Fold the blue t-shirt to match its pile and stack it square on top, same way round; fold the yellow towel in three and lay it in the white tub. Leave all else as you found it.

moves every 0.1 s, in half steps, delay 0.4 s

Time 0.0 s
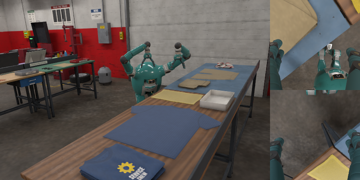C518 R536623847500600501598500518126t500425646i512574647m488574647e471600838 L615626824500600500402500482126t500575645i512426647m488426647e652603879

hold
R500496500 L500496500
R499488502e501488503 L499488502e499488502
R501476503e499476506 L499476502e497476505
R501466503e498464508 L499464502e497464505
R499458502e497458510 L499456502e495458506
R500450500498500499500e501454512 L499448502498500499500e493454505
R500450500e504456511 L500450500e491456504
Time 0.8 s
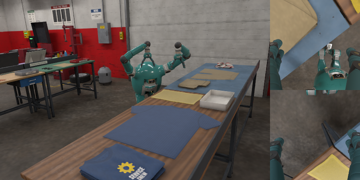C518 R536621847500600501598500518126t500425646i512574647m488574647e471599839 L615624825500600500402500482126t500575645i512426647m488426647e652602879

R500454500e502458510 L501454498e492458503
R500458500e500458509 L501458498e494458504
R500458500e500458509 L500460500e496458504
R500458500e500458509 L500458500e496458504
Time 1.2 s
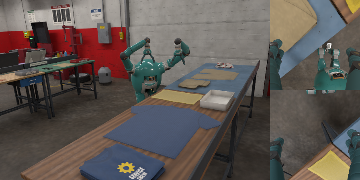C518 R536611847500600500598500518126t500425646i512574647m488574647e471590841 L614613825500600499402500482126t500575645i512426647m488426647e650593881

R500458500e500456509 L500456500e494458504
R500456500e500456509 L500456500e495456506
R500456500e500456509 L500456500e496456504
R500456500e498456508 L500456500e496456504
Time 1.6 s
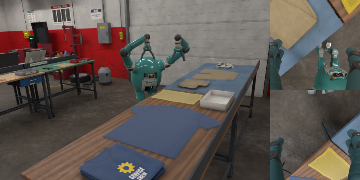C518 R536601847500600500598500518126t500425646i512574647m488574647e471581843 L614604825500600499402500482126t500575645i512426647m488426647e648584881

R500454500e499454511 L499454502e495454506
R500456500e500454509 L499456502e495456506
R499458502e500456509 L500456500e496458504
R499456502e499454511 L501456498e494456504
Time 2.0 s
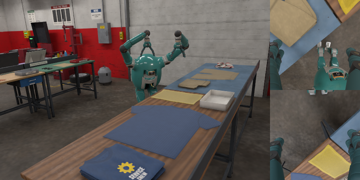C518 R536591847500600500598500518126t500425646i512574647m488574647e471571845 L614594825500600499402500482126t500575645i512426647m488426647e647574882

R500456500e500456509 L500456500e496458504
R501458498e501458507 L500458500e496458504
R501466498e498458508 L501466498e497460505
R501476498e496464509 L502478496e497466505
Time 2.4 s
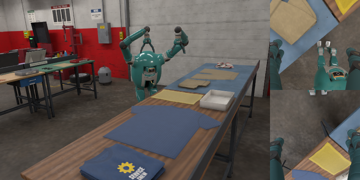C518 R536582848500600500598500518126t500425646i512574647m488574647e471561847 L614584825500600499402500482126t500575645i512426647m488426647e645564883

R502488496502500501500e498480504 L500490496e498480504
R501498494 L500502496502500501500
R500502496
hold
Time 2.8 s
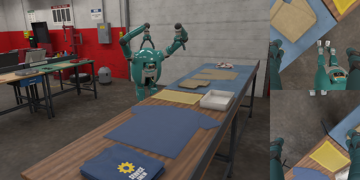C518 R536573847500600500598500518126t500425646i512574647m488574647e471552849 L615576825500600499402500482126t500575645i512426647m488426647e644555884

hold
hold
hold
B501498502
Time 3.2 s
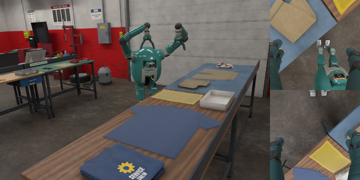C518 R536573846499600501598500518126t500425646i512574647m488574647e471550849 L615576824499600500402499482126t500575645i512426647m488426647e644553884

B502495505
B504492509
B505488513
B507485517
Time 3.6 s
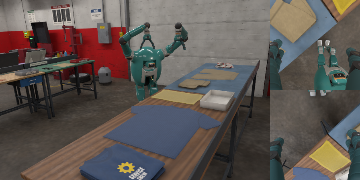C518 R536573847500600501598500518126t500425646i512574647m488574647e471550849 L615576824499600500402499482126t500575645i512426647m488426647e644552884

B508482520
L500500500 B510479523
B511477526
B512474529
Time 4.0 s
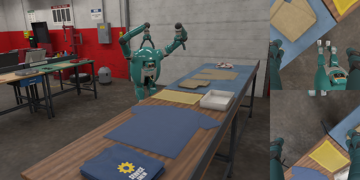C518 R535573844499600501598500521126t500425646i512574647m488574647e470550845 L615576824499600499402499479126t500575645i512426647m488426647e642552885

R500498500 B513472532
B515469535
B516468536
B517466538
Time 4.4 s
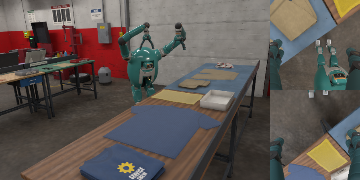C518 R534573838499600501596500528126t500425646i512574647m488574647e469550835 L615576824499600499404499472126t500575645i512426647m488426647e638553886

B517465540
B518463541
B518462542
B518462543
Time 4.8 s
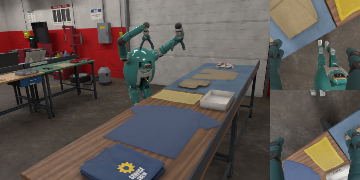C518 R533573829499600500593500538126t500425646i512574647m488574647e469549820 L615576824500600499408499462126t500575645i512426647m488426647e632553888

B519462544
B519462544
B519462543
B518462542
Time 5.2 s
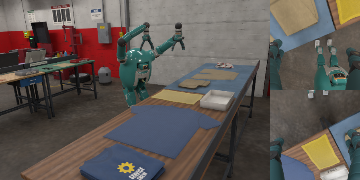C518 R533573818499600500587500549126t500425646i512574647m488574647e470549801 L614576823500600499413499450126t500575645i512426647m488426647e624552889

B518463542
B518464541
B517465539
B516466538
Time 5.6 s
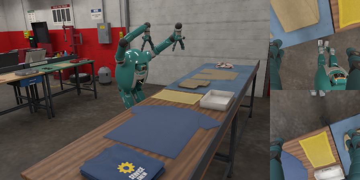C518 R535573807499600500580500560126t500425646i512574647m488574647e475549782 L615576823500600499420499439126t500575645i512426647m488426647e615552889

B515468536
B514471533
B513473530
L502500501 B512475528
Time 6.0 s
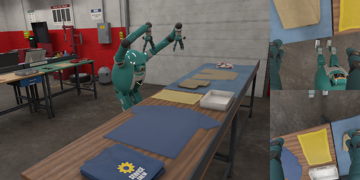C518 R537573797499600500572500570126t500425646i512574647m488574647e481549764 L615576822500600499428499430126t500575645i512426647m488426647e607552888

B510478525
B509481522
B508483518
B506486515
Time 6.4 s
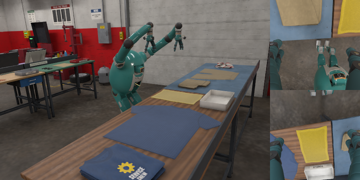C518 R540573789499600500565500576126t500425646i512574647m488574647e488549751 L615576822500600499436499424126t500575645i512426647m488426647e600552887

B504490512
B503493508
hold
B501499501
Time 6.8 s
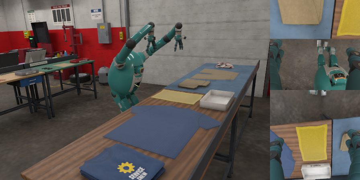C518 R543573784499600500560500580126t500425646i512574647m488574647e493549742 L615576821500600499441499420126t500575645i512426647m488426647e596552885

B501498500
B501496500
B501494500
B502492500
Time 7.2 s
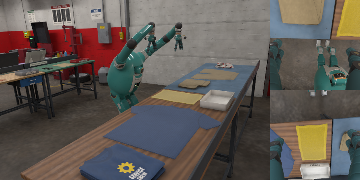C518 R543573782499600500558500581126t500425646i512574647m488574647e495549739 L615576821500600499442499418126t500575645i512426647m488426647e595552885

B502490500
B503488500
B504487500
B504485500
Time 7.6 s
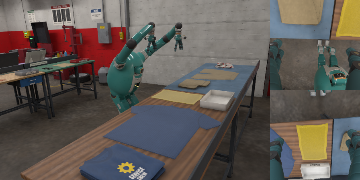C518 R543573781499600500558500581126t500425646i512574647m488574647e495549737 L615576820500600499442499418126t500575645i512426647m488426647e594552883

B504483500
B504481500
B505479499
B506478499
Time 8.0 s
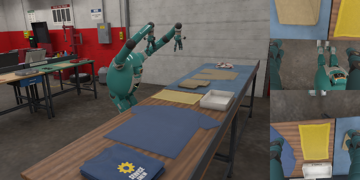C518 R541573776499600500558500581126t500425646i512574647m488574647e493549732 L613576815500600499442499418126t500575645i512426647m488426647e592552879

B506476500
B506474500
B507473500
B507472499
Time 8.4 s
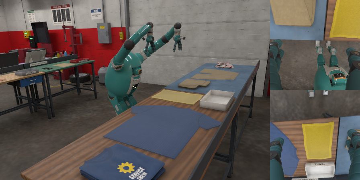C518 R537572768499600500558500581126t500425646i512574647m488574647e490549725 L609576806500600499442499419126t500575645i512426647m488426647e589552871

B507470499
B508469500
B508468500
B508467500
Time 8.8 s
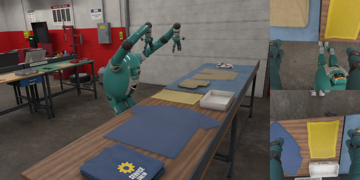C518 R533572757499600500558500581126t500425646i512574647m488574647e485549714 L605576795500600499442499419126t500575645i512426647m488426647e585552860

B509465499
B509464499
B509463500
B509462500
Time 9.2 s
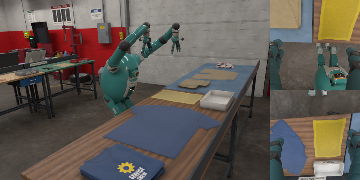C518 R528573743499600500558500581126t500425646i512574647m488574647e480549701 L600576782500600499442499419126t500575645i512426647m488426647e580552847

B510462499
B510462499
B510461500
B510460500
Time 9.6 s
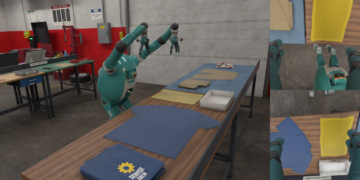C518 R522573728499600500558500581126t500425646i512574647m488574647e474549686 L594576767500600499442499419126t500575645i512426647m488426647e574552832

B510459499
B510459499
B510459500
B510459500
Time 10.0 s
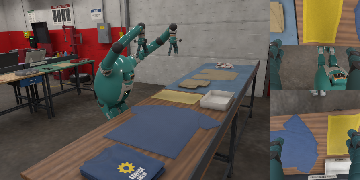C518 R516573712499600500559500581126t500425646i512574647m488574647e468549670 L588576750500600499442499419126t500575645i512426647m488426647e568552816

B510459499
B510459499
B510460500
B510460500
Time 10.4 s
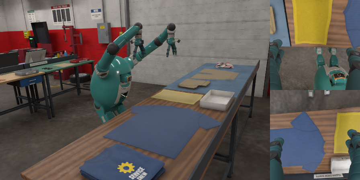C518 R509573695499600500559500581126t500425646i512574647m488574647e461549653 L581576733500600499442499419126t500575645i512426647m488426647e562552799

B510460499
B510460499
B509461499
B509462500
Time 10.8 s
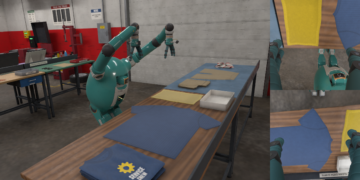C518 R502573677499600500559500581126t500425646i512574647m488574647e454549636 L574576716500600499441499419126t500575645i512426647m488426647e555552781

B509463500
B509463500
B509464499
B509465499
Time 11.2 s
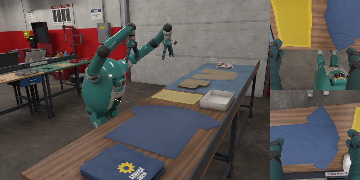C518 R495573661499600500559500581126t500425646i512574647m488574647e447549620 L567576699500600499441499419126t500575645i512426647m488426647e548552765

B509466499
B508467500
B508469500
B508470500
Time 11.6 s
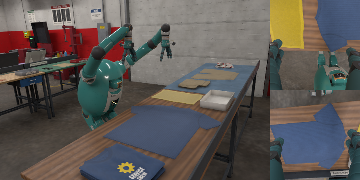C518 R489573645499600500559500581126t500425646i512574647m488574647e441549604 L561576684500600499441499419126t500575645i512426647m488426647e542552749

B507471500
B506472500
B506474499
B506476499
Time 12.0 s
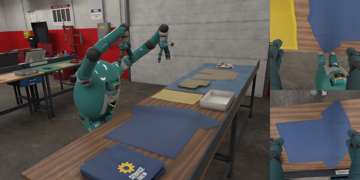C518 R483573632499600500559500581126t500425646i512574647m488574647e435549590 L556576670500600499441499419126t500575645i512426647m488426647e537552735

B506478500
B505479500
B505481500
B505482500
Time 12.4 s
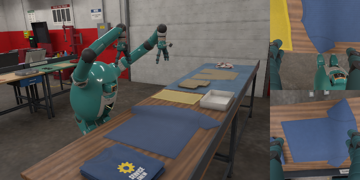C518 R479572621499600500559500581126t500425646i512574647m488574647e430549579 L551576659500600499441499419126t500575645i512426647m488426647e532552724

B504484500
B503486499
B503488499
B502490500
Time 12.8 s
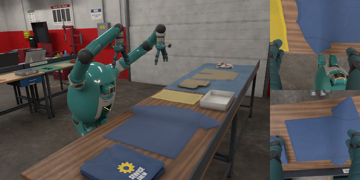C518 R475573612499600500559500581126t500425646i512574647m488574647e427549570 L548576650500600499441499419126t500575645i512426647m488426647e529552715

B502492500
B502494500
B501496500
hold
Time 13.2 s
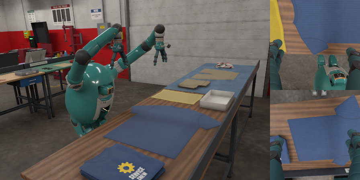C518 R473573607499600500559500580126t500425646i512574647m488574647e424549564 L546576644500600499441499419126t500575645i512426647m488426647e526552709

hold
hold
hold
hold
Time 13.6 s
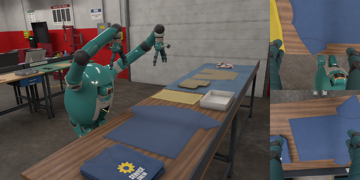C518 R472573604499600500559500580126t500425646i512574647m488574647e423549561 L545576642500600499441499419126t500575645i512426647m488426647e525552706

hold
hold
hold
R496502494
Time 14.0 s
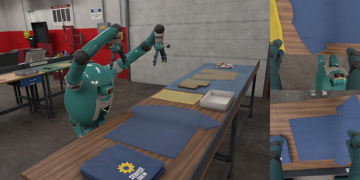C518 R472573605499600500559500580126t500425646i512574647m488574647e423549561 L545576642500600499441499419126t500575645i512426647m488426647e525552706

R495504484e481496493
R488506470e468492488
R481506457e455494482
R476510445502500501500e444496478
R475514438e439498478
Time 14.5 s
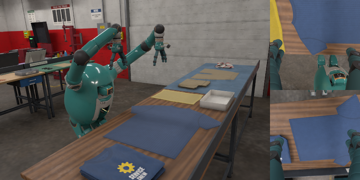C518 R472573604499600500559500580126t500425646i512574647m488574647e423550561 L545576642500600499441499419126t500575645i512426647m488426647e525552706

R473512433e447506476
R473512433499498502500e455518473
R473512433e461520476
R473514433501500503500e460522478
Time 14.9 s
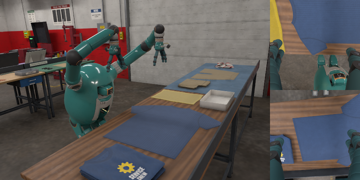C518 R468575594499600501559500580126t500425646i512574647m488574647e413548557 L545576642500600499441499419126t500575645i512426647m488426647e525553706

R472510435e454512484
R472514435e455512487
R472512435499500502500e460516487
R475514434e465516489
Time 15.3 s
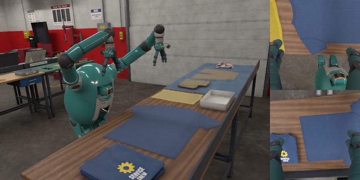C518 R461577579498600501559500581126t500425646i512574647m488574647e403552552 L545576642500600499441499419126t500575645i512426647m488426647e525553706

R475512434e463510493
R473512433502500501500e462508495
R472512435e465504498
R475512434e470506498
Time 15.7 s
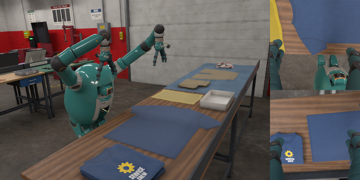C518 R455580565497600502559500581126t500425646i512574647m488574647e393555549 L545576642500600499441499419126t500575645i512426647m488426647e525552706

R474512436499498502500e474506498
R472512435e476506499
R472512435e480506499
R473512433501500503500e485506499
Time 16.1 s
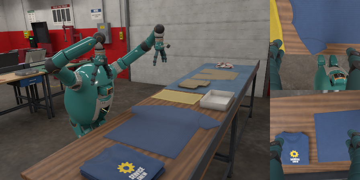C518 R449583551496600503559500581126t500425646i512574647m488574647e385557547 L545576642500600499441499419126t500575645i512426647m488426647e525552706

R475512434e489504499
R475514434e489506499
R473514433e492506498
R474512436500500500500e497506496
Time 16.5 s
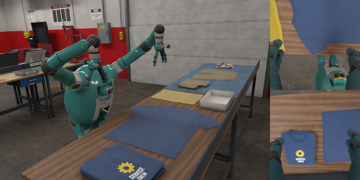C518 R443586536495600504558500582126t500425646i512574647m488574647e380558547 L545576642500600499441499419126t500575645i512426647m488426647e525553706

R474512436e500506496
R474514436501500503500e506506496
R476512441
R480510450
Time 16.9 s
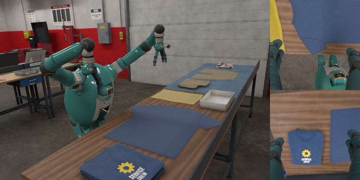C518 R437589522494600504558500582126t500425646i512574647m488574647e378560547 L545576642500600499441499419126t500575645i512426647m488426647e525553706

R488506467
R492504480
R497500492
hold
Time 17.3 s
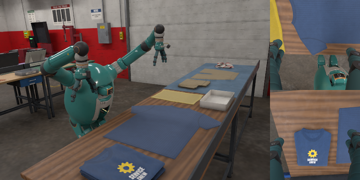C518 R431591509493600506558499582126t500425646i512574647m488574647e379561546 L545576642500600499441499419126t500575645i512426647m488426647e525553706

hold
R500500500
B499500500
B491499501
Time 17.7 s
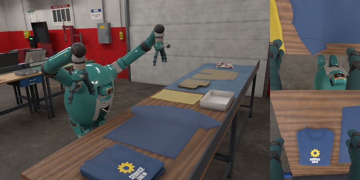C518 R430592505493600505558500582126t500425646i512574647m488574647e380562546 L545576642500600499441499419126t500575645i512426647m488426647e525552706

B476499502
B461498503
B450497503
B447496504
B451497504
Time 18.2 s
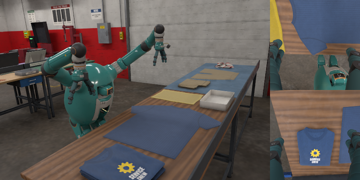C518 R430592505493600505558500582126t500425646i512574647m488574647e379562546 L544576643500600499441499419126t500575645i512426647m488426647e524552707

B462497503
B477498502
hold
hold
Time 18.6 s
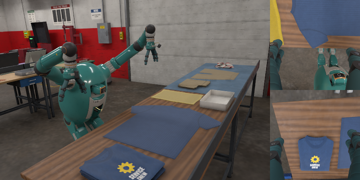C518 R413592517493600505557500582126t500425646i512574647m488574647e364561556 L527575655500600499442499419126t500575645i512426647m488426647e507552718

hold
hold
hold
hold
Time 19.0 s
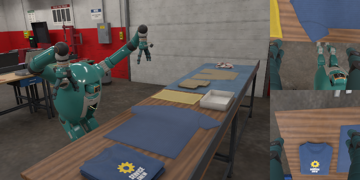C518 R404592523493600505556500583126t500425646i512574647m488574647e354562562 L517575662500600499442499418126t500575645i512426647m488426647e497552725

hold
hold
hold
hold
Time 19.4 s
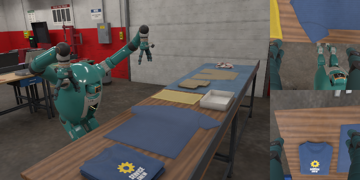C518 R406592522493600505556500583126t500425646i512574647m488574647e355562562 L518576662500600499442499418126t500575645i512426647m488426647e498552725

R504506504t500507500i500494500m500494500 L497508501t500493500i500507500m500507500
R511516510t500512500i500488500m500488500 L495520502t500488500i500512500m500512500e500498513
R519528516t500511500i500489500m500489500 L492536503t500489500i500511500m500511500e501502525
R526540524499500497500t500509499i500490499m500490499 L488548505t500491500i500511500m500511500e505508530
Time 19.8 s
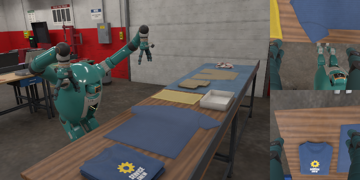C518 R406592522493600505556500583126t500425646i512574647m488574647e355562562 L518576661500600499442499418126t500575645i512426647m488426647e498552725

R531548527t500507500i500489500m500489500 L486560506t500493500i500511500m500511500
R534550530t500506500i500489500m500489500 L485566508t500494500i500511500m500511500
R536552531499500497500t500506500i500488500m500488500 L485566508t500494500i500511500m500511500
R536552531t500506500i500489500m500489500 L485566508t500494500i500511500m500511500
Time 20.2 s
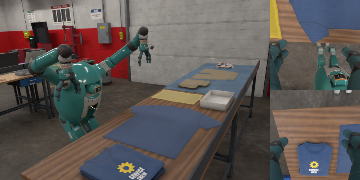C518 R408595524493600505556500583110t500436646i512563647m488563647e354562561 L517580662500600499442500418110t500564646i512437647m488437647e498553728

R534552530t500507500i500489500m500489500 L483564507t500493500i500511500m500511500
R536552531499500497500t500508500i500488500m500488500 L484564505t500492500i500511500m500511500
R536552531t500509500i500495500m500495500 L486566506t500491500i500505500m500505500e506516519
R534552530499502497500t500509500i500495500m500495500 L483566507t500491500i500505500m500505500e505514516
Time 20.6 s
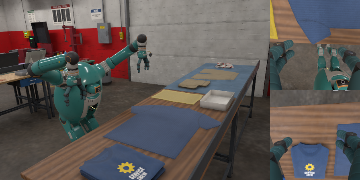C518 R415606530494600504556500583089t500444646i512550647m488550647e353565560 L514594663500600499442500418089t500556646i512450647m488450647e500557734

R534552530t500509500i500496500m500496500 L483566507t500491500i500504500m500504500e507520517
R536554531499500497500t500509500e521502497 L483566507t500491500e512530513
R536554531t500507499i500493499m500493499 L486566506t500497499i500504499m500504499e511528510
R536550531499500497500t500502500i500499500m500499500 L486564506t500487497i500512498m500512498
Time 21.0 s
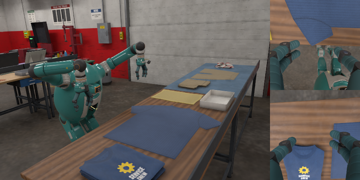C518 R423618537496600503556500583068t500453646i512538647m488538647e355567559 L511608665500600499442500418068t500547646i512462647m488462647e502562739

R534552530t500501500 L483566507t500496499i500503499m500503499
R534552530499500497500 L483564507t500500501i500498500m500498500
R534552530499500497500t500501500 L485564508t500504501
R534552530 L485566508i500496501m500496501
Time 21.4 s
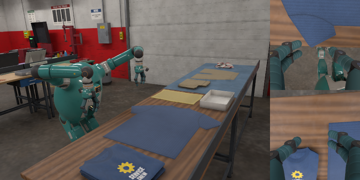C518 R431629544497600502557500582053t500464646i512533647m488533647e360567559 L507622666500600499442500418055t500537646i512466647m488466647e504567741

R536552531499500497500e538506501 L483566507e507516499
R536552531 L484564505
R532548530499500497500 L486560506500500500500
R529546528 L486556506
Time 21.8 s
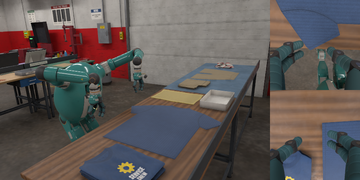C518 R438641550498600501557500582052t500464646i512533647m488533647e366570558 L504636668500600499442500418049t500534646i512468646m488468646e506572743

R521532520 L489540504
R513520511 L494526504
R506508505 L497512501
hold
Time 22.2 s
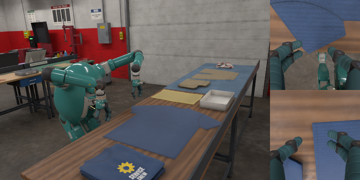C518 R446652557499600500557500582052t500465646i512533647m488533647e375572558 L500651669500600500442500418052t500535645i512466647m488466647e508576742

hold
hold
R502510501 L498508504
R505518503498502499500 L497518505
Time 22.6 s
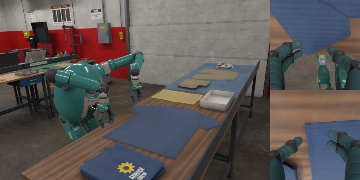C518 R449657560500600500557500582052t500465646i512533647m488533647e379574558 L499657670500600500442500418052t500535645i512466647m488466647e508579742

R506524505 L496524507
R508526506 L496526507
R508528506e515508501 L496528507
R508528506e515506501 L496528507
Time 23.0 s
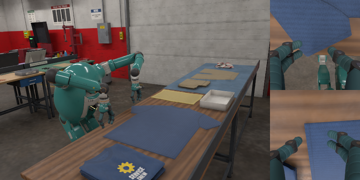C518 R449658560500600500557500582052t500465646i512533647m488533647e379574558 L498658670500600500443500418052t500535645i512466647m488466647e508579742

R506524505e513506502 L495524506502500501500
R504522504e511508501 L495520506
R503512504 L496512503
hold
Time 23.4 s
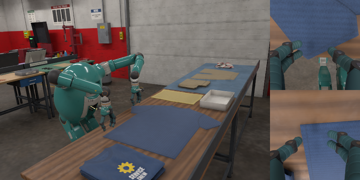C518 R451664561500600499558501582052t500465646i512533647m488533647e382576558 L498664672500600500443500418052t500535645i512466647m488466647e509581742

hold
R500500500
hold
R501504498 L500502500
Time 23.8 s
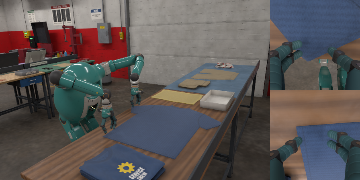C518 R452668562500600499558501582052t500465646i512533647m488533647e384577558 L497668673500600500443500418052t500535645i512466647m488466647e510583742

R500506500 L500504500
R500506500 L500506500
R500506500 L502506501
R500508500 L500506500
R500506500 L500506500
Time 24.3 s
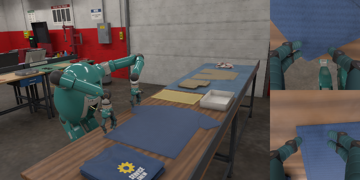C518 R452668562500600499558501582052t500465646i512533647m488533647e385577558 L497668673500600500442500418052t500535645i512466647m488466647e510583742

R500504500
hold
hold
hold
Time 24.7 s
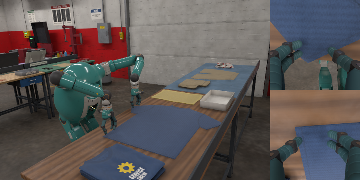C518 R452670562500600499558500582052t500465646i512533647m488533647e385578558 L497669673500600500442500418052t500535645i512466647m488466647e510584741

L500502500
R500504500 L500504500
R500506500 L500506500
R500508500 L500506500
R500506500 L500506500
R500506500 L500506500
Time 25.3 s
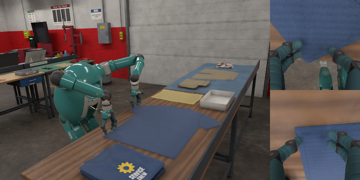C518 R452670562500600499558501582052t500465646i512533647m488533647e385578558 L497669673500600500442500418052t500535645i512466647m488466647e510584741

R500506500 L500506500
R500508500 L500506500
R500508500 L500506500
R500506500 L500506500
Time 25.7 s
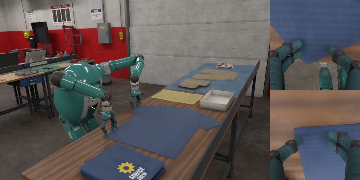C518 R452671562500600499558501582052t500465646i512533647m488533647e386579558 L497671673500600500442500418052t500535645i512466647m488466647e510585741

R500506500 L500504500
R500506500 L500506500
R500508500 L500506500
R500508500 L500506500
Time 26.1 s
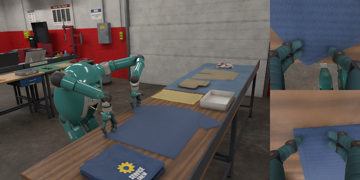C518 R452673562500600499558501582052t500465646i512533647m488533647e386580558 L497672673500600500442500418052t500535645i512466647m488466647e510586741

R500508500
Ri500501500m500501500
hold
Rt500501500
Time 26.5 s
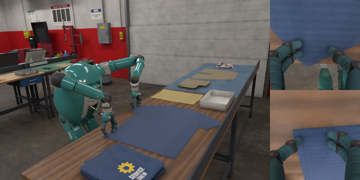C518 R452674562500600499558500582052t500465646i512533647m488533647e386580557 L497673673500600500443500418052t500535645i512466647m488466647e510586740

hold
R500506500
Ri500502500m500502500
Rt500501500
R500504500 L502504501t500500501
hold
R500506500t500501500
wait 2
Rt500505500i500497501m500497501 Lt500495500i500504500m500504500
Ri500496500m500496500 L500506500t500494499i500505500m500505500
Rt500505500i500495500m500495500 Lm500505500
Rt500505500i500495500m500495500 Lt500494500i500505500m500505500
Rt500505500i500495500m500495500 L500506500i500505500m500505500
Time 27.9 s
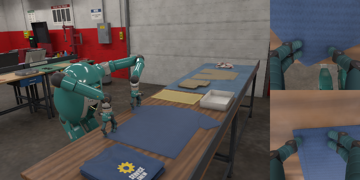C518 R452674562500600499558501582052t500465645i512534646m488534646e386581557 L497673673500600500442500418052t500535646i512466647m488466647e510586741

Rt500505500i500495500m500495500 Lt500495500i500505500m500505500
Rt500505500i500495500m500495500 Lt500495500i500505500m500505500
Rt500505500i500495500m500495500 Lt500495500i500505500m500505500
Rt500505500i500495500m500495500 Lt500495500i500505500m500505500
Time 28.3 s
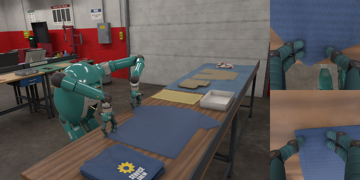C518 R452674562500600499558500582044t500469645i512530646m488530646e386581557 L497673673500600500443500418042t500530645i512470646m488470647e510586741

Rt500505500i500495500m500495500 Lt500495500i500504500m500505500
Rt500505500i500495500m500495500 Lt500495500i500504500m500505500
Rt500505500i500495500m500495500 Lt500495500i500504500m500505500
Rt500505500i500495500m500495500 Lt500495500i500504500m500505500
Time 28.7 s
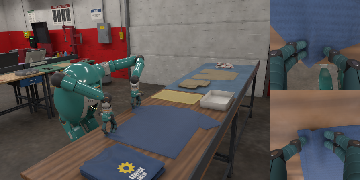C518 R452674562500600499558500582034t500475645i512526646m488526647e386581557 L497673672500600500442500418032t500525646i512475646m488476647e510586741

Rt500505500i500495500m500495500 Lt500495500i500504500m500505500
Rt500504500i500495500m500495500 Lt500495500i500504500m500505500
Rt500504500i500495500m500494500 Lt500495500i500504500m500505500
Rt500504500i500494500m500494500 Lt500495500i500504501m500505500
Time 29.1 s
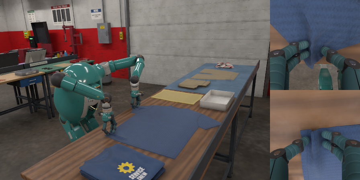C518 R452674562501600499558500582026t500479645i512522647m488523647e386581557 L497673672500600500442500418024t500521646i512479646m488480646e510586741

R496508498t500504501i500494500m500494500 L501506503t500494500i500504501m500505500
Rt500504500i500494499m500494499 Lt500494500i500504500m500505500
Rt500505500i500494499m500494499 Lt500494500i500505500m500505500
Rt500505500i500494500m500494500 Lt500499500i500505500m500505500
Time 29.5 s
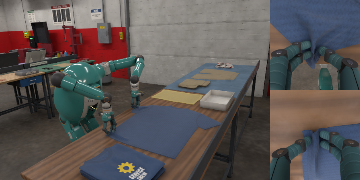C518 R452674562501600499558500582015t500485645i512517647m488518647e386581557 L497673672500600500442500418013t500516646i512484646m488487646e510586741

Rt500505500m500494500 Lt500500499i500505500m500506500
Rt500505500i500494500m500494500 Li500506500m500506499
R497508496t500501499i500493499m500492499 Li500506499m500507499
R497508496t500503499i500496499m500496499 L500506500i500506499
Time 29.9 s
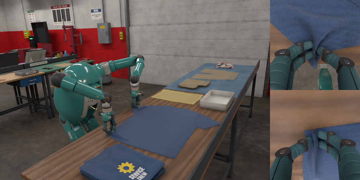C518 R452674562501600499558500582006t500490645i512512647m488513647e386581557 L497672672500600500442500418003t500511646i512489647m488491647e510586741

Rt500515493i500488494m500487494 Li500501499m500502499
Rt500526485i500479489m500479489 Lt500486494i500509496m500510495
R496506498t500532479i500473485m500473485 Lt500475487i500517491m500518490
R498506499i500474486 Lt500468480i500524486m500525485
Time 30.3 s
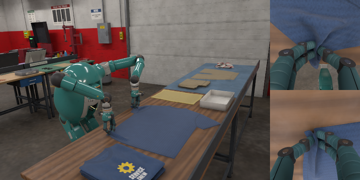C518 R452674562501600499558500582002t500492647i512510648m488511648e386580557 L497672673500600500442500418001t500513646i512494647m488495647e510586741

R500506500 L499504502t500469481
R501506503i500475486 Li500523487m500524486
R501508503
R502508505m500474486 L500506500
R502506505
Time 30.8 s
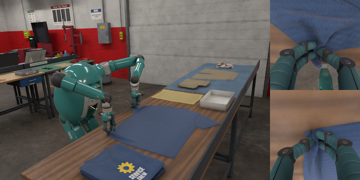C518 R452674562501600499558500582000t500493646i512508647m488509647e386581557 L497673672500600500442500418000t500511645i512496646m488497647e510586741

R504506506
R504508506 L499508502
R504508506
R502506505 L499506502
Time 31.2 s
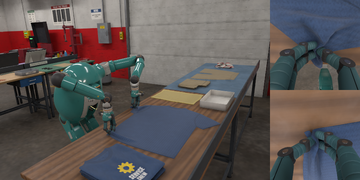C518 R453674563501600499558500582000t500493645i512508647m488509647e387581558 L497673672500600500442500418000t500511645i512496646m488497646e510586741

R502506505
R504508506
R504506506
R504506506
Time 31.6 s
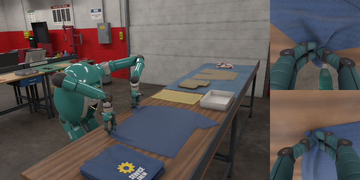C518 R453674564500600499558501582000t500493645i512508647m488509647e388581558 L497673672500600500442500418000t500511645i512496646m488497646e510586741

R504506506
R504506506
R504506506
R504506506
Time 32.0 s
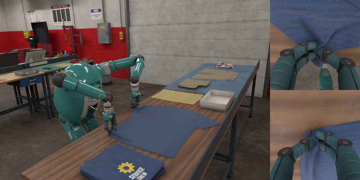C518 R454674565500600499558501582000t500493645i512508647m488509647e388581558 L497673672500600500442500418000t500511645i512496646m488497646e510586741

R504506506
hold
hold
hold
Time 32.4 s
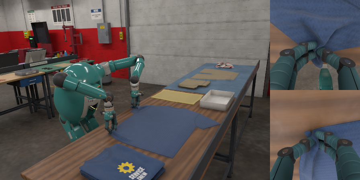C518 R455674566500600499558501582000t500493645i512508647m488509647e389581558 L497673672500600500442500418000t500511645i512496646m488497646e510586741

hold
R501508503
hold
R499506502
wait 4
R498504504502500501500 L499504502
R496500504 L496500503
R493492505 L492494507
R489486508502498501500 L488488510t500471482
R486488511 L486488511502500501500
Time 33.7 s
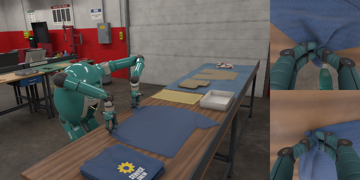C518 R455674566500600499558501582000t500493645i512508647m488509647e389581558 L497673672500600500442500418000t500511645i512496646m488497646e510586741

R483494512504500502500 L483492512503500504500
R481498511503500504500 L481498511504500506500
R480500512503500504500 L483500512504500506500
R479500514503500504500 L480500512504500506500
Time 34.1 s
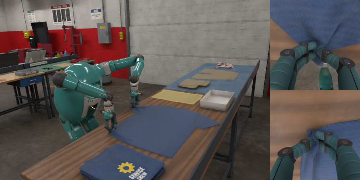C518 R454672568500600500557500582000t500493645i512508647m488509647e388580558 L496671674500600500443500418000t500510645i512497646m488497646e510585742

R479500514503500504500 L480498512504500506500
R479500514503500504500 L479500514504500506500
R479500514502500505500 L481500515506500505500
R478500513e491490500 L479500514506500505500
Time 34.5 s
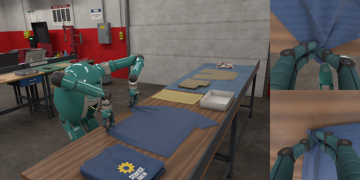C518 R450671570499600502557499582000t500493645i512508647m488509647e385579558 L492670676497600502443500418000t500510645i512497646m488497646e510585743

R477500515503500504500 L478500513504500506500
R477500515503500504500 L477500515504500506500
R476502517503500504500 L479500516504500506500
R477500515503500504500 L477500515504500506500
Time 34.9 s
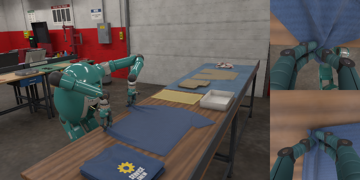C518 R445671574495600504557500582000t500493645i512508647m488509647e383579557 L488670679492600506443500418000t500510645i512497646m488497646e510585744

R476500517503500504500 L476500517505500507500
R474500516503500504500 L476500517505500507500
R474500516503500504500 L476500517504500506500
R473500518503500504500 L474500516504500506500e498494499
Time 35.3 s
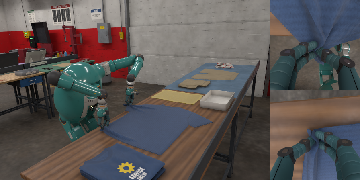C518 R440671577493600505557500582000t500493645i512508647m488509647e381577557 L483670683488599509443500418000t500510645i512497646m488497646e509585745

R472500520503500504500 L473500518504500506500
R473500518503500504500e490490502 L473500518504500504500
R470500519503500504500e492490503 L474500521504500504500
R470500521503500504500e487494500 L472502520505500507500
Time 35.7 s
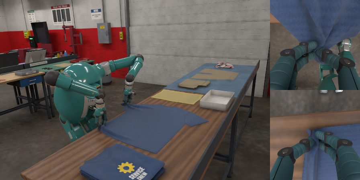C518 R436671580491599507558499582000t500493645i512508647m488509647e378577556 L478670686484598512442500418000t500510645i512497646m488497646e509586746

R470502521503500504500e484504496 L470502519505500507500
R473500518e489504499 L473500518504500506500
R477500515501500503500 L476500517502500505500
R483500512 L483500512503500504500
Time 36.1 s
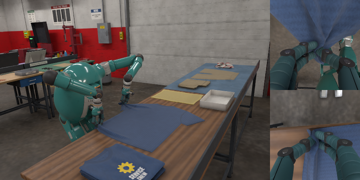C518 R429671585489599509558499582000t500493645i512508647m488509647e375576556 L472670690480597515442500418000t500510645i512497646m488497646e509585746

R489502508501500503500 L489500508
R494500504
hold
hold
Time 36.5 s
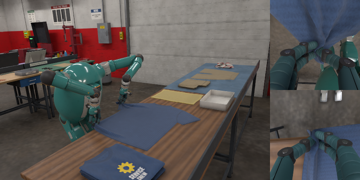C518 R423671589487599510558499582000t500493645i512508647m488509647e372576556 L466670694475595517443500418000t500510645i512497646m488497646e509585747

hold
hold
hold
hold
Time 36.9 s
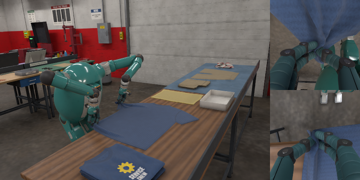C518 R421671590486598511558500582000t500493645i512508647m488509647e372576556 L465670695475595518442500418000t500510645i512497646m488497646e509585747

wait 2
L500498500
R500498500 L500492500
R503496499501498503500 L501484498501500503500
R503492499503498504500 L504478497
R503490499504500506500 L507472495503498504500
R504488497505500507500 L510468494504498504500
R504490496505500507500 L511464492504500506500
R504490496504500506500 L513464491504500506500
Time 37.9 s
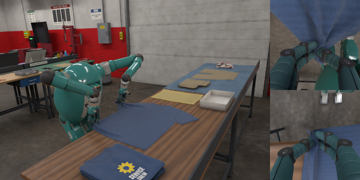C518 R421671590485598511558500582000t500493645i512508647m488509647e372576556 L465669695475595518442500418000t500510645i512497646m488497646e509584748

R504488496504500506500 L516464490502500505500
R506488496505500507500 L517464488504500504500
R506488496504500509500 L521466486504500504500
R507490495504500509500 L521468484504500506500
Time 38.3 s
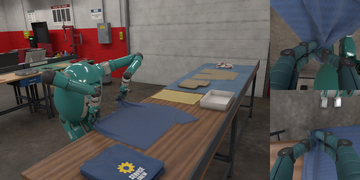C518 R422668590480597514557500582000t500493645i512508647m488509647e373576556 L466661694471594520443500418000t500510644i512497646m488497646e508582749

R507488495505500507500 L524470483504500506500
R509490496505500507500 L527470482504500504500
R510490494505500507500 L527472482504500504500
R510490494505500507500 L527476482
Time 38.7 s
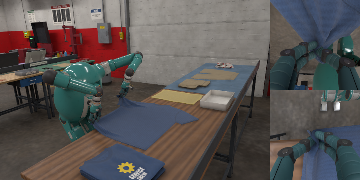C518 R423665589475595517557500582000t500493645i512508647m488509647e375575557 L470653691468592523443500418000t500510644i512497646m488497646e507579748

R510490494505500507500 L527478482503500504500e500492482
R510490494505498507500 L530478481504500506500e502492479
R511490492505498507500 L530478479504500506500e503494477
R513490491504500506500 L531480478503500504500
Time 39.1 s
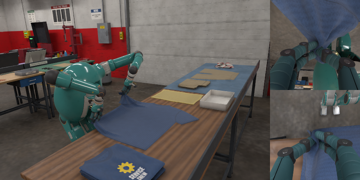C518 R425663588470593521557500582000t500493645i512508647m488509647e378576557 L475647688464590525443500418000t500510644i512497646m488497646e508578746

R513492491504500506500 L534484477503500504500
R513494491505500507500 L534486477504500504500
R513492491505500507500 L533488479504500504500
R513494491504500509500 L534492477503502504500
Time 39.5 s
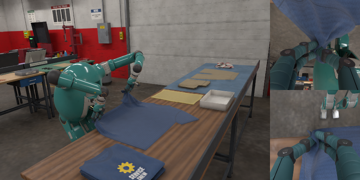C518 R427661586465590525557500582000t500493645i512508647m488509647e382576557 L482642684460588527443500418000t500510644i512497646m488497646e508577741

R513494491504500509500e525500508 L534494477503500504500
R514496489505500507500 L534494477
R517496488504500506500 L534496477503500504500
R517498488505500507500 L534496477
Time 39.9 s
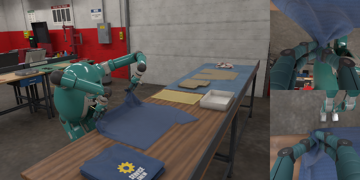C518 R430659584460587528557500582000t500493645i512508647m488509647e386577558 L489638678457586529443500418000t500510644i512497646m488497646e509577735

R517498488505500507500 L535498475503500504500
R517498488505500507500 L535498475503500504500
R518500487505500507500 L534500477
R518500487504500506500 L534500477502500501500e497504461
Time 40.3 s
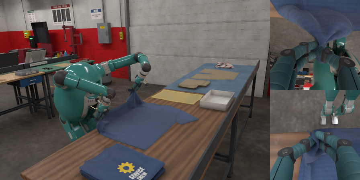C518 R433658582456584531557500582000t500493645i512508647m488509647e391578560 L496637673455584531443500418000t500510644i512497646m488497646e510579729

R520500488503500508500 L534502477503500504500e495502457
R519500489504500509500 L534504477e494502454
R519504489505500507500 L534508477502500501500e493504452
R518504487505498507500 L533510479502500501500e493510452
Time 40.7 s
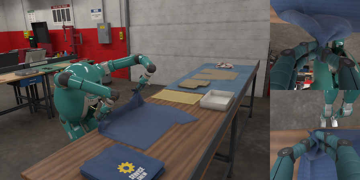C518 R437657579451580535557499582000t500493645i512508647m488509647e397582561 L503636668453582532443500418000t500510644i512497646m488497646e510581721

R518508487505500507500 L530514479503500504500e490514448
R517508488504500506500 L530514479e487510446
R514506489503500504500 L527510482502502501500e486510453
R511504492503500504500 L520508488e488510461
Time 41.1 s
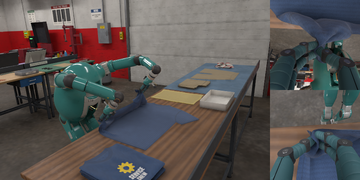C518 R440657577447576537557500582000t500493645i512508647m488509647e403585563 L510637664451581533443500418000t500510644i512497646m488497646e508582711

R507504495503500504500 L513506491500500500500e491508473
R505502498 L507502495e495502484
L504504497
hold
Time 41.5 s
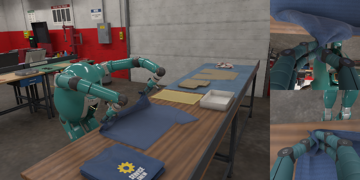C518 R444659574443572540557500582000t500493645i512508647m488509647e409590566 L517640659450579535443500418000t500510644i512497646m488497646e506585700

hold
hold
R501500498
R500500500 L499500502
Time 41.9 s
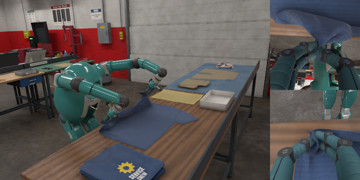C518 R446659574442571541557500582000t500493645i512508647m488509647e411592568 L519641657449579535443500418000t500510644i512497646m488497646e504586696

R497500501 B501500500
R496500503 L496500503 B502500500
R496500504 L494500504 B504500500
R493500505 L493500505 B505500500
R491500504 L492500507 B506500500
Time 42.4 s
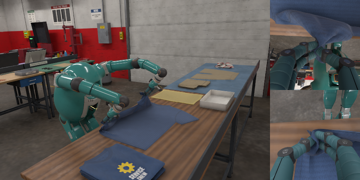C518 R446659573442571540557500582000t500493645i512508647m488509647e411592568 L519641657450579535443500418000t500510644i512497646m488497646e504586696

R487500507 L489500508 B507500500
R487498509 L487500509 B508500500
R487500509 L484500510 B509500500
R484500510 L483500512 B510500500
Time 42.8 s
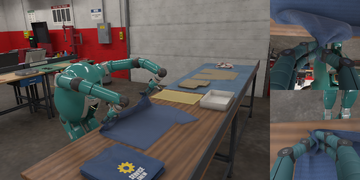C518 R446659574442571540557500582000t500493645i512508647m488509647e411591566 L519641657450579535443500418000t500510644i512497646m488497646e506585698

R482500513 L483500512 B511500500
R481500515e486486493 L480500512 B512500501
R478500513e486484493 L479498514 B513500501
R478500513 L479500514 B514500500
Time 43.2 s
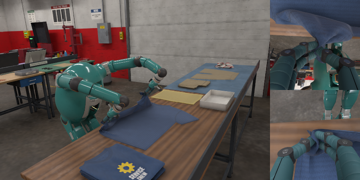C518 R445659574442571540557500582000t500493645i512508647m488509647e411590562 L519641657450579535443500418000t500510644i512497646m488497646e510583700

R477500515 L477500515 B515500500
R476500517 L476500517501500503500 B515500500
R474500516 L475500519 B516500500
R473500518 L473500518 B516500500
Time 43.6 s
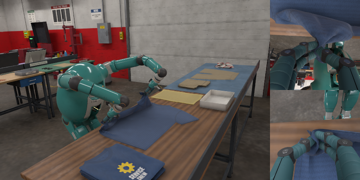C518 R446659574442571540557500582000t500493645i512508647m488509647e412587558 L519641658450579535443500418000t500510644i512497646m488497646e515580703

R473500518 L473500518e500484522 B516500500
R473500518 L473500518 B517500500
R473500518 L473498518 B517500501
R473500518e484486496 L473500518 B517500501
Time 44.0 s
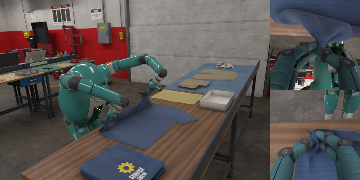C518 R446659574442571540557500582000t500493645i512508647m488509647e412585552 L519641658449578535443500418000t500510644i512497646m488497646e522579704

R473500518e484488496 L472500520 B517500500
R473498518 L472498520 B517500500
R473500518 L473500518 B517500500
R473500518 L473500518 B517500500
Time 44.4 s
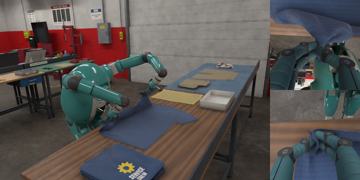C518 R446659574442571540557500582000t500493645i512508647m488509647e413584546 L519641657449578535443500418000t500510644i512497646m488497646e528576706

R473500518 L475500519 B516500500
R473500518 L476500517 B515500501
R474500516 L476500517 B515500501
R477500515 L477500515 B515500500
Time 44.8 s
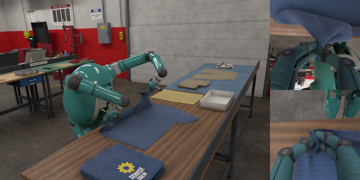C518 R446659573442571540557500582000t500493645i512508647m488509647e415582540 L519641657449579535443500418000t500510644i512497646m488497646e533574707

R479500514e489492499 L479500514 B514500500
R479500514 L479500514 B513500500
R479500514 L479500514 B512500500
R480500512 L480498512 B511500500
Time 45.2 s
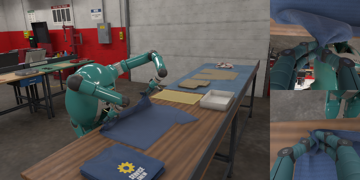C518 R446659574442571540557500582000t500493645i512508647m488509647e417581535 L520641658449579535443500418000t500510644i512497646m488497646e539573708

R484500510 L483498512 B510500500
R487500509 L484500510 B509500500
R487500509 L487500509e496492507 B508500500
R487500509 L489500508 B507500500
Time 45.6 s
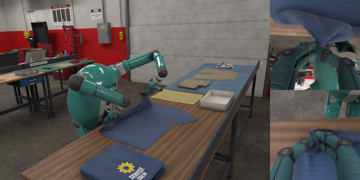C518 R447659573442571541557500582000t500493645i512508647m488509647e419580532 L520641657449578535443500418000t500510644i512497646m488497646e543572708

R490498506 L490500506 B506500500
R493498505 L493500505 B505500500
R494500504 L494498504 B504500500
hold
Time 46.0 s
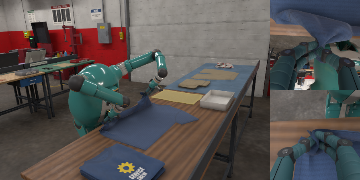C518 R447659573442571541557499582000t500493645i512508647m488509647e420580529 L520641657449579535443500418000t500510644i512497646m488497646e546571708

L497500501
R499500502
hold
hold
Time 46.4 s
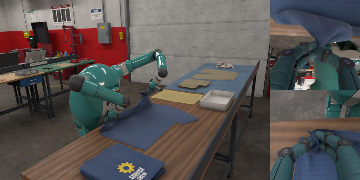C518 R447659573442571541557499582000t500493645i512508647m488509647e420579527 L520641657449578535443500418000t500510644i512497646m488497646e548571708

hold
hold
hold
L503502499
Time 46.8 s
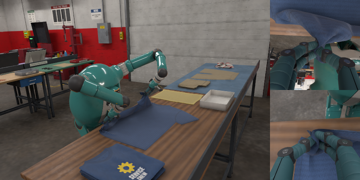C518 R447659573442571541557499582000t500493645i512508647m488509647e420580527 L520641657449578535443500418000t500510644i512497646m488497646e548571708

R503502499502500501500 L506506496502500501500
R504504496503500504500 L511512492503500504500
R507506495502500505500 L515518488504500506500
R507508495502500505500 L518520487504502506500
R507508495504500504500 L518520487504502504500
R505508494504500504500 L518522487504500504500
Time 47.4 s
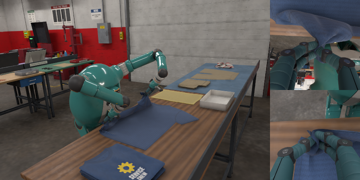C518 R447659573442570541557499582000t500493645i512508647m488509647e421580527 L520641657449578535443500418000t500510644i512497646m488497646e548571707

R508508493502500505500 L518522487504500504500
R508508493502500505500 L520522488502500505500
R507508495504502504500 L520524488502500505500
R507508495504502504500 L517524488504500504500
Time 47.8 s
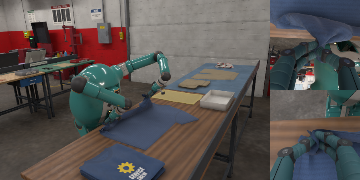C518 R448661572440567543557499582000t500493645i512508647m488509647e424582527 L524645654446575538442500418000t500510644i512497646m488497646e549575702

R507508495502500505500 L515522488504500504500
R508508493502500505500 L517524488503500504500
R507508495504500504500 L517524488503500504500
R507508495504500504500 L516524490503502504500
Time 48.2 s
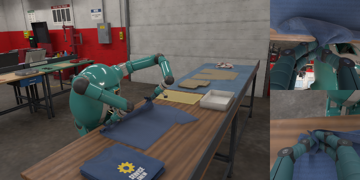C518 R450662571437564544557500582000t500493645i512508647m488509647e426584527 L527650652443572539443500418000t500510644i512497646m488497646e551580697

R505510494502500505500 L516524490503500504500
R505510494502500505500 L516526490503500504500e499518470
R508510493504500504500 L514526489503500504500
R508512493504498504500 L514526489
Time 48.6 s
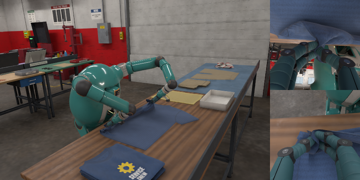C518 R451664570435560546558500582000t500493645i512508647m488509647e429587528 L531655649440569542443500418000t500509644i512497646m488497646e551585691

R507512495503498504500 L513526491502500501500
R505512494503500504500 L513524491
R506510492503500504500 L510524494502500501500
R505508494 L507518495
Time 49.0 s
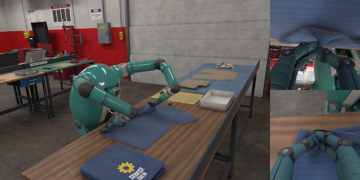C518 R453666568433557548558500581000t500493645i512508647m488509647e432589528 L535661647438566543442500418000t500509644i512497646m488497646e551589685

R504506497 L504512496
L503506499
R500500500502500501500
L500500500499500502500
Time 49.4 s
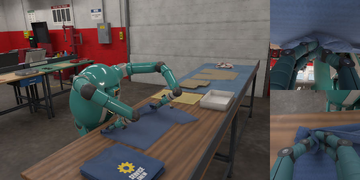C518 R454669567431554549557500582000t500493645i512508647m488509647e435593529 L537666645438565544443500418000t500509644i512497646m488497646e551594682

hold
L500500500500500500500
hold
hold
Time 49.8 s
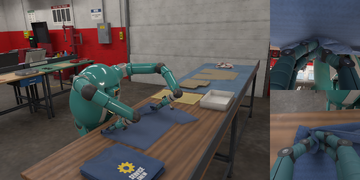C518 R454669566431553549557500582000t500493645i512508647m488509647e436593529 L538668644438565544443500418000t500509644i512497646m488497646e551596681

R498500499 L499496502
R497498501 L496492503
R496496503498500499500 L491486504
R494494504 L487482509498500499500
R491492504498500499500 L485474512497500496500
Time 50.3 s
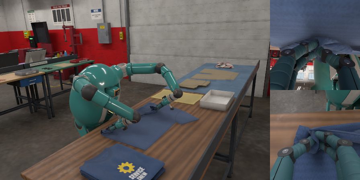C518 R454669566431553549557499582000t500493645i512508647m488509647e436594529 L538668644437564544442500418000t500509644i512497646m488497646e551596681

R490492506e494486499 L482470513
R492490507499500497500 L478468513499500497500
R492490507497500496500 L477468515499500497500
R490488506 L479466516497500496500
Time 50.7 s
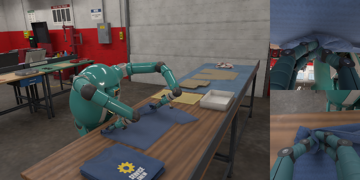C518 R454668567431553549557500582000t500493645i512508647m488509647e435593529 L536665645438565544442500418000t500509644i512497646m488497646e551593683

R490490506 L479466516
R490490506499500497500 L477466515498500499500
R490490506 L476468517499500497500e495468524
R490488506498500499500 L478468518497500496500
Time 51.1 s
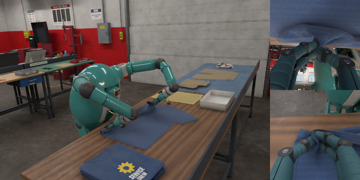C518 R452666568432555548557500582000t500493645i512508647m488509647e433590528 L532658649440567543442500418000t500509644i512497646m488497646e552587689

R490490506498500499500 L479468516
R490490506497500496500 L479468516499500497500
R490490506 L476468517499500497500
R488490505499500497500 L476468517499500497500
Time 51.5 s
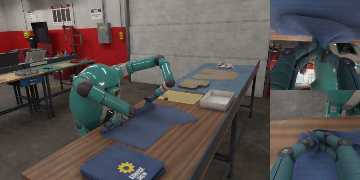C518 R450665569433557547558500582000t500493645i512508647m488509647e430588528 L528652652441569542442500418000t500509644i512497646m488497646e551581695

R488490505498500499500 L476468517499500497500
R490488506496500498500 L476464517497500496500
R489488508 L476462517
R490486506499500497500 L479462516496500498500
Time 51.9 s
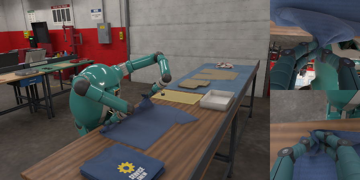C518 R448662571434559546558500582000t500493645i512508647m488509647e427586527 L522644656443571541442500418000t500509644i512497646m488497646e550575702

R490488506499500497500 L479462516497500496500e487474527
R490488506499500497500 L476462517
R490490506499500497500 L475466519499500497500
R489492508497500496500 L475474519499500497500
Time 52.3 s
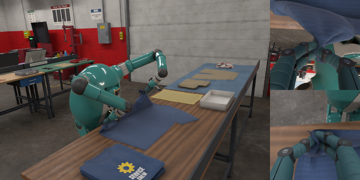C518 R445660573434560545557501582000t500493645i512508647m488509647e424583527 L517637660445573540442500418000t500509644i512497646m488497646e548571708

R487492507 L475482519497500496500
R488494505499500497500 L471492521
R488496505499500497500 L468500524498500499500
R487500507497500496500e491490500 L465506525496500498500
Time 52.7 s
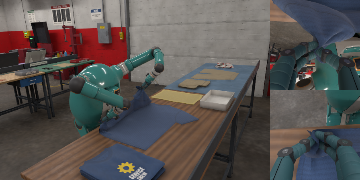C518 R443657574436562545558500582000t500493645i512508647m488509647e421581527 L512629664447575538442501418000t500509644i512497646m488497646e545566714

R487502509 L465510525497500496500
R487502509497500496500 L470514525
R487504507497500496500 L474518521498500499500e495500515
R488506505 L480524517e496500512
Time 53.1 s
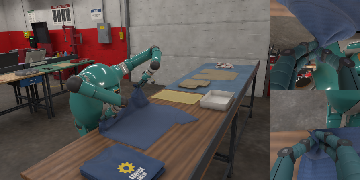C518 R441656575437564544558500582000t500493645i512508647m488509647e418580526 L506627668448577537442500418000t500509644i512497646m488497646e543565719

R488506505498500499500 L485530512
R491508504 L488532510
R494508504499500497500 L494528508
L497520505
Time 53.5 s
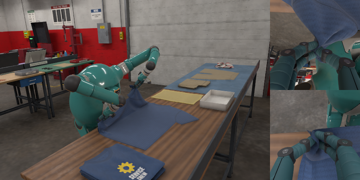C518 R438657577439567543558500582000t500493645i512508647m488509647e415579527 L499630674450579536442500418000t500509644i512497646m488497646e542566724

R498504499 L499512502
L498506499
hold
L500500500501500498500
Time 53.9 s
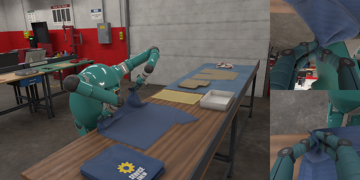C518 R436658578440568542558501582000t500493645i512508647m488509647e414579526 L496637676449579536442500418000t500509644i512497646m488497646e543568724

hold
hold
hold
hold
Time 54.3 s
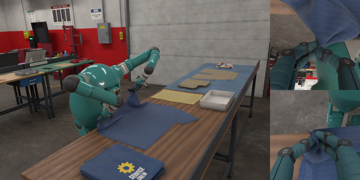C518 R436659578440568542558500582000t500493645i512508647m488509647e414579526 L496638676450579536442500418000t500509644i512497646m488497646e543568724

L504502497
R503500499501500503500 L509502496501500503500
R505502498503500504500 L515506492
R507504495504500504500 L522508487503500504500
R508504493505500507500 L527510482504500506500
R510506494504500509500 L530514481504500506500
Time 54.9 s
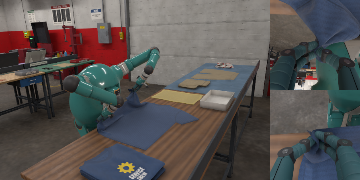C518 R436659578440568542558500582000t500493645i512508647m488509647e414579526 L496638676450579536442500418000t500509644i512497646m488497646e543568724

R510506494505500507500 L530516481503500504500
R510506494507500508500 L527516482503500504500
R510506494507500508500 L526518484503500504500e508508475
R511506492505500507500 L526520484503500504500e508508475
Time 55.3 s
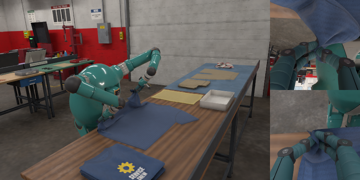C518 R437659577438565544558500582000t500493645i512508647m488509647e416581526 L501640673447576537442500418000t500509644i512497646m488497646e545570721

R511506492504500509500 L524522483503500504500e509512473
R511508492506500510500 L524524483503500504500e509512473
R511510492507500508500 L523526485503500504500
R511508492505500507500 L523526485
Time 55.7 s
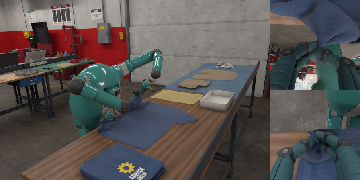C518 R439660576434559547558500582000t500493645i512508647m488509647e421584526 L507643669445574539442500418000t500509644i512497646m488497646e547572715

R511510492504500509500 L523526485503500504500
R512510490505500507500 L523526485503500504500
R512510490505498507500 L523526485503500504500
R511510492505500507500 L524526483
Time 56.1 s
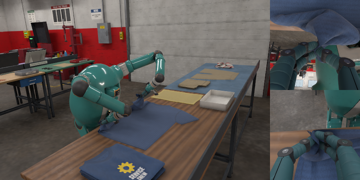C518 R441662574431553549558500582000t500493645i512508647m488509647e425587527 L511648666443571540442500418000t500509644i512497646m488497646e549575710

R513510493504500509500 L524524483502500501500
R513510491504500509500e525514508 L524524483502500501500
R513510491507500508500e525516508 L524524483501500503500
R512510490507500508500 L524524483501500503500
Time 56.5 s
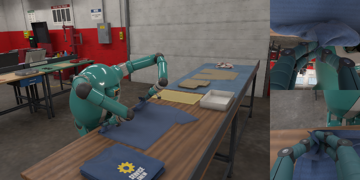C518 R444664572427546551558500582000t500493645i512508647m488509647e430591527 L517654662441569542442500418000t500509644i512497646m488497646e551579704

R512510490505500507500 L524524483
R513508491505500507500 L524522483502500501500
R513510491504500509500 L524522483
R514510489504498509500 L522522482501500503500
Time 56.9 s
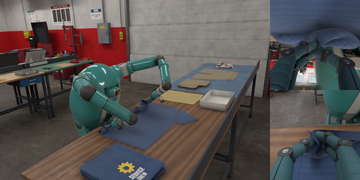C518 R447666570425539553558500582000t500493645i512508647m488509647e435594529 L522659658439567542442500418000t500509644i512497646m488497646e552584699

R512510490505500507500 L521520484501500503500
R511508492506500505500 L520518488502500501500
R507506495504500504500 L514512489502500501500e497508479
R504504496 L508508493
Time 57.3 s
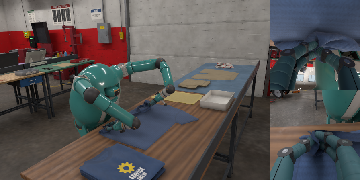C518 R449668568423532555558500581000t500493645i512508647m488509647e439599530 L527664655438566543443500418000t500509644i512497646m488497646e552589694

hold
hold
hold
hold
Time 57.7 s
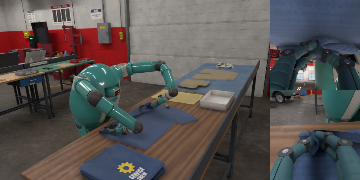C518 R452669567421526556558500582000t500493645i512508647m488509647e442604532 L531668651437564544443500418000t500509644i512497646m488497646e552592689

hold
hold
hold
hold
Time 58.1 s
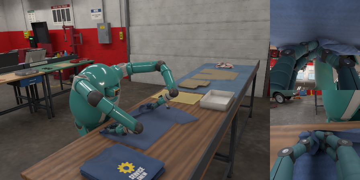C518 R452669566421526556558500582000t500493645i512508647m488509647e443604532 L532668651437564544443500418000t500509644i512497646m488497646e552593688

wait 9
R503500499 L504500497
L507500495
R504500497 L511502492
L513502491
R504502497 L513500491
R504502497501500503500 L514500489500502500500
R504502497 L514502489
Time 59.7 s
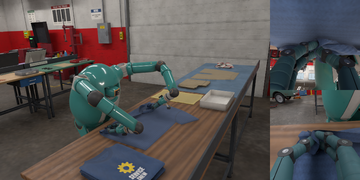C518 R452669566421526556558500582000t500493645i512508647m488509647e443604532 L533668650437564544443500418000t500509644i512497646m488497646e552593687

R502502496 L513502491
R502500496 L511500492
R504500497 L508500493
hold
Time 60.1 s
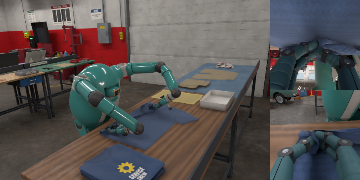C518 R453670566421525556558500582000t500493645i512508647m488509647e443605533 L536669648437564544442500419000t500509644i512497646m488497646e552594685

R500500500500498500500 L503500499
hold
hold
hold
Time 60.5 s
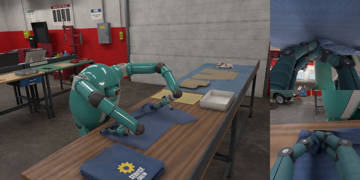C518 R454670565421525556558500582000t500493645i512508647m488509647e444605533 L538669646438564544442500419000t500509644i512497646m488497646e551596682

Rt500527483i500479489m500478488 Lt500476486i500517490m500519489
Rt500508493i500495495m500494495 Lt500492495i500501497m500501496
Rt500486499i500514499m500513499 Lt500513500i500481500m500481500
Rt500477500i500521500m500520500 Lt500520502i500476501m500477501
Rt500475501i500522501m500522501 Lt500523502i500475501m500475501
Rt500486501i500512501m500512501 Lt500512501i500486501m500486500
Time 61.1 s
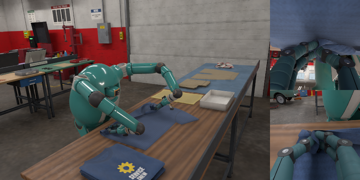C518 R454670565421525555557500582000t500493645i512508647m488509647e444605533 L538669646438564544442500419000t500510644i512497646m488497646e551596682

Rt500496500m500504500 Lt500504500i500495500m500495500
Ri500500501
Rt500504500i500497500m500497500 Lt500499500
Rt500509498i500492498m500492498
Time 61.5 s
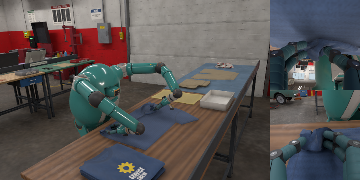C518 R454670565421525555557500582040t500471645i512528646m488528646e444605533 L538669646438564544442500419038t500529646i512473646m488474647e551596682

Rt500513497i500489497m500489498
Rt500509498i500493498m500492498
Rt500493502i500506501m500506501
Rm500509502
R501500498
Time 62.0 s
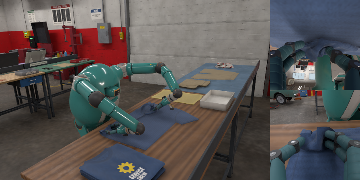C518 R454670565421525555557500582037t500473645i512526646m488526646e444605533 L538669646438564544442500419042t500530646i512471646m488471647e551596682

Ri500503501
R500500500500502500500 L501500498503498499500
hold
L500500500500500500500
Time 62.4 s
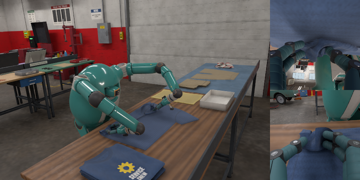C518 R454670565421525555557500582035t500474645i512526646m488525646e444605533 L538669646438564544442500419041t500530646i512471646m488471647e551596682

hold
hold
hold
R507498495499500497500t500497500i500503500m500503500 L505496498t500503500i500498500m500497500
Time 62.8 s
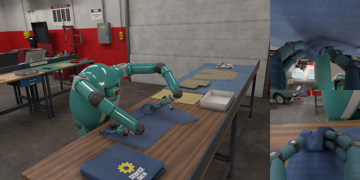C518 R454670565421525556558500582041t500471645i512529647m488528647e444605533 L538669646437564544443501418041t500530646i512471646m488471647e551596682

R516496490497500496500 L512490495499500497500
R527494482496500494500 L521482486496500496500t500502500
R537492476496500491500i500501500e520490510 L528476480495500493500m500499500
R540488473492500489500 L534470477493500492500
R540484473491498487500 L538468474492500489500
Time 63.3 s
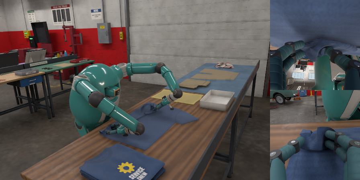C518 R454670565421525556558500581041t500470645i512529647m488529647e444605533 L538669646437564544442500418042t500530646i512471646m488471647e551596682

R535480475488498483500 L538466474489500486500
R531480478488500480500 L536468473488500483500e492464494
R528478480486500479500 L536466473488500480500e494466499
R525476481486500479500 L536466473486500479500e495466502
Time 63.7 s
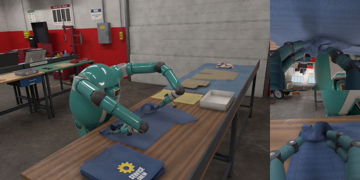C518 R461668560423533555558500581046t500468645i512531647m488531647e447603535 L544664642441569542443500418046t500532646i512469646m488469647e551593680

R522474482486500479500 L538470474486500479500e495470502
R522472482486500479500 L539472475486500479500
R521474484486500479500 L538478474486500479500
R522474482486500479500 L538482474488500480500
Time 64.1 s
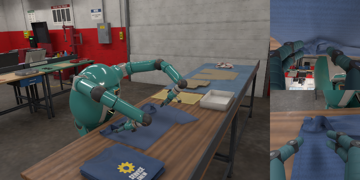C518 R468664554428548550557500582047t500468645i512531647m488531647e447597535 L552656636450579535443500418046t500532646i512469646m488469647e549587679

R523474480486500479500 L536490473488500480500
R524474479486502479500e485464499 L537496471486500479500
R527474478486500479500e486464502 L539498472486500479500
R529474479486500479500e488472501 L540500473486500479500
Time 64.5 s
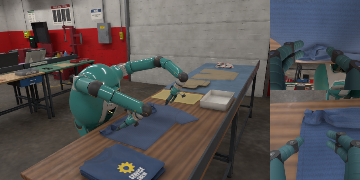C518 R474659550437564544557500582047t500468645i512531647m488531647e444589533 L561651630462589526443500418046t500532646i512469646m488469647e548582680

R530476477486500479500e490474502 L539500472486500479500
R530476475486500479500 L539502472486500479500
R531476473486500479500 L539504471486500479500
R533476474486500479500 L541504471486500479500
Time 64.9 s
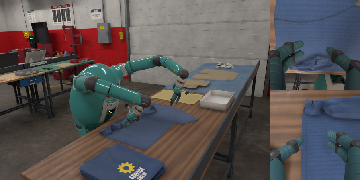C518 R479653545448577537558500582047t500468645i512531647m488531647e440582533 L569649624476596517443500418046t500532646i512469646m488469647e548580679

R533476474486500479500 L541504471488500480500
R533478474486500479500 L541506471488500480500
R531478473488500480500 L539508472488500480500
R528480476489500481500 L532508476488500483500
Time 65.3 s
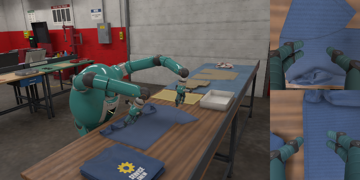C518 R486648540460588528557500582047t500468645i512531647m488531647e438577534 L578650618491599506443500418046t500532646i512469646m488469647e547579678

R521486481491500487500 L524506483490500488500
R513492491495500493500 L516504490495502493500
R506496496 L509502496497500496500
hold
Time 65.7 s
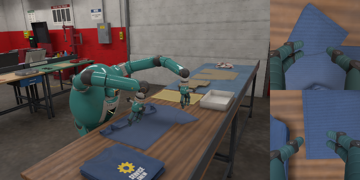C518 R493644534474595518557500582047t500468645i512531647m488531647e436574534 L587651611505600497443500418046t500532646i512469646m488469647e547580677

hold
R500500500
L497500501
L491500504
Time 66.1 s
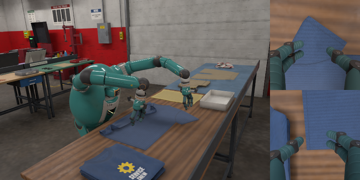C518 R497642531480597514557500582047t500468645i512531647m488531647e435573534 L591652608511599492442500418046t500532646i512469646m488469647e548581677

L483502512
L470504521502500501500
L460504527503500504500e501476534
L453502530503502504500e501474534
L453504532503500504500e500476536
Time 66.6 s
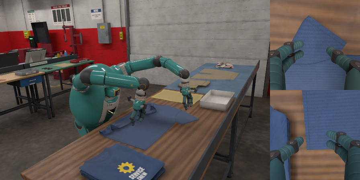C518 R497642531481597514557500582047t500468645i512531647m488531647e435573534 L590652609511599492443500418046t500532646i512469646m488469647e548580678

L453504530502500505500
L453506532504500506500
L453502530
L452504529503500504500
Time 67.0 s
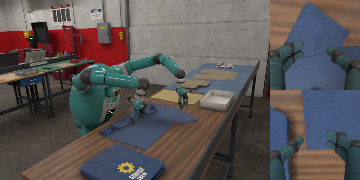C518 R497642531480597514557500582047t500468645i512531647m488531647e435573534 L582653614510599493442500418046t500532646i512469646m488469647e548576685

L452504529504500504500
L453504532504500504500
L453504532502500505500
L453504530502500505500
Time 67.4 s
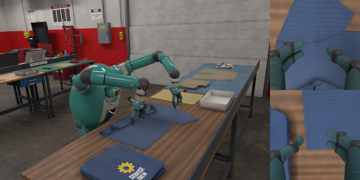C518 R497642531480597514557500582047t500468645i512531647m488531647e435573534 L573654620507600495442500418046t500532646i512469646m488469647e548572692

L453504530503500504500
L453504530503500504500e494486521
L453504530503500504500
L456504529503500504500
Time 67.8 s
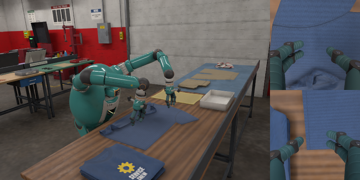C518 R497642531480597514557500582047t500468645i512531647m488531647e435573534 L563654627505600497442501418046t500532646i512469646m488469647e548570699

L467504521503502504500
L478502513
L488500505
L496500503
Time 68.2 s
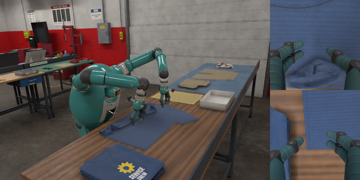C518 R497642531480597514557500582047t500468645i512531647m488531647e435573534 L552655635502600499443500418046t500532646i512469646m488469647e547568704

hold
hold
L490500506
L481500515
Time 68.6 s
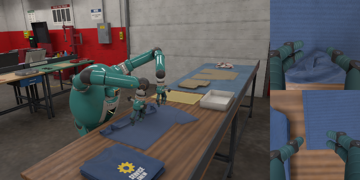C518 R497642531480597514557500582047t500468645i512531647m488531647e435573534 L546656638501600500442500419046t500532646i512469646m488469647e546567707

R500500500 L474502521500498500500
L470502525
L467502526
L467502526499500502500e494494521
L467502526e493492519
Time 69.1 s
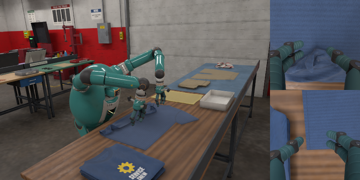C518 R497642531480597514557500582047t500468645i512531647m488531647e435573534 L544656640501600500442500419046t500532646i512469646m488469647e546567708

L470502525
L473502522502500501500
L478502518
L487500512
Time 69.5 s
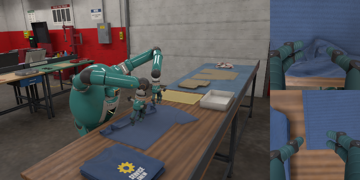C518 R497642531480597514557500582047t500468645i512531647m488531647e435573534 L537657646500600500443500418046t500532646i512469646m488469647e545566713

L496500504
hold
hold
L499506502
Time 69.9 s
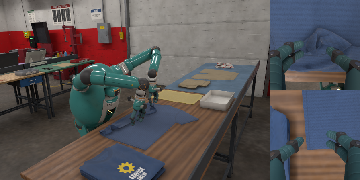C518 R497642531480597514557500582047t500468645i512531647m488531647e436573534 L532657650500600500443500418046t500532646i512469646m488469647e544566716

L498512504
L496516504
L495518506
L495518506
L497518505
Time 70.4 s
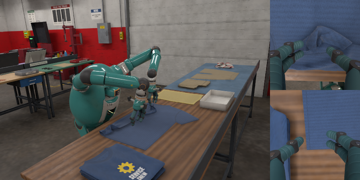C518 R497642531480597514557500582047t500468645i512531647m488531647e436573534 L531657651500600500443500418046t500532646i512469646m488469647e544566717

L497516505
L498514504
hold
L499502502
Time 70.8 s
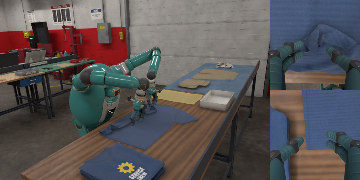C518 R497642531480597514557500582047t500468645i512531647m488531647e436573534 L530661652500600500443500418046t500532646i512469646m488469647e545568717

L500500500498502499500
L500500500
L500500500500500500500
Lt500496500i500504500m500504500
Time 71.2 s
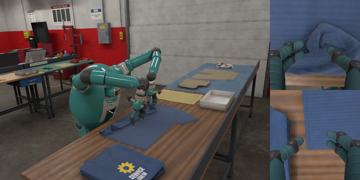C518 R497642531480597514557500582047t500468645i512531647m488531647e435573534 L530664653500600501443500418046t500532646i512469646m488469647e546569716

Lt500495500i500505500m500505500
Lt500495500m500505500
Lt500495500i500505500m500505500
Lt500495500i500505500m500505500
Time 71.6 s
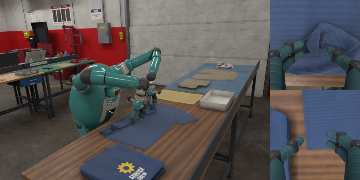C518 R497642531480597514557500582047t500468645i512531647m488531647e435573534 L530664653500600500442500418046t500532646i512469646m488469647e546569717

Lt500495500i500505500m500505500
Lt500495500i500505500m500505500
Lt500495500i500505500m500505500
Lt500495500i500505500m500505500
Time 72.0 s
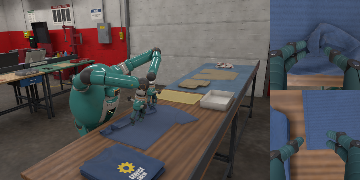C518 R497642531480597514557500582047t500468645i512531647m488531647e436573534 L530664653500600500442500418034t500526646i512475646m488475647e546569717

Lt500495500i500505500m500505500
Lt500495500i500505500m500505500
Lt500495500i500505500m500505500
Lt500495500i500505500m500505500
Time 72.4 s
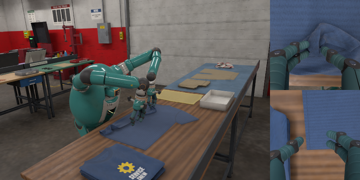C518 R497642531480597514557500582047t500468645i512531647m488531647e436573534 L530664653500600500442500418021t500520645i512481646m488481647e546569717

Lt500495500i500505500m500505500
Lt500495500i500505500m500505500
Lt500495500i500505500m500505500
Lt500495500i500505500m500505500
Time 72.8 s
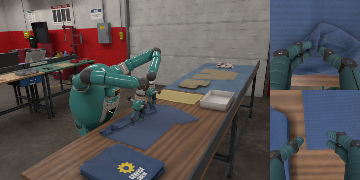C518 R497642531480597514557500582047t500468645i512531647m488531647e436573534 L530664653500600500442500418010t500514645i512487647m488487647e546569717

Lt500494500i500506500m500506500
Lt500493499i500507499m500506499
Lt500498499i500508499m500508499
Lt500490495i500509496m500508496
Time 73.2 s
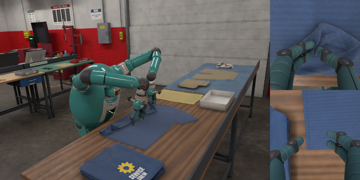C518 R497642531480597514557500582047t500468645i512531647m488531647e436573534 L530664653500600500442500418000t500509646i512491647m488492647e546569717

Lt500478488i500517491m500516492
Lt500467480i500524486m500523487
Lt500466477i500526484m500525485
Lt500467478i500526485
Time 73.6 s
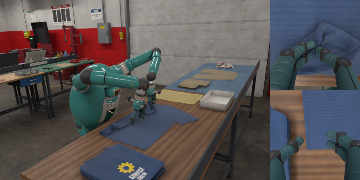C518 R497642531480597514557500582047t500468645i512531647m488531647e436573534 L530664653500600500442500418000t500508647i512493648m488494648e546569717

hold
Lm500523486
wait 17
L501498498501500503500
L504494497503500504500
L510490494505500507500
L516488490506500510500
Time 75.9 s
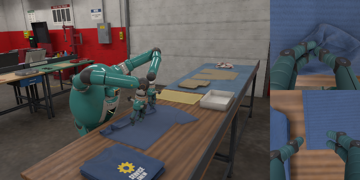C518 R497642531480597514557500582047t500468645i512531647m488531647e436573534 L530664653500600500442500418000t500506646i512494647m488498646e546569717

L517488488508500511500
L517486488509500513500e502496479
Re499494502 L519488489511500514500e503496477
L520490488511500514500
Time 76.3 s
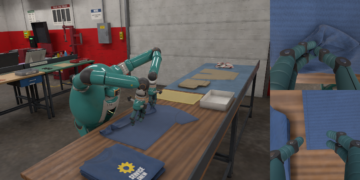C518 R497642531480597514557500582047t500468645i512531647m488531647e436573534 L531662652496600503442500418000t500506646i512494647m488498646e546569716

L520494488509500513500
L520498488509500513500
L521500486511500514500
L521502486511500514500
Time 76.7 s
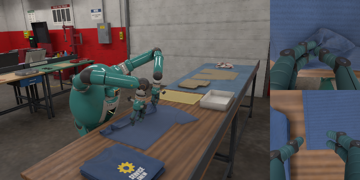C518 R497642531480597514557500582047t500468645i512531647m488531647e436572534 L534660650487599509442500418000t500506646i512494647m488498646e546568712

L521504486509500513500
L521504486509500513500
L521504486510500512500
L521504486510500512500
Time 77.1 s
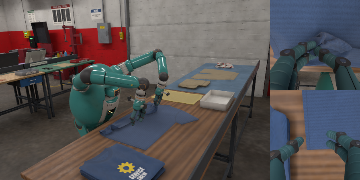C518 R497642531481597514557500582047t500468645i512531647m488531647e436572534 L538659647477596516442500418000t500505646i512494647m488498646e548571706

L521506486509500513500
L521506486509500513500
L522508487509500513500
L521508484509500513500
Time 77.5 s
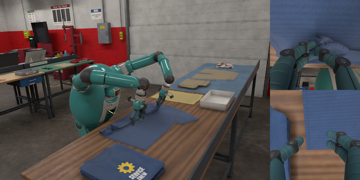C518 R497642531480597514557500582047t500468645i512531647m488531647e436572534 L543660644467591524442500418000t500505646i512494648m488499646e549575698

L521512484508500511500
L521516486508500511500e496528453
L522518487508500511500
L523522485508500511500
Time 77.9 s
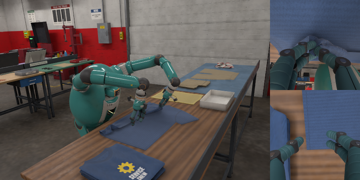C518 R497642531480597514557500582047t500468645i512531647m488531647e436572534 L547661641457585530443499418000t500505646i512494648m488499645e550580690

L521522484508500511500
L520520488507502508500
L513514491504502506500
L507508495503500504500
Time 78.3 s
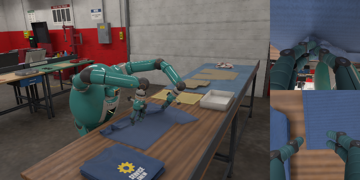C518 R497642531481597514557500582047t500468645i512531647m488531647e436572534 L552664638450579534443500418000t500505646i512494648m488499645e550587680

L504504497
hold
hold
hold
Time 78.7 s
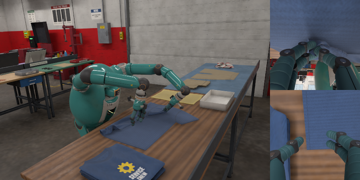C518 R497642531480597514557500582047t500468645i512531647m488531647e436572534 L555668635445575538442499418000t500505646i512494648m488499645e548596671

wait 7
L500496500
R499498502 L497490501
R497496505 L496484503
R494496508501500503500 L493476505498500499500
R493494510 L489468508
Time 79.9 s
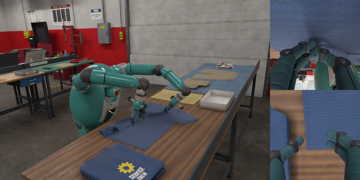C518 R497642531480597514557500582047t500468645i512531647m488531647e436572534 L555668635445574538442500418000t500505646i512494648m488499645e547598670

R494492513503500504500 L487462509498500499500
R493490514 L484456510499500497500
R490490515503500504500 L480452512499500497500
R489488517503500504500 L479452514499500497500
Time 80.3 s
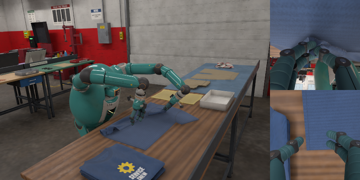C518 R496641532480597514557500582047t500468645i512531647m488531647e435571534 L554665636446575538442500418000t500505646i512494648m488499645e548594672

R489488517503500504500 L479454516498500499500
R490490515503500504500 L479454516498500499500e495454531
R490490515504500506500 L477454515499500497500e495456529
R490490515504500506500 L474456516499500497500
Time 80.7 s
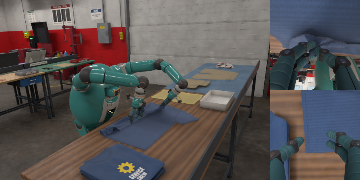C518 R494639535478596516557500582047t500468645i512531647m488531647e434570534 L551656638447576537442500418000t500505646i512494648m488499645e549586679

R492488516503500504500 L476458517
R489490517503500504500 L475460519498500499500
R489490517503500504500 L472460520
R490490515503500504500 L470460521498500499500
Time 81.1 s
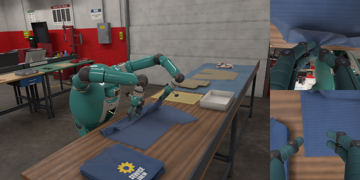C518 R492637538474595518557500582047t500468645i512531647m488531647e434570534 L546646642449578536442500418000t500505646i512494648m488499645e549577686

R490490515503500504500 L469460522498500499500
R490490515504500504500 L467460521
R489488517504500506500e498492504 L466464523501500498500
R490488515e500488504 L465468525499500497500e487474536
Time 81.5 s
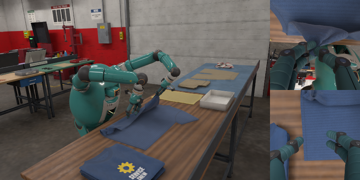C518 R490634542472594520557500582047t500468645i512531647m488531647e433569534 L540637646450579535442500418000t500505646i512494648m488499645e548570694

R492490516503500504500e498490504 L463470524e487478534
R490490515503500504500 L462474526e488482532
R489490517503500504500 L462478526
R489490517504500504500 L461482528501500503500
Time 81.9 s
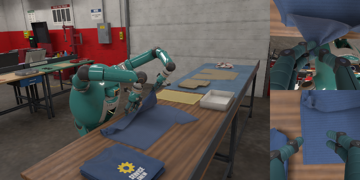C518 R488632546469592522557500582047t500468645i512531647m488531647e432567535 L533629651451580535442500418000t500505646i512494648m488499645e546565702

R490490515504500506500 L459482529
R492490516502500505500 L457484528503500504500
R491488518503500504500 L457486528
R490490515503500504500 L456490529501500503500
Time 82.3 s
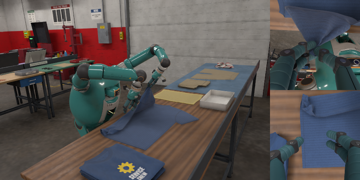C518 R486630549466591524557500582047t500468645i512531647m488531647e432566535 L525623656452581534442500418000t500505646i512494648m488499645e543561709

R490490515503500504500 L456494529503500504500e490494529
R489490517503500504500 L458498530504500504500e490494524
R490490515504500504500 L458502530504500506500e494500521
R490490515504500506500 L456506529504500506500
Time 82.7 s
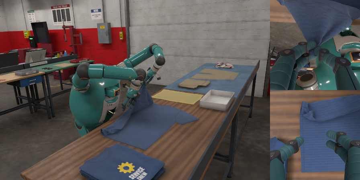C518 R484627553463589526557500582047t500468645i512531647m488531647e431565536 L516620663450580535442500418000t500505646i512494648m488499645e541560716

R492488516 L456510529504500506500
R489490517503500504500 L458514530505500507500
R489490517503500504500 L459514529504500509500
R490490515503500504500 L460518527504500509500
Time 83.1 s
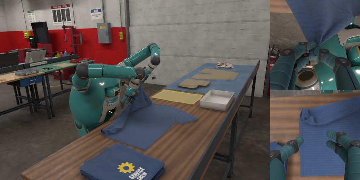C518 R481625556461588528557500582047t500468645i512531647m488531647e431564536 L507619670448577537442500418000t500505646i512494648m488499645e540559721

R490488515503500504500 L460522527505500507500m500521488
R490490515504500504500 L462528526507500508500e503506499
R490490515504500506500 L469536522506500510500
R490490515 L476540517504500509500
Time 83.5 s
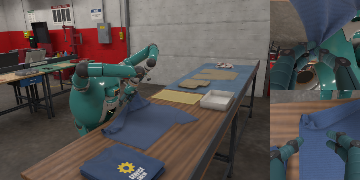C518 R479623560458586529558500582047t500468645i512531647m488531647e430563536 L497622676444573539442500418000t500505646i512494648m488499645e539561725

R492490516503500504500 L482542513505500507500
R490492515503500504500 L487542509505500507500
R491492513503500504500e498492504 L491542504504500506500
R493492510503500504500e499488506 L496538504503500504500
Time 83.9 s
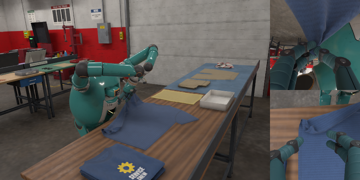C518 R477621563455584532558500582047t500468645i512531647m488531647e430563536 L489628682440568543442500418000t500505646i512494648m488500645e540563726

R496494509e500492504 L498530504501500503500
R496496507 L499520502501500503500
L498512499
L501506498
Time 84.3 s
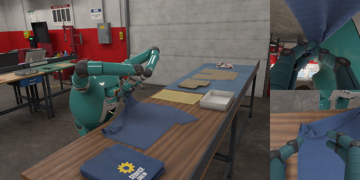C518 R475618567453582533558500582047t500468645i512531647m488531647e429562536 L486637684437563545442500418000t500505646i512494648m488500645e544568722

R500500500
L500500500
hold
hold
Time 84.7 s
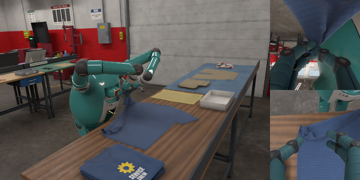C518 R474617568453581533558500582047t500468645i512531647m488531647e429560537 L485642684435561546442500418000t500505646i512494648m488500645e545570720

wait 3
L503502499
L507504495
L513506491e502494492
L520510488499500497500
L524514483
L528516480
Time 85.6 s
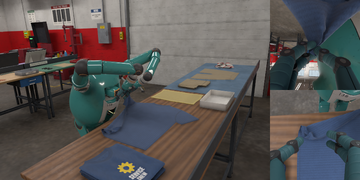C518 R474617568453581533558500582047t500468645i512531647m488531647e429560537 L486642684436561546442500418000t500505646i512494648m488500645e545570719

L530516479498500499500
L530516479
L530516479499500497500
L530516479499500497500
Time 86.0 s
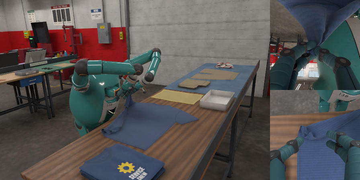C518 R474617568453581533558500582047t500468645i512531647m488531647e429560537 L490644681436562545442500418000t500505646i512494648m488500645e546570717

L530518479497500496500
L530518479
L530518479e505502478
L530518479498500499500
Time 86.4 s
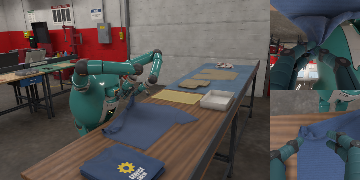C518 R474617568453581533558500582047t500468645i512531647m488531647e429560537 L496648677437563545442500418000t500505646i512494648m488500645e547572713

L529518479499500497500
L528520480499500497500
L530520481
L530518479499500497500
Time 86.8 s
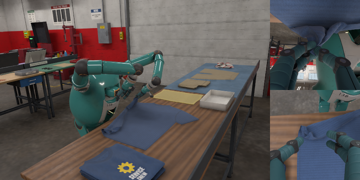C518 R474617568453581533558500582047t500468645i512531647m488531647e429560537 L503651672437565544443500418000t500505646i512494648m488500645e549574709

L530518479
L530518479498500499500
L530516479498500499500
L530516479499500497500
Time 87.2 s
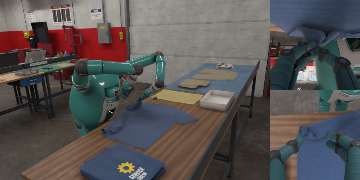C518 R474617568453581533558500582047t500468645i512531647m488531647e429560537 L509656668438566543443500418000t500505646i512494648m488500645e550576705

L530516479499500497500e501504476
L530514479
L531514478499500497500
L531514478
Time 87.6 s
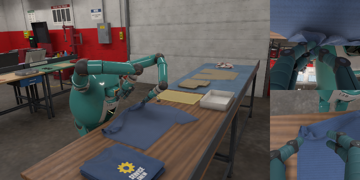C518 R474617568453581533558500582047t500468645i512531647m488531647e429560537 L516659663439566543443500418000t500505646i512494648m488500645e551579701

L530514479498500499500
L532512480498500499500
L531512478499500497500
L531512478
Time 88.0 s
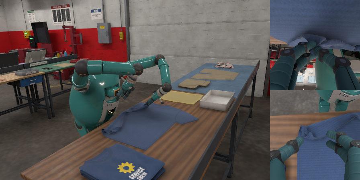C518 R474617568453581533558500582047t500468645i512531647m488531647e429560537 L523662658440568542443500418000t500505646i512494648m488500645e551581695

L528510480498500499500
L523508485
L516506490499500497500t500469479
L510502494
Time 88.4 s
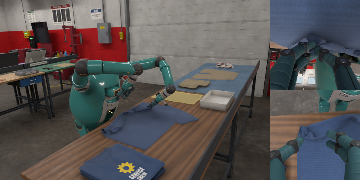C518 R474617568453581533558500582047t500468645i512531647m488531647e429560537 L529665653440569542443500418000t500505646i512494648m488500645e551585691

hold
hold
hold
hold
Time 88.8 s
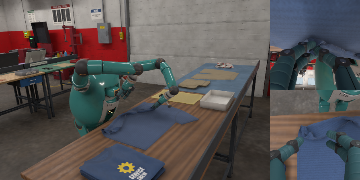C518 R474617568453581533558500582047t500468645i512531647m488531647e429560537 L534667650441569541443500418000t500505646i512494648m488500645e551588687

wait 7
R496506500
R488514501 L500502500
R482526500497500496500
R476534499
R473536500496502496500
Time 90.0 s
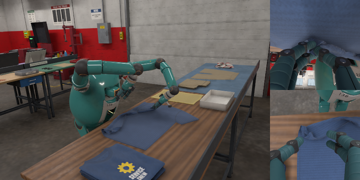C518 R474617568453581533558500582047t500468645i512531647m488531647e429560537 L535667650441570541443500418000t500505646i512494648m488500645e551588687

R473536500496502494500
R472538502496500494500
R472538502496500494500
R473538500496500496500
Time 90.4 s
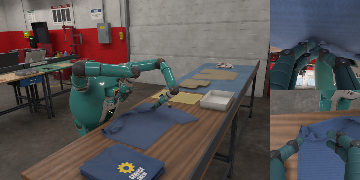C518 R470624568454583532558500582047t500468645i512531647m488531647e426562535 L535667650441570541443500418000t500505646i512494648m488500645e551588687

R473536500497500496500
R473536500498500495500
R473538500496500494500e474506494
R473538500496500496500e478504495
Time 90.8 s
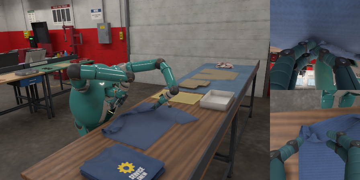C518 R464632569458586530558500582047t500468645i512531647m488531647e419564532 L535667650441570541443500418000t500505646i512494648m488500645e551588687

R475536501496500496500
R475538501496500494500
R473534500496500494500
R478528500
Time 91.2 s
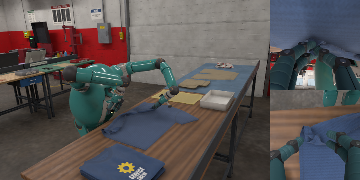C518 R458640569461588528558500582047t500468645i512531647m488531647e414567531 L535667650441570541443500418000t500505646i512494648m488500645e551588687

R487518500499500497500
R496508500
hold
R500500500
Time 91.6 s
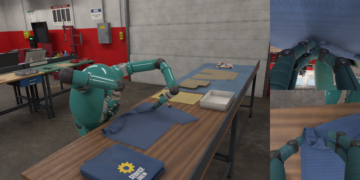C518 R453647569464590525558500582047t500468645i512531647m488531647e409569529 L535667650441570541443500418000t500505646i512494648m488500645e551588687

hold
R500502500t500502500i500498500m500497500
R503506504498500499500t500505500i500495500m500495500
R506512505496500496500m500495500
R510522507494500490500t500505500i500495500m500495500
R512530508493500487500t500505500i500495500m500495500
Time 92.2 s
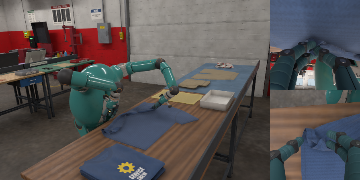C518 R451649569465590525558500582046t500468645i512531647m488531647e407570529 L535667650441570541443500418000t500505646i512494648m488500645e551588687

R511532510491500487500t500505499i500496499m500496499
R511532510491500487500t500501500i500499500m500499500e511500501
R507532508491500487500t500507498i500495499m500495499e510498503
R506532505491500487500t500500501i500499501m500499501e505506498
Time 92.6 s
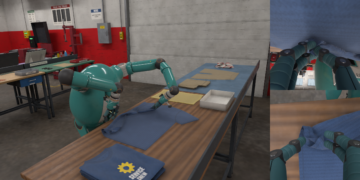C518 R453653570469593522558500582035t500473645i512526647m488525647e408570529 L535667650441570541443500418000t500505646i512494648m488500645e551588687

R504532504491500487500t500505499i500496499m500496499e505506498
R503532504493500487500t500497501i500501501m500501501e505508498
R502536501494500490500i500501500
R500534500t500497501
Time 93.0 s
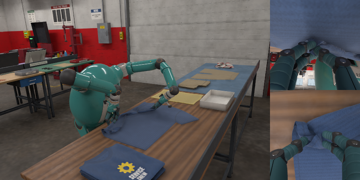C518 R455660572478597515558500582026t500479644i512522646m488521646e410571529 L535667650441570541443500418000t500505646i512494648m488500645e551588687

R498530499m500501500
R500522500498500499500
R500514500
hold
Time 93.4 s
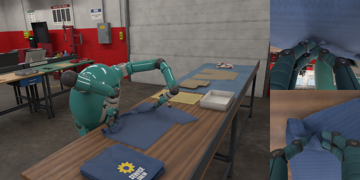C518 R456668572486599510558500582027t500477645i512522646m488522647e411573528 L535667650441570541443500418000t500505646i512494648m488500645e551588687

hold
hold
Rt500505500i500496500m500495500
hold
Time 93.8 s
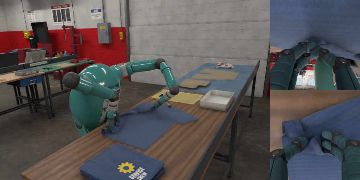C518 R456672572486599509558501582029t500476646i512522646m488522647e414575527 L535667650441570541443500418000t500505646i512494648m488500645e551588687

Rt500505500i500496500m500495500
Rt500505500i500495500m500494500
Rt500505500m500495500
Rt500506500i500495500m500494500
Rt500506500i500495500m500494500
Rt500506500i500495500m500494500
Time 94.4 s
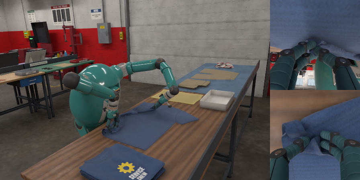C518 R456672572486599509558501582021t500480646i512519646m488518647e414575527 L535667650441570541443500418000t500505646i512494648m488500645e551588687

Rt500506500i500495500m500494500
Rt500506499i500495500m500494499
Rt500506499i500495500m500494499
Rt500506499i500495500m500493499
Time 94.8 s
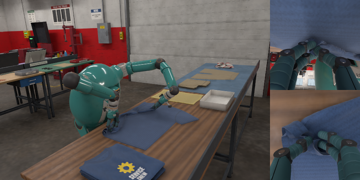C518 R456672572486599509558501582008t500487646i512513646m488512647e414575527 L535667650441570541443500418000t500505646i512494648m488500645e551588687

Ri500495500
Rt500501499i500495500m500497499
Rt500506497i500497499m500493497
Rt500518491i500489494m500484492
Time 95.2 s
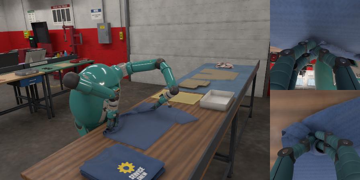C518 R456672572486599509558501582000t500493646i512508647m488507647e414575527 L535667650441570541443500418000t500505646i512494648m488500645e551588687

Rt500528483i500481489m500476487
Rt500531479i500479487m500472484
hold
Ri500482489
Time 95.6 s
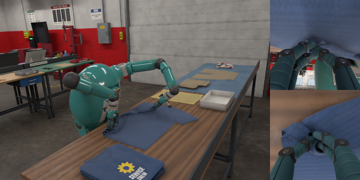C518 R456672572486599509558501582000t500493646i512503647m488507648e414575527 L535667650441570541443500418000t500505646i512494648m488500645e551588687

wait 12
R501496498502500501500
R501490498503500504500
R502484496505500507500
R501478494508500511500 L501498498
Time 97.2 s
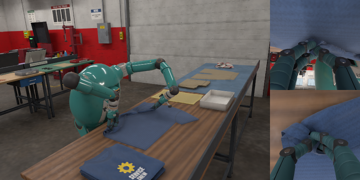C518 R456672572486599509558501582000t500497645i512499644m488506648e414575527 L535667650441570541443500418000t500505646i512494648m488500645e551588687

R499476493511500514500
R497476492510500516500
R496478491510500516500
R496480491511500514500 L500500500499502502500
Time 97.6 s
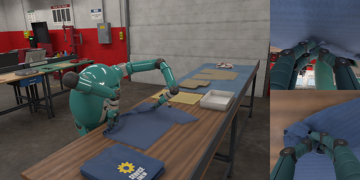C518 R456669571483598512558500582000t500497645i512499644m488506648e413575528 L535667650441570541443500418000t500505646i512494648m488500645e551588687

R493482492511500514500e505496503
R489482490511500514500e501492503
R482482491511500514500e497500501 L501498498
R477484493510500516500
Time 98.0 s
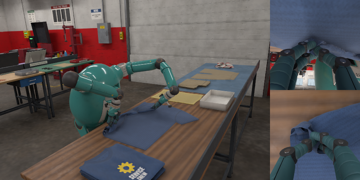C518 R455664570472594520558500582000t500497644i512499644m488506648e413574528 L535667649441570541443500418000t500505646i512494648m488500645e551588687

R472484493510500516500
R470488492510500516500
R470490494509500513500 L502500501
R470494496509500513500
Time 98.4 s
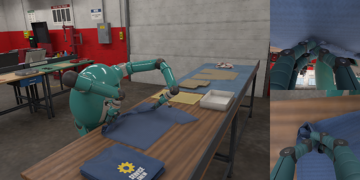C518 R452660568462589527558500582000t500497644i512499644m488506648e413573528 L535667649441569541442500418000t500505646i512494648m488500645e551588687

R471498499509500513500
R473500500508500511500 L501500498
R472502502506500510500 L501498498
R473504504504500509500t500527481
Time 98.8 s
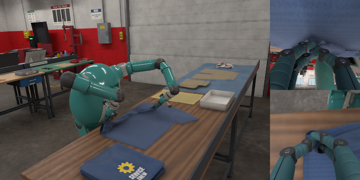C518 R445657567453582534558500581000t500498644i512499644m488506648e410574527 L535667649441569541442500418000t500505646i512494648m488500645e551588687

R472506506505500507500
R475506505504500506500
R480504504502500505500
R487504503503498504500
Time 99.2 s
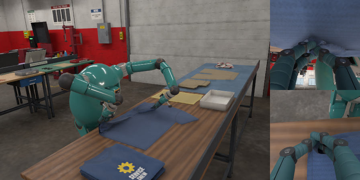C518 R439657568447576538558500581000t500498644i512499644m488506648e408576527 L535667649441569541442500418000t500505646i512494648m488500645e551588686

R495502502
hold
hold
hold
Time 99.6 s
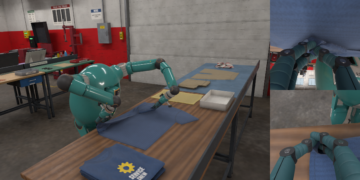C518 R434658569444573540558500581000t500498644i512499644m488506648e406577526 L535667649441569541442500418000t500505646i512494648m488500645e551588686

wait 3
R503502499501500503500 L501500498
R504506496503500504500
R509512491505500507500e525506499 L504502497
R512514490506500510500e531506500 L504502497
R513514488507500513500e538512499 L504502497
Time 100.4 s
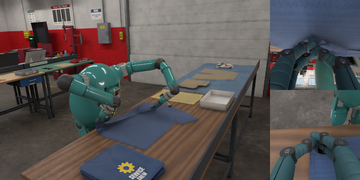C518 R434658569443572540558500582000t500498644i512499644m488506648e406577526 L535667649441569541442500418000t500505646i512494648m488500645e551588686

R513516488507500513500 L503502499502500501500
R515514488508500511500 L506498496
R515516488508500511500 L504504497
R515514488508500511500 L504504497
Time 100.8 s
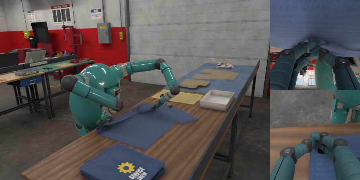C518 R436661567439567543558500582000t500498644i512499644m488506648e411579526 L536667648441569541442500418000t500505646i512494648m488500645e551588686

R514514489508500511500 L504502497
R514512489506500510500 L504502497
R515512488506500510500 L504502497
R515512488506500510500 L504502497
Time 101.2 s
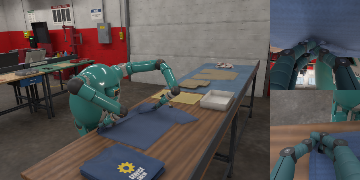C518 R439664564434559547558500582000t500498644i512499644m488506648e419583526 L537667648441569542442500418000t500505646i512494648m488500645e551589685

R515514488506500510500 L504502497
R517512488506500510500 L504502497
R517512488506500510500 L504502497
R515512488507500508500 L504502497
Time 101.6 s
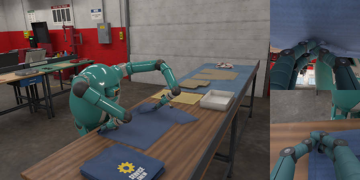C518 R442666562430551550558500582000t500498644i512499644m488506648e425588527 L538668647441569542442500418000t500505646i512494648m488500645e551590684

R514512489507500508500e529518510 L504502497
R513508491505500507500 L503502499
R510504494 L503502499
R504502497501500503500
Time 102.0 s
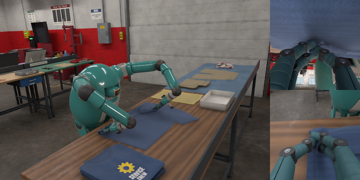C518 R445669559426543552558500582000t500498644i512499644m488506648e432593528 L538668647441569542442500418000t500505646i512494648m488500645e551590683

hold
hold
hold
R501502498 L500500500501500498500
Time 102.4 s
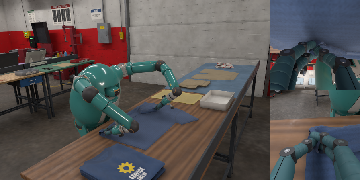C518 R448670558425538554558500581000t500498644i512499644m488506648e437597529 L539669646441569542442500418000t500505646i512494648m488500645e551591683

R504502496 L501500498
R506502496 L503500499
R506502496 L503500499
R506502496 L503502499498500499500e498494495
R506502496
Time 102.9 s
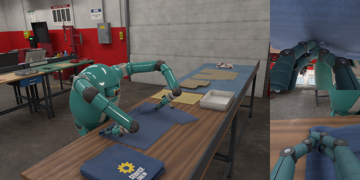C518 R448670557425538554558500581000t500498644i512499644m488506648e437597530 L539669646441569542442501418000t500505646i512494648m488500645e551591683

R504502497 L503500499
hold
R500500500500498500500
hold
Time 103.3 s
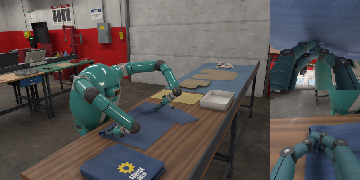C518 R449671556425538554558500581000t500498644i512499644m488506648e438598530 L540669646442570542442500418000t500505646i512494648m488500645e551590682

Ri500483489
R501500498t500519487i500490493m500480488 Lt500477485i500519489m500513492
Rt500499497i500507500m500499496 Lt500498495i500501496m500494499
Rt500480501i500521502m500515499 L501500498t500517499i500485499m500480501
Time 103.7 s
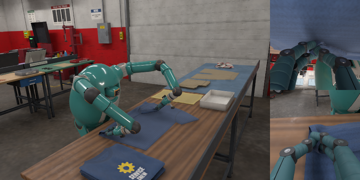C518 R450671556424538553557500582000t500498644i512499644m488506648e439599530 L540669646442570542442500418000t500505646i512494648m488500645e551590682

Rt500477502m500519499 Lt500522501i500481500m500475502
Rt500476502i500519502m500519500 Lt500521502i500482501m500477502
Rt500489501m500509500 Lt500510501i500491500m500489501
Rt500497501 Lt500502500m500497500
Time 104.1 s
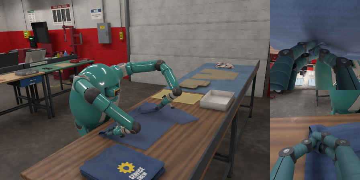C518 R450671556424538553557500582000t500498643i512502644m488506647e439599530 L540669646442570542442500418000t500505645i512493647m488499644e551590682

Lm500501500
hold
Rt500501500 Li500501500
R503498499
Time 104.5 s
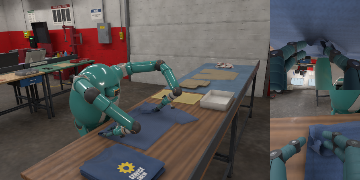C518 R450671556424538553557500582035t500472645i512523646m488525646e439599530 L540669646442570542442500418036t500527646i512475647m488474647e551590682

L501500498
hold
R501500498 L501500498
hold
L503500499
hold
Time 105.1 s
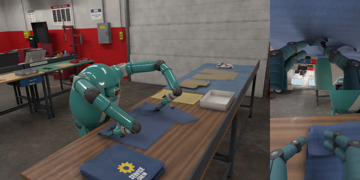C518 R450671556424538553557500582034t500474646i512525646m488525646e439599530 L540669646442570542442500418034t500526646i512475646m488475647e550590682

L500500500
hold
hold
R507500495 L506498496
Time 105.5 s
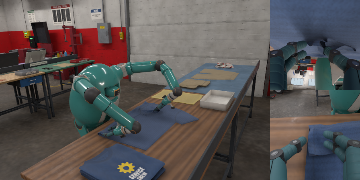C518 R450671556424538553557500582034t500474646i512525646m488525646e439599530 L540669645442570542442500418034t500526646i512475646m488475647e550590681

R514498489 L516496490
R523496485499500497500 L527492482498500499500
R532492480 L534488477496500498500
R534490477497502496500 L534484477495500493500
R533488479498502495500 L532482480494500490500
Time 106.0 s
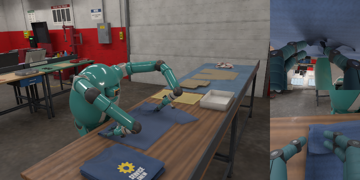C518 R451670555424538553557500582034t500474646i512525646m488525646e440599531 L541668645442570542442500418034t500526646i512475646m488475647e550591681

R530480479495500493500 L528478480489500486500
R529474483494500490500e511476505 L524476483487500482500
R529468488492500489500 L521472486488500480500
R528464489492500489500 L520472488488500480500
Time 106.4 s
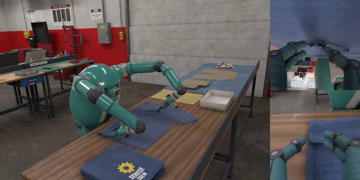C518 R457669551425540553558500582034t500474646i512525646m488525646e443600532 L547666641443572540442500418034t500526646i512475646m488475647e550592677

R528460489492500489500 L520470488488500480500
R525458490494500490500 L518470487487500482500
R524458492494500490500 L518470487485500481500
R523460494494500490500 L517472488486500479500e495462520
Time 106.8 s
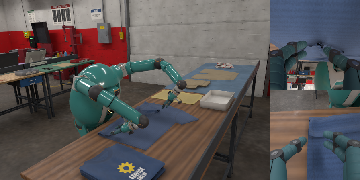C518 R464663547429548551558500581034t500474646i512525646m488525646e445596533 L553661636454583532442500418034t500526646i512475646m488475647e549586679

R522460496494500490500 L517472488488500480500
R522460496493500492500 L518474487488500480500
R522460496495500493500 L520476488487500482500
R521460497495500493500e503472508 L517476488487500482500
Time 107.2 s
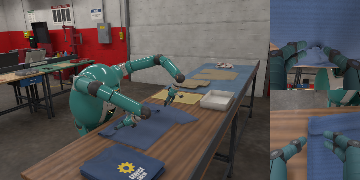C518 R470654545433556548558499581034t500474646i512525646m488525646e444590534 L558654633467591523442499418034t500526646i512475646m488475647e549578684

R520460496495500493500e503472508 L516478490487500482500
R519462498496500494500e504476509 L514480489488500483500
R513472500496500496500 L513484493491500487500
R509482500497500496500 L507490495494500490500
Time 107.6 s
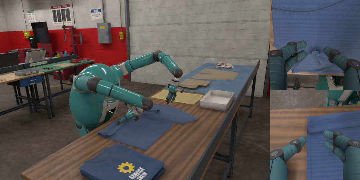C518 R475646544436562546558499581034t500474646i512525646m488525646e444585535 L562649630480597514442500418034t500526646i512475646m488475647e547572689

R504492500
hold
hold
R502502496499500497500 L506502496
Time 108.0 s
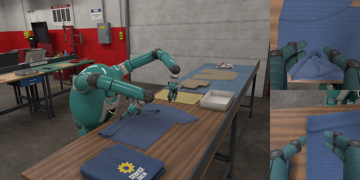C518 R478639543439567543558500581034t500474646i512525646m488525646e445579536 L565645628491599506442500418034t500526646i512475646m488475647e547568693

R506504492496500494500 L515504492499500497500
R514508485490500488500 L523506485497500496500
R519512480488500485500 L532508480496500494500
R522514478487500482500 L536512478495500493500
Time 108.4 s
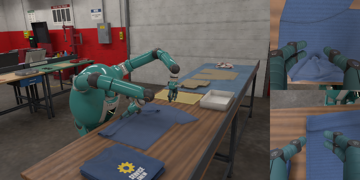C518 R479638543440567544558499581034t500474646i512525646m488525646e445579536 L565645628492600505442500418034t500526646i512475646m488475647e546567694

R523518476488500480500 L536516478495500493500
R523520476486500479500 L536516478495500493500e501512476
R522522478486500479500 L537516476495500493500e500510473
R524522479486498479500 L536516478496500494500
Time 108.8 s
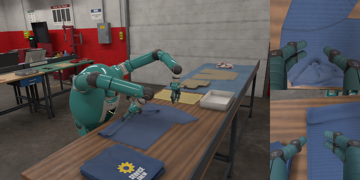C518 R482641540446575538558500582034t500474646i512525646m488525646e444578536 L571646624496600503442500418034t500526646i512475646m488475647e547569691

R527522478486500479500e494492499 L535518479496500494500
R529522479486500479500 L534518477496500491500
R526524479486500479500 L534520477496500491500
R525530481488500480500 L533524479496500494500
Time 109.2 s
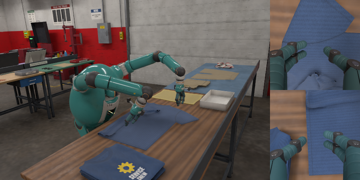C518 R487645534458586530558500582034t500474646i512525646m488525646e442577535 L579650619501600499443500418034t500526646i512475646m488475647e547572686

R528528480488500480500 L533520479496500494500
R530530479487500482500 L531522478497500492500
R530532481487500482500 L531524478500500491500
R530534481488500480500 L531524478502500492500
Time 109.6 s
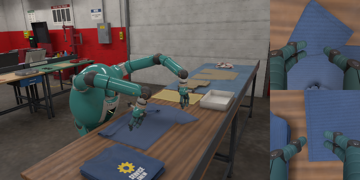C518 R493651529471594520557500582034t500474646i512525646m488525646e440577535 L587654614506600497443500418034t500526646i512475646m488475647e547577680

R529536479488500480500 L529528479501500494500
R529538479488500480500e499506497 L528530480501500494500
R527534482488500483500 L527528482501500494500
R521526488491500487500 L521522486500500496500
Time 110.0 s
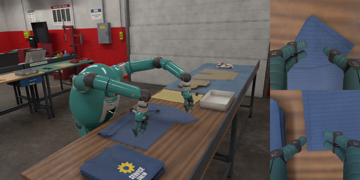C518 R500658525484598510557500582034t500474646i512525646m488525646e440578534 L594659609511599496443503418034t500526646i512475646m488475647e547583673

R513518491496500491500 L512510490500498496500
L506506496
R501502498
R502500501498500499500
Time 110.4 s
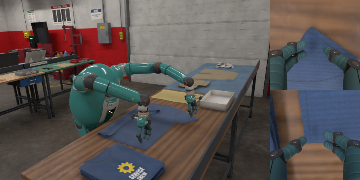C518 R506665520497600502557500582034t500474646i512525646m488525646e439580533 L600665605515599496443505418034t500526646i512475646m488475647e545591665

hold
hold
R500504500 L500504500
R500510500 L501508498498502499500
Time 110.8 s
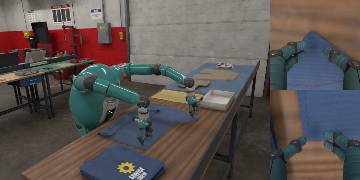C518 R507667519500600500557500582034t500474646i512525646m488525646e439581533 L601666604516599497444506418034t500526646i512475646m488475647e544594662

R501514498502502501500 L503512499
R503514499 L504514500
R504514502 L503516499
R504514502 L503514499
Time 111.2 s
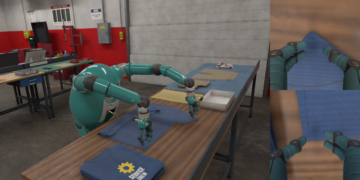C518 R508667519500600500557500582034t500474646i512525646m488525646e439581533 L601666604516599497444506418034t500526646i512475646m488475647e544594662

R503512499 L503512499
R501510498 L501510498
R500506500 L501506498
hold
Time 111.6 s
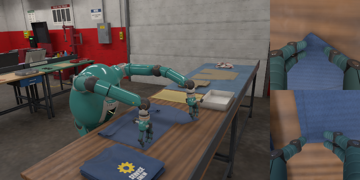C518 R508671520500600500558500582034t500474646i512525646m488525646e441583533 L601670604516599496443506418034t500526646i512475646m488475647e543596662

hold
hold
R500502500 L500502500
R500504500 L502504501
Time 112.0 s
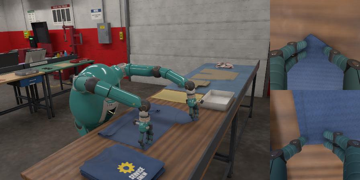C518 R508673519500600500558500582034t500474646i512525646m488525646e441585533 L602671604516599496443506418034t500526646i512475646m488475647e543598661

R500506500 L502506501
R500506500 L500506500
R500508500 L501506498
R500508500 L501506498
R500508500
R500508500 L502506501
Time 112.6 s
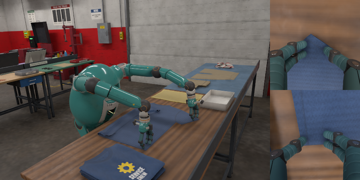C518 R508673519500600500558500582034t500474646i512525646m488525646e441585533 L602672604516599496443506418034t500526646i512475646m488475647e543599661

Ri500500501
R501508498m500499501 L502508501
hold
Ri500501501
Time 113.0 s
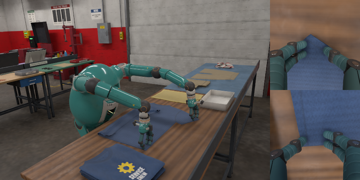C518 R508674520500600500558500582034t500474646i512525646m488525646e441586533 L602672604516599495443506418033t500526645i512475646m488475647e543600660

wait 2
Lt500501501
Ri500502501
Lm500501500
hold
Rm500501500
Rt500505500i500495500m500495500 Lt500495500i500504500m500505500
R498506499
Rt500505500i500495500m500495500 Lt500495500i500504500m500505500
Rt500505500i500495500m500495500 L502506501t500495500i500504500m500505500
R499508497t500505500i500495500m500495500 Lt500495500i500504500m500505500
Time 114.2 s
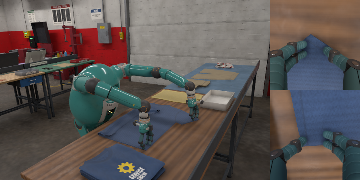C518 R508674520500600501558500582033t500474646i512524647m488525647e442586533 L602672604516599495443505418033t500526645i512476646m488476647e543600660

Rt500505500i500495500m500495500 Lt500495500i500504500m500505500
R498508499t500505500i500495500m500494500 L502508501t500495500i500504500m500505500
Rt500505500i500495500m500495500 Lt500495500i500504500m500505500
Rt500505500i500495500m500494500 L500508500t500495500i500504500m500505500
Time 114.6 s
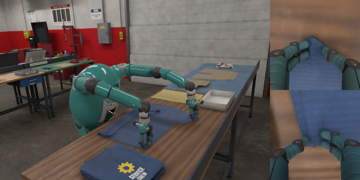C518 R509674520500600500558500582022t500480646i512519647m488519647e441586533 L602672604516599495443505418023t500521646i512481646m488481647e543600660

Rt500505500i500495500m500494500 Lt500495500i500504500m500505500
Rt500505500i500495500m500494500 Lt500494500i500504500m500505500
Rt500505500i500495500m500494500 Lt500494500i500504500m500505500
Rt500505500i500495500m500493499 Lt500494500i500505500m500505500
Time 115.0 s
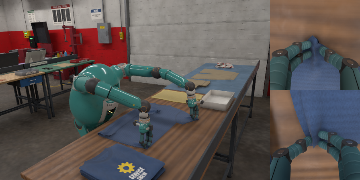C518 R509674520500600500558499582012t500486645i512515647m488514647e442586533 L602672604516599495443506418014t500517646i512485646m488486647e543600660

R497510496499502502500t500506500i500494500m500498499 Lt500494499i500505500m500505500
Rt500502500i500494500 Lt500494499i500505500m500504500
R497510496t500503499i500497499m500496499 Lt500494499i500505500m500505500
R497510496t500515493i500488495m500486495 Lt500498499i500506499m500499500
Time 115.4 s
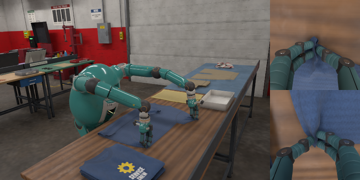C518 R509674520500600500558499582002t500491646i512510647m488510648e442586533 L602672604517599495443506418002t500510646i512490646m488492646e543600660

R497508496t500525485i500480490m500478490 Li500507499
Rt500532479i500474486m500472485 Lt500491496i500506497m500506498
R496508498i500475486 Lt500480490i500515492m500515494
Lt500470482i500522487m500523489
R497508496 Lt500468479i500525486m500524487
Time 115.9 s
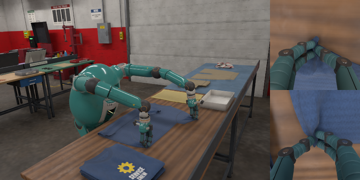C518 R509674520500600500558500581000t500492646i512509648m488509648e442586533 L602672604517599496443506418000t500508647i512493648m488494647e542600660

R498508499 Li500524486
R500510500
R501510503
R501508503
R502508505
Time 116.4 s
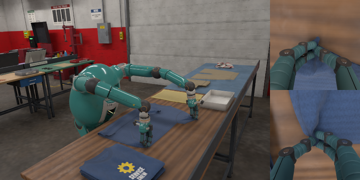C518 R509674520500600500558500581000t500494645i512508647m488507647e442586533 L602672604517599496443506418000t500506646i512495647m488494646e543600660

R504508506
R504510506
R502508505
R502508505m500475486
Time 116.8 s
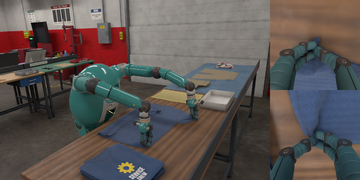C518 R509674520500600500558500581000t500494645i512508647m488507647e442586533 L602672604517599496443506418000t500506646i512495647m488495646e542600660

R504508506 L501510498
R504508506
R504508506 L498508499
hold
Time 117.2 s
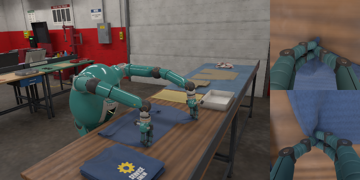C518 R510674521500600500558500581000t500494645i512508647m488507647e442586533 L602672604517599496443506418000t500506646i512495647m488495646e542600660

R503510504
R501508503
L501510498
hold
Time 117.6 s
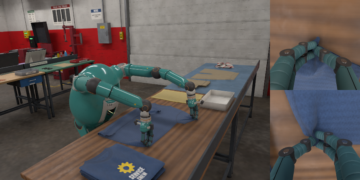C518 R510674522500600500558500581000t500494645i512508647m488507647e443586534 L602672604517599496443506418000t500506646i512495647m488495646e542600660

hold
hold
R499506502498500499500 L498504499498500499500
R497504501497498496500 L497500501495500497500
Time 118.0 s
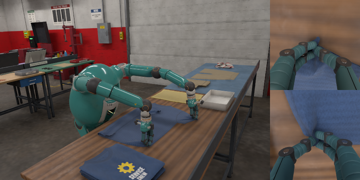C518 R511674522500600500558500581000t500494645i512508647m488507647e443586534 L602672604517599496443506418000t500506646i512495647m488495646e542600660

R497500501495498493500 L496490504491500496500
R496494503492500489500 L491480509490502493500
R495490502491500487500 L488474510488502492500t500474484i500519489m500520489
R495488502489500486500 L487474509487500491500t500480489i500515493m500516493
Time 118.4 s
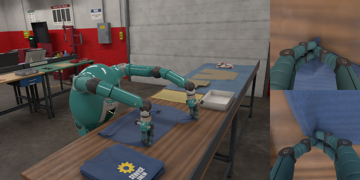C518 R511674522501600499558500581000t500494645i512508647m488507647e443586534 L602672604517598495443506418000t500506646i512495647m488495646e543600661

R495488502489500486500 L486476511488500492500t500485492i500511495m500512495
R496488504489498486500 L486476511488502492500
R495492502491498487500 L484478510490500493500
R495492502492500485500e477478497 L483478512493500492500
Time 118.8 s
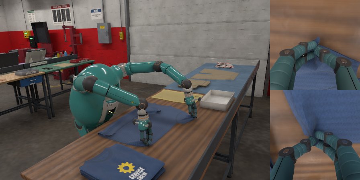C518 R510672523509599493558500582000t500494645i512508647m488507647e438582532 L600668605522597487443502418000t500506646i512495646m488495646e547590671

R494494504491500487500e479480498 L483476512494500490500
R494492504489500486500 L482476513494500490500
R494492504489500486500 L482478513494500490500
R494494504491500487500 L479480514494500490500
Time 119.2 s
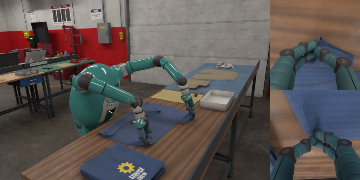C518 R509670523520597486557500582000t500494645i512508647m488507647e432579531 L597662607529594479443499418000t500506646i512495647m488494647e549581681

R494494504491500487500 L479478514494500490500
R491494504489500486500 L478478513493500492500
R491496504490500484500 L477480515491500491500e499488538
R493496505492500485500 L479480516492500489500
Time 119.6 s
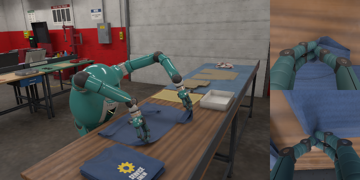C518 R508668524530593478557500582000t500494645i512508647m488507647e427575530 L593657610536590475442500418000t500506646i512495647m488494647e548573687

R493498505491500487500e484500496 L479482516494500490500
R494496504491500487500 L477480515496500491500
R494496504494500490500 L481486511496500494500
R495500502496500494500 L489494508497500496500
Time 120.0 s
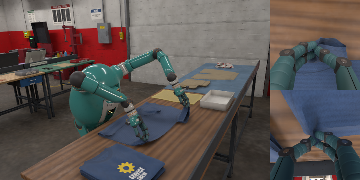C518 R507667525540587472557500582000t500494645i512508647m488507647e422575529 L589652614542585469443499418000t500506646i512495647m488494647e547568694

L496498504
hold
L500500500
hold
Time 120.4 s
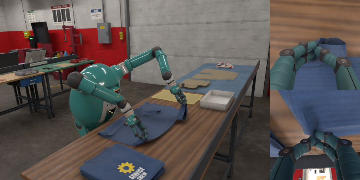C518 R506666525547582467557500582000t500494645i512508647m488507647e419575528 L585649616547582466442500418000t500506646i512495647m488494647e546565700

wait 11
L500500500498500499500
hold
hold
hold
hold
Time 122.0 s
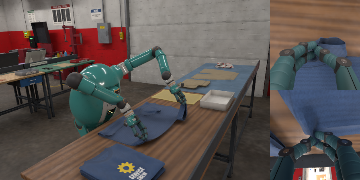C518 R506666525548581467557499582000t500494645i512508647m488507647e418576528 L584648617547581466442500418000t500506646i512495647m488494647e546565701

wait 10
B496500500
B485500500
B469500500
R493494505498500499500 B457500500
B454500500
B460500500
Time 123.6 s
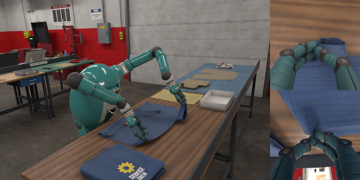C518 R505666526548581467557499582000t500494645i512508647m488507647e418576528 L584649617548581466442499418000t500506646i512495647m488494647e545565702

B475500500
L507506495502500501500
L507506495
hold
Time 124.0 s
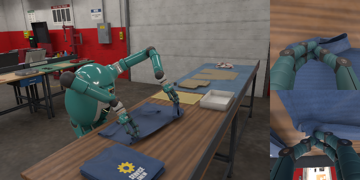C518 R492665535548581467557500582000t500494645i512508647m488507647e405576537 L570648626548581465442499418000t500506646i512495647m488494647e532565711

hold
hold
hold
hold
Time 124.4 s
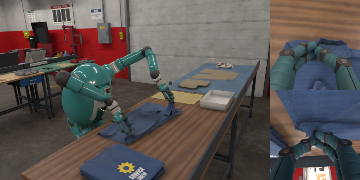C518 R487666539548581467557500582000t500494645i512508647m488507647e399576541 L565648630548581466442500418000t500506646i512495647m488494647e527565715

hold
hold
hold
hold
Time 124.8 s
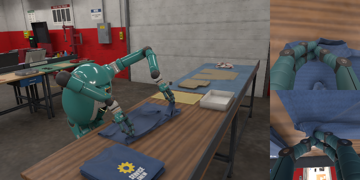C518 R487665539548581467557500582000t500494645i512508647m488507647e400576541 L566648630548581466442500418000t500506646i512495647m488494647e527565714

hold
hold
hold
hold
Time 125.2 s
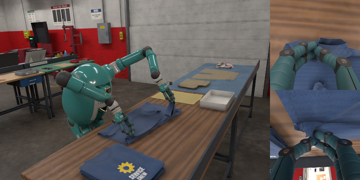C518 R487666539548581467557500582000t500494645i512508647m488507647e400576541 L566648630548581466442500418000t500506646i512495647m488494647e527565714

Le505512507
Le513534518
Le517546524
Le517550524
Le514542521
Re501502498 Le512544517
Le511546514
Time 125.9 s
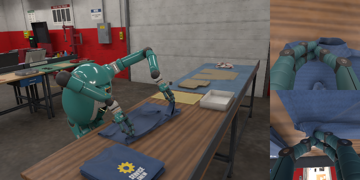C518 R487666538548581467557500582000t500494645i512508647m488507647e400576541 L566648629548581466442499418000t500506646i512495647m488494647e528568716

L501500498e510548512
Le510552512
Le506546514
Le506550510
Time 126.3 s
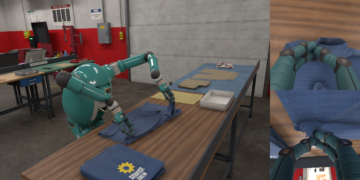C518 R487666539548581467557500582000t500494645i512508647m488507647e399576541 L566648630548581466442500418000t500506646i512495647m488494647e531578721

Le504548504
Le504550502
Le502552501
Le501554503
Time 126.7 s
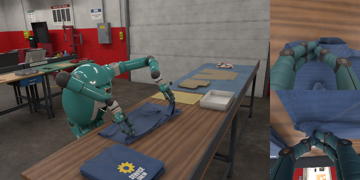C518 R487666539548581467557500582000t500494645i512508647m488507647e399576541 L566648630547581466442499418000t500506646i512495647m488494647e533589723

Le499554502
L498500499e498556495
Le496558491
L501500498501500498500e494560490
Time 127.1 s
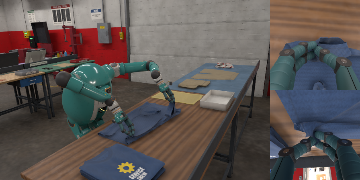C518 R487666539548581467557500582000t500494645i512508647m488507647e399576541 L566648630547581466442499418000t500506646i512495647m488494647e534599724

L500500500e493550492
L496504503e494530499
R497500501498500499500 L490502506499500497500
R497500501499500497500 L483506512
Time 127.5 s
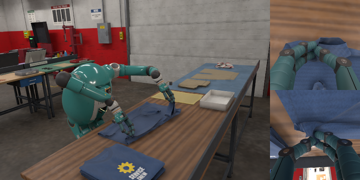C518 R487666539548581467557500582000t500494645i512508647m488507647e399576541 L565648630547581466442499418000t500506646i512495647m488494647e534612724

R496502503497500496500 L479512516497500496500
R497500501497500496500 L476512517
R495502502497500496500 L473514518497500496500
R495502502497500496500 L472514520497500496500
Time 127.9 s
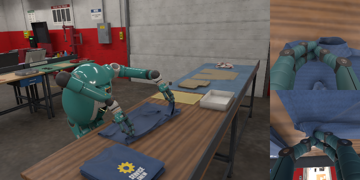C518 R487666539548581466557500582000t500494645i512508647m488507647e399576541 L565648630548581466442500418000t500506646i512495647m488494647e532618723

R495502502497500496500 L472514520497500496500
R496500503498502495500 L472512520
R496502503497502496500 L474514521499500497500
R496504503497500496500 L472514520497500496500
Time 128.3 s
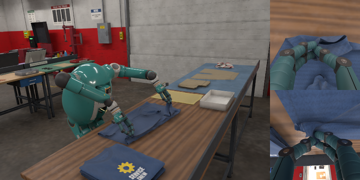C518 R486666539550579465557500582000t500494645i512508647m488507647e398577540 L560651634550579464442500418000t500506646i512495647m488494647e531620728

R496504503497500496500 L472514520497500496500
R495502502497500496500 L472514520497500496500
R495502502497500496500 L474514521497500496500
R495502502497500496500 L474514521
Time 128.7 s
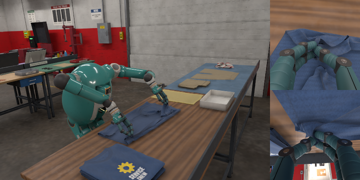C518 R485666539552577463558500582000t500494645i512508647m488507647e397579540 L555654638552577463442500418000t500506646i512495647m488494647e530621734

R495502502497500496500 L472514520499500497500
R495502502497500496500 L473514518
R495504502497500496500 L473514518498500499500
R495504502497500496500 L474516521498500499500
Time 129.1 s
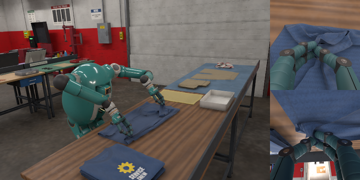C518 R484667540554575462558500582000t500494645i512508647m488507647e396580539 L548657643554574461442500418000t500506646i512495647m488494647e528623739

R495504502498500495500 L472514520
R494502504498500495500 L472514520499500497500
R494504504497500496500 L475514519
R495504502497500496500 L475516519499500497500
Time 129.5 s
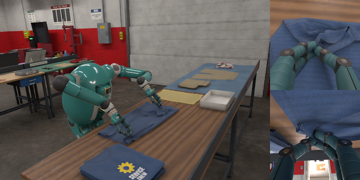C518 R483667540556572460557500582000t500494645i512508647m488507647e395581539 L542660647556573461443500418000t500506646i512495647m488494647e526624743

R496504503497500496500 L475514519
R496504503497500496500 L476512512498502499500e487522512
R496504503e503500499 L479508507e458590508
R496502500498500499500 L481502497497504496500e420662489
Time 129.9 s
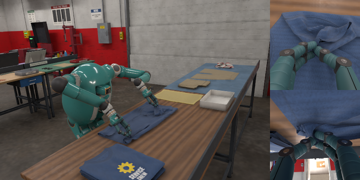C518 R482668541559570459557500582000t500494645i512508647m488507647e393583538 L537663651557572460442500418000t500506646i512495647m488494647e524626746

L490502502499500497500t500482490i500513493m500514493e384688469
R497502501 L500508513502496501500t500479488i500516492m500517492e392644466
L503506513t500476485i500518490m500519490e438566480
L502504505t500477486i500517491m500518491
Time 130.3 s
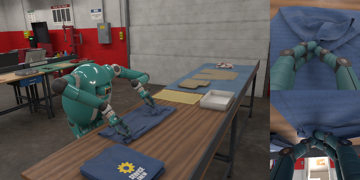C518 R481669541560568458558500582000t500494645i512508647m488507647e393584538 L531666654557571459441500419000t500506646i512495647m488494647e520635749

Lt500483491i500512494m500514494
Lt500485492i500511495m500512495
hold
hold
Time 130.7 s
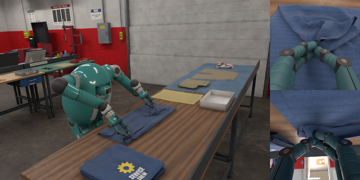C518 R481669542561567458557500582000t500494645i512508647m488507647e393584538 L530667656557571459442500419000t500506646i512496646m488494647e500663744

L497500501502498501500e489516486
R497502501 L495500502503500504500e479528474
L495500502503500504500e481524479
R497500501499502497500 Le490510488
hold
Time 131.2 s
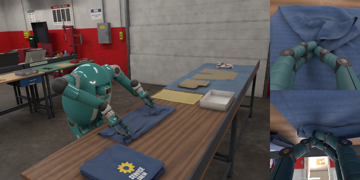C518 R481669542560567458557500582000t500494645i512508647m488507647e393584538 L531667656557571459442500418000t500506646i512495646m488494647e500663744

R499502502500500500500
R500500500
hold
hold
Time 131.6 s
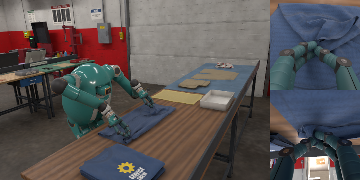C518 R480669542561567457557500582000t500494645i512508647m488507647e393585538 L530667656556573460443500418000t500506646i512495646m488494647e497668740

hold
Le509492504
hold
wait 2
L497500501501500503500e490510488
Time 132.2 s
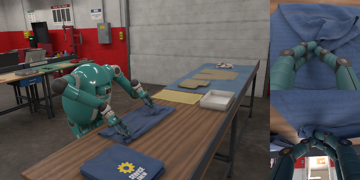C518 R480669542561567457558500582000t500494645i512508647m488507647e393585538 L530667656556573461443500418000t500506646i512495646m488494647e496668740

L496500503504500506500e479524476
R497500501 L494500504505500507500e473528469
L493500505505500507500e476526468
R497500501 L492500507505500507500e480522468
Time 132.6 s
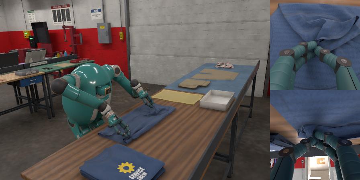C518 R480669542561567457558500582000t500494645i512508647m488507647e393585538 L530667656556573461443500418000t500506646i512495646m488494647e498667741

R497500501 L490500506505500507500e484518470
R497500501 L490500506505500507500e492510476
L490500506505500507500
R497502501 L491500504505500507500e517492497
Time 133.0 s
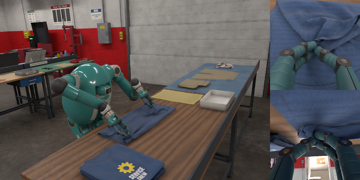C518 R480669542561567457558500582000t500494645i512508647m488507647e393585538 L528667657553576463442500418000t500506646i512495646m488494647e493672735

L493498505505500507500e530480508
R499500502 L493500505505500507500e534476517
R499500502 L496500504504500506500e530476520
L496502503e520484514
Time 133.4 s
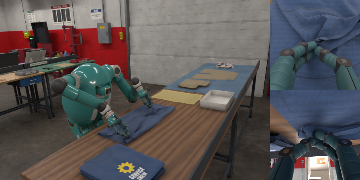C518 R479669542561567457558500582000t500494645i512508647m488507647e392585538 L526667659548581466442500418000t500506646i512495646m488494647e491674730

L499500502
hold
hold
hold
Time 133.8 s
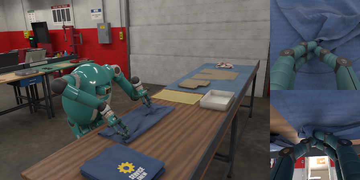C518 R479669542561567457558500582000t500494645i512508647m488507647e392585538 L525667660544584468442500418000t500506646i512495646m488494647e497670732

Rt500527482i500477488m500477487 Lt500486493i500509495m500510495
Rt500512491i500490494m500490494 Lt500498497i500499498m500500498
Rt500490499i500509499m500510499 Lt500513500i500485500m500486500
Rt500479500i500518500m500519500 Lt500521500i500480500m500480500
Rt500477502i500521501m500521501 Lt500520501i500481501m500481501
Rt500485501i500514501m500514501 Lt500511500i500489500m500489500
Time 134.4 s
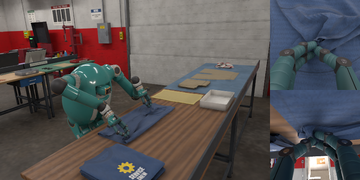C518 R479669542561567457558500582000t500494645i512508647m488507647e392585538 L525667660544584468442500418000t500506646i512495646m488494647e498669733

Rt500495500i500505500m500505500 Li500496500m500496500
hold
Rt500501500
hold
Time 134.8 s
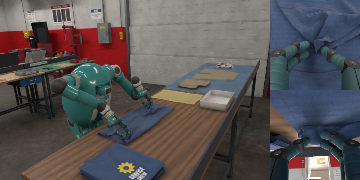C518 R479669542561567457558500582027t500477645i512521646m488521647e392585538 L525667660544584468442500418028t500524646i512478646m488478647e498669733

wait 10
L501502498
L502506496499500497500e507492513
L504508496e512486517
L504506496e512486517
L504504496498500499500e509488513
L502506496e509490513
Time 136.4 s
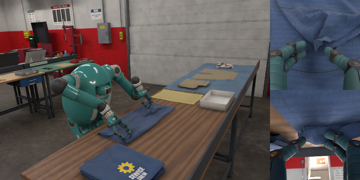C518 R479669542561567457558500582037t500473645i512526646m488526647e392585538 L525667660544584468442500418036t500527645i512474646m488474647e498669733

hold
hold
hold
hold
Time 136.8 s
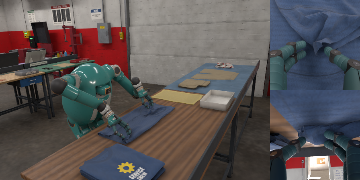C518 R479669542561567457558500582037t500473645i512526646m488526647e392585538 L526668659545583468442500418036t500527645i512474646m488474647e500666737

Lt500496500i500503500m500504500
L500500500501500498500t500495500i500504500m500505500
Li500504500m500505500
Lt500495500i500504500m500505500
Lt500495500i500504500m500505500
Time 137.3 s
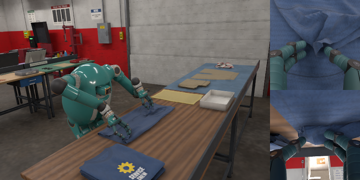C518 R479669542561567457558500582037t500473645i512526646m488526647e392585538 L526669659545583468442500418036t500527645i512474646m488474647e501665737

Lt500495500i500504500m500505500
Lt500495500i500504500m500505500
Lt500495500i500504500m500505500
Lt500495500i500504500m500505500
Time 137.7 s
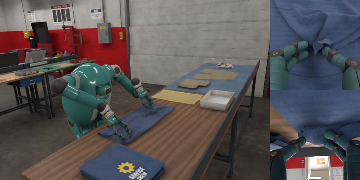C518 R479669542561567457558500582037t500473645i512526646m488526647e392585538 L526669659546583468442500418026t500522645i512478646m488479647e501665737

Lt500495500i500504500m500505500
Lt500495500i500504500m500505500
Lt500495500i500504500m500505500
Lt500495500i500504500m500505500
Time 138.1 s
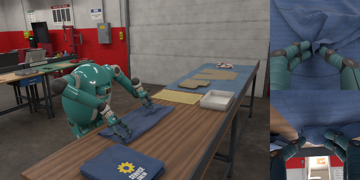C518 R479669542561567457558500582037t500473645i512526646m488526647e392585538 L526669659546583468442500418014t500516645i512483646m488485647e501665737

Lt500495500i500504500m500505500
Lt500495500i500504500m500506500
Lt500494499i500505500m500507499
Lt500498499i500506500
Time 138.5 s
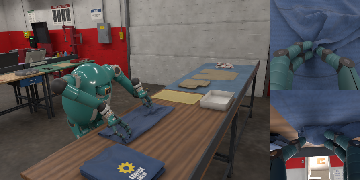C518 R479669542561567457558500582037t500473645i512526646m488526647e392585538 L526669659546583468442500418003t500510645i512488646m488491647e501665737

Li500507499m500504498
Li500508499
Li500508499
Lt500491496i500506497m500507497
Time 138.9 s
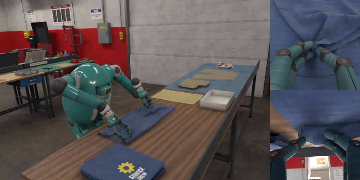C518 R479669542561567457558500582037t500473645i512526646m488526647e392585538 L526669659546583468442500418000t500508647i512489647m488493648e501665737

Lt500479489i500514492m500516492
Lt500470481i500522486m500523487
Lt500468479i500525485m500525485
Li500524486
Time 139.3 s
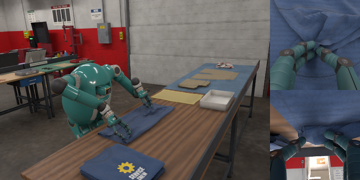C518 R479669542561567457558500582037t500473645i512526646m488526647e392585538 L526669659546583468442500418000t500510647i512494648m488494648e501665737

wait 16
B494500500
B484500500
B477500500
B482500500
hold
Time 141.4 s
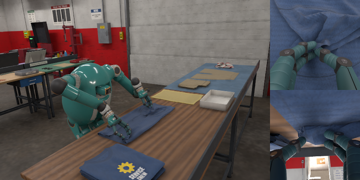C518 R479669542561567457558500582037t500473645i512526646m488526647e392585538 L526669659546583468442500418000t500507645i512495647m488496646e501665737

hold
hold
hold
hold
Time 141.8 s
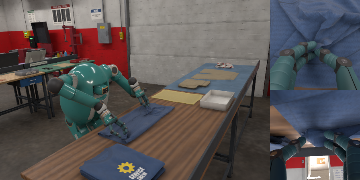C518 R472669547561566457558500582037t500473645i512526646m488526647e386585542 L519668663546583468442500418000t500506645i512495647m488496646e495665742

hold
hold
hold
Lt500471481i500522487m500523487
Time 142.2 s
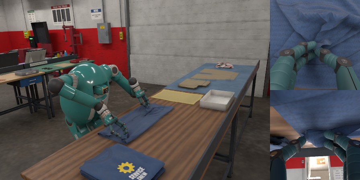C518 R473669546561567457558500582037t500473645i512526646m488526647e386585542 L520669663546583468442500418000t500506645i512495647m488496646e495665742

Lt500485490i500510493m500510493
Lt500507498i500490499m500490499
Lt500520500i500480500m500478500
Lt500523501i500478501m500476501
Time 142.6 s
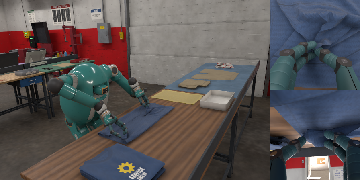C518 R473669547561567457558500582037t500473645i512526646m488526647e386585542 L520669663546583468442500418000t500506645i512495647m488496646e495665742

Lt500516502m500483501
Lt500506501i500494501m500494501
hold
Lt500499500
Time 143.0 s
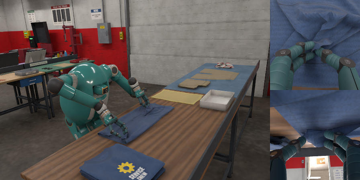C518 R473669547561567457558500582037t500473645i512526646m488526647e386585542 L520669663546583468442500418007t500513644i512488645m488489645e495665742

Li500501500
hold
hold
hold
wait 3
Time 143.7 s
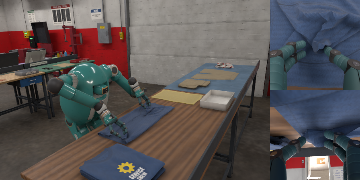C518 R473669547561567457558500582037t500473645i512526646m488526647e386585542 L520669663546583468442500418036t500527646i512474647m488474647e495665742

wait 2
R496496503501500503500 L500496500e508494502
R490490506503500504500 L503492499e514486503
R483482512505500507500 L505486498e519482503
R479476514508500511500 L506482496498500499500e524478501
R479470514508500515500 L506478496e530472502
R482466513511500519500 L509474496e537464503
R486464511512498520500 L513472496498500499500e536458505
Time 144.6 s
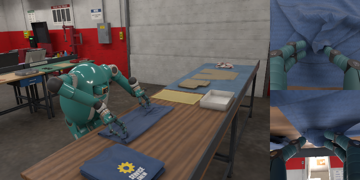C518 R472668547560568458558500582037t500473645i512526646m488526647e385584542 L520668663546583468442500418036t500527646i512474647m488474647e497664742

R488468510514500521500 L513474496e535458506
R493466510514500521500 L513474496e533456505
R496466509514500521500 L515476496e531454509
R496468509514500521500 L518476500e528452512
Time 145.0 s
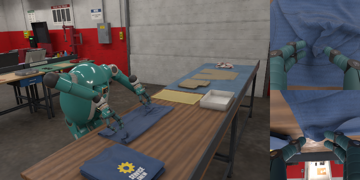C518 R467661551551578463558500582037t500473645i512526646m488526647e381577544 L522663662546582467442500418036t500527646i512474647m488474647e503658742

R497470510514500521500 L520478501e524452514
R500468509514500521500 L521476502e523450516
R500470509516500521500 L523478503e521448517
R500472509515500523500 L523480503e518448518
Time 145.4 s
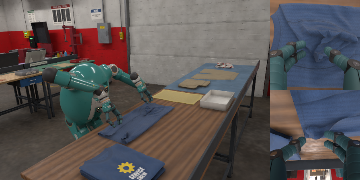C518 R466655553540587471558500582037t500473645i512526646m488526647e380570546 L524658661547582467442500418036t500527646i512474647m488474647e510648743

R501472507514500521500 L524480501e514450516
R501474507514500521500 L523480503e508464511
R501474507514500521500 L525480504
R501474507514500521500 L526482502
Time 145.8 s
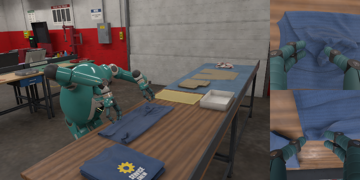C518 R465647555525595483558500582037t500473645i512526646m488526647e382566548 L530652661547582467442500418036t500527646i512474647m488474647e515637747

R501476507513500522500 L526484502
R502476505514500521500 L524484501
R502476505514500521500 L524484501502500501500
R502476505514500521500 L526484502
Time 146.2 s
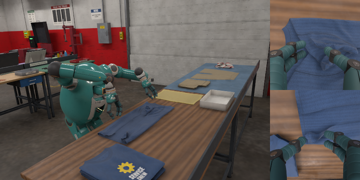C518 R465642557510599494557500582037t500473645i512526646m488526647e388563549 L535648662546582467442500418036t500527646i512474647m488474647e518629750

R504478506514500521500 L528486503
R504478506514500521500 L528488503502500501500
R503478508513500522500 L529488501
R504480506512500520500e542498514 L529488501
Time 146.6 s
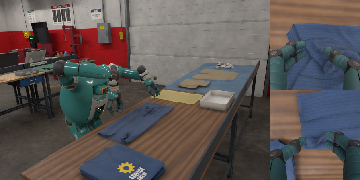C518 R465637558496600503558500582037t500473645i512526646m488526647e394562551 L539645662546582467442500419036t500527646i512474647m488474647e518627750

R504482504512500520500e541498516 L528488503501500503500
R504482504511500519500 L525490504
R503486504510500516500 L521492502
R504492502508500511500 L515496501
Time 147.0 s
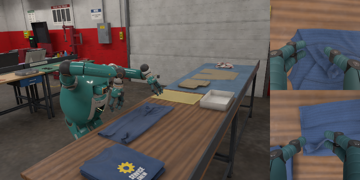C518 R465631560479597515558500582037t500473645i512526646m488526647e403563552 L546642662546583468442500418036t500527646i512474647m488474647e519624749

R502496501505500507500 L509496500
hold
hold
R500500500
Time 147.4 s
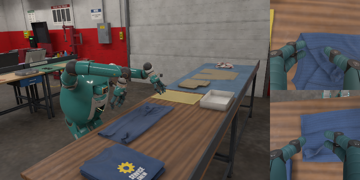C518 R466628561467592523558500582037t500473645i512526646m488526647e411563555 L551640663544584468442500419036t500527646i512474647m488474647e520623749

hold
Rt500503500i500497500m500497500
R503506495t500507498i500495499m500495499
R506514487499500497500t500502500i500498500m500498500
R510526480496500494500t500507498i500495499m500494499
R513532475495500493500t500498501i500500501m500501500
R515534474496500494500
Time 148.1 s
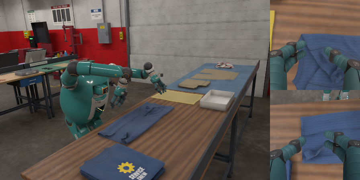C518 R466627561465591524558500582036t500473645i512526646m488526647e413564556 L552639663545584468442500419036t500527646i512474647m488474647e520623749

R516534472496500494500m500502501
R514534471495500493500i500501500
R513534473495500493500
R515534474496500494500e509514500
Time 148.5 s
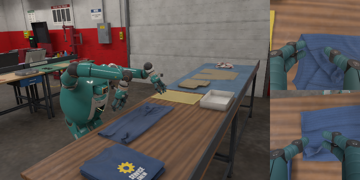C518 R468632557468592522558500582025t500479644i512522646m488521646e413567555 L552640663545584468442500419036t500527646i512474647m488474647e520623749

R516534472496500494500e511512501
R514534471495500493500
R513534473495500493500
R513534473496500494500
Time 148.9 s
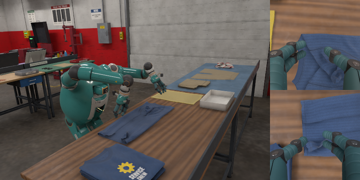C518 R471640551473594519558500582031t500476645i512523647m488523647e415571554 L552640663545584468442500419036t500527646i512474647m488474647e520623749

R513532473496500494500
R512528477496500496500
R509518487497500496500
R505510494
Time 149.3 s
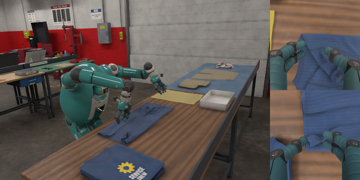C518 R474646546476596517558500582031t500476645i512523647m488523647e417574554 L552640663545584468442500419036t500527646i512474647m488474647e520623749

hold
hold
hold
R501500498498500499500t500508500i500491500m500491500
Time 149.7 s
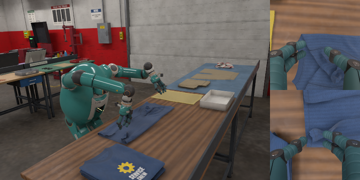C518 R477653540480597514558500582031t500476645i512523647m488523647e419578553 L552640663545584468442500419036t500527646i512474647m488474647e520623749

R504500496t500503499i500498499m500497499
R508502493499500497500t500513496i500490497m500489497
R513504488497500496500t500504500i500495500m500494500
R517508484496500496500i500497501m500497501
R521510484495500493500t500500502i500498501m500498501
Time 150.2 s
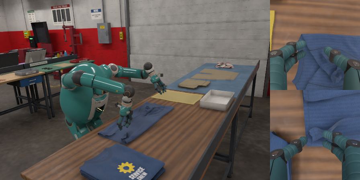C518 R477653540481597514558500582028t500477645i512522647m488522647e419578553 L552640663545584468442500419036t500527646i512474647m488474647e520623749

R521514484494500490500t500501500m500498499
R521516484494500490500t500514494i500489496m500488495
R519518485493500492500t500502500i500498500m500499500e507504504
R515518488493500492500t500506498i500496499m500496499e505500503
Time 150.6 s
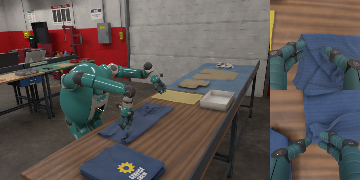C518 R480654537483598512558500582013t500485645i512515646m488514646e421580554 L552639663545584468442500419036t500527646i512474647m488474647e520623749

R511518492494500490500t500494503i500504502m500504502
R506520496496500491500t500496502i500502501
R504530497495500493500 L500502500
R504534497495500493500m500502501
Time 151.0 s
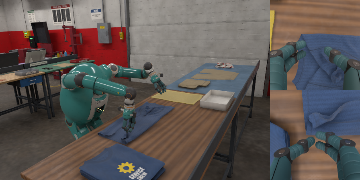C518 R484657534489599508558500582000t500491642i512509645m488508644e422582554 L552640663545584468442500419036t500527646i512474647m488474647e520623749

R502534496496502494500
R500528500496502494500
R499520502
R494512504499500497500
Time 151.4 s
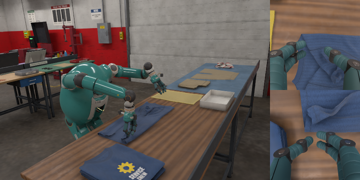C518 R486662533495600503557500582007t500487645i512511646m488511646e421582553 L552640663545584468442500419036t500527646i512474647m488474647e520623749

R487506509
R478502513
R470502519e477478493
R467502521e472476493
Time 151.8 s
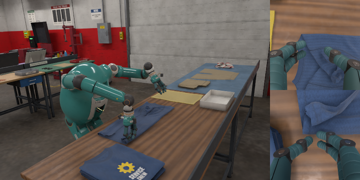C518 R486668532499600500558500581007t500487645i512511646m488512647e419584552 L552640663545584468442500419036t500527646i512474647m488474647e520622749

R470502521
R470502519500500500500
R473500518
R471500517
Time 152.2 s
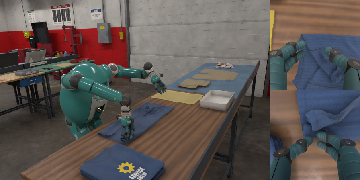C518 R482670535500600500558500581007t500487645i512511646m488512647e415582550 L552639663545584468442500419036t500527646i512474647m488474647e520622749

R471502517
R471502517
R471500517
R471500517
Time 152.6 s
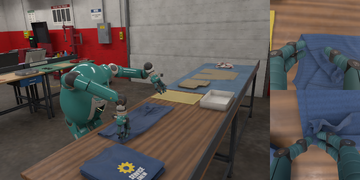C518 R476670539500600500558500581007t500487645i512511646m488512647e409578548 L552640663545584468442500419036t500527646i512474647m488474647e520623749

R472500515
R474502516e483488498
R477502515
R478500513
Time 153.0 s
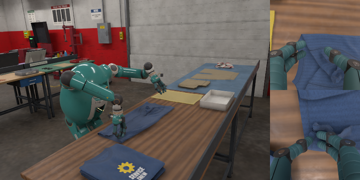C518 R469670543500600500558500581007t500487645i512511646m488512647e403577547 L552640663545584468442500419036t500527646i512474647m488474647e520623749

R479502512
R483496512501500503500
R487490512
R489484513502500505500
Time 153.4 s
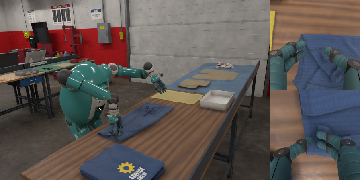C518 R464670546500600500558500581007t500487645i512511646m488512647e399574547 L552639663545584468442500419036t500527646i512474647m488474647e520622749

R490478515504498506500
R492474516504498504500
R496472513504500504500
R496472512
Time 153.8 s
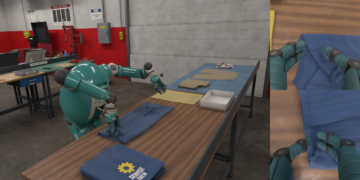C518 R460670550499600500558500581007t500487645i512511646m488512647e396573546 L552640663545584468442500419036t500527646i512474647m488474647e520622749

R497476510503500504500
R498480508
R500486504501500503500
R501492503e504492504
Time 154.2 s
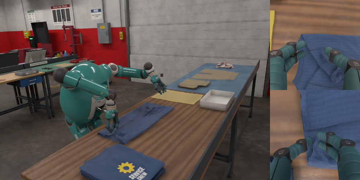C518 R458664553495600503558500582007t500487645i512511646m488512647e395571547 L552639663545584468442500419036t500527646i512474647m488474647e520622749

Re504492504
hold
R500498500
hold
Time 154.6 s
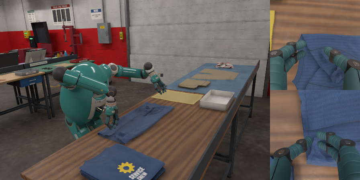C518 R458660554493600504558500582007t500487645i512511646m488512647e394570547 L552639663545584468442500419036t500527646i512474647m488474647e520622749

hold
B501503500
B504509500
B507516500
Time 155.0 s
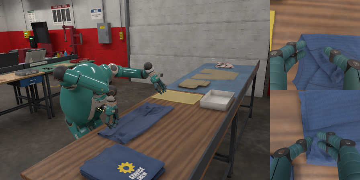C518 R458659555493600505558500582007t500487645i512511646m488512647e395569548 L552639663545584468442500419036t500527646i512474647m488474647e520622749

B509522500
B511527499
B512530499
B513533499
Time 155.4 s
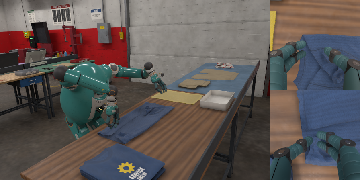C518 R459660555493600505558500582007t500487645i512511646m488512647e396569549 L553639663545584468442500419036t500527646i512474647m488474647e521622750

B514534500
B515535500
R500500500 B514534500
B513531499
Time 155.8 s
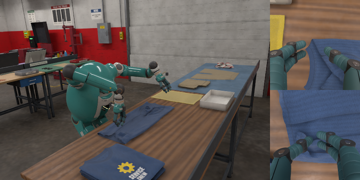C518 R471660563493600505558500582007t500487645i512511646m488512647e406569555 L565639671545584468442500419036t500527646i512474647m488474647e531622756

B511528499
B510523499
B507518500
B505512500
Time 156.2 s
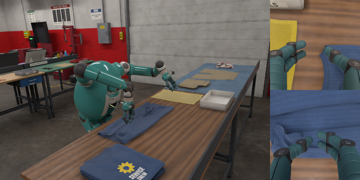C518 R483660571493600505558500582007t500487645i512511646m488512647e420569564 L577640679544584468442500419036t500527646i512474647m488474647e545622765

hold
hold
hold
hold
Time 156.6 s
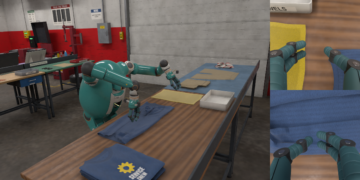C518 R493660577493600505558500581007t500487645i512511646m488512647e429569570 L588640685544584468442500419036t500527646i512474647m488474647e555622771

hold
R502498505t500497500i500504500m500503500 L500502500t500497500i500503500m500503500
R502494510t500489500i500512500m500511500 Lt500495499i500505499m500505499
R504490520t500489500m500511500 L496502496501500503500t500498500i500502500m500502500
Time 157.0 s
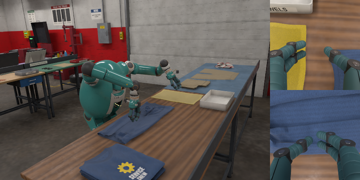C518 R493660577493600505558500581007t500487645i512511646m488512647e430569571 L588639685545584468442500419036t500527646i512474647m488474647e556622771

R507486530498500499500 L494506495503500504500
R508482542 L494508495504500504500
R510478552499500497500 L493508492505500507500
R512476555499500497500 L491510491505500507500
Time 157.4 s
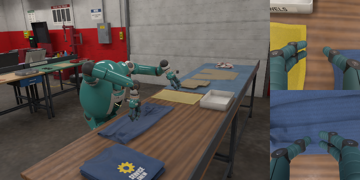C518 R493659579493600505558500581020t500481645i512518646m488517647e430569571 L588640685544584468442500419030t500524645i512477647m488477647e556623771

R513476558499500497500e517476515 L491510491504500506500
R512476560499500497500e522476518 L489510490504500506500
R512478560e524476519 L489510490505500507500
R515480559499500497500e529482519 L489510490505500507500
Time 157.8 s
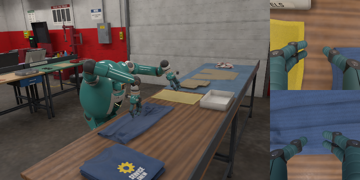C518 R495654588495600503558500581030t500476645i512523646m488523647e432566572 L586641683541587471442500419031t500525645i512476647m488476647e557623768

R515484559e529484519 L489512490505500507500e506492487
R515484559499500497500 L491512491505500507500e506484492
R515484559 L491508491504500506500e506484492
R517488560499500497500 L489510490504500506500e505488489
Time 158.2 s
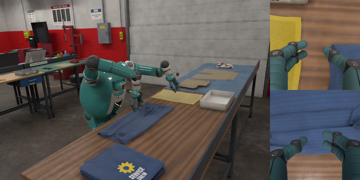C518 R499649601496600502558500581031t500476645i512523646m488523647e436561576 L583644681536589474442500419031t500525645i512476647m488476647e558624765

R517492560 L489510490505500507500e506490487
R518492558499500497500 L491508491505500507500e506488487
R518496558 L491512491505500507500e505490489
R519498561 L491510491504500506500
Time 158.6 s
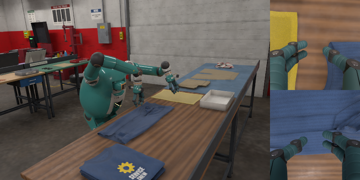C518 R502646614498600501558500581031t500476645i512523646m488523647e443557580 L581646679532592477442500419031t500525645i512476647m488476647e559621762

R520498559 L489510490504500506500
R520502559 L489512490505500507500
R520502562 L489510490505500507500e505492485
R520504564 L489510490505500507500e505486489
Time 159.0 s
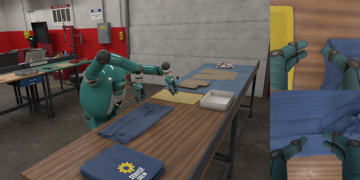C518 R507645627499600500558500581031t500476645i512523646m488523647e451554587 L579648677527594481442500419031t500525645i512476647m488476647e561619759

R520504564 L491510491505500507500e504490488
R522504563 L491510491504500506500e503498486
R522506563 L491512491505498507500e503502486
R522506563 L489510490505498507500e504500484
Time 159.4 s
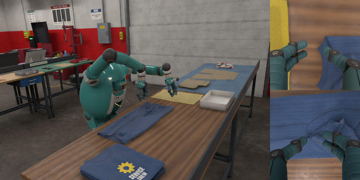C518 R511645640499600500558500581031t500476645i512523646m488523647e461554594 L576651675522596485442500419031t500525645i512476647m488476647e561619756

R523504561 L489508490504500506500e503494486
R521508560 L491512491504500506500e502492487
R522508558 L491510491505500507500e503490486
R523510556 L489510490504500509500
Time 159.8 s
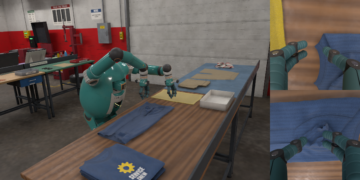C518 R516646654499600500558500581031t500476645i512523646m488523647e470554604 L574653673517598488442500418031t500525645i512476647m488476647e562618753

R525512553 L489512490504500509500
R526512551e528516547 L491510491505500507500
R527514549e525514548 L491510491504500506500e503492486
R528520547 L489512490504500506500e504486488
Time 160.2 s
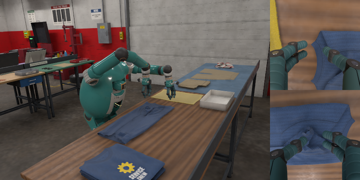C518 R521648666500600500558500581031t500476645i512523646m488523647e478555614 L572655672512599492442500418031t500525645i512476647m488476647e563616749

R528526543 L491510491504500506500e503488486
R525536539 L489512490505500507500
R524540537 L492508489504500506500
R519538530 L493508492504500504500
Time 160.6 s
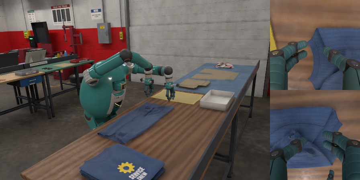C518 R527650677500600500558500581031t500476645i512523646m488523647e484559624 L570658670507600495442500418031t500525645i512476647m488476647e563616746

R515530523 L494506495503500504500
R511520514 L496504498
R507512508 L498504499501500503500
hold
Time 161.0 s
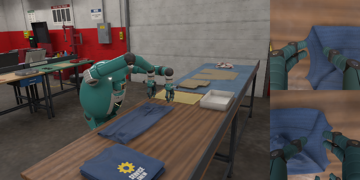C518 R533658686500600500558500581031t500476645i512523646m488523647e490566633 L568660668502600499442500418031t500525645i512476647m488476647e563615743

hold
hold
hold
hold
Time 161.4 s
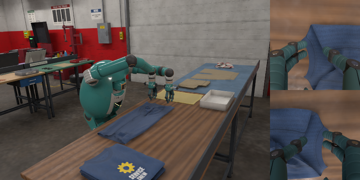C518 R535662689500600500558500582031t500476645i512523646m488523647e492571637 L567661667500600500442500418031t500525645i512476647m488476647e563616741

R500506500 L498506499
R498512499 L498512499
R499518497 L499518497
R499520497 L499518497501500498500
R499520497e502504505 L498520499
R499520497 L496520498
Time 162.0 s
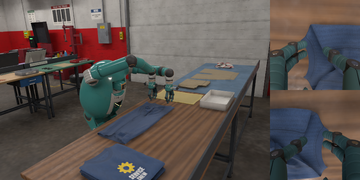C518 R535663689500600500558500581031t500476645i512523646m488523647e492571637 L566662667500600500442500418031t500525645i512476647m488476647e563616741

R499520497 L496520498
R499520497 L498522499
R499518497 L501518498
R499514497 L499514497
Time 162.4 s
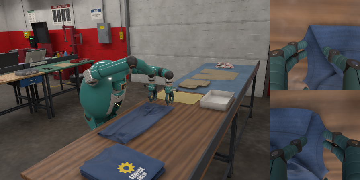C518 R535667688500600500558500581031t500476645i512523646m488523647e493573637 L566665667500600500442500418031t500525645i512476647m488476647e563618741

R500508500
L500502500
R500500500
hold
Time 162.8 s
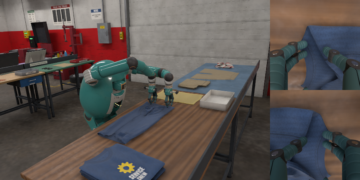C518 R534671687500600500558500582031t500476645i512523646m488523647e493575638 L566670666500600500442501418031t500525645i512476647m488476647e562620740

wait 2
R500500500 L500502500
R500504500 L500504500
R500506500 L500506500
R500506500 L500506500
R500506500 L500508500
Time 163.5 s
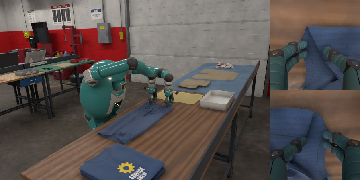C518 R534672687500600500558500582031t500476645i512523646m488523647e494576638 L566671666500600500442500418031t500525645i512476647m488476647e562620740

R500506500 L500508500
R500506500 L500508500
R500508500
hold
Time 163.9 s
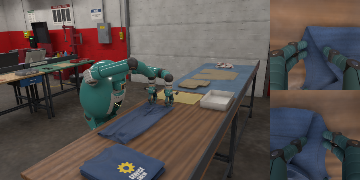C518 R534673687500600500558500582031t500476645i512523646m488523647e494576638 L566672666500600500442500418031t500525645i512476647m488476647e562621740

hold
Rt500499501m500501500 L499508502
Lt500502501
hold
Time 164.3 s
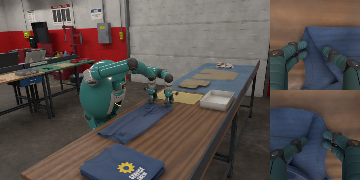C518 R534674687500600500558500582030t500476645i512523646m488523646e494577638 L566672666500600500442500418030t500524645i512476647m488476647e562621740

L501506503m500501499
hold
Lt500503501
hold
R500504500 Lm500499501
L500508500
hold
Rm500501501
Rt500504500i500496500m500496500 Lt500497501i500506500m500505500
R500506500 Lt500496501
Rt500505500m500495500 L501506503i500506500m500506500
Rt500505500i500496500m500495500 Lt500495500i500506500m500506500
Rm500495500 L503508504t500494500i500506500m500506500
Rt500505500i500496500m500495500 Lt500494500i500506500m500506500
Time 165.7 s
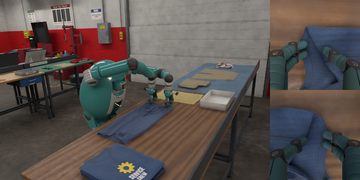C518 R534674687500600500558500582030t500476645i512523646m488523647e494577638 L566672666500600500442500418030t500524645i512477647m488477647e562621741

Rt500505500i500496500m500495500 Lt500494500i500506500m500506500
Rt500505500i500496500m500495500 L501508503t500499500i500506500m500506500
Rt500499500i500496501m500495500 Li500506499m500506499
Rt500499500i500496501m500494500 Li500507499m500507499
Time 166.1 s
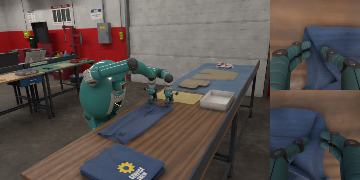C518 R534674687500600499558500582021t500480645i512518646m488518647e494577638 L566672666500600499442500418019t500520646i512484647m488483647e562621741

Ri500495500m500494500 Li500506499m500506499
R500504500i500494499m500494499 Li500505500m500506500
Ri500493499m500493499 Li500505500m500505500
R500506500m500494500 Li500505500m500505500
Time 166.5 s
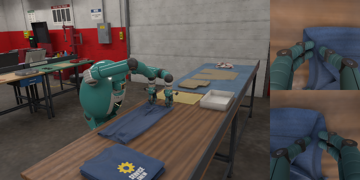C518 R534673687500600500558500582014t500483646i512514647m488513647e494577638 L566672666500600499442500418009t500517646i512491647m488490647e562621741

Ri500494500m500495500 Lt500489496i500508496m500507496
Ri500494500m500494500 Lt500477489i500516490m500515491
Ri500493499m500495499 Lt500468482i500523485m500521486
R499508497t500505499i500495498m500496498 Lt500472484i500518489
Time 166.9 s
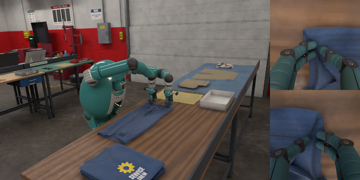C518 R534673687500600500558500582010t500482646i512509647m488507647e494577638 L566672666500600500442500418004t500517646i512496647m488496647e562621741

Rt500517493i500487493m500487493
R498506499t500528486i500480488m500480488 L501506503
Rt500528484i500479487m500479487 L501508503
Lm500522487
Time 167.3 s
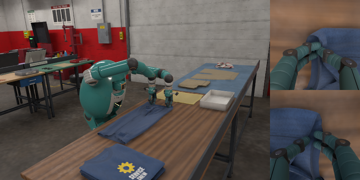C518 R534673688500600500558500582006t500481646i512505648m488503648e494577638 L566673666500600500442500418000t500511644i512504643m488499646e562621741

R500506500i500485491
R500506500t500524486
hold
L501508503
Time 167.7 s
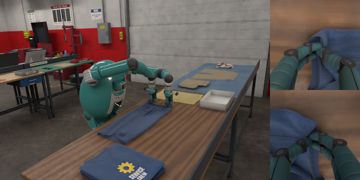C518 R534674687500600500558500582000t500487644i512496643m488499645e494577638 L566673666500600500442500418000t500510644i512505643m488498646e562621741

R500506500 L502508501
R498506499 L500508500
R497506496 L497508496
R496506494 L496508496
R495506493 L496508496
R495506493 L496508496
R495506493 L496508494
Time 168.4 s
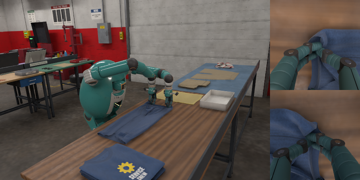C518 R534674687500600500558500582000t500489643i512491640m488500646e494577638 L566673666500600500442500418000t500510644i512505643m488498646e562622740

R495506493 L496508494
R493506492 L495508493
R494506490 L495506493
L496506496
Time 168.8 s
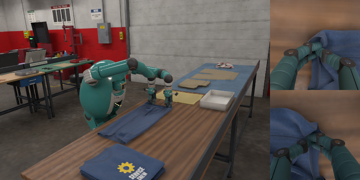C518 R534674686501600500558500582000t500490643i512491640m488500646e494576637 L565673665500600500442500418000t500509643i512505643m488497646e562622739

hold
hold
hold
hold
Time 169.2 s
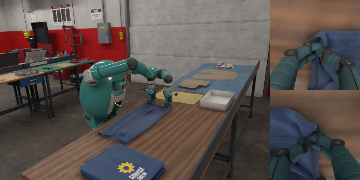C518 R533674685501600500558500582000t500490643i512491640m488500646e493576635 L564673663500600500442500418000t500509643i512505643m488497646e562622738

R497508496
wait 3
R497504496 L499502497
R497498496502500501500 L499498497501500498500
R497488496503500499500 L497488496504500497500
R496478498504500497500m500477486 L497478496504500497500
R497472496505500498500 L496472494504500497500m500524486
R496470496505498498500 L496470496506500496500i500514491e505472485
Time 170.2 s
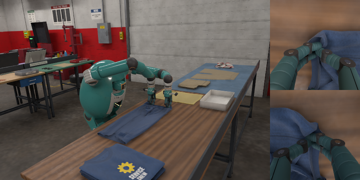C518 R532674685500600500558500582000t500490643i512491640m488500646e493576635 L564672663501600500442501418000t500509643i512505643m488497646e562622738

R496468494506498496500 L496468494506500496500e507462481
R496468494506500496500 L496468494506500496500e505464482
R495470493506500496500 L496470491506500496500e504466479
R493470492506500496500 L494470490506500496500e503460477
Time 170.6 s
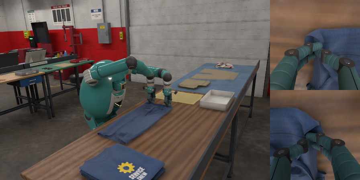C518 R532669684502600503558496582000t500490643i512491640m488500646e492573632 L563668662503600503442504419000t500507642i512507642m488497646e562620736

R492472489506500496500 L492472489507500495500e501456476
R491470487507500495500 L491470487507500495500e498452472
R489472486509500496500 L490474484506500496500e497456470
R488472483509500496500 L491474482506500496500e496456469
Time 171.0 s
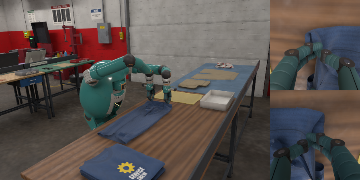C518 R531663683505600507557491582000t500490643i512491640m488500646e489568627 L562661661505600507442509419000t500507642i512507642m488497646e563612731

R488474483507500495500 L488474483507500495500e492456467
R489472481507500495500 L487472482507500495500e490456466
R488476480506500496500 L487476482507500495500e488458465
R486478479506500496500 L488478480507500495500t500478487e487460464
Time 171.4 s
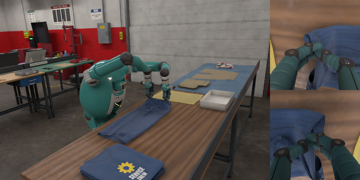C518 R529656680508599514557484581000t500490643i512491640m488500646e485564620 L560655658509599513443516420000t500507642i512507642m488497646e563602726

R487476482507500495500 L488476480506500496500e486468466
R485480481506500496500 L488480480506500496500e486474466
R486480479506500496500 L486480479506500496500i500515491e482468464
R487480478506500496500 L486480479506500496500m500518489e481470466
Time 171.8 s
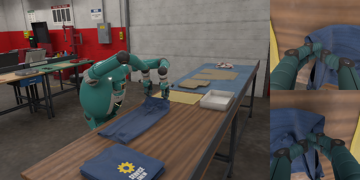C518 R526650676512598518556478580000t500490643i512491640m488500646e480560613 L558649654514597518444523421000t500506642i512506642m488497647e561593719

R487480478506500496500 L485480477504500496500e479470465
R485484477506500496500 L483484476506500496500e478472464
R483482476506500496500 L483482476507500495500i500512491m500515489e476476463
R483482476506500496500 L483484476506500496500e475478465
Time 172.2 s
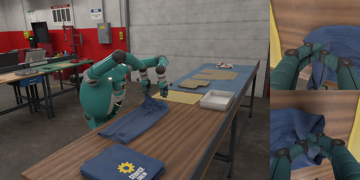C518 R523646672515596523555473579000t500490643i512491640m488500646e474557606 L555645651516596523444528422000t500503641i512506643m488503644e558586711

R485486477504500496500 L485486477504500496500t500483490i500510493m500514491e475476470
R486490479504500497500 L486488479504500496500t500489493i500506496m500509494e477482470
R489494486503500499500 L489492486t500495497i500502499m500504497e486494479
R496496491503500499500 L495496493503500499500t500501500i500497501m500500499e490494488
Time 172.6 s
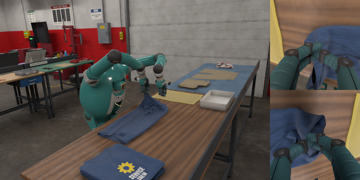C518 R520641667519594528554467577000t500490643i512491640m488500646e467556598 L551640645520594528445534423000t500503641i512506642m488503644e553580704

L499498497t500507502i500493503m500496501e496498496
Lt500508502i500493503m500496501
R500500500 Li500493503m500496501
Lm500497501
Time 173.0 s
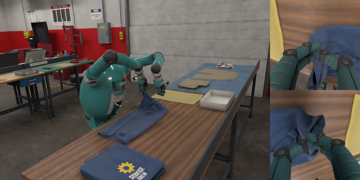C518 R517639663521593530554463576000t500490643i512491640m488500646e461556593 L548638641522593530446537424000t500504641i512504643m488501644e548576698

Lt500505502m500499501
Lt500499500i500499500m500502500
Lt500506502i500497501m500498501
Lt500501502i500498501m500498501
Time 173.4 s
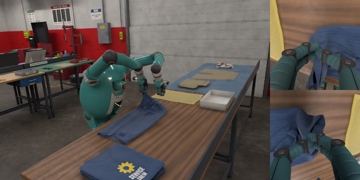C518 R517639663521593531554463576000t500490643i512491640m488500646e461556592 L548638641522593531446538424000t500509642i512500645m488497646e548576697

Lm500498501
hold
Lt500497500i500501500
Lt500496500
Lm500501500
Lt500496501i500501500
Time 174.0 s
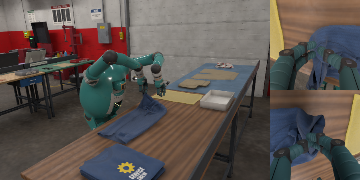C518 R517639663521593531554463576000t500490643i512491640m488500646e461556592 L548638641522593531446538424001t500513645i512495647m488495647e548576697

Lt500496500
Lt500491496i500508497m500508496
R499500502 Lt500490494i500509495m500509495
R502502505 L501500503499500502500t500501497i500498498m500498498
R504504509497500501500 L506502505497500501500t500516501i500483501m500482501
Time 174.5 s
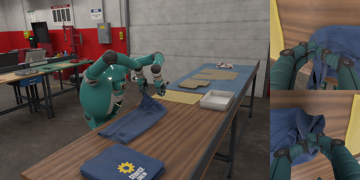C518 R517639663521593531554463576000t500490643i512491640m488500646e461556592 L548638641522593531446538424000t500509645i512496647m488496647e548576697

R507506517495500502500 L510502512495500502500t500523502i500480501m500480501
R511508523494500504500 L512502515494500504500t500521502i500477501m500478501
R513512527493500505500e531492540 L515504519493500505500
R514514530493502505500 L515506519493500505500
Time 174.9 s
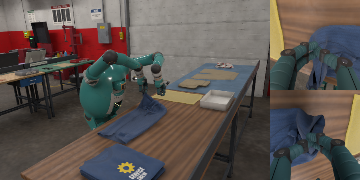C518 R517639663521593531554463576000t500490643i512491640m488500646e461556593 L548638641521593531446537424000t500506644i512498645m488498645e548576697

R514516530494500504500 L515506519493500505500
R513516527494500504500 L513504518493500505500
R512518524491500504500 L513506518493500505500
R512518524491500504500 L516506517493500505500
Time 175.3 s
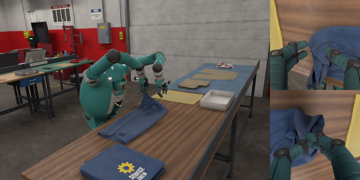C518 R519641668518595527554468577000t500490643i512491640m488500646e467555599 L551638644519594526445533423037t500529645i512474646m488475646e551576703

R512520524493500505500 L515508519493500505500
R513522522494502504500 L513510518493500505500
R513522522494500504500 L512508517493500505500
R512524521494500504500 L512508517493500505500
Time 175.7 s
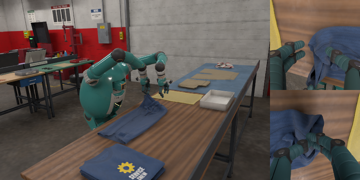C518 R522645673515597521556474579000t500490643i512491640m488500646e474555607 L554640648516596521444526421041t500530645i512471646m488472646e555577710

R512526521493500505500 L512510517493500505500
R511526519493500505500e522512540 L512510517493500505500
R511526519494500504500t500523486 L512512517493500505500
R512528517494500504500 L512512517494500504500
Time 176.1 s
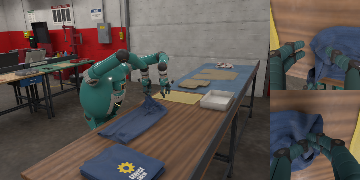C518 R525649678512598516557480580000t500490643i512491640m488500646e480558615 L557641652512598516443520420041t500530645i512471646m488472646e558578717

R512530517493500505500 L510514516494500504500
R512528515493500505500 L511514514496500504500
R512528515494500504500 L511516514493500505500
R511528514494500504500 L510516516493500505500
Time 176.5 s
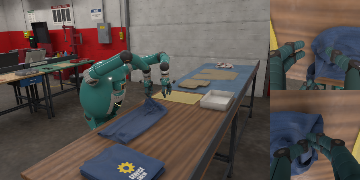C518 R528655682508599511557487581000t500490643i512491640m488500646e485561623 L560644655508599511443513419041t500530645i512471646m488472646e560580724

R511528514494500504500 L510518516494500504500
R512530513494500504500 L509518513494500504500
R510528512496500503500 L507518513496500504500
R509524509496500503500 L505514512496500504500
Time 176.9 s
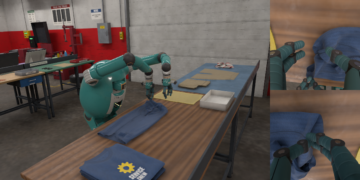C518 R530661686504600506558493581000t500491643i512491640m488500646e489567630 L562647658505600506442507419041t500530645i512471646m488472646e562582730

R506518505496500503500 L503510508
R503510504 L502506505497500501500
hold
hold
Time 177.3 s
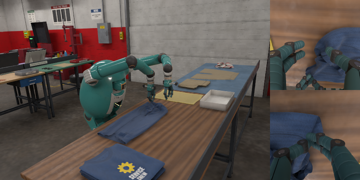C518 R532668688501600502558498582000t500491643i512491640m488500646e492573635 L564651661501600502442502418041t500530645i512471646m488472646e563584735

R500500500
hold
hold
L495496493499500497500t500506500i500494500m500493500
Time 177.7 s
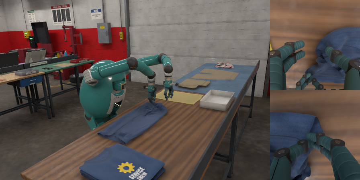C518 R533670689500600500558500582000t500491642i512491640m488500646e493575637 L564652663500600500442500418041t500530645i512471646m488472646e563585737

L489492486497500496500t500514500i500486500m500485500
L485488481495500493500
L483486480493500492500e496484489
Re499494506 L482484478494500490500
L480482477496500491500
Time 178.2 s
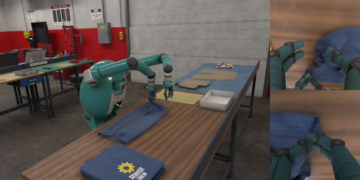C518 R533670689500600500558500582000t500491642i512491640m488501646e493575637 L564652662501600499442500418048t500533645i512468646m488468646e563585737

L480482477495500493500
L481486479495500493500
L485488481495500493500
L488488485495500493500
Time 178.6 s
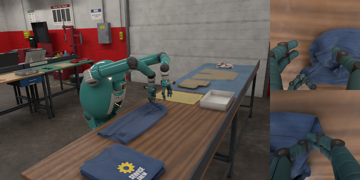C518 R533670689500600500558500582000t500491642i512491640m488501646e493575638 L560648657508600495442500418069t500544645i512457646m488457646e562582735

L493492492
L497498496
hold
hold
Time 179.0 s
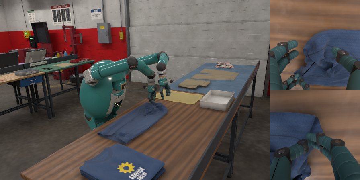C518 R533670689500600500558500582000t500491642i512491640m488501646e493574638 L556645653513599491442500418069t500544645i512457646m488457646e562580732

L502502505502502501500t500496500i500505500m500504500
L503504508502506501500t500488500i500512500m500512500
L504508513503510504500t500488500i500512500m500512500
L505510516504514504500t500488500i500512500m500512500
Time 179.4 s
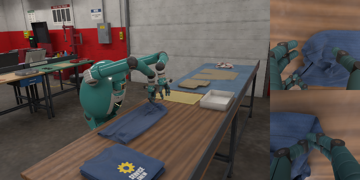C518 R533670689500600500558500582000t500491642i512491640m488501646e493574638 L556645652514598490442500418069t500544645i512457646m488457646e561580731

L505512516504514504500t500496499i500503500m500503500
L505514516504516504500t500486496i500510498m500510498
L505516516504516504500t500498500i500501500m500501500
L504516515504516504500t500488497i500510498m500510498
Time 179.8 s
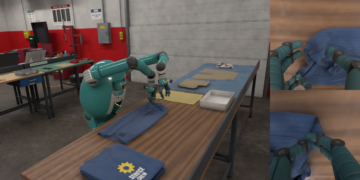C518 R533670689500600500558500582000t500491642i512491640m488501646e493574638 L556646654512599491438500422048t500533646i512468646m488467646e562580732

L503518513504516504500t500503502i500498501m500499501
L504520511504516504500t500504502i500499501m500499501
L502520510506516505500
L500520509506516505500
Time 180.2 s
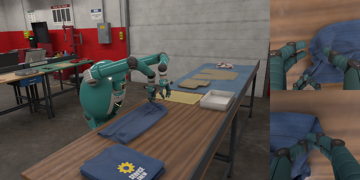C518 R533670689500600500558500582000t500491642i512491640m488501646e493574638 L557649657508599493429501430033t500524644i512474646m488474646e562582735

L499520506504516504500t500501500
L500522504504516504500
L498522504504516504500
L496524503504514502500
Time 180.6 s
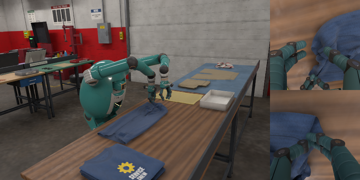C518 R533670689500600500558500582000t500491642i512491640m488501646e493574638 L558653660504600496421501439035t500527646i512474646m488474646e563585736

L497524501502510501500
L497524501500506500500
L498520499500504500500
L498514499
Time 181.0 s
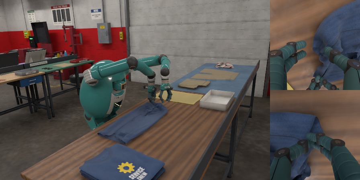C518 R533670689500600500558500582000t500491642i512491640m488501646e493574638 L558658661500600500414500449036t500527646i512474646m488474647e563588735

L498506499500502500500
hold
hold
hold
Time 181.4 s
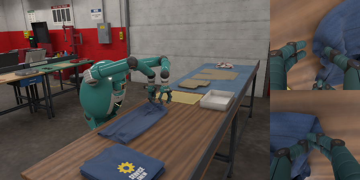C518 R533670689500600500558500582000t500491642i512491640m488501646e493574638 L557663661500600500412500453036t500527646i512474646m488474647e564590734

L500506500
L498512499
L498518499
L498518499e500502496
L498520499
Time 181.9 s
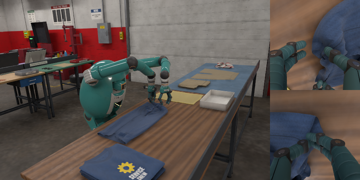C518 R533670689500600500558500582000t500491642i512491640m488501646e493574638 L557663661500600500412500453036t500527646i512474646m488474647e564591734

L498518499
L500516500
L500514500
L500510500
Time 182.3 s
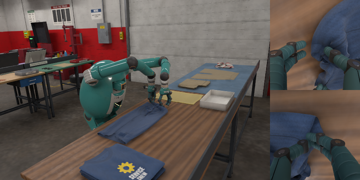C518 R533670689500600500558500582000t500491642i512491640m488501646e493574638 L556667661500600500412500453036t500527646i512474646m488474647e564592734

hold
L500500500
hold
hold
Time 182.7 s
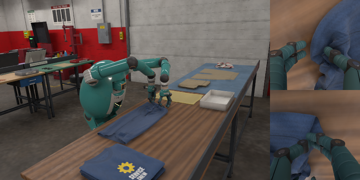C518 R533670689500600500558500582000t500491642i512491640m488501646e493574638 L556670661500600500412500453036t500527646i512474646m488474647e564593733

hold
L500502500
L500504500
L500504500
L500504500
L500504500
Lt500501500
hold
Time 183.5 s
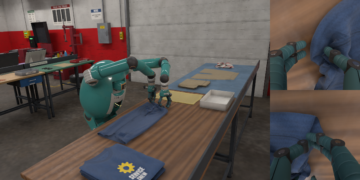C518 R533670689500600500558500582000t500491642i512491640m488501646e493574638 L556671661500600500412500453036t500527646i512474646m488474647e564594733

L500502500
hold
L500502500
L500504500
hold
L500502500
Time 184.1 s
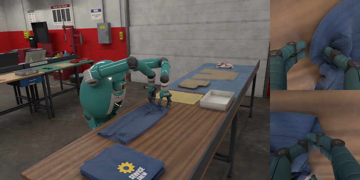C518 R533670689500600500558500582000t500491642i512491640m488501646e493574638 L556671661500600500412500453036t500527645i512474646m488474647e564594733

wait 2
Lt500496500i500505500m500505500
hold
Lt500496500i500505500m500505500
Lt500496500i500505500m500505500
Lt500496500i500505500m500505500
Lt500496500i500505500m500505500
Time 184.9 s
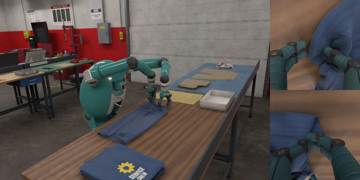C518 R533670689500600500558500582000t500491642i512491640m488501646e493574638 L556671660500600500412500453034t500527645i512475646m488475647e564594733

Lt500496500i500505500m500505500
Lt500496500i500505500m500505500
L500502500t500496500i500505500m500505500
Lt500496500i500505500m500505500
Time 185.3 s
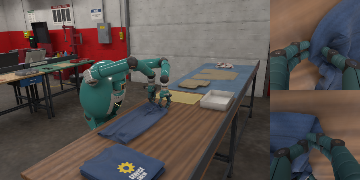C518 R533670689500600500558500582000t500491642i512491640m488501646e493574638 L556672660500600500412500453023t500522645i512481647m488481647e564594733

Lt500496500i500505500m500505500
L500504500t500495500i500505500m500505500
Lt500495500i500505500m500506500
L502502501t500495500i500505500m500506500
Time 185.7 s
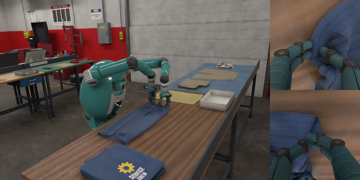C518 R533670689500600500558500582000t500491642i512491640m488501646e493574638 L556672660500600500412500453013t500518645i512487647m488487647e564594733

Lt500495500i500505500m500506500
Lt500495500i500506500m500507499
Lt500497499i500502499m500504498
Lt500489495i500508496m500510495
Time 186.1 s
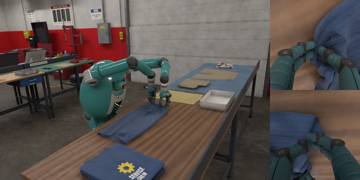C518 R533670689500600500558500582000t500491642i512491640m488501646e493574638 L556672660500600500411500453003t500513646i512493647m488492647e564594733

Lt500482491i500513493m500515492
Lt500479489i500516492m500518491
Lm500517492
L498502499
L496504498
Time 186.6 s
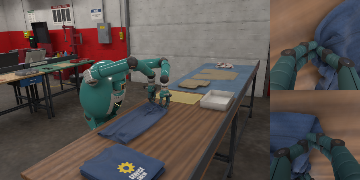C518 R533670689500600500558500582000t500491642i512491640m488501646e493574638 L556672660500600500411500453000t500510646i512497647m488496647e564594733

L495504497
L495502497
L495502497
L495504497
L495502497
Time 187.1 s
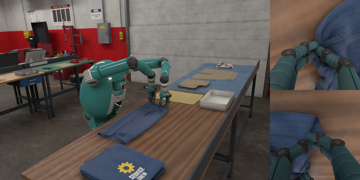C518 R533670689500600500558500582000t500491642i512491640m488501646e493574638 L556672660500600500412500453000t500510645i512498646m488497647e564594732

L493502496
L493504496
L495502497
hold
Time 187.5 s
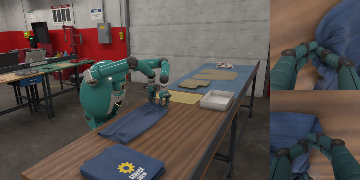C518 R533670689500600500558500582000t500491642i512491640m488501646e493574638 L555672660500600500412500453000t500510645i512498646m488497647e564594732

hold
L498504499
hold
hold
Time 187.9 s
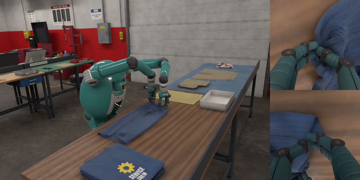C518 R533670689500600500558500582000t500491642i512491640m488501646e493574638 L554672659500600500412500453000t500510645i512498646m488497647e564594731

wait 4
L500498500500502500500
L502494501500504500500
L504488502499506502500
L508484502499510502500
L513484502500514500500
L513486502500516500500
L513490502500518500500
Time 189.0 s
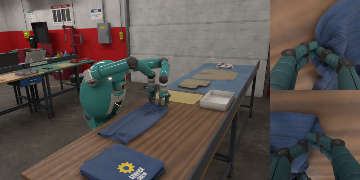C518 R533670689500600500558500582000t500491642i512491640m488501646e493574638 L554671659500600500411500454000t500509645i512498646m488497647e564594731

L514496503500518500500
L514498503500518500500
L514498503500520500500
L515498501500520500500
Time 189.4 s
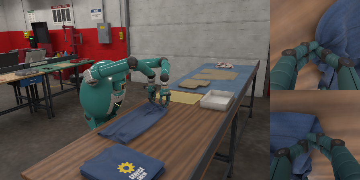C518 R533670689500600500558500582000t500491642i512491640m488501646e493574638 L556668660500600500407500463000t500509645i512499646m488497647e564593733

L513500500500518500500
L513500500500518500500
L513498500500520500500
L515498501500520500500
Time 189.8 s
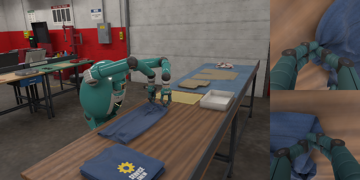C518 R533670689500600500558500582000t500491642i512491640m488501646e493574638 L559667660500600500403500477000t500509645i512499646m488497647e564593734

L513500500500520500500
L513500500500520500500
L512500499500518500500
L512500499500518500500
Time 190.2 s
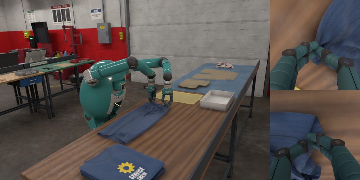C518 R533670689500600500558500582000t500491642i512491640m488501646e493574638 L562667660500600500400500491000t500509645i512499646m488497647e564593734

L512502499500520500500
L513502500500520500500
L512502499500518500500
L512502499500520500500
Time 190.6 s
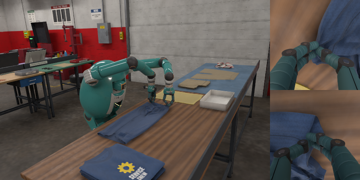C518 R533670689500600500558500582000t500491642i512491640m488501646e493574638 L565667660499600500400500506000t500509645i512499646m488497647e564594734

L512504499500520500500
L512504499500518500500
L512504499500518500500
L510504498500518500500
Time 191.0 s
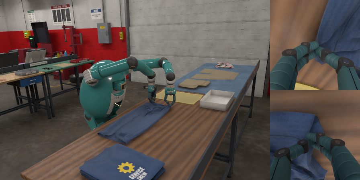C518 R533670689500600500558500582000t500491642i512491640m488501646e493574638 L568667660499600500402499520000t500509645i512500646m488497647e564594734

L508504497500516500500
L505502498501512498500
L505500498
L503500499500502500500
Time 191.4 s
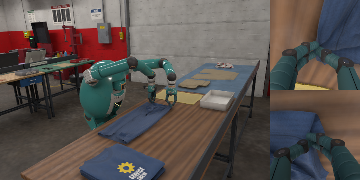C518 R533670689500600500558500582000t500491642i512491640m488501646e493574638 L570668660499600500406499534000t500509645i512500646m488497647e564595733

hold
hold
hold
hold
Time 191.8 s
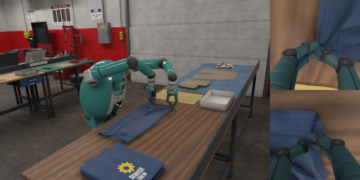C518 R533670689500600500558500582000t500491642i512491640m488501646e493574638 L572668659500600500409500542000t500509645i512500646m488497647e564596732

hold
R499496497 L500496500500502500500
R499490497 L499488497501504498500
R498480495503500499500 L496480494504506497500
R496472491504500497500 L493474492504508497500e497478487
R495470488504502496500 L493470492504508497500
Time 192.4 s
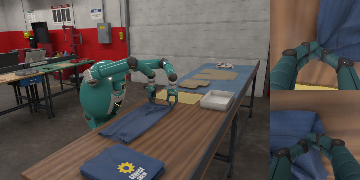C518 R533670689500600500558500582000t500491642i512491640m488501646e493574638 L572668659500600500410500543000t500509645i512500646m488497647e564596732

R494470490504500497500 L493468492504508497500
R494470490504500497500 L492470489504506497500
R494470490504500497500 L493472487504504497500
R494470490505500498500e486476479 L493470487504502497500
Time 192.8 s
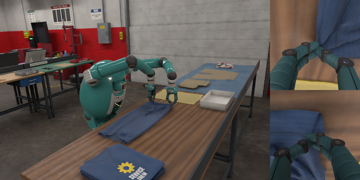C518 R533665688502600502558498582000t500491642i512491640m488501646e492572635 L571664658502600502412500547000t500509645i512500646m488497647e564593731

R492470489 L492470489504502497500
R492470489504500497500 L494470490505500498500
R492470489504500497500 L492472489505500498500
R493470487504500497500 L491472487504500497500
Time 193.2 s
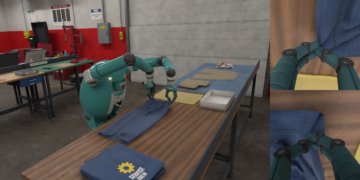C518 R531659686504600505558494581000t500491642i512491640m488501646e489567630 L569657656504600505414501550000t500509645i512500646m488497647e563590728

R493472487504500497500 L493470487504500496500
R491472487504500497500 L493470487
R491472487504500497500 L490472488504500497500
R490472488504500497500e480478481 L491474487504500497500
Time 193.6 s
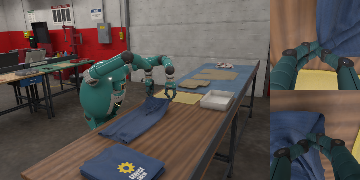C518 R530652683506600508558490581000t500491642i512491640m488501646e486562626 L568651654505600508414501551000t500509645i512500646m488497647e562586724

R490474488504500497500e482482482 L493474487504500497500
R494478490503500499500e486488484 L494478490504500497500
R495488493e492494489 L496488496
R499494497e496496496 L499494497
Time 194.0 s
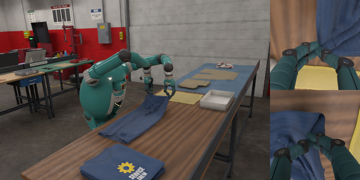C518 R528647681508599510558487581000t500491642i512491640m488501646e482558621 L566645651508599510414501551000t500509645i512500646m488497647e560583720

R500498500
R500500500500500500500
hold
R500500500
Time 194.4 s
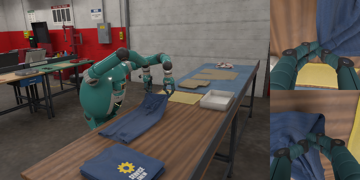C518 R526642679509599512557485580000t500491642i512491640m488501646e479555617 L565640649509599512414502551000t500509645i512500646m488497647e559581717

hold
L500500500
hold
hold
hold
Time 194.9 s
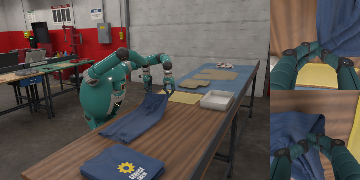C518 R526642679509599512557485580000t500491642i512491640m488501646e479555617 L565641649509599512414502551000t500509645i512500646m488497647e559581717

hold
R499496497 L499496497
R497490496503500499500 L496490496
R493480492 L493480492503500499500
R491474487504500497500 L491474487504500497500
R490468484504500497500 L490468484504500497500
R490466484504500497500 L490466484504500497500
R488466485504500497500e473482478 L488466483505500498500
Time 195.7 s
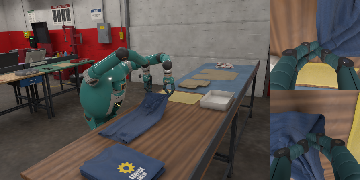C518 R526641678509599513557484580000t500491642i512491640m488501646e478555616 L564639649509599513414502551000t500509645i512500646m488497647e558580717

R488466483504500497500e471482477 L488466483505500498500
R488466483504500497500e473486478 L488466483504500497500
R488468483504500497500e474490476 L488468483504500496500
R488468483504498497500e472490475 L488466483504500496500e477470475
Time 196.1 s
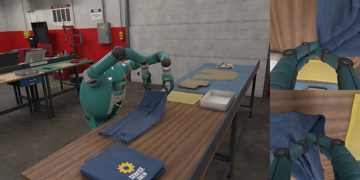C518 R524634675511598516557480580000t500491642i512491640m488501646e474552611 L562632645511598516414502551000t500509645i512500646m488497647e556577712

R488468483504498497500 L487466482504500497500e474466476
R487468482504500497500 L487466482504500497500e474470476
R487468482505500498500 L488468483504500497500e473470473
R488468480505500498500e484496487 L489468481504500497500e471470474
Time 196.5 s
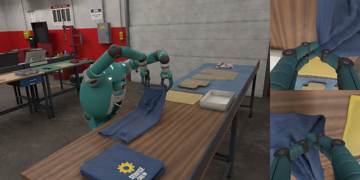C518 R521627672514597519556477579000t500491642i512491640m488501646e468549606 L559625642513597519414502551000t500509645i512500646m488497647e552574706

R489468481504500497500e473496478 L488468480504500497500e466476474
R488470480504500497500 L487470482504500497500e471480474
R486468479 L487468482504500497500e467478472
R487464482504500497500 L488462480504500497500e462476472
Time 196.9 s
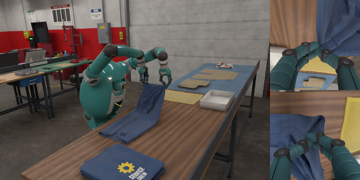C518 R518619668516596522555473579000t500491642i512491640m488501646e462547601 L557618638515596521414503551000t500509645i512500646m488497647e547567701

R487470482504500497500 L488470480e463482470
R488470480504500497500 L486468479504500497500e462486472
R486470479503500499500t500522487 L486470479504500497500e463492470
R486470479503500499500m500481488 L488470480504500497500
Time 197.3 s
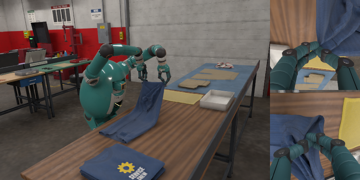C518 R516612664517595524555470578000t500491642i512491640m488501646e455546597 L554611634517596524414503551000t500509645i512500646m488497647e540562695

R488474483503500499500t500519489i500489494 L488474483504500497500
R492482489503500499500 L492480489
R496492494501500498500i500491494m500487490 L496490496
Rt500520488
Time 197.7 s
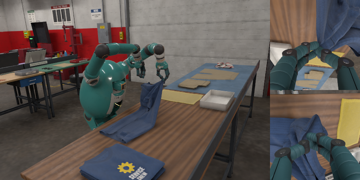C518 R513606659519594527555467577000t500494641i512491641m488495644e449546592 L551604630519595526414503551000t500509645i512500646m488497647e532559689

hold
Rt500517490i500491495m500487491
Rt500510494i500496497m500492494
R501500503t500504497i500501500m500496497 L501500503 B500499500
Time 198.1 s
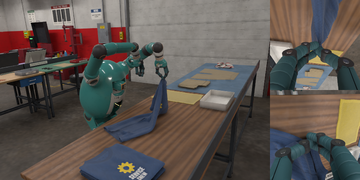C518 R511603657520594528554466577000t500495641i512492641m488495644e445546590 L549601628520594528414503551000t500509645i512500646m488497647e527559685

R503500504t500498500i500505502m500501499 L503500504 B500498500
R504500506t500492503i500509505m500505502 L504500504 B500497500
R504500506t500492503i500510505m500505502 L504500506 B500496500
R505500507t500493502 L504500509 B500495500
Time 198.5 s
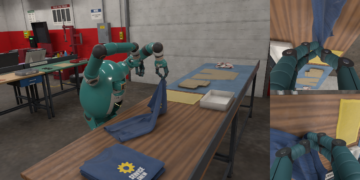C518 R511603657520594528554466577000t500495641i512493641m488497644e445546590 L549601628520594528414503551000t500509645i512500646m488497647e527559685

R506500510 L506498510 B500494500
R508500511t500498501i500508503m500503501 L508498511 B500494500
R508500511t500499501i500504502 L508500511 B500493500
R509500513i500502501 L510500512 B500492500
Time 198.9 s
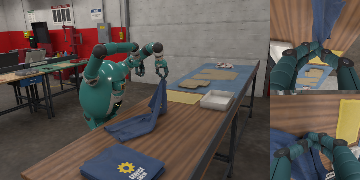C518 R511603657520594528554466577000t500490643i512496642m488502646e446546590 L549601628520594528414503551000t500509645i512500646m488497647e527558685

R509500513t500501501 L509500513 B500491500
R509500513t500502501i500499500 L509500513 B500491500
R512500517t500503500 L512500517 B500490500
R512500520t500504500m500499500 L512500520 B500489500
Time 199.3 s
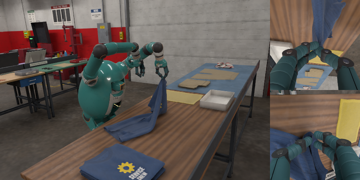C518 R511603657520594528554466577003t500486644i512506647m488504647e446545589 L549601628520594527414503551000t500509645i512500646m488497647e528557685

R512500520t500504500i500499500 L512500520 B500488500
R512498520t500504501i500499500e513492518 L512500520 B500488500
R512498520t500504500e514492521 L514500521 B500488500
R513500522t500505498i500495498m500496498e517496520 L516500521 B500487500
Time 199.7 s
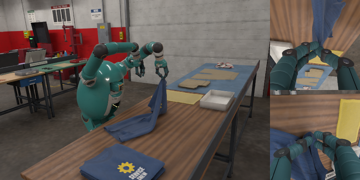C518 R511603657520594528554466577000t500488645i512505647m488505647e447545588 L549601628520594527414503551000t500509645i512500646m488497647e528556685

R516502521t500516491i500487493m500487493e520500519 L517500524 B500486500
R516500521t500525484i500479488m500480488e519498521 L515498523 B500485500
R517500524t500519489i500485492m500485492e519498521 L515498523 B500485500
R516500526t500511494i500491496m500491496e521500522 L517500524 B500485500
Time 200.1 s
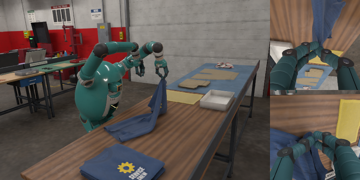C518 R511602658520594528554466577000t500493646i512505647m488504647e448544588 L549601628520594527414503551000t500509645i512500646m488497647e528555686

R518500527t500504498i500497499m500496499e520500523 L518500527 B500485500
R518500527t500497501i500501501m500501501e520500523 L518500527 B500484500
R518500527t500497500i500502500m500501500e519498525 L518498527 B500483500
R518500527t500498500i500501500m500501500e519498525 L518498527 B500483500
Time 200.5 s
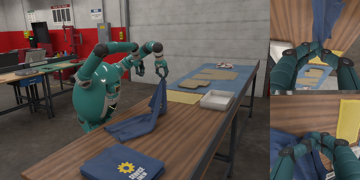C518 R511603657520594528554466577000t500497643i512500645m488500644e448544587 L549601628520594527414503551000t500509645i512500646m488497647e528554686

R518500527e521502526 L518502527 B500483500
R520500528e519502525 L520500528 B500483500
R519500530e520502528 L521500529 B500483500
R519498530e518502527 L520498528 B500483500
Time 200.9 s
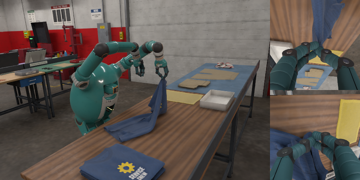C518 R511603657520594528554466577000t500494644i512502646m488502646e449543587 L549601628520594527414503551000t500509645i512500646m488497647e527554686

R519500530e518504527 L517500529 B500483500
R520500528502500501500e517504529 L519500530 B500482500
R520500528 L520500528 B500482500
R518502527t500501500 L520500528 B500483500
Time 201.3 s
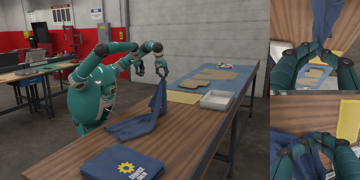C518 R511602657520594528554466577000t500493644i512502646m488502646e449544586 L549601628520594527414503551000t500509645i512500646m488497647e525553685

R519500530 L520498528 B500483500
R521500530 L519500530 B500483500
R520500528 L518500527 B500483500
R518500527i500499500m500499500 L518500527 B500483500
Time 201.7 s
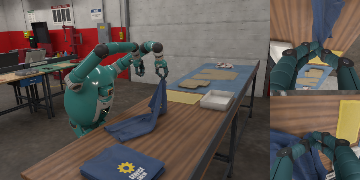C518 R511603657520594528554466577000t500493644i512502646m488502646e449545586 L549601628520594527414503551000t500509645i512500646m488497647e523553685

R518500527 L518500527 B500483500
R518500527 L518500527e503496521 B500484500
R517500524 L518500527 B500484500
R517500524 L518498527 B500484500
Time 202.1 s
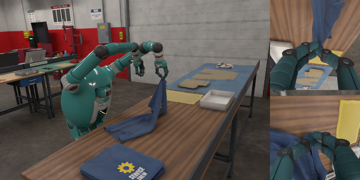C518 R511603657520594528554466577000t500494644i512503646m488503646e448547587 L549601628520594527414503551000t500509645i512500646m488497647e521554684

R517502524 L517502524 B500485500
R517500524 L516500521 B500486500
R517500524e506504532 L517500524 B500486501
R515500523 L515498523 B500486501
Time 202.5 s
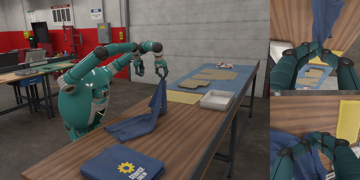C518 R511602657520594528554466577000t500494644i512502646m488502646e447548587 L549601628520594527414503551000t500509645i512500646m488497647e518553683

R513500522 L513498522 B500487500
R512500520 L512500520 B500488499
R515500519 L512500520 B500488500
R512502520 L513500518 B500489500
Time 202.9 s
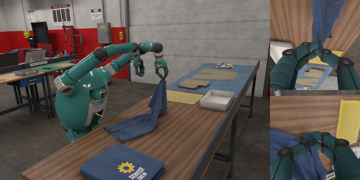C518 R511603657520594528554466577000t500494644i512502646m488502646e446550589 L549601628520594527414503551000t500509645i512500646m488497647e515554682

R511500519 L512500517 B500489500
R510500516 L510500516 B500490500
R511500514 L511498514 B500491500
R509500513 L509498513 B500492500
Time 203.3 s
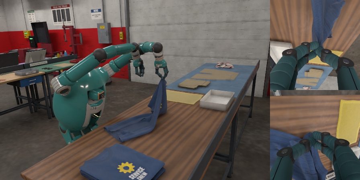C518 R511603657520594528554466577000t500494644i512502646m488502646e445553590 L549601628520594527414503551000t500509645i512500646m488497647e512555682

R509500513 L509500513 B500493500
R508500511 L507500513 B500493500
R506500510 L506500510 B500494500
R505500507 L505500507 B500495500
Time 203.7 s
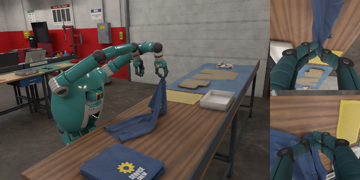C518 R511603657520594528554465577000t500494644i512502646m488502646e443555591 L549601627520594527414503551000t500509645i512500646m488497647e510555681

R505500507 L504500506 B500496500
R505502507 L504500506 B500496500
L504500504
R501500503 B500498500
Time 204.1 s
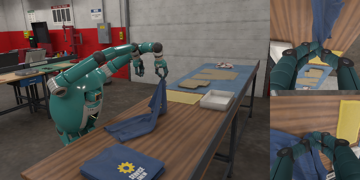C518 R511603657520594528554465577000t500494644i512502646m488502646e442557593 L549601627520594527414503551000t500509645i512500646m488497647e509556680

hold
hold
hold
hold
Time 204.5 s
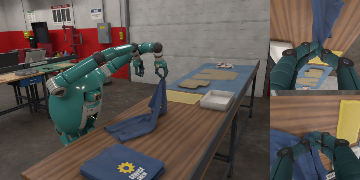C518 R511603657520594528554465577000t500494644i512502646m488502646e442558593 L549601627520594527414503551000t500509645i512500646m488497647e508556680

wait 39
R498508499t500498500i500501500m500501500
R496516500499500497500t500485503i500515503m500515503
R494528499496500494500t500473503i500528503m500528503
R492538498495500493500t500464501i500539500m500539500
R492544498495500493500t500472499
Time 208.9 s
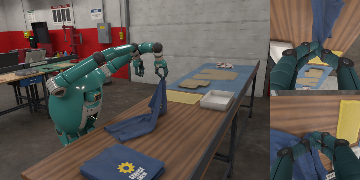C518 R511603657520594528554465577000t500494644i512502646m488502646e442558594 L549601627520594527414503551000t500509645i512500646m488497647e508556679

R494546499495500493500i500519498m500519498
R494544499496502491500t500494499e499494493
R494544499496502491500e496492498
R496544498495500493500e497496501
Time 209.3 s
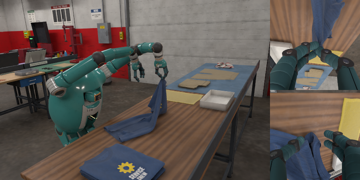C518 R509610657524594526552465578052t500463647i512532648m488532648e442557590 L549601627520594527414503551000t500509645i512500646m488497647e508556679

R497546501495498493500
R499544502493494492500
R498546499491490491500
R500544500491488491500
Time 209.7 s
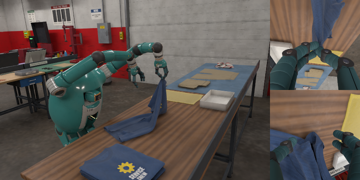C518 R508620656530593522551465579075t500453646i512545647m488545647e441556588 L549601627520594527414503551000t500509645i512500646m488497647e508556679

R500544500491488491500
R500544500490486493500e504510511
R503542499490486493500e502508514
R503542499491486491500
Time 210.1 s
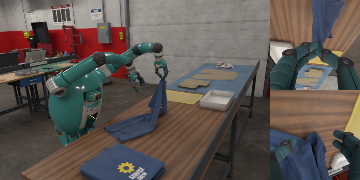C518 R508628656534592519546467582075t500453646i512545647m488545647e442557589 L549601627520594527414503551000t500509645i512500646m488497647e508556679

R504540497491486491500
R501532498494490495500
R501520498495494497500
R501508498
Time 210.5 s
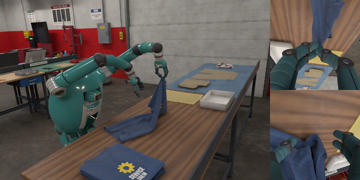C518 R509639656538591515534471589075t500453646i512545647m488545647e443560592 L549601627520594527414503551000t500509645i512500646m488497647e508556679

hold
R500500500
hold
hold
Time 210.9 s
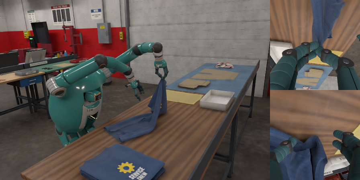C518 R509644656540590514526474593075t500453646i512545647m488545647e444562593 L549601627520594527414503551000t500509645i512500646m488497647e508556679

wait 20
L499500497 B500501500
L496500494 B500503500
L495500493 B500504500
L495500493 B500505500
L494500490 B500506500
L492500489 B500507500
L490500488 B500508500
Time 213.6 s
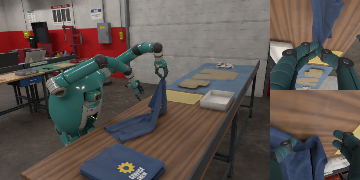C518 R509644656540590514527474593075t500453646i512545647m488545647e444562594 L549601627520594527414503551000t500509645i512500646m488497647e508556679

L489500486 B500510500
L488498483 B500511500
L489500481 B500511500
L488500480 B500512500
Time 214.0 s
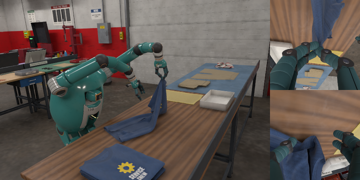C518 R511645658540590514527474593075t500453646i512545647m488545647e446562596 L549601627520594528414503551000t500509645i512500646m488497647e510556680

L484500479 B500513500
L484500479 B500514500
L485500477 B500514500
L485500477 B500515500
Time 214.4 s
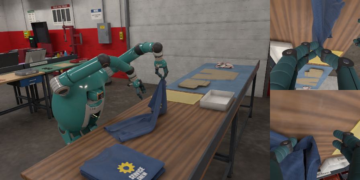C518 R513645662540590513527474593075t500453646i512545647m488545647e448562599 L549601627520594527414503551000t500509645i512500646m488497647e512556681

L484500474 B500515500
L482498473 B500516500
L482500473 B500516501
L482500473 B500517501
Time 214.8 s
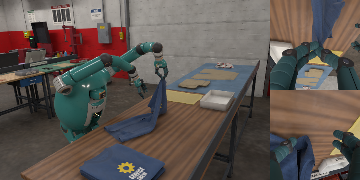C518 R517645667540590513527474593075t500453646i512545647m488545647e452562604 L549601627520594528414503551000t500509645i512500646m488497647e515555682

L480500472 B500517500
L480498472e489492477 B500517500
L480500472 B500517500
L480500472 B500517500
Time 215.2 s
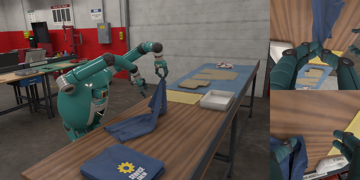C518 R521645672540590513527474593075t500453646i512545647m488545647e455562610 L549601627520594528414503551000t500509645i512500646m488497647e518555683

L482498473 B500517500
L482498473 B500517500
L480500472 B500517500
L482500473 B500516500
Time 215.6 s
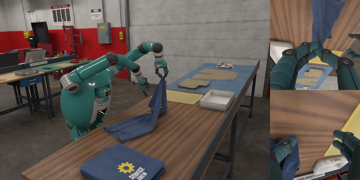C518 R525645678540590514526474593075t500453646i512545647m488545647e460562616 L549601627520594528414503550000t500509645i512500646m488497647e521554684

L484500474 B500515500
L483500476 B500515500
L483500476 B500515500
L484500479 B500514500
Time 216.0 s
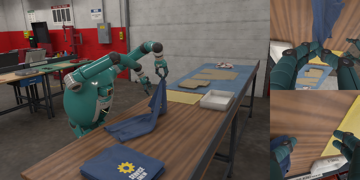C518 R529645684540590513526474593075t500453646i512545647m488545647e464562622 L549601628520594528414503550000t500509645i512500646m488497647e523554685

L486500479 B500513500
L486498479 B500513500
L488498480 B500512500
L488500483 B500511500
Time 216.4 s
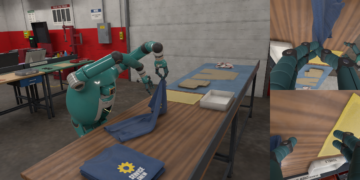C518 R533645690540590514526474593075t500453646i512545647m488545647e468562627 L549601628520594528414503551000t500509645i512500646m488497647e525554685

L488500483 B500509500
L489500486 B500508500
L491500487 B500508500
L492500489 B500507500
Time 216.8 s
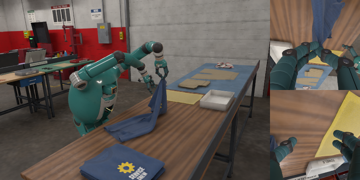C518 R536645694540590514526474593075t500453646i512545647m488545647e471562632 L549601628520594528414503551000t500509645i512500646m488497647e527555685

L495500493 B500505500
L496498494 B500504500
L495498493 B500503500
B500502500
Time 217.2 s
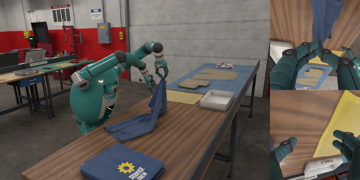C518 R538644697540590514526474593075t500453646i512545647m488545647e473562635 L549601628520594528414503551000t500509645i512500646m488497647e528555685

hold
L501500498
hold
hold
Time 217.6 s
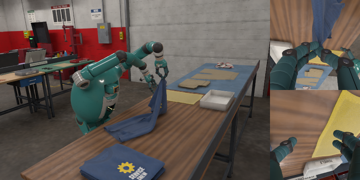C518 R539645699540590514526474593075t500453646i512545647m488545647e474562637 L549601628520594528414503551000t500509645i512500646m488497647e528555686

hold
hold
hold
hold
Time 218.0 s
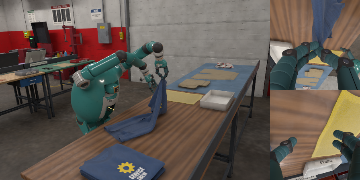C518 R539645699540590514526474593075t500453646i512545647m488545647e474562637 L549601628520594528414503551000t500509645i512500646m488497647e528555685

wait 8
R495496493500504496500t500501500m500499500
R487492482499508493500t500507500i500495500m500495500
R479488470497512487500t500503500i500498500m500498500e477456493
R471486463497516483500t500509500i500493500m500493500e473452491
R471484459497518483500t500499500i500501500m500501500e471454490
R470484458497518483500i500501500e475462487
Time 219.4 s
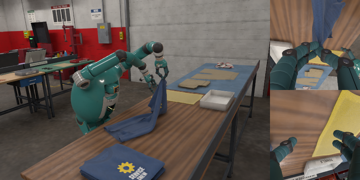C518 R539644698543590513528474592074t500454646i512545647m488545647e474561637 L549601628520594528414503551000t500509645i512500646m488497647e528555685

R472486457497518483500t500496500e480470486
R474486458497516483500m500501500e486478484
R478486455492516485500e491486482
R482488451487514487500e497494483
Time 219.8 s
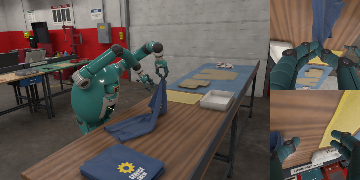C518 R534641691552585507534472590063t500460646i512541647m488540647e468551635 L549601628520594528414503551000t500509645i512500646m488497647e528555685

R490490444484512487500e504504475
R497492440484512487500e513514466
R503492437482512487500e518522460
R506488438484512487500e516524459
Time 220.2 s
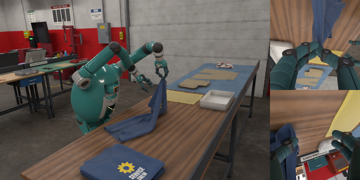C518 R528637680564577495542471586069t500456646i512542647m488543647e465546632 L549601628520594528414503551000t500509645i512500646m488497647e528555685

R506496447487510489500e517528462
R506496461490508493500e513524469
R504496479e506512483
R501502494498502499500
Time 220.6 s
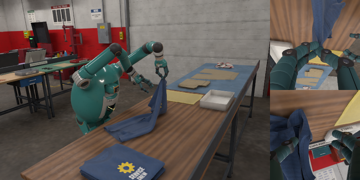C518 R527635667570569480547478586069t500456646i512542647m488543647e467548624 L549601628520594527414503551000t500509645i512500646m488497647e528555686

R500500500
hold
hold
hold
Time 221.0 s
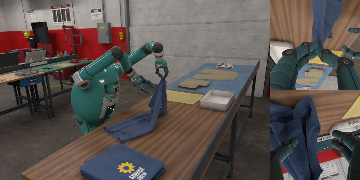C518 R528634659571565473550480584069t500456646i512542647m488543647e469553617 L549601628520594528414503551000t500509645i512500646m488497647e528555685

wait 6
R504508500t500506500i500495500m500494500
R509518500t500510500m500490500
R515528501t500505500i500495500m500495500
R520530501t500505500i500495500m500495500
R523532498i500495500m500497500
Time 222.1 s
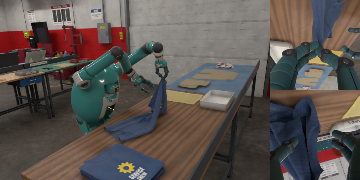C518 R528634659572564473550480584069t500456646i512542647m488543647e469553618 L549601628520594528414503551000t500509645i512500646m488497647e528555685

R524532496t500503500i500498500
R522530496t500512497i500492498m500491498
R525526495t500501500i500498500m500499500
R527526491t500498500
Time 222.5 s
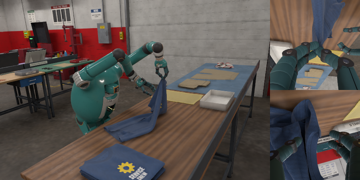C518 R532641659571564473550480584054t500464646i512536647m488535647e472557619 L549601628520594528414503551000t500509645i512500646m488497647e528555685

R528526489
R529524488e507516499
R529522488
R525516490
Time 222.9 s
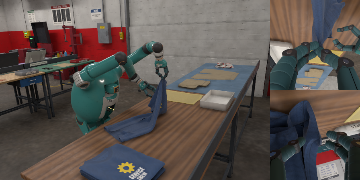C518 R537647658571564473550480584044t500470645i512531646m488530646e475563619 L549601628520594528414503551000t500509645i512500646m488497647e528555685

R520512492
R512506495
hold
hold
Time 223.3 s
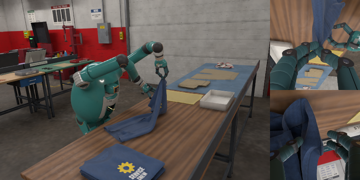C518 R543652655571564473550481584049t500467645i512533647m488532647e477567619 L549601628520594528414503551000t500509645i512500646m488497647e528555685

hold
hold
Rt500504500i500495500m500495500
R499500497
R500502496t500504500i500495500m500495500
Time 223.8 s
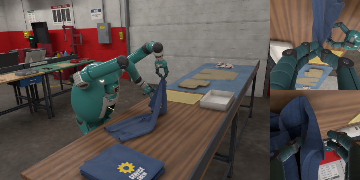C518 R545653655572564473550480585049t500467645i512533647m488532647e478569618 L549601628520594528414503551000t500509645i512500646m488497647e528555685

R500502496t500504500i500495500m500495500
R500502496t500504500i500495500m500495500
R500502496t500504500i500495500m500495500
Rt500504500i500495500m500495500
Rt500504500i500495500m500495500
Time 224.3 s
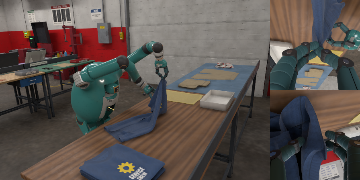C518 R545653654572564473550480585040t500471645i512528647m488527647e478569618 L549601628520594528414503551000t500509645i512500646m488497647e528555685

Rt500504500i500495500m500495500
Rt500504500i500495500m500495500
Rt500504500i500495500m500495500
Rt500504500i500495500m500495500
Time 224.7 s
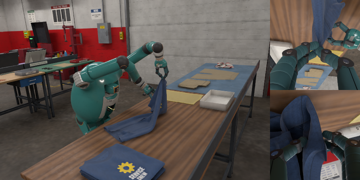C518 R545654653572564473550480585029t500476645i512522647m488521647e478569617 L549601628520594528414503551000t500509645i512500646m488497647e528555685

Rt500504500i500495500m500495500
Rt500504501i500495500m500495500
Rt500504501i500494500m500495500
Rt500505500i500494500m500494500
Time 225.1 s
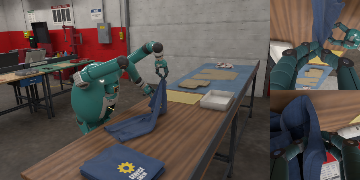C518 R545654653572564473550480585018t500481645i512516647m488516647e478569617 L549601628520594528414503551000t500509645i512500646m488497647e528555685

Rt500506500i500494500m500494500
Rt500506500i500494500m500494500
Rt500505500i500494500m500494500
Rt500506500i500494500m500494500
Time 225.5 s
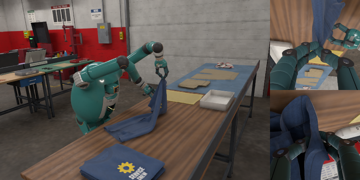C518 R545654653572564473550480585008t500485646i512510647m488510647e478569617 L549601628520594528414503551000t500509645i512500646m488497647e528555685

Rt500507499i500495499m500495499
Rt500506498i500495498m500494498
Rt500514493i500488494m500488494
Rt500521489i500483491m500483491
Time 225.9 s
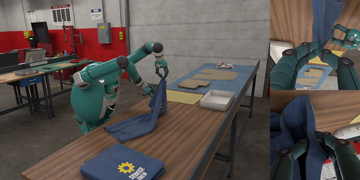C518 R545654653572564473550480585000t500490646i512505647m488505648e478569617 L549601628520594528414503551000t500509645i512500646m488497647e528555685

Rt500523487i500481490m500481490
Rt500522488
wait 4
R496500503502498501500 L501504503
R492498507504498502500 L504510506499500502500e502496510
R484494514507498504500 L510522512496500503500e506494519
R478492522508496506500 L513530518e513500527
R476492526510496507500 L515536523496502503500e521506530
R475492528512496508500 L517540524496502504500e523510534
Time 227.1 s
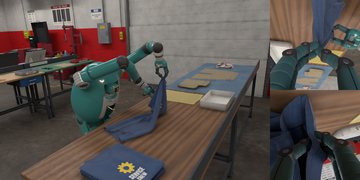C518 R545654654572565474549480585000t500492646i512504648m488503648e478569617 L549601628520594528414503551000t500509645i512500646m488497647e528555686

R475492528513496511500 L517540524496500504500
R475492528513496511500 L517540524496500504500
R474494529512496508500 L515540523494500504500
R476494530512496508500 L515540523495500502500
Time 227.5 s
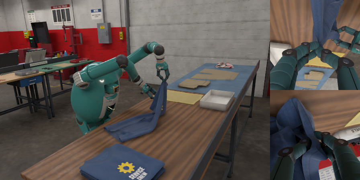C518 R541652657570568478548478585000t500492646i512503648m488503648e477567615 L551606631519595526414503551000t500509645i512500646m488497647e531555691

R476494530511496510500 L516538526495500502500
R477496529513496511500e497496496 L514540525496500504500
R478498531514496512500 L514540525496500504500
R478498534513496513500 L514540525496500504500
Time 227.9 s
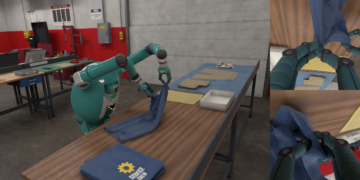C518 R535651664565575488548472584000t500492646i512503648m488503648e476566613 L556616636515596522414502551000t500509645i512500646m488497647e536558698

R478496534513494513500 L514538525494500504500
R478496534512494515500 L512540526494500504500
R480498535514496516500 L512540526
R483498534515496514500 L512540524496500503500
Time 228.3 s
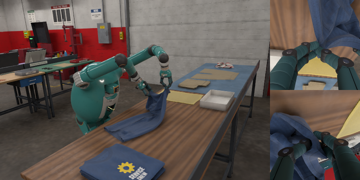C518 R530650671559580497548468582000t500492646i512503648m488503648e475565612 L559625642513597518414502551000t500509645i512500646m488497647e540562705

R487500531515496514500 L513542522496500504500
R489500530515494514500 L512542524496500504500
R492504530515494514500e504514496 L512540524496502503500
R493508528515496514500e506520496 L512540524496500503500
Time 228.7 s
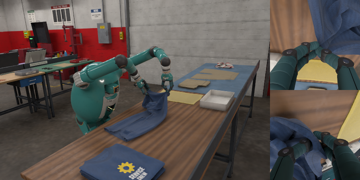C518 R525650679550586507548465580000t500492646i512503648m488503648e476567611 L562633647511598515414502551000t500509645i512500646m488497647e543566712

R495512524513496513500 L512538521495500502500
R498514521513496513500 L511536519495500502500
R499512515511496510500 L508526515
R499508511506498505500 L504516509499500502500
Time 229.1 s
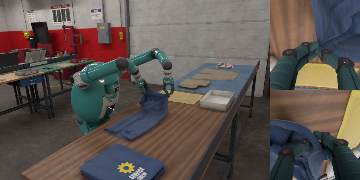C518 R523650686540589519549461578000t500492646i512503647m488503648e477570609 L564642652508599512414501551000t500509645i512500646m488497647e545571718

R499504506504498502500 L501508503
hold
hold
hold
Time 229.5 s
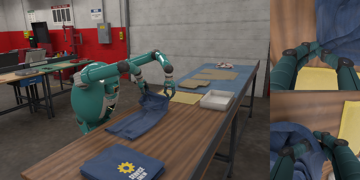C518 R522653691532591528551459575000t500492646i512503647m488503648e479577608 L567649656507599509414501551000t500509645i512500646m488497647e546574722

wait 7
R503508504501500503500 L504508504
R507516508 L508518511497500501500
R512524515503500504500 L514526516496500503500
R515528519504500504500 L518530518496500503500
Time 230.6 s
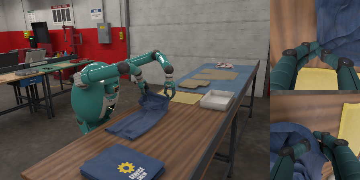C518 R522654692530590530551458575000t500492646i512503647m488503648e479578608 L567651657506599509414501551000t500509645i512500646m488497647e547575722

R516532517504500506500 L518532518496500503500
R516530517504500506500 L518532518
R518530518504498504500 L518532518495500502500
R518530518506498505500 L520532519495500502500
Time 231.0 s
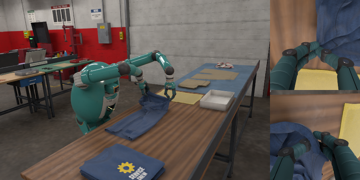C518 R523656693529591531551458575000t500492646i512503647m488503648e480581609 L568654658505600507414501551000t500509645i512500646m488497647e547576724

R519528516508498506500 L519530521495500502500
R519528516509498504500 L520530519496500504500
R516524513507500504500 L517524515496500504500
R513520511507500504500 L513520513496500503500
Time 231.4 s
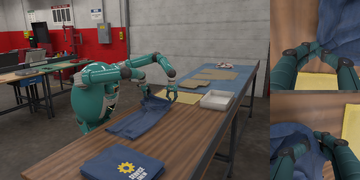C518 R527663697525591534553458574000t500492646i512503647m488503648e482588613 L572661662503600505414501551000t500509645i512500646m488497647e548580727

R508510506
L504504502
hold
L500500500
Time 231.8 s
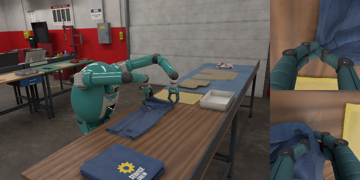C518 R530669700521590539553456572000t500492646i512503647m488502648e483597615 L576667665501600502414500551000t500509645i512500646m488497647e549584730

hold
hold
hold
Rt500520489i500483492m500484492
Rt500509494i500495496m500495496
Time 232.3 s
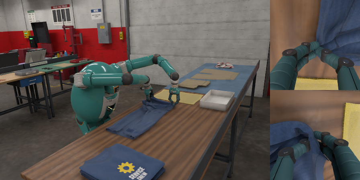C518 R532671701520589541554455571000t500492646i512503647m488502647e483599616 L577669667500600500414500551000t500509645i512500646m488497647e549585731

Rt500492498i500512499m500513499
Rt500483499i500521499m500520499
Rt500481501i500522500m500523500
Rt500487501i500514500m500515500
Rt500495500i500506500m500507500
Rt500499500i500501500m500501500
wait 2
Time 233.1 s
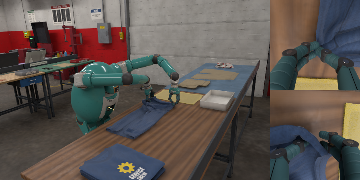C518 R532671701520589541554455571024t500478645i512519646m488519646e483599616 L577669667500600500414500551000t500509645i512500646m488497647e549585731

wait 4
R499488497499500502500t500496500i500504500m500504500e500486500
R498474495497498501500t500488500i500512500m500512500e499476497
R497458487495498502500t500483500i500517500m500517500e497468492
R496446478494498504500i500514500m500514500e496464487 Le501494498
R495440470493498510500e495466484
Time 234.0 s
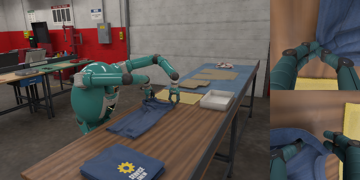C518 R532670701520589541554455571034t500474645i512525646m488525646e483599616 L577669667500600500414500551000t500509645i512500646m488497647e549585731

R493440465493498514500e495470484
R492444458494498517500e494474481
R492446453494496517500
R492450449492496516500
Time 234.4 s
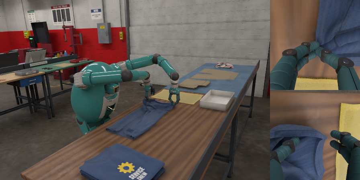C518 R531661698517591537554459574066t500458646i512541646m488541647e483592614 L578669667500600500414500551000t500509645i512500646m488497647e549584731

R493458447492498516500
R493462447490498515500
R494466445488498514500
R493466443489498513500
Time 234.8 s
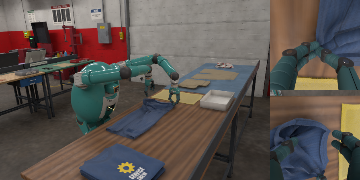C518 R529648688505594533557470576069t500456645i512543646m488542646e481586610 L578669667500600500414500551000t500509645i512500646m488497647e548584731

R495468439491498513500e489478481
R496472437491498513500
R495476435489498513500
R495478435489496513500
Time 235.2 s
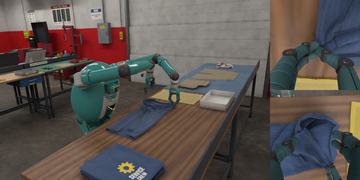C518 R527640676495596526559482579069t500456645i512543646m488542646e480583606 L577669667500600500414500551000t500509645i512500646m488497647e548584731

R497482436489498513500
R498488450493498510500
R499494466495498506500
R499498484
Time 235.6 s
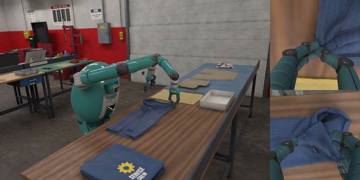C518 R525634662485597520559493581069t500456645i512543646m488542646e478579602 L577669667500600500414500551000t500509645i512500646m488497647e549584731

R500500496
hold
hold
hold
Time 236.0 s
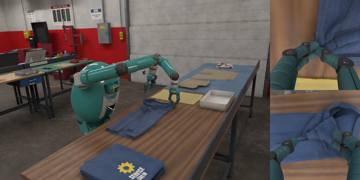C518 R524632653479597515558500582069t500456645i512543646m488542646e477578600 L577669667500600500414500551000t500509645i512500646m488497647e549584731

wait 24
R489508495t500498500i500502500m500502500
R477518488499500497500t500490500i500510500m500510500e488496470
R463530479497502496500t500482500i500518500m500518500
R454538477496502496500t500479500i500521500m500521500
R452544476496500494500i500516500m500516500
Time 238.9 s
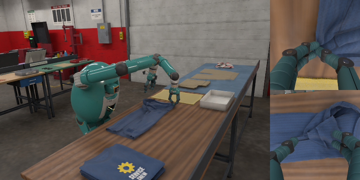C518 R524632652479597515558500582069t500456645i512543646m488543646e477578600 L577669667500600500414500551000t500509645i512500646m488497647e549584731

R454546477496500494500t500491500
R454548477496500496500
R455548478497500496500t500499500e479506462
R455548478497500496500
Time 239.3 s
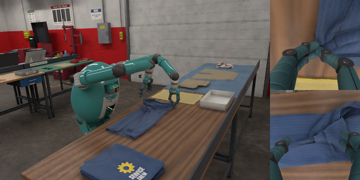C518 R516639648482598513558500581108t500437646i512562647m488562647e473578591 L577669667500600500414500551000t500509645i512500646m488497647e549584731

R455548478497500496500
R454552477499500497500
R456554476
R465556480
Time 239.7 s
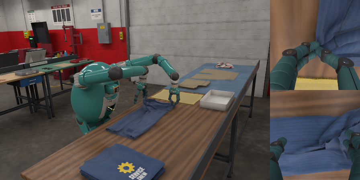C518 R506650643486598510558500581119t500431646i512568647m488568647e468580581 L578669667500600500414500551000t500509645i512500646m488497647e549584731

R475556487
R485548495
R494536499e504514502
R499520502
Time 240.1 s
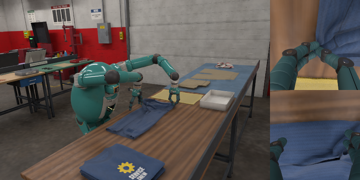C518 R496661638487599509558500581119t500432646i512568647m488568647e463584574 L577669667500600500414500551000t500509645i512500646m488497647e549584731

hold
hold
hold
hold
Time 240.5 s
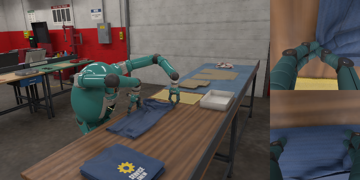C518 R493670637487599509558500581119t500432646i512568647m488568647e463589572 L578669667500600500414500551000t500509645i512500646m488497647e549584731

R500500500
R500502500
hold
R500502500
R500502500
R500504500
hold
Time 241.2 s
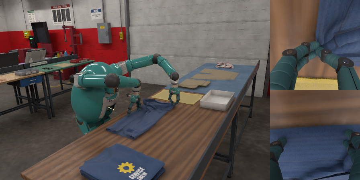C518 R493671637487599509558500581119t500432646i512568647m488568647e463590572 L577669667500600500414500551000t500509645i512500646m488497647e549584731

hold
hold
R499502502
R496502504
R493502505500498500500
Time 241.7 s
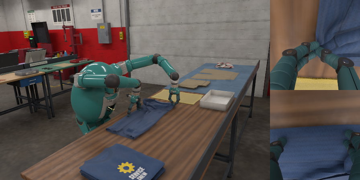C518 R493671637487599509558500581119t500432646i512568647m488568647e463590572 L577669667500600500414500551000t500509645i512500646m488497647e549584731

R490502506
R489502508500496500500
R487502507
R487502509501496498500
R487502507501496498500
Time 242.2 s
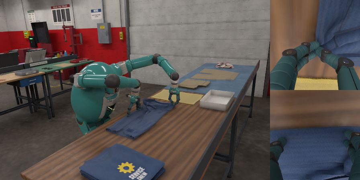C518 R492672638487599509558500582119t500432646i512568647m488568647e463590572 L577669667500600500414500551000t500509645i512500646m488497647e549584731

R489502508500496500500
R489502508
R489502508500498500500
R490502506500496500500
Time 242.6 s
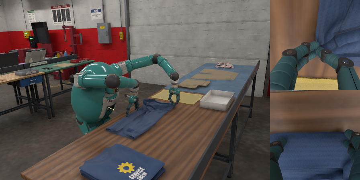C518 R489672640488599509555499583119t500432646i512568647m488568647e463590572 L578669667500600500414500551000t500509645i512500646m488497647e549584731

R493502505
R496502503
hold
hold
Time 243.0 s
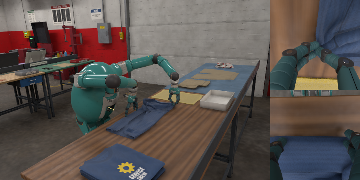C518 R487673642487599509553499584119t500432646i512568647m488568647e464591573 L578669667500600500414500551000t500509645i512500646m488497647e549584731

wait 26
R501492498500502500500
R504486496499504497500
R508486493497506496500
R513490491497506496500
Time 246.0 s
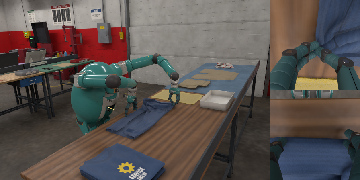C518 R486673642487599509553499585119t500432646i512568647m488568647e464591573 L577669667500600500414500551000t500509645i512500646m488497647e549584731

R519494489497506496500
R521498488497504496500
R518504491497504496500
R514510494
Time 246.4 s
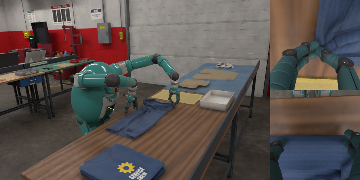C518 R488671641489599508555500583119t500432646i512568647m488568647e464589573 L577669667500600500414500551000t500509645i512500646m488497647e549584731

R508516497
R504518500
R502512501
hold
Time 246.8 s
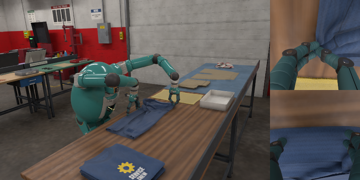C518 R492671639492599506558500581119t500432646i512568647m488568647e463589572 L577669667500600500414500551000t500509645i512500646m488497647e549584731

hold
hold
R500502500
hold
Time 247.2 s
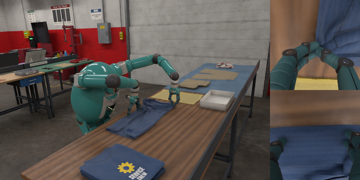C518 R493673639492599506558500581119t500431646i512568647m488568647e464591573 L577669667500600500414500551000t500509645i512500646m488497647e549584731

R500504500
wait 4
R500504500
Rm500500499
hold
Rt500501500
hold
hold
R498502499t500501500m500500501
R495504502
R494504504500498500500
R490502506500496500500
R489502508502496501500m500499501
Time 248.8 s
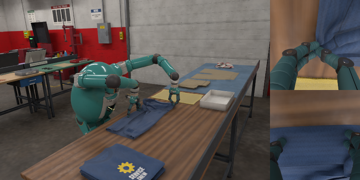C518 R493674639492599506558500581120t500431645i512568647m488568646e464591573 L577669667500600500414500551000t500509645i512500646m488497647e549584731

R487502507502496501500
R487504507500496500500m500498501
R489502508500496500500t500501501m500498500
R489502508
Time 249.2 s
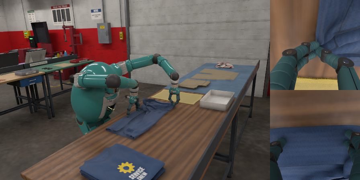C518 R491674639492600506557500582120t500431645i512568647m488568646e464591573 L577669667500600500414500551000t500509645i512500646m488497647e549584731

R487504507502496501500
R490502506
R491502504500498500500
R494504504500498500500t500502501
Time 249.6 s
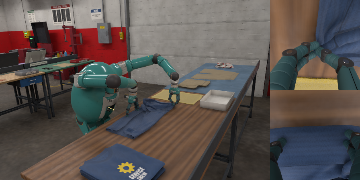C518 R489674641492599506554499584120t500431645i512568647m488567647e464591573 L577669667500600500414500551000t500509645i512500646m488497647e549584731

hold
hold
R502490501502502501500t500504500i500498500m500497500
R503476504503504504500t500511500i500489500m500489500
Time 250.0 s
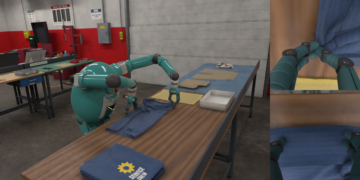C518 R488674642492600506553499585119t500431646i512568647m488567647e465591574 L577669667500600500414500551000t500509645i512500646m488497647e549584731

R510458507504508506500t500511500i500488500m500488500
R516446513503512508500t500509500i500489500m500489500
R521442520501518507500t500505500i500489500m500489500
R526446529501524507500t500504500i500488500m500488500
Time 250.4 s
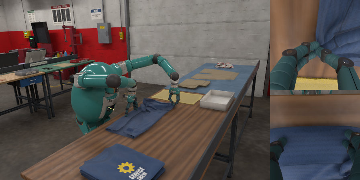C518 R488673642492599506553499585118t500432646i512567647m488566647e465591574 L577669667500600500414500551000t500509645i512500646m488497647e549584731

R533450537501528507500t500505500i500489500m500489500
R535454542498528508500t500507500i500488500m500488500e523474543
R536462545498528508500t500509500i500490500m500495500e525476548
R535470547499528506500t500509500i500495500m500495500
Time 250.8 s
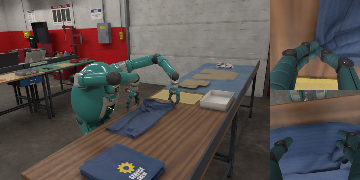C518 R491662645487599509561501580091t500444646i512553647m488552647e465586575 L577669667500600500414500551000t500509645i512500646m488497647e549584731

R533480546499528506500t500509500i500496500m500496500
R533484546497528505500t500508500
R530490547496528504500t500502499i500495499m500495499
R530492547496528503500t500510498i500490498m500490498
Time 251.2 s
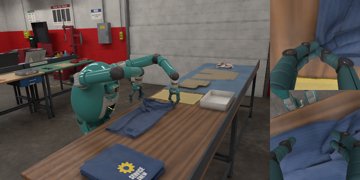C518 R499652655484598511577506563069t500453646i512538647m488539647e470581584 L578669667500600500414500551000t500509645i512500646m488497647e548584731

R530494547496528503500t500503500i500498500m500498500
R532496547496528503500t500502500i500503501m500503501e516490557
R532496547494526504500i500505501e513494558
R529496546494526504500e511498555
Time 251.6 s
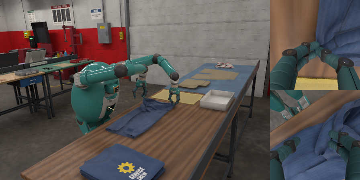C518 R506648665482598512589510545056t500461646i512534646m488534646e475580595 L578669667500600500414500551000t500509645i512500646m488497647e549584731

R522498536496520503500
R515500523499514502500
R508502511
hold
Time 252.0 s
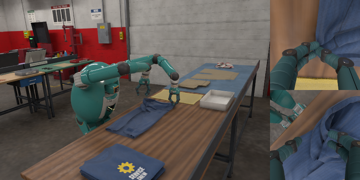C518 R513647675482598512596514526053t500464645i512534647m488534647e479579607 L577669667500600500414500551000t500509645i512500646m488497647e549584731

R500500500
hold
Rt500504500i500496500m500495500
R500500504498504499500t500505500i500495500
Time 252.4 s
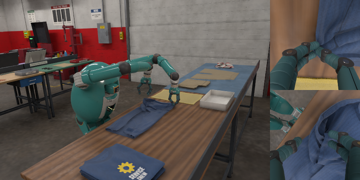C518 R516647679482598513597516517054t500464645i512535647m488535647e481580614 L577669667500600500414500551000t500509645i512500646m488497647e549584731

R500502509496510498500t500505500i500495500m500495500
R499506515496518498500t500501500i500499500m500499500
R498510517496524500500t500506499i500495499m500495499
R498512517494526499500t500502500i500498500m500498500
R498516517494524499500t500507499i500494499m500494499
R498520517494524499500t500499500i500500501m500501500
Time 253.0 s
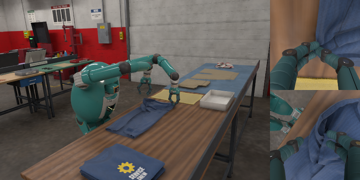C518 R516647680483598512598515514045t500468645i512531647m488530647e481579615 L577669667500600500414500551000t500509645i512500646m488497647e549584731

R499522515494526499500m500501500
R498524513494526499500i500502500e498494517
R496526512494524499500
R497530510495518497500
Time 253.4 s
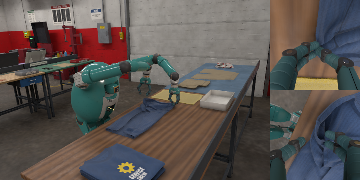C518 R516650684486598511599514495038t500472645i512527646m488527647e481579618 L577669667500600500414500551000t500509645i512500646m488497647e549584731

R498536508496514498500
R498542508496512498500
R499546506497512496500
R497540505499508497500
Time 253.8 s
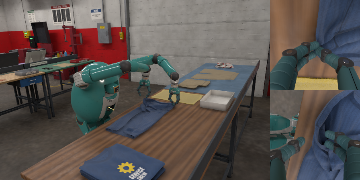C518 R516655686489599508596513476040t500471645i512528647m488528646e481578622 L578669667500600500414500551000t500509645i512500646m488497647e548584731

R496530503498506499500
R500516500
hold
hold
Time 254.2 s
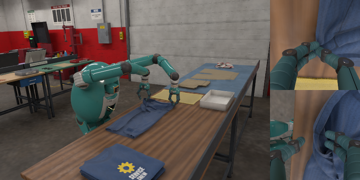C518 R516664688491599506594510466040t500471645i512528646m488528646e482582625 L577669667500600500414500551000t500509645i512500646m488497647e549584731

hold
R497500501t500504500i500496500m500495500
R497502501
R497504501i500496500m500495500
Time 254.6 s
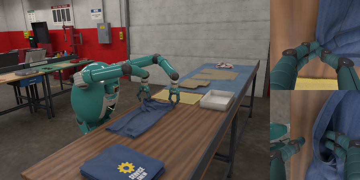C518 R515668688492600506593510464040t500471645i512528646m488528646e482584626 L577669667500600500414500551000t500509645i512500646m488497647e549584731

Rt500504500i500496500m500495500
Ri500496500m500495500
Rt500504500i500496500m500495500
Rt500504500i500496500m500495500
Ri500496500m500495500
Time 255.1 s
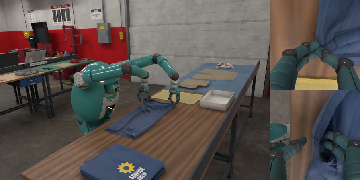C518 R515668688492600506593510464033t500474645i512525646m488523646e482584626 L577669667500600500414500551000t500509645i512500646m488497647e549584731

Rt500503500i500496500m500495500
Rt500504500i500496500m500495500
Rt500503501i500496500m500495500
Rt500503501i500496500m500495500
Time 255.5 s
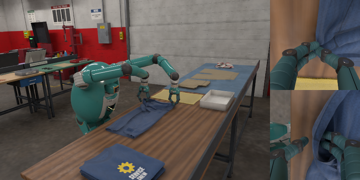C518 R515669689492599506593510464023t500479645i512520646m488518647e482584626 L577669667500600500414500551000t500509645i512500646m488497647e549584731

Rt500504500i500496500m500495500
Rt500505500i500496500m500495500
Rt500505500i500496500m500495500
Rt500505500i500496500m500494500
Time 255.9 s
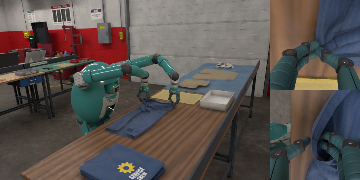C518 R515669689492599506593510464014t500483645i512516646m488512647e482584626 L577669667500600500414500551000t500509645i512500646m488497647e549584731

Rt500505500i500495500m500494500
Rt500505500i500495500m500495500
Rt500506500i500495500
Rt500507499i500495500
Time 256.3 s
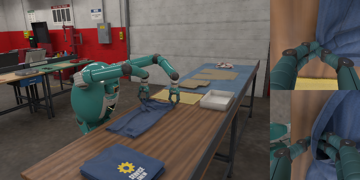C518 R515669689492599506593510464004t500488646i512511646m488507647e482584626 L577669667500600500414500551000t500509645i512500646m488497647e549584731

Rt500503499i500495500
Rt500504498i500498499m500494498
Rt500512495i500493496m500489495
Rt500519491i500488494m500484492
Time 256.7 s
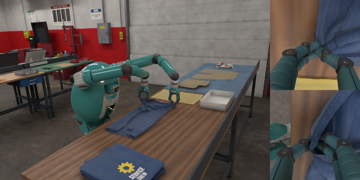C518 R515669689492599506593510464000t500491646i512507647m488504648e482584626 L577669667500600500414500551000t500509645i512500646m488497647e549584731

R501498503501496498500t500523488i500484492m500481490
R504496506502492496500
R509490509501486494500t500522488
R512486513503480490500e498488508
R513484513504476488500e497486505
R514486512504474488500e498490504
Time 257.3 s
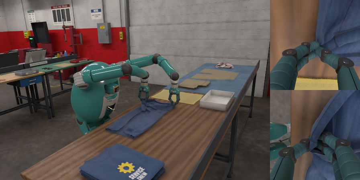C518 R515669689492600506593509465000t500493647i512505647m488504648e482584626 L577669667500600500414500551000t500509645i512500646m488497647e549584731

R514488512504474488500
R515492510504474488500
R516496508504474488500
R516498508505474489500
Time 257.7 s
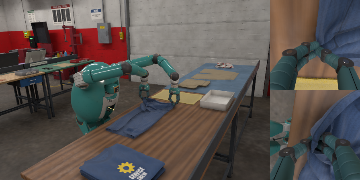C518 R517666691498600507598504478000t500493646i512505647m488504648e482582627 L577669667500600500414500551000t500509645i512500646m488497647e549584731

R516500508506474492500
R520502505506472492500
R521502504506472492500
R521502502507474490500
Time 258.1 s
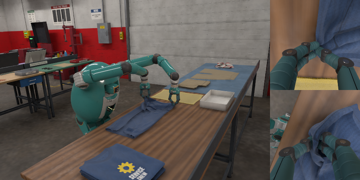C518 R521664693505599510600496498000t500493646i512505647m488504648e482582627 L577669667500600500414500551000t500509645i512500646m488497647e549584731

R521502499507474490500
R520504496506474492500
R521508495505474489500
R521512493504474487500e502510487
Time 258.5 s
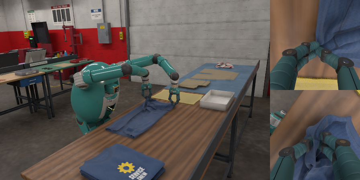C518 R525664695508598515598489518000t500493646i512505647m488504648e482585625 L577669667500600500414500551000t500509645i512500646m488497647e549584731

R520514492502476487500
R520516492504478488500
R515514492503482490500
R511510492501488494500
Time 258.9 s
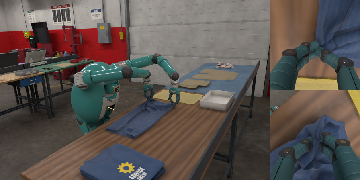C518 R529665694511597521592483534000t500493646i512505647m488504648e483589622 L577669667500600500414500551000t500509645i512500646m488497647e549584731

R506506496502494496500
hold
R499500502500500500500
hold
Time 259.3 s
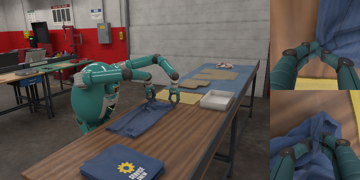C518 R533669693516595526582473550000t500493646i512505647m488504648e483591619 L577669667500600500414500551000t500509645i512500646m488497647e549584731

hold
Rt500521488
Rt500515492i500491495m500488493
Rt500500497i500503499m500502497
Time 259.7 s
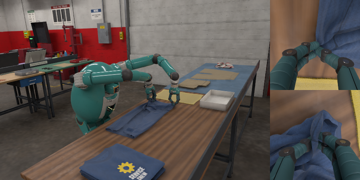C518 R534669692516595527580471552000t500493646i512505647m488504648e483592618 L577669667500600500414500551000t500509645i512500646m488497647e549584731

Rt500488499i500513500m500513498
Rt500485500i500514500m500515499
Rt500486500i500512500m500514500
Rt500494500i500506500m500507500
Rt500499500i500502500m500502500
hold
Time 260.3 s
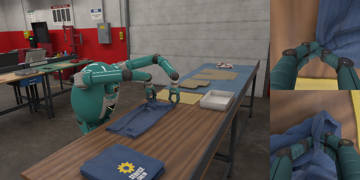C518 R534669692516595527580472552006t500488645i512511646m488510646e483592618 L577669667500600500414500551000t500509645i512500646m488497647e549584731

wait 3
R498490495
R497478492
R497468492
R496466494
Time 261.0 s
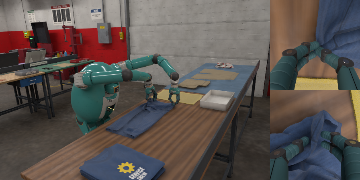C518 R534669692516595527580472552023t500479645i512519646m488520646e483592618 L577669667500600500414500551000t500509645i512500646m488497647e549584731

R497466496499496502500
R496466503499490502500
R496468507500488500500e498482504
R494468513500486500500
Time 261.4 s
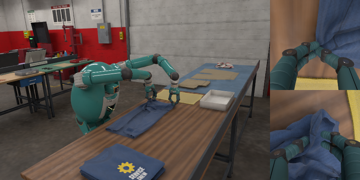C518 R533664691516595527580471552023t500479645i512519646m488520646e483590616 L577669667500600500414500551000t500509645i512500646m488497647e549584731

R494474517499486502500
R494480517501488503500
R496488512502492501500
hold
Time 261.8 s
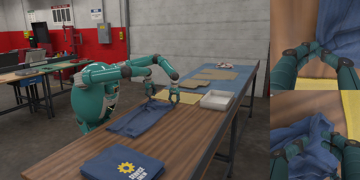C518 R533657692514595528577472558023t500479645i512519646m488520646e482586616 L577669667500600500414500551000t500509645i512500646m488497647e549584731

hold
hold
R501502507496498500500t500491500i500509500m500509500
R500504513494494499500t500483500i500518500m500517500
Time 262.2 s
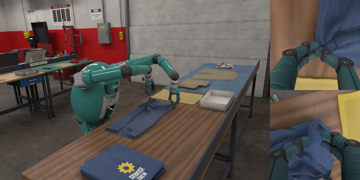C518 R531653695511595529572472563023t500479645i512519646m488520646e482585618 L578669667500600500414500551000t500509645i512500646m488497647e549584731

R501508521489490499500t500478500i500522500m500522500
R503510526485488499500
R502514528482486500500i500509500
R502516523482486500500m500504500
R503518517487488500500
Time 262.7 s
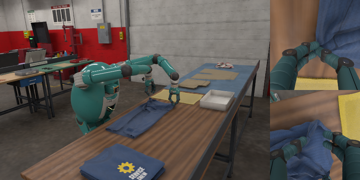C518 R532654696510596527571474566038t500472646i512527646m488527646e482585621 L577669667500600500414500551000t500509645i512500646m488497647e549584731

R503520513489492499500
R502524510491494500500
R502528510492494503500
R501530507494494504500
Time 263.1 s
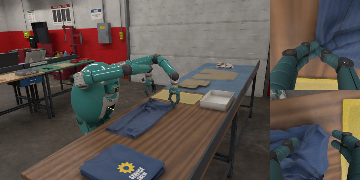C518 R532656701508598518565481574069t500456645i512542646m488542646e482587633 L577669667500600500414500551000t500509645i512500646m488497647e549584731

R502528505495496502500
R502528501496498500500
R502528501
R502528501
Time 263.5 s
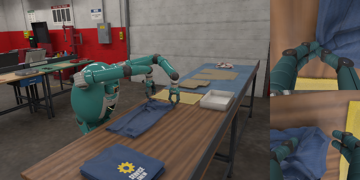C518 R533661703506599509560489580070t500456645i512543646m488543647e482591641 L577669667500600500414500551000t500509645i512500646m488497647e549584731

R502526501
R499520502e498506504
R499514502e498502504
R500506500
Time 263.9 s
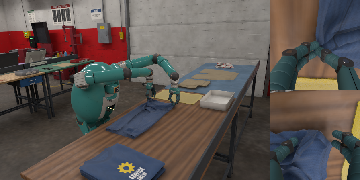C518 R533668704505600507558492581070t500456645i512543646m488543647e481596645 L577669667500600500414500551000t500509645i512500646m488497647e549584731

hold
hold
Rt500505500i500495500m500495500
R501500498
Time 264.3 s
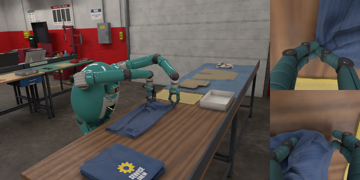C518 R533672704505600507558492581070t500456645i512543646m488543647e481598646 L578669667500600500414500551000t500509645i512500646m488497647e549584731

R499500497t500505500i500495500m500495500
R499502497t500505500i500495500m500495500
R499502497t500505500i500495500m500495500
R499500497499500502500t500505500i500495500m500495500
R499500497t500505500i500495500m500495500
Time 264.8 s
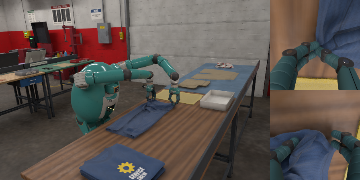C518 R533672704505600506558492581064t500459645i512540646m488540647e481598646 L577669667500600500414500551000t500509645i512500646m488497647e549584731

R499500497t500505500i500495500m500495500
R500500496t500505500i500495500m500495500
R499500497t500505500i500495500m500495500
R499500497t500505500i500495500m500495500
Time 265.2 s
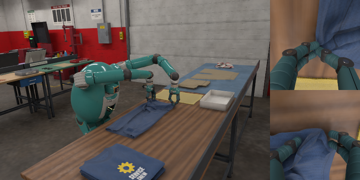C518 R533672703505600506558492581054t500464645i512534647m488535647e481598645 L577669667500600500414500551000t500509645i512500646m488497647e549584731

R499500497499500502500t500505500i500495500m500495500
R500500496t500505500i500495500m500495500
R497500496t500505500i500495500m500495500
Rt500505500i500495500m500495500
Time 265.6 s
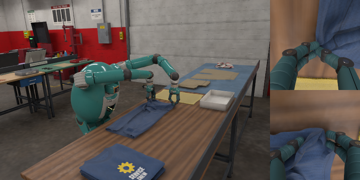C518 R532672703504600506558492581043t500469646i512529647m488529647e481597645 L577669667500600500414500551000t500509645i512500646m488497647e549584731

R500500496498500499500t500505500i500495500m500495500
R500500496t500505500i500495500m500495500
R499500497499500502500t500505500i500495500m500495500
R499500497t500505500i500495500m500495500
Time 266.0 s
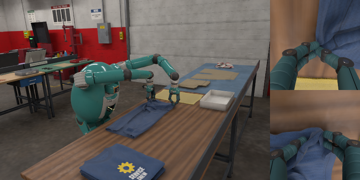C518 R532672702504600506558493581031t500475646i512523647m488523647e481597644 L577669667500600500414500551000t500509645i512500646m488497647e549584731

R499500497t500505500i500495500m500495500
Rt500506500i500495500m500494500
R498500499t500506500i500494500m500494500
R498500499t500506500i500494500m500494500
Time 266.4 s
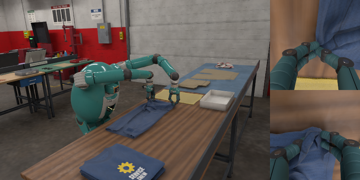C518 R532672701503600505558494581020t500481646i512518647m488518647e481597644 L577669667500600500414500551000t500509645i512500646m488497647e549584731

Rt500506499i500494499m500493499
Rt500507499i500493499m500493499
Rt500507499i500494499m500493499
Rt500502499i500494499
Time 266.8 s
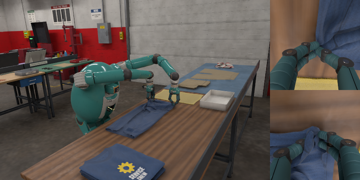C518 R532672701503600505558494581010t500486646i512513647m488513647e482597643 L577669667500600500414500551000t500509645i512500646m488497647e549584731

Rt500501499i500493499m500492499
Ri500493499
Rt500505498i500498499m500497498
Rt500513495i500492496m500492496
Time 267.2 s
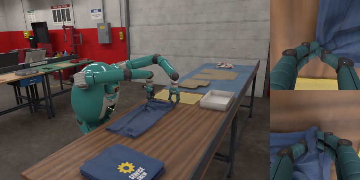C518 R531672701503600505558494581001t500490647i512508647m488508648e482597643 L577669667500600500414500551000t500509645i512500646m488497647e549584731

Rt500520491i500487493m500486493
Rt500524488i500483491m500482491
hold
Ri500484492
hold
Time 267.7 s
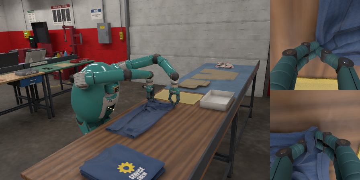C518 R531672701503600505558494581000t500489647i512506647m488506648e482597643 L577669667500600500414500551000t500509645i512500646m488497647e549584731

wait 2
R499494497 L497494496
R494486495502500496500 L495486493501500498500
R490474488504500496500 L491476487504500497500
R486466484507500495500 L488468483504500497500
R483460480510500494500t500521489e503456441 L486460479504500496500
R481458479511500492500 L485458477506500496500
R480456477511500492500 L483458476506500496500
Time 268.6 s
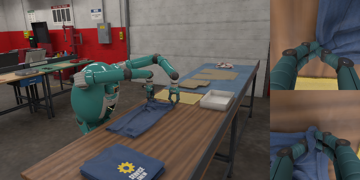C518 R531671700504600505558493581000t500490646i512505647m488505647e482595641 L577667666501600500414500551000t500509645i512500646m488497647e548584731

R479460478510500494500 L483462476506500496500
R482458478507500495500 L483460476506500496500
R480460477506498496500 L483462476506500496500
R481460475504500496500e487466455 L484462474504500496500
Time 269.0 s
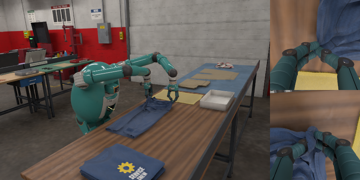C518 R528662696509599512558485580000t500490646i512505647m488505647e483586629 L574659662504600504414501551000t500509645i512500646m488497647e548579727

R481460475504500496500e486464462 L482462473504500496500
R481460475504500497500 L482460473505500498500
R479462474504500497500 L481464475505500498500
R479462474504500496500 L482462473504500496500
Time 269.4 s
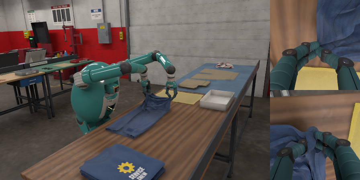C518 R523654692514597518556478579000t500490646i512505647m488505647e481580617 L570651657506599509414501551000t500509645i512500646m488497647e547576722

R479464474504500496500 L482464473506500496500e487474469
R480462472504500496500 L480464472506500496500e488478465
R480462472504500497500 L479464471506500496500e487480469
R480464472504500497500e476476463 L481464470504500496500
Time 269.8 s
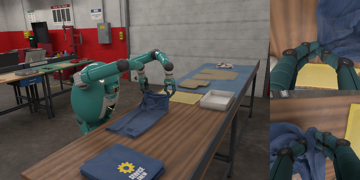C518 R519645686517596521556473578000t500491646i512505647m488505647e478573608 L566642651509599512414501551000t500509645i512500646m488497647e546572717

R479466471504500496500 L481466470504500496500
R479462471504500496500 L479462470504500497500
R480472472504500497500 L480474472505500498500
R486478479 L488478480504500497500
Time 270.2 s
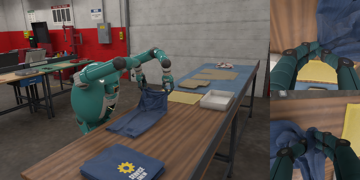C518 R515637681520595524555468577000t500491646i512505647m488505647e473568599 L562634646512598516414502551000t500509645i512500646m488497647e543567709

R490486488501500498500 L493486487
R496494496
L498498499
hold
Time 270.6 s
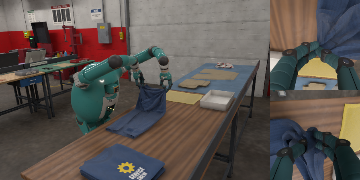C518 R511630675523594527554465576000t500491646i512505647m488505647e467564591 L558628640514597519414502551000t500509645i512500646m488497647e540564702

hold
hold
hold
hold
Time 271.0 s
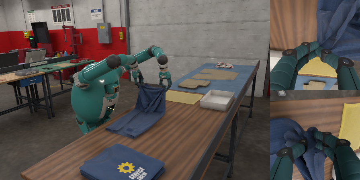C518 R509628673524593528554463576000t500491646i512505647m488505647e466563589 L557625638515597520414502551000t500509645i512500646m488497647e539563700

B500499500
B500496500
B500492500
B500487500
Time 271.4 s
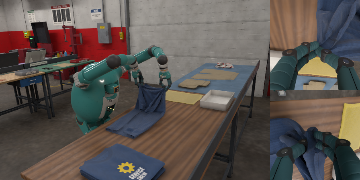C518 R509628673524593528554464576000t500491646i512505647m488505647e466563589 L557625638515597520414502551000t500509645i512500646m488497647e539563700

R499498497 B500483500
B500479500
B499475500
B499471500
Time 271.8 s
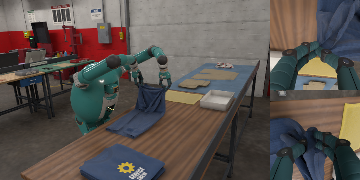C518 R508628672524593527554464576000t500491646i512505647m488505647e465563588 L556626637515597520414502551000t500509645i512500646m488497647e538563699

R498500499501500498500 B500468500
B500466500
B500465500
B500464501
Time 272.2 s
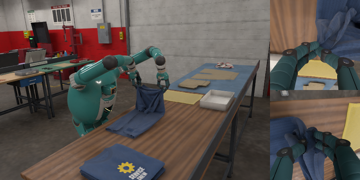C518 R503628665524593527554464576000t500491646i512505647m488505647e460563581 L551626630515597520414502551000t500509645i512500646m488497647e533563692

Li500512493 B499463501
B499462500
B499462500
B500463500
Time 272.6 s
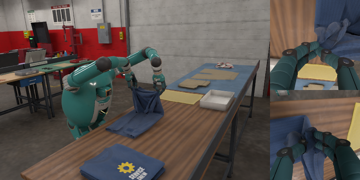C518 R495628652525593528554463576000t500491646i512505647m488505647e451563569 L542626618515597520414502551000t500509645i512500646m488497647e525563680

B500465500
L502500501 B500468500
B500470500
B500473500
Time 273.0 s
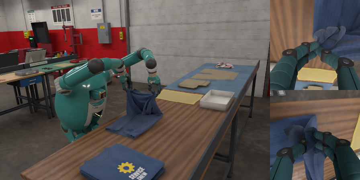C518 R485628639525593528554463576000t500491646i512505647m488505647e442563555 L532625605515597520414502551000t500509645i512500646m488497647e515563667

B499476500
B499480500
B500485500
B500489500
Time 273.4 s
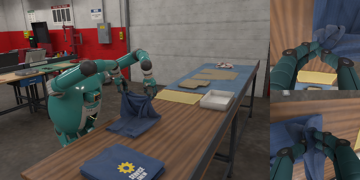C518 R477628628525593528553463576000t500491646i512505647m488505647e433563544 L524625593515597520414502551000t500509645i512500646m488497647e507563655

B500494500
hold
hold
hold
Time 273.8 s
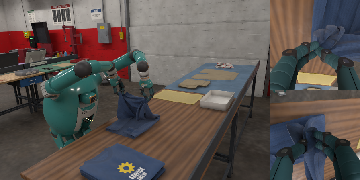C518 R471627620525593528553463576000t500491646i512505647m488505647e428563536 L519625585515597520414503551000t500509645i512500646m488497647e501563648

hold
hold
hold
hold
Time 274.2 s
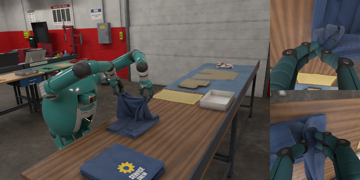C518 R471628619525593528553463576000t500491646i512505647m488505647e427563535 L518625584515597520414502551000t500509645i512500646m488497647e501563647

hold
hold
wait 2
R496506496497500505500 L496506496
R494512490493500510500 L492512489497500501500
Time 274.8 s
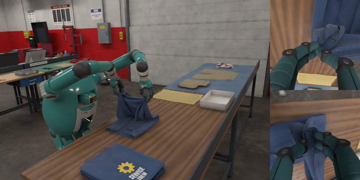C518 R471628619525593528553463576000t500491646i512505647m488505647e427563535 L518625584515597520414502551000t500509645i512500646m488497647e501563647

R490520484491498513500 L488520483496500503500
R488526480489498517500 L486526479496500503500
R487528478487500521500 L485528477496500503500
R487528478487500521500 L485526477496500503500
R486528479487498521500 L485526477496500503500
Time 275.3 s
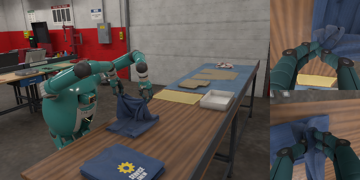C518 R470629618520595525555468577000t500491646i512505647m488505647e428563536 L517627583514597519414503551000t500509645i512500646m488497647e501563646

R486528479487498521500 L484528479496500504500
R487526478486498520500 L484528479494500504500
R487528478486498520500 L485528477
R486528479487500521500 L485528477496502503500
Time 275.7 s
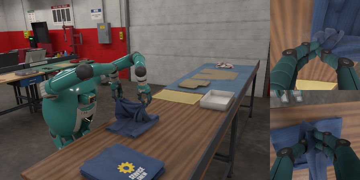C518 R466636613506598517558483580000t500491646i512505647m488505647e430566537 L514633578512598517414502551000t500509645i512500646m488497647e501566643

R486528479488500519500 L485526477496502503500
R488522483490498515500e509508513 L487520482496500503500
R493516487492498512500 L490516488
R496508494495500506500 L496508494497500501500
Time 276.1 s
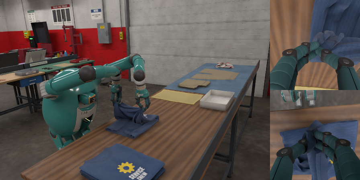C518 R463642608490599507558500581000t500491646i512505647m488505647e433570539 L510639573510599514414502551000t500509645i512500646m488497647e501570639

hold
L500500500
hold
hold
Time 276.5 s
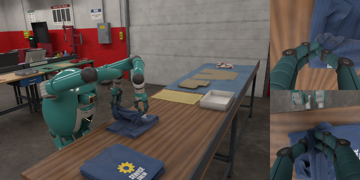C518 R460646605480598501557511581000t500491646i512505647m488505647e435572542 L508643569508599512414501551000t500509645i512500646m488497647e501572637

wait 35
R497506496 L497504496
R494512490 L494510490499500502500
R488518483503500499500 L490520484
R486522479 L487524478496500503500
R485526477501500498500 L486526475495500502500
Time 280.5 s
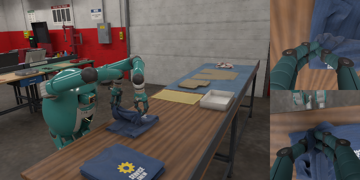C518 R460646604480598500557512581000t500491646i512505647m488505647e435572542 L508644569508599511414501551000t500509645i512500646m488497647e501573637

R485528477501500498500 L485526477495500502500
R483528476501500498500 L485528477496500503500e495512484
R484526474503500499500 L485528477496500504500e494510481
R486526475504500497500 L485526477e495516479
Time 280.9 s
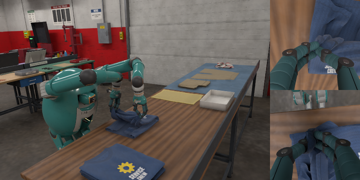C518 R458650601480598501557511581000t500491646i512505647m488505647e434574538 L505648565507599509414501551000t500509645i512500646m488497647e501575634

R485526477 L487526478496500503500e497522483
R483528476501500498500 L486528475495500502500e496520482
R485528477501500498500 L486526475495500502500
R485526477504500497500 L485526477496500503500
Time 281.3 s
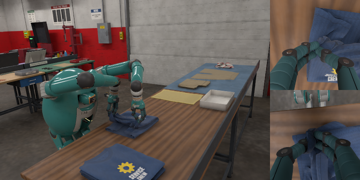C518 R454656595482598503558508581000t500491646i512505647m488505647e432577532 L502654560504600507414500551000t500509645i512500646m488497647e500578630

R483528476504500497500e484508474 L486526475496500504500
R484526474504500497500 L486526475495500502500
R485524477 L487526478495500502500
R488520483501500498500 L489520481
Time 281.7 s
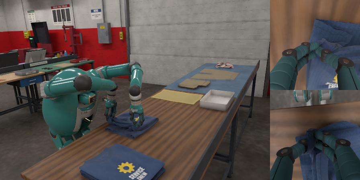C518 R451662590483599504558506581000t500491646i512505647m488505647e429579526 L498660555503600504414500551000t500509645i512500646m488497647e499582626

R493514487501500498500 L493514487
R496508494 L496506494499500502500
L499502497
hold
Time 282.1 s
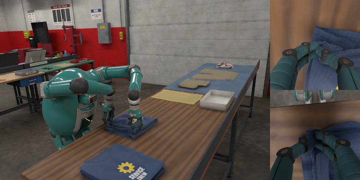C518 R447668586485599507558503581000t500491646i512505647m488505647e425582521 L496665550501600501414500551000t500509645i512500646m488497647e497587622

hold
hold
hold
hold
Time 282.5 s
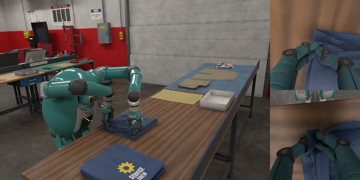C518 R447669584486599507558502581000t500491646i512505647m488505647e424583519 L495666549500600500414500551000t500509645i512500646m488497647e497588621

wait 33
R498500499504500497500 L500500500502500496500
R498500499508500493500 L501500498504500496500
R499500497513502488500 L499500497510500494500
R499500497516502486500 L499502497513500491500
R497500496519502485500 L499502497514500489500
R497500496520502483500 L501500498514500489500
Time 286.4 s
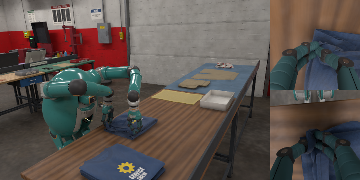C518 R447669585488599509558500582000t500491646i512505647m488505647e423583518 L495666549501600501414500551000t500509645i512500645m488497647e496588621

R499500497520502483500 L501500498514500489500
R498500499520502483500e457512465 L499500497514500489500
R498500499520502483500 L499500497514500489500
R498500499520502483500 L499500497514500489500
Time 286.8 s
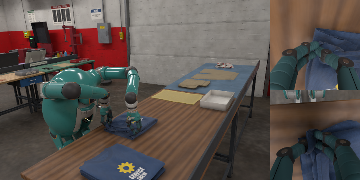C518 R446669584498598521558484580000t500491646i512505647m488505647e417584511 L495666549508599511414501551000t500509645i512500646m488497647e492588615

R499502497520502483500 L501502498514500489500
R499500497520502483500 L501500498514500489500
R498500499520502483500 L499500497514500489500
R498502499520502483500 L499502497514500489500
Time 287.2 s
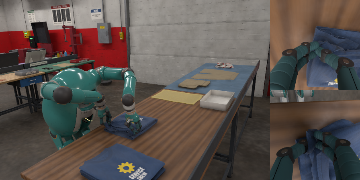C518 R446669584511593535556465575000t500491646i512505647m488505647e407587504 L495666549515597521414502551000t500509645i512500646m488497647e486589609

R497502496520502483500 L501502498514500489500
R499502497517502484500 L501502498514500489500
R498500499513502487500 L498500499511500492500
R500500500511500492500 L498500499507500495500
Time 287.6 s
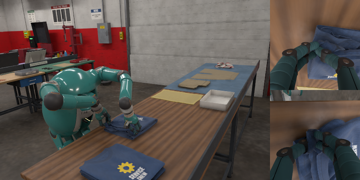C518 R446669584524585547552448568000t500491646i512505647m488505647e397593497 L495666548523592531414504551000t500509645i512500646m488497647e480592603

R500500500506500496500 L500500500
hold
hold
hold
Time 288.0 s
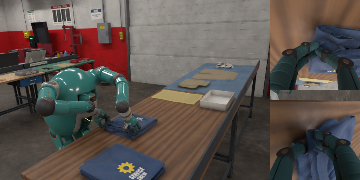C518 R446669584533576556547436561000t500491646i512505647m488505647e388598494 L495666548528588539414505552000t500508645i512500646m488497647e472596598

hold
hold
L502502501
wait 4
Rm500484491 Lt500482491m500516492
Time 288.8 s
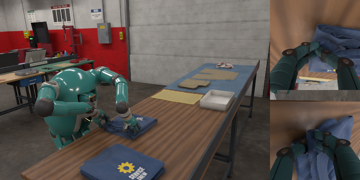C518 R446669584534574558546433559000t500491646i512505647m488505647e387599493 L495666548529587540414505552000t500508645i512500646m488497647e471597597

R499498497t500513493i500492495m500491495 Lt500490494i500504496m500507495
R499496497t500498498i500505498m500505498 Lt500504499i500488500m500492499
R497496496t500488500i500514500m500514500 Lt500515501i500478501m500481500
R497496496t500486500i500515500m500516500 Lt500517501i500477501m500480500
R499496497t500488501i500512501e498488499 Lt500513501i500485501
Rt500495500i500505500m500506500 Lm500494500
Rt500499500m500501500 Lt500503500i500499500
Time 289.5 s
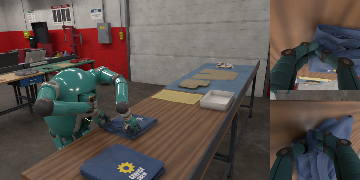C518 R446668584534574558546433559000t500491645i512507646m488506647e386598493 L495667548529587540414505552000t500509644i512497645m488495646e471597597

Lt500501500
hold
hold
R496500494 L497498496t500500501
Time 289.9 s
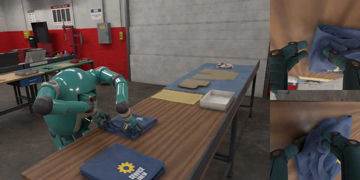C518 R446667583534574558546433559027t500477645i512521647m488521647e386597493 L495666548529587540414505552031t500525645i512477646m488476646e471597597

R493500487497500501500 L494494490499502502500
R486496475495500502500 L488488485496502503500t500499500
R479494465492500503500 L483482480496500504500
R477492462490500506500 L486478479493500505500
R478490460487500509500 L488476483492500507500
R479482461483498512500 L496470491489500508500
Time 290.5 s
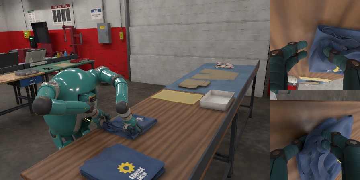C518 R445667582534575557546434559027t500477645i512521646m488521647e384596493 L495666548529587540415505552032t500526646i512476646m488476646e470597596

R479472461481498515500 L499466493486500511500
R486466470480498517500 L500464496483500512500
R494464481481498520500 L502462496483500512500
R503464490481498520500 L503462499486500511500
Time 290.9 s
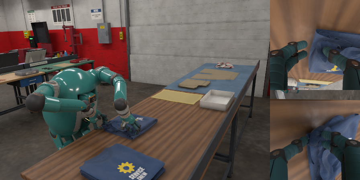C518 R440666574531580551548440564027t500477645i512521646m488521647e377590492 L491662543526590536415504552031t500525645i512476646m488476646e469595596

R509462496484498519500e542458519 L502464501487500512500
R511460501486498520500 L503466504487500509500
R513458504487498518500 L506466505487500507500
R517458506487498518500 L507466508489500508500
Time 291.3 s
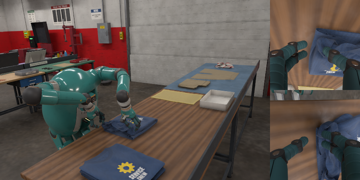C518 R437659567519590540554456572027t500477645i512521646m488521647e376582493 L491654542518595525415503552031t500525645i512477646m488476646e476587601

R522456509484498519500 L508466511489500508500
R527452518484496519500 L509466513488500510500
R530452524487496518500 L511468514488500510500e523472534
R529462523491498513500 L510474512492500507500e517480529
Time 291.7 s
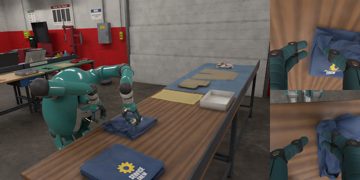C518 R439650566506595530558472577027t500477645i512521646m488521647e386574497 L492646542512598516415502552031t500525645i512477646m488476646e483580608

R521474517493500510500 L504482509496500504500
R513484511496500504500 L503488504496500503500
L502496501
hold
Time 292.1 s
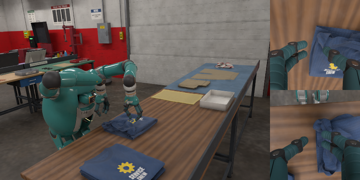C518 R443642569493598520558487580027t500477645i512521646m488521647e399567505 L493640544506599508414501552031t500525645i512477646m488476646e488575615

R499500497500500500500
hold
Rt500498500i500502500m500503500 Lt500502500i500498500m500498500
R503498495t500493500i500508500m500508500 L501498507500496500500t500505500i500495500m500495500
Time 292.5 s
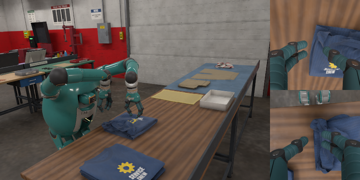C518 R447636572487598516559495581027t500477645i512521646m488521647e404565509 L494636546503600504414500552031t500525645i512477646m488476646e490574618

R502496487 L500496518500492500500
R503492477e487494496 L500492531500484500500
R504488466497500501500 L501488543500478500500
R505486460 L501486552497474501500
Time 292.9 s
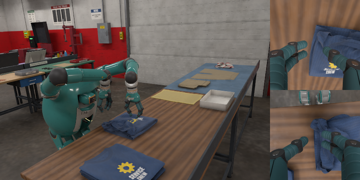C518 R447636572487598516559495581027t500477645i512521646m488521647e404565509 L494636546503600504414500552031t500525645i512476646m488476646e490574618

R505488460497500501500 L502488555497472501500
R506486461 L501486552498472499500
R505486458497500501500 L501486552500474500500
R505486460 L501486552499474502500
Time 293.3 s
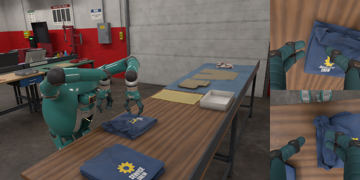C518 R448635567487598515559495581041t500471645i512529647m488528647e401564508 L494635552503600504409501542040t500529645i512472646m488472646e494571624

R505486460497500501500 L500486554499472502500
R505486460 L500486554499472502500e507476557
R505486460497500501500 L500486554500474500500
R505486458496500500500 L501486552498474499500
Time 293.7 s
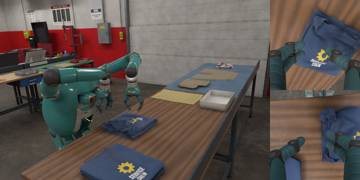C518 R448632558486598514559497581041t500470645i512529647m488529647e397565506 L495632564502600503403501523041t500529645i512472646m488472646e498566636

R505486458e486494497 L501486552497474501500
R505486460e486494497 L501486552499474502500
R505486460497500501500 L501486552500474500500
R504488466 L501486543500478500500
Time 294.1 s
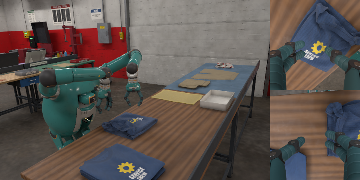C518 R449629549486598513559498581041t500470645i512529647m488529647e394565504 L495629575501600502400501502041t500529645i512472646m488472646e500562648

R503494477 L502494532500484500500
R502496487 L501496516500492500500
L500498504
R501500498
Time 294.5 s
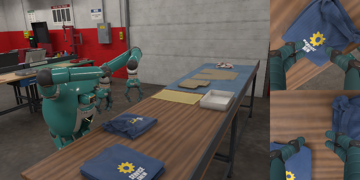C518 R450626540486598511559500581041t500470645i512529647m488529647e391564503 L495625586501600501401501483041t500529645i512472646m488472646e501559660

L500500500
hold
B500502500
B500505500
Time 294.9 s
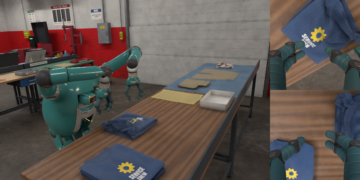C518 R451625537486598510559500581041t500470645i512529647m488529647e390565502 L495624591500600500403501475041t500529645i512472646m488472646e501558665

B500509500
B500513500
B500517500
B500521500
B501524500
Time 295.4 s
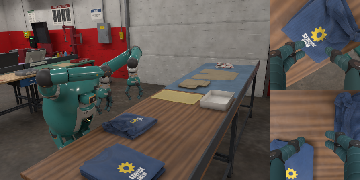C518 R451625538486598510559500581041t500470645i512529647m488529647e390565503 L496624592501600501403501476041t500529645i512472646m488472646e502558666

B501527500
B501531500
B500533500
B500535500
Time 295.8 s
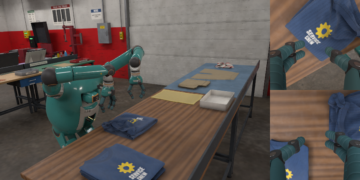C518 R456625544486598510559500581041t500470645i512529647m488529647e394565509 L500625598501600501403501476041t500529645i512472646m488472646e506558671

B500536500
B501537500
B501538500
B501538500
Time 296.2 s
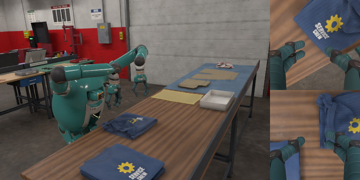C518 R464625555486598510559500581041t500470645i512529647m488529647e402565519 L508625609500600501403501476041t500529645i512472646m488472646e513558682

B500538500
B500537500
L498500499500498500500 B500536499
L500500500 B501534499
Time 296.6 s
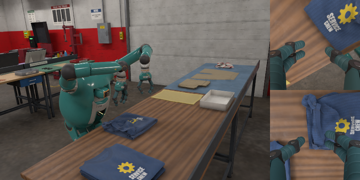C518 R473625568486598510559500581041t500470645i512529647m488529647e412565533 L518625622500600501403501476041t500529645i512472646m488472646e523558695

B501532500
B501529500
B500526500
B500523500
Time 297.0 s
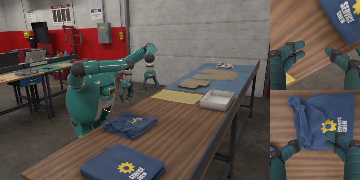C518 R482625581486598510559500581041t500470645i512529647m488529647e421565546 L527625635500600500403500475041t500529645i512472646m488472646e532558708

B500520500
B500516500
B500512500
B500508500
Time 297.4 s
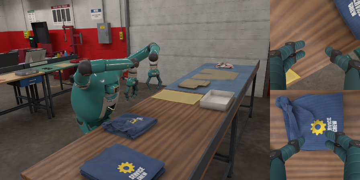C518 R490625591486598510559500581041t500470645i512529647m488529647e428565556 L534625645500600500403500475041t500529645i512472646m488472646e540558718

hold
hold
hold
R505502498 L492502503500496500500
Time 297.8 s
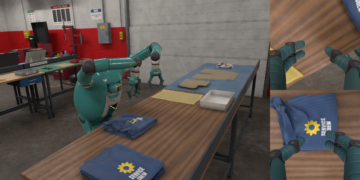C518 R494625597486598510559500581041t500470645i512529647m488529647e432565562 L538625651500600500403500475041t500529645i512472646m488472646e544558724

R514506498497500501500 L482506509497492501500
R526512497 L469512513496484503500
R536516496495500502500 L455516513494478504500
R540520496495500502500 L448520510494474504500
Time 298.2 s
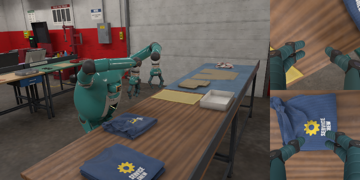C518 R494625597486598510559500581041t500470645i512529647m488529647e433565563 L538625651500600501403501475041t500529645i512472646m488472646e544558725

R542522496493498501500 L446522509494474504500
R539522497493498501500 L446522504494474504500
R538522501493500501500 L445522502493474505500e494490499
R537524503496500500500 L447522498493474505500
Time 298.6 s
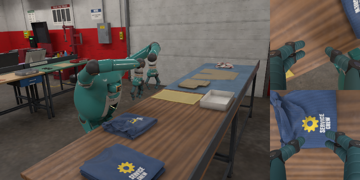C518 R500627596485599508559503581041t500470645i512529647m488529647e438566564 L530627653499600497407498462041t500529645i512472646m488472646e544558728

R536524505496498500500 L449524495494472504500
R534524504493498501500e536506522 L451524491494474504500
R533526505493500501500e535504524 L453524487494476504500
R531526509495500502500 L453524483494480504500
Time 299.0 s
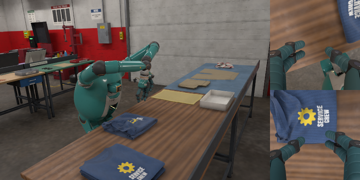C518 R508632595483599503558508581041t500470645i512529647m488529647e447568568 L519632654497600492417493445041t500529645i512472646m488472646e543557729

R530528511496500503500 L453526478493486501500
R530530511496502503500 L451526473493488501500
R530532511495502502500 L448528470493490501500e484490438
R531530513494500504500 L446530464493490501500e479490431
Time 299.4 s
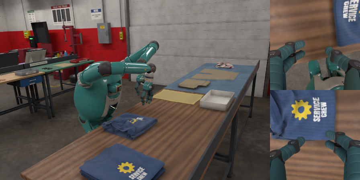C518 R516638596482598498557512581041t500470645i512529647m488529647e455570573 L508638652497599487429488431041t500530645i512472646m488472646e542555724

R530530515496500504500 L446528460491488500500
R525534517496500503500 L449530459493488501500
R523528516495500502500 L453526456493490501500
R518524513 L463520466495492502500
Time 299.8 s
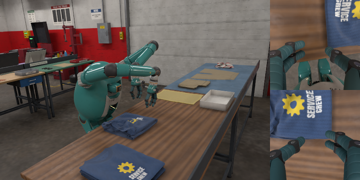C518 R522644598480598495558516580041t500470645i512529647m488529647e463574578 L497644646498598481435484426041t500530645i512472646m488472646e540554713

R512516508 L475512478496494500500
L488506487
R501502503500500500500
hold
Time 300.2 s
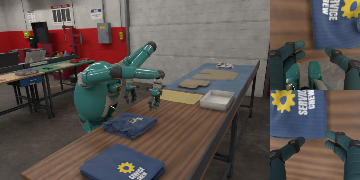C518 R528651602477597492557520580041t500470645i512529647m488529647e470579585 L486650637499597477441480421041t500530645i512472646m488472646e534554696

hold
hold
hold
R500508500501500498500t500501500i500499500m500499500 L500508500503500499500t500498500i500501500m500501500
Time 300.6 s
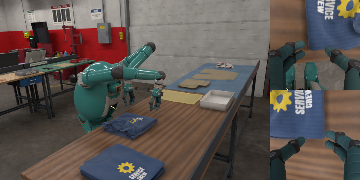C518 R529652603477597492557521580041t500470645i512529647m488529647e472581586 L484651635500597475443479420041t500530645i512472646m488472646e532554691

R500520500504500496500t500508498i500494499m500494499 L498518499508500497500t500492498i500506499m500506499e490502479
R500530500508500493500t500502500i500498500m500498500 L495528497511502496500t500498500i500501500m500501500
R500532500509500491500t500508498i500493498m500493498 L493534496512502495500t500492498i500507499m500507499
R497536501509500491500t500499501i500501500m500501500 L495538497512500495500t500502501i500499501m500499501
R499534502507500490500t500505499i500496499m500496499e486510479 L496536498511500496500t500495499i500504499m500504499
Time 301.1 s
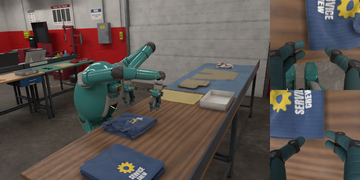C518 R529653603477597492557520580041t500471645i512529647m488529647e472581586 L484651635500597476443480420040t500529645i512472646m488472646e532555691

R500536500507500490500t500497501i500501501m500502501e490510484 L496536498511500496500t500503501i500498500m500499500
R501536498506500492500i500501501 L497534496509500496500i500499500m500499500
R499536497 L497534496i500498501
R496536498 L497536496
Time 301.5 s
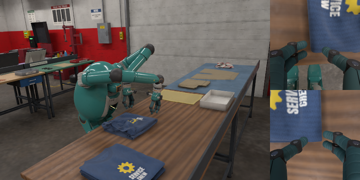C518 R529659603482598497558513580030t500477644i512524645m488524646e470585582 L483657635502599483442488420030t500523644i512476646m488476646e528558683

R498530499 L499530497
R497524496 L498524499
R499512497
R500504500 L500504500
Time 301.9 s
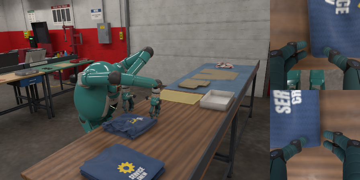C518 R529668603488599501559506581033t500475645i512525646m488525646e468588579 L482666634505599490441495419032t500525645i512475646m488476646e526563677

Lt500501501
Rt500499501
hold
Lt500501500
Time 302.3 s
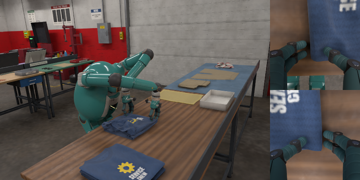C518 R528673602488599501558506581034t500474645i512525646m488525646e468591578 L482671634505599490442495419033t500525645i512475647m488475646e526566674

hold
R500502500 L500502500t500502500
R500504500t500499500
hold
L500504500
hold
R498504499
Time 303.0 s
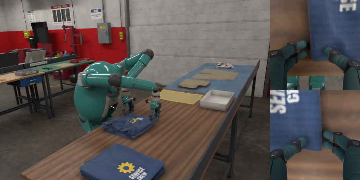C518 R528673603488599501558506581034t500474646i512525646m488525646e468591579 L482671634505599490442495419034t500526645i512475647m488475646e526566674

hold
hold
hold
Rt500504500i500495500m500496500 L499502497t500496500i500505500m500504500
R499502497
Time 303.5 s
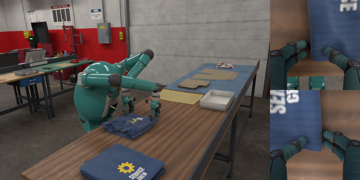C518 R528673603488599501558506581034t500474645i512525646m488525646e468591579 L482672634505599490442495419034t500526645i512475647m488475646e526567674

R498502495t500505500i500495500m500495500 L497502496t500496500i500505500m500504500
R497502496t500505500i500495500m500495500 L497502496t500496500i500505500m500504500
R497504496t500505500i500495500 L497502496t500496500i500505500m500504500
R497502496t500505500i500495500m500495500 L497502496t500496500i500505500m500504500
R497502496t500505500i500495500m500495500 L499502497t500496500i500505500m500504500
R497504496t500505500i500495500m500495500 L499502497t500496500i500506499m500504500
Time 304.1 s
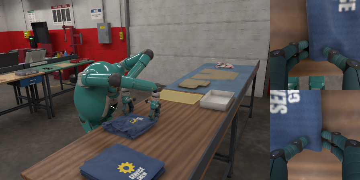C518 R528673602488599501558506581028t500477645i512521647m488522646e468591578 L482672633505599490442495419028t500524645i512479647m488478646e526567674

R498504495t500505500i500495500m500495500 L497504496t500496500i500506499m500504500
R498502495t500506500i500494500m500494500 L497504496t500495500i500506500m500505500
R498504495t500506500i500494500m500494500 L500502496t500495500i500505500m500505500
R497504496t500504499i500494499m500493499 L499502497t500495500i500506500m500505500
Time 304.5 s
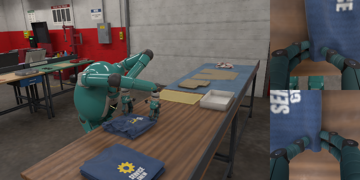C518 R527673601488599501558506581018t500481646i512516647m488517647e467591578 L481671632505599490442495419019t500519645i512484647m488483646e525567673

R497504496t500501499i500492499m500492499 L499504497t500495500i500507499m500506500
Ri500492499m500491499 L499504497t500499500i500508499m500507499
R499504497i500492499m500491499 Li500508499m500508499
Ri500491498m500491498 L500502500i500509498m500509498
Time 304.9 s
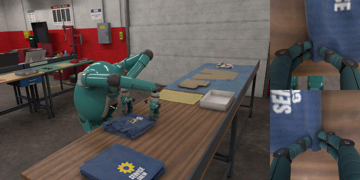C518 R527673600488599501558506581011t500485646i512512648m488514648e467591577 L480671632505599490442495419011t500516646i512488647m488486647e525567673

Rm500490498 Lt500499499i500509498
Rt500509497i500492496m500491496 Lm500509498
Rt500517493i500487493m500486493 Li500504498m500508499
R499502497t500524489i500482490m500481490 Lm500508499
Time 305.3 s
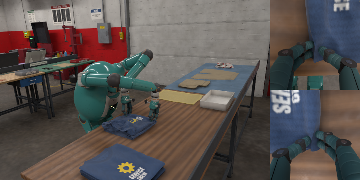C518 R526673600488599501558506581009t500483646i512508648m488510649e466591577 L480671631505599490442495419009t500516646i512491649m488489648e525567672

Rt500522490m500483491 Lt500490497i500510496m500507496
R499504497i500483491 Lt500483493i500515493m500512493
Lt500477489i500520490m500517490
Lt500479490i500518491
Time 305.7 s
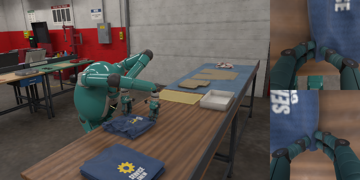C518 R526673600488599501558506581005t500484646i512505648m488506648e466591577 L480671631505599490442495419007t500518646i512494648m488493648e525567672

hold
hold
hold
R499496497 L501496498
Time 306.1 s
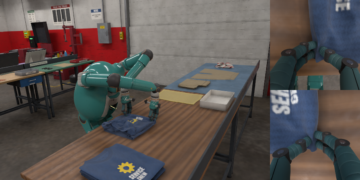C518 R526673600488599501558506581003t500485645i512505648m488506648e466591577 L480671631505599490441495419003t500516646i512496648m488495647e525567672

R499488497 L498488499
R500476496503500499500 L498476499
R498466495 L496466498m500515492
R496462494 L496462496
R498462495 L496464496499500497500
R497464492501500503500 L496464494
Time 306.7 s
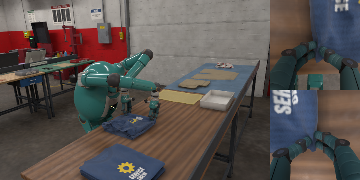C518 R526671600488599502558506581003t500485645i512505647m488506648e466590576 L480669631505599490442495419003t500516645i512497647m488495647e525566673

R496464491503500504500 L495464493499500497500
R496464491 L493464492
R494464490501500503500e492478498 L491464491499500497500
R492464489501500503500e492478498 L492464489497500496500e487478504
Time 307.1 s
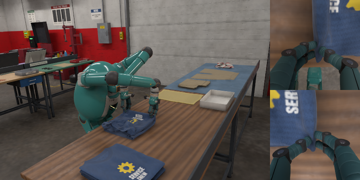C518 R526663599489599503558505581003t500485645i512505647m488506648e464587575 L479661631506599489441495419002t500516645i512497647m488495647e524562675

R493464487503500504500e490482497 L490466488e485476504
R492466485 L491464487496500498500
R492468485503500504500 L489468486
R490466484 L489468486499500497500
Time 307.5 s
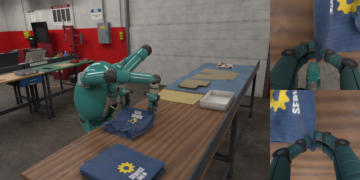C518 R524655597486599504559505581003t500485645i512505647m488506648e462583574 L478654629508599489441495419002t500516645i512497647m488495647e523558677

R490468484501500503500 L488468485499500497500
R490474488 L490474488
R495482493 L493482492498500499500
R498492495 L497492496
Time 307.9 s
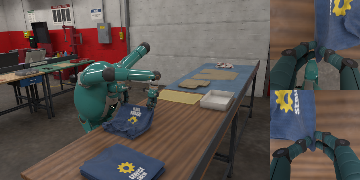C518 R523647594484599506559504581003t500485645i512505647m488506648e460579573 L475646626509599487441495419002t500516645i512497647m488495647e520553678

L498498499
hold
hold
hold
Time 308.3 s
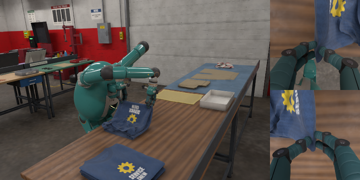C518 R521642591483598506558505581003t500485645i512505647m488506648e458577572 L474641623511598486441495419002t500516645i512497647m488495647e517551677

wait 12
R500496500502500501500 L499496497
R498490499 L496490496501500498500
R496480496502500501500 L491482491499500497500
R493470492504500502500 L489474486500500496500
R492464489504500502500 L488464483500500496500
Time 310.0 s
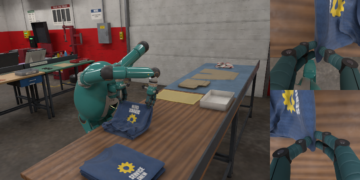C518 R521642591483598506558505581003t500485645i512505647m488506648e458577572 L474641623511598486441495419002t500516645i512497647m488495647e517551677

R493460487504500502500e491482500 L487460482498500495500
R491458487505500503500e492476503 L487458482498498495500
R489458486e493482501 L488458483500498496500
R491456487504500502500 L489458486500500496500
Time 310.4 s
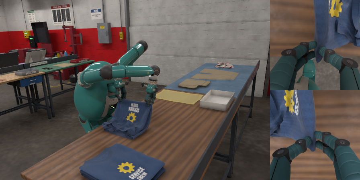C518 R520638590482598508559504581003t500485645i512505647m488506648e457576572 L472637621513598486441496419002t500516645i512497648m488495647e515550677

R491460487505500503500 L490458488498500495500e486492497
R490462484504500504500 L494460490499500493500e496502496
R490458484505500503500 L496458491
R490458484506502501500 L498458495501504494500
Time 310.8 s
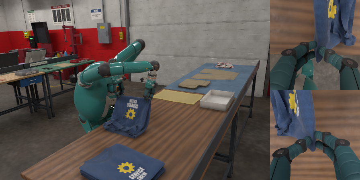C518 R518628587481598511559502581003t500485645i512505647m488506648e455572572 L469627617517598486442498419002t500516645i512497648m488495647e510547676

R488460480508506502500 L499456497501508489500e488492501
R488462480511508501500 L499456497502512487500e496502496
R488462479512510499500 L502454496503512486500e491498496
R490462475510512498500 L504452496503514486500e489498495
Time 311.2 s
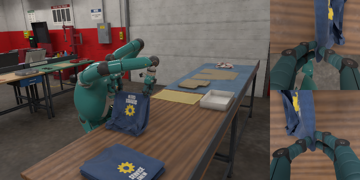C518 R516621584479597515559500581003t500485645i512505648m488506648e454570572 L468620616520597485442500419002t500516645i512497648m488495647e508546676

R489464477512512499500 L504454496504514487500e492502494
R489464477512510499500 L505458494504514487500
R490462475512510499500 L505456494503514486500
R490462475512510499500 L507458495504516487500
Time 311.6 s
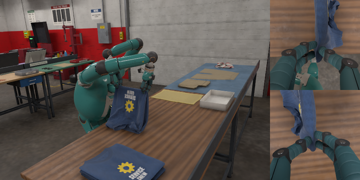C518 R513611580481595524564493576003t500486645i512505648m488506648e451568571 L468608615528595484435507424002t500516645i512497648m488495647e506545675

R491462478512512499500t500520491 L508460497504516488500
R493462479511516496500e488486501 L513462500505518489500
R492462480509520491500e475484492 L519464503505520489500e501490512
R491460482508522488500 L524466505505520489500
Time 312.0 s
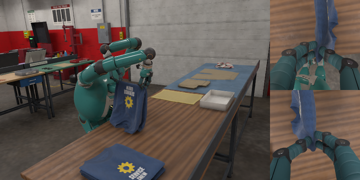C518 R511603575484593534570486570003t500486645i512505648m488506648e450567570 L470599614536592484428516432002t500516645i512497647m488495647e503543675

R489470481507524490500 L529472510508520488500
R493450483507524486500 L530458511506520487500
R492462485508524488500 L531468513507520490500
R493466487508522488500 L533474514506518492500
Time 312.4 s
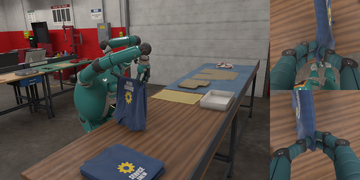C518 R509595570494590542577478559003t500486645i512505648m488507648e447564570 L473591614541589482421524444002t500516645i512497647m488496646e502540677

R495470488507518490500 L529478513506516492500
R497480492505512494500 L520486510505512494500
R498488495502508496500 L513492506502506496500
R499494497501504498500 L505496503
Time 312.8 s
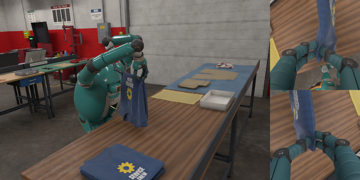C518 R508586567510588547584468543003t500486645i512505648m488507648e440563566 L480584616545587480416533457002t500516645i512498647m488496646e505539681

hold
hold
L500500500
hold
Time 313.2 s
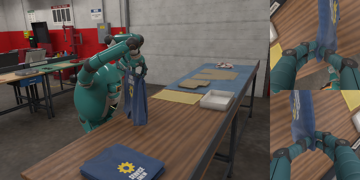C518 R508582565517586548586463535003t500486645i512505648m488507648e435562565 L484581618547586479414538464002t500516645i512498647m488496646e508538684

hold
hold
hold
hold
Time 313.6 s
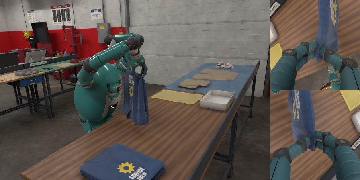C518 R508582565518586548586463535003t500486645i512505648m488507648e435562565 L484581618547586479415538464002t500516645i512498647m488496646e508538684

hold
hold
hold
R500500500
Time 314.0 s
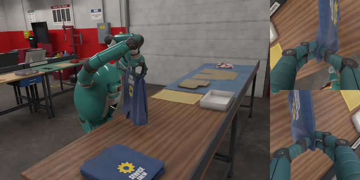C518 R508582565518586548586463535003t500486645i512505648m488507648e435562565 L484581618547586479415538464002t500516645i512498647m488496646e508538684

hold
hold
hold
hold
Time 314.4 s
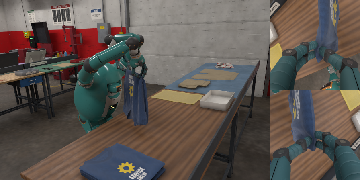C518 R508582565518586548586463535003t500486645i512505648m488507648e435562565 L484581618547586479415538464002t500516645i512498647m488496646e508538684

hold
hold
hold
hold
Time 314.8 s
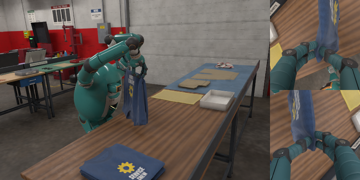C518 R508582565518586548586463535003t500486645i512505648m488507648e435562565 L484581618547586479415538464002t500516645i512498647m488496646e508538684

R499498502501504498500 L505498503501504498500
R498496504499508497500 L513496506502508496500
R495492506501514494500 L522494513503512495500
R494490508500520491500 L530492520502518492500
R492490512499524488500e438494485 L536490522503522490500
R490488515500526487500e435490487 L539490524503522490500
R489488517502526487500 L538490526505522489500
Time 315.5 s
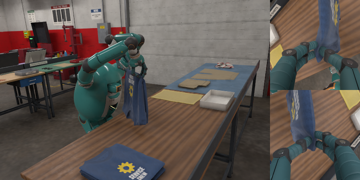C518 R508582566521586547587461532003t500486645i512505648m488507648e433562564 L486580619547585477414539468002t500516645i512498647m488496646e509538685

R489492517501526489500 L538492526505522489500
R490490520502526487500 L539492524504524488500
R489492521500526487500 L539492524503524490500
R488494523499526488500 L537494525504522491500
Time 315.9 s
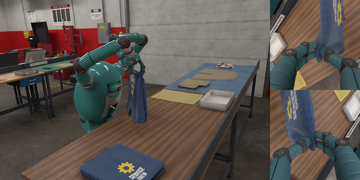C518 R506580568536583542587454516003t500486645i512505648m488506648e420561561 L494578623549582471413546482001t500516645i512498647m488496646e516538692

R488494523499526488500 L538494523504522488500
R488496523498526490500 L538496523503522490500
R489496526497528492500 L537496525502524492500e531514554
R489496530496528494500 L537496525500524491500e529514557
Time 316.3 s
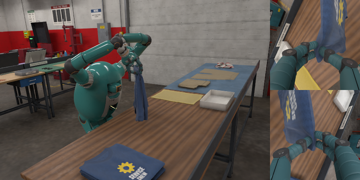C518 R504578572551579533584446499003t500486645i512505648m488506648e408562560 L503577628550579465415553499001t500515645i512498647m488496646e524540701

R487498534494528495500 L537496525500524491500
R487500536494528495500 L535498524500524491500
R486498538496528496500 L536500522500524491500
R485498539496528496500 L536498522500524491500
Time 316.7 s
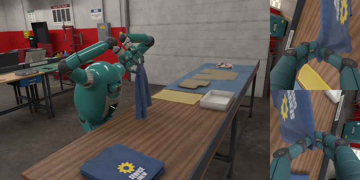C518 R502577578562576520578440484003t500486645i512505648m488506648e399562560 L511575633549576457421559514000t500515645i512498647m488496646e531543711

R485500544496528496500 L535498524500524491500
R486500546496528494500 L535498524499524493500
R486498546495528493500e517484506 L535498524501524494500
R485498544495526493500e526484506 L531500522502524492500
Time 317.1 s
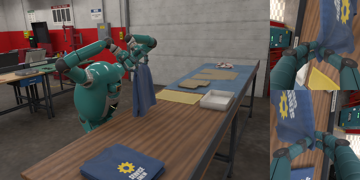C518 R500576585567574503571436471003t500486645i512505648m488506648e394560561 L518575638546572448429565528000t500515645i512499647m488497646e538548723

R487500540496524496500e532482507 L529500519500520491500
R489500530497518496500e528484507 L522498513498514495500
R492502521499512497500e521492504 L513500509501510498500
hold
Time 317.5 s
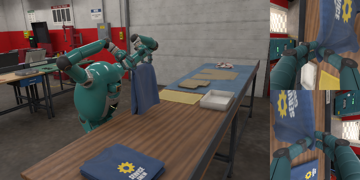C518 R497576595570570485561431460002t500486645i512505648m488506648e396557563 L526575643540570441439568540000t500515645i512499647m488497646e542555736

hold
L500500500
hold
hold
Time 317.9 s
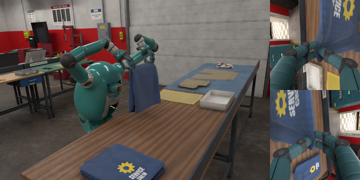C518 R495576601569568476554429455002t500486645i512505648m488506647e402554564 L530574646536569437446570546000t500515645i512499647m488497646e543560744

hold
hold
hold
hold
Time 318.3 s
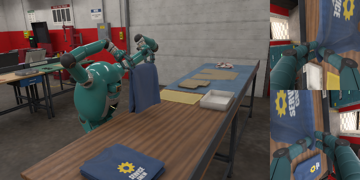C518 R495576601569568476554429455002t500486645i512505648m488506647e402554564 L530575645536569437446570546000t500515645i512499647m488497646e543560744

hold
hold
hold
hold
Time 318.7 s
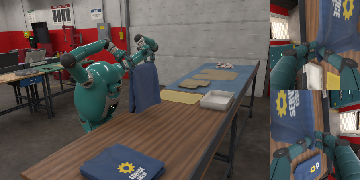C518 R495576600569568476554429455002t500486645i512505648m488506647e402554564 L530575645536569437445570546000t500515645i512499647m488497646e543560744

hold
hold
hold
hold
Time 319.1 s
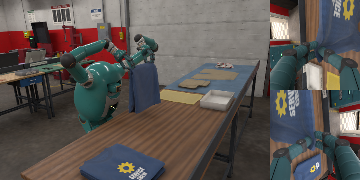C518 R495576600569568476554429455002t500486645i512505648m488506647e402554564 L530575645536569437445570546000t500515645i512499647m488497646e543560744

hold
hold
B500498500
B501495500
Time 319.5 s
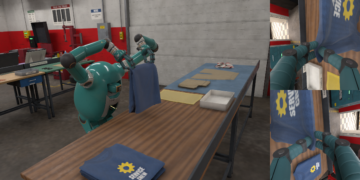C518 R495576601569568476554429455002t500486645i512505648m488506647e402554564 L530575645536569437445570546000t500515645i512499647m488497646e543560744

B501491500
B502487500
B502483500
B502479500
B503476500
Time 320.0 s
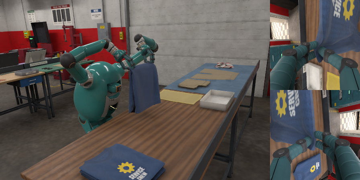C518 R494576600569568476554429455002t500486645i512505648m488506647e401554564 L529574645536569437445570545000t500515645i512499647m488497646e543560743

B503474500
B503471500
B504468500
B504466500
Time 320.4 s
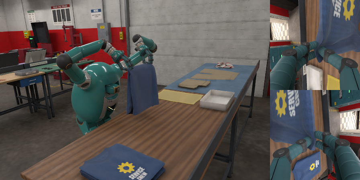C518 R491576594569568476554429455002t500486645i512505648m488506647e398554557 L526575639536569437445570546000t500515645i512499647m488497646e539560737

B504465500
B504464500
B505462500
B505462500
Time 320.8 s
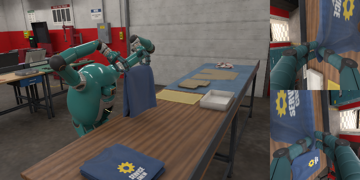C518 R484576581569568476554429455002t500486645i512505648m488506647e392554546 L519574626536569437445570546000t500515645i512499647m488497646e533560726

B505461500
B504461500
R499498502 B504461500
B504463499
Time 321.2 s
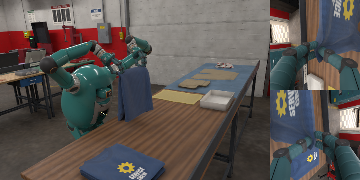C518 R477576567569568476554429455002t500486645i512505648m488506647e385554532 L512574612536569437445570546000t500515645i512499647m488497646e526560712

B504464499
B504466500
B504467500
B504469500
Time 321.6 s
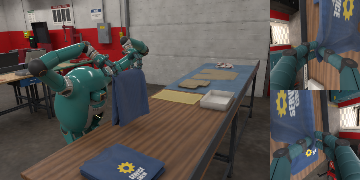C518 R468576552569568476554429455002t500486645i512505648m488506647e377554517 L504574596536569437446570546000t500515645i512499647m488497646e518560697

B504472500
B503475500
B502478500
B502481500
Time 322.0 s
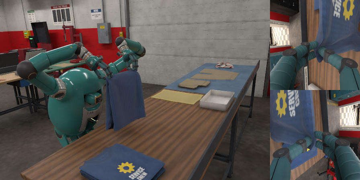C518 R461576538569568476554429455002t500486645i512505648m488506647e369554504 L497575583536569437446570546000t500515645i512499647m488497646e511560683

B502484500
B502487500
B501492500
B500496500
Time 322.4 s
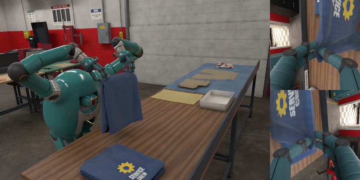C518 R457576530569568476554429455002t500486645i512505648m488506647e364554494 L492575575536569437446570546000t500515645i512499647m488497646e505560673

hold
hold
hold
hold
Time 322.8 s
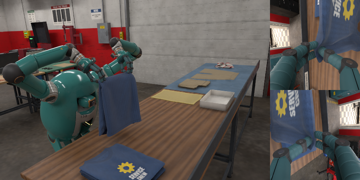C518 R454576524569568476554429455002t500486645i512505648m488506647e361554489 L489575569536569437446570546000t500515645i512499647m488497646e503560668

hold
hold
hold
R500500500
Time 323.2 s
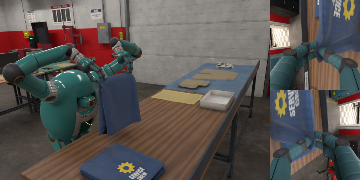C518 R454576525569568476554429455002t500486645i512505648m488506647e361554489 L489575570536569437446570546000t500515645i512499647m488497646e503560668

hold
hold
hold
hold
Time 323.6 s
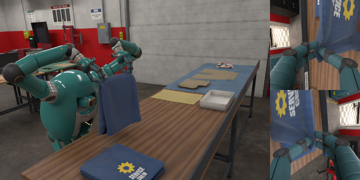C518 R454576525569568476554429455002t500486645i512505648m488506647e361554489 L489575570536569437446570546000t500515645i512499647m488497646e503560668

hold
hold
hold
hold
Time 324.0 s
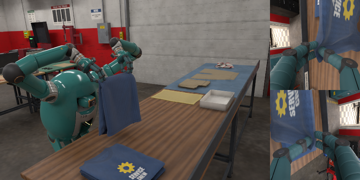C518 R454576525569568476554429455002t500486645i512505648m488506647e361554489 L489575570536569437446570546000t500515645i512499647m488497646e503560668

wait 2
B500497500
B500493500
B501488499
B501483499
B501478499
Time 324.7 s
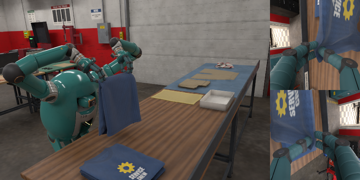C518 R454576525569568476554429455002t500486645i512505648m488506647e361554489 L489575570536569437446570546000t500515645i512499647m488497646e503560668

B501474499
B501471499
B501468499
B502466499
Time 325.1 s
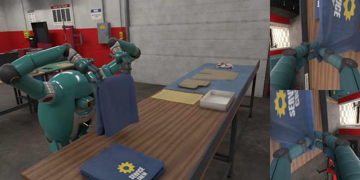C518 R451576520569568476554429455002t500486645i512505648m488506647e358554485 L486575565535569437446570546000t500515645i512499647m488497646e500560664

B502464499
B501463499
B501463498
B502464498
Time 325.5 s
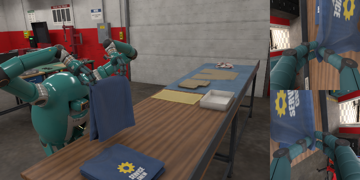C518 R443576509569568476554429454002t500486645i512505648m488506647e351554474 L479575553535569436446570546000t500515645i512499647m488497646e494560653

B502464499
B501466499
B501468499
B501471499
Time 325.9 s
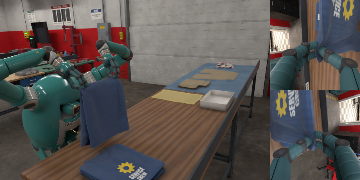C518 R434576495569568475554429454002t500486645i512505648m488506647e342554461 L470574539535569436446570546000t500515645i512499647m488497646e485560640

B501475499
B501479499
B501483499
B501487500
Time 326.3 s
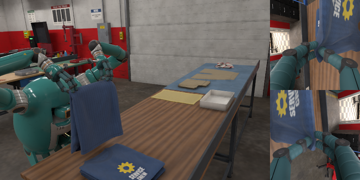C518 R426576482569568475554429454002t500486645i512505648m488506647e333554449 L461574527535569436446570546000t500515645i512499647m488497646e477560627

B500492500
hold
hold
hold
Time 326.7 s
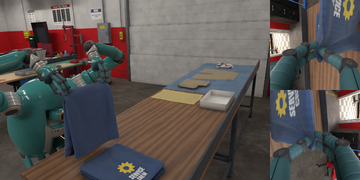C518 R421576475569568475554429454002t500486645i512505648m488506647e328554441 L457575519535569436446570547000t500515645i512499647m488497646e472560618

hold
hold
hold
hold
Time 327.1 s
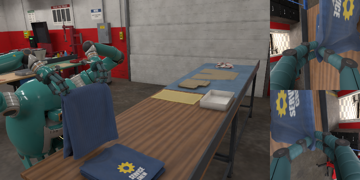C518 R420576474569568475554429454002t500486645i512505648m488506647e327554439 L456574518535569436446570546000t500515645i512499647m488497646e471560616

hold
hold
hold
hold
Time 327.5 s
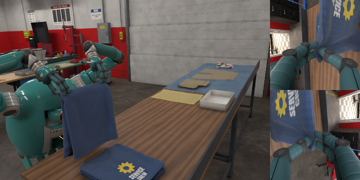C518 R420576474569568475554429454002t500486645i512505648m488506647e327554439 L456575518535569436446570547000t500515645i512499647m488497646e471560617

hold
hold
hold
hold
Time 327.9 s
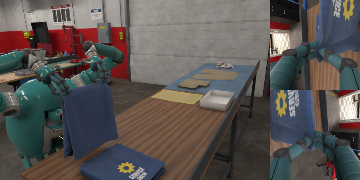C518 R420576474569568475554429454002t500486645i512505648m488506647e327554439 L456575518535569436446570547000t500515645i512499647m488497646e471560617

hold
hold
hold
R502504501 L501504503
R503508504502500501500 L503508504502500501500
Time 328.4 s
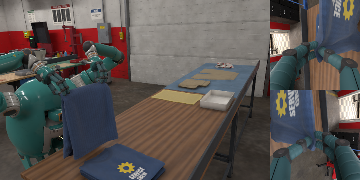C518 R420576474569568475554429454002t500486645i512505648m488506647e327554439 L456575518535569436446570547000t500515645i512499647m488497646e471560617

R505516507503500504500 L505516507503500504500
R510522512502500505500 L508524511503498504500
R513530513504500506500 L511530514504498504500
R514534512505500507500 L513534513506498505500
R513536506505500507500 L511536510506498505500
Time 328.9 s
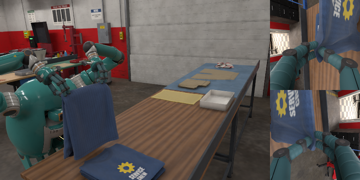C518 R420577474568569475554430454002t500486645i512505648m488506647e327554439 L456575518535569436446570547000t500515645i512499647m488497646e471560617

R511536501504500506500 L508536506506498505500
R511534496504502506500 L507536499506498505500
R513532493504502506500 L510536494506498505500
R514534489504500506500 L512534490506500505500
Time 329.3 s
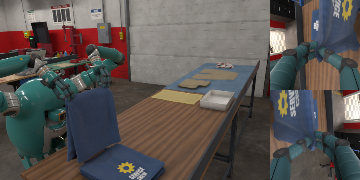C518 R423584477565573478557434451002t500486645i512505648m488506647e332554439 L459583521533573440443566549000t500515645i512499647m488497646e472563620

R516534486504500506500 L515532488506500505500
R520532483504502506500 L519532485505500503500
R522530482504502506500e514506498 L522532482505498503500
R525530481504500506500e514506498 L523532480506498505500e506506483
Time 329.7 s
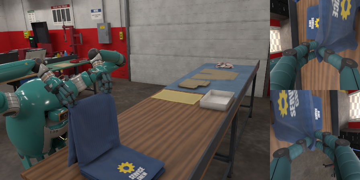C518 R426592476561577479560438449002t500486645i512505648m488506647e335555438 L461591521531577444439561551000t500515645i512499647m488497646e473566620

R526528479504500506500 L526530479506500505500
R525530477504502506500 L527528478504500504500
R528532476504502506500 L528532476504498504500
R530530477504502506500 L528530476507498504500
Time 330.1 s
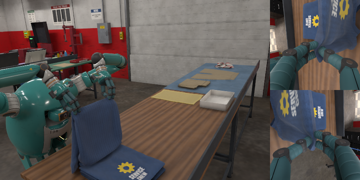C518 R430599472557580481563443447002t500486645i512505648m488506647e338557437 L465598517528580447437557553000t500515645i512499647m488497646e475569616

R527528478504500506500 L530530477507500504500
R526528479504500506500 L527530478504500504500
R526530479504502506500 L527530478504498504500
R524530479504502506500 L526530479507498504500
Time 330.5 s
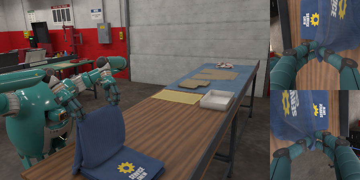C518 R436606467553583482565447445002t500486645i512505647m488506647e343560436 L471604512526583451435552555000t500515645i512499647m488497646e477571612

R524530479504500506500 L523530480507500504500
R523528480504500506500 L523530480504500504500
R525528481504502506500e520508501 L523528480504500504500
R525528481502502505500e521508502 L525528481504500504500
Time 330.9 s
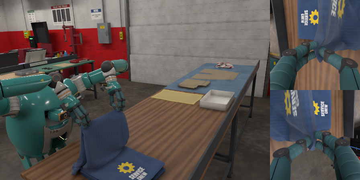C518 R441613463548586484567452443002t500486645i512505647m488506647e348563435 L477611507523586455433548557000t500515645i512499647m488497645e479574606

R525528481502502505500e523508503 L523530480504498504500
R524528479504500506500 L524528479505498503500
R524528479504500506500 L524530479505500503500
R524528479504500504500 L525528481505500503500
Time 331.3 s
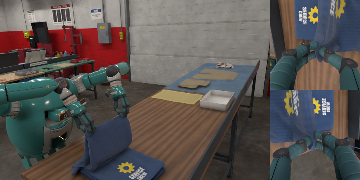C518 R446619458544589487569457442002t500486645i512505647m488506647e352566435 L482618503520589459431543559000t500515645i512499647m488497645e480577601

R525526481504502504500 L525526481504500504500
R521522484502502505500 L520522483504500504500
R516518486500500504500 L516518486504498502500
R512512490501500503500 L512512490
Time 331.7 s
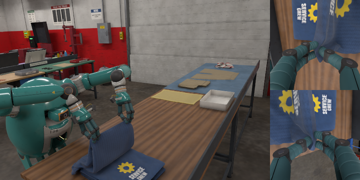C518 R451625454540591489571462441002t500486645i512505647m488506647e358568435 L487624498518591463429538560000t500515645i512499647m488497645e480580595

R507506495 L507506495502500501500
R504502497
L500502500
hold
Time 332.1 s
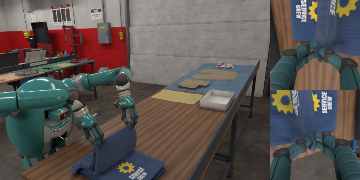C518 R456630450536593490572465440002t500486645i512505647m488506647e362572436 L491629495516593466428535560000t500515645i512499647m488497645e480583590

hold
hold
hold
L500498500
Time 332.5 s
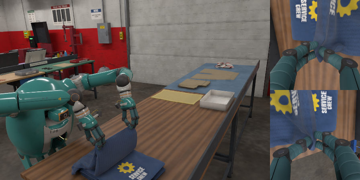C518 R456630450536593490572466439002t500486645i512505647m488505647e363572436 L491629495516593466428534561000t500515645i512499647m488497645e480583589

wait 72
R501504498 L504502497
R504506496 L507506495
R512512490 L512512490
R518518487 L516516486
R521522486 L521522484501500498500
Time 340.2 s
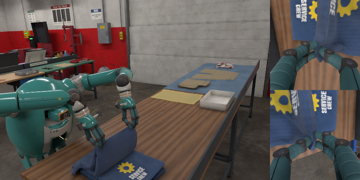C518 R456630450536593490572466439002t500486645i512505647m488505647e363572436 L492629494516593466428534561000t500515645i512499647m488497645e480583589

R521524484 L522524482
R522524482498500499500 L522524482499500497500
R522524482 L523522480
R521524484 L525522481
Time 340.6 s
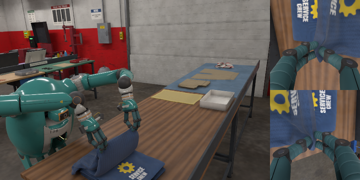C518 R459634447536593490572466439002t500486645i512505647m488505647e365574436 L494632492516593466428534561000t500515645i512499647m488497645e480585587

R522524482498502499500 L523524480
R522524482 L522524482
R521524481e521510508 L522524482499500497500
R520524483 L522524482
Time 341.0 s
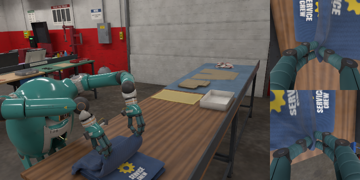C518 R464639444536593489572465440002t500486645i512505647m488505647e369578437 L500637488517593466428535560000t500515645i512499647m488497645e480588582

R521522484 L522524482
R522524482 L523524480
R522524482498500499500 L523524480499500497500
R521526484 L522524482
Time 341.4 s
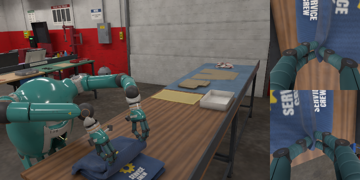C518 R468644440536593488571465440002t500486645i512505647m488505647e373581438 L504642484517592466429536560000t500515645i512499647m488497645e479591577

R521524481 L522524482
R520524483 L522526482
R521524481498502499500 L522526482
R522526482 L522524482499500497500
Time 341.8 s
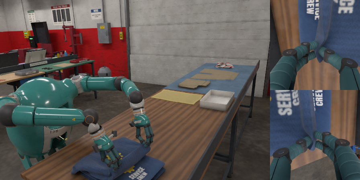C518 R472649436536592488571464440002t500486645i512505647m488505647e377585440 L509647480518592466429536560000t500515645i512499647m488497645e477595572

R522526482 L522524482
R521524484499500497500 L522524482499500497500
R520526483 L522524479
R518524482499500497500 L521524481497500496500
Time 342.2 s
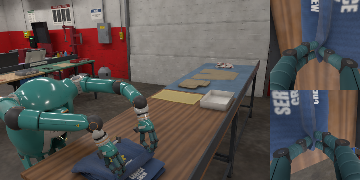C518 R477655432537592487571463440002t500486645i512505647m488506647e382589442 L514653476518592466429537560000t500515645i512499647m488497645e475598566

R519522485 L519522485
R514516489498500499500 L514518489
R508514493 L511516492
R505514494498500499500 Lt500482492
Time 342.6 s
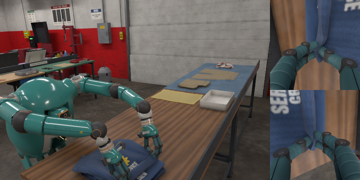C518 R482660429538592487571462440002t500486645i512505647m488506647e386595445 L519658471520592465430538560000t500515645i512499647m488497646e470602558

hold
hold
hold
hold
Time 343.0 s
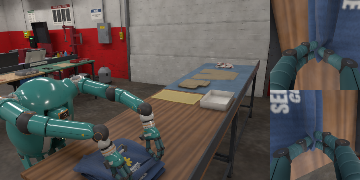C518 R484661427538591486571461441002t500486645i512505647m488506647e389598447 L521660470520591464430539560000t500513644i512499647m488496646e466604551

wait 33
R505510494 L506510496499498497500
R506510492496502498500 L507510495497498496500
R509508491 L510508494497500496500
R509506491497500496500 L510506494497500496500
R508506493497500496500 L510506494497500496500
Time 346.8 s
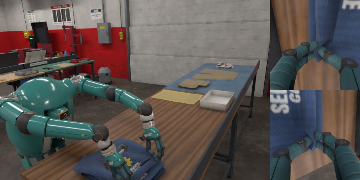C518 R484661427539591486570461441002t500486645i512505647m488506647e389598447 L521660470520591464430539560000t500513644i512499647m488496646e465604551

R506504492495500497500 L509506496497500496500
R508502493495500497500 L506504496497500496500
R507502495 L506504496
hold
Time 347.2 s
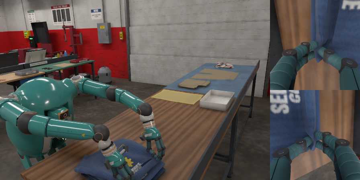C518 R485661426540590485570459441002t500486645i512505647m488506647e389598448 L522660469522590463430541559000t500513644i512499647m488496646e466604552

R502504496 L504504497498498499500
L503504499
hold
hold
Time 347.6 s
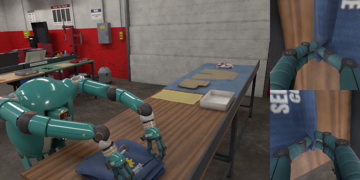C518 R486661425542589483569457442002t500486645i512505647m488506647e390598448 L523659468524589462431544558000t500514644i512499647m488496646e466604552

Rt500519491 Li500515492
R501502498t500513494i500490494m500491495 L503504499t500488495i500507495m500507496
R502500496t500501498i500505498m500505498 L503502499t500500499i500492499m500493499
Rt500491500i500516499m500516499 Lt500510501i500480500m500482500
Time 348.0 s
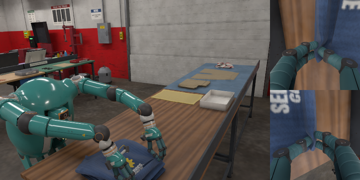C518 R487661425542589482569456442002t500486645i512505647m488506647e390598448 L523659468525589461431544557000t500514644i512499647m488496646e467604552

R503500499t500488501i500517500m500517500 L503500499t500512502i500479500m500482500
Rt500488501i500515500m500515500 Lt500513502i500483500m500485500
R500498500t500491501i500507500m500506500 Lt500510501i500493500m500493500
R500500500t500493501i500502500 L500500500m500498500
R501500498 L500500500t500506501
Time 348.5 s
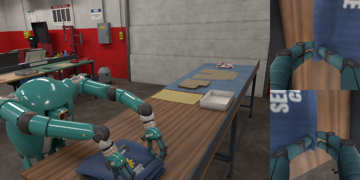C518 R487661424542589482569456442015t500483644i512514646m488515646e390598448 L523659468525589461431544557014t500517644i512487646m488485646e466604552

L500500500
hold
Rt500498501
Lt500503501
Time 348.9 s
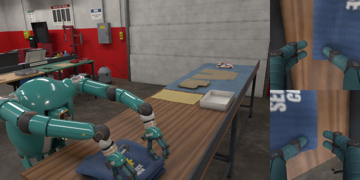C518 R487660424542589482569456442033t500474645i512524647m488524646e390598448 L524658468525589461431545557032t500526645i512476646m488476646e466604552

Rt500499501
R500500500t500495500i500503500m500503500 Lt500507501i500496500m500496500
R499492502t500485500i500512500m500512501 L497494501502502501500t500517500i500488500m500488500
R496480503502500501500t500475499i500519500m500519500 L496482504t500526499i500482500m500482500
R492464503504500502500t500475498e494472495 L489464508503500504500t500526499i500485500
R487448507504500502500t500482498m500509500 L487450513504500504500t500519498m500491500
R484440510504500504500t500493499 L480444517505502507500t500505499
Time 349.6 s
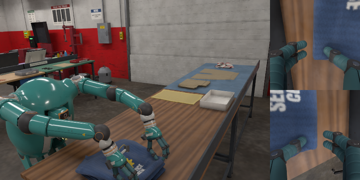C518 R487660424542589482569456442036t500472646i512525647m488525646e390598448 L524658468525589461431544557036t500528645i512474647m488474646e466604552

R481442511507498508500t500506501i500501500 L478444521506502510500t500493501
R478452513510498512500t500510502 L478452522509500513500t500489501
R473454513512500513500t500509501 L477454524509500513500
R468454515513500513500 L475454528511500514500
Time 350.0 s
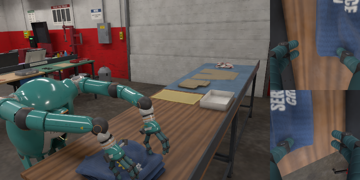C518 R485651425541590484569458441079t500446644i512542647m488542647e388592447 L521650470522590463430541559080t500555644i512458647m488458646e469600555

R464452518513500513500 L473454531511500514500
R462456519512500513500 L473456536511500514500
R459460520512500513500 L471458539511500514500
R454462524512498513500e479468492 L468460542511500514500
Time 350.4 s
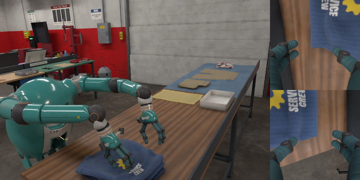C518 R479640428533594491572469439071t500455645i512543647m488543647e387586447 L516639475514594469428531562071t500545645i512458647m488457646e470593557

R450464524512498513500e474468489 L467464544511500514500
R446464527512500513500e471476486 L468466546511500514500
R442470527513500513500 L464470549510500516500
R439470528513500513500 L463470551510500516500
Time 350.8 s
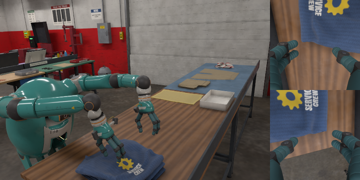C518 R471631433524597500575481436070t500456645i512543647m488543647e384581445 L510629483504597476425518564070t500545645i512457647m488457646e471587561

R438478529512500513500 L464476554511500514500
R449484526508500511500 L470482543508500511500
R464490518507500508500 L478488529505500507500
R482496509 L490496515
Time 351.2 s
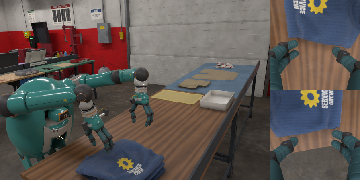C518 R459623439516598509576494435070t500456645i512543647m488543647e377576442 L502622494493598484424506564070t500545645i512457647m488457646e474583568

L497500505503500504500
R500500500
R500500500
hold
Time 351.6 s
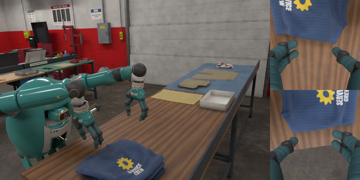C518 R449620444509598515576503435070t500456645i512543647m488543647e370574439 L496618503487599489424497564070t500545645i512457647m488457646e476581576

B493500500
L500500500 B478500500
B463500500
B452500500
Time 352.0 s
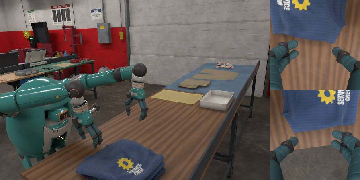C518 R448620444509598516576503435070t500456645i512543647m488543647e369574438 L496618503486598490424496564070t500545645i512457647m488457646e477581576

B450500500
B457500500
B473500500
B490500500
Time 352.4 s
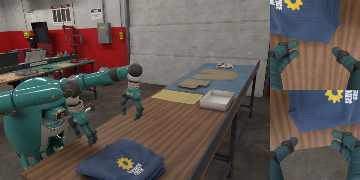C518 R440620450509598516576504435070t500456645i512543647m488543647e363574443 L488619509486598490424495564070t500545645i512457647m488457646e470581580

hold
hold
hold
hold
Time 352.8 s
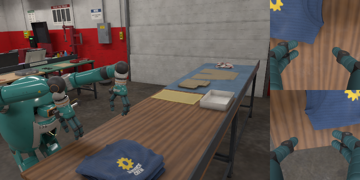C518 R426619461510598515576503435070t500456645i512543647m488543647e348574454 L473618519486598489424496564070t500545645i512457647m488457646e455581591

hold
hold
Rt500499500i500501500m500501500 Li500501500m500501500
R499500502498498499500t500498500i500503500m500503500 L498500499t500491500i500509500m500509500
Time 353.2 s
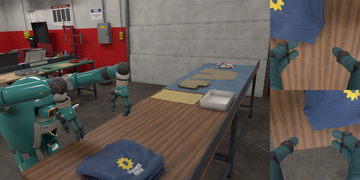C518 R427620460509598516576503435070t500456645i512543647m488543647e348574454 L475618518486598490424496564070t500545645i512457647m488457646e455581591

R496500503498496499500 L496500500498500499500t500488500i500512500m500512500
R496502504497492496500t500498500 L494504499t500488500i500512500m500512500
R494504508494486495500 L493508496497500496500i500506500m500506500
R490506511492482494500 L489510495496500496500t500495499i500504499m500504499
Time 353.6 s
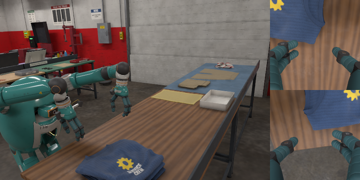C518 R427620460509598515576503435071t500455645i512543647m488543647e348574454 L475618518486598490424496564069t500544645i512458647m488458646e455581591

R489506513490480493500 L487510496494500495500t500498500i500503500m500503500
R488508514488476492500 L485512495494500495500t500497500i500503500
R487510513489474490500 L485512495494500495500t500490498i500508499m500507499
R486510515489474490500 L485514495494502495500t500499500i500501500m500501500
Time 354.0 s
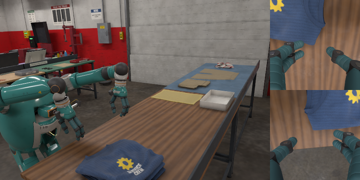C518 R426620461511599513581499442075t500454645i512545647m488545647e346574453 L473619518488599488424498565045t500532645i512470647m488470646e456581592

R488510514489476490500 L485512495494502495500t500492499i500507499m500507499
R489508517488476492500 L483512494494500495500t500503502i500498501m500499501
R489510517488474492500 L483512494493500496500t500502501
R490510515489474490500 L485514495493500496500
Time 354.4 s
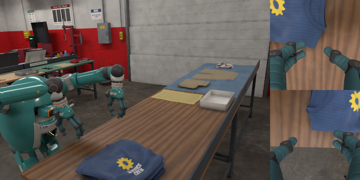C518 R424622464515599507590489457075t500453645i512545647m488545647e342574451 L470622516492598483424505565033t500525644i512475646m488474646e457583596

R488510514489476490500e479498494 L486514493494500495500
R488510514488476492500e482496495 L484512492494500495500
R488510514488474492500e480498495 L483512494494500495500
R490512515489474490500 L483514494494500495500
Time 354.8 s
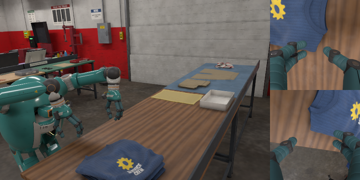C518 R421624468521598502595480477075t500453645i512545647m488545647e337574449 L467625515495598478424511565034t500526645i512475647m488475647e458584599

R490510515489474490500 L485512495494500495500
R490512515488476492500 L485512495494502495500
R492512516488476492500 L483512494494502495500
R493512514488476492500 L483514494494500495500
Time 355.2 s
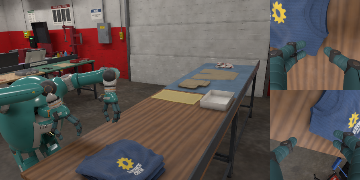C518 R419626470527596499596473495075t500453645i512545647m488545647e333574448 L464627514499597474425516564036t500527645i512474647m488474647e459586602

R491512513487476491500 L483514494494500495500
R492512516484478492500 L485514495496500496500
R492510516481478493500 L485512495494500495500
R492512516479480494500 L485512495494500495500
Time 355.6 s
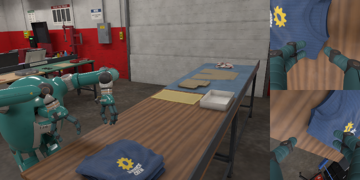C518 R418629474535594496593467518075t500453645i512545647m488545647e329575446 L460630512503595469426523563036t500527645i512474647m488474647e459587604

R492512516479482494500 L485512495494500495500
R494512517479482492500 L483514494494500495500
R494512517479480492500 L483514494494500495500
R494514517480480495500 L485514495494502495500
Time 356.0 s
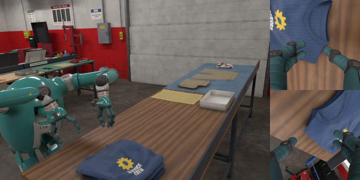C518 R416631477540591492587465535075t500453645i512545647m488545647e327576446 L457633511507594466427528562036t500527645i512474647m488474647e460588605

R495514515480480495500 L486512493494502495500
R496514516479480494500e508498502 L485512495494500495500
R494514517479482492500 L483512494494500495500
R495514518479482492500 L483514494494500495500
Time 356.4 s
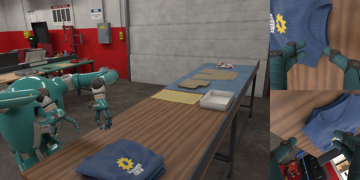C518 R415634481548586483577468555075t500453645i512545647m488545647e328576446 L453636509511591461429535561036t500527645i512474647m488474647e460590606

R495516518479480494500 L483514494494500495500
R496514516479480494500 L486512493494500495500
R495514515480482495500 L483514494493502496500
R496514516481482493500 L483514494493502496500
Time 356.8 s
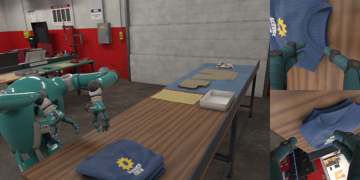C518 R414637484555581477567474570075t500453645i512545647m488545647e329576446 L450638508514589456430540559036t500527645i512474647m488474647e460591606

R496514516481482493500 L487512496496500496500
R496512512485486495500 L488510496496500496500
R498510508488490496500 L491508496
R499508506492492498500 L493504496496500498500
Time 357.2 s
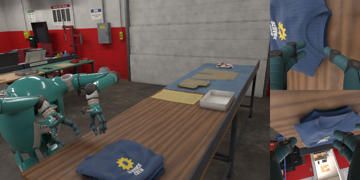C518 R413640488562574474555484582075t500453645i512545647m488545647e332579446 L446641506517586452432546558036t500527645i512474647m488474647e461593605

R500504504494494499500 L495502497
hold
hold
hold
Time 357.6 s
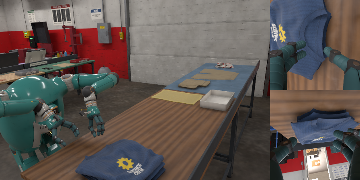C518 R412642490567569473546491588075t500453645i512545647m488545647e334581446 L444643505520584450433549556036t500527645i512474647m488474647e461595605

hold
R503502508501496498500t500504500i500496500m500496500e512440521 L500506500499500497500i500501500m500501500
R499504506t500512500i500488500m500488500e515382546 L499512497498500495500t500496499i500504499m500504499
R490500488t500512500i500488500e502362559 L496514498498500495500t500499500i500501500m500501500e499502493
R486500475501500503500t500511500i500489500m500489500e495368572 L495518497498498495500t500495499i500505499m500504499
R485498472t500505499i500496499m500496499e500378580 L495518493496498494500t500500501i500499500m500499500
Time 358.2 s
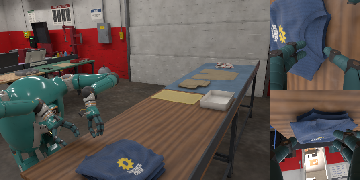C518 R413642491568568472544493590075t500453645i512545647m488545647e335582446 L443643505520584449434550556036t500527645i512474647m488474647e461595604

R483500471501500503500t500504500i500496500m500496500e501408574 L494530495496498491500i500499500
R483500471501498503500t500506499i500495499m500495499e487444545 L495530493495500488500
R481502470503496504500t500501500i500499500m500499500e465488498 L493532492496500491500t500501500
R480504468503496504500i500499500m500499500e447518462 L494534490497498492500
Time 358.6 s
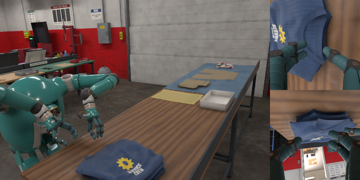C518 R411642489569567474542491590052t500465645i512534647m488534647e336555458 L443646504523582448435553555031t500525645i512476646m488476646e460596603

R482500469502496501500t500498501i500501501e440530454 L497532487497498492500
R484500470501496498500e439536456 L501534489496498494500
R488498471e442534464 L503530490
R488496474499498497500e452526476 L505524489497500496500
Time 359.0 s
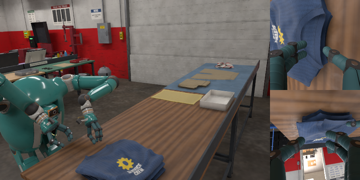C518 R408642483569569477540491591042t500471645i512529646m488530646e333543466 L442653503529579445439559552032t500525646i512476646m488476646e460601601

R491498482e468520484 L504520493
R496498491 L502508496499500497500
R499502497
hold
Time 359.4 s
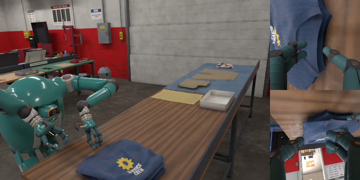C518 R404642477569569479538490592044t500469646i512530647m488530646e320550457 L442659500533576444441563550032t500525646i512476646m488476646e459605598

hold
hold
L503496499503498504500i500502500m500502500
L504490497507498508500t500497500m500501500
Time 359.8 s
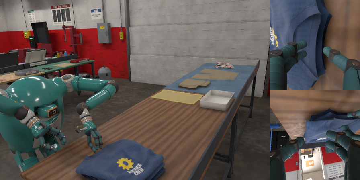C518 R403642474570568480537490592044t500469646i512530647m488530646e315553455 L442662500535575444442564550033t500526645i512476646m488476646e459607597

L504482496514498512500t500494498i500504499m500503499
L504480497519498516500t500494498
L502482496520498519500t500494498i500504499m500504499
L504488496520498519500t500502501i500500501m500501501
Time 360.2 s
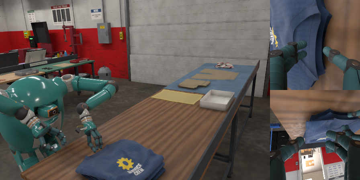C518 R403642474570568479537490592044t500469646i512530647m488530646e316553455 L442662500534576444441563550032t500525645i512476646m488476646e459607597

L505492494520498519500t500497500i500503500m500502500
L508496493520498519500t500503502i500498501m500499501
L512500490521498517500
L513502488521498517500
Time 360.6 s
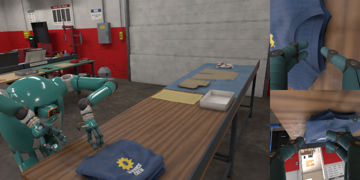C518 R403642474570568479537490592044t500469646i512530647m488530646e316553455 L443658499526585455434550556023t500520644i512480646m488479645e458602594

L513502488521498517500i500499500
L513502488521498517500
L511508492518500513500
L507512495514500512500
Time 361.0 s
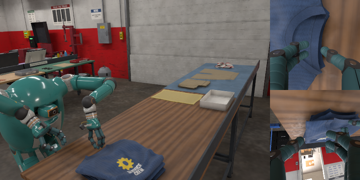C518 R403642474570568479537490592044t500469646i512530647m488530646e316553455 L444657498514594469427531561025t500521645i512479646m488479646e457599588

L504516497509500509500
L501516498505500507500
L500512500
hold
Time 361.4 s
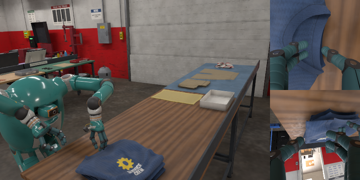C518 R403642474570568479537490592044t500469646i512530647m488530646e316553455 L447658496502599483424513564026t500522646i512479646m488479646e453600580

hold
hold
hold
L500504500
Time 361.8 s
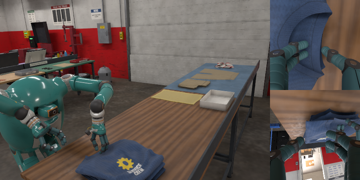C518 R403642474570568479537490592044t500469646i512530647m488530646e316553455 L447661496497599488424505564026t500522646i512479646m488479646e452602577

L500506500
L500506500
L501506498
L501506498
L500506500
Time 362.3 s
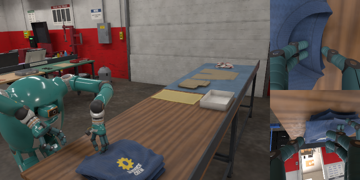C518 R403642474570568479537490592044t500469646i512530647m488530646e316553455 L447662496497599488424505564026t500522646i512479646m488479646e452602578

L500506500
Lt500501500
hold
hold
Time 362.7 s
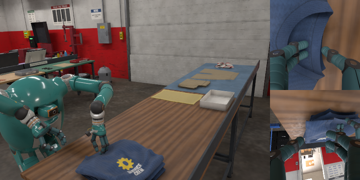C518 R403642474570568479537490592044t500469646i512530647m488530646e316553455 L447663495497599488424505564026t500522646i512479646m488479646e452603577

L500506500
hold
Lt500501500
Lm500499501
Lt500502500
hold
Lt500496500i500505500m500504500
L501504498
Lm500504500
L502506496t500496500i500505500m500504500
L504504497t500496500i500505500m500504500
Li500505500m500504500
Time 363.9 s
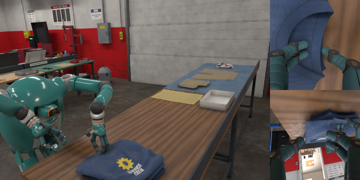C518 R403642474570568479537490592044t500469646i512530647m488530646e316553455 L447663495497599488424506564026t500522645i512479646m488479646e452603577

L501504498t500496500i500505500m500504500
L502506496t500496500i500505500
L502506496i500505500m500504500
L503504499t500496501i500505500m500504501
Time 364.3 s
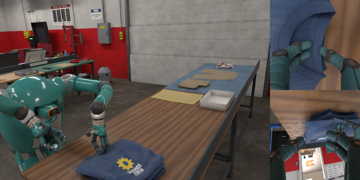C518 R403642474570568479537490592044t500469646i512530647m488530646e316553455 L448663495497599488424506564016t500517645i512485647m488483646e451603577

L503504499i500505500
L501506498t500496500i500505500m500504500
Lt500494500i500505500m500505500
Lt500494500i500505500m500505500
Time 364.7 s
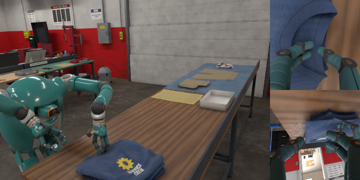C518 R403642474570568479537490592044t500469646i512530647m488530646e316553455 L448663494498599488424506564007t500513645i512491647m488486646e451603576

L497506501502500501500t500494500m500499500
Li500502499m500501499
L499506502t500492496i500506497m500506498
Lt500488493i500511494m500512496
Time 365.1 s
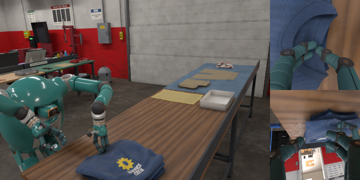C518 R403642474570568479537490592044t500469646i512530647m488530646e316553455 L449663494498599488424506564000t500509646i512496647m488489647e451603576

Lt500485491i500514493m500514495
hold
hold
L500504500
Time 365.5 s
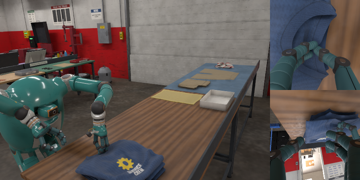C518 R403642474570568479537490592044t500469646i512530647m488530646e316553455 L449663494498599489424506564000t500505646i512498647m488489646e451603576

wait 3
L500496500
L500488500499500502500
L502480501496500503500
L504476500496500503500
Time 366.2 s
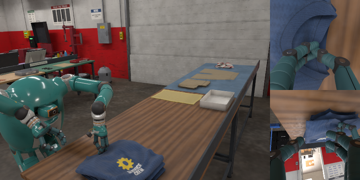C518 R403642474570568479537490592044t500469646i512530647m488530646e315553455 L449663494497599489424505564000t500501643i512500646m488496645e451603576

L504474500496500504500
L504474497496500507500
L504474496496500507500
L507474495496500507500t500495497i500504497m500501499
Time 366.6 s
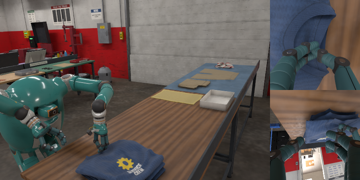C518 R403642474570568479537490592044t500469646i512530647m488530646e316553455 L449660494496599487424505564000t500501643i512500646m488497644e451602576

L509474496496500509500
L510476494496500509500t500494497m500502499
L510480494496500507500t500492496i500507496m500504498
L507484495497500505500t500499500i500502499m500499501
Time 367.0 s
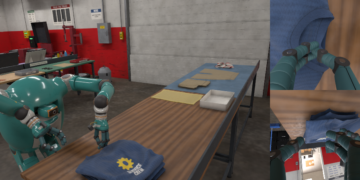C518 R403642474570568479537490592044t500469646i512530647m488530646e315553455 L450654493491598484423504564000t500501643i512500646m488497644e452600577

Lt500502501i500499500m500497502
Lt500502500m500496501
Lt500502500m500497501
Lt500502500
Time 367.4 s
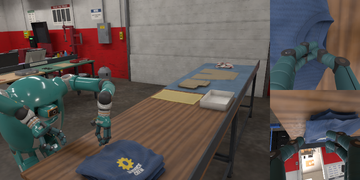C518 R403642474570568479537490592044t500469646i512530647m488530646e315553455 L452649492486597482423501564000t500501643i512498646m488496644e451599577

L500500500
Lt500502500i500499500
Rt500503499i500497499m500499500 Lt500504501i500496501m500496501
R500502500496498503500t500506499i500495499m500496500 L500500504t500514502i500486502m500488501
R500504500491496504500t500502500i500498500m500499500e509502500 L502498510498500495500t500525502i500479501m500480501
R501506498486496506500t500499500i500501500e513508496 L504498518498500490500t500525501i500476501m500480501
R501508498482494509500e519506498 L504498524497498487500t500516500i500483500m500487500
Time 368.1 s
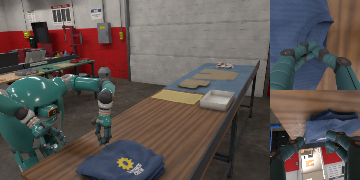C518 R403642474570568479537490592044t500469646i512530647m488530646e316553455 L452649492485597481423500564000t500503643i512497646m488494646e451599577

R501510498479492512500i500501500e526502502 L504496527496498485500i500491500
R501512498477492511500e532502503 L505496530495498484500t500502500
R501512498475490510500e533506501 L505494530495498484500
R500512500474490512500e532508498 L507498530496498485500t500499500
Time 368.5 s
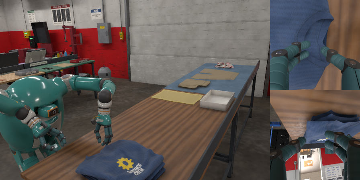C518 R403643474569569477535496593039t500472645i512528646m488528646e317553455 L452649494489597481423504564029t500524645i512479647m488477647e453598580

R501512498476492512500e534512499 L505500530496500485500i500500499
R503512499476492512500e534512499 L506498528496500482500i500501499m500501500
R503514499476490512500e535514502 L506498528496498482500t500499500
R503514499477492511500e536516500 L505500530496498485500
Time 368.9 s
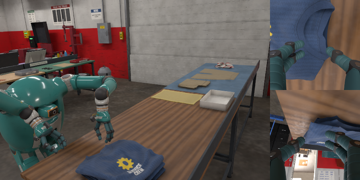C518 R403645473565570470530512595041t500470645i512529646m488528646e323554455 L454647499499597477423514563043t500531645i512470647m488471647e457596588

R504512497477492511500e537518503 L506498528495498484500
R503512499476490512500e535520502 L506500528496498482500
R503516499476490512500e534522499 L508504529497498483500
R503512499479486512500e527514505 L508498529496498485500
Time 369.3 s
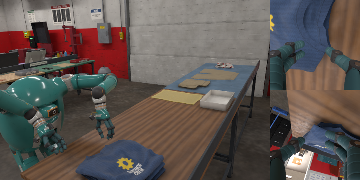C518 R403648473560570461519534592041t500470645i512529646m488528646e331557455 L455647506513596474425527561042t500530645i512471646m488471647e459594596

R503514499481484511500e518512500 L506500528496498485500
R504514497483482512500e509516496 L506502528495498484500
R505514498483482512500e511516496 L507502526495498484500
R505514498482482513500e508518493 L507504526494500486500
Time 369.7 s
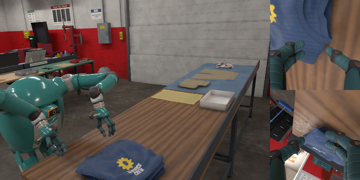C518 R404651472557567453509552585041t500470645i512529646m488528646e338561455 L457647512526592471429539559041t500530645i512471646m488472647e460593602

R505514498482482513500e511520496 L507508526491500487500
R506514496483482512500e513508502 L507514526489500486500
R507516499483480512500e513504502 L509522527489500486500
R507516499482480513500e512518499 L509526527489500486500
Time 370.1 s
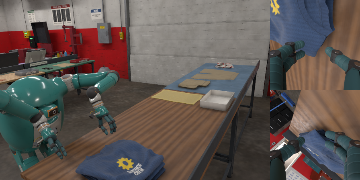C518 R404653472557566452495562579041t500470645i512529646m488528646e341564455 L459647517535588468433548556041t500530645i512471646m488472647e461592608

R507516499482482513500e511516496 L507530526488500487500
R508514497483482512500 L508532524488500487500
R508516497483482512500e514510503 L508536524489500486500
R507514499483484512500e509516496 L507534521489500486500
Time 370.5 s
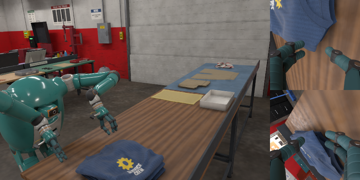C518 R406657472558565451476571567041t500470645i512529646m488528646e344566455 L461650524546580461439560552041t500530645i512471646m488472647e461594616

R507514499486486511500e507516495 L506530519490500488500
R505512498489488508500 L504526515493500492500
R504504500493492505500 L504512511
R502504501496496503500 L501510507499500497500
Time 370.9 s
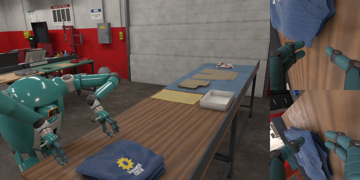C518 R408660471558565451461576552041t500470645i512529646m488528646e347569455 L463657529554571455445570546041t500530645i512471646m488472647e462600623

R500502500
hold
hold
hold
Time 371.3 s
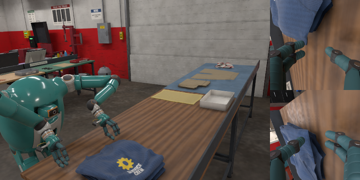C518 R409662471559564450451577542041t500470645i512529646m488528646e348571455 L464662532558565451450576542041t500530645i512471646m488472647e461604627

R502500501499498502500 L503500499500502500500
R504502500496494504500e499504497 L504502496501504498500
R505502498493492505500e498508495 L506504492504506496500
R505504498493492505500e497512496 L506504492507506495500
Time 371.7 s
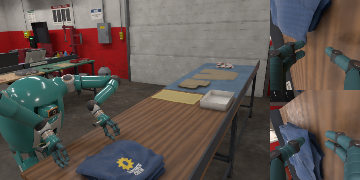C518 R409663471559564450451577541041t500470645i512529646m488528646e349572455 L465662532558565451451576542041t500530645i512471646m488472647e461605627

R510502498492492507500 L507500490507506495500
R510502498492492507500 L507502490504506496500
R507504499492492507500 L508504493504506496500
R508502497492490507500 L508502493505508494500
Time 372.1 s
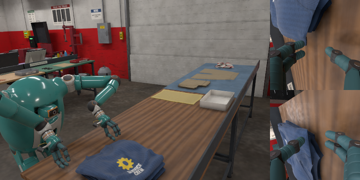C518 R410663471559564451447576537041t500470645i512529646m488528646e348572454 L466663531558565450454576545041t500530645i512471646m488472647e461605626

R510502498492490507500e504500502 L506502492507508495500
R511502496493492505500e501510498 L506504492506506496500
R509502496493492505500e499512497 L507502490504506496500
R509500496492492507500e497508496 L509500491504506496500
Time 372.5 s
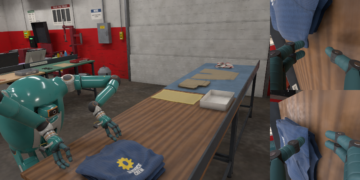C518 R411664471558564451441575528041t500470645i512529646m488528646e350572455 L467663529558564450459576550041t500530645i512471646m488472647e461604625

R509500496492492507500 L508500493504506496500
R509502496493492505500 L508502493504506496500
R509506496493490505500 L508504493504504497500
R510500494492490507500 L511500492504502497500
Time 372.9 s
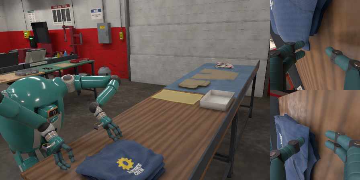C518 R413664470558565451436574521041t500470645i512529646m488528646e350573455 L469664528558564450464575555041t500530645i512471646m488472647e462604623

R510500494492492507500 L508500493
R510500494493492505500e502504501 L508500493501502498500
R510502494494494504500e496512494 L508500493501502498500
R510500494496496503500 L508500493503502499500
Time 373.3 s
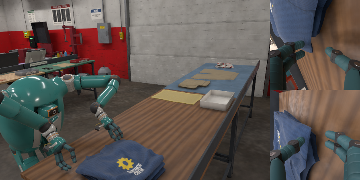C518 R416665469559565451431571511041t500470645i512529646m488528646e351573455 L471664526558564450468574559041t500530645i512471646m488472647e461603622

R511498492497498501500 L509498491501502498500
R508502493499498502500 L505504494
R510500494499498502500e496504496 L507502495501502498500
R510500494497498501500 L507498495
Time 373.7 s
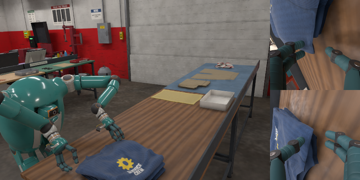C518 R417665467558565451428569505041t500470645i512529646m488528646e351574455 L472664525558564450470574560041t500530645i512471646m488472647e462604621

R508502493497498501500 L507500495503502499500
R510500494497498501500 L507500495
R510500494499498502500 L507500495
R508500493499498502500 L505502494501502498500
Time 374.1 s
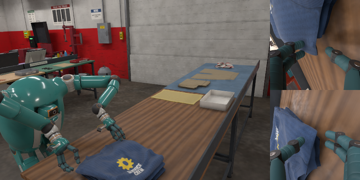C518 R420665466558565451427568502041t500470645i512529646m488528646e350574455 L474664523558564450472574561041t500530645i512471646m488472647e462603620

R508500493497498501500 L505500494
R510500494497498501500 L507500495
R510500494499498502500 L507500495
R510500494499498502500 L506500496503502499500
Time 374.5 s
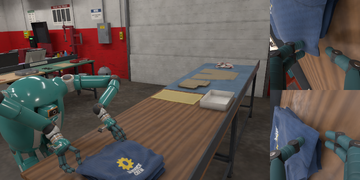C518 R422665464559565451426567500041t500470645i512529646m488528646e351574455 L476664522558564450472573562041t500530645i512471646m488472647e462603619

R508500493497498501500 L504500496
R508500493497498501500 L505500494
R510500494499498502500 L505500494
R510500494499498502500 L507500495501502498500
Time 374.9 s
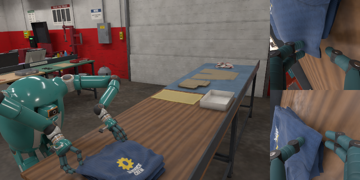C518 R424665463559564451425567499041t500470645i512529646m488528646e351574455 L477664521558564450473573563041t500530645i512471646m488472647e462603618

R510500494 L506500496
R508500493499498502500 L506500496
R507500495 L506500496
R504500496497500501500 L504500497
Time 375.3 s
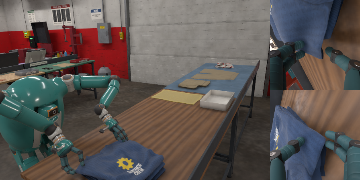C518 R426665461559564451425566496041t500470645i512529646m488528646e352574456 L478664519558564450475572564041t500530645i512471646m488472647e462603617

hold
R500500500500500500500
hold
Rt500503500i500496500m500496500 Lt500496500i500504500m500504500
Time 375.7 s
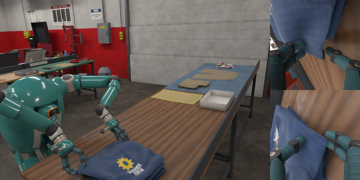C518 R427665460559565451424565495041t500470645i512529646m488528646e352574456 L479664518558564450476572565041t500530645i512471646m488472647e462603617

Rt500504500 Lm500505500
R501500498i500495500m500495500 Lt500496500i500505500m500505500
R501498498501502498500t500504500i500496500m500495500 L501498498t500496500i500504500m500505500
R501498498t500504500i500496500 L501496498t500496500i500504500m500505500
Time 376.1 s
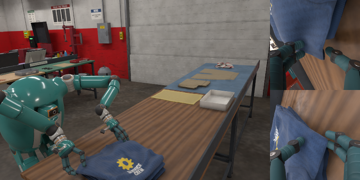C518 R428665460558564451424565495041t500470645i512529646m488528646e352574456 L479664518558564450476572565041t500530645i512471646m488472647e462603617

R503498499503502499500t500504500i500496500m500496500 L501496498t500496500i500504500m500505500
R503496499503502499500t500504500i500496500m500496500 L503496499500498500500t500496500i500504500m500505500
R503496499t500504500i500496500m500496500 Lt500496500i500504500m500505500
R501496498501502498500t500504500i500496500m500495500 L501498498t500496500i500504500m500505500
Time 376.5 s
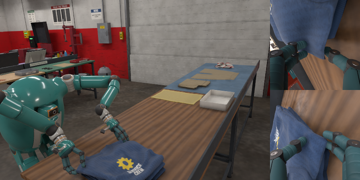C518 R428665460559564451425565496031t500475645i512523646m488523646e352574456 L479664518558564450475572565030t500524645i512476646m488478647e462603617

R501498498t500504500i500496500m500495500 L501498498t500496500i500504500m500505500
R503498499503502499500t500504500i500496500m500495500 L501496498t500496500i500505500m500505500
R503498499t500504500i500496500m500495500 L501496498499498502500t500496500i500505500m500505500
R503496499501502498500t500504500i500496500m500495500 Lt500496500i500505500m500505500
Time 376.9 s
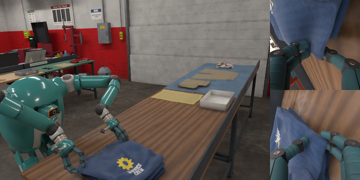C518 R428664459558565451425566497021t500480645i512519646m488518646e352573456 L480663518559564451475572564020t500520645i512481646m488484647e462602616

R503496499501502498500t500504500i500496500m500495500 L501498498t500496500i500505500m500506500
R503498499503502499500t500504500i500495500m500495500 L503498499t500496500i500505500m500506500
R501498498t500504500m500495500 Lt500496500i500505500m500506500
R500498500501500498500t500504500i500495500m500494500 L500498500t500496500i500505500m500506499
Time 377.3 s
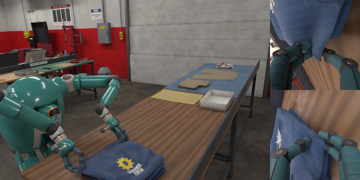C518 R428664459558565451425567499013t500484645i512515646m488513647e352573456 L480663518559564451474572564011t500515645i512485646m488489647e462602616

Rt500504500i500495500m500494499 Lt500495500i500506500m500506499
Rt500505500i500495500m500493499 Lt500498500i500506500
Rt500505500i500495500m500493499 Lt500499499i500507499
Rt500506500i500495500m500494499 Lt500494497i500505497m500506497
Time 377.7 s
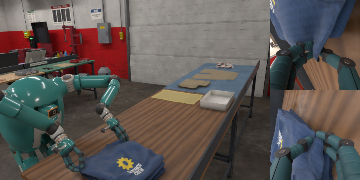C518 R429663459558565451426567501003t500489645i512509647m488508647e351573456 L480662517558565451474572564002t500512646i512491647m488494648e462602616

Rt500505498i500497499m500494498 Lt500486494i500509495m500511495
Rt500513494i500491496m500487494 Lt500480491i500513493m500515492
Rt500519490i500487493m500482491 Lt500479490i500515493m500517491
Rt500520489i500486493m500481490
Rt500519490i500491495m500481491
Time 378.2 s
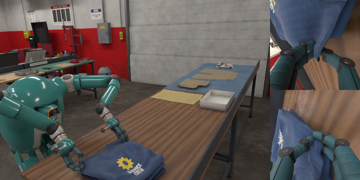C518 R429663459559564451426568501000t500491647i512504647m488506649e351573456 L480662517558565451474572564001t500513647i512494648m488495648e462602616

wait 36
R500500500500502500500 L500498500497498501500
R500498500503502499500
R500496500504504497500 L500496500496496503500
R500494500507506495500 L500492500496494504500
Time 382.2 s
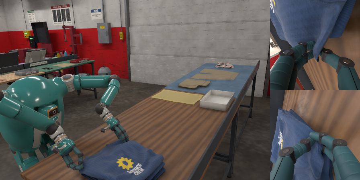C518 R429663459559564451426568501000t500494646i512497644m488506648e351573456 L480662517558565451474572564000t500511646i512494647m488495648e462602616

R500492500508508493500 L500490500492492507500
R498490499509512491500 L498488499489490508500
R499488502512514490500 L498486499488488510500
R499486502514516489500 L498484499488486510500
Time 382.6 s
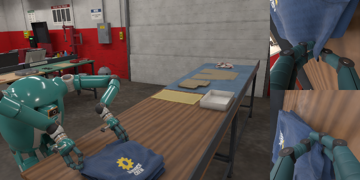C518 R429662459558565451427569504000t500494646i512497644m488506648e351573456 L480661517559564451471573561000t500511646i512494647m488495648e462602616

R499486502515516488500 L498484499486484511500
R499486502516518486500 L498484499482482513500
R499488502518520487500 L498486499482482513500e499498502
R499488502518520487500 L498488499484482514500
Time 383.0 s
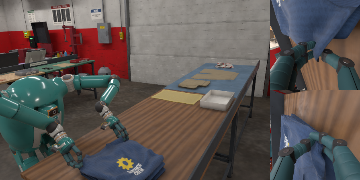C518 R429660459558564451433573516000t500494646i512497644m488506648e349574454 L480658517558564450461576553000t500511646i512494647m488495648e462602617

R500490500519518485500 L499490497484482514500
R500492500519518485500 L498494499484480514500
R500492500518520487500 L498492499484480514500
R499492502518520487500 L498492499482482513500
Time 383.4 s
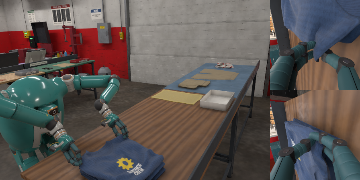C518 R429657459558565450444576534000t500494646i512497644m488506648e347574453 L480655517559564450448577538000t500511646i512494647m488495648e462602618

R500492500516520486500 L500494500482482513500
R500494500518520487500 L500494500484482514500
R500494500518518487500 L498494499484482514500
R500494500519518485500 L498494499484480514500
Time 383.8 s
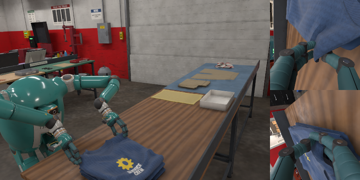C518 R428656460558565451457576549000t500494646i512497644m488506648e345576451 L479654517559565451437574522000t500511646i512494647m488495648e462603618

R499496502519520485500 L498496499484480514500
R501496503518520487500e502500501 L500496500484482514500
R501496503518520487500 L500496500484482514500
R501494503518518487500 L500496500484482514500
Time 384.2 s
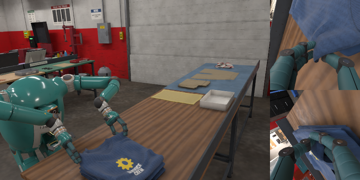C518 R429654460558565451475571566000t500494646i512497644m488506648e343578450 L479652517558565451426567501000t500511646i512495647m488495648e462605618

R500496500518518487500 L498498499484482514500
R500496500518520487500 L498498499484480514500
R500498500518520487500 L498498499484480514500
R501498503518520487500 L499498497484480514500
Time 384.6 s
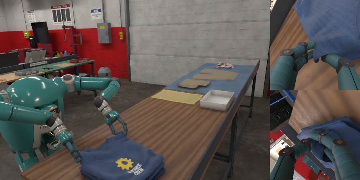C518 R429653460557566451494563577000t500494646i512497644m488506648e343578450 L479651517558565451420558483000t500511646i512495647m488495648e461607618

R501498503518520487500 L499498497484482514500
R501498503518520487500 L498496499484482514500
R502498501518520487500 L498498499484480514500
R502496501515518488500 L498498499487482513500
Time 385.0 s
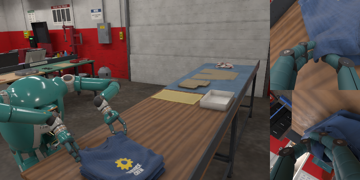C518 R429652460557566451512552585000t500494646i512497644m488506648e342581449 L478651517558566452418546465000t500511646i512495647m488495648e461610618

R501498503511512492500 L500498500492490507500
R499500502
L500500500
L500500500500500500500
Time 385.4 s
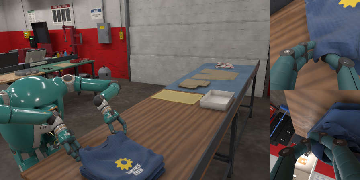C518 R429652461557567451529539587000t500494646i512497644m488506648e342583448 L478650516557567452420531448000t500511646i512495647m488495648e461613618

hold
R500498500504506496500 L500500500496494504500
R502498501512514490500 L498500499488486510500
R503498504517518488500 L499500497484482514500
R503498504518520487500 L499498497484480514500
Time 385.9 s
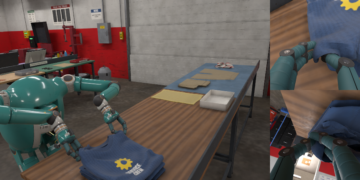C518 R429652461556567452534535587000t500494646i512497644m488506648e341584448 L478650516557567452421528445000t500511646i512495647m488495648e461613618

R503498504518520487500 L498498499486480515500
R501500503518520487500 L498498499484480514500e500506496
R501498503518520487500 L499500497484480514500
R501500503520520488500e500504500 L499500497484482514500
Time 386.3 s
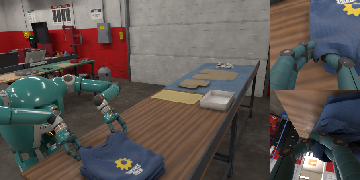C518 R430651462556567452545525586000t500494646i512497644m488506648e341585447 L478650516557567452425517436000t500511646i512495647m488495648e461615617

R503498504518520487500 L497498496484482514500
R504500506518520487500 L497500496487480513500
R504502506518520487500 L497502496487478513500
R504498504517520488500 L497500496486480515500
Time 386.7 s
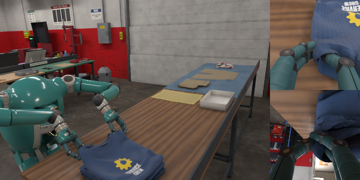C518 R430651462556568452559508580000t500494646i512497644m488506648e341588447 L478650516556568453435501424000t500511646i512495647m488495648e460617617

R504498506519522489500 L496500498486480515500
R504498506519522489500 L497500496484480514500
R504502506517520488500 L497500496484480514500
R504500506518520487500 L497500496487480513500
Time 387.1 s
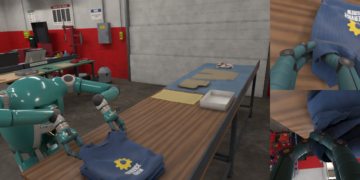C518 R431651463555569453571491570000t500494646i512497644m488506648e342589447 L477650515556569454448486416000t500511646i512495647m488495648e460620615

R504500506518522487500 L496500496487480513500
R504500506517522488500 L496500496486480515500
R505500507519520489500 L497500496486480515500
R505498507520520488500e505504503 L497500496484480514500
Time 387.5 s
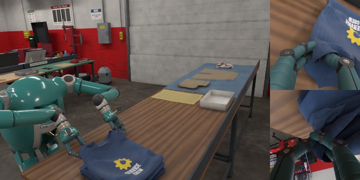C518 R432651465554570454579476556000t500494646i512497644m488506648e343592447 L476650514555570454463471412000t500511646i512495647m488495648e459623614

R504500506517522488500 L496500494485480512500
R504500506517522488500 L497500496487480513500
R503502504517520488500 L497498496486478515500
R503502504517520488500 L497502496486478515500
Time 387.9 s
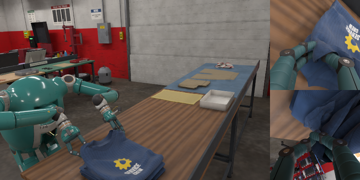C518 R433651466553572455584462539000t500494646i512497644m488506648e344594447 L476650513554571455480458411000t500511646i512495647m488496648e458626612

R504502504517522488500 L498502495487480513500
R503506504517522488500 L497506496487480513500
R503506504517520488500 L497506496487480513500
R503504504516518490500 L497506496487482512500
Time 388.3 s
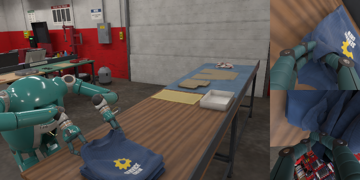C518 R433651467552572455585451520000t500494646i512497644m488506648e345596448 L475650513553572455499448415000t500510646i512495647m488496648e457629610

R501504503513516491500 L497504496490484511500
R501504503511514492500 L499504497491486509500
R501504503509512496500 L498504499494490508500
R502504501506510496500 L498504499495492506500
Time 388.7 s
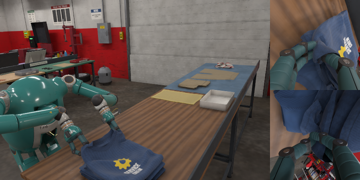C518 R434652468552574456582442500000t500494646i512497644m488506648e346599448 L474651512552573456517440422000t500510646i512495647m488496648e455632608

R502502501504506496500 L498502499496494503500
R500502500504504497500 L500502500497496501500
L500500500499498502500
hold
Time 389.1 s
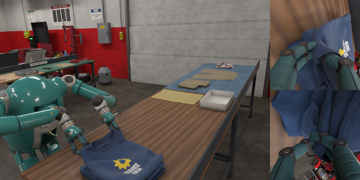C518 R434653469551574457578439488000t500494646i512497644m488506648e346602448 L474652511551574456528438427000t500510646i512495647m488496648e454635607

hold
hold
hold
hold
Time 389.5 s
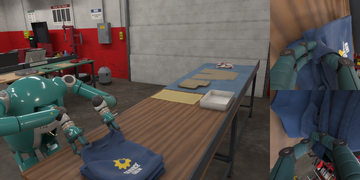C518 R434653469551574457577438484000t500494646i512497644m488506648e347603448 L474652511551574457531437429000t500510646i512495647m488496648e454636606

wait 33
R500504500 L500504500
R499508502e502498501 L500508500
R499512502e502498501 L500512500
R500510500 L500512500
R498512499 L500512500
R498512499 L502512501
R500512500 L502514501
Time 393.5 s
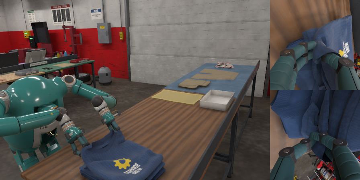C518 R434654469551574457577438484000t500494646i512497644m488506648e347603448 L474653511551574457531437429000t500510646i512495647m488496648e453636606

R500512500 L500514500
R500512500 L500512500
R499512497 L500510500
R499512497 L502512501
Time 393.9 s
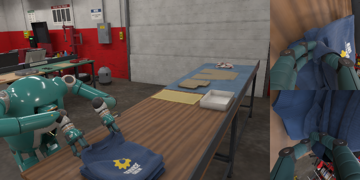C518 R434657469551574457577438484000t500494646i512497644m488506648e347603448 L474655511551574457531437429000t500510646i512495647m488496648e453637607

R500512500 L502512501
R500512500 L500512500
R500508500 L500510500
hold
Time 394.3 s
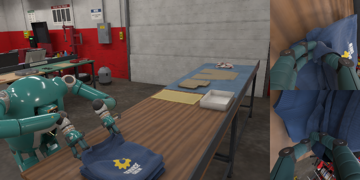C518 R434659469551574457577438484000t500494646i512497644m488506648e347605448 L474658511551574457531437429000t500510646i512495647m488496648e453638607

hold
hold
Rt500516492i500494497m500483492 L500498500t500483492i500512494m500515493
Rt500505495i500503499m500494495 Lt500492495i500503497m500505496
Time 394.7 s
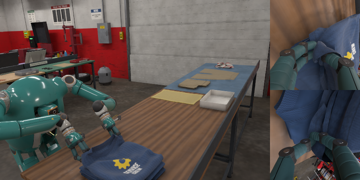C518 R434661469551574457577438484000t500494646i512497644m488506648e347606448 L474660511551574457531437429000t500510646i512495647m488496648e452639608

R501498498t500493499i500515502m500506498 L501496498t500503498i500492499m500492498
R501496498t500487500i500519502m500511498 L501496498t500508500i500487500m500487499
R500494500t500486501i500518503m500512499 L500496500t500509501i500487501m500487500
R500494500t500491501i500513502m500510500 L500496500t500508501i500492501
Rt500497500i500509501m500507500 Lt500506500i500497500m500497500
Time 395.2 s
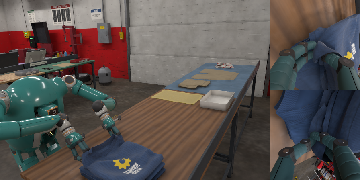C518 R434662469551574457577438484000t500494645i512499644m488507648e347606448 L474660511551574457531437429000t500510645i512495646m488495647e452639608

R500498500 L500496500
R500498500t500501500m500499500 L500498500t500501500i500501500m500501500
Ri500498500m500497500 Lt500498500
Ri500496500m500496500 Lt500497500
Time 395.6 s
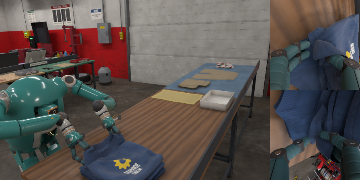C518 R434661469551574457577438484020t500481645i512517646m488518646e347606448 L474659511551574457531437429019t500519646i512482647m488482647e452639608

hold
hold
hold
R496500504 L496500504
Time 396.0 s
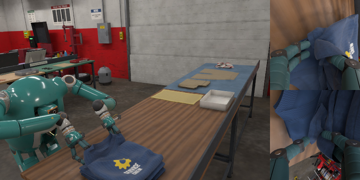C518 R434660469551574457577438484022t500481645i512521647m488520646e347606448 L474659511551574457531437429021t500520645i512482647m488482647e452639608

R489500508 L491500509
R484500514 L484500514
R479498519 L479498519
R477498520 L477498520
R477498520 L477498520
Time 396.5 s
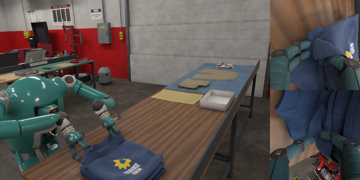C518 R433660470551574457577438484020t500481645i512518647m488518646e347606448 L473659512551574457531437429019t500519645i512483647m488482647e452639608

R475498519 L477498520
R475496519e497492496 L477496520
R476494517 L477494520
R476492517 L477494520
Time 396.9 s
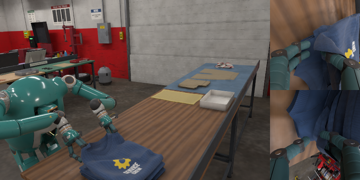C518 R429660473551574457577438484020t500481645i512518647m488518647e346606448 L469659516551574457531437429019t500519645i512483647m488482647e452640611

R476490517 L479492519
R476492517 L479492519e507484513
R476490517 L479490519e513472513
R479490516 L479488519e510476512
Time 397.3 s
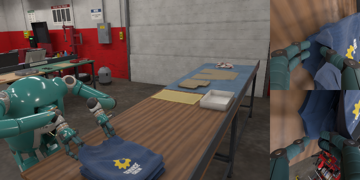C518 R424659477551574457577438484020t500481645i512518647m488518647e345605447 L464658520551574457531437429019t500519645i512483647m488482647e452641613

R483492512 L481492515e507484508
R488492510 L488494510e506484505
L493498505
L499498502
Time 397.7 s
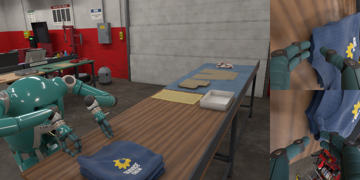C518 R419656481551574457577438484020t500481645i512518647m488518646e344604447 L460656524551574457531437429019t500519645i512483647m488482647e454638616

R498502499
hold
R500500500t500496500i500504500m500504500 L500498500t500504500i500495500m500496500
R502494501499496502500t500487500i500513500m500513500 L502494505502502501500t500513500i500487500m500487500
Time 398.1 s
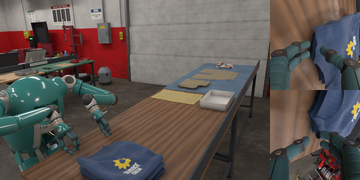C518 R416655483551574457577438484020t500481645i512518647m488518646e344603447 L457654526551574457531437429019t500519645i512483647m488482647e455635617

R502486501498494504500t500480500i500520500m500521500 L504486511504506502500t500520500i500479500m500480500
R502474501496488507500t500475500i500525500m500525500 L508474520509512504500t500521500i500479500m500479500
R504464504493484510500t500474500i500527500m500527500 L511464528512516508500
R506456505492480512500t500473500i500528500m500528500 L513456536513518509500
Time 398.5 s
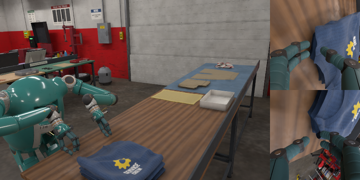C518 R416655483551574457577438484021t500480645i512518647m488518646e344603447 L457654526551574457531437429020t500519645i512482647m488482647e455635617

R507454504493478514500t500472499i500528499m500527499 L514454538515520510500
R508452502493478514500t500479499i500516500m500515500 L515454537517522511500
R509454504493478514500t500489499i500511499m500512499 L514458534517522511500
R509454504492478516500t500496500 L515462532517522511500
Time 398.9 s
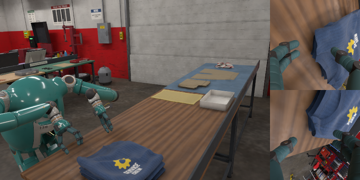C518 R417650483551576459581442492074t500454646i512545647m488545647e344599447 L459649530545578457527442423064t500542645i512460647m488460647e457630621

R510454503492476516500t500499500e501460507 L516464530515522510500
R512456504493476514500i500501500e499460506 L515466528514522507500
R512458504494476513500 L513468527514524503500
R510458503495476511500 L514472525515524501500e503462513
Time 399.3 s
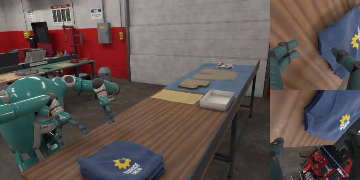C518 R419639484548579464587452511126t500425645i512572647m488572647e344591447 L462639539531587461517455412069t500544645i512457647m488457647e459620628

R513456502495476511500 L514472525514524498500e501452516
R514458503495476511500 L515472523514524498500e501458512
R513460504496476513500 L513476522513524500500e500462509
R514460503496476513500 L513476522513526500500e498460513
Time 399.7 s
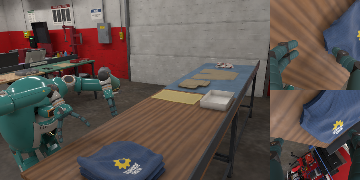C518 R421630485546583468588462529126t500424645i512574647m488575646e344583449 L465632546521592467502466406069t500544645i512457647m488457647e460613631

R516458504495476511500 L512476521513526497500e498464508
R516460504495476511500 L512476521513524497500e497466505
R517462502494476513500 L512480521514524498500e497468505
R520460501495474511500 L512478520514524498500e496462503
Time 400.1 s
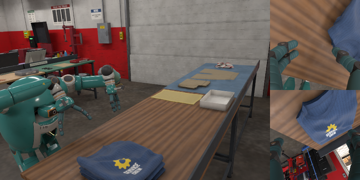C518 R424621486544586473584472546126t500424645i512574647m488575646e344579450 L468626551516595473484476404069t500544645i512457647m488457647e460604634

R520464501495474511500 L512484517514524498500e496466503
R520462501495476511500 L511482514514526498500e496466498
R519464503495476511500 L510486516513524500500e496470498
R519466503495478511500 L509490513512522499500e497476496
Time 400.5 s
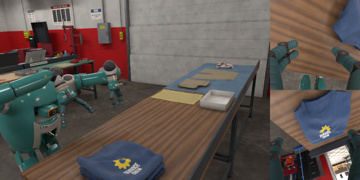C518 R428612486540589478576481562126t500424645i512574647m488575646e347574453 L470621556514597480466486407069t500544645i512457647m488457647e459596636

R517470502495480511500 L508492511512520499500e498480495
R513478500496486507500 L505494507507516499500e498484495
R509488500498492504500 L503496504504510500500e498490499
R504494502499496502500 L501500503503504499500
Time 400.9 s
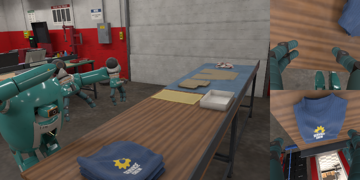C518 R432604487537591482565489575126t500424645i512574647m488575646e351571456 L472618559512599488449495414069t500544645i512457647m488457647e459589636

hold
L500500500
hold
hold
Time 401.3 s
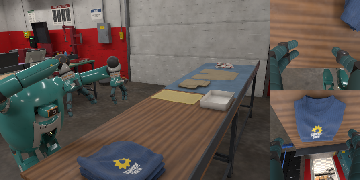C518 R434600487534593483558494581126t500424645i512574647m488575646e354568460 L473617561511599491441500419069t500544645i512457647m488457647e458586635

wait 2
B500501500
B500503500
B499504500
B499505500
R500500500 B499507500
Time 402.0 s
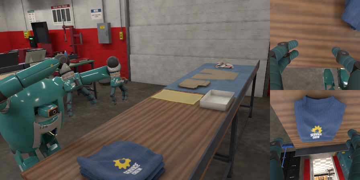C518 R434600487534593483558494582126t500424645i512574647m488575646e354568460 L473617561512599492441500419069t500544645i512457647m488457647e458586635

B499508500
B499509500
B499510500
B498512500
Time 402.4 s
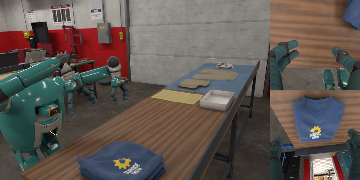C518 R435600488534593483558494581126t500424645i512574647m488575646e355568461 L474617562512599492441500419069t500544645i512457647m488457647e459586637

B498513500
B498515500
B498516500
B498517500
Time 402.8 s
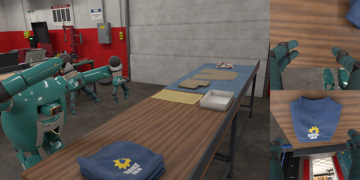C518 R437600492534593483558494581126t500424645i512574647m488575646e357568465 L476617565512599492441500419069t500544645i512457647m488457647e461586640

B497518500
B497519500
B497520500
B497522500
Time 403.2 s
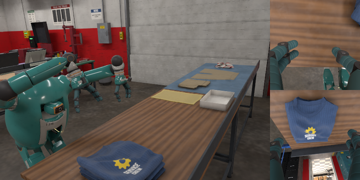C518 R440600498534593483558494581126t500424645i512574647m488575646e360568470 L479617572512599492441500419069t500544645i512457647m488457647e464586646

B497523500
B497524500
B497525500
B496526499
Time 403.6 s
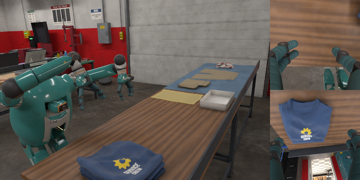C518 R444600506534593483558494581126t500424645i512574647m488575646e364568478 L483617579512599492441500419069t500544645i512457647m488457647e467586653

B496527499
B496528500
B496529500
B496530500
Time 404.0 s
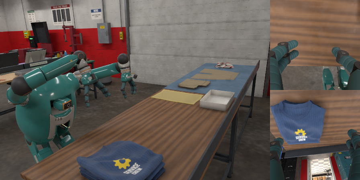C518 R449600515534593483558494581126t500424645i512574647m488575646e369568487 L488617589512599492441500419069t500544645i512457647m488457647e472586662

B496531500
B496532500
B495533500
B495533500
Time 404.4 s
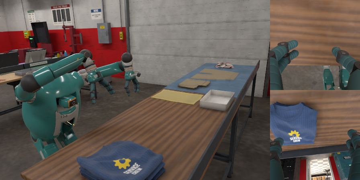C518 R455600526534593483558494581126t500424645i512574647m488575646e374568498 L494617600512599492441500420069t500544645i512457647m488457647e478586673

B495534500
B495535500
B495536500
B495536500
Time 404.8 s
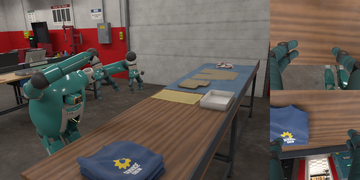C518 R462600539533593483558494581126t500424645i512574647m488575646e381568510 L501617612512599492441500420069t500544645i512457647m488457647e485586685

B495537500
B495538500
B495538499
B495538499
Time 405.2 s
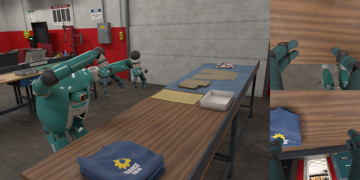C518 R469600552534593483558494581126t500424645i512574647m488575646e388568523 L508617626512599492441500420069t500544645i512457647m488457647e492586699

B495539500
B494540500
B494540500
B494540500
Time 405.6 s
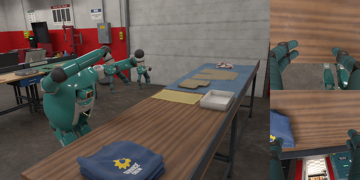C518 R477600567533593483558494581126t500424645i512574647m488575646e396568538 L516617640512599492440500420069t500544645i512457647m488457647e500586713

B495541500
B495541500
B494541500
B494541500
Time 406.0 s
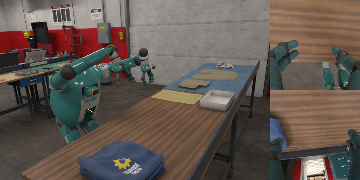C518 R484600580533593483558494581126t500424645i512574647m488575646e404568553 L523617654512599492440500420069t500544645i512457647m488457647e508586728

B494542500
B494542500
B494542500
B495541499
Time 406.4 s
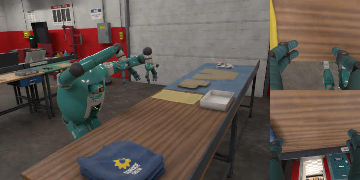C518 R493600596533593483558494581126t500424645i512574647m488575646e412568569 L532617669512599492440500420069t500544645i512457647m488457647e516586744

B495541499
B494541500
B494541500
B494542500
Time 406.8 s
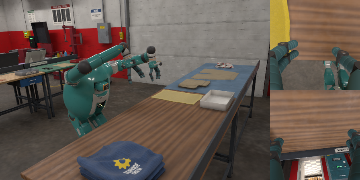C518 R502600614533593483558494581126t500424645i512574647m488575646e421568585 L541617688512599492440500420069t500544645i512457647m488457647e525586760

B494541500
B494541500
B495541500
B495540500
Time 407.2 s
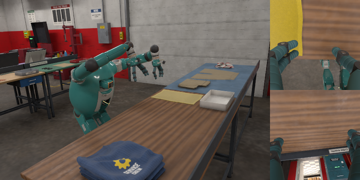C518 R510600630533593483558494581126t500424645i512574647m488575646e429568601 L550617703512599492440500420069t500544645i512457647m488457647e534586776

B495540500
B494539500
B494538500
B495538500
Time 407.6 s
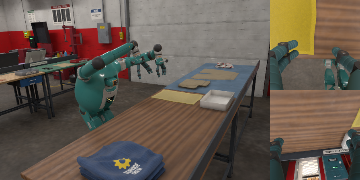C518 R519600646533593483558494581126t500424645i512574647m488575646e438568617 L558617719512599492440500420069t500544645i512457647m488457647e542586792

B495538499
B495538499
B495537500
B495536500
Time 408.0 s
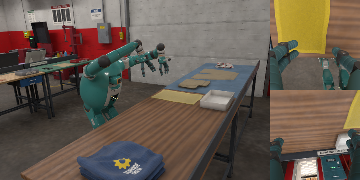C518 R527600661533593483558494581126t500424645i512574647m488575646e446568632 L566617734512599492440500420069t500544645i512457647m488457647e550586807

B495535500
B495534500
B495534500
B496533500
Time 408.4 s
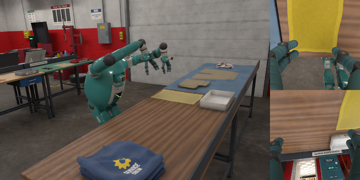C518 R534600673533593483558494581126t500424645i512574647m488575646e454568647 L573617747512599492440500420069t500544645i512457647m488457647e558586821

B496532500
B496531500
B495530500
B496529500
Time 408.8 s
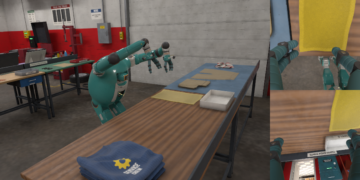C518 R542600688533593483558494581126t500424645i512574647m488575646e461568660 L581617762512599492440500420069t500544645i512457647m488457647e566586835

B496528500
B496528500
B496527500
B497525499
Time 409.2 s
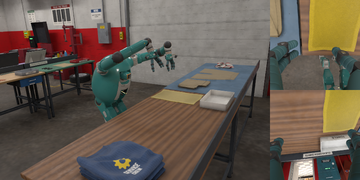C518 R548600699533593483558494581126t500424645i512574647m488575646e467568672 L587617772512599492440500420069t500544645i512457647m488457647e572586847

B497524499
B497523500
B497522500
B497521500
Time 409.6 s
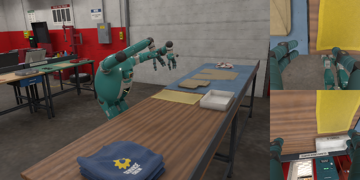C518 R554600711533593483558494581126t500424645i512574647m488575646e473568683 L593617784512599492440500420069t500544645i512457647m488457647e578586858

B497520500
B497518500
B498517500
B498516500
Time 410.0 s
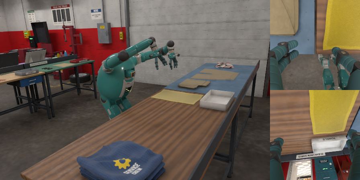C518 R559600719533593483558494581126t500424645i512574647m488575646e478568692 L598617793512599492440500420069t500544645i512457647m488457647e583586866

B498515500
B498514500
B498512500
B498511500
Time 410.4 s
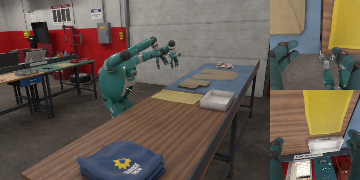C518 R562600726533593483558494581126t500424645i512574647m488575646e482568699 L602617800512599492440500420069t500544645i512457647m488457647e587586874

B499510500
B499508500
B499506500
B499505500
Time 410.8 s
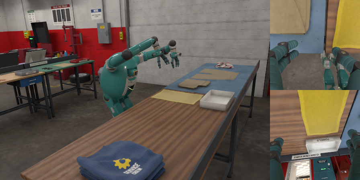C518 R565600732533593483558494581126t500424645i512574647m488575646e484568704 L605617805512599492440500420069t500544645i512457647m488457647e590586879

B500505500
hold
B500502500
hold
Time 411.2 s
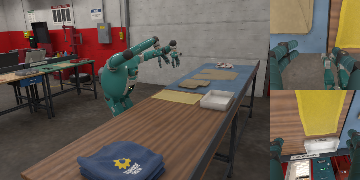C518 R567600734533593483558494581126t500424645i512574647m488575646e486568708 L606617808512599492440500420069t500544645i512457647m488457647e591586882

hold
hold
hold
R501502498500502500500t500504500i500497500m500496500 L499502497500502500500t500496500i500503500m500503500
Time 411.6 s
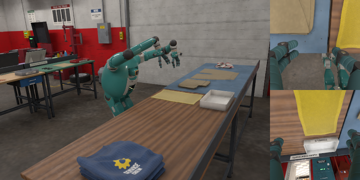C518 R568600735533593483558494581126t500424645i512574647m488575646e487568709 L607617809512599492440500420069t500544645i512457647m488457647e592586883

R499504497502506501500t500512500i500488500m500488500 L499502493500506500500t500495500i500505500m500505500
R500510496504512502500t500512500m500488500 L497504487500512500500t500495500
R501514494506516501500t500510500i500489500m500489500 L497506483500518500500t500495500i500505500m500505500
R502518492508522502500t500507500i500489500m500488500 L498508477500522500500t500497500i500502500m500502500
R500520491510526503500t500506500i500489500m500488500 L496510473502526501500t500491499i500507499m500507499
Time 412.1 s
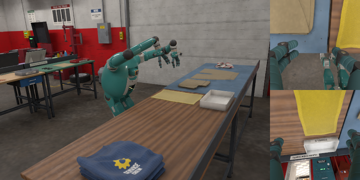C518 R567600735533593483559494581126t500426645i512573647m488573646e487568709 L607617809512599492440500420068t500543645i512458647m488458647e592586883

R500520491510528503500t500505500i500489500m500488500 L495510470502528501500t500497500i500503500m500503500
R499522488510528503500t500506500i500489500m500488500 L495510470500528500500t500501500i500501500m500501500
R499522488509526504500t500507500i500489500m500488500 L496510471500528500500
R501522489509528504500t500508500i500489500m500488500 L496510471500528500500
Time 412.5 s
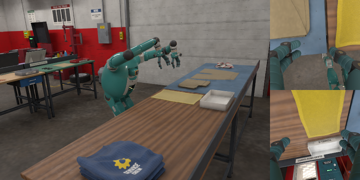C518 R567603734530594483568491573102t500439646i512558647m488558647e488570709 L606618805510599490430500428057t500537645i512463647m488463647e593587881

R502520492510528503500t500509500i500495500m500495500 L495510470500528500500i500499500m500499500
R500522491510526503500t500509500i500495500m500496500 L495510470500528500500
R499522488510526503500t500509500i500496500 L495510470500528500500
R501522489510528503500t500509500 L495510470500528500500
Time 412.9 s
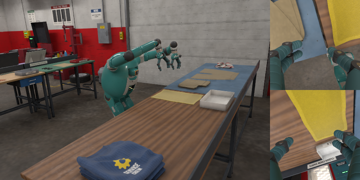C518 R567607732525596484582488557080t500447646i512544647m488543647e489572709 L605620799508599489417501445052t500536645i512466647m488466647e594589875

R501520489508528502500t500502499i500495499m500495499 L496510471502528501500
R501520489508528502500t500502500i500499500m500499500e501506498 L495510470502528501500
R499522488510528503500t500505499i500497499m500497499e499506497 L495510470500528500500
R499522488510528503500t500503500i500501500m500501500e497506496 L495510470500528500500
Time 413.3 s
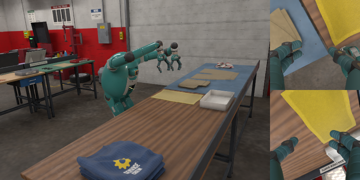C518 R567612730519597487592487538063t500457646i512537647m488536647e490574708 L604623792505599488407501464054t500536645i512465647m488465646e595590870

R500522491510526503500 L495510470500528500500
R500522491510526503500 L495510470500528500500
R501522489510528503500 L496510471500528500500
R499520488510528503500 L496510471500528500500
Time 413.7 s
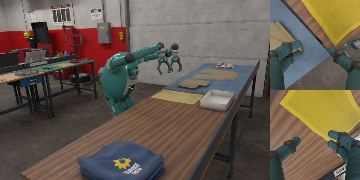C518 R567617728515598489598487516055t500462645i512534647m488534646e490576708 L603625786503599488401501484054t500536645i512465647m488465646e595592863

R499522488510526503500 L495510470500528500500
R501522489510526503500 L495512470500528500500
R501522489509528504500 L495512470501526498500
R501522489509528504500 L496510471503526499500
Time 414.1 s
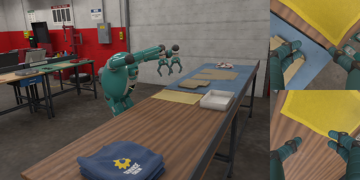C518 R567621725512599494599488495054t500464645i512535647m488534646e490578707 L601627780500599488400501505054t500536645i512465647m488465646e595593857

R499522488508528502500 L495510470502528501500
R498520490508526502500 L495510470500528500500
R498520490510526503500 L495510470500528500500
R501520489510526503500 L496508473500528500500
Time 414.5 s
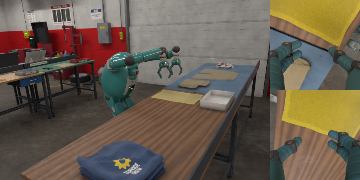C518 R567626723509600498597491477054t500464645i512535647m488534646e491581706 L600629774498599489403501524054t500536645i512465647m488465646e594594851

R501520489508524502500 L496508476500524500500
R499516493506520501500 L497508479500518500500
R500510496504514500500 L496506485500514500500
R500506496504508502500 L497502492500508500500
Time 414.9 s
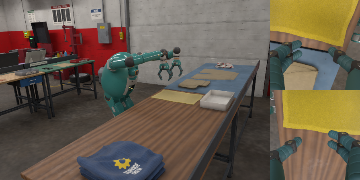C518 R566630721507600503590495457054t500464645i512535647m488534646e490585705 L599631768496599490410500543054t500536645i512465647m488465646e592595844

L499500497500504500500
hold
hold
R500510504 L499510502
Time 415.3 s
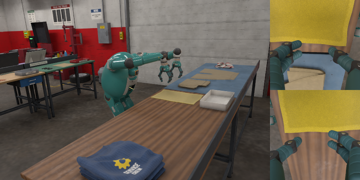C518 R566634719507599508581499441054t500464645i512535647m488534646e489587704 L598633762494599492419500558054t500536645i512465647m488465646e591596839

R499522506 L497522505500498500500
R498536508e496510496 L495536511
R498542508498498499500 L492544512500498500500
R498548508 L492550512500498500500
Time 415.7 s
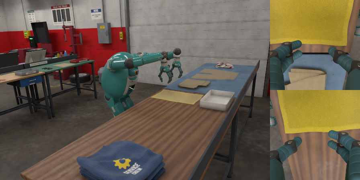C518 R566635719506599509580500440054t500464645i512535647m488534646e490587704 L598633762494599492420500560054t500536645i512465647m488465646e591595838

R498548508500498500500 L493548510
R496550507 L496548509500498500500
R497550505501498498500 L496550509
R498550504 L495550506500498500500
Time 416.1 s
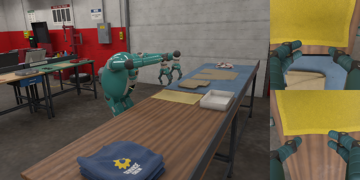C518 R566642721506599508581500441054t500464645i512535647m488534646e489590704 L597640764494599492419500559054t500536645i512465647m488465646e592599841

R500548504500498500500 L496550504500498500500
R501550503500498500500 L499550502500498500500
R500550500500498500500 L499550502
R500550500e502518501 L500550500
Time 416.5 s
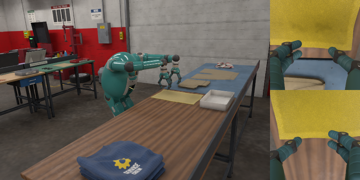C518 R565651722506599508581500442054t500464645i512535647m488534646e489595703 L596649766494599492418500558054t500536645i512465647m488465646e593605844

R500548500 L500548500
R502538501 L500538500
R500526500 L500528500
R500514500 L500514500
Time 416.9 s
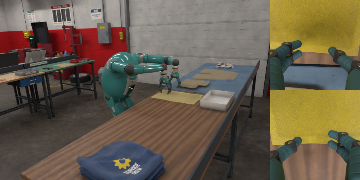C518 R565663723506599508582500443054t500464645i512535647m488534646e489601703 L595662766494599492418500557054t500536645i512465647m488465646e593611846

hold
hold
L500500500
hold
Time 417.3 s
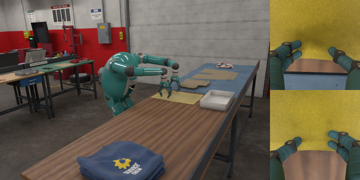C518 R565671723506599508583500444054t500464645i512535647m488534646e489604703 L595670766494599492418500557054t500536645i512465647m488465646e592615846

R500502500 L500502500
R500504500 L500506500
R500506500 L498508499
R500506500 L498506499
R500506500 L500506500
R502506501 L500506500
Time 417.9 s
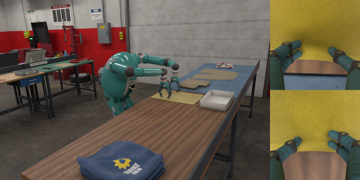C518 R565672723506599508583500444054t500464645i512535647m488534646e489605703 L595671766494599492418500557054t500536645i512465647m488465646e592615846

R502508501 L500506500
R500508500
Rm500501501
L498506499
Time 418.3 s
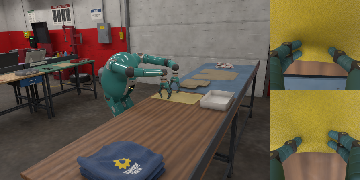C518 R565673723506599508583500444054t500464645i512535647m488534646e489605703 L595672766495599491418500557054t500536645i512465647m488465646e592616846

Rm500502501 Lm500499501
L500506500t500500501
Rt500504500i500496500m500497501 Lt500496501i500504500m500504501
Rt500505500i500495500m500495500 Lt500495500i500505500m500505500
R500506500t500505500i500495500 Lt500495500i500505500
Rt500505500i500495500m500495500 Lt500494500i500505500m500505500
Rt500505500i500495500m500495500 Lt500495500i500505500m500505500
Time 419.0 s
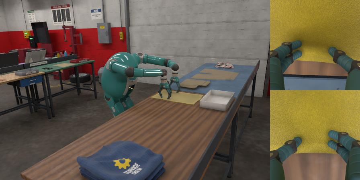C518 R565674723507599508583499444054t500464645i512535647m488534646e489606703 L595672766495599491418501557054t500536645i512465647m488465646e592616846

Rt500505500i500495500 Lt500494500i500505500
Rt500505500i500495500m500495500 Lt500494500i500505500m500505500
Rt500505500i500495500 Lt500494500i500505500
Rt500505500i500495500m500495500 Lt500494500i500505500m500505500
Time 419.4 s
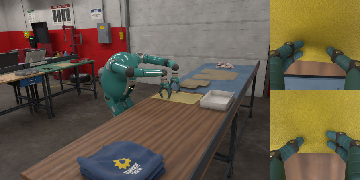C518 R566674723507599508583499444046t500468646i512530647m488532646e489606703 L595672766495599491418501557046t500532646i512470647m488467646e592616846

Rt500505500i500495500 Lt500494500i500505500
Rt500505500i500495500m500496500 Lt500494500i500505500m500504501
Rt500505500i500495500m500496500 Lt500494500i500505500m500504501
R499508502t500505500i500495500m500496500 Lt500494500i500505500m500505500
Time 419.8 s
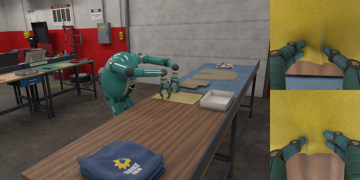C518 R566674723507599508583499444037t500473646i512525647m488529646e489606703 L595672766495599491418501557037t500526646i512475647m488470646e592616846

Rt500505500i500495500m500496500 Lt500494500i500506500m500506500
Rt500505500i500495500m500496500 Lt500494500i500506500
Rt500505500i500495500m500496501 Lt500494500i500506500m500505500
R500506500t500505500i500495500m500496501 Lt500494499i500507499m500505500
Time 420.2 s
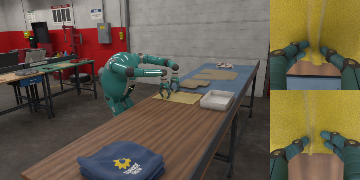C518 R566674723507599508583499444026t500479646i512518647m488526646e489606703 L595672766495599491418501557025t500519646i512481647m488473647e592616846

Rt500505500i500495500m500501500 Lt500493499i500508499m500505500
Rt500505500i500494500 Lt500498499i500508499m500505500
R497508501t500506500i500494500 Li500503498m500505500
Rt500506499i500493499 Li500503498m500505500
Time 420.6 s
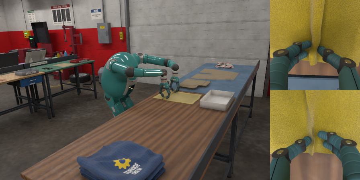C518 R566674723507599508583499444016t500485646i512513647m488524646e490606703 L595672766495599491418501557015t500513646i512485648m488478647e592616846

Rt500502499i500497498 Lm500506500
Rt500507497i500492497m500496500 L499506502
Rt500513494i500487494m500491498 Lm500506500
R498506499t500517492i500484493m500488497 L499508502m500506500
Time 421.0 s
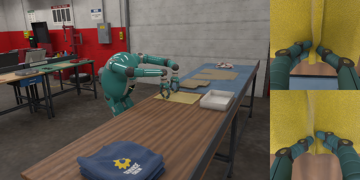C518 R566674723507599508583499444011t500489646i512510648m488524646e490606703 L595672766495599491418501557010t500511646i512486649m488481647e592616846

Lm500502500
Lt500493497i500508497m500505498
R500506500 Lt500487494i500512495m500509496
R500508500i500484493 Lt500484493i500515494m500512495
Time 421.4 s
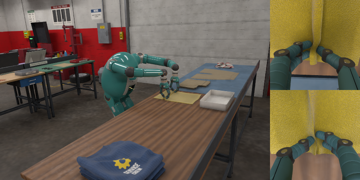C518 R566674723507599508583499444007t500491646i512509648m488521646e489606703 L595672766495599491418501557009t500512646i512485648m488485647e592616846

L499506502
hold
hold
L502508501
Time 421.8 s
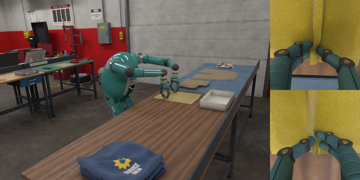C518 R566674723507599508583499444002t500493645i512509647m488515644e489606703 L595672766495599491418501557005t500509645i512487647m488487646e592616846

hold
L499508502
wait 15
R498504499 L501506503
R498500499 L501502503
R498492499 L501494503
R498484499 L502484501
R498474499 L502474501499498502500
R499468497 L501468503
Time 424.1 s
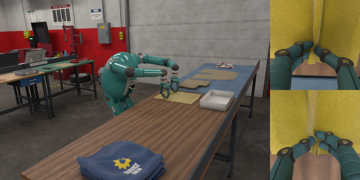C518 R566674723507599508583499444002t500493645i512509647m488515644e489606703 L595672766495599491418501557002t500507644i512488647m488487646e592616846

R499464497 L501464503
R498462499 L502462501
R496462500 L499462502
R496462500 L496462503
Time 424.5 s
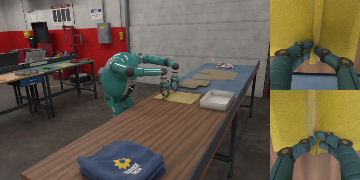C518 R565671723506599508583500444002t500493645i512509648m488515644e489604703 L595669766494599491417500556002t500507644i512488647m488488646e592614846

R495462502 L496462504501500498500
R495462502498500499500 L496462504499500497500
R492462503 L496462504
R491462504e490474497 L495462506
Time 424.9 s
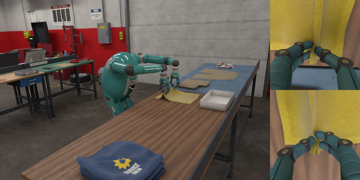C518 R565662723507599508582499443002t500493645i512509648m488515644e489600703 L595661766494599491417500556002t500507644i512488647m488488646e593610846

R491464504500500500500 L495462506
R491464504498500499500 L493464505499500497500
R489466504 L492466507
R491462504498500499500 L492462507
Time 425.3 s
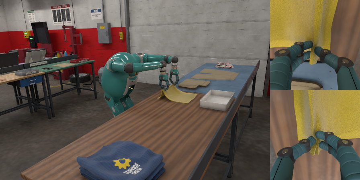C518 R564654724507599508582498443002t500493645i512509648m488515644e488596702 L594652767495599490417501556001t500507644i512488647m488488646e593606847

R490464506 L492462507498500499500
R488466505 L491466509
R487466507500500500500 L488466510
R486464506499500497500 L488464510
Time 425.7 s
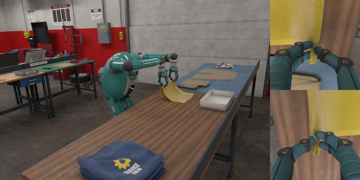C518 R562646725508599507582498443002t500493645i512509648m488515644e486592702 L592644768496599490417503556001t500507644i512488647m488488646e593602847

R483466507 L487466512501500498500
R482466509 L485466512
R481466511 L485466512498500499500
R481466511 L485466512e501474512
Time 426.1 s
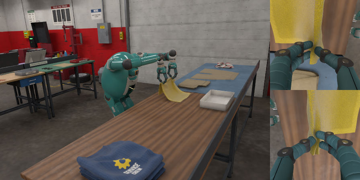C518 R560638727509599506582497443002t500493645i512509648m488515644e485588701 L590637770497599489417503556001t500507644i512488647m488488646e594598849

R481468511498500499500e487476498 L482466513e499466511
R480468512 L482466513501500498500e498466513
R479466512 L482466513
R479468512500500500500 L481470515
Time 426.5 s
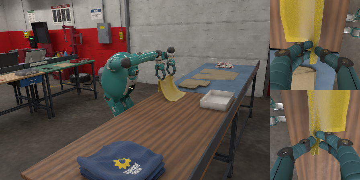C518 R557631729510599506582495443002t500493645i512509648m488515644e482585700 L587629772498599488418505556001t500507644i512488647m488488646e594595850

R479468512 L482468513498500499500e497470514
R480470512498500499500 L482468513e496464513
R480470512 L481468515e496470513
R479470512 L481470515501498498500
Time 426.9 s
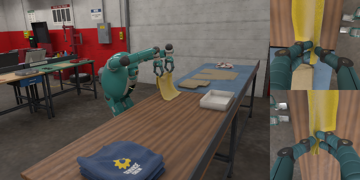C518 R553624732511599505582494443002t500493645i512509648m488515644e480580700 L583622775498599488418505557001t500507644i512488647m488488646e593588852

R479470512500500500500 L481470515
R478472513 L481470515
R478472513498500499500 L481472515498500499500
R479474512 L481474515e495476511
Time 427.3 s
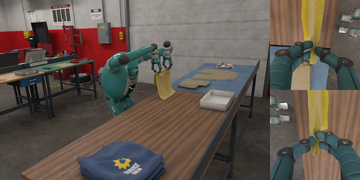C518 R549617735512599504582493443002t500493645i512509648m488515644e477577700 L579615777499599487418507557001t500507644i512488647m488488646e593582854

R481478511 L484478514e493470514
R485484508 L486484511e494474513
R489490504 L492488507
R493494501 L496494504
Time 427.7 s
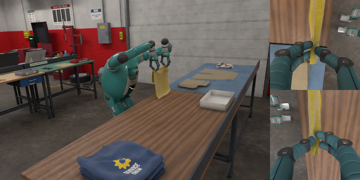C518 R545611737512599504582492443002t500493645i512509648m488515644e475573700 L574609780500599487418508556001t500507644i512488647m488488646e592579856

hold
hold
L501500503
hold
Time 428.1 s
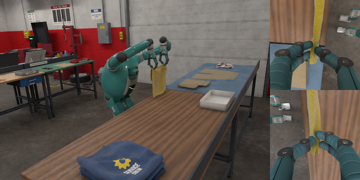C518 R542607740512599504582492443002t500494645i512509648m488515644e474572700 L571606782500599486418508556001t500507644i512488647m488488646e591574858

hold
L502500501
hold
hold
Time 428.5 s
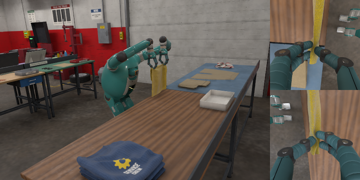C518 R541606740512599504582492443002t500494645i512509648m488515644e474571700 L571605783500599486418508556001t500507644i512488647m488488646e591573858

hold
hold
hold
hold
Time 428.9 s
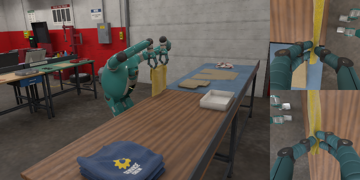C518 R541606740512599504582492443002t500494645i512509648m488515644e474571700 L571605783500599486418508556001t500507644i512488647m488488646e591573858

hold
hold
hold
hold
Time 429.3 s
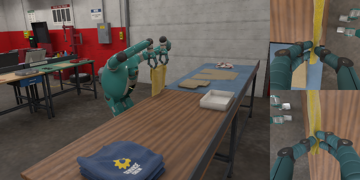C518 R541606740512599504582492443002t500494645i512509648m488515644e474571700 L571605783500599486418508556001t500507644i512488647m488488646e591573858

hold
hold
hold
hold
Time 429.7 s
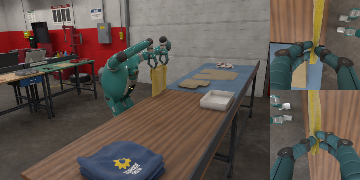C518 R541606740512599504582492443002t500494645i512509648m488515644e474571700 L571605783500599486418508556001t500507644i512488647m488488646e591573858

B498500500
B490500500
B477500500
B470500500
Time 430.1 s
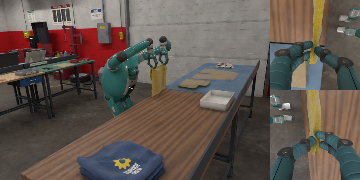C518 R541606740512599504582492443002t500494645i512509648m488515644e474571700 L571605783500599486418508556001t500507644i512488647m488488646e591573858

B475500500
hold
hold
L513508493502500501500
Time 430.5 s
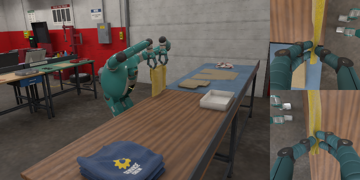C518 R539607742512599504582493443002t500494645i512509648m488515644e470571703 L569605784500599487418507556001t500507644i512488647m488488646e587573861

R502502496500500500500
L495496506
hold
Ri500483493
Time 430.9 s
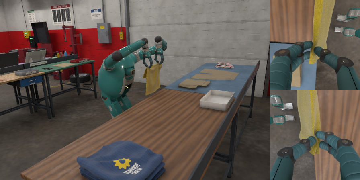C518 R532606747513599504582492443002t500494645i512509648m488515644e465571707 L562605789500599486418508556001t500507644i512488647m488488646e582573865

hold
hold
Rt500514493
R500500500 L500500500
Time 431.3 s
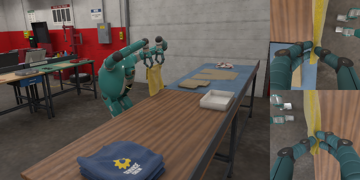C518 R532606746513599504582491443002t500494645i512509648m488515644e465571707 L562605789501599486418508556001t500507644i512488647m488488646e582573864

R503502499 L501502498
R504504497m500496499 L504504497
R505508494 L507508495
R512514490 L510514489
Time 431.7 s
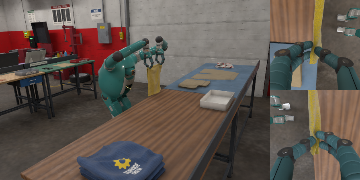C518 R533606746513599504582492443002t500494645i512509648m488515644e465571707 L562605789500599487418508556001t500507644i512488647m488488646e582573864

R515520488 L514520485
R518524487 L519524485
R521526486 L521524486
R521524486 L521522486
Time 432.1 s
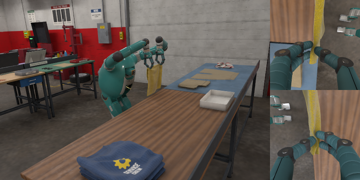C518 R533607746513599504582492443001t500494645i512509648m488515644e465572707 L563606788500599487418508556001t500507644i512488647m488488646e582574864

R520524488 L520524488
R521524486 L520526488
R521524486 L520524488
R520524488 L520524488
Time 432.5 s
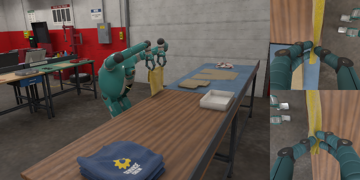C518 R537612743513599504582492443001t500494645i512509648m488515644e467574706 L566610785500599487418508556001t500507644i512488647m488488646e583576862

R520524488 L520524488
R520524488502500501500 L520524488
R521524486 L520524488
R521524486 L521526486502500501500
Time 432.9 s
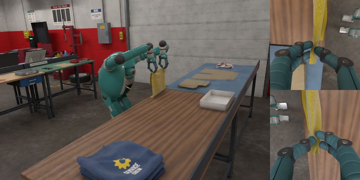C518 R542617740513599504582492443001t500494645i512509648m488515644e469577706 L571615782500599487418508556001t500507644i512488647m488488646e583580860

R521524486 L521524486
R521524486 L520524488
R519524485499500502500 L520524488
R518524487 L520524488
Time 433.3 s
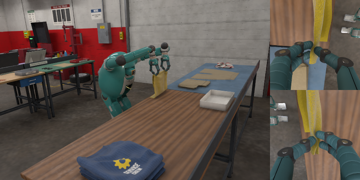C518 R546623737512599505582493443001t500494645i512509648m488515644e471581707 L575621779500599487418508556001t500507644i512488647m488488646e584583859

R520524488 L520524488500500500500
R521524486 L520524488
R521524486502500501500 L521524486
R520524488 L520524488
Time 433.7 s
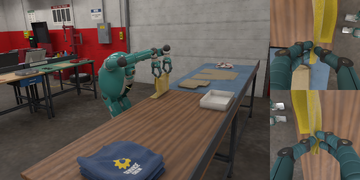C518 R550627734512599505582493443001t500494645i512509648m488515644e474584707 L579626777500599488418507556001t500507644i512488647m488488646e584585856

R520524488 L521524488502500501500
R521524486e513506506 L520524488
R521524486 L521524486
R521522486500500500500 L521524486
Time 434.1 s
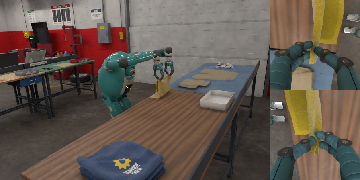C518 R555633731511599505582494443001t500494645i512509648m488515644e477587708 L584631773500599488418507556001t500507644i512488647m488488646e584588854

R518522487 L520520488
R514520489 L516520490
R511514492 L513514493499500502500
R509510496 L507510495
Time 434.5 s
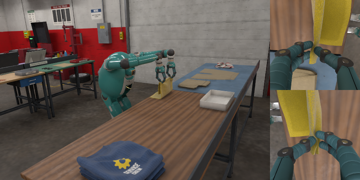C518 R559638728511599505582494443001t500494645i512509648m488515644e480589710 L588637770499599489418505556001t500507644i512488647m488488646e584591851

L504504497
R501502498
hold
hold
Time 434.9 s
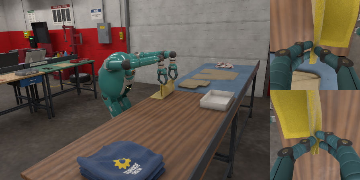C518 R562643726510599505582495443001t500494645i512509648m488515644e483591711 L591641768498599489418505556001t500507644i512488647m488488646e583593848

hold
hold
hold
hold
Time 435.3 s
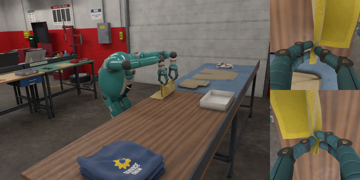C518 R563643725510599505582494443001t500494645i512509648m488515644e483591711 L592642768498599488418505556001t500507644i512488647m488488646e583594848

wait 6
R504502497 L503502499
R506504496 L506504496
R507510495502500501500 L509510496
R510514494 L512514495501500498500
R507518495 L507518495
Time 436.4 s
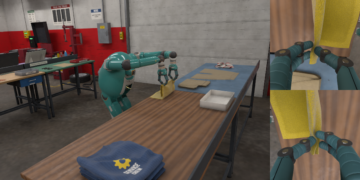C518 R563643725510599505582494443001t500494645i512509648m488515644e483591711 L592641768498599488418505556001t500507644i512488647m488488646e583594848

R504518497499500497500 L503520499499500497500
R493518505496500496500 L492522507496500494500
R484518510495500493500 L483520512495500493500
R481518511494500490500 L481520515494500490500
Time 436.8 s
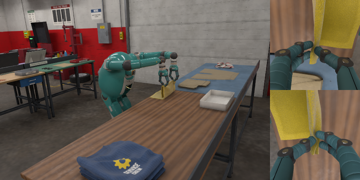C518 R565646724510599506582495443001t500494645i512509648m488515644e485593712 L594644766499599489418505556001t500507644i512488647m488488646e583595847

R481518511494500490500 L482520513492500489500e508500533
R483520512492500489500 L482520513492500489500
R483520512492500489500 L482518513492500489500
R482520509493502487500 L482518513493500487500
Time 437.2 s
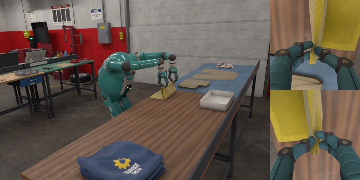C518 R563650725514599503582490444001t500494645i512509648m488515644e482595710 L592648768503599486418511556001t500507644i512488647m488488646e584597850

R482520509493502487500e473500487 L480518512493500487500
R484518510492500489500 L480518512492500489500
R483518512492500489500t500514493 L482518513492500489500
R481522511492500489500 L482522513492500489500
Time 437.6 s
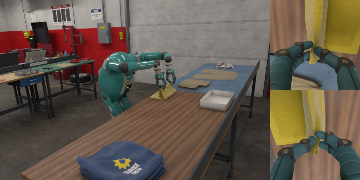C518 R559654728522597497581480445001t500494645i512510648m488515644e476596707 L588653770512597480419521555001t500506644i512488647m488488646e585597857

R483518512493500487500 L482518513492500489500
R484518510493500487500 L482518513492502489500
R483520512492500489500 L482520513493502487500
R481520511490500488500 L482520513493500487500
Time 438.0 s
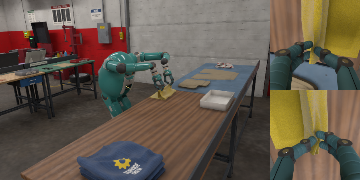C518 R556658730531595491578470446001t500494645i512510648m488515645e471597704 L584657773520594474422532554001t500506644i512488647m488488646e586598861

R481518511491500487500i500482492 L482518513492500489500
R481518511493500487500 L479518514492500489500m500511496
R482516513492500489500 L479514514492500489500
R480514512493500492500e493506496 L479514514494500490500
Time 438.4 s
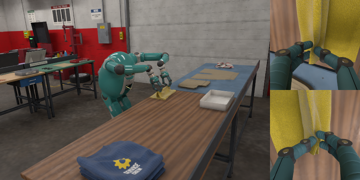C518 R552662732539591486575459448001t500495645i512510648m488515645e467599702 L581661776528590468425542552001t500506644i512488647m488488646e587601865

R480512512495500493500 L479514514496500491500
R480512512495500493500 L479512514495500493500
R480512512495500493500 L479510514495500493500
R478512513495500493500 L479512516496500491500
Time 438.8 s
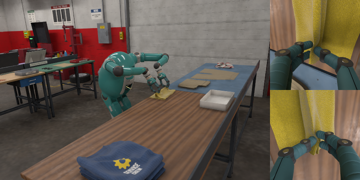C518 R549666735547586480571450451001t500495645i512510648m488515645e464602701 L576664778536586463429551549001t500506644i512488647m488488646e587604868

R478510513496500491500 L477510515495500493500
R480508512496500494500 L479508514496500494500
R484506510496500496500 L483506512496500494500
R489504508497500496500m500495498 L489504508
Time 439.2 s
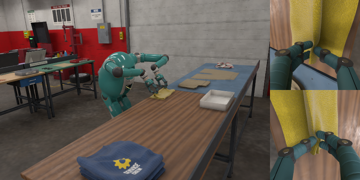C518 R544668738552582477568444453001t500495644i512510649m488515645e462604700 L572667781541582460432557547001t500506644i512488647m488488646e587607869

R493504505 L495504506
hold
hold
hold
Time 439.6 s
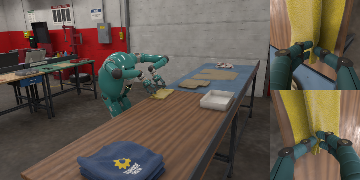C518 R541670741556579475566439455000t500495644i512510649m488515645e461607700 L568668784544579457435561545001t500506644i512488647m488488646e586610869

R501498498498502499500t500508495i500486494m500498499 L498498499t500494497i500509496m500507497
Rt500488501i500506499m500512502 L498496499498500499500t500513502i500492500m500490501
R500498500t500466502i500529499m500527502 L498494499t500533503i500472500m500472501
R500496500t500460502i500536499m500530502 L499496502t500538502i500471500m500467500
R499494502t500468500i500531499 L497496501t500531500i500473499
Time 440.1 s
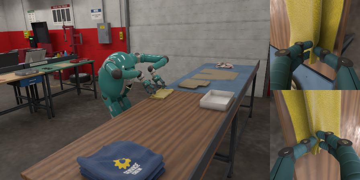C518 R540670741556579475565439455000t500495644i512510649m488515645e460608700 L568668785544579457435561545001t500506644i512488647m488488646e586611869

R497496501t500482498i500516498m500511499 L497496501t500518499
R494502504500500500500t500486498m500504499 L494500504t500515498
R493502505t500487499 L493502505t500515499
R490502506t500488500 L493502505t500514499i500499500
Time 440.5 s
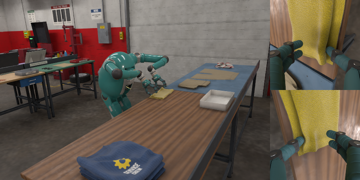C518 R540669741556578473565438455058t500464646i512537648m488541647e461608700 L567667785545578456436562544055t500535646i512463648m488461648e586610869

R490502506t500488500e500494500 L492502507t500513499
R487502507t500489500 L489502508t500512499
R484502510 L490498506
R481502511t500491499 L487496507t500496501
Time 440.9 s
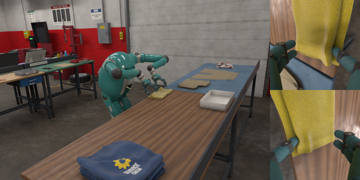C518 R540668741557578473564438455074t500456645i512547647m488547647e461607700 L567666785545578456435562544073t500544645i512453647m488454647e586610869

R481500511 L487494509t500493501
R484496510t500504500 L488494510t500493501
R487496509t500507501 L491496509
R490500506t500507501
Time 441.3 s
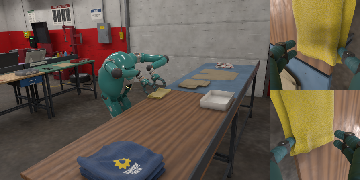C518 R537667743556578473565438455084t500446645i512547646m488547647e460606700 L564666787545578456435562544086t500557644i512453647m488453647e586610869

R494502504 L499502502
R496506503t500502500 L502506501
R498510499 L503510499
R501514498t500501500 L503514499e501500498
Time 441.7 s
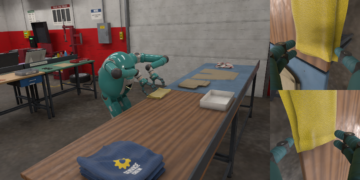C518 R533667745556578473564438455082t500448645i512547646m488547647e460607700 L562665789545578456435562544079t500549645i512453647m488453647e586610869

R502514496 L503516499
R504518497 L505518498
R504520496 L505520498
R504522496 L505522498
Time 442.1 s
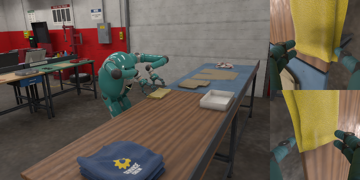C518 R533668745556578473565438455079t500451645i512547646m488547647e460608700 L562666789545578456435562544079t500549645i512453647m488453647e586610869

R504520496 L506520496
R504518497 L504518497
R504514497e502502501 L504514497
R504512497 L504512497
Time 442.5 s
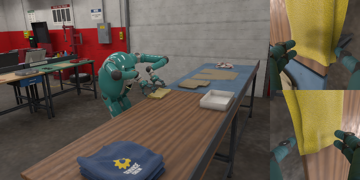C518 R533672745556578473565438455079t500451645i512547646m488547647e459610700 L563670788545578456435562544079t500549645i512453647m488453647e586612869

R505508498 L504510497
R503506499
hold
hold
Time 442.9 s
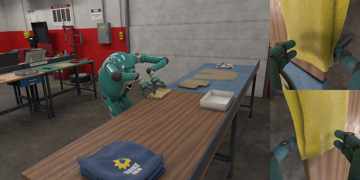C518 R534676744556578473565438455079t500451645i512547646m488547646e459612700 L564674788545578456435562544079t500549645i512453647m488453647e586614869

R497500501t500504500i500496500m500496500 L499500502t500497500i500504500m500504500
R495502502t500511500i500488500m500488500 L496502503502500501500t500489500i500512500m500512500
R495502502t500511500i500488500m500488500 L496502504i500512500m500512500
R496500503t500510500i500488500m500488500 L496500503t500491500i500512500m500512500
R496500503t500511500i500488500m500488500 L496500503t500489500i500512500m500512500
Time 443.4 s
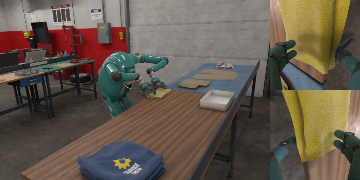C518 R535677744556578473565438455079t500451645i512547646m488547647e460613700 L565675787545578456435562544079t500549645i512453647m488453647e586615869

R496502504t500511500i500488500m500488500 L496502504t500489500i500512500m500512500
R494502504t500505500i500488500m500488500 L494502504t500488500i500512500m500512500
Rt500497500i500488500m500488500 L496502504t500498500
R496502503t500505499i500497499m500497499 L496502503t500494499i500505499m500506499
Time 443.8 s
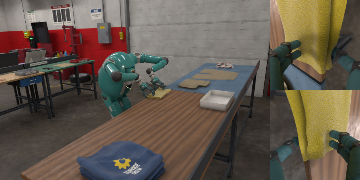C518 R534677744556578473565438455056t500462645i512536647m488536647e459613700 L564675788545579457435561545057t500539645i512464647m488465647e586615869

R495504502502498501500t500509498i500497498m500496498 L496504503t500493498i500505498m500507498
R494506504t500511498i500497498m500495498 L496504504
R494504504t500506499m500495499 L496504504
L496504504t500497500i500504499
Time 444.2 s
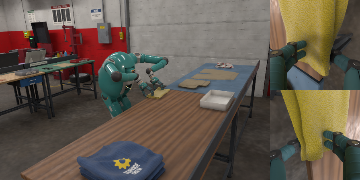C518 R533677745557578473564438455039t500469646i512523647m488526647e459613700 L563675789545578457435562545036t500529646i512475647m488474647e586615869

R495502502t500502500m500495499 L494504504
R494502504t500502500 L494502504t500498500i500505499m500506499
R494502504t500502500i500496500m500494499 Lt500497499m500507498
R494500504t500503499i500495499m500494499 L496500504t500496499i500506499m500508498
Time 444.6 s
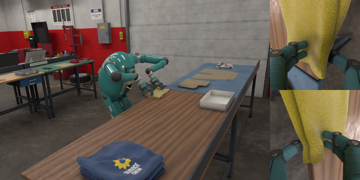C518 R532677745557578474565438456030t500477644i512523646m488525646e458614700 L562675789545578457435562545029t500523644i512478646m488476647e586615869

R494500504t500504499i500494499m500493499 L496500504t500496499i500507499m500508498
R496498504t500504499i500494499m500493499 L496500504t500496499m500508498
R496498503t500505499i500494499m500492499 L495498502t500496499i500507499m500508499
R496500503t500505499i500494499m500492499 L495498502t500495499i500507498m500508498
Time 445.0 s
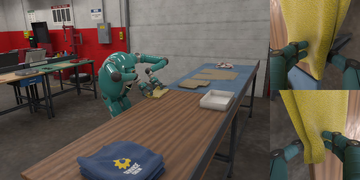C518 R531677746557578474565438456027t500479644i512522646m488524646e458614700 L561675790545578457435562545025t500521644i512479646m488477646e586616869

R495500502t500505499i500493498m500492498 L496500503t500495499i500507498m500509498
Rt500506498i500493498m500492497 Lt500494498i500507498m500509498
Rt500506498i500493498m500491497 Lt500494498i500508498m500509498
Rt500506498i500493498m500491498 Lt500493498i500508498m500509498
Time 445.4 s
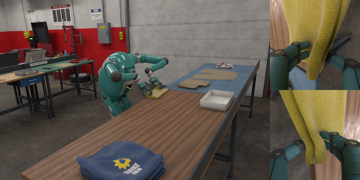C518 R530676747557578474565438456018t500483643i512517645m488519646e458614700 L560674791545578457435562545016t500516643i512483646m488482645e586615869

Ri500493498 Lt500495499i500507498m500508498
Rt500504499m500493498 Lt500498500i500505499m500506499
Rt500502500i500495499m500495499 Lt500500501i500503500m500505499
Rt500500501i500497500m500496500 Lt500501501m500504499
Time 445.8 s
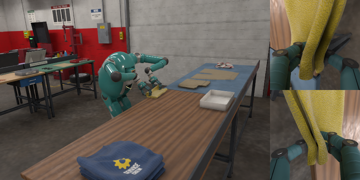C518 R530675747557578474565438456009t500488642i512513645m488515645e458613700 L560674791545578457435562545008t500512642i512487645m488486645e586615869

Rm500496499
Rm500496499 L500504500
Rt500500501i500498499m500497499 Lt500501500i500502499m500504499
Rt500503500i500496499m500495499 Lt500498499i500504499m500505499
R500502500501502503500t500508497i500492497m500491497 L500504500499500502500t500493497i500507497m500509497
Rt500511495i500489496m500488496 L498502499t500488495i500510496m500512496
R499502502t500511495 L497502501i500510496
L497502501
R497500501 L499500502t500492497m500511496
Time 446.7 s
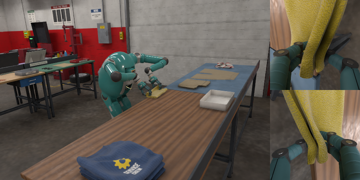C518 R530675747557578474565438456010t500487644i512513646m488515646e458613700 L560674791545578457435562545011t500514644i512487646m488485646e586615869

Rm500489496
R500500500 L500500500i500510496m500511496
R500500500 L500500500
R500500500
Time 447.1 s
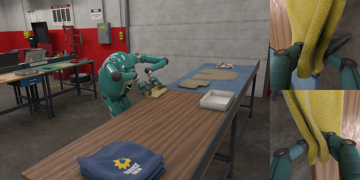C518 R530675747556578474565438455006t500489643i512512646m488513646e459613700 L559673791545578456435562544006t500511643i512488646m488487646e586615869

Ri500489496 L500500500m500511496
R500500500 Lt500491496
hold
Li500510496
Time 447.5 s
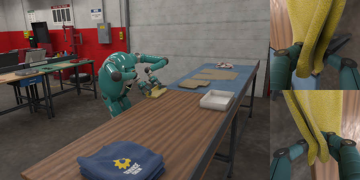C518 R529674747556579474565439455006t500490643i512512646m488512646e459613700 L559673791544578456435562544005t500511643i512488646m488488646e586615869

hold
R500500500 L500498500
R500496500 L502494501502500501500
R500486500 L503488499
R503478499501498503500e504474497 L504478497501500503500
R506470496502498505500 L506470496503500504500
R508466497 L507466495504500504500
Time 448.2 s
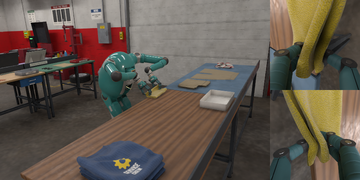C518 R529674747556579474565439455005t500489643i512511646m488512646e459613700 L559672791544578456435561545005t500511643i512488646m488488646e586615869

R510464494503500504500 L511466492504500504500
R511466492504500506500 L513466491504500506500
R516466490504500506500 L514466489504498506500
R516468490504500506500 L515468488504500506500
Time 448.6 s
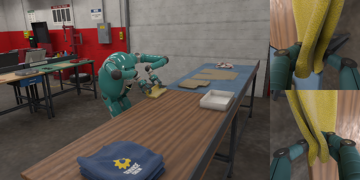C518 R530670747555580475567441455005t500490643i512511646m488511645e459608700 L560668791543580458434560545005t500511643i512489646m488489646e586611869

R517468488504500506500 L518468487504500506500
R519468489504500506500m500491497 L520468488504500504500
R520468488504500504500 L519470489504500504500
R517468488504500504500e499472502 L518468487504500506500
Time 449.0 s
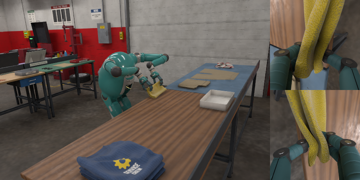C518 R533662745552583477569444454005t500489643i512511646m488511645e459602699 L562661789540583460431555547005t500511643i512489646m488489646e587605869

R517468488504500504500 L518468487
R517468488503500504500 L517468488503500504500
R517470488502500505500m500491496 L519470489503500504500
R517470488502500505500 L519468489503500504500
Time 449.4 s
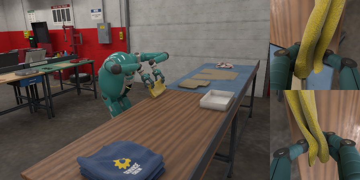C518 R537655743548585479571448452005t500489643i512511646m488511646e459597699 L566654786536586463429551549005t500511643i512489645m488489646e587599870

R517468488503500504500 L517470488503500504500
R517468488503500504500 L517468488503500504500
R517468488503500504500 L517468488503500504500
R516468490 L517470488503500504500
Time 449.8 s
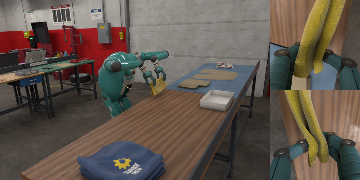C518 R540649740545587481572452450005t500489643i512511646m488510646e460592700 L570647783533587465427548550005t500511643i512489645m488489646e587595870

R516468490501498503500 L517468488
R516468490 L516468490501500503500
R516468490501500503500 L516470490
R513472491 L513470491
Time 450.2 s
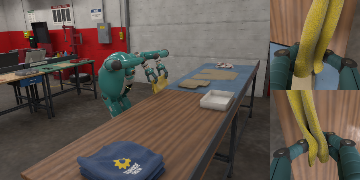C518 R544642738542589483574455449005t500489643i512511646m488510645e461589701 L574640781531589467426544551005t500511643i512489645m488489646e586591869

R511478492 L511476492502500501500
R507484495 L507484495
R504490497e501490503 L504492496
Re499490502 L503496499
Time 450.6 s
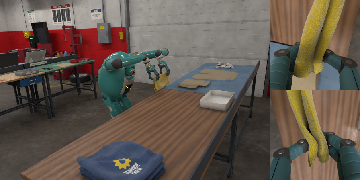C518 R547635736541590484575457449005t500489644i512511646m488510645e463586702 L577633779529590467425543551005t500511643i512489645m488489646e586589868

hold
R500502500502500501500
hold
hold
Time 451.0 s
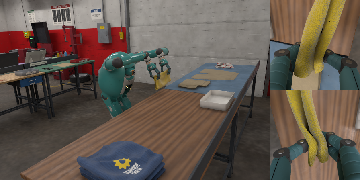C518 R549631734541590484575457449005t500489644i512511646m488510645e463584702 L579629777528590468425542552005t500511643i512489645m488489646e586587867

hold
hold
hold
hold
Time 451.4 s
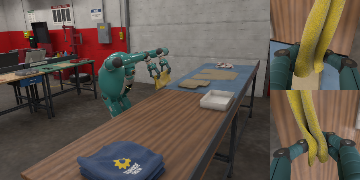C518 R549631734540590485575458449005t500489644i512511646m488510645e463583703 L579629777529590468425542552005t500511643i512489645m488489646e586587867

hold
B501500500
B508500500
B522499501
B538498502
B549497503
B552497503
R501500498 B547497502
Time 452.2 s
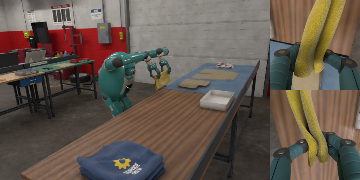C518 R550631734541590485575458449005t500489644i512511646m488510645e464583702 L580629777529590468425542551005t500511643i512489645m488489646e587587866

B536498501
B520499501
hold
L493496505
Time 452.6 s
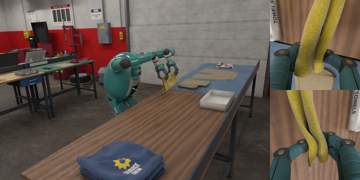C518 R568632720540590485576458450005t500489644i512511646m488510645e480584690 L598630764529590468425542551005t500511643i512489645m488489646e601587855

B499500500
B502500500
B505500500
B506500500
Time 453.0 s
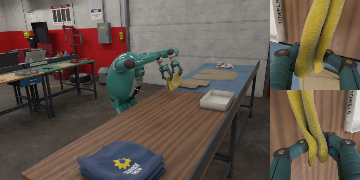C518 R574631716540590485576458450005t500489644i512511646m488510645e488583683 L604630759529590469425542551005t500511643i512489645m488489646e609587849

B506499500
B506499500
B507500501
B508500501
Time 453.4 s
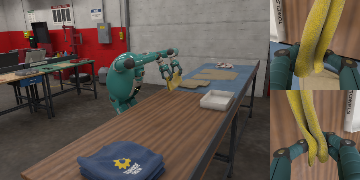C518 R575631715540590485576458450005t500489644i512511646m488510645e489583683 L604629759529590468425542551005t500511643i512489645m488489646e609587848

B509499500
B509499500
B509500501
B509500501
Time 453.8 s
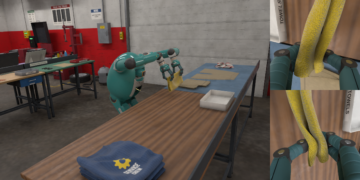C518 R577631714541590485576458450005t500489644i512511646m488510645e491583681 L606629757529590468425542551005t500511643i512489645m488489646e611587847

B510499500
B511499500
B511499501
B511500501
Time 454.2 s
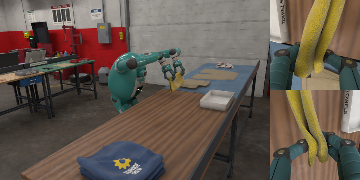C518 R580631711541590485576458450005t500489644i512511646m488510645e494583679 L609629755529590468425542551005t500511643i512489645m488489646e614587845

B511500500
B511500500
B510499501
B510499501
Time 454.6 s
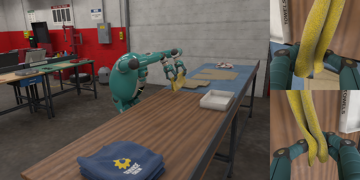C518 R583631709541590486576458450005t500489644i512511646m488510645e498583676 L612629752529590469424542550005t500511643i512489645m488489646e618587842

B510499500
B510499500
B509500501
B509500501
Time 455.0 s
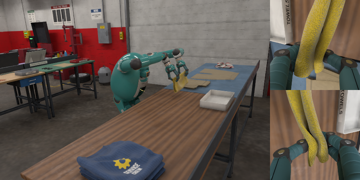C518 R588631706541590486576458450005t500489644i512511646m488510645e502583673 L617629750529590469424542550005t500511643i512489645m488489646e622587839

B508500500
B507499500
B507499500
B506500501
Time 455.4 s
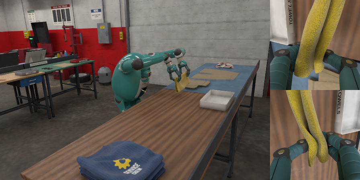C518 R591631703541590486576458450005t500489644i512511646m488510645e505583670 L620629747529590469424542550005t500511643i512489645m488489646e625587837

B505500501
B504500500
B504500500
hold
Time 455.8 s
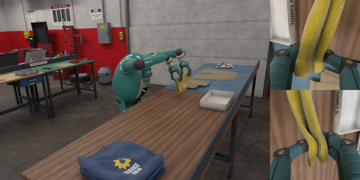C518 R593631701541590486576458450005t500489644i512511646m488510645e508583668 L622629745529590469424542550005t500511643i512489645m488489646e627587835

B502500500
hold
hold
hold
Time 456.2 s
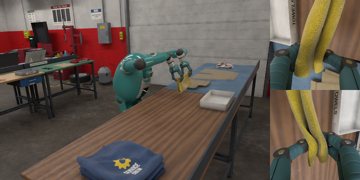C518 R595631701541590486576458451005t500489644i512511646m488510645e510583667 L624629744529590469424542550005t500511643i512489645m488489646e629587834

hold
hold
hold
hold
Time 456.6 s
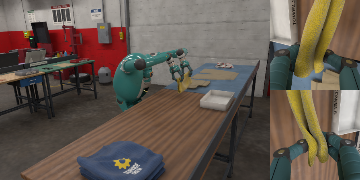C518 R595631700541590486576458450005t500489644i512511646m488510645e510583667 L624629744529590469424542550005t500511643i512489645m488489646e629587833

hold
hold
hold
hold
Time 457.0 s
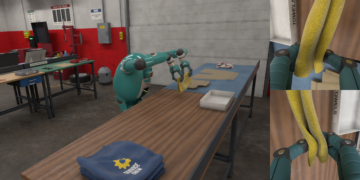C518 R595631700541590486576458450005t500489644i512511646m488510645e510583667 L624629744529590469424542550005t500511643i512489645m488489646e629587833

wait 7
R504500497 L504500497
R509500496 L509500496
R515500492499500497500 L516500490499500497500
R522500487497500496500 L524500488497500496500
R530500484497500496500 L531500482497502496500
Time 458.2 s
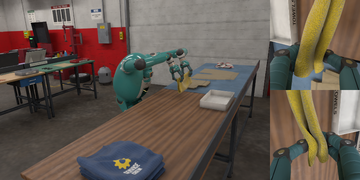C518 R595631700541590486576458450005t500489644i512511646m488510645e510583667 L624629744529590469424542550005t500511643i512489645m488489646e629587833

R537498480497502496500 L538500479496502496500
R539498479496502494500 L540500478496500494500
R540500478496500494500 L540498478496500494500
R538500477496500494500 L538498477496500496500
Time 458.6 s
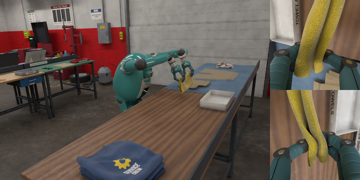C518 R599631698542589485575456451005t500489644i512511646m488510645e511584667 L629629742531590468425544550005t500511643i512489645m488489646e629587833

R538500479 L541500476496502496500
R538500479497502496500 L541500476496502494500
R538500477496502494500 L540500478496500494500
R538500477496500494500e516502508 L538500477496500494500
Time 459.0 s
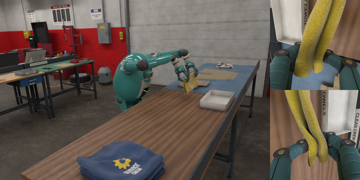C518 R607631694545588483573453451004t500489643i512511646m488510645e515586669 L636629737533588466427547549005t500511643i512489645m488489646e629589831

R537500476496500494500e518502509 L539500475i500510496
R538498477496502494500e515500510 L539500475496502496500
R538498477496502494500 L538500474495502493500
R537500476496500494500t500510496 L538500477496500494500
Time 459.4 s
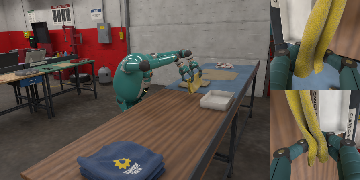C518 R616631688548585480571449452004t500489643i512511646m488510645e519587670 L646629731537585463429552548005t500511643i512489645m488489646e629590828

R537504476495500493500 L539502475496500494500
R538500474494500490500i500489496 L539500472493500492500
R537500476494500490500 L538500474494500490500
R537502476494500490500 L537502476494500490500
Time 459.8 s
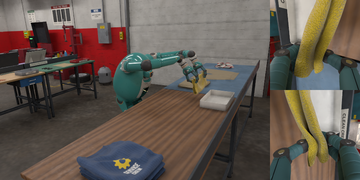C518 R625631683551583478569445453004t500489643i512511646m488510645e523587673 L654629726539583460432555548004t500511643i512489646m488489646e629591824

R537502476494500490500 L538500474494500490500
R536502473494502490500 L538502474494500490500
R537502476494500490500 L538502474494500490500
R537502476493500492500 L538504474494500490500
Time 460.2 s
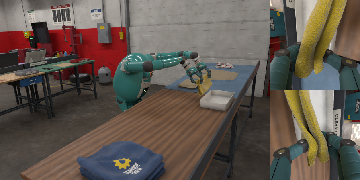C518 R633631677556579474565439455004t500489643i512511646m488510646e527590675 L663629720544579457435561545004t500511643i512489646m488489646e628593819

R537502476494500490500 L539502475494500490500
R538502474494500490500 L539502475494500490500
R537502476494500490500 L538502474492500489500
R537502476494500490500e521504517 L538502474494500490500
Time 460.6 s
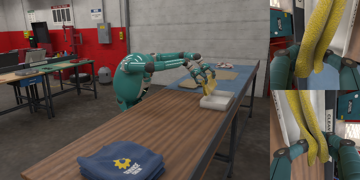C518 R641631672561573471561433458004t500490643i512511646m488510646e531592677 L671630714549574454439567542004t500510643i512489646m488489646e627594815

R535502475496500491500t500510496 L538502474494500490500
R537502476496500491500 L538500474493500492500
R535502475495500493500i500488495 L537500476493500492500t500492497
R530504479495500493500m500490496 L531502478495500493500
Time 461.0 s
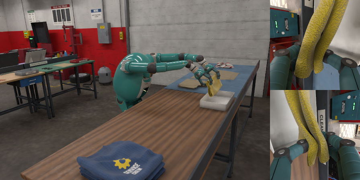C518 R649632666566568467556427461004t500490643i512512647m488510646e535595681 L680630708554568450444573539004t500510642i512489646m488489646e625596809

R526500484495502493500 L525502481496500494500
R517500488 L517498488498500495500
R511500492499500497500 L510498494497500496500
Rt500510496 L506500496
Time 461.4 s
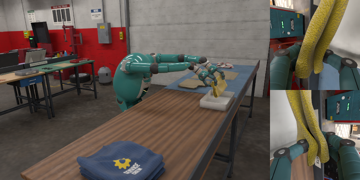C518 R657632661569563465552423464004t500490643i512512647m488511646e541597686 L688630703558563447448578536004t500510642i512489646m488489646e623598802

hold
hold
hold
hold
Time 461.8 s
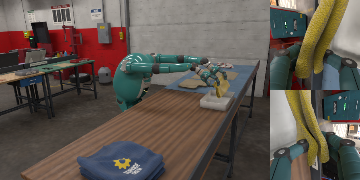C518 R660632658571560464550420465004t500490643i512512647m488511646e544598690 L691630700559560446450580534004t500510642i512488646m488489646e620599797

hold
hold
hold
hold
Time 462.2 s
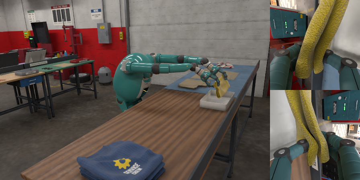C518 R660632658571560464550420466004t500490643i512512647m488511646e544598690 L691631700559560446450580534004t500510642i512488646m488489646e620599797

hold
hold
R500514500e502522496 L500514500e504506502
R501538498501500503500e503560490 L500538500502500501500e513522504
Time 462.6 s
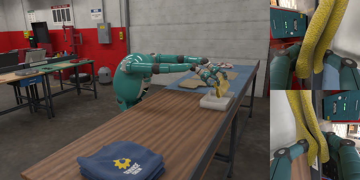C518 R660632658571560464550420466004t500490643i512512647m488511646e544598690 L691631700559560446450580534004t500510642i512488646m488489646e620599797

R501558498e505592485 L500556500e522538509
R501556498e504600484 L501558498e524544510
R501538498e502590487 L501538498e521536511
R498532499499500497500e504584493 L499534502e519536512
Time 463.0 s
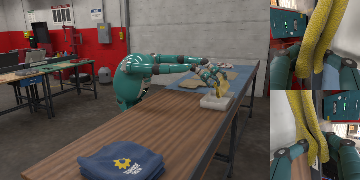C518 R660634658571560464550421465004t500490643i512512647m488511646e544600689 L691633700559560446450580534004t500510642i512488646m488489646e620600797

R500524500e505576498 L499526502e517532511
R501512498497502496500e508566502 L500512500498500499500e513524509
R499502497e508546506 L498500499
R498492499e504518506
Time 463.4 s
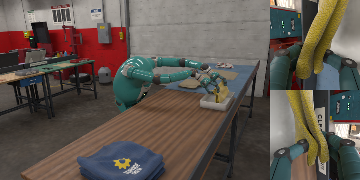C518 R660647658570562464551421465004t500490643i512512647m488511646e545620687 L691645700559561447450579535004t500510642i512488646m488489646e625609799

hold
hold
hold
hold
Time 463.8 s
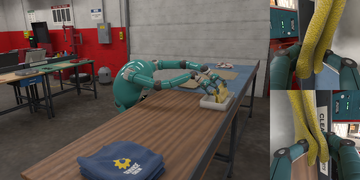C518 R660649658571560463549420466004t500490643i512512647m488511646e547634687 L691647700559560446450580534004t500510642i512488646m488489646e627614801

hold
hold
hold
hold
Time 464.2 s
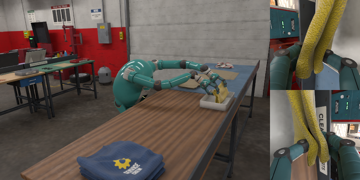C518 R660648658571560463549420466004t500490643i512512647m488511646e547634687 L691647700559560446450580534004t500510642i512488646m488489646e627614800

hold
hold
hold
hold
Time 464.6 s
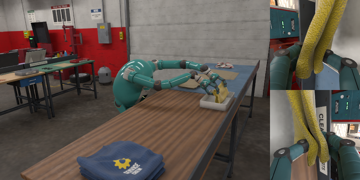C518 R660648658571560463549420466004t500490643i512512647m488511646e547634687 L691647700559560446450580534004t500510642i512488646m488489646e627614800

L502500501
R504500497 L503500499
R509500496 L507500495
R515502492 L513500491
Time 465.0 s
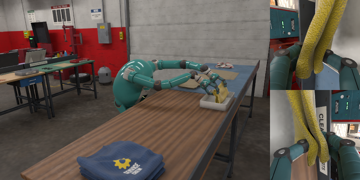C518 R660648658571560463549420466004t500490643i512512647m488511646e547634687 L691647700559560446450580534004t500510642i512488646m488489646e627614800

R519504489 L520502488
R520506488501498503500 L521504486
R520506488 L520504488
R515508492 L516506490502500501500
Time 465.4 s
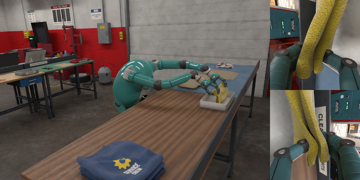C518 R661648657571560463549420466004t500490643i512512647m488511646e548633688 L692647699559560446450580534004t500510642i512488646m488489646e627614799

R510510494 L513510493
R506512496501500503500 L504512496501500503500
R503516499503500504500 L500516500503500504500
R499518502504500504500 L499520502503500504500
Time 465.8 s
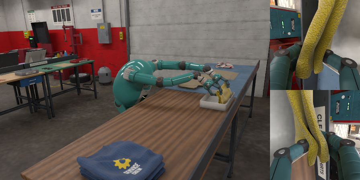C518 R665650655571561464551421466004t500490643i512512647m488511646e552628693 L697648697559560446450579535004t500510642i512488646m488489646e623615793

R496522503504500506500 L498524504503500504500
R496520504504500506500 L495522502504500506500
R493520505505500507500 L494518504505500507500
R491518504505500507500 L491516504505500507500
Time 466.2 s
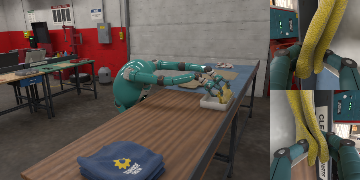C518 R666653654570563465552422465004t500490643i512512647m488511646e555626696 L698651696557563447448578536004t500510642i512488646m488489646e620616788

R488518505505500507500 L489516508507500508500
R487518507504500509500 L488518510506500510500
R487516507506500510500 L487516507504500509500
R488514510507500508500 L488516510505500507500
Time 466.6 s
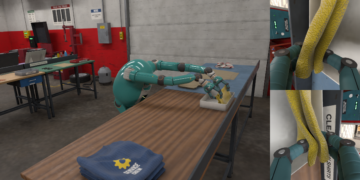C518 R665657655567567467555426462004t500490643i512512647m488511646e556626697 L697655697555566449445575538004t500510643i512489646m488489646e619618786

R487514509505500507500 L488514510505500507500
R487514509504500509500 L487514509505500507500m500510496
R487514509504500509500t500511495 L487514509506500510500
R487514509505500507500 L487514512506498510500t500491496
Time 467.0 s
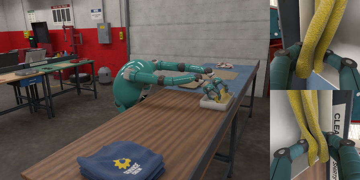C518 R662661657562573470560432459004t500490644i512511647m488510646e556626697 L694659698550572452440569541004t500510643i512489646m488489646e619618786

R485512508505500507500 L487512509505500507500
R484510510506500510500 L484512510505500507500
R484510510506500510500 L485510512504500509500
R486510511505500507500 L486510511505500507500i500510496
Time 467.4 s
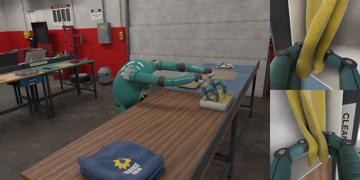C518 R660664659558577473564437456004t500490644i512511647m488510646e555627697 L691662701545577456436563544004t500511643i512489646m488489646e619618787

R487510507504500506500 L487508507505500507500
R490504506503500504500 L490506506
R496502504 L496502504501500503500
R497502501501500503500 L498502504
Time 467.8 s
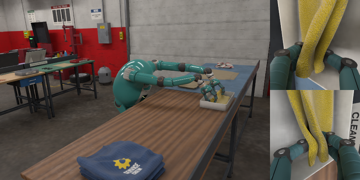C518 R656666661552582476568443454004t500489644i512511646m488510646e554628696 L688665703541581459433558546004t500511643i512489646m488489646e621619789

hold
hold
Lm500510496
Rt500511495 Lt500491496
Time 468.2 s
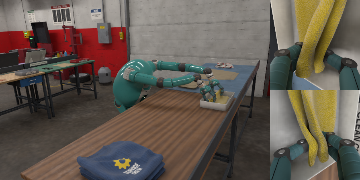C518 R654668662551583478569445453004t500489644i512511646m488510646e553630695 L686666704539583460431555548004t500511643i512489646m488489646e621619790

R502498501501500498500t500503498i500496498m500498498 L502496501t500498499i500502499m500502498
R503494499t500488501i500511500m500512500 L503494499t500512502i500488501m500488501
R503492499t500478502i500521500m500522501 L502492496t500522502i500479501m500479501
R503492499t500477502i500522500m500522501 L502494496t500523502i500478501m500478501
R503494499i500514500m500514500 L503494499t500514501i500486500m500486500
R503494499t500494500m500506500 L501494498t500505500
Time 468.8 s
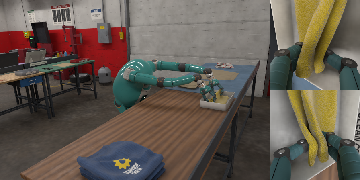C518 R654668662550584478569446452004t500489644i512511646m488510646e554629695 L686666704539583460431555548004t500511643i512489646m488490646e621618790

R503494499t500499500 L501492498i500499500m500499500
R501494498 L501494498
R501494498 L503494499
R502494496 L503494499
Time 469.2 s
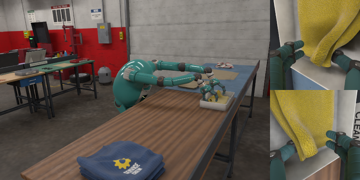C518 R655666662551583478569446452049t500466646i512532646m488532647e555628696 L686664704539583460431555548049t500534646i512468647m488468647e620618788

R502496496498500499500 L504494502503498499500
R499496497497502501500 L504496504
R496498494 L504496504503498499500
R496496494497502501500 L505496507503498499500
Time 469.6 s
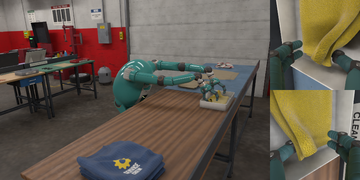C518 R655665662551583478569446452052t500465646i512534646m488533647e555626697 L687663704538583460431555548051t500535645i512467647m488467647e619617787

R495496493496502503500 L505498507502498496500
R494498490 L506498510502498496500
R494496490497502501500 L508498511503498499500
R490498488 L509498513503498499500
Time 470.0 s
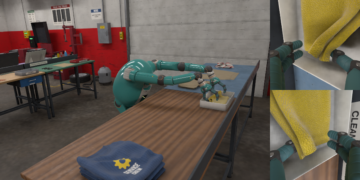C518 R655664661550583477569445452052t500465646i512534646m488533647e555625697 L688662704539584462431554548050t500535645i512467647m488467647e618616785

R490498488499502502500 L505498512503498499500
R493498487496502503500 L508498515503498499500
R493496487496502503500 L509496513503498499500
R491498487 L509496513504498497500
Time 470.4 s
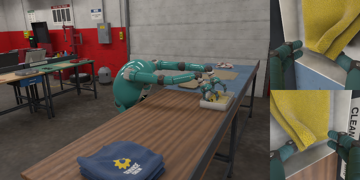C518 R654663659549583474569445453052t500465646i512534646m488533647e555625696 L689661706541584464431555548050t500535645i512467647m488467647e619616786

R490496488497502501500 L508498511
R492498489 L508498511501498498500
R495498493497502501500 L506498510503498499500
R494500495498502504500 L504498509503498499500
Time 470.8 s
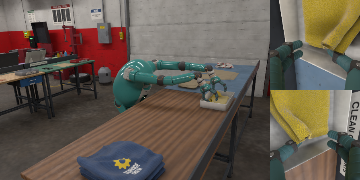C518 R652663656547584472569445453052t500465646i512534646m488533647e554625695 L691661709542584466431554548050t500535645i512467647m488467647e620615788

R494500495499502502500 L501498507
R497498496 L501500507
R496500498 L502500505
R496498498 L502500505
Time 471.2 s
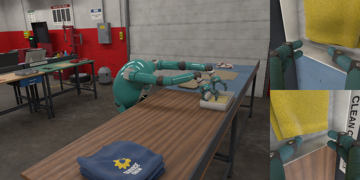C518 R650662654546584470569445453051t500465646i512534646m488533647e553626693 L692660711544584468431554548050t500535645i512467647m488467647e621615790

R496500498
hold
hold
hold
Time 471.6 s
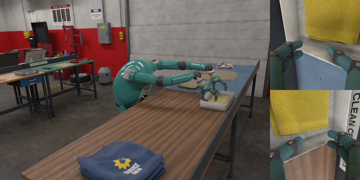C518 R649662653545584469569445452051t500465646i512534646m488533647e553626693 L693660713545584469431554548050t500535645i512467647m488467647e622615791

R500496500t500492500i500508500m500508500 L500496500t500508500i500491500m500492500
R500490500t500483500i500517500m500517500 L498490499t500517500i500483500m500483500
R500480500t500477500i500524500m500524500 L498480499t500523500i500476500m500476500
R497472501t500474500i500527500m500527500 L497472501t500527500i500475500m500474500
R496462503t500476500i500525500m500525500 L496462503t500524501i500475500m500477500
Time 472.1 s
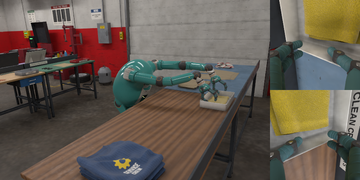C518 R649662653545584469569445452051t500465646i512534646m488533647e552626692 L693660713545584469431554548050t500535645i512467647m488467647e623615792

R494454504t500483499 L494454504t500515500i500483499
R493450505t500492499i500508499m500508499 L490452506t500507500i500491499m500491499
R490452506499500502500t500497499 L487452507t500504499
R485452508 L485452512t500502499
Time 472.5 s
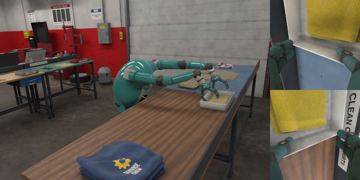C518 R649658653545584469569445452098t500442646i512557647m488557647e552625692 L693656713545584469431554548097t500558646i512443648m488443648e623613792

R481452511500498500500 L479452514
R475452514503498499500 L476452517
R470452516e479494474 L472454520499502502500
R464454518502500501500e478494473 L466456523
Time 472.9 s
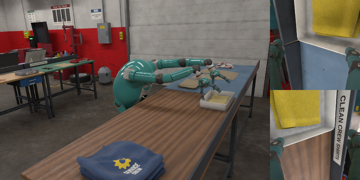C518 R647648654545584469569445452126t500426646i512574647m488574647e552620691 L691646715545584469431554548126t500574646i512426647m488427647e624607795

R462458521502498501500 L462460526498500504500
R460462522 L461462528
R460470522 L461468528501502503500
R460478522504500502500 L461476528501502503500
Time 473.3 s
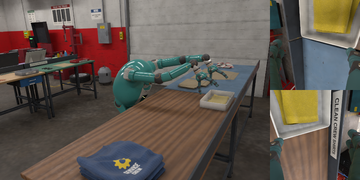C518 R642637657546584470569446452126t500425645i512574646m488574646e549619687 L686636718544584468431554548126t500575646i512426647m488427647e626602802

R462484523 L461484528
R462488523504498502500 L462490526500500504500
R462492523 L462492526
R462494523 L462494526501502503500
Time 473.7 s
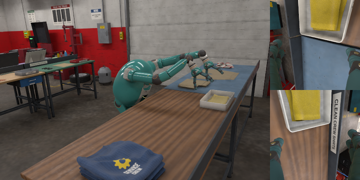C518 R634629662546584471569446453126t500425645i512574646m488574646e544620681 L677627724543584468431554548126t500575645i512426647m488427647e629597812

R461492525504500502500e477498479 L461494528501502503500
R461494525e473492478 L461494528502500505500
R459492524503500504500e471486477 L461494528
R458496526e471484477 L459494529501500503500
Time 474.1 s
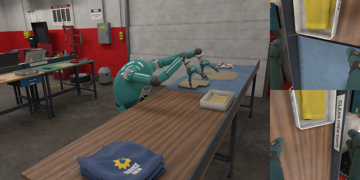C518 R626626667545585473570448452126t500425645i512574646m488574646e540622678 L670625730541585467430553548126t500575645i512426647m488427647e630596820

R458496526503498504500e471486478 L458496530501502503500
R457494528504498502500e471486481 L459492529500502504500
R457496528504500502500e470482480 L458496530
R457496528e468480479 L458498530503500504500
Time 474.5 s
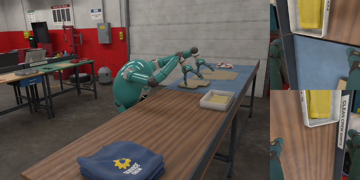C518 R616625673544586475571449451126t500425645i512574646m488574646e535622673 L661623736539586468429551549126t500575645i512426647m488427647e631594827

R457494528504498502500e469478482 L456496529503500504500
R454496529503498504500e468476484 L455494531500500504500
R453496530503498504500e467472486 L455494531500500504500
R453498530e464468487 L454500533
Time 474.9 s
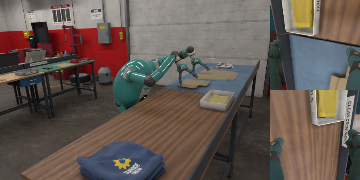C518 R607624679543587477572451451126t500425645i512574646m488574646e528618669 L651622743537587467428549549126t500575645i512426647m488427647e631593834

R453498530504500502500e460460487 L454498533501502503500
R451498531e455458487 L452498534503502504500
R450498533504500502500e456458489 L452498534503500504500e496498509
R450496533504498502500e454454493 L452496534500500504500e493494523
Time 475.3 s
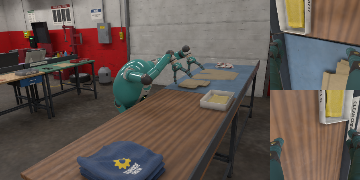C518 R597623685542588478573453450126t500425645i512574646m488574646e521613665 L642621750535588468427547550126t500575645i512426647m488427647e630592840

R450500533503498504500e455456495 L453500535
R451500531503500504500e466472496 L453498535501500503500
R454498529504500502500 L455498531501500503500
R462502523 L462500526
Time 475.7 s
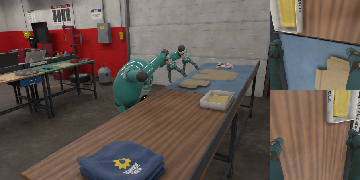C518 R587622692542589480573454449126t500425645i512574646m488574646e511605662 L631621757534589469427545551126t500575645i512426647m488427647e629591845

R470500519 L472500520501502503500
R479500514501498503500 L482500513
R488500510 L489500508501500503500
R496500504502500501500 L494500504
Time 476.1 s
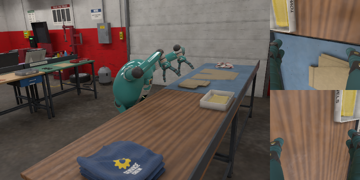C518 R577622698540590481574456449126t500425645i512574646m488574646e503598662 L622621764532590469426544551126t500575645i512426647m488427647e627589851

hold
hold
hold
hold
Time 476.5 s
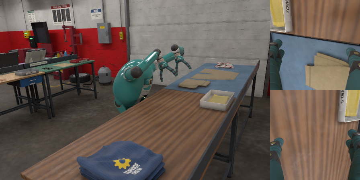C518 R571622703540590483575457449126t500425645i512574646m488574646e502598661 L617621768530590469426543551126t500575645i512426647m488427647e627588853

hold
hold
hold
hold
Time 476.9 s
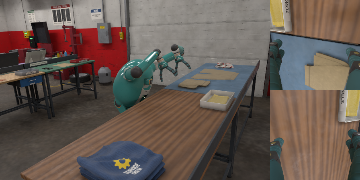C518 R571622703540590483575458449126t500425645i512574646m488574646e502598661 L616621768530590469425542551126t500575645i512426647m488427647e627588853

hold
hold
hold
hold
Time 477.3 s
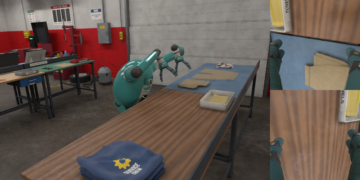C518 R571622703540590483575458449126t500425645i512574646m488574646e502598661 L616621768530590469425542551126t500575645i512426647m488427647e627588853

done
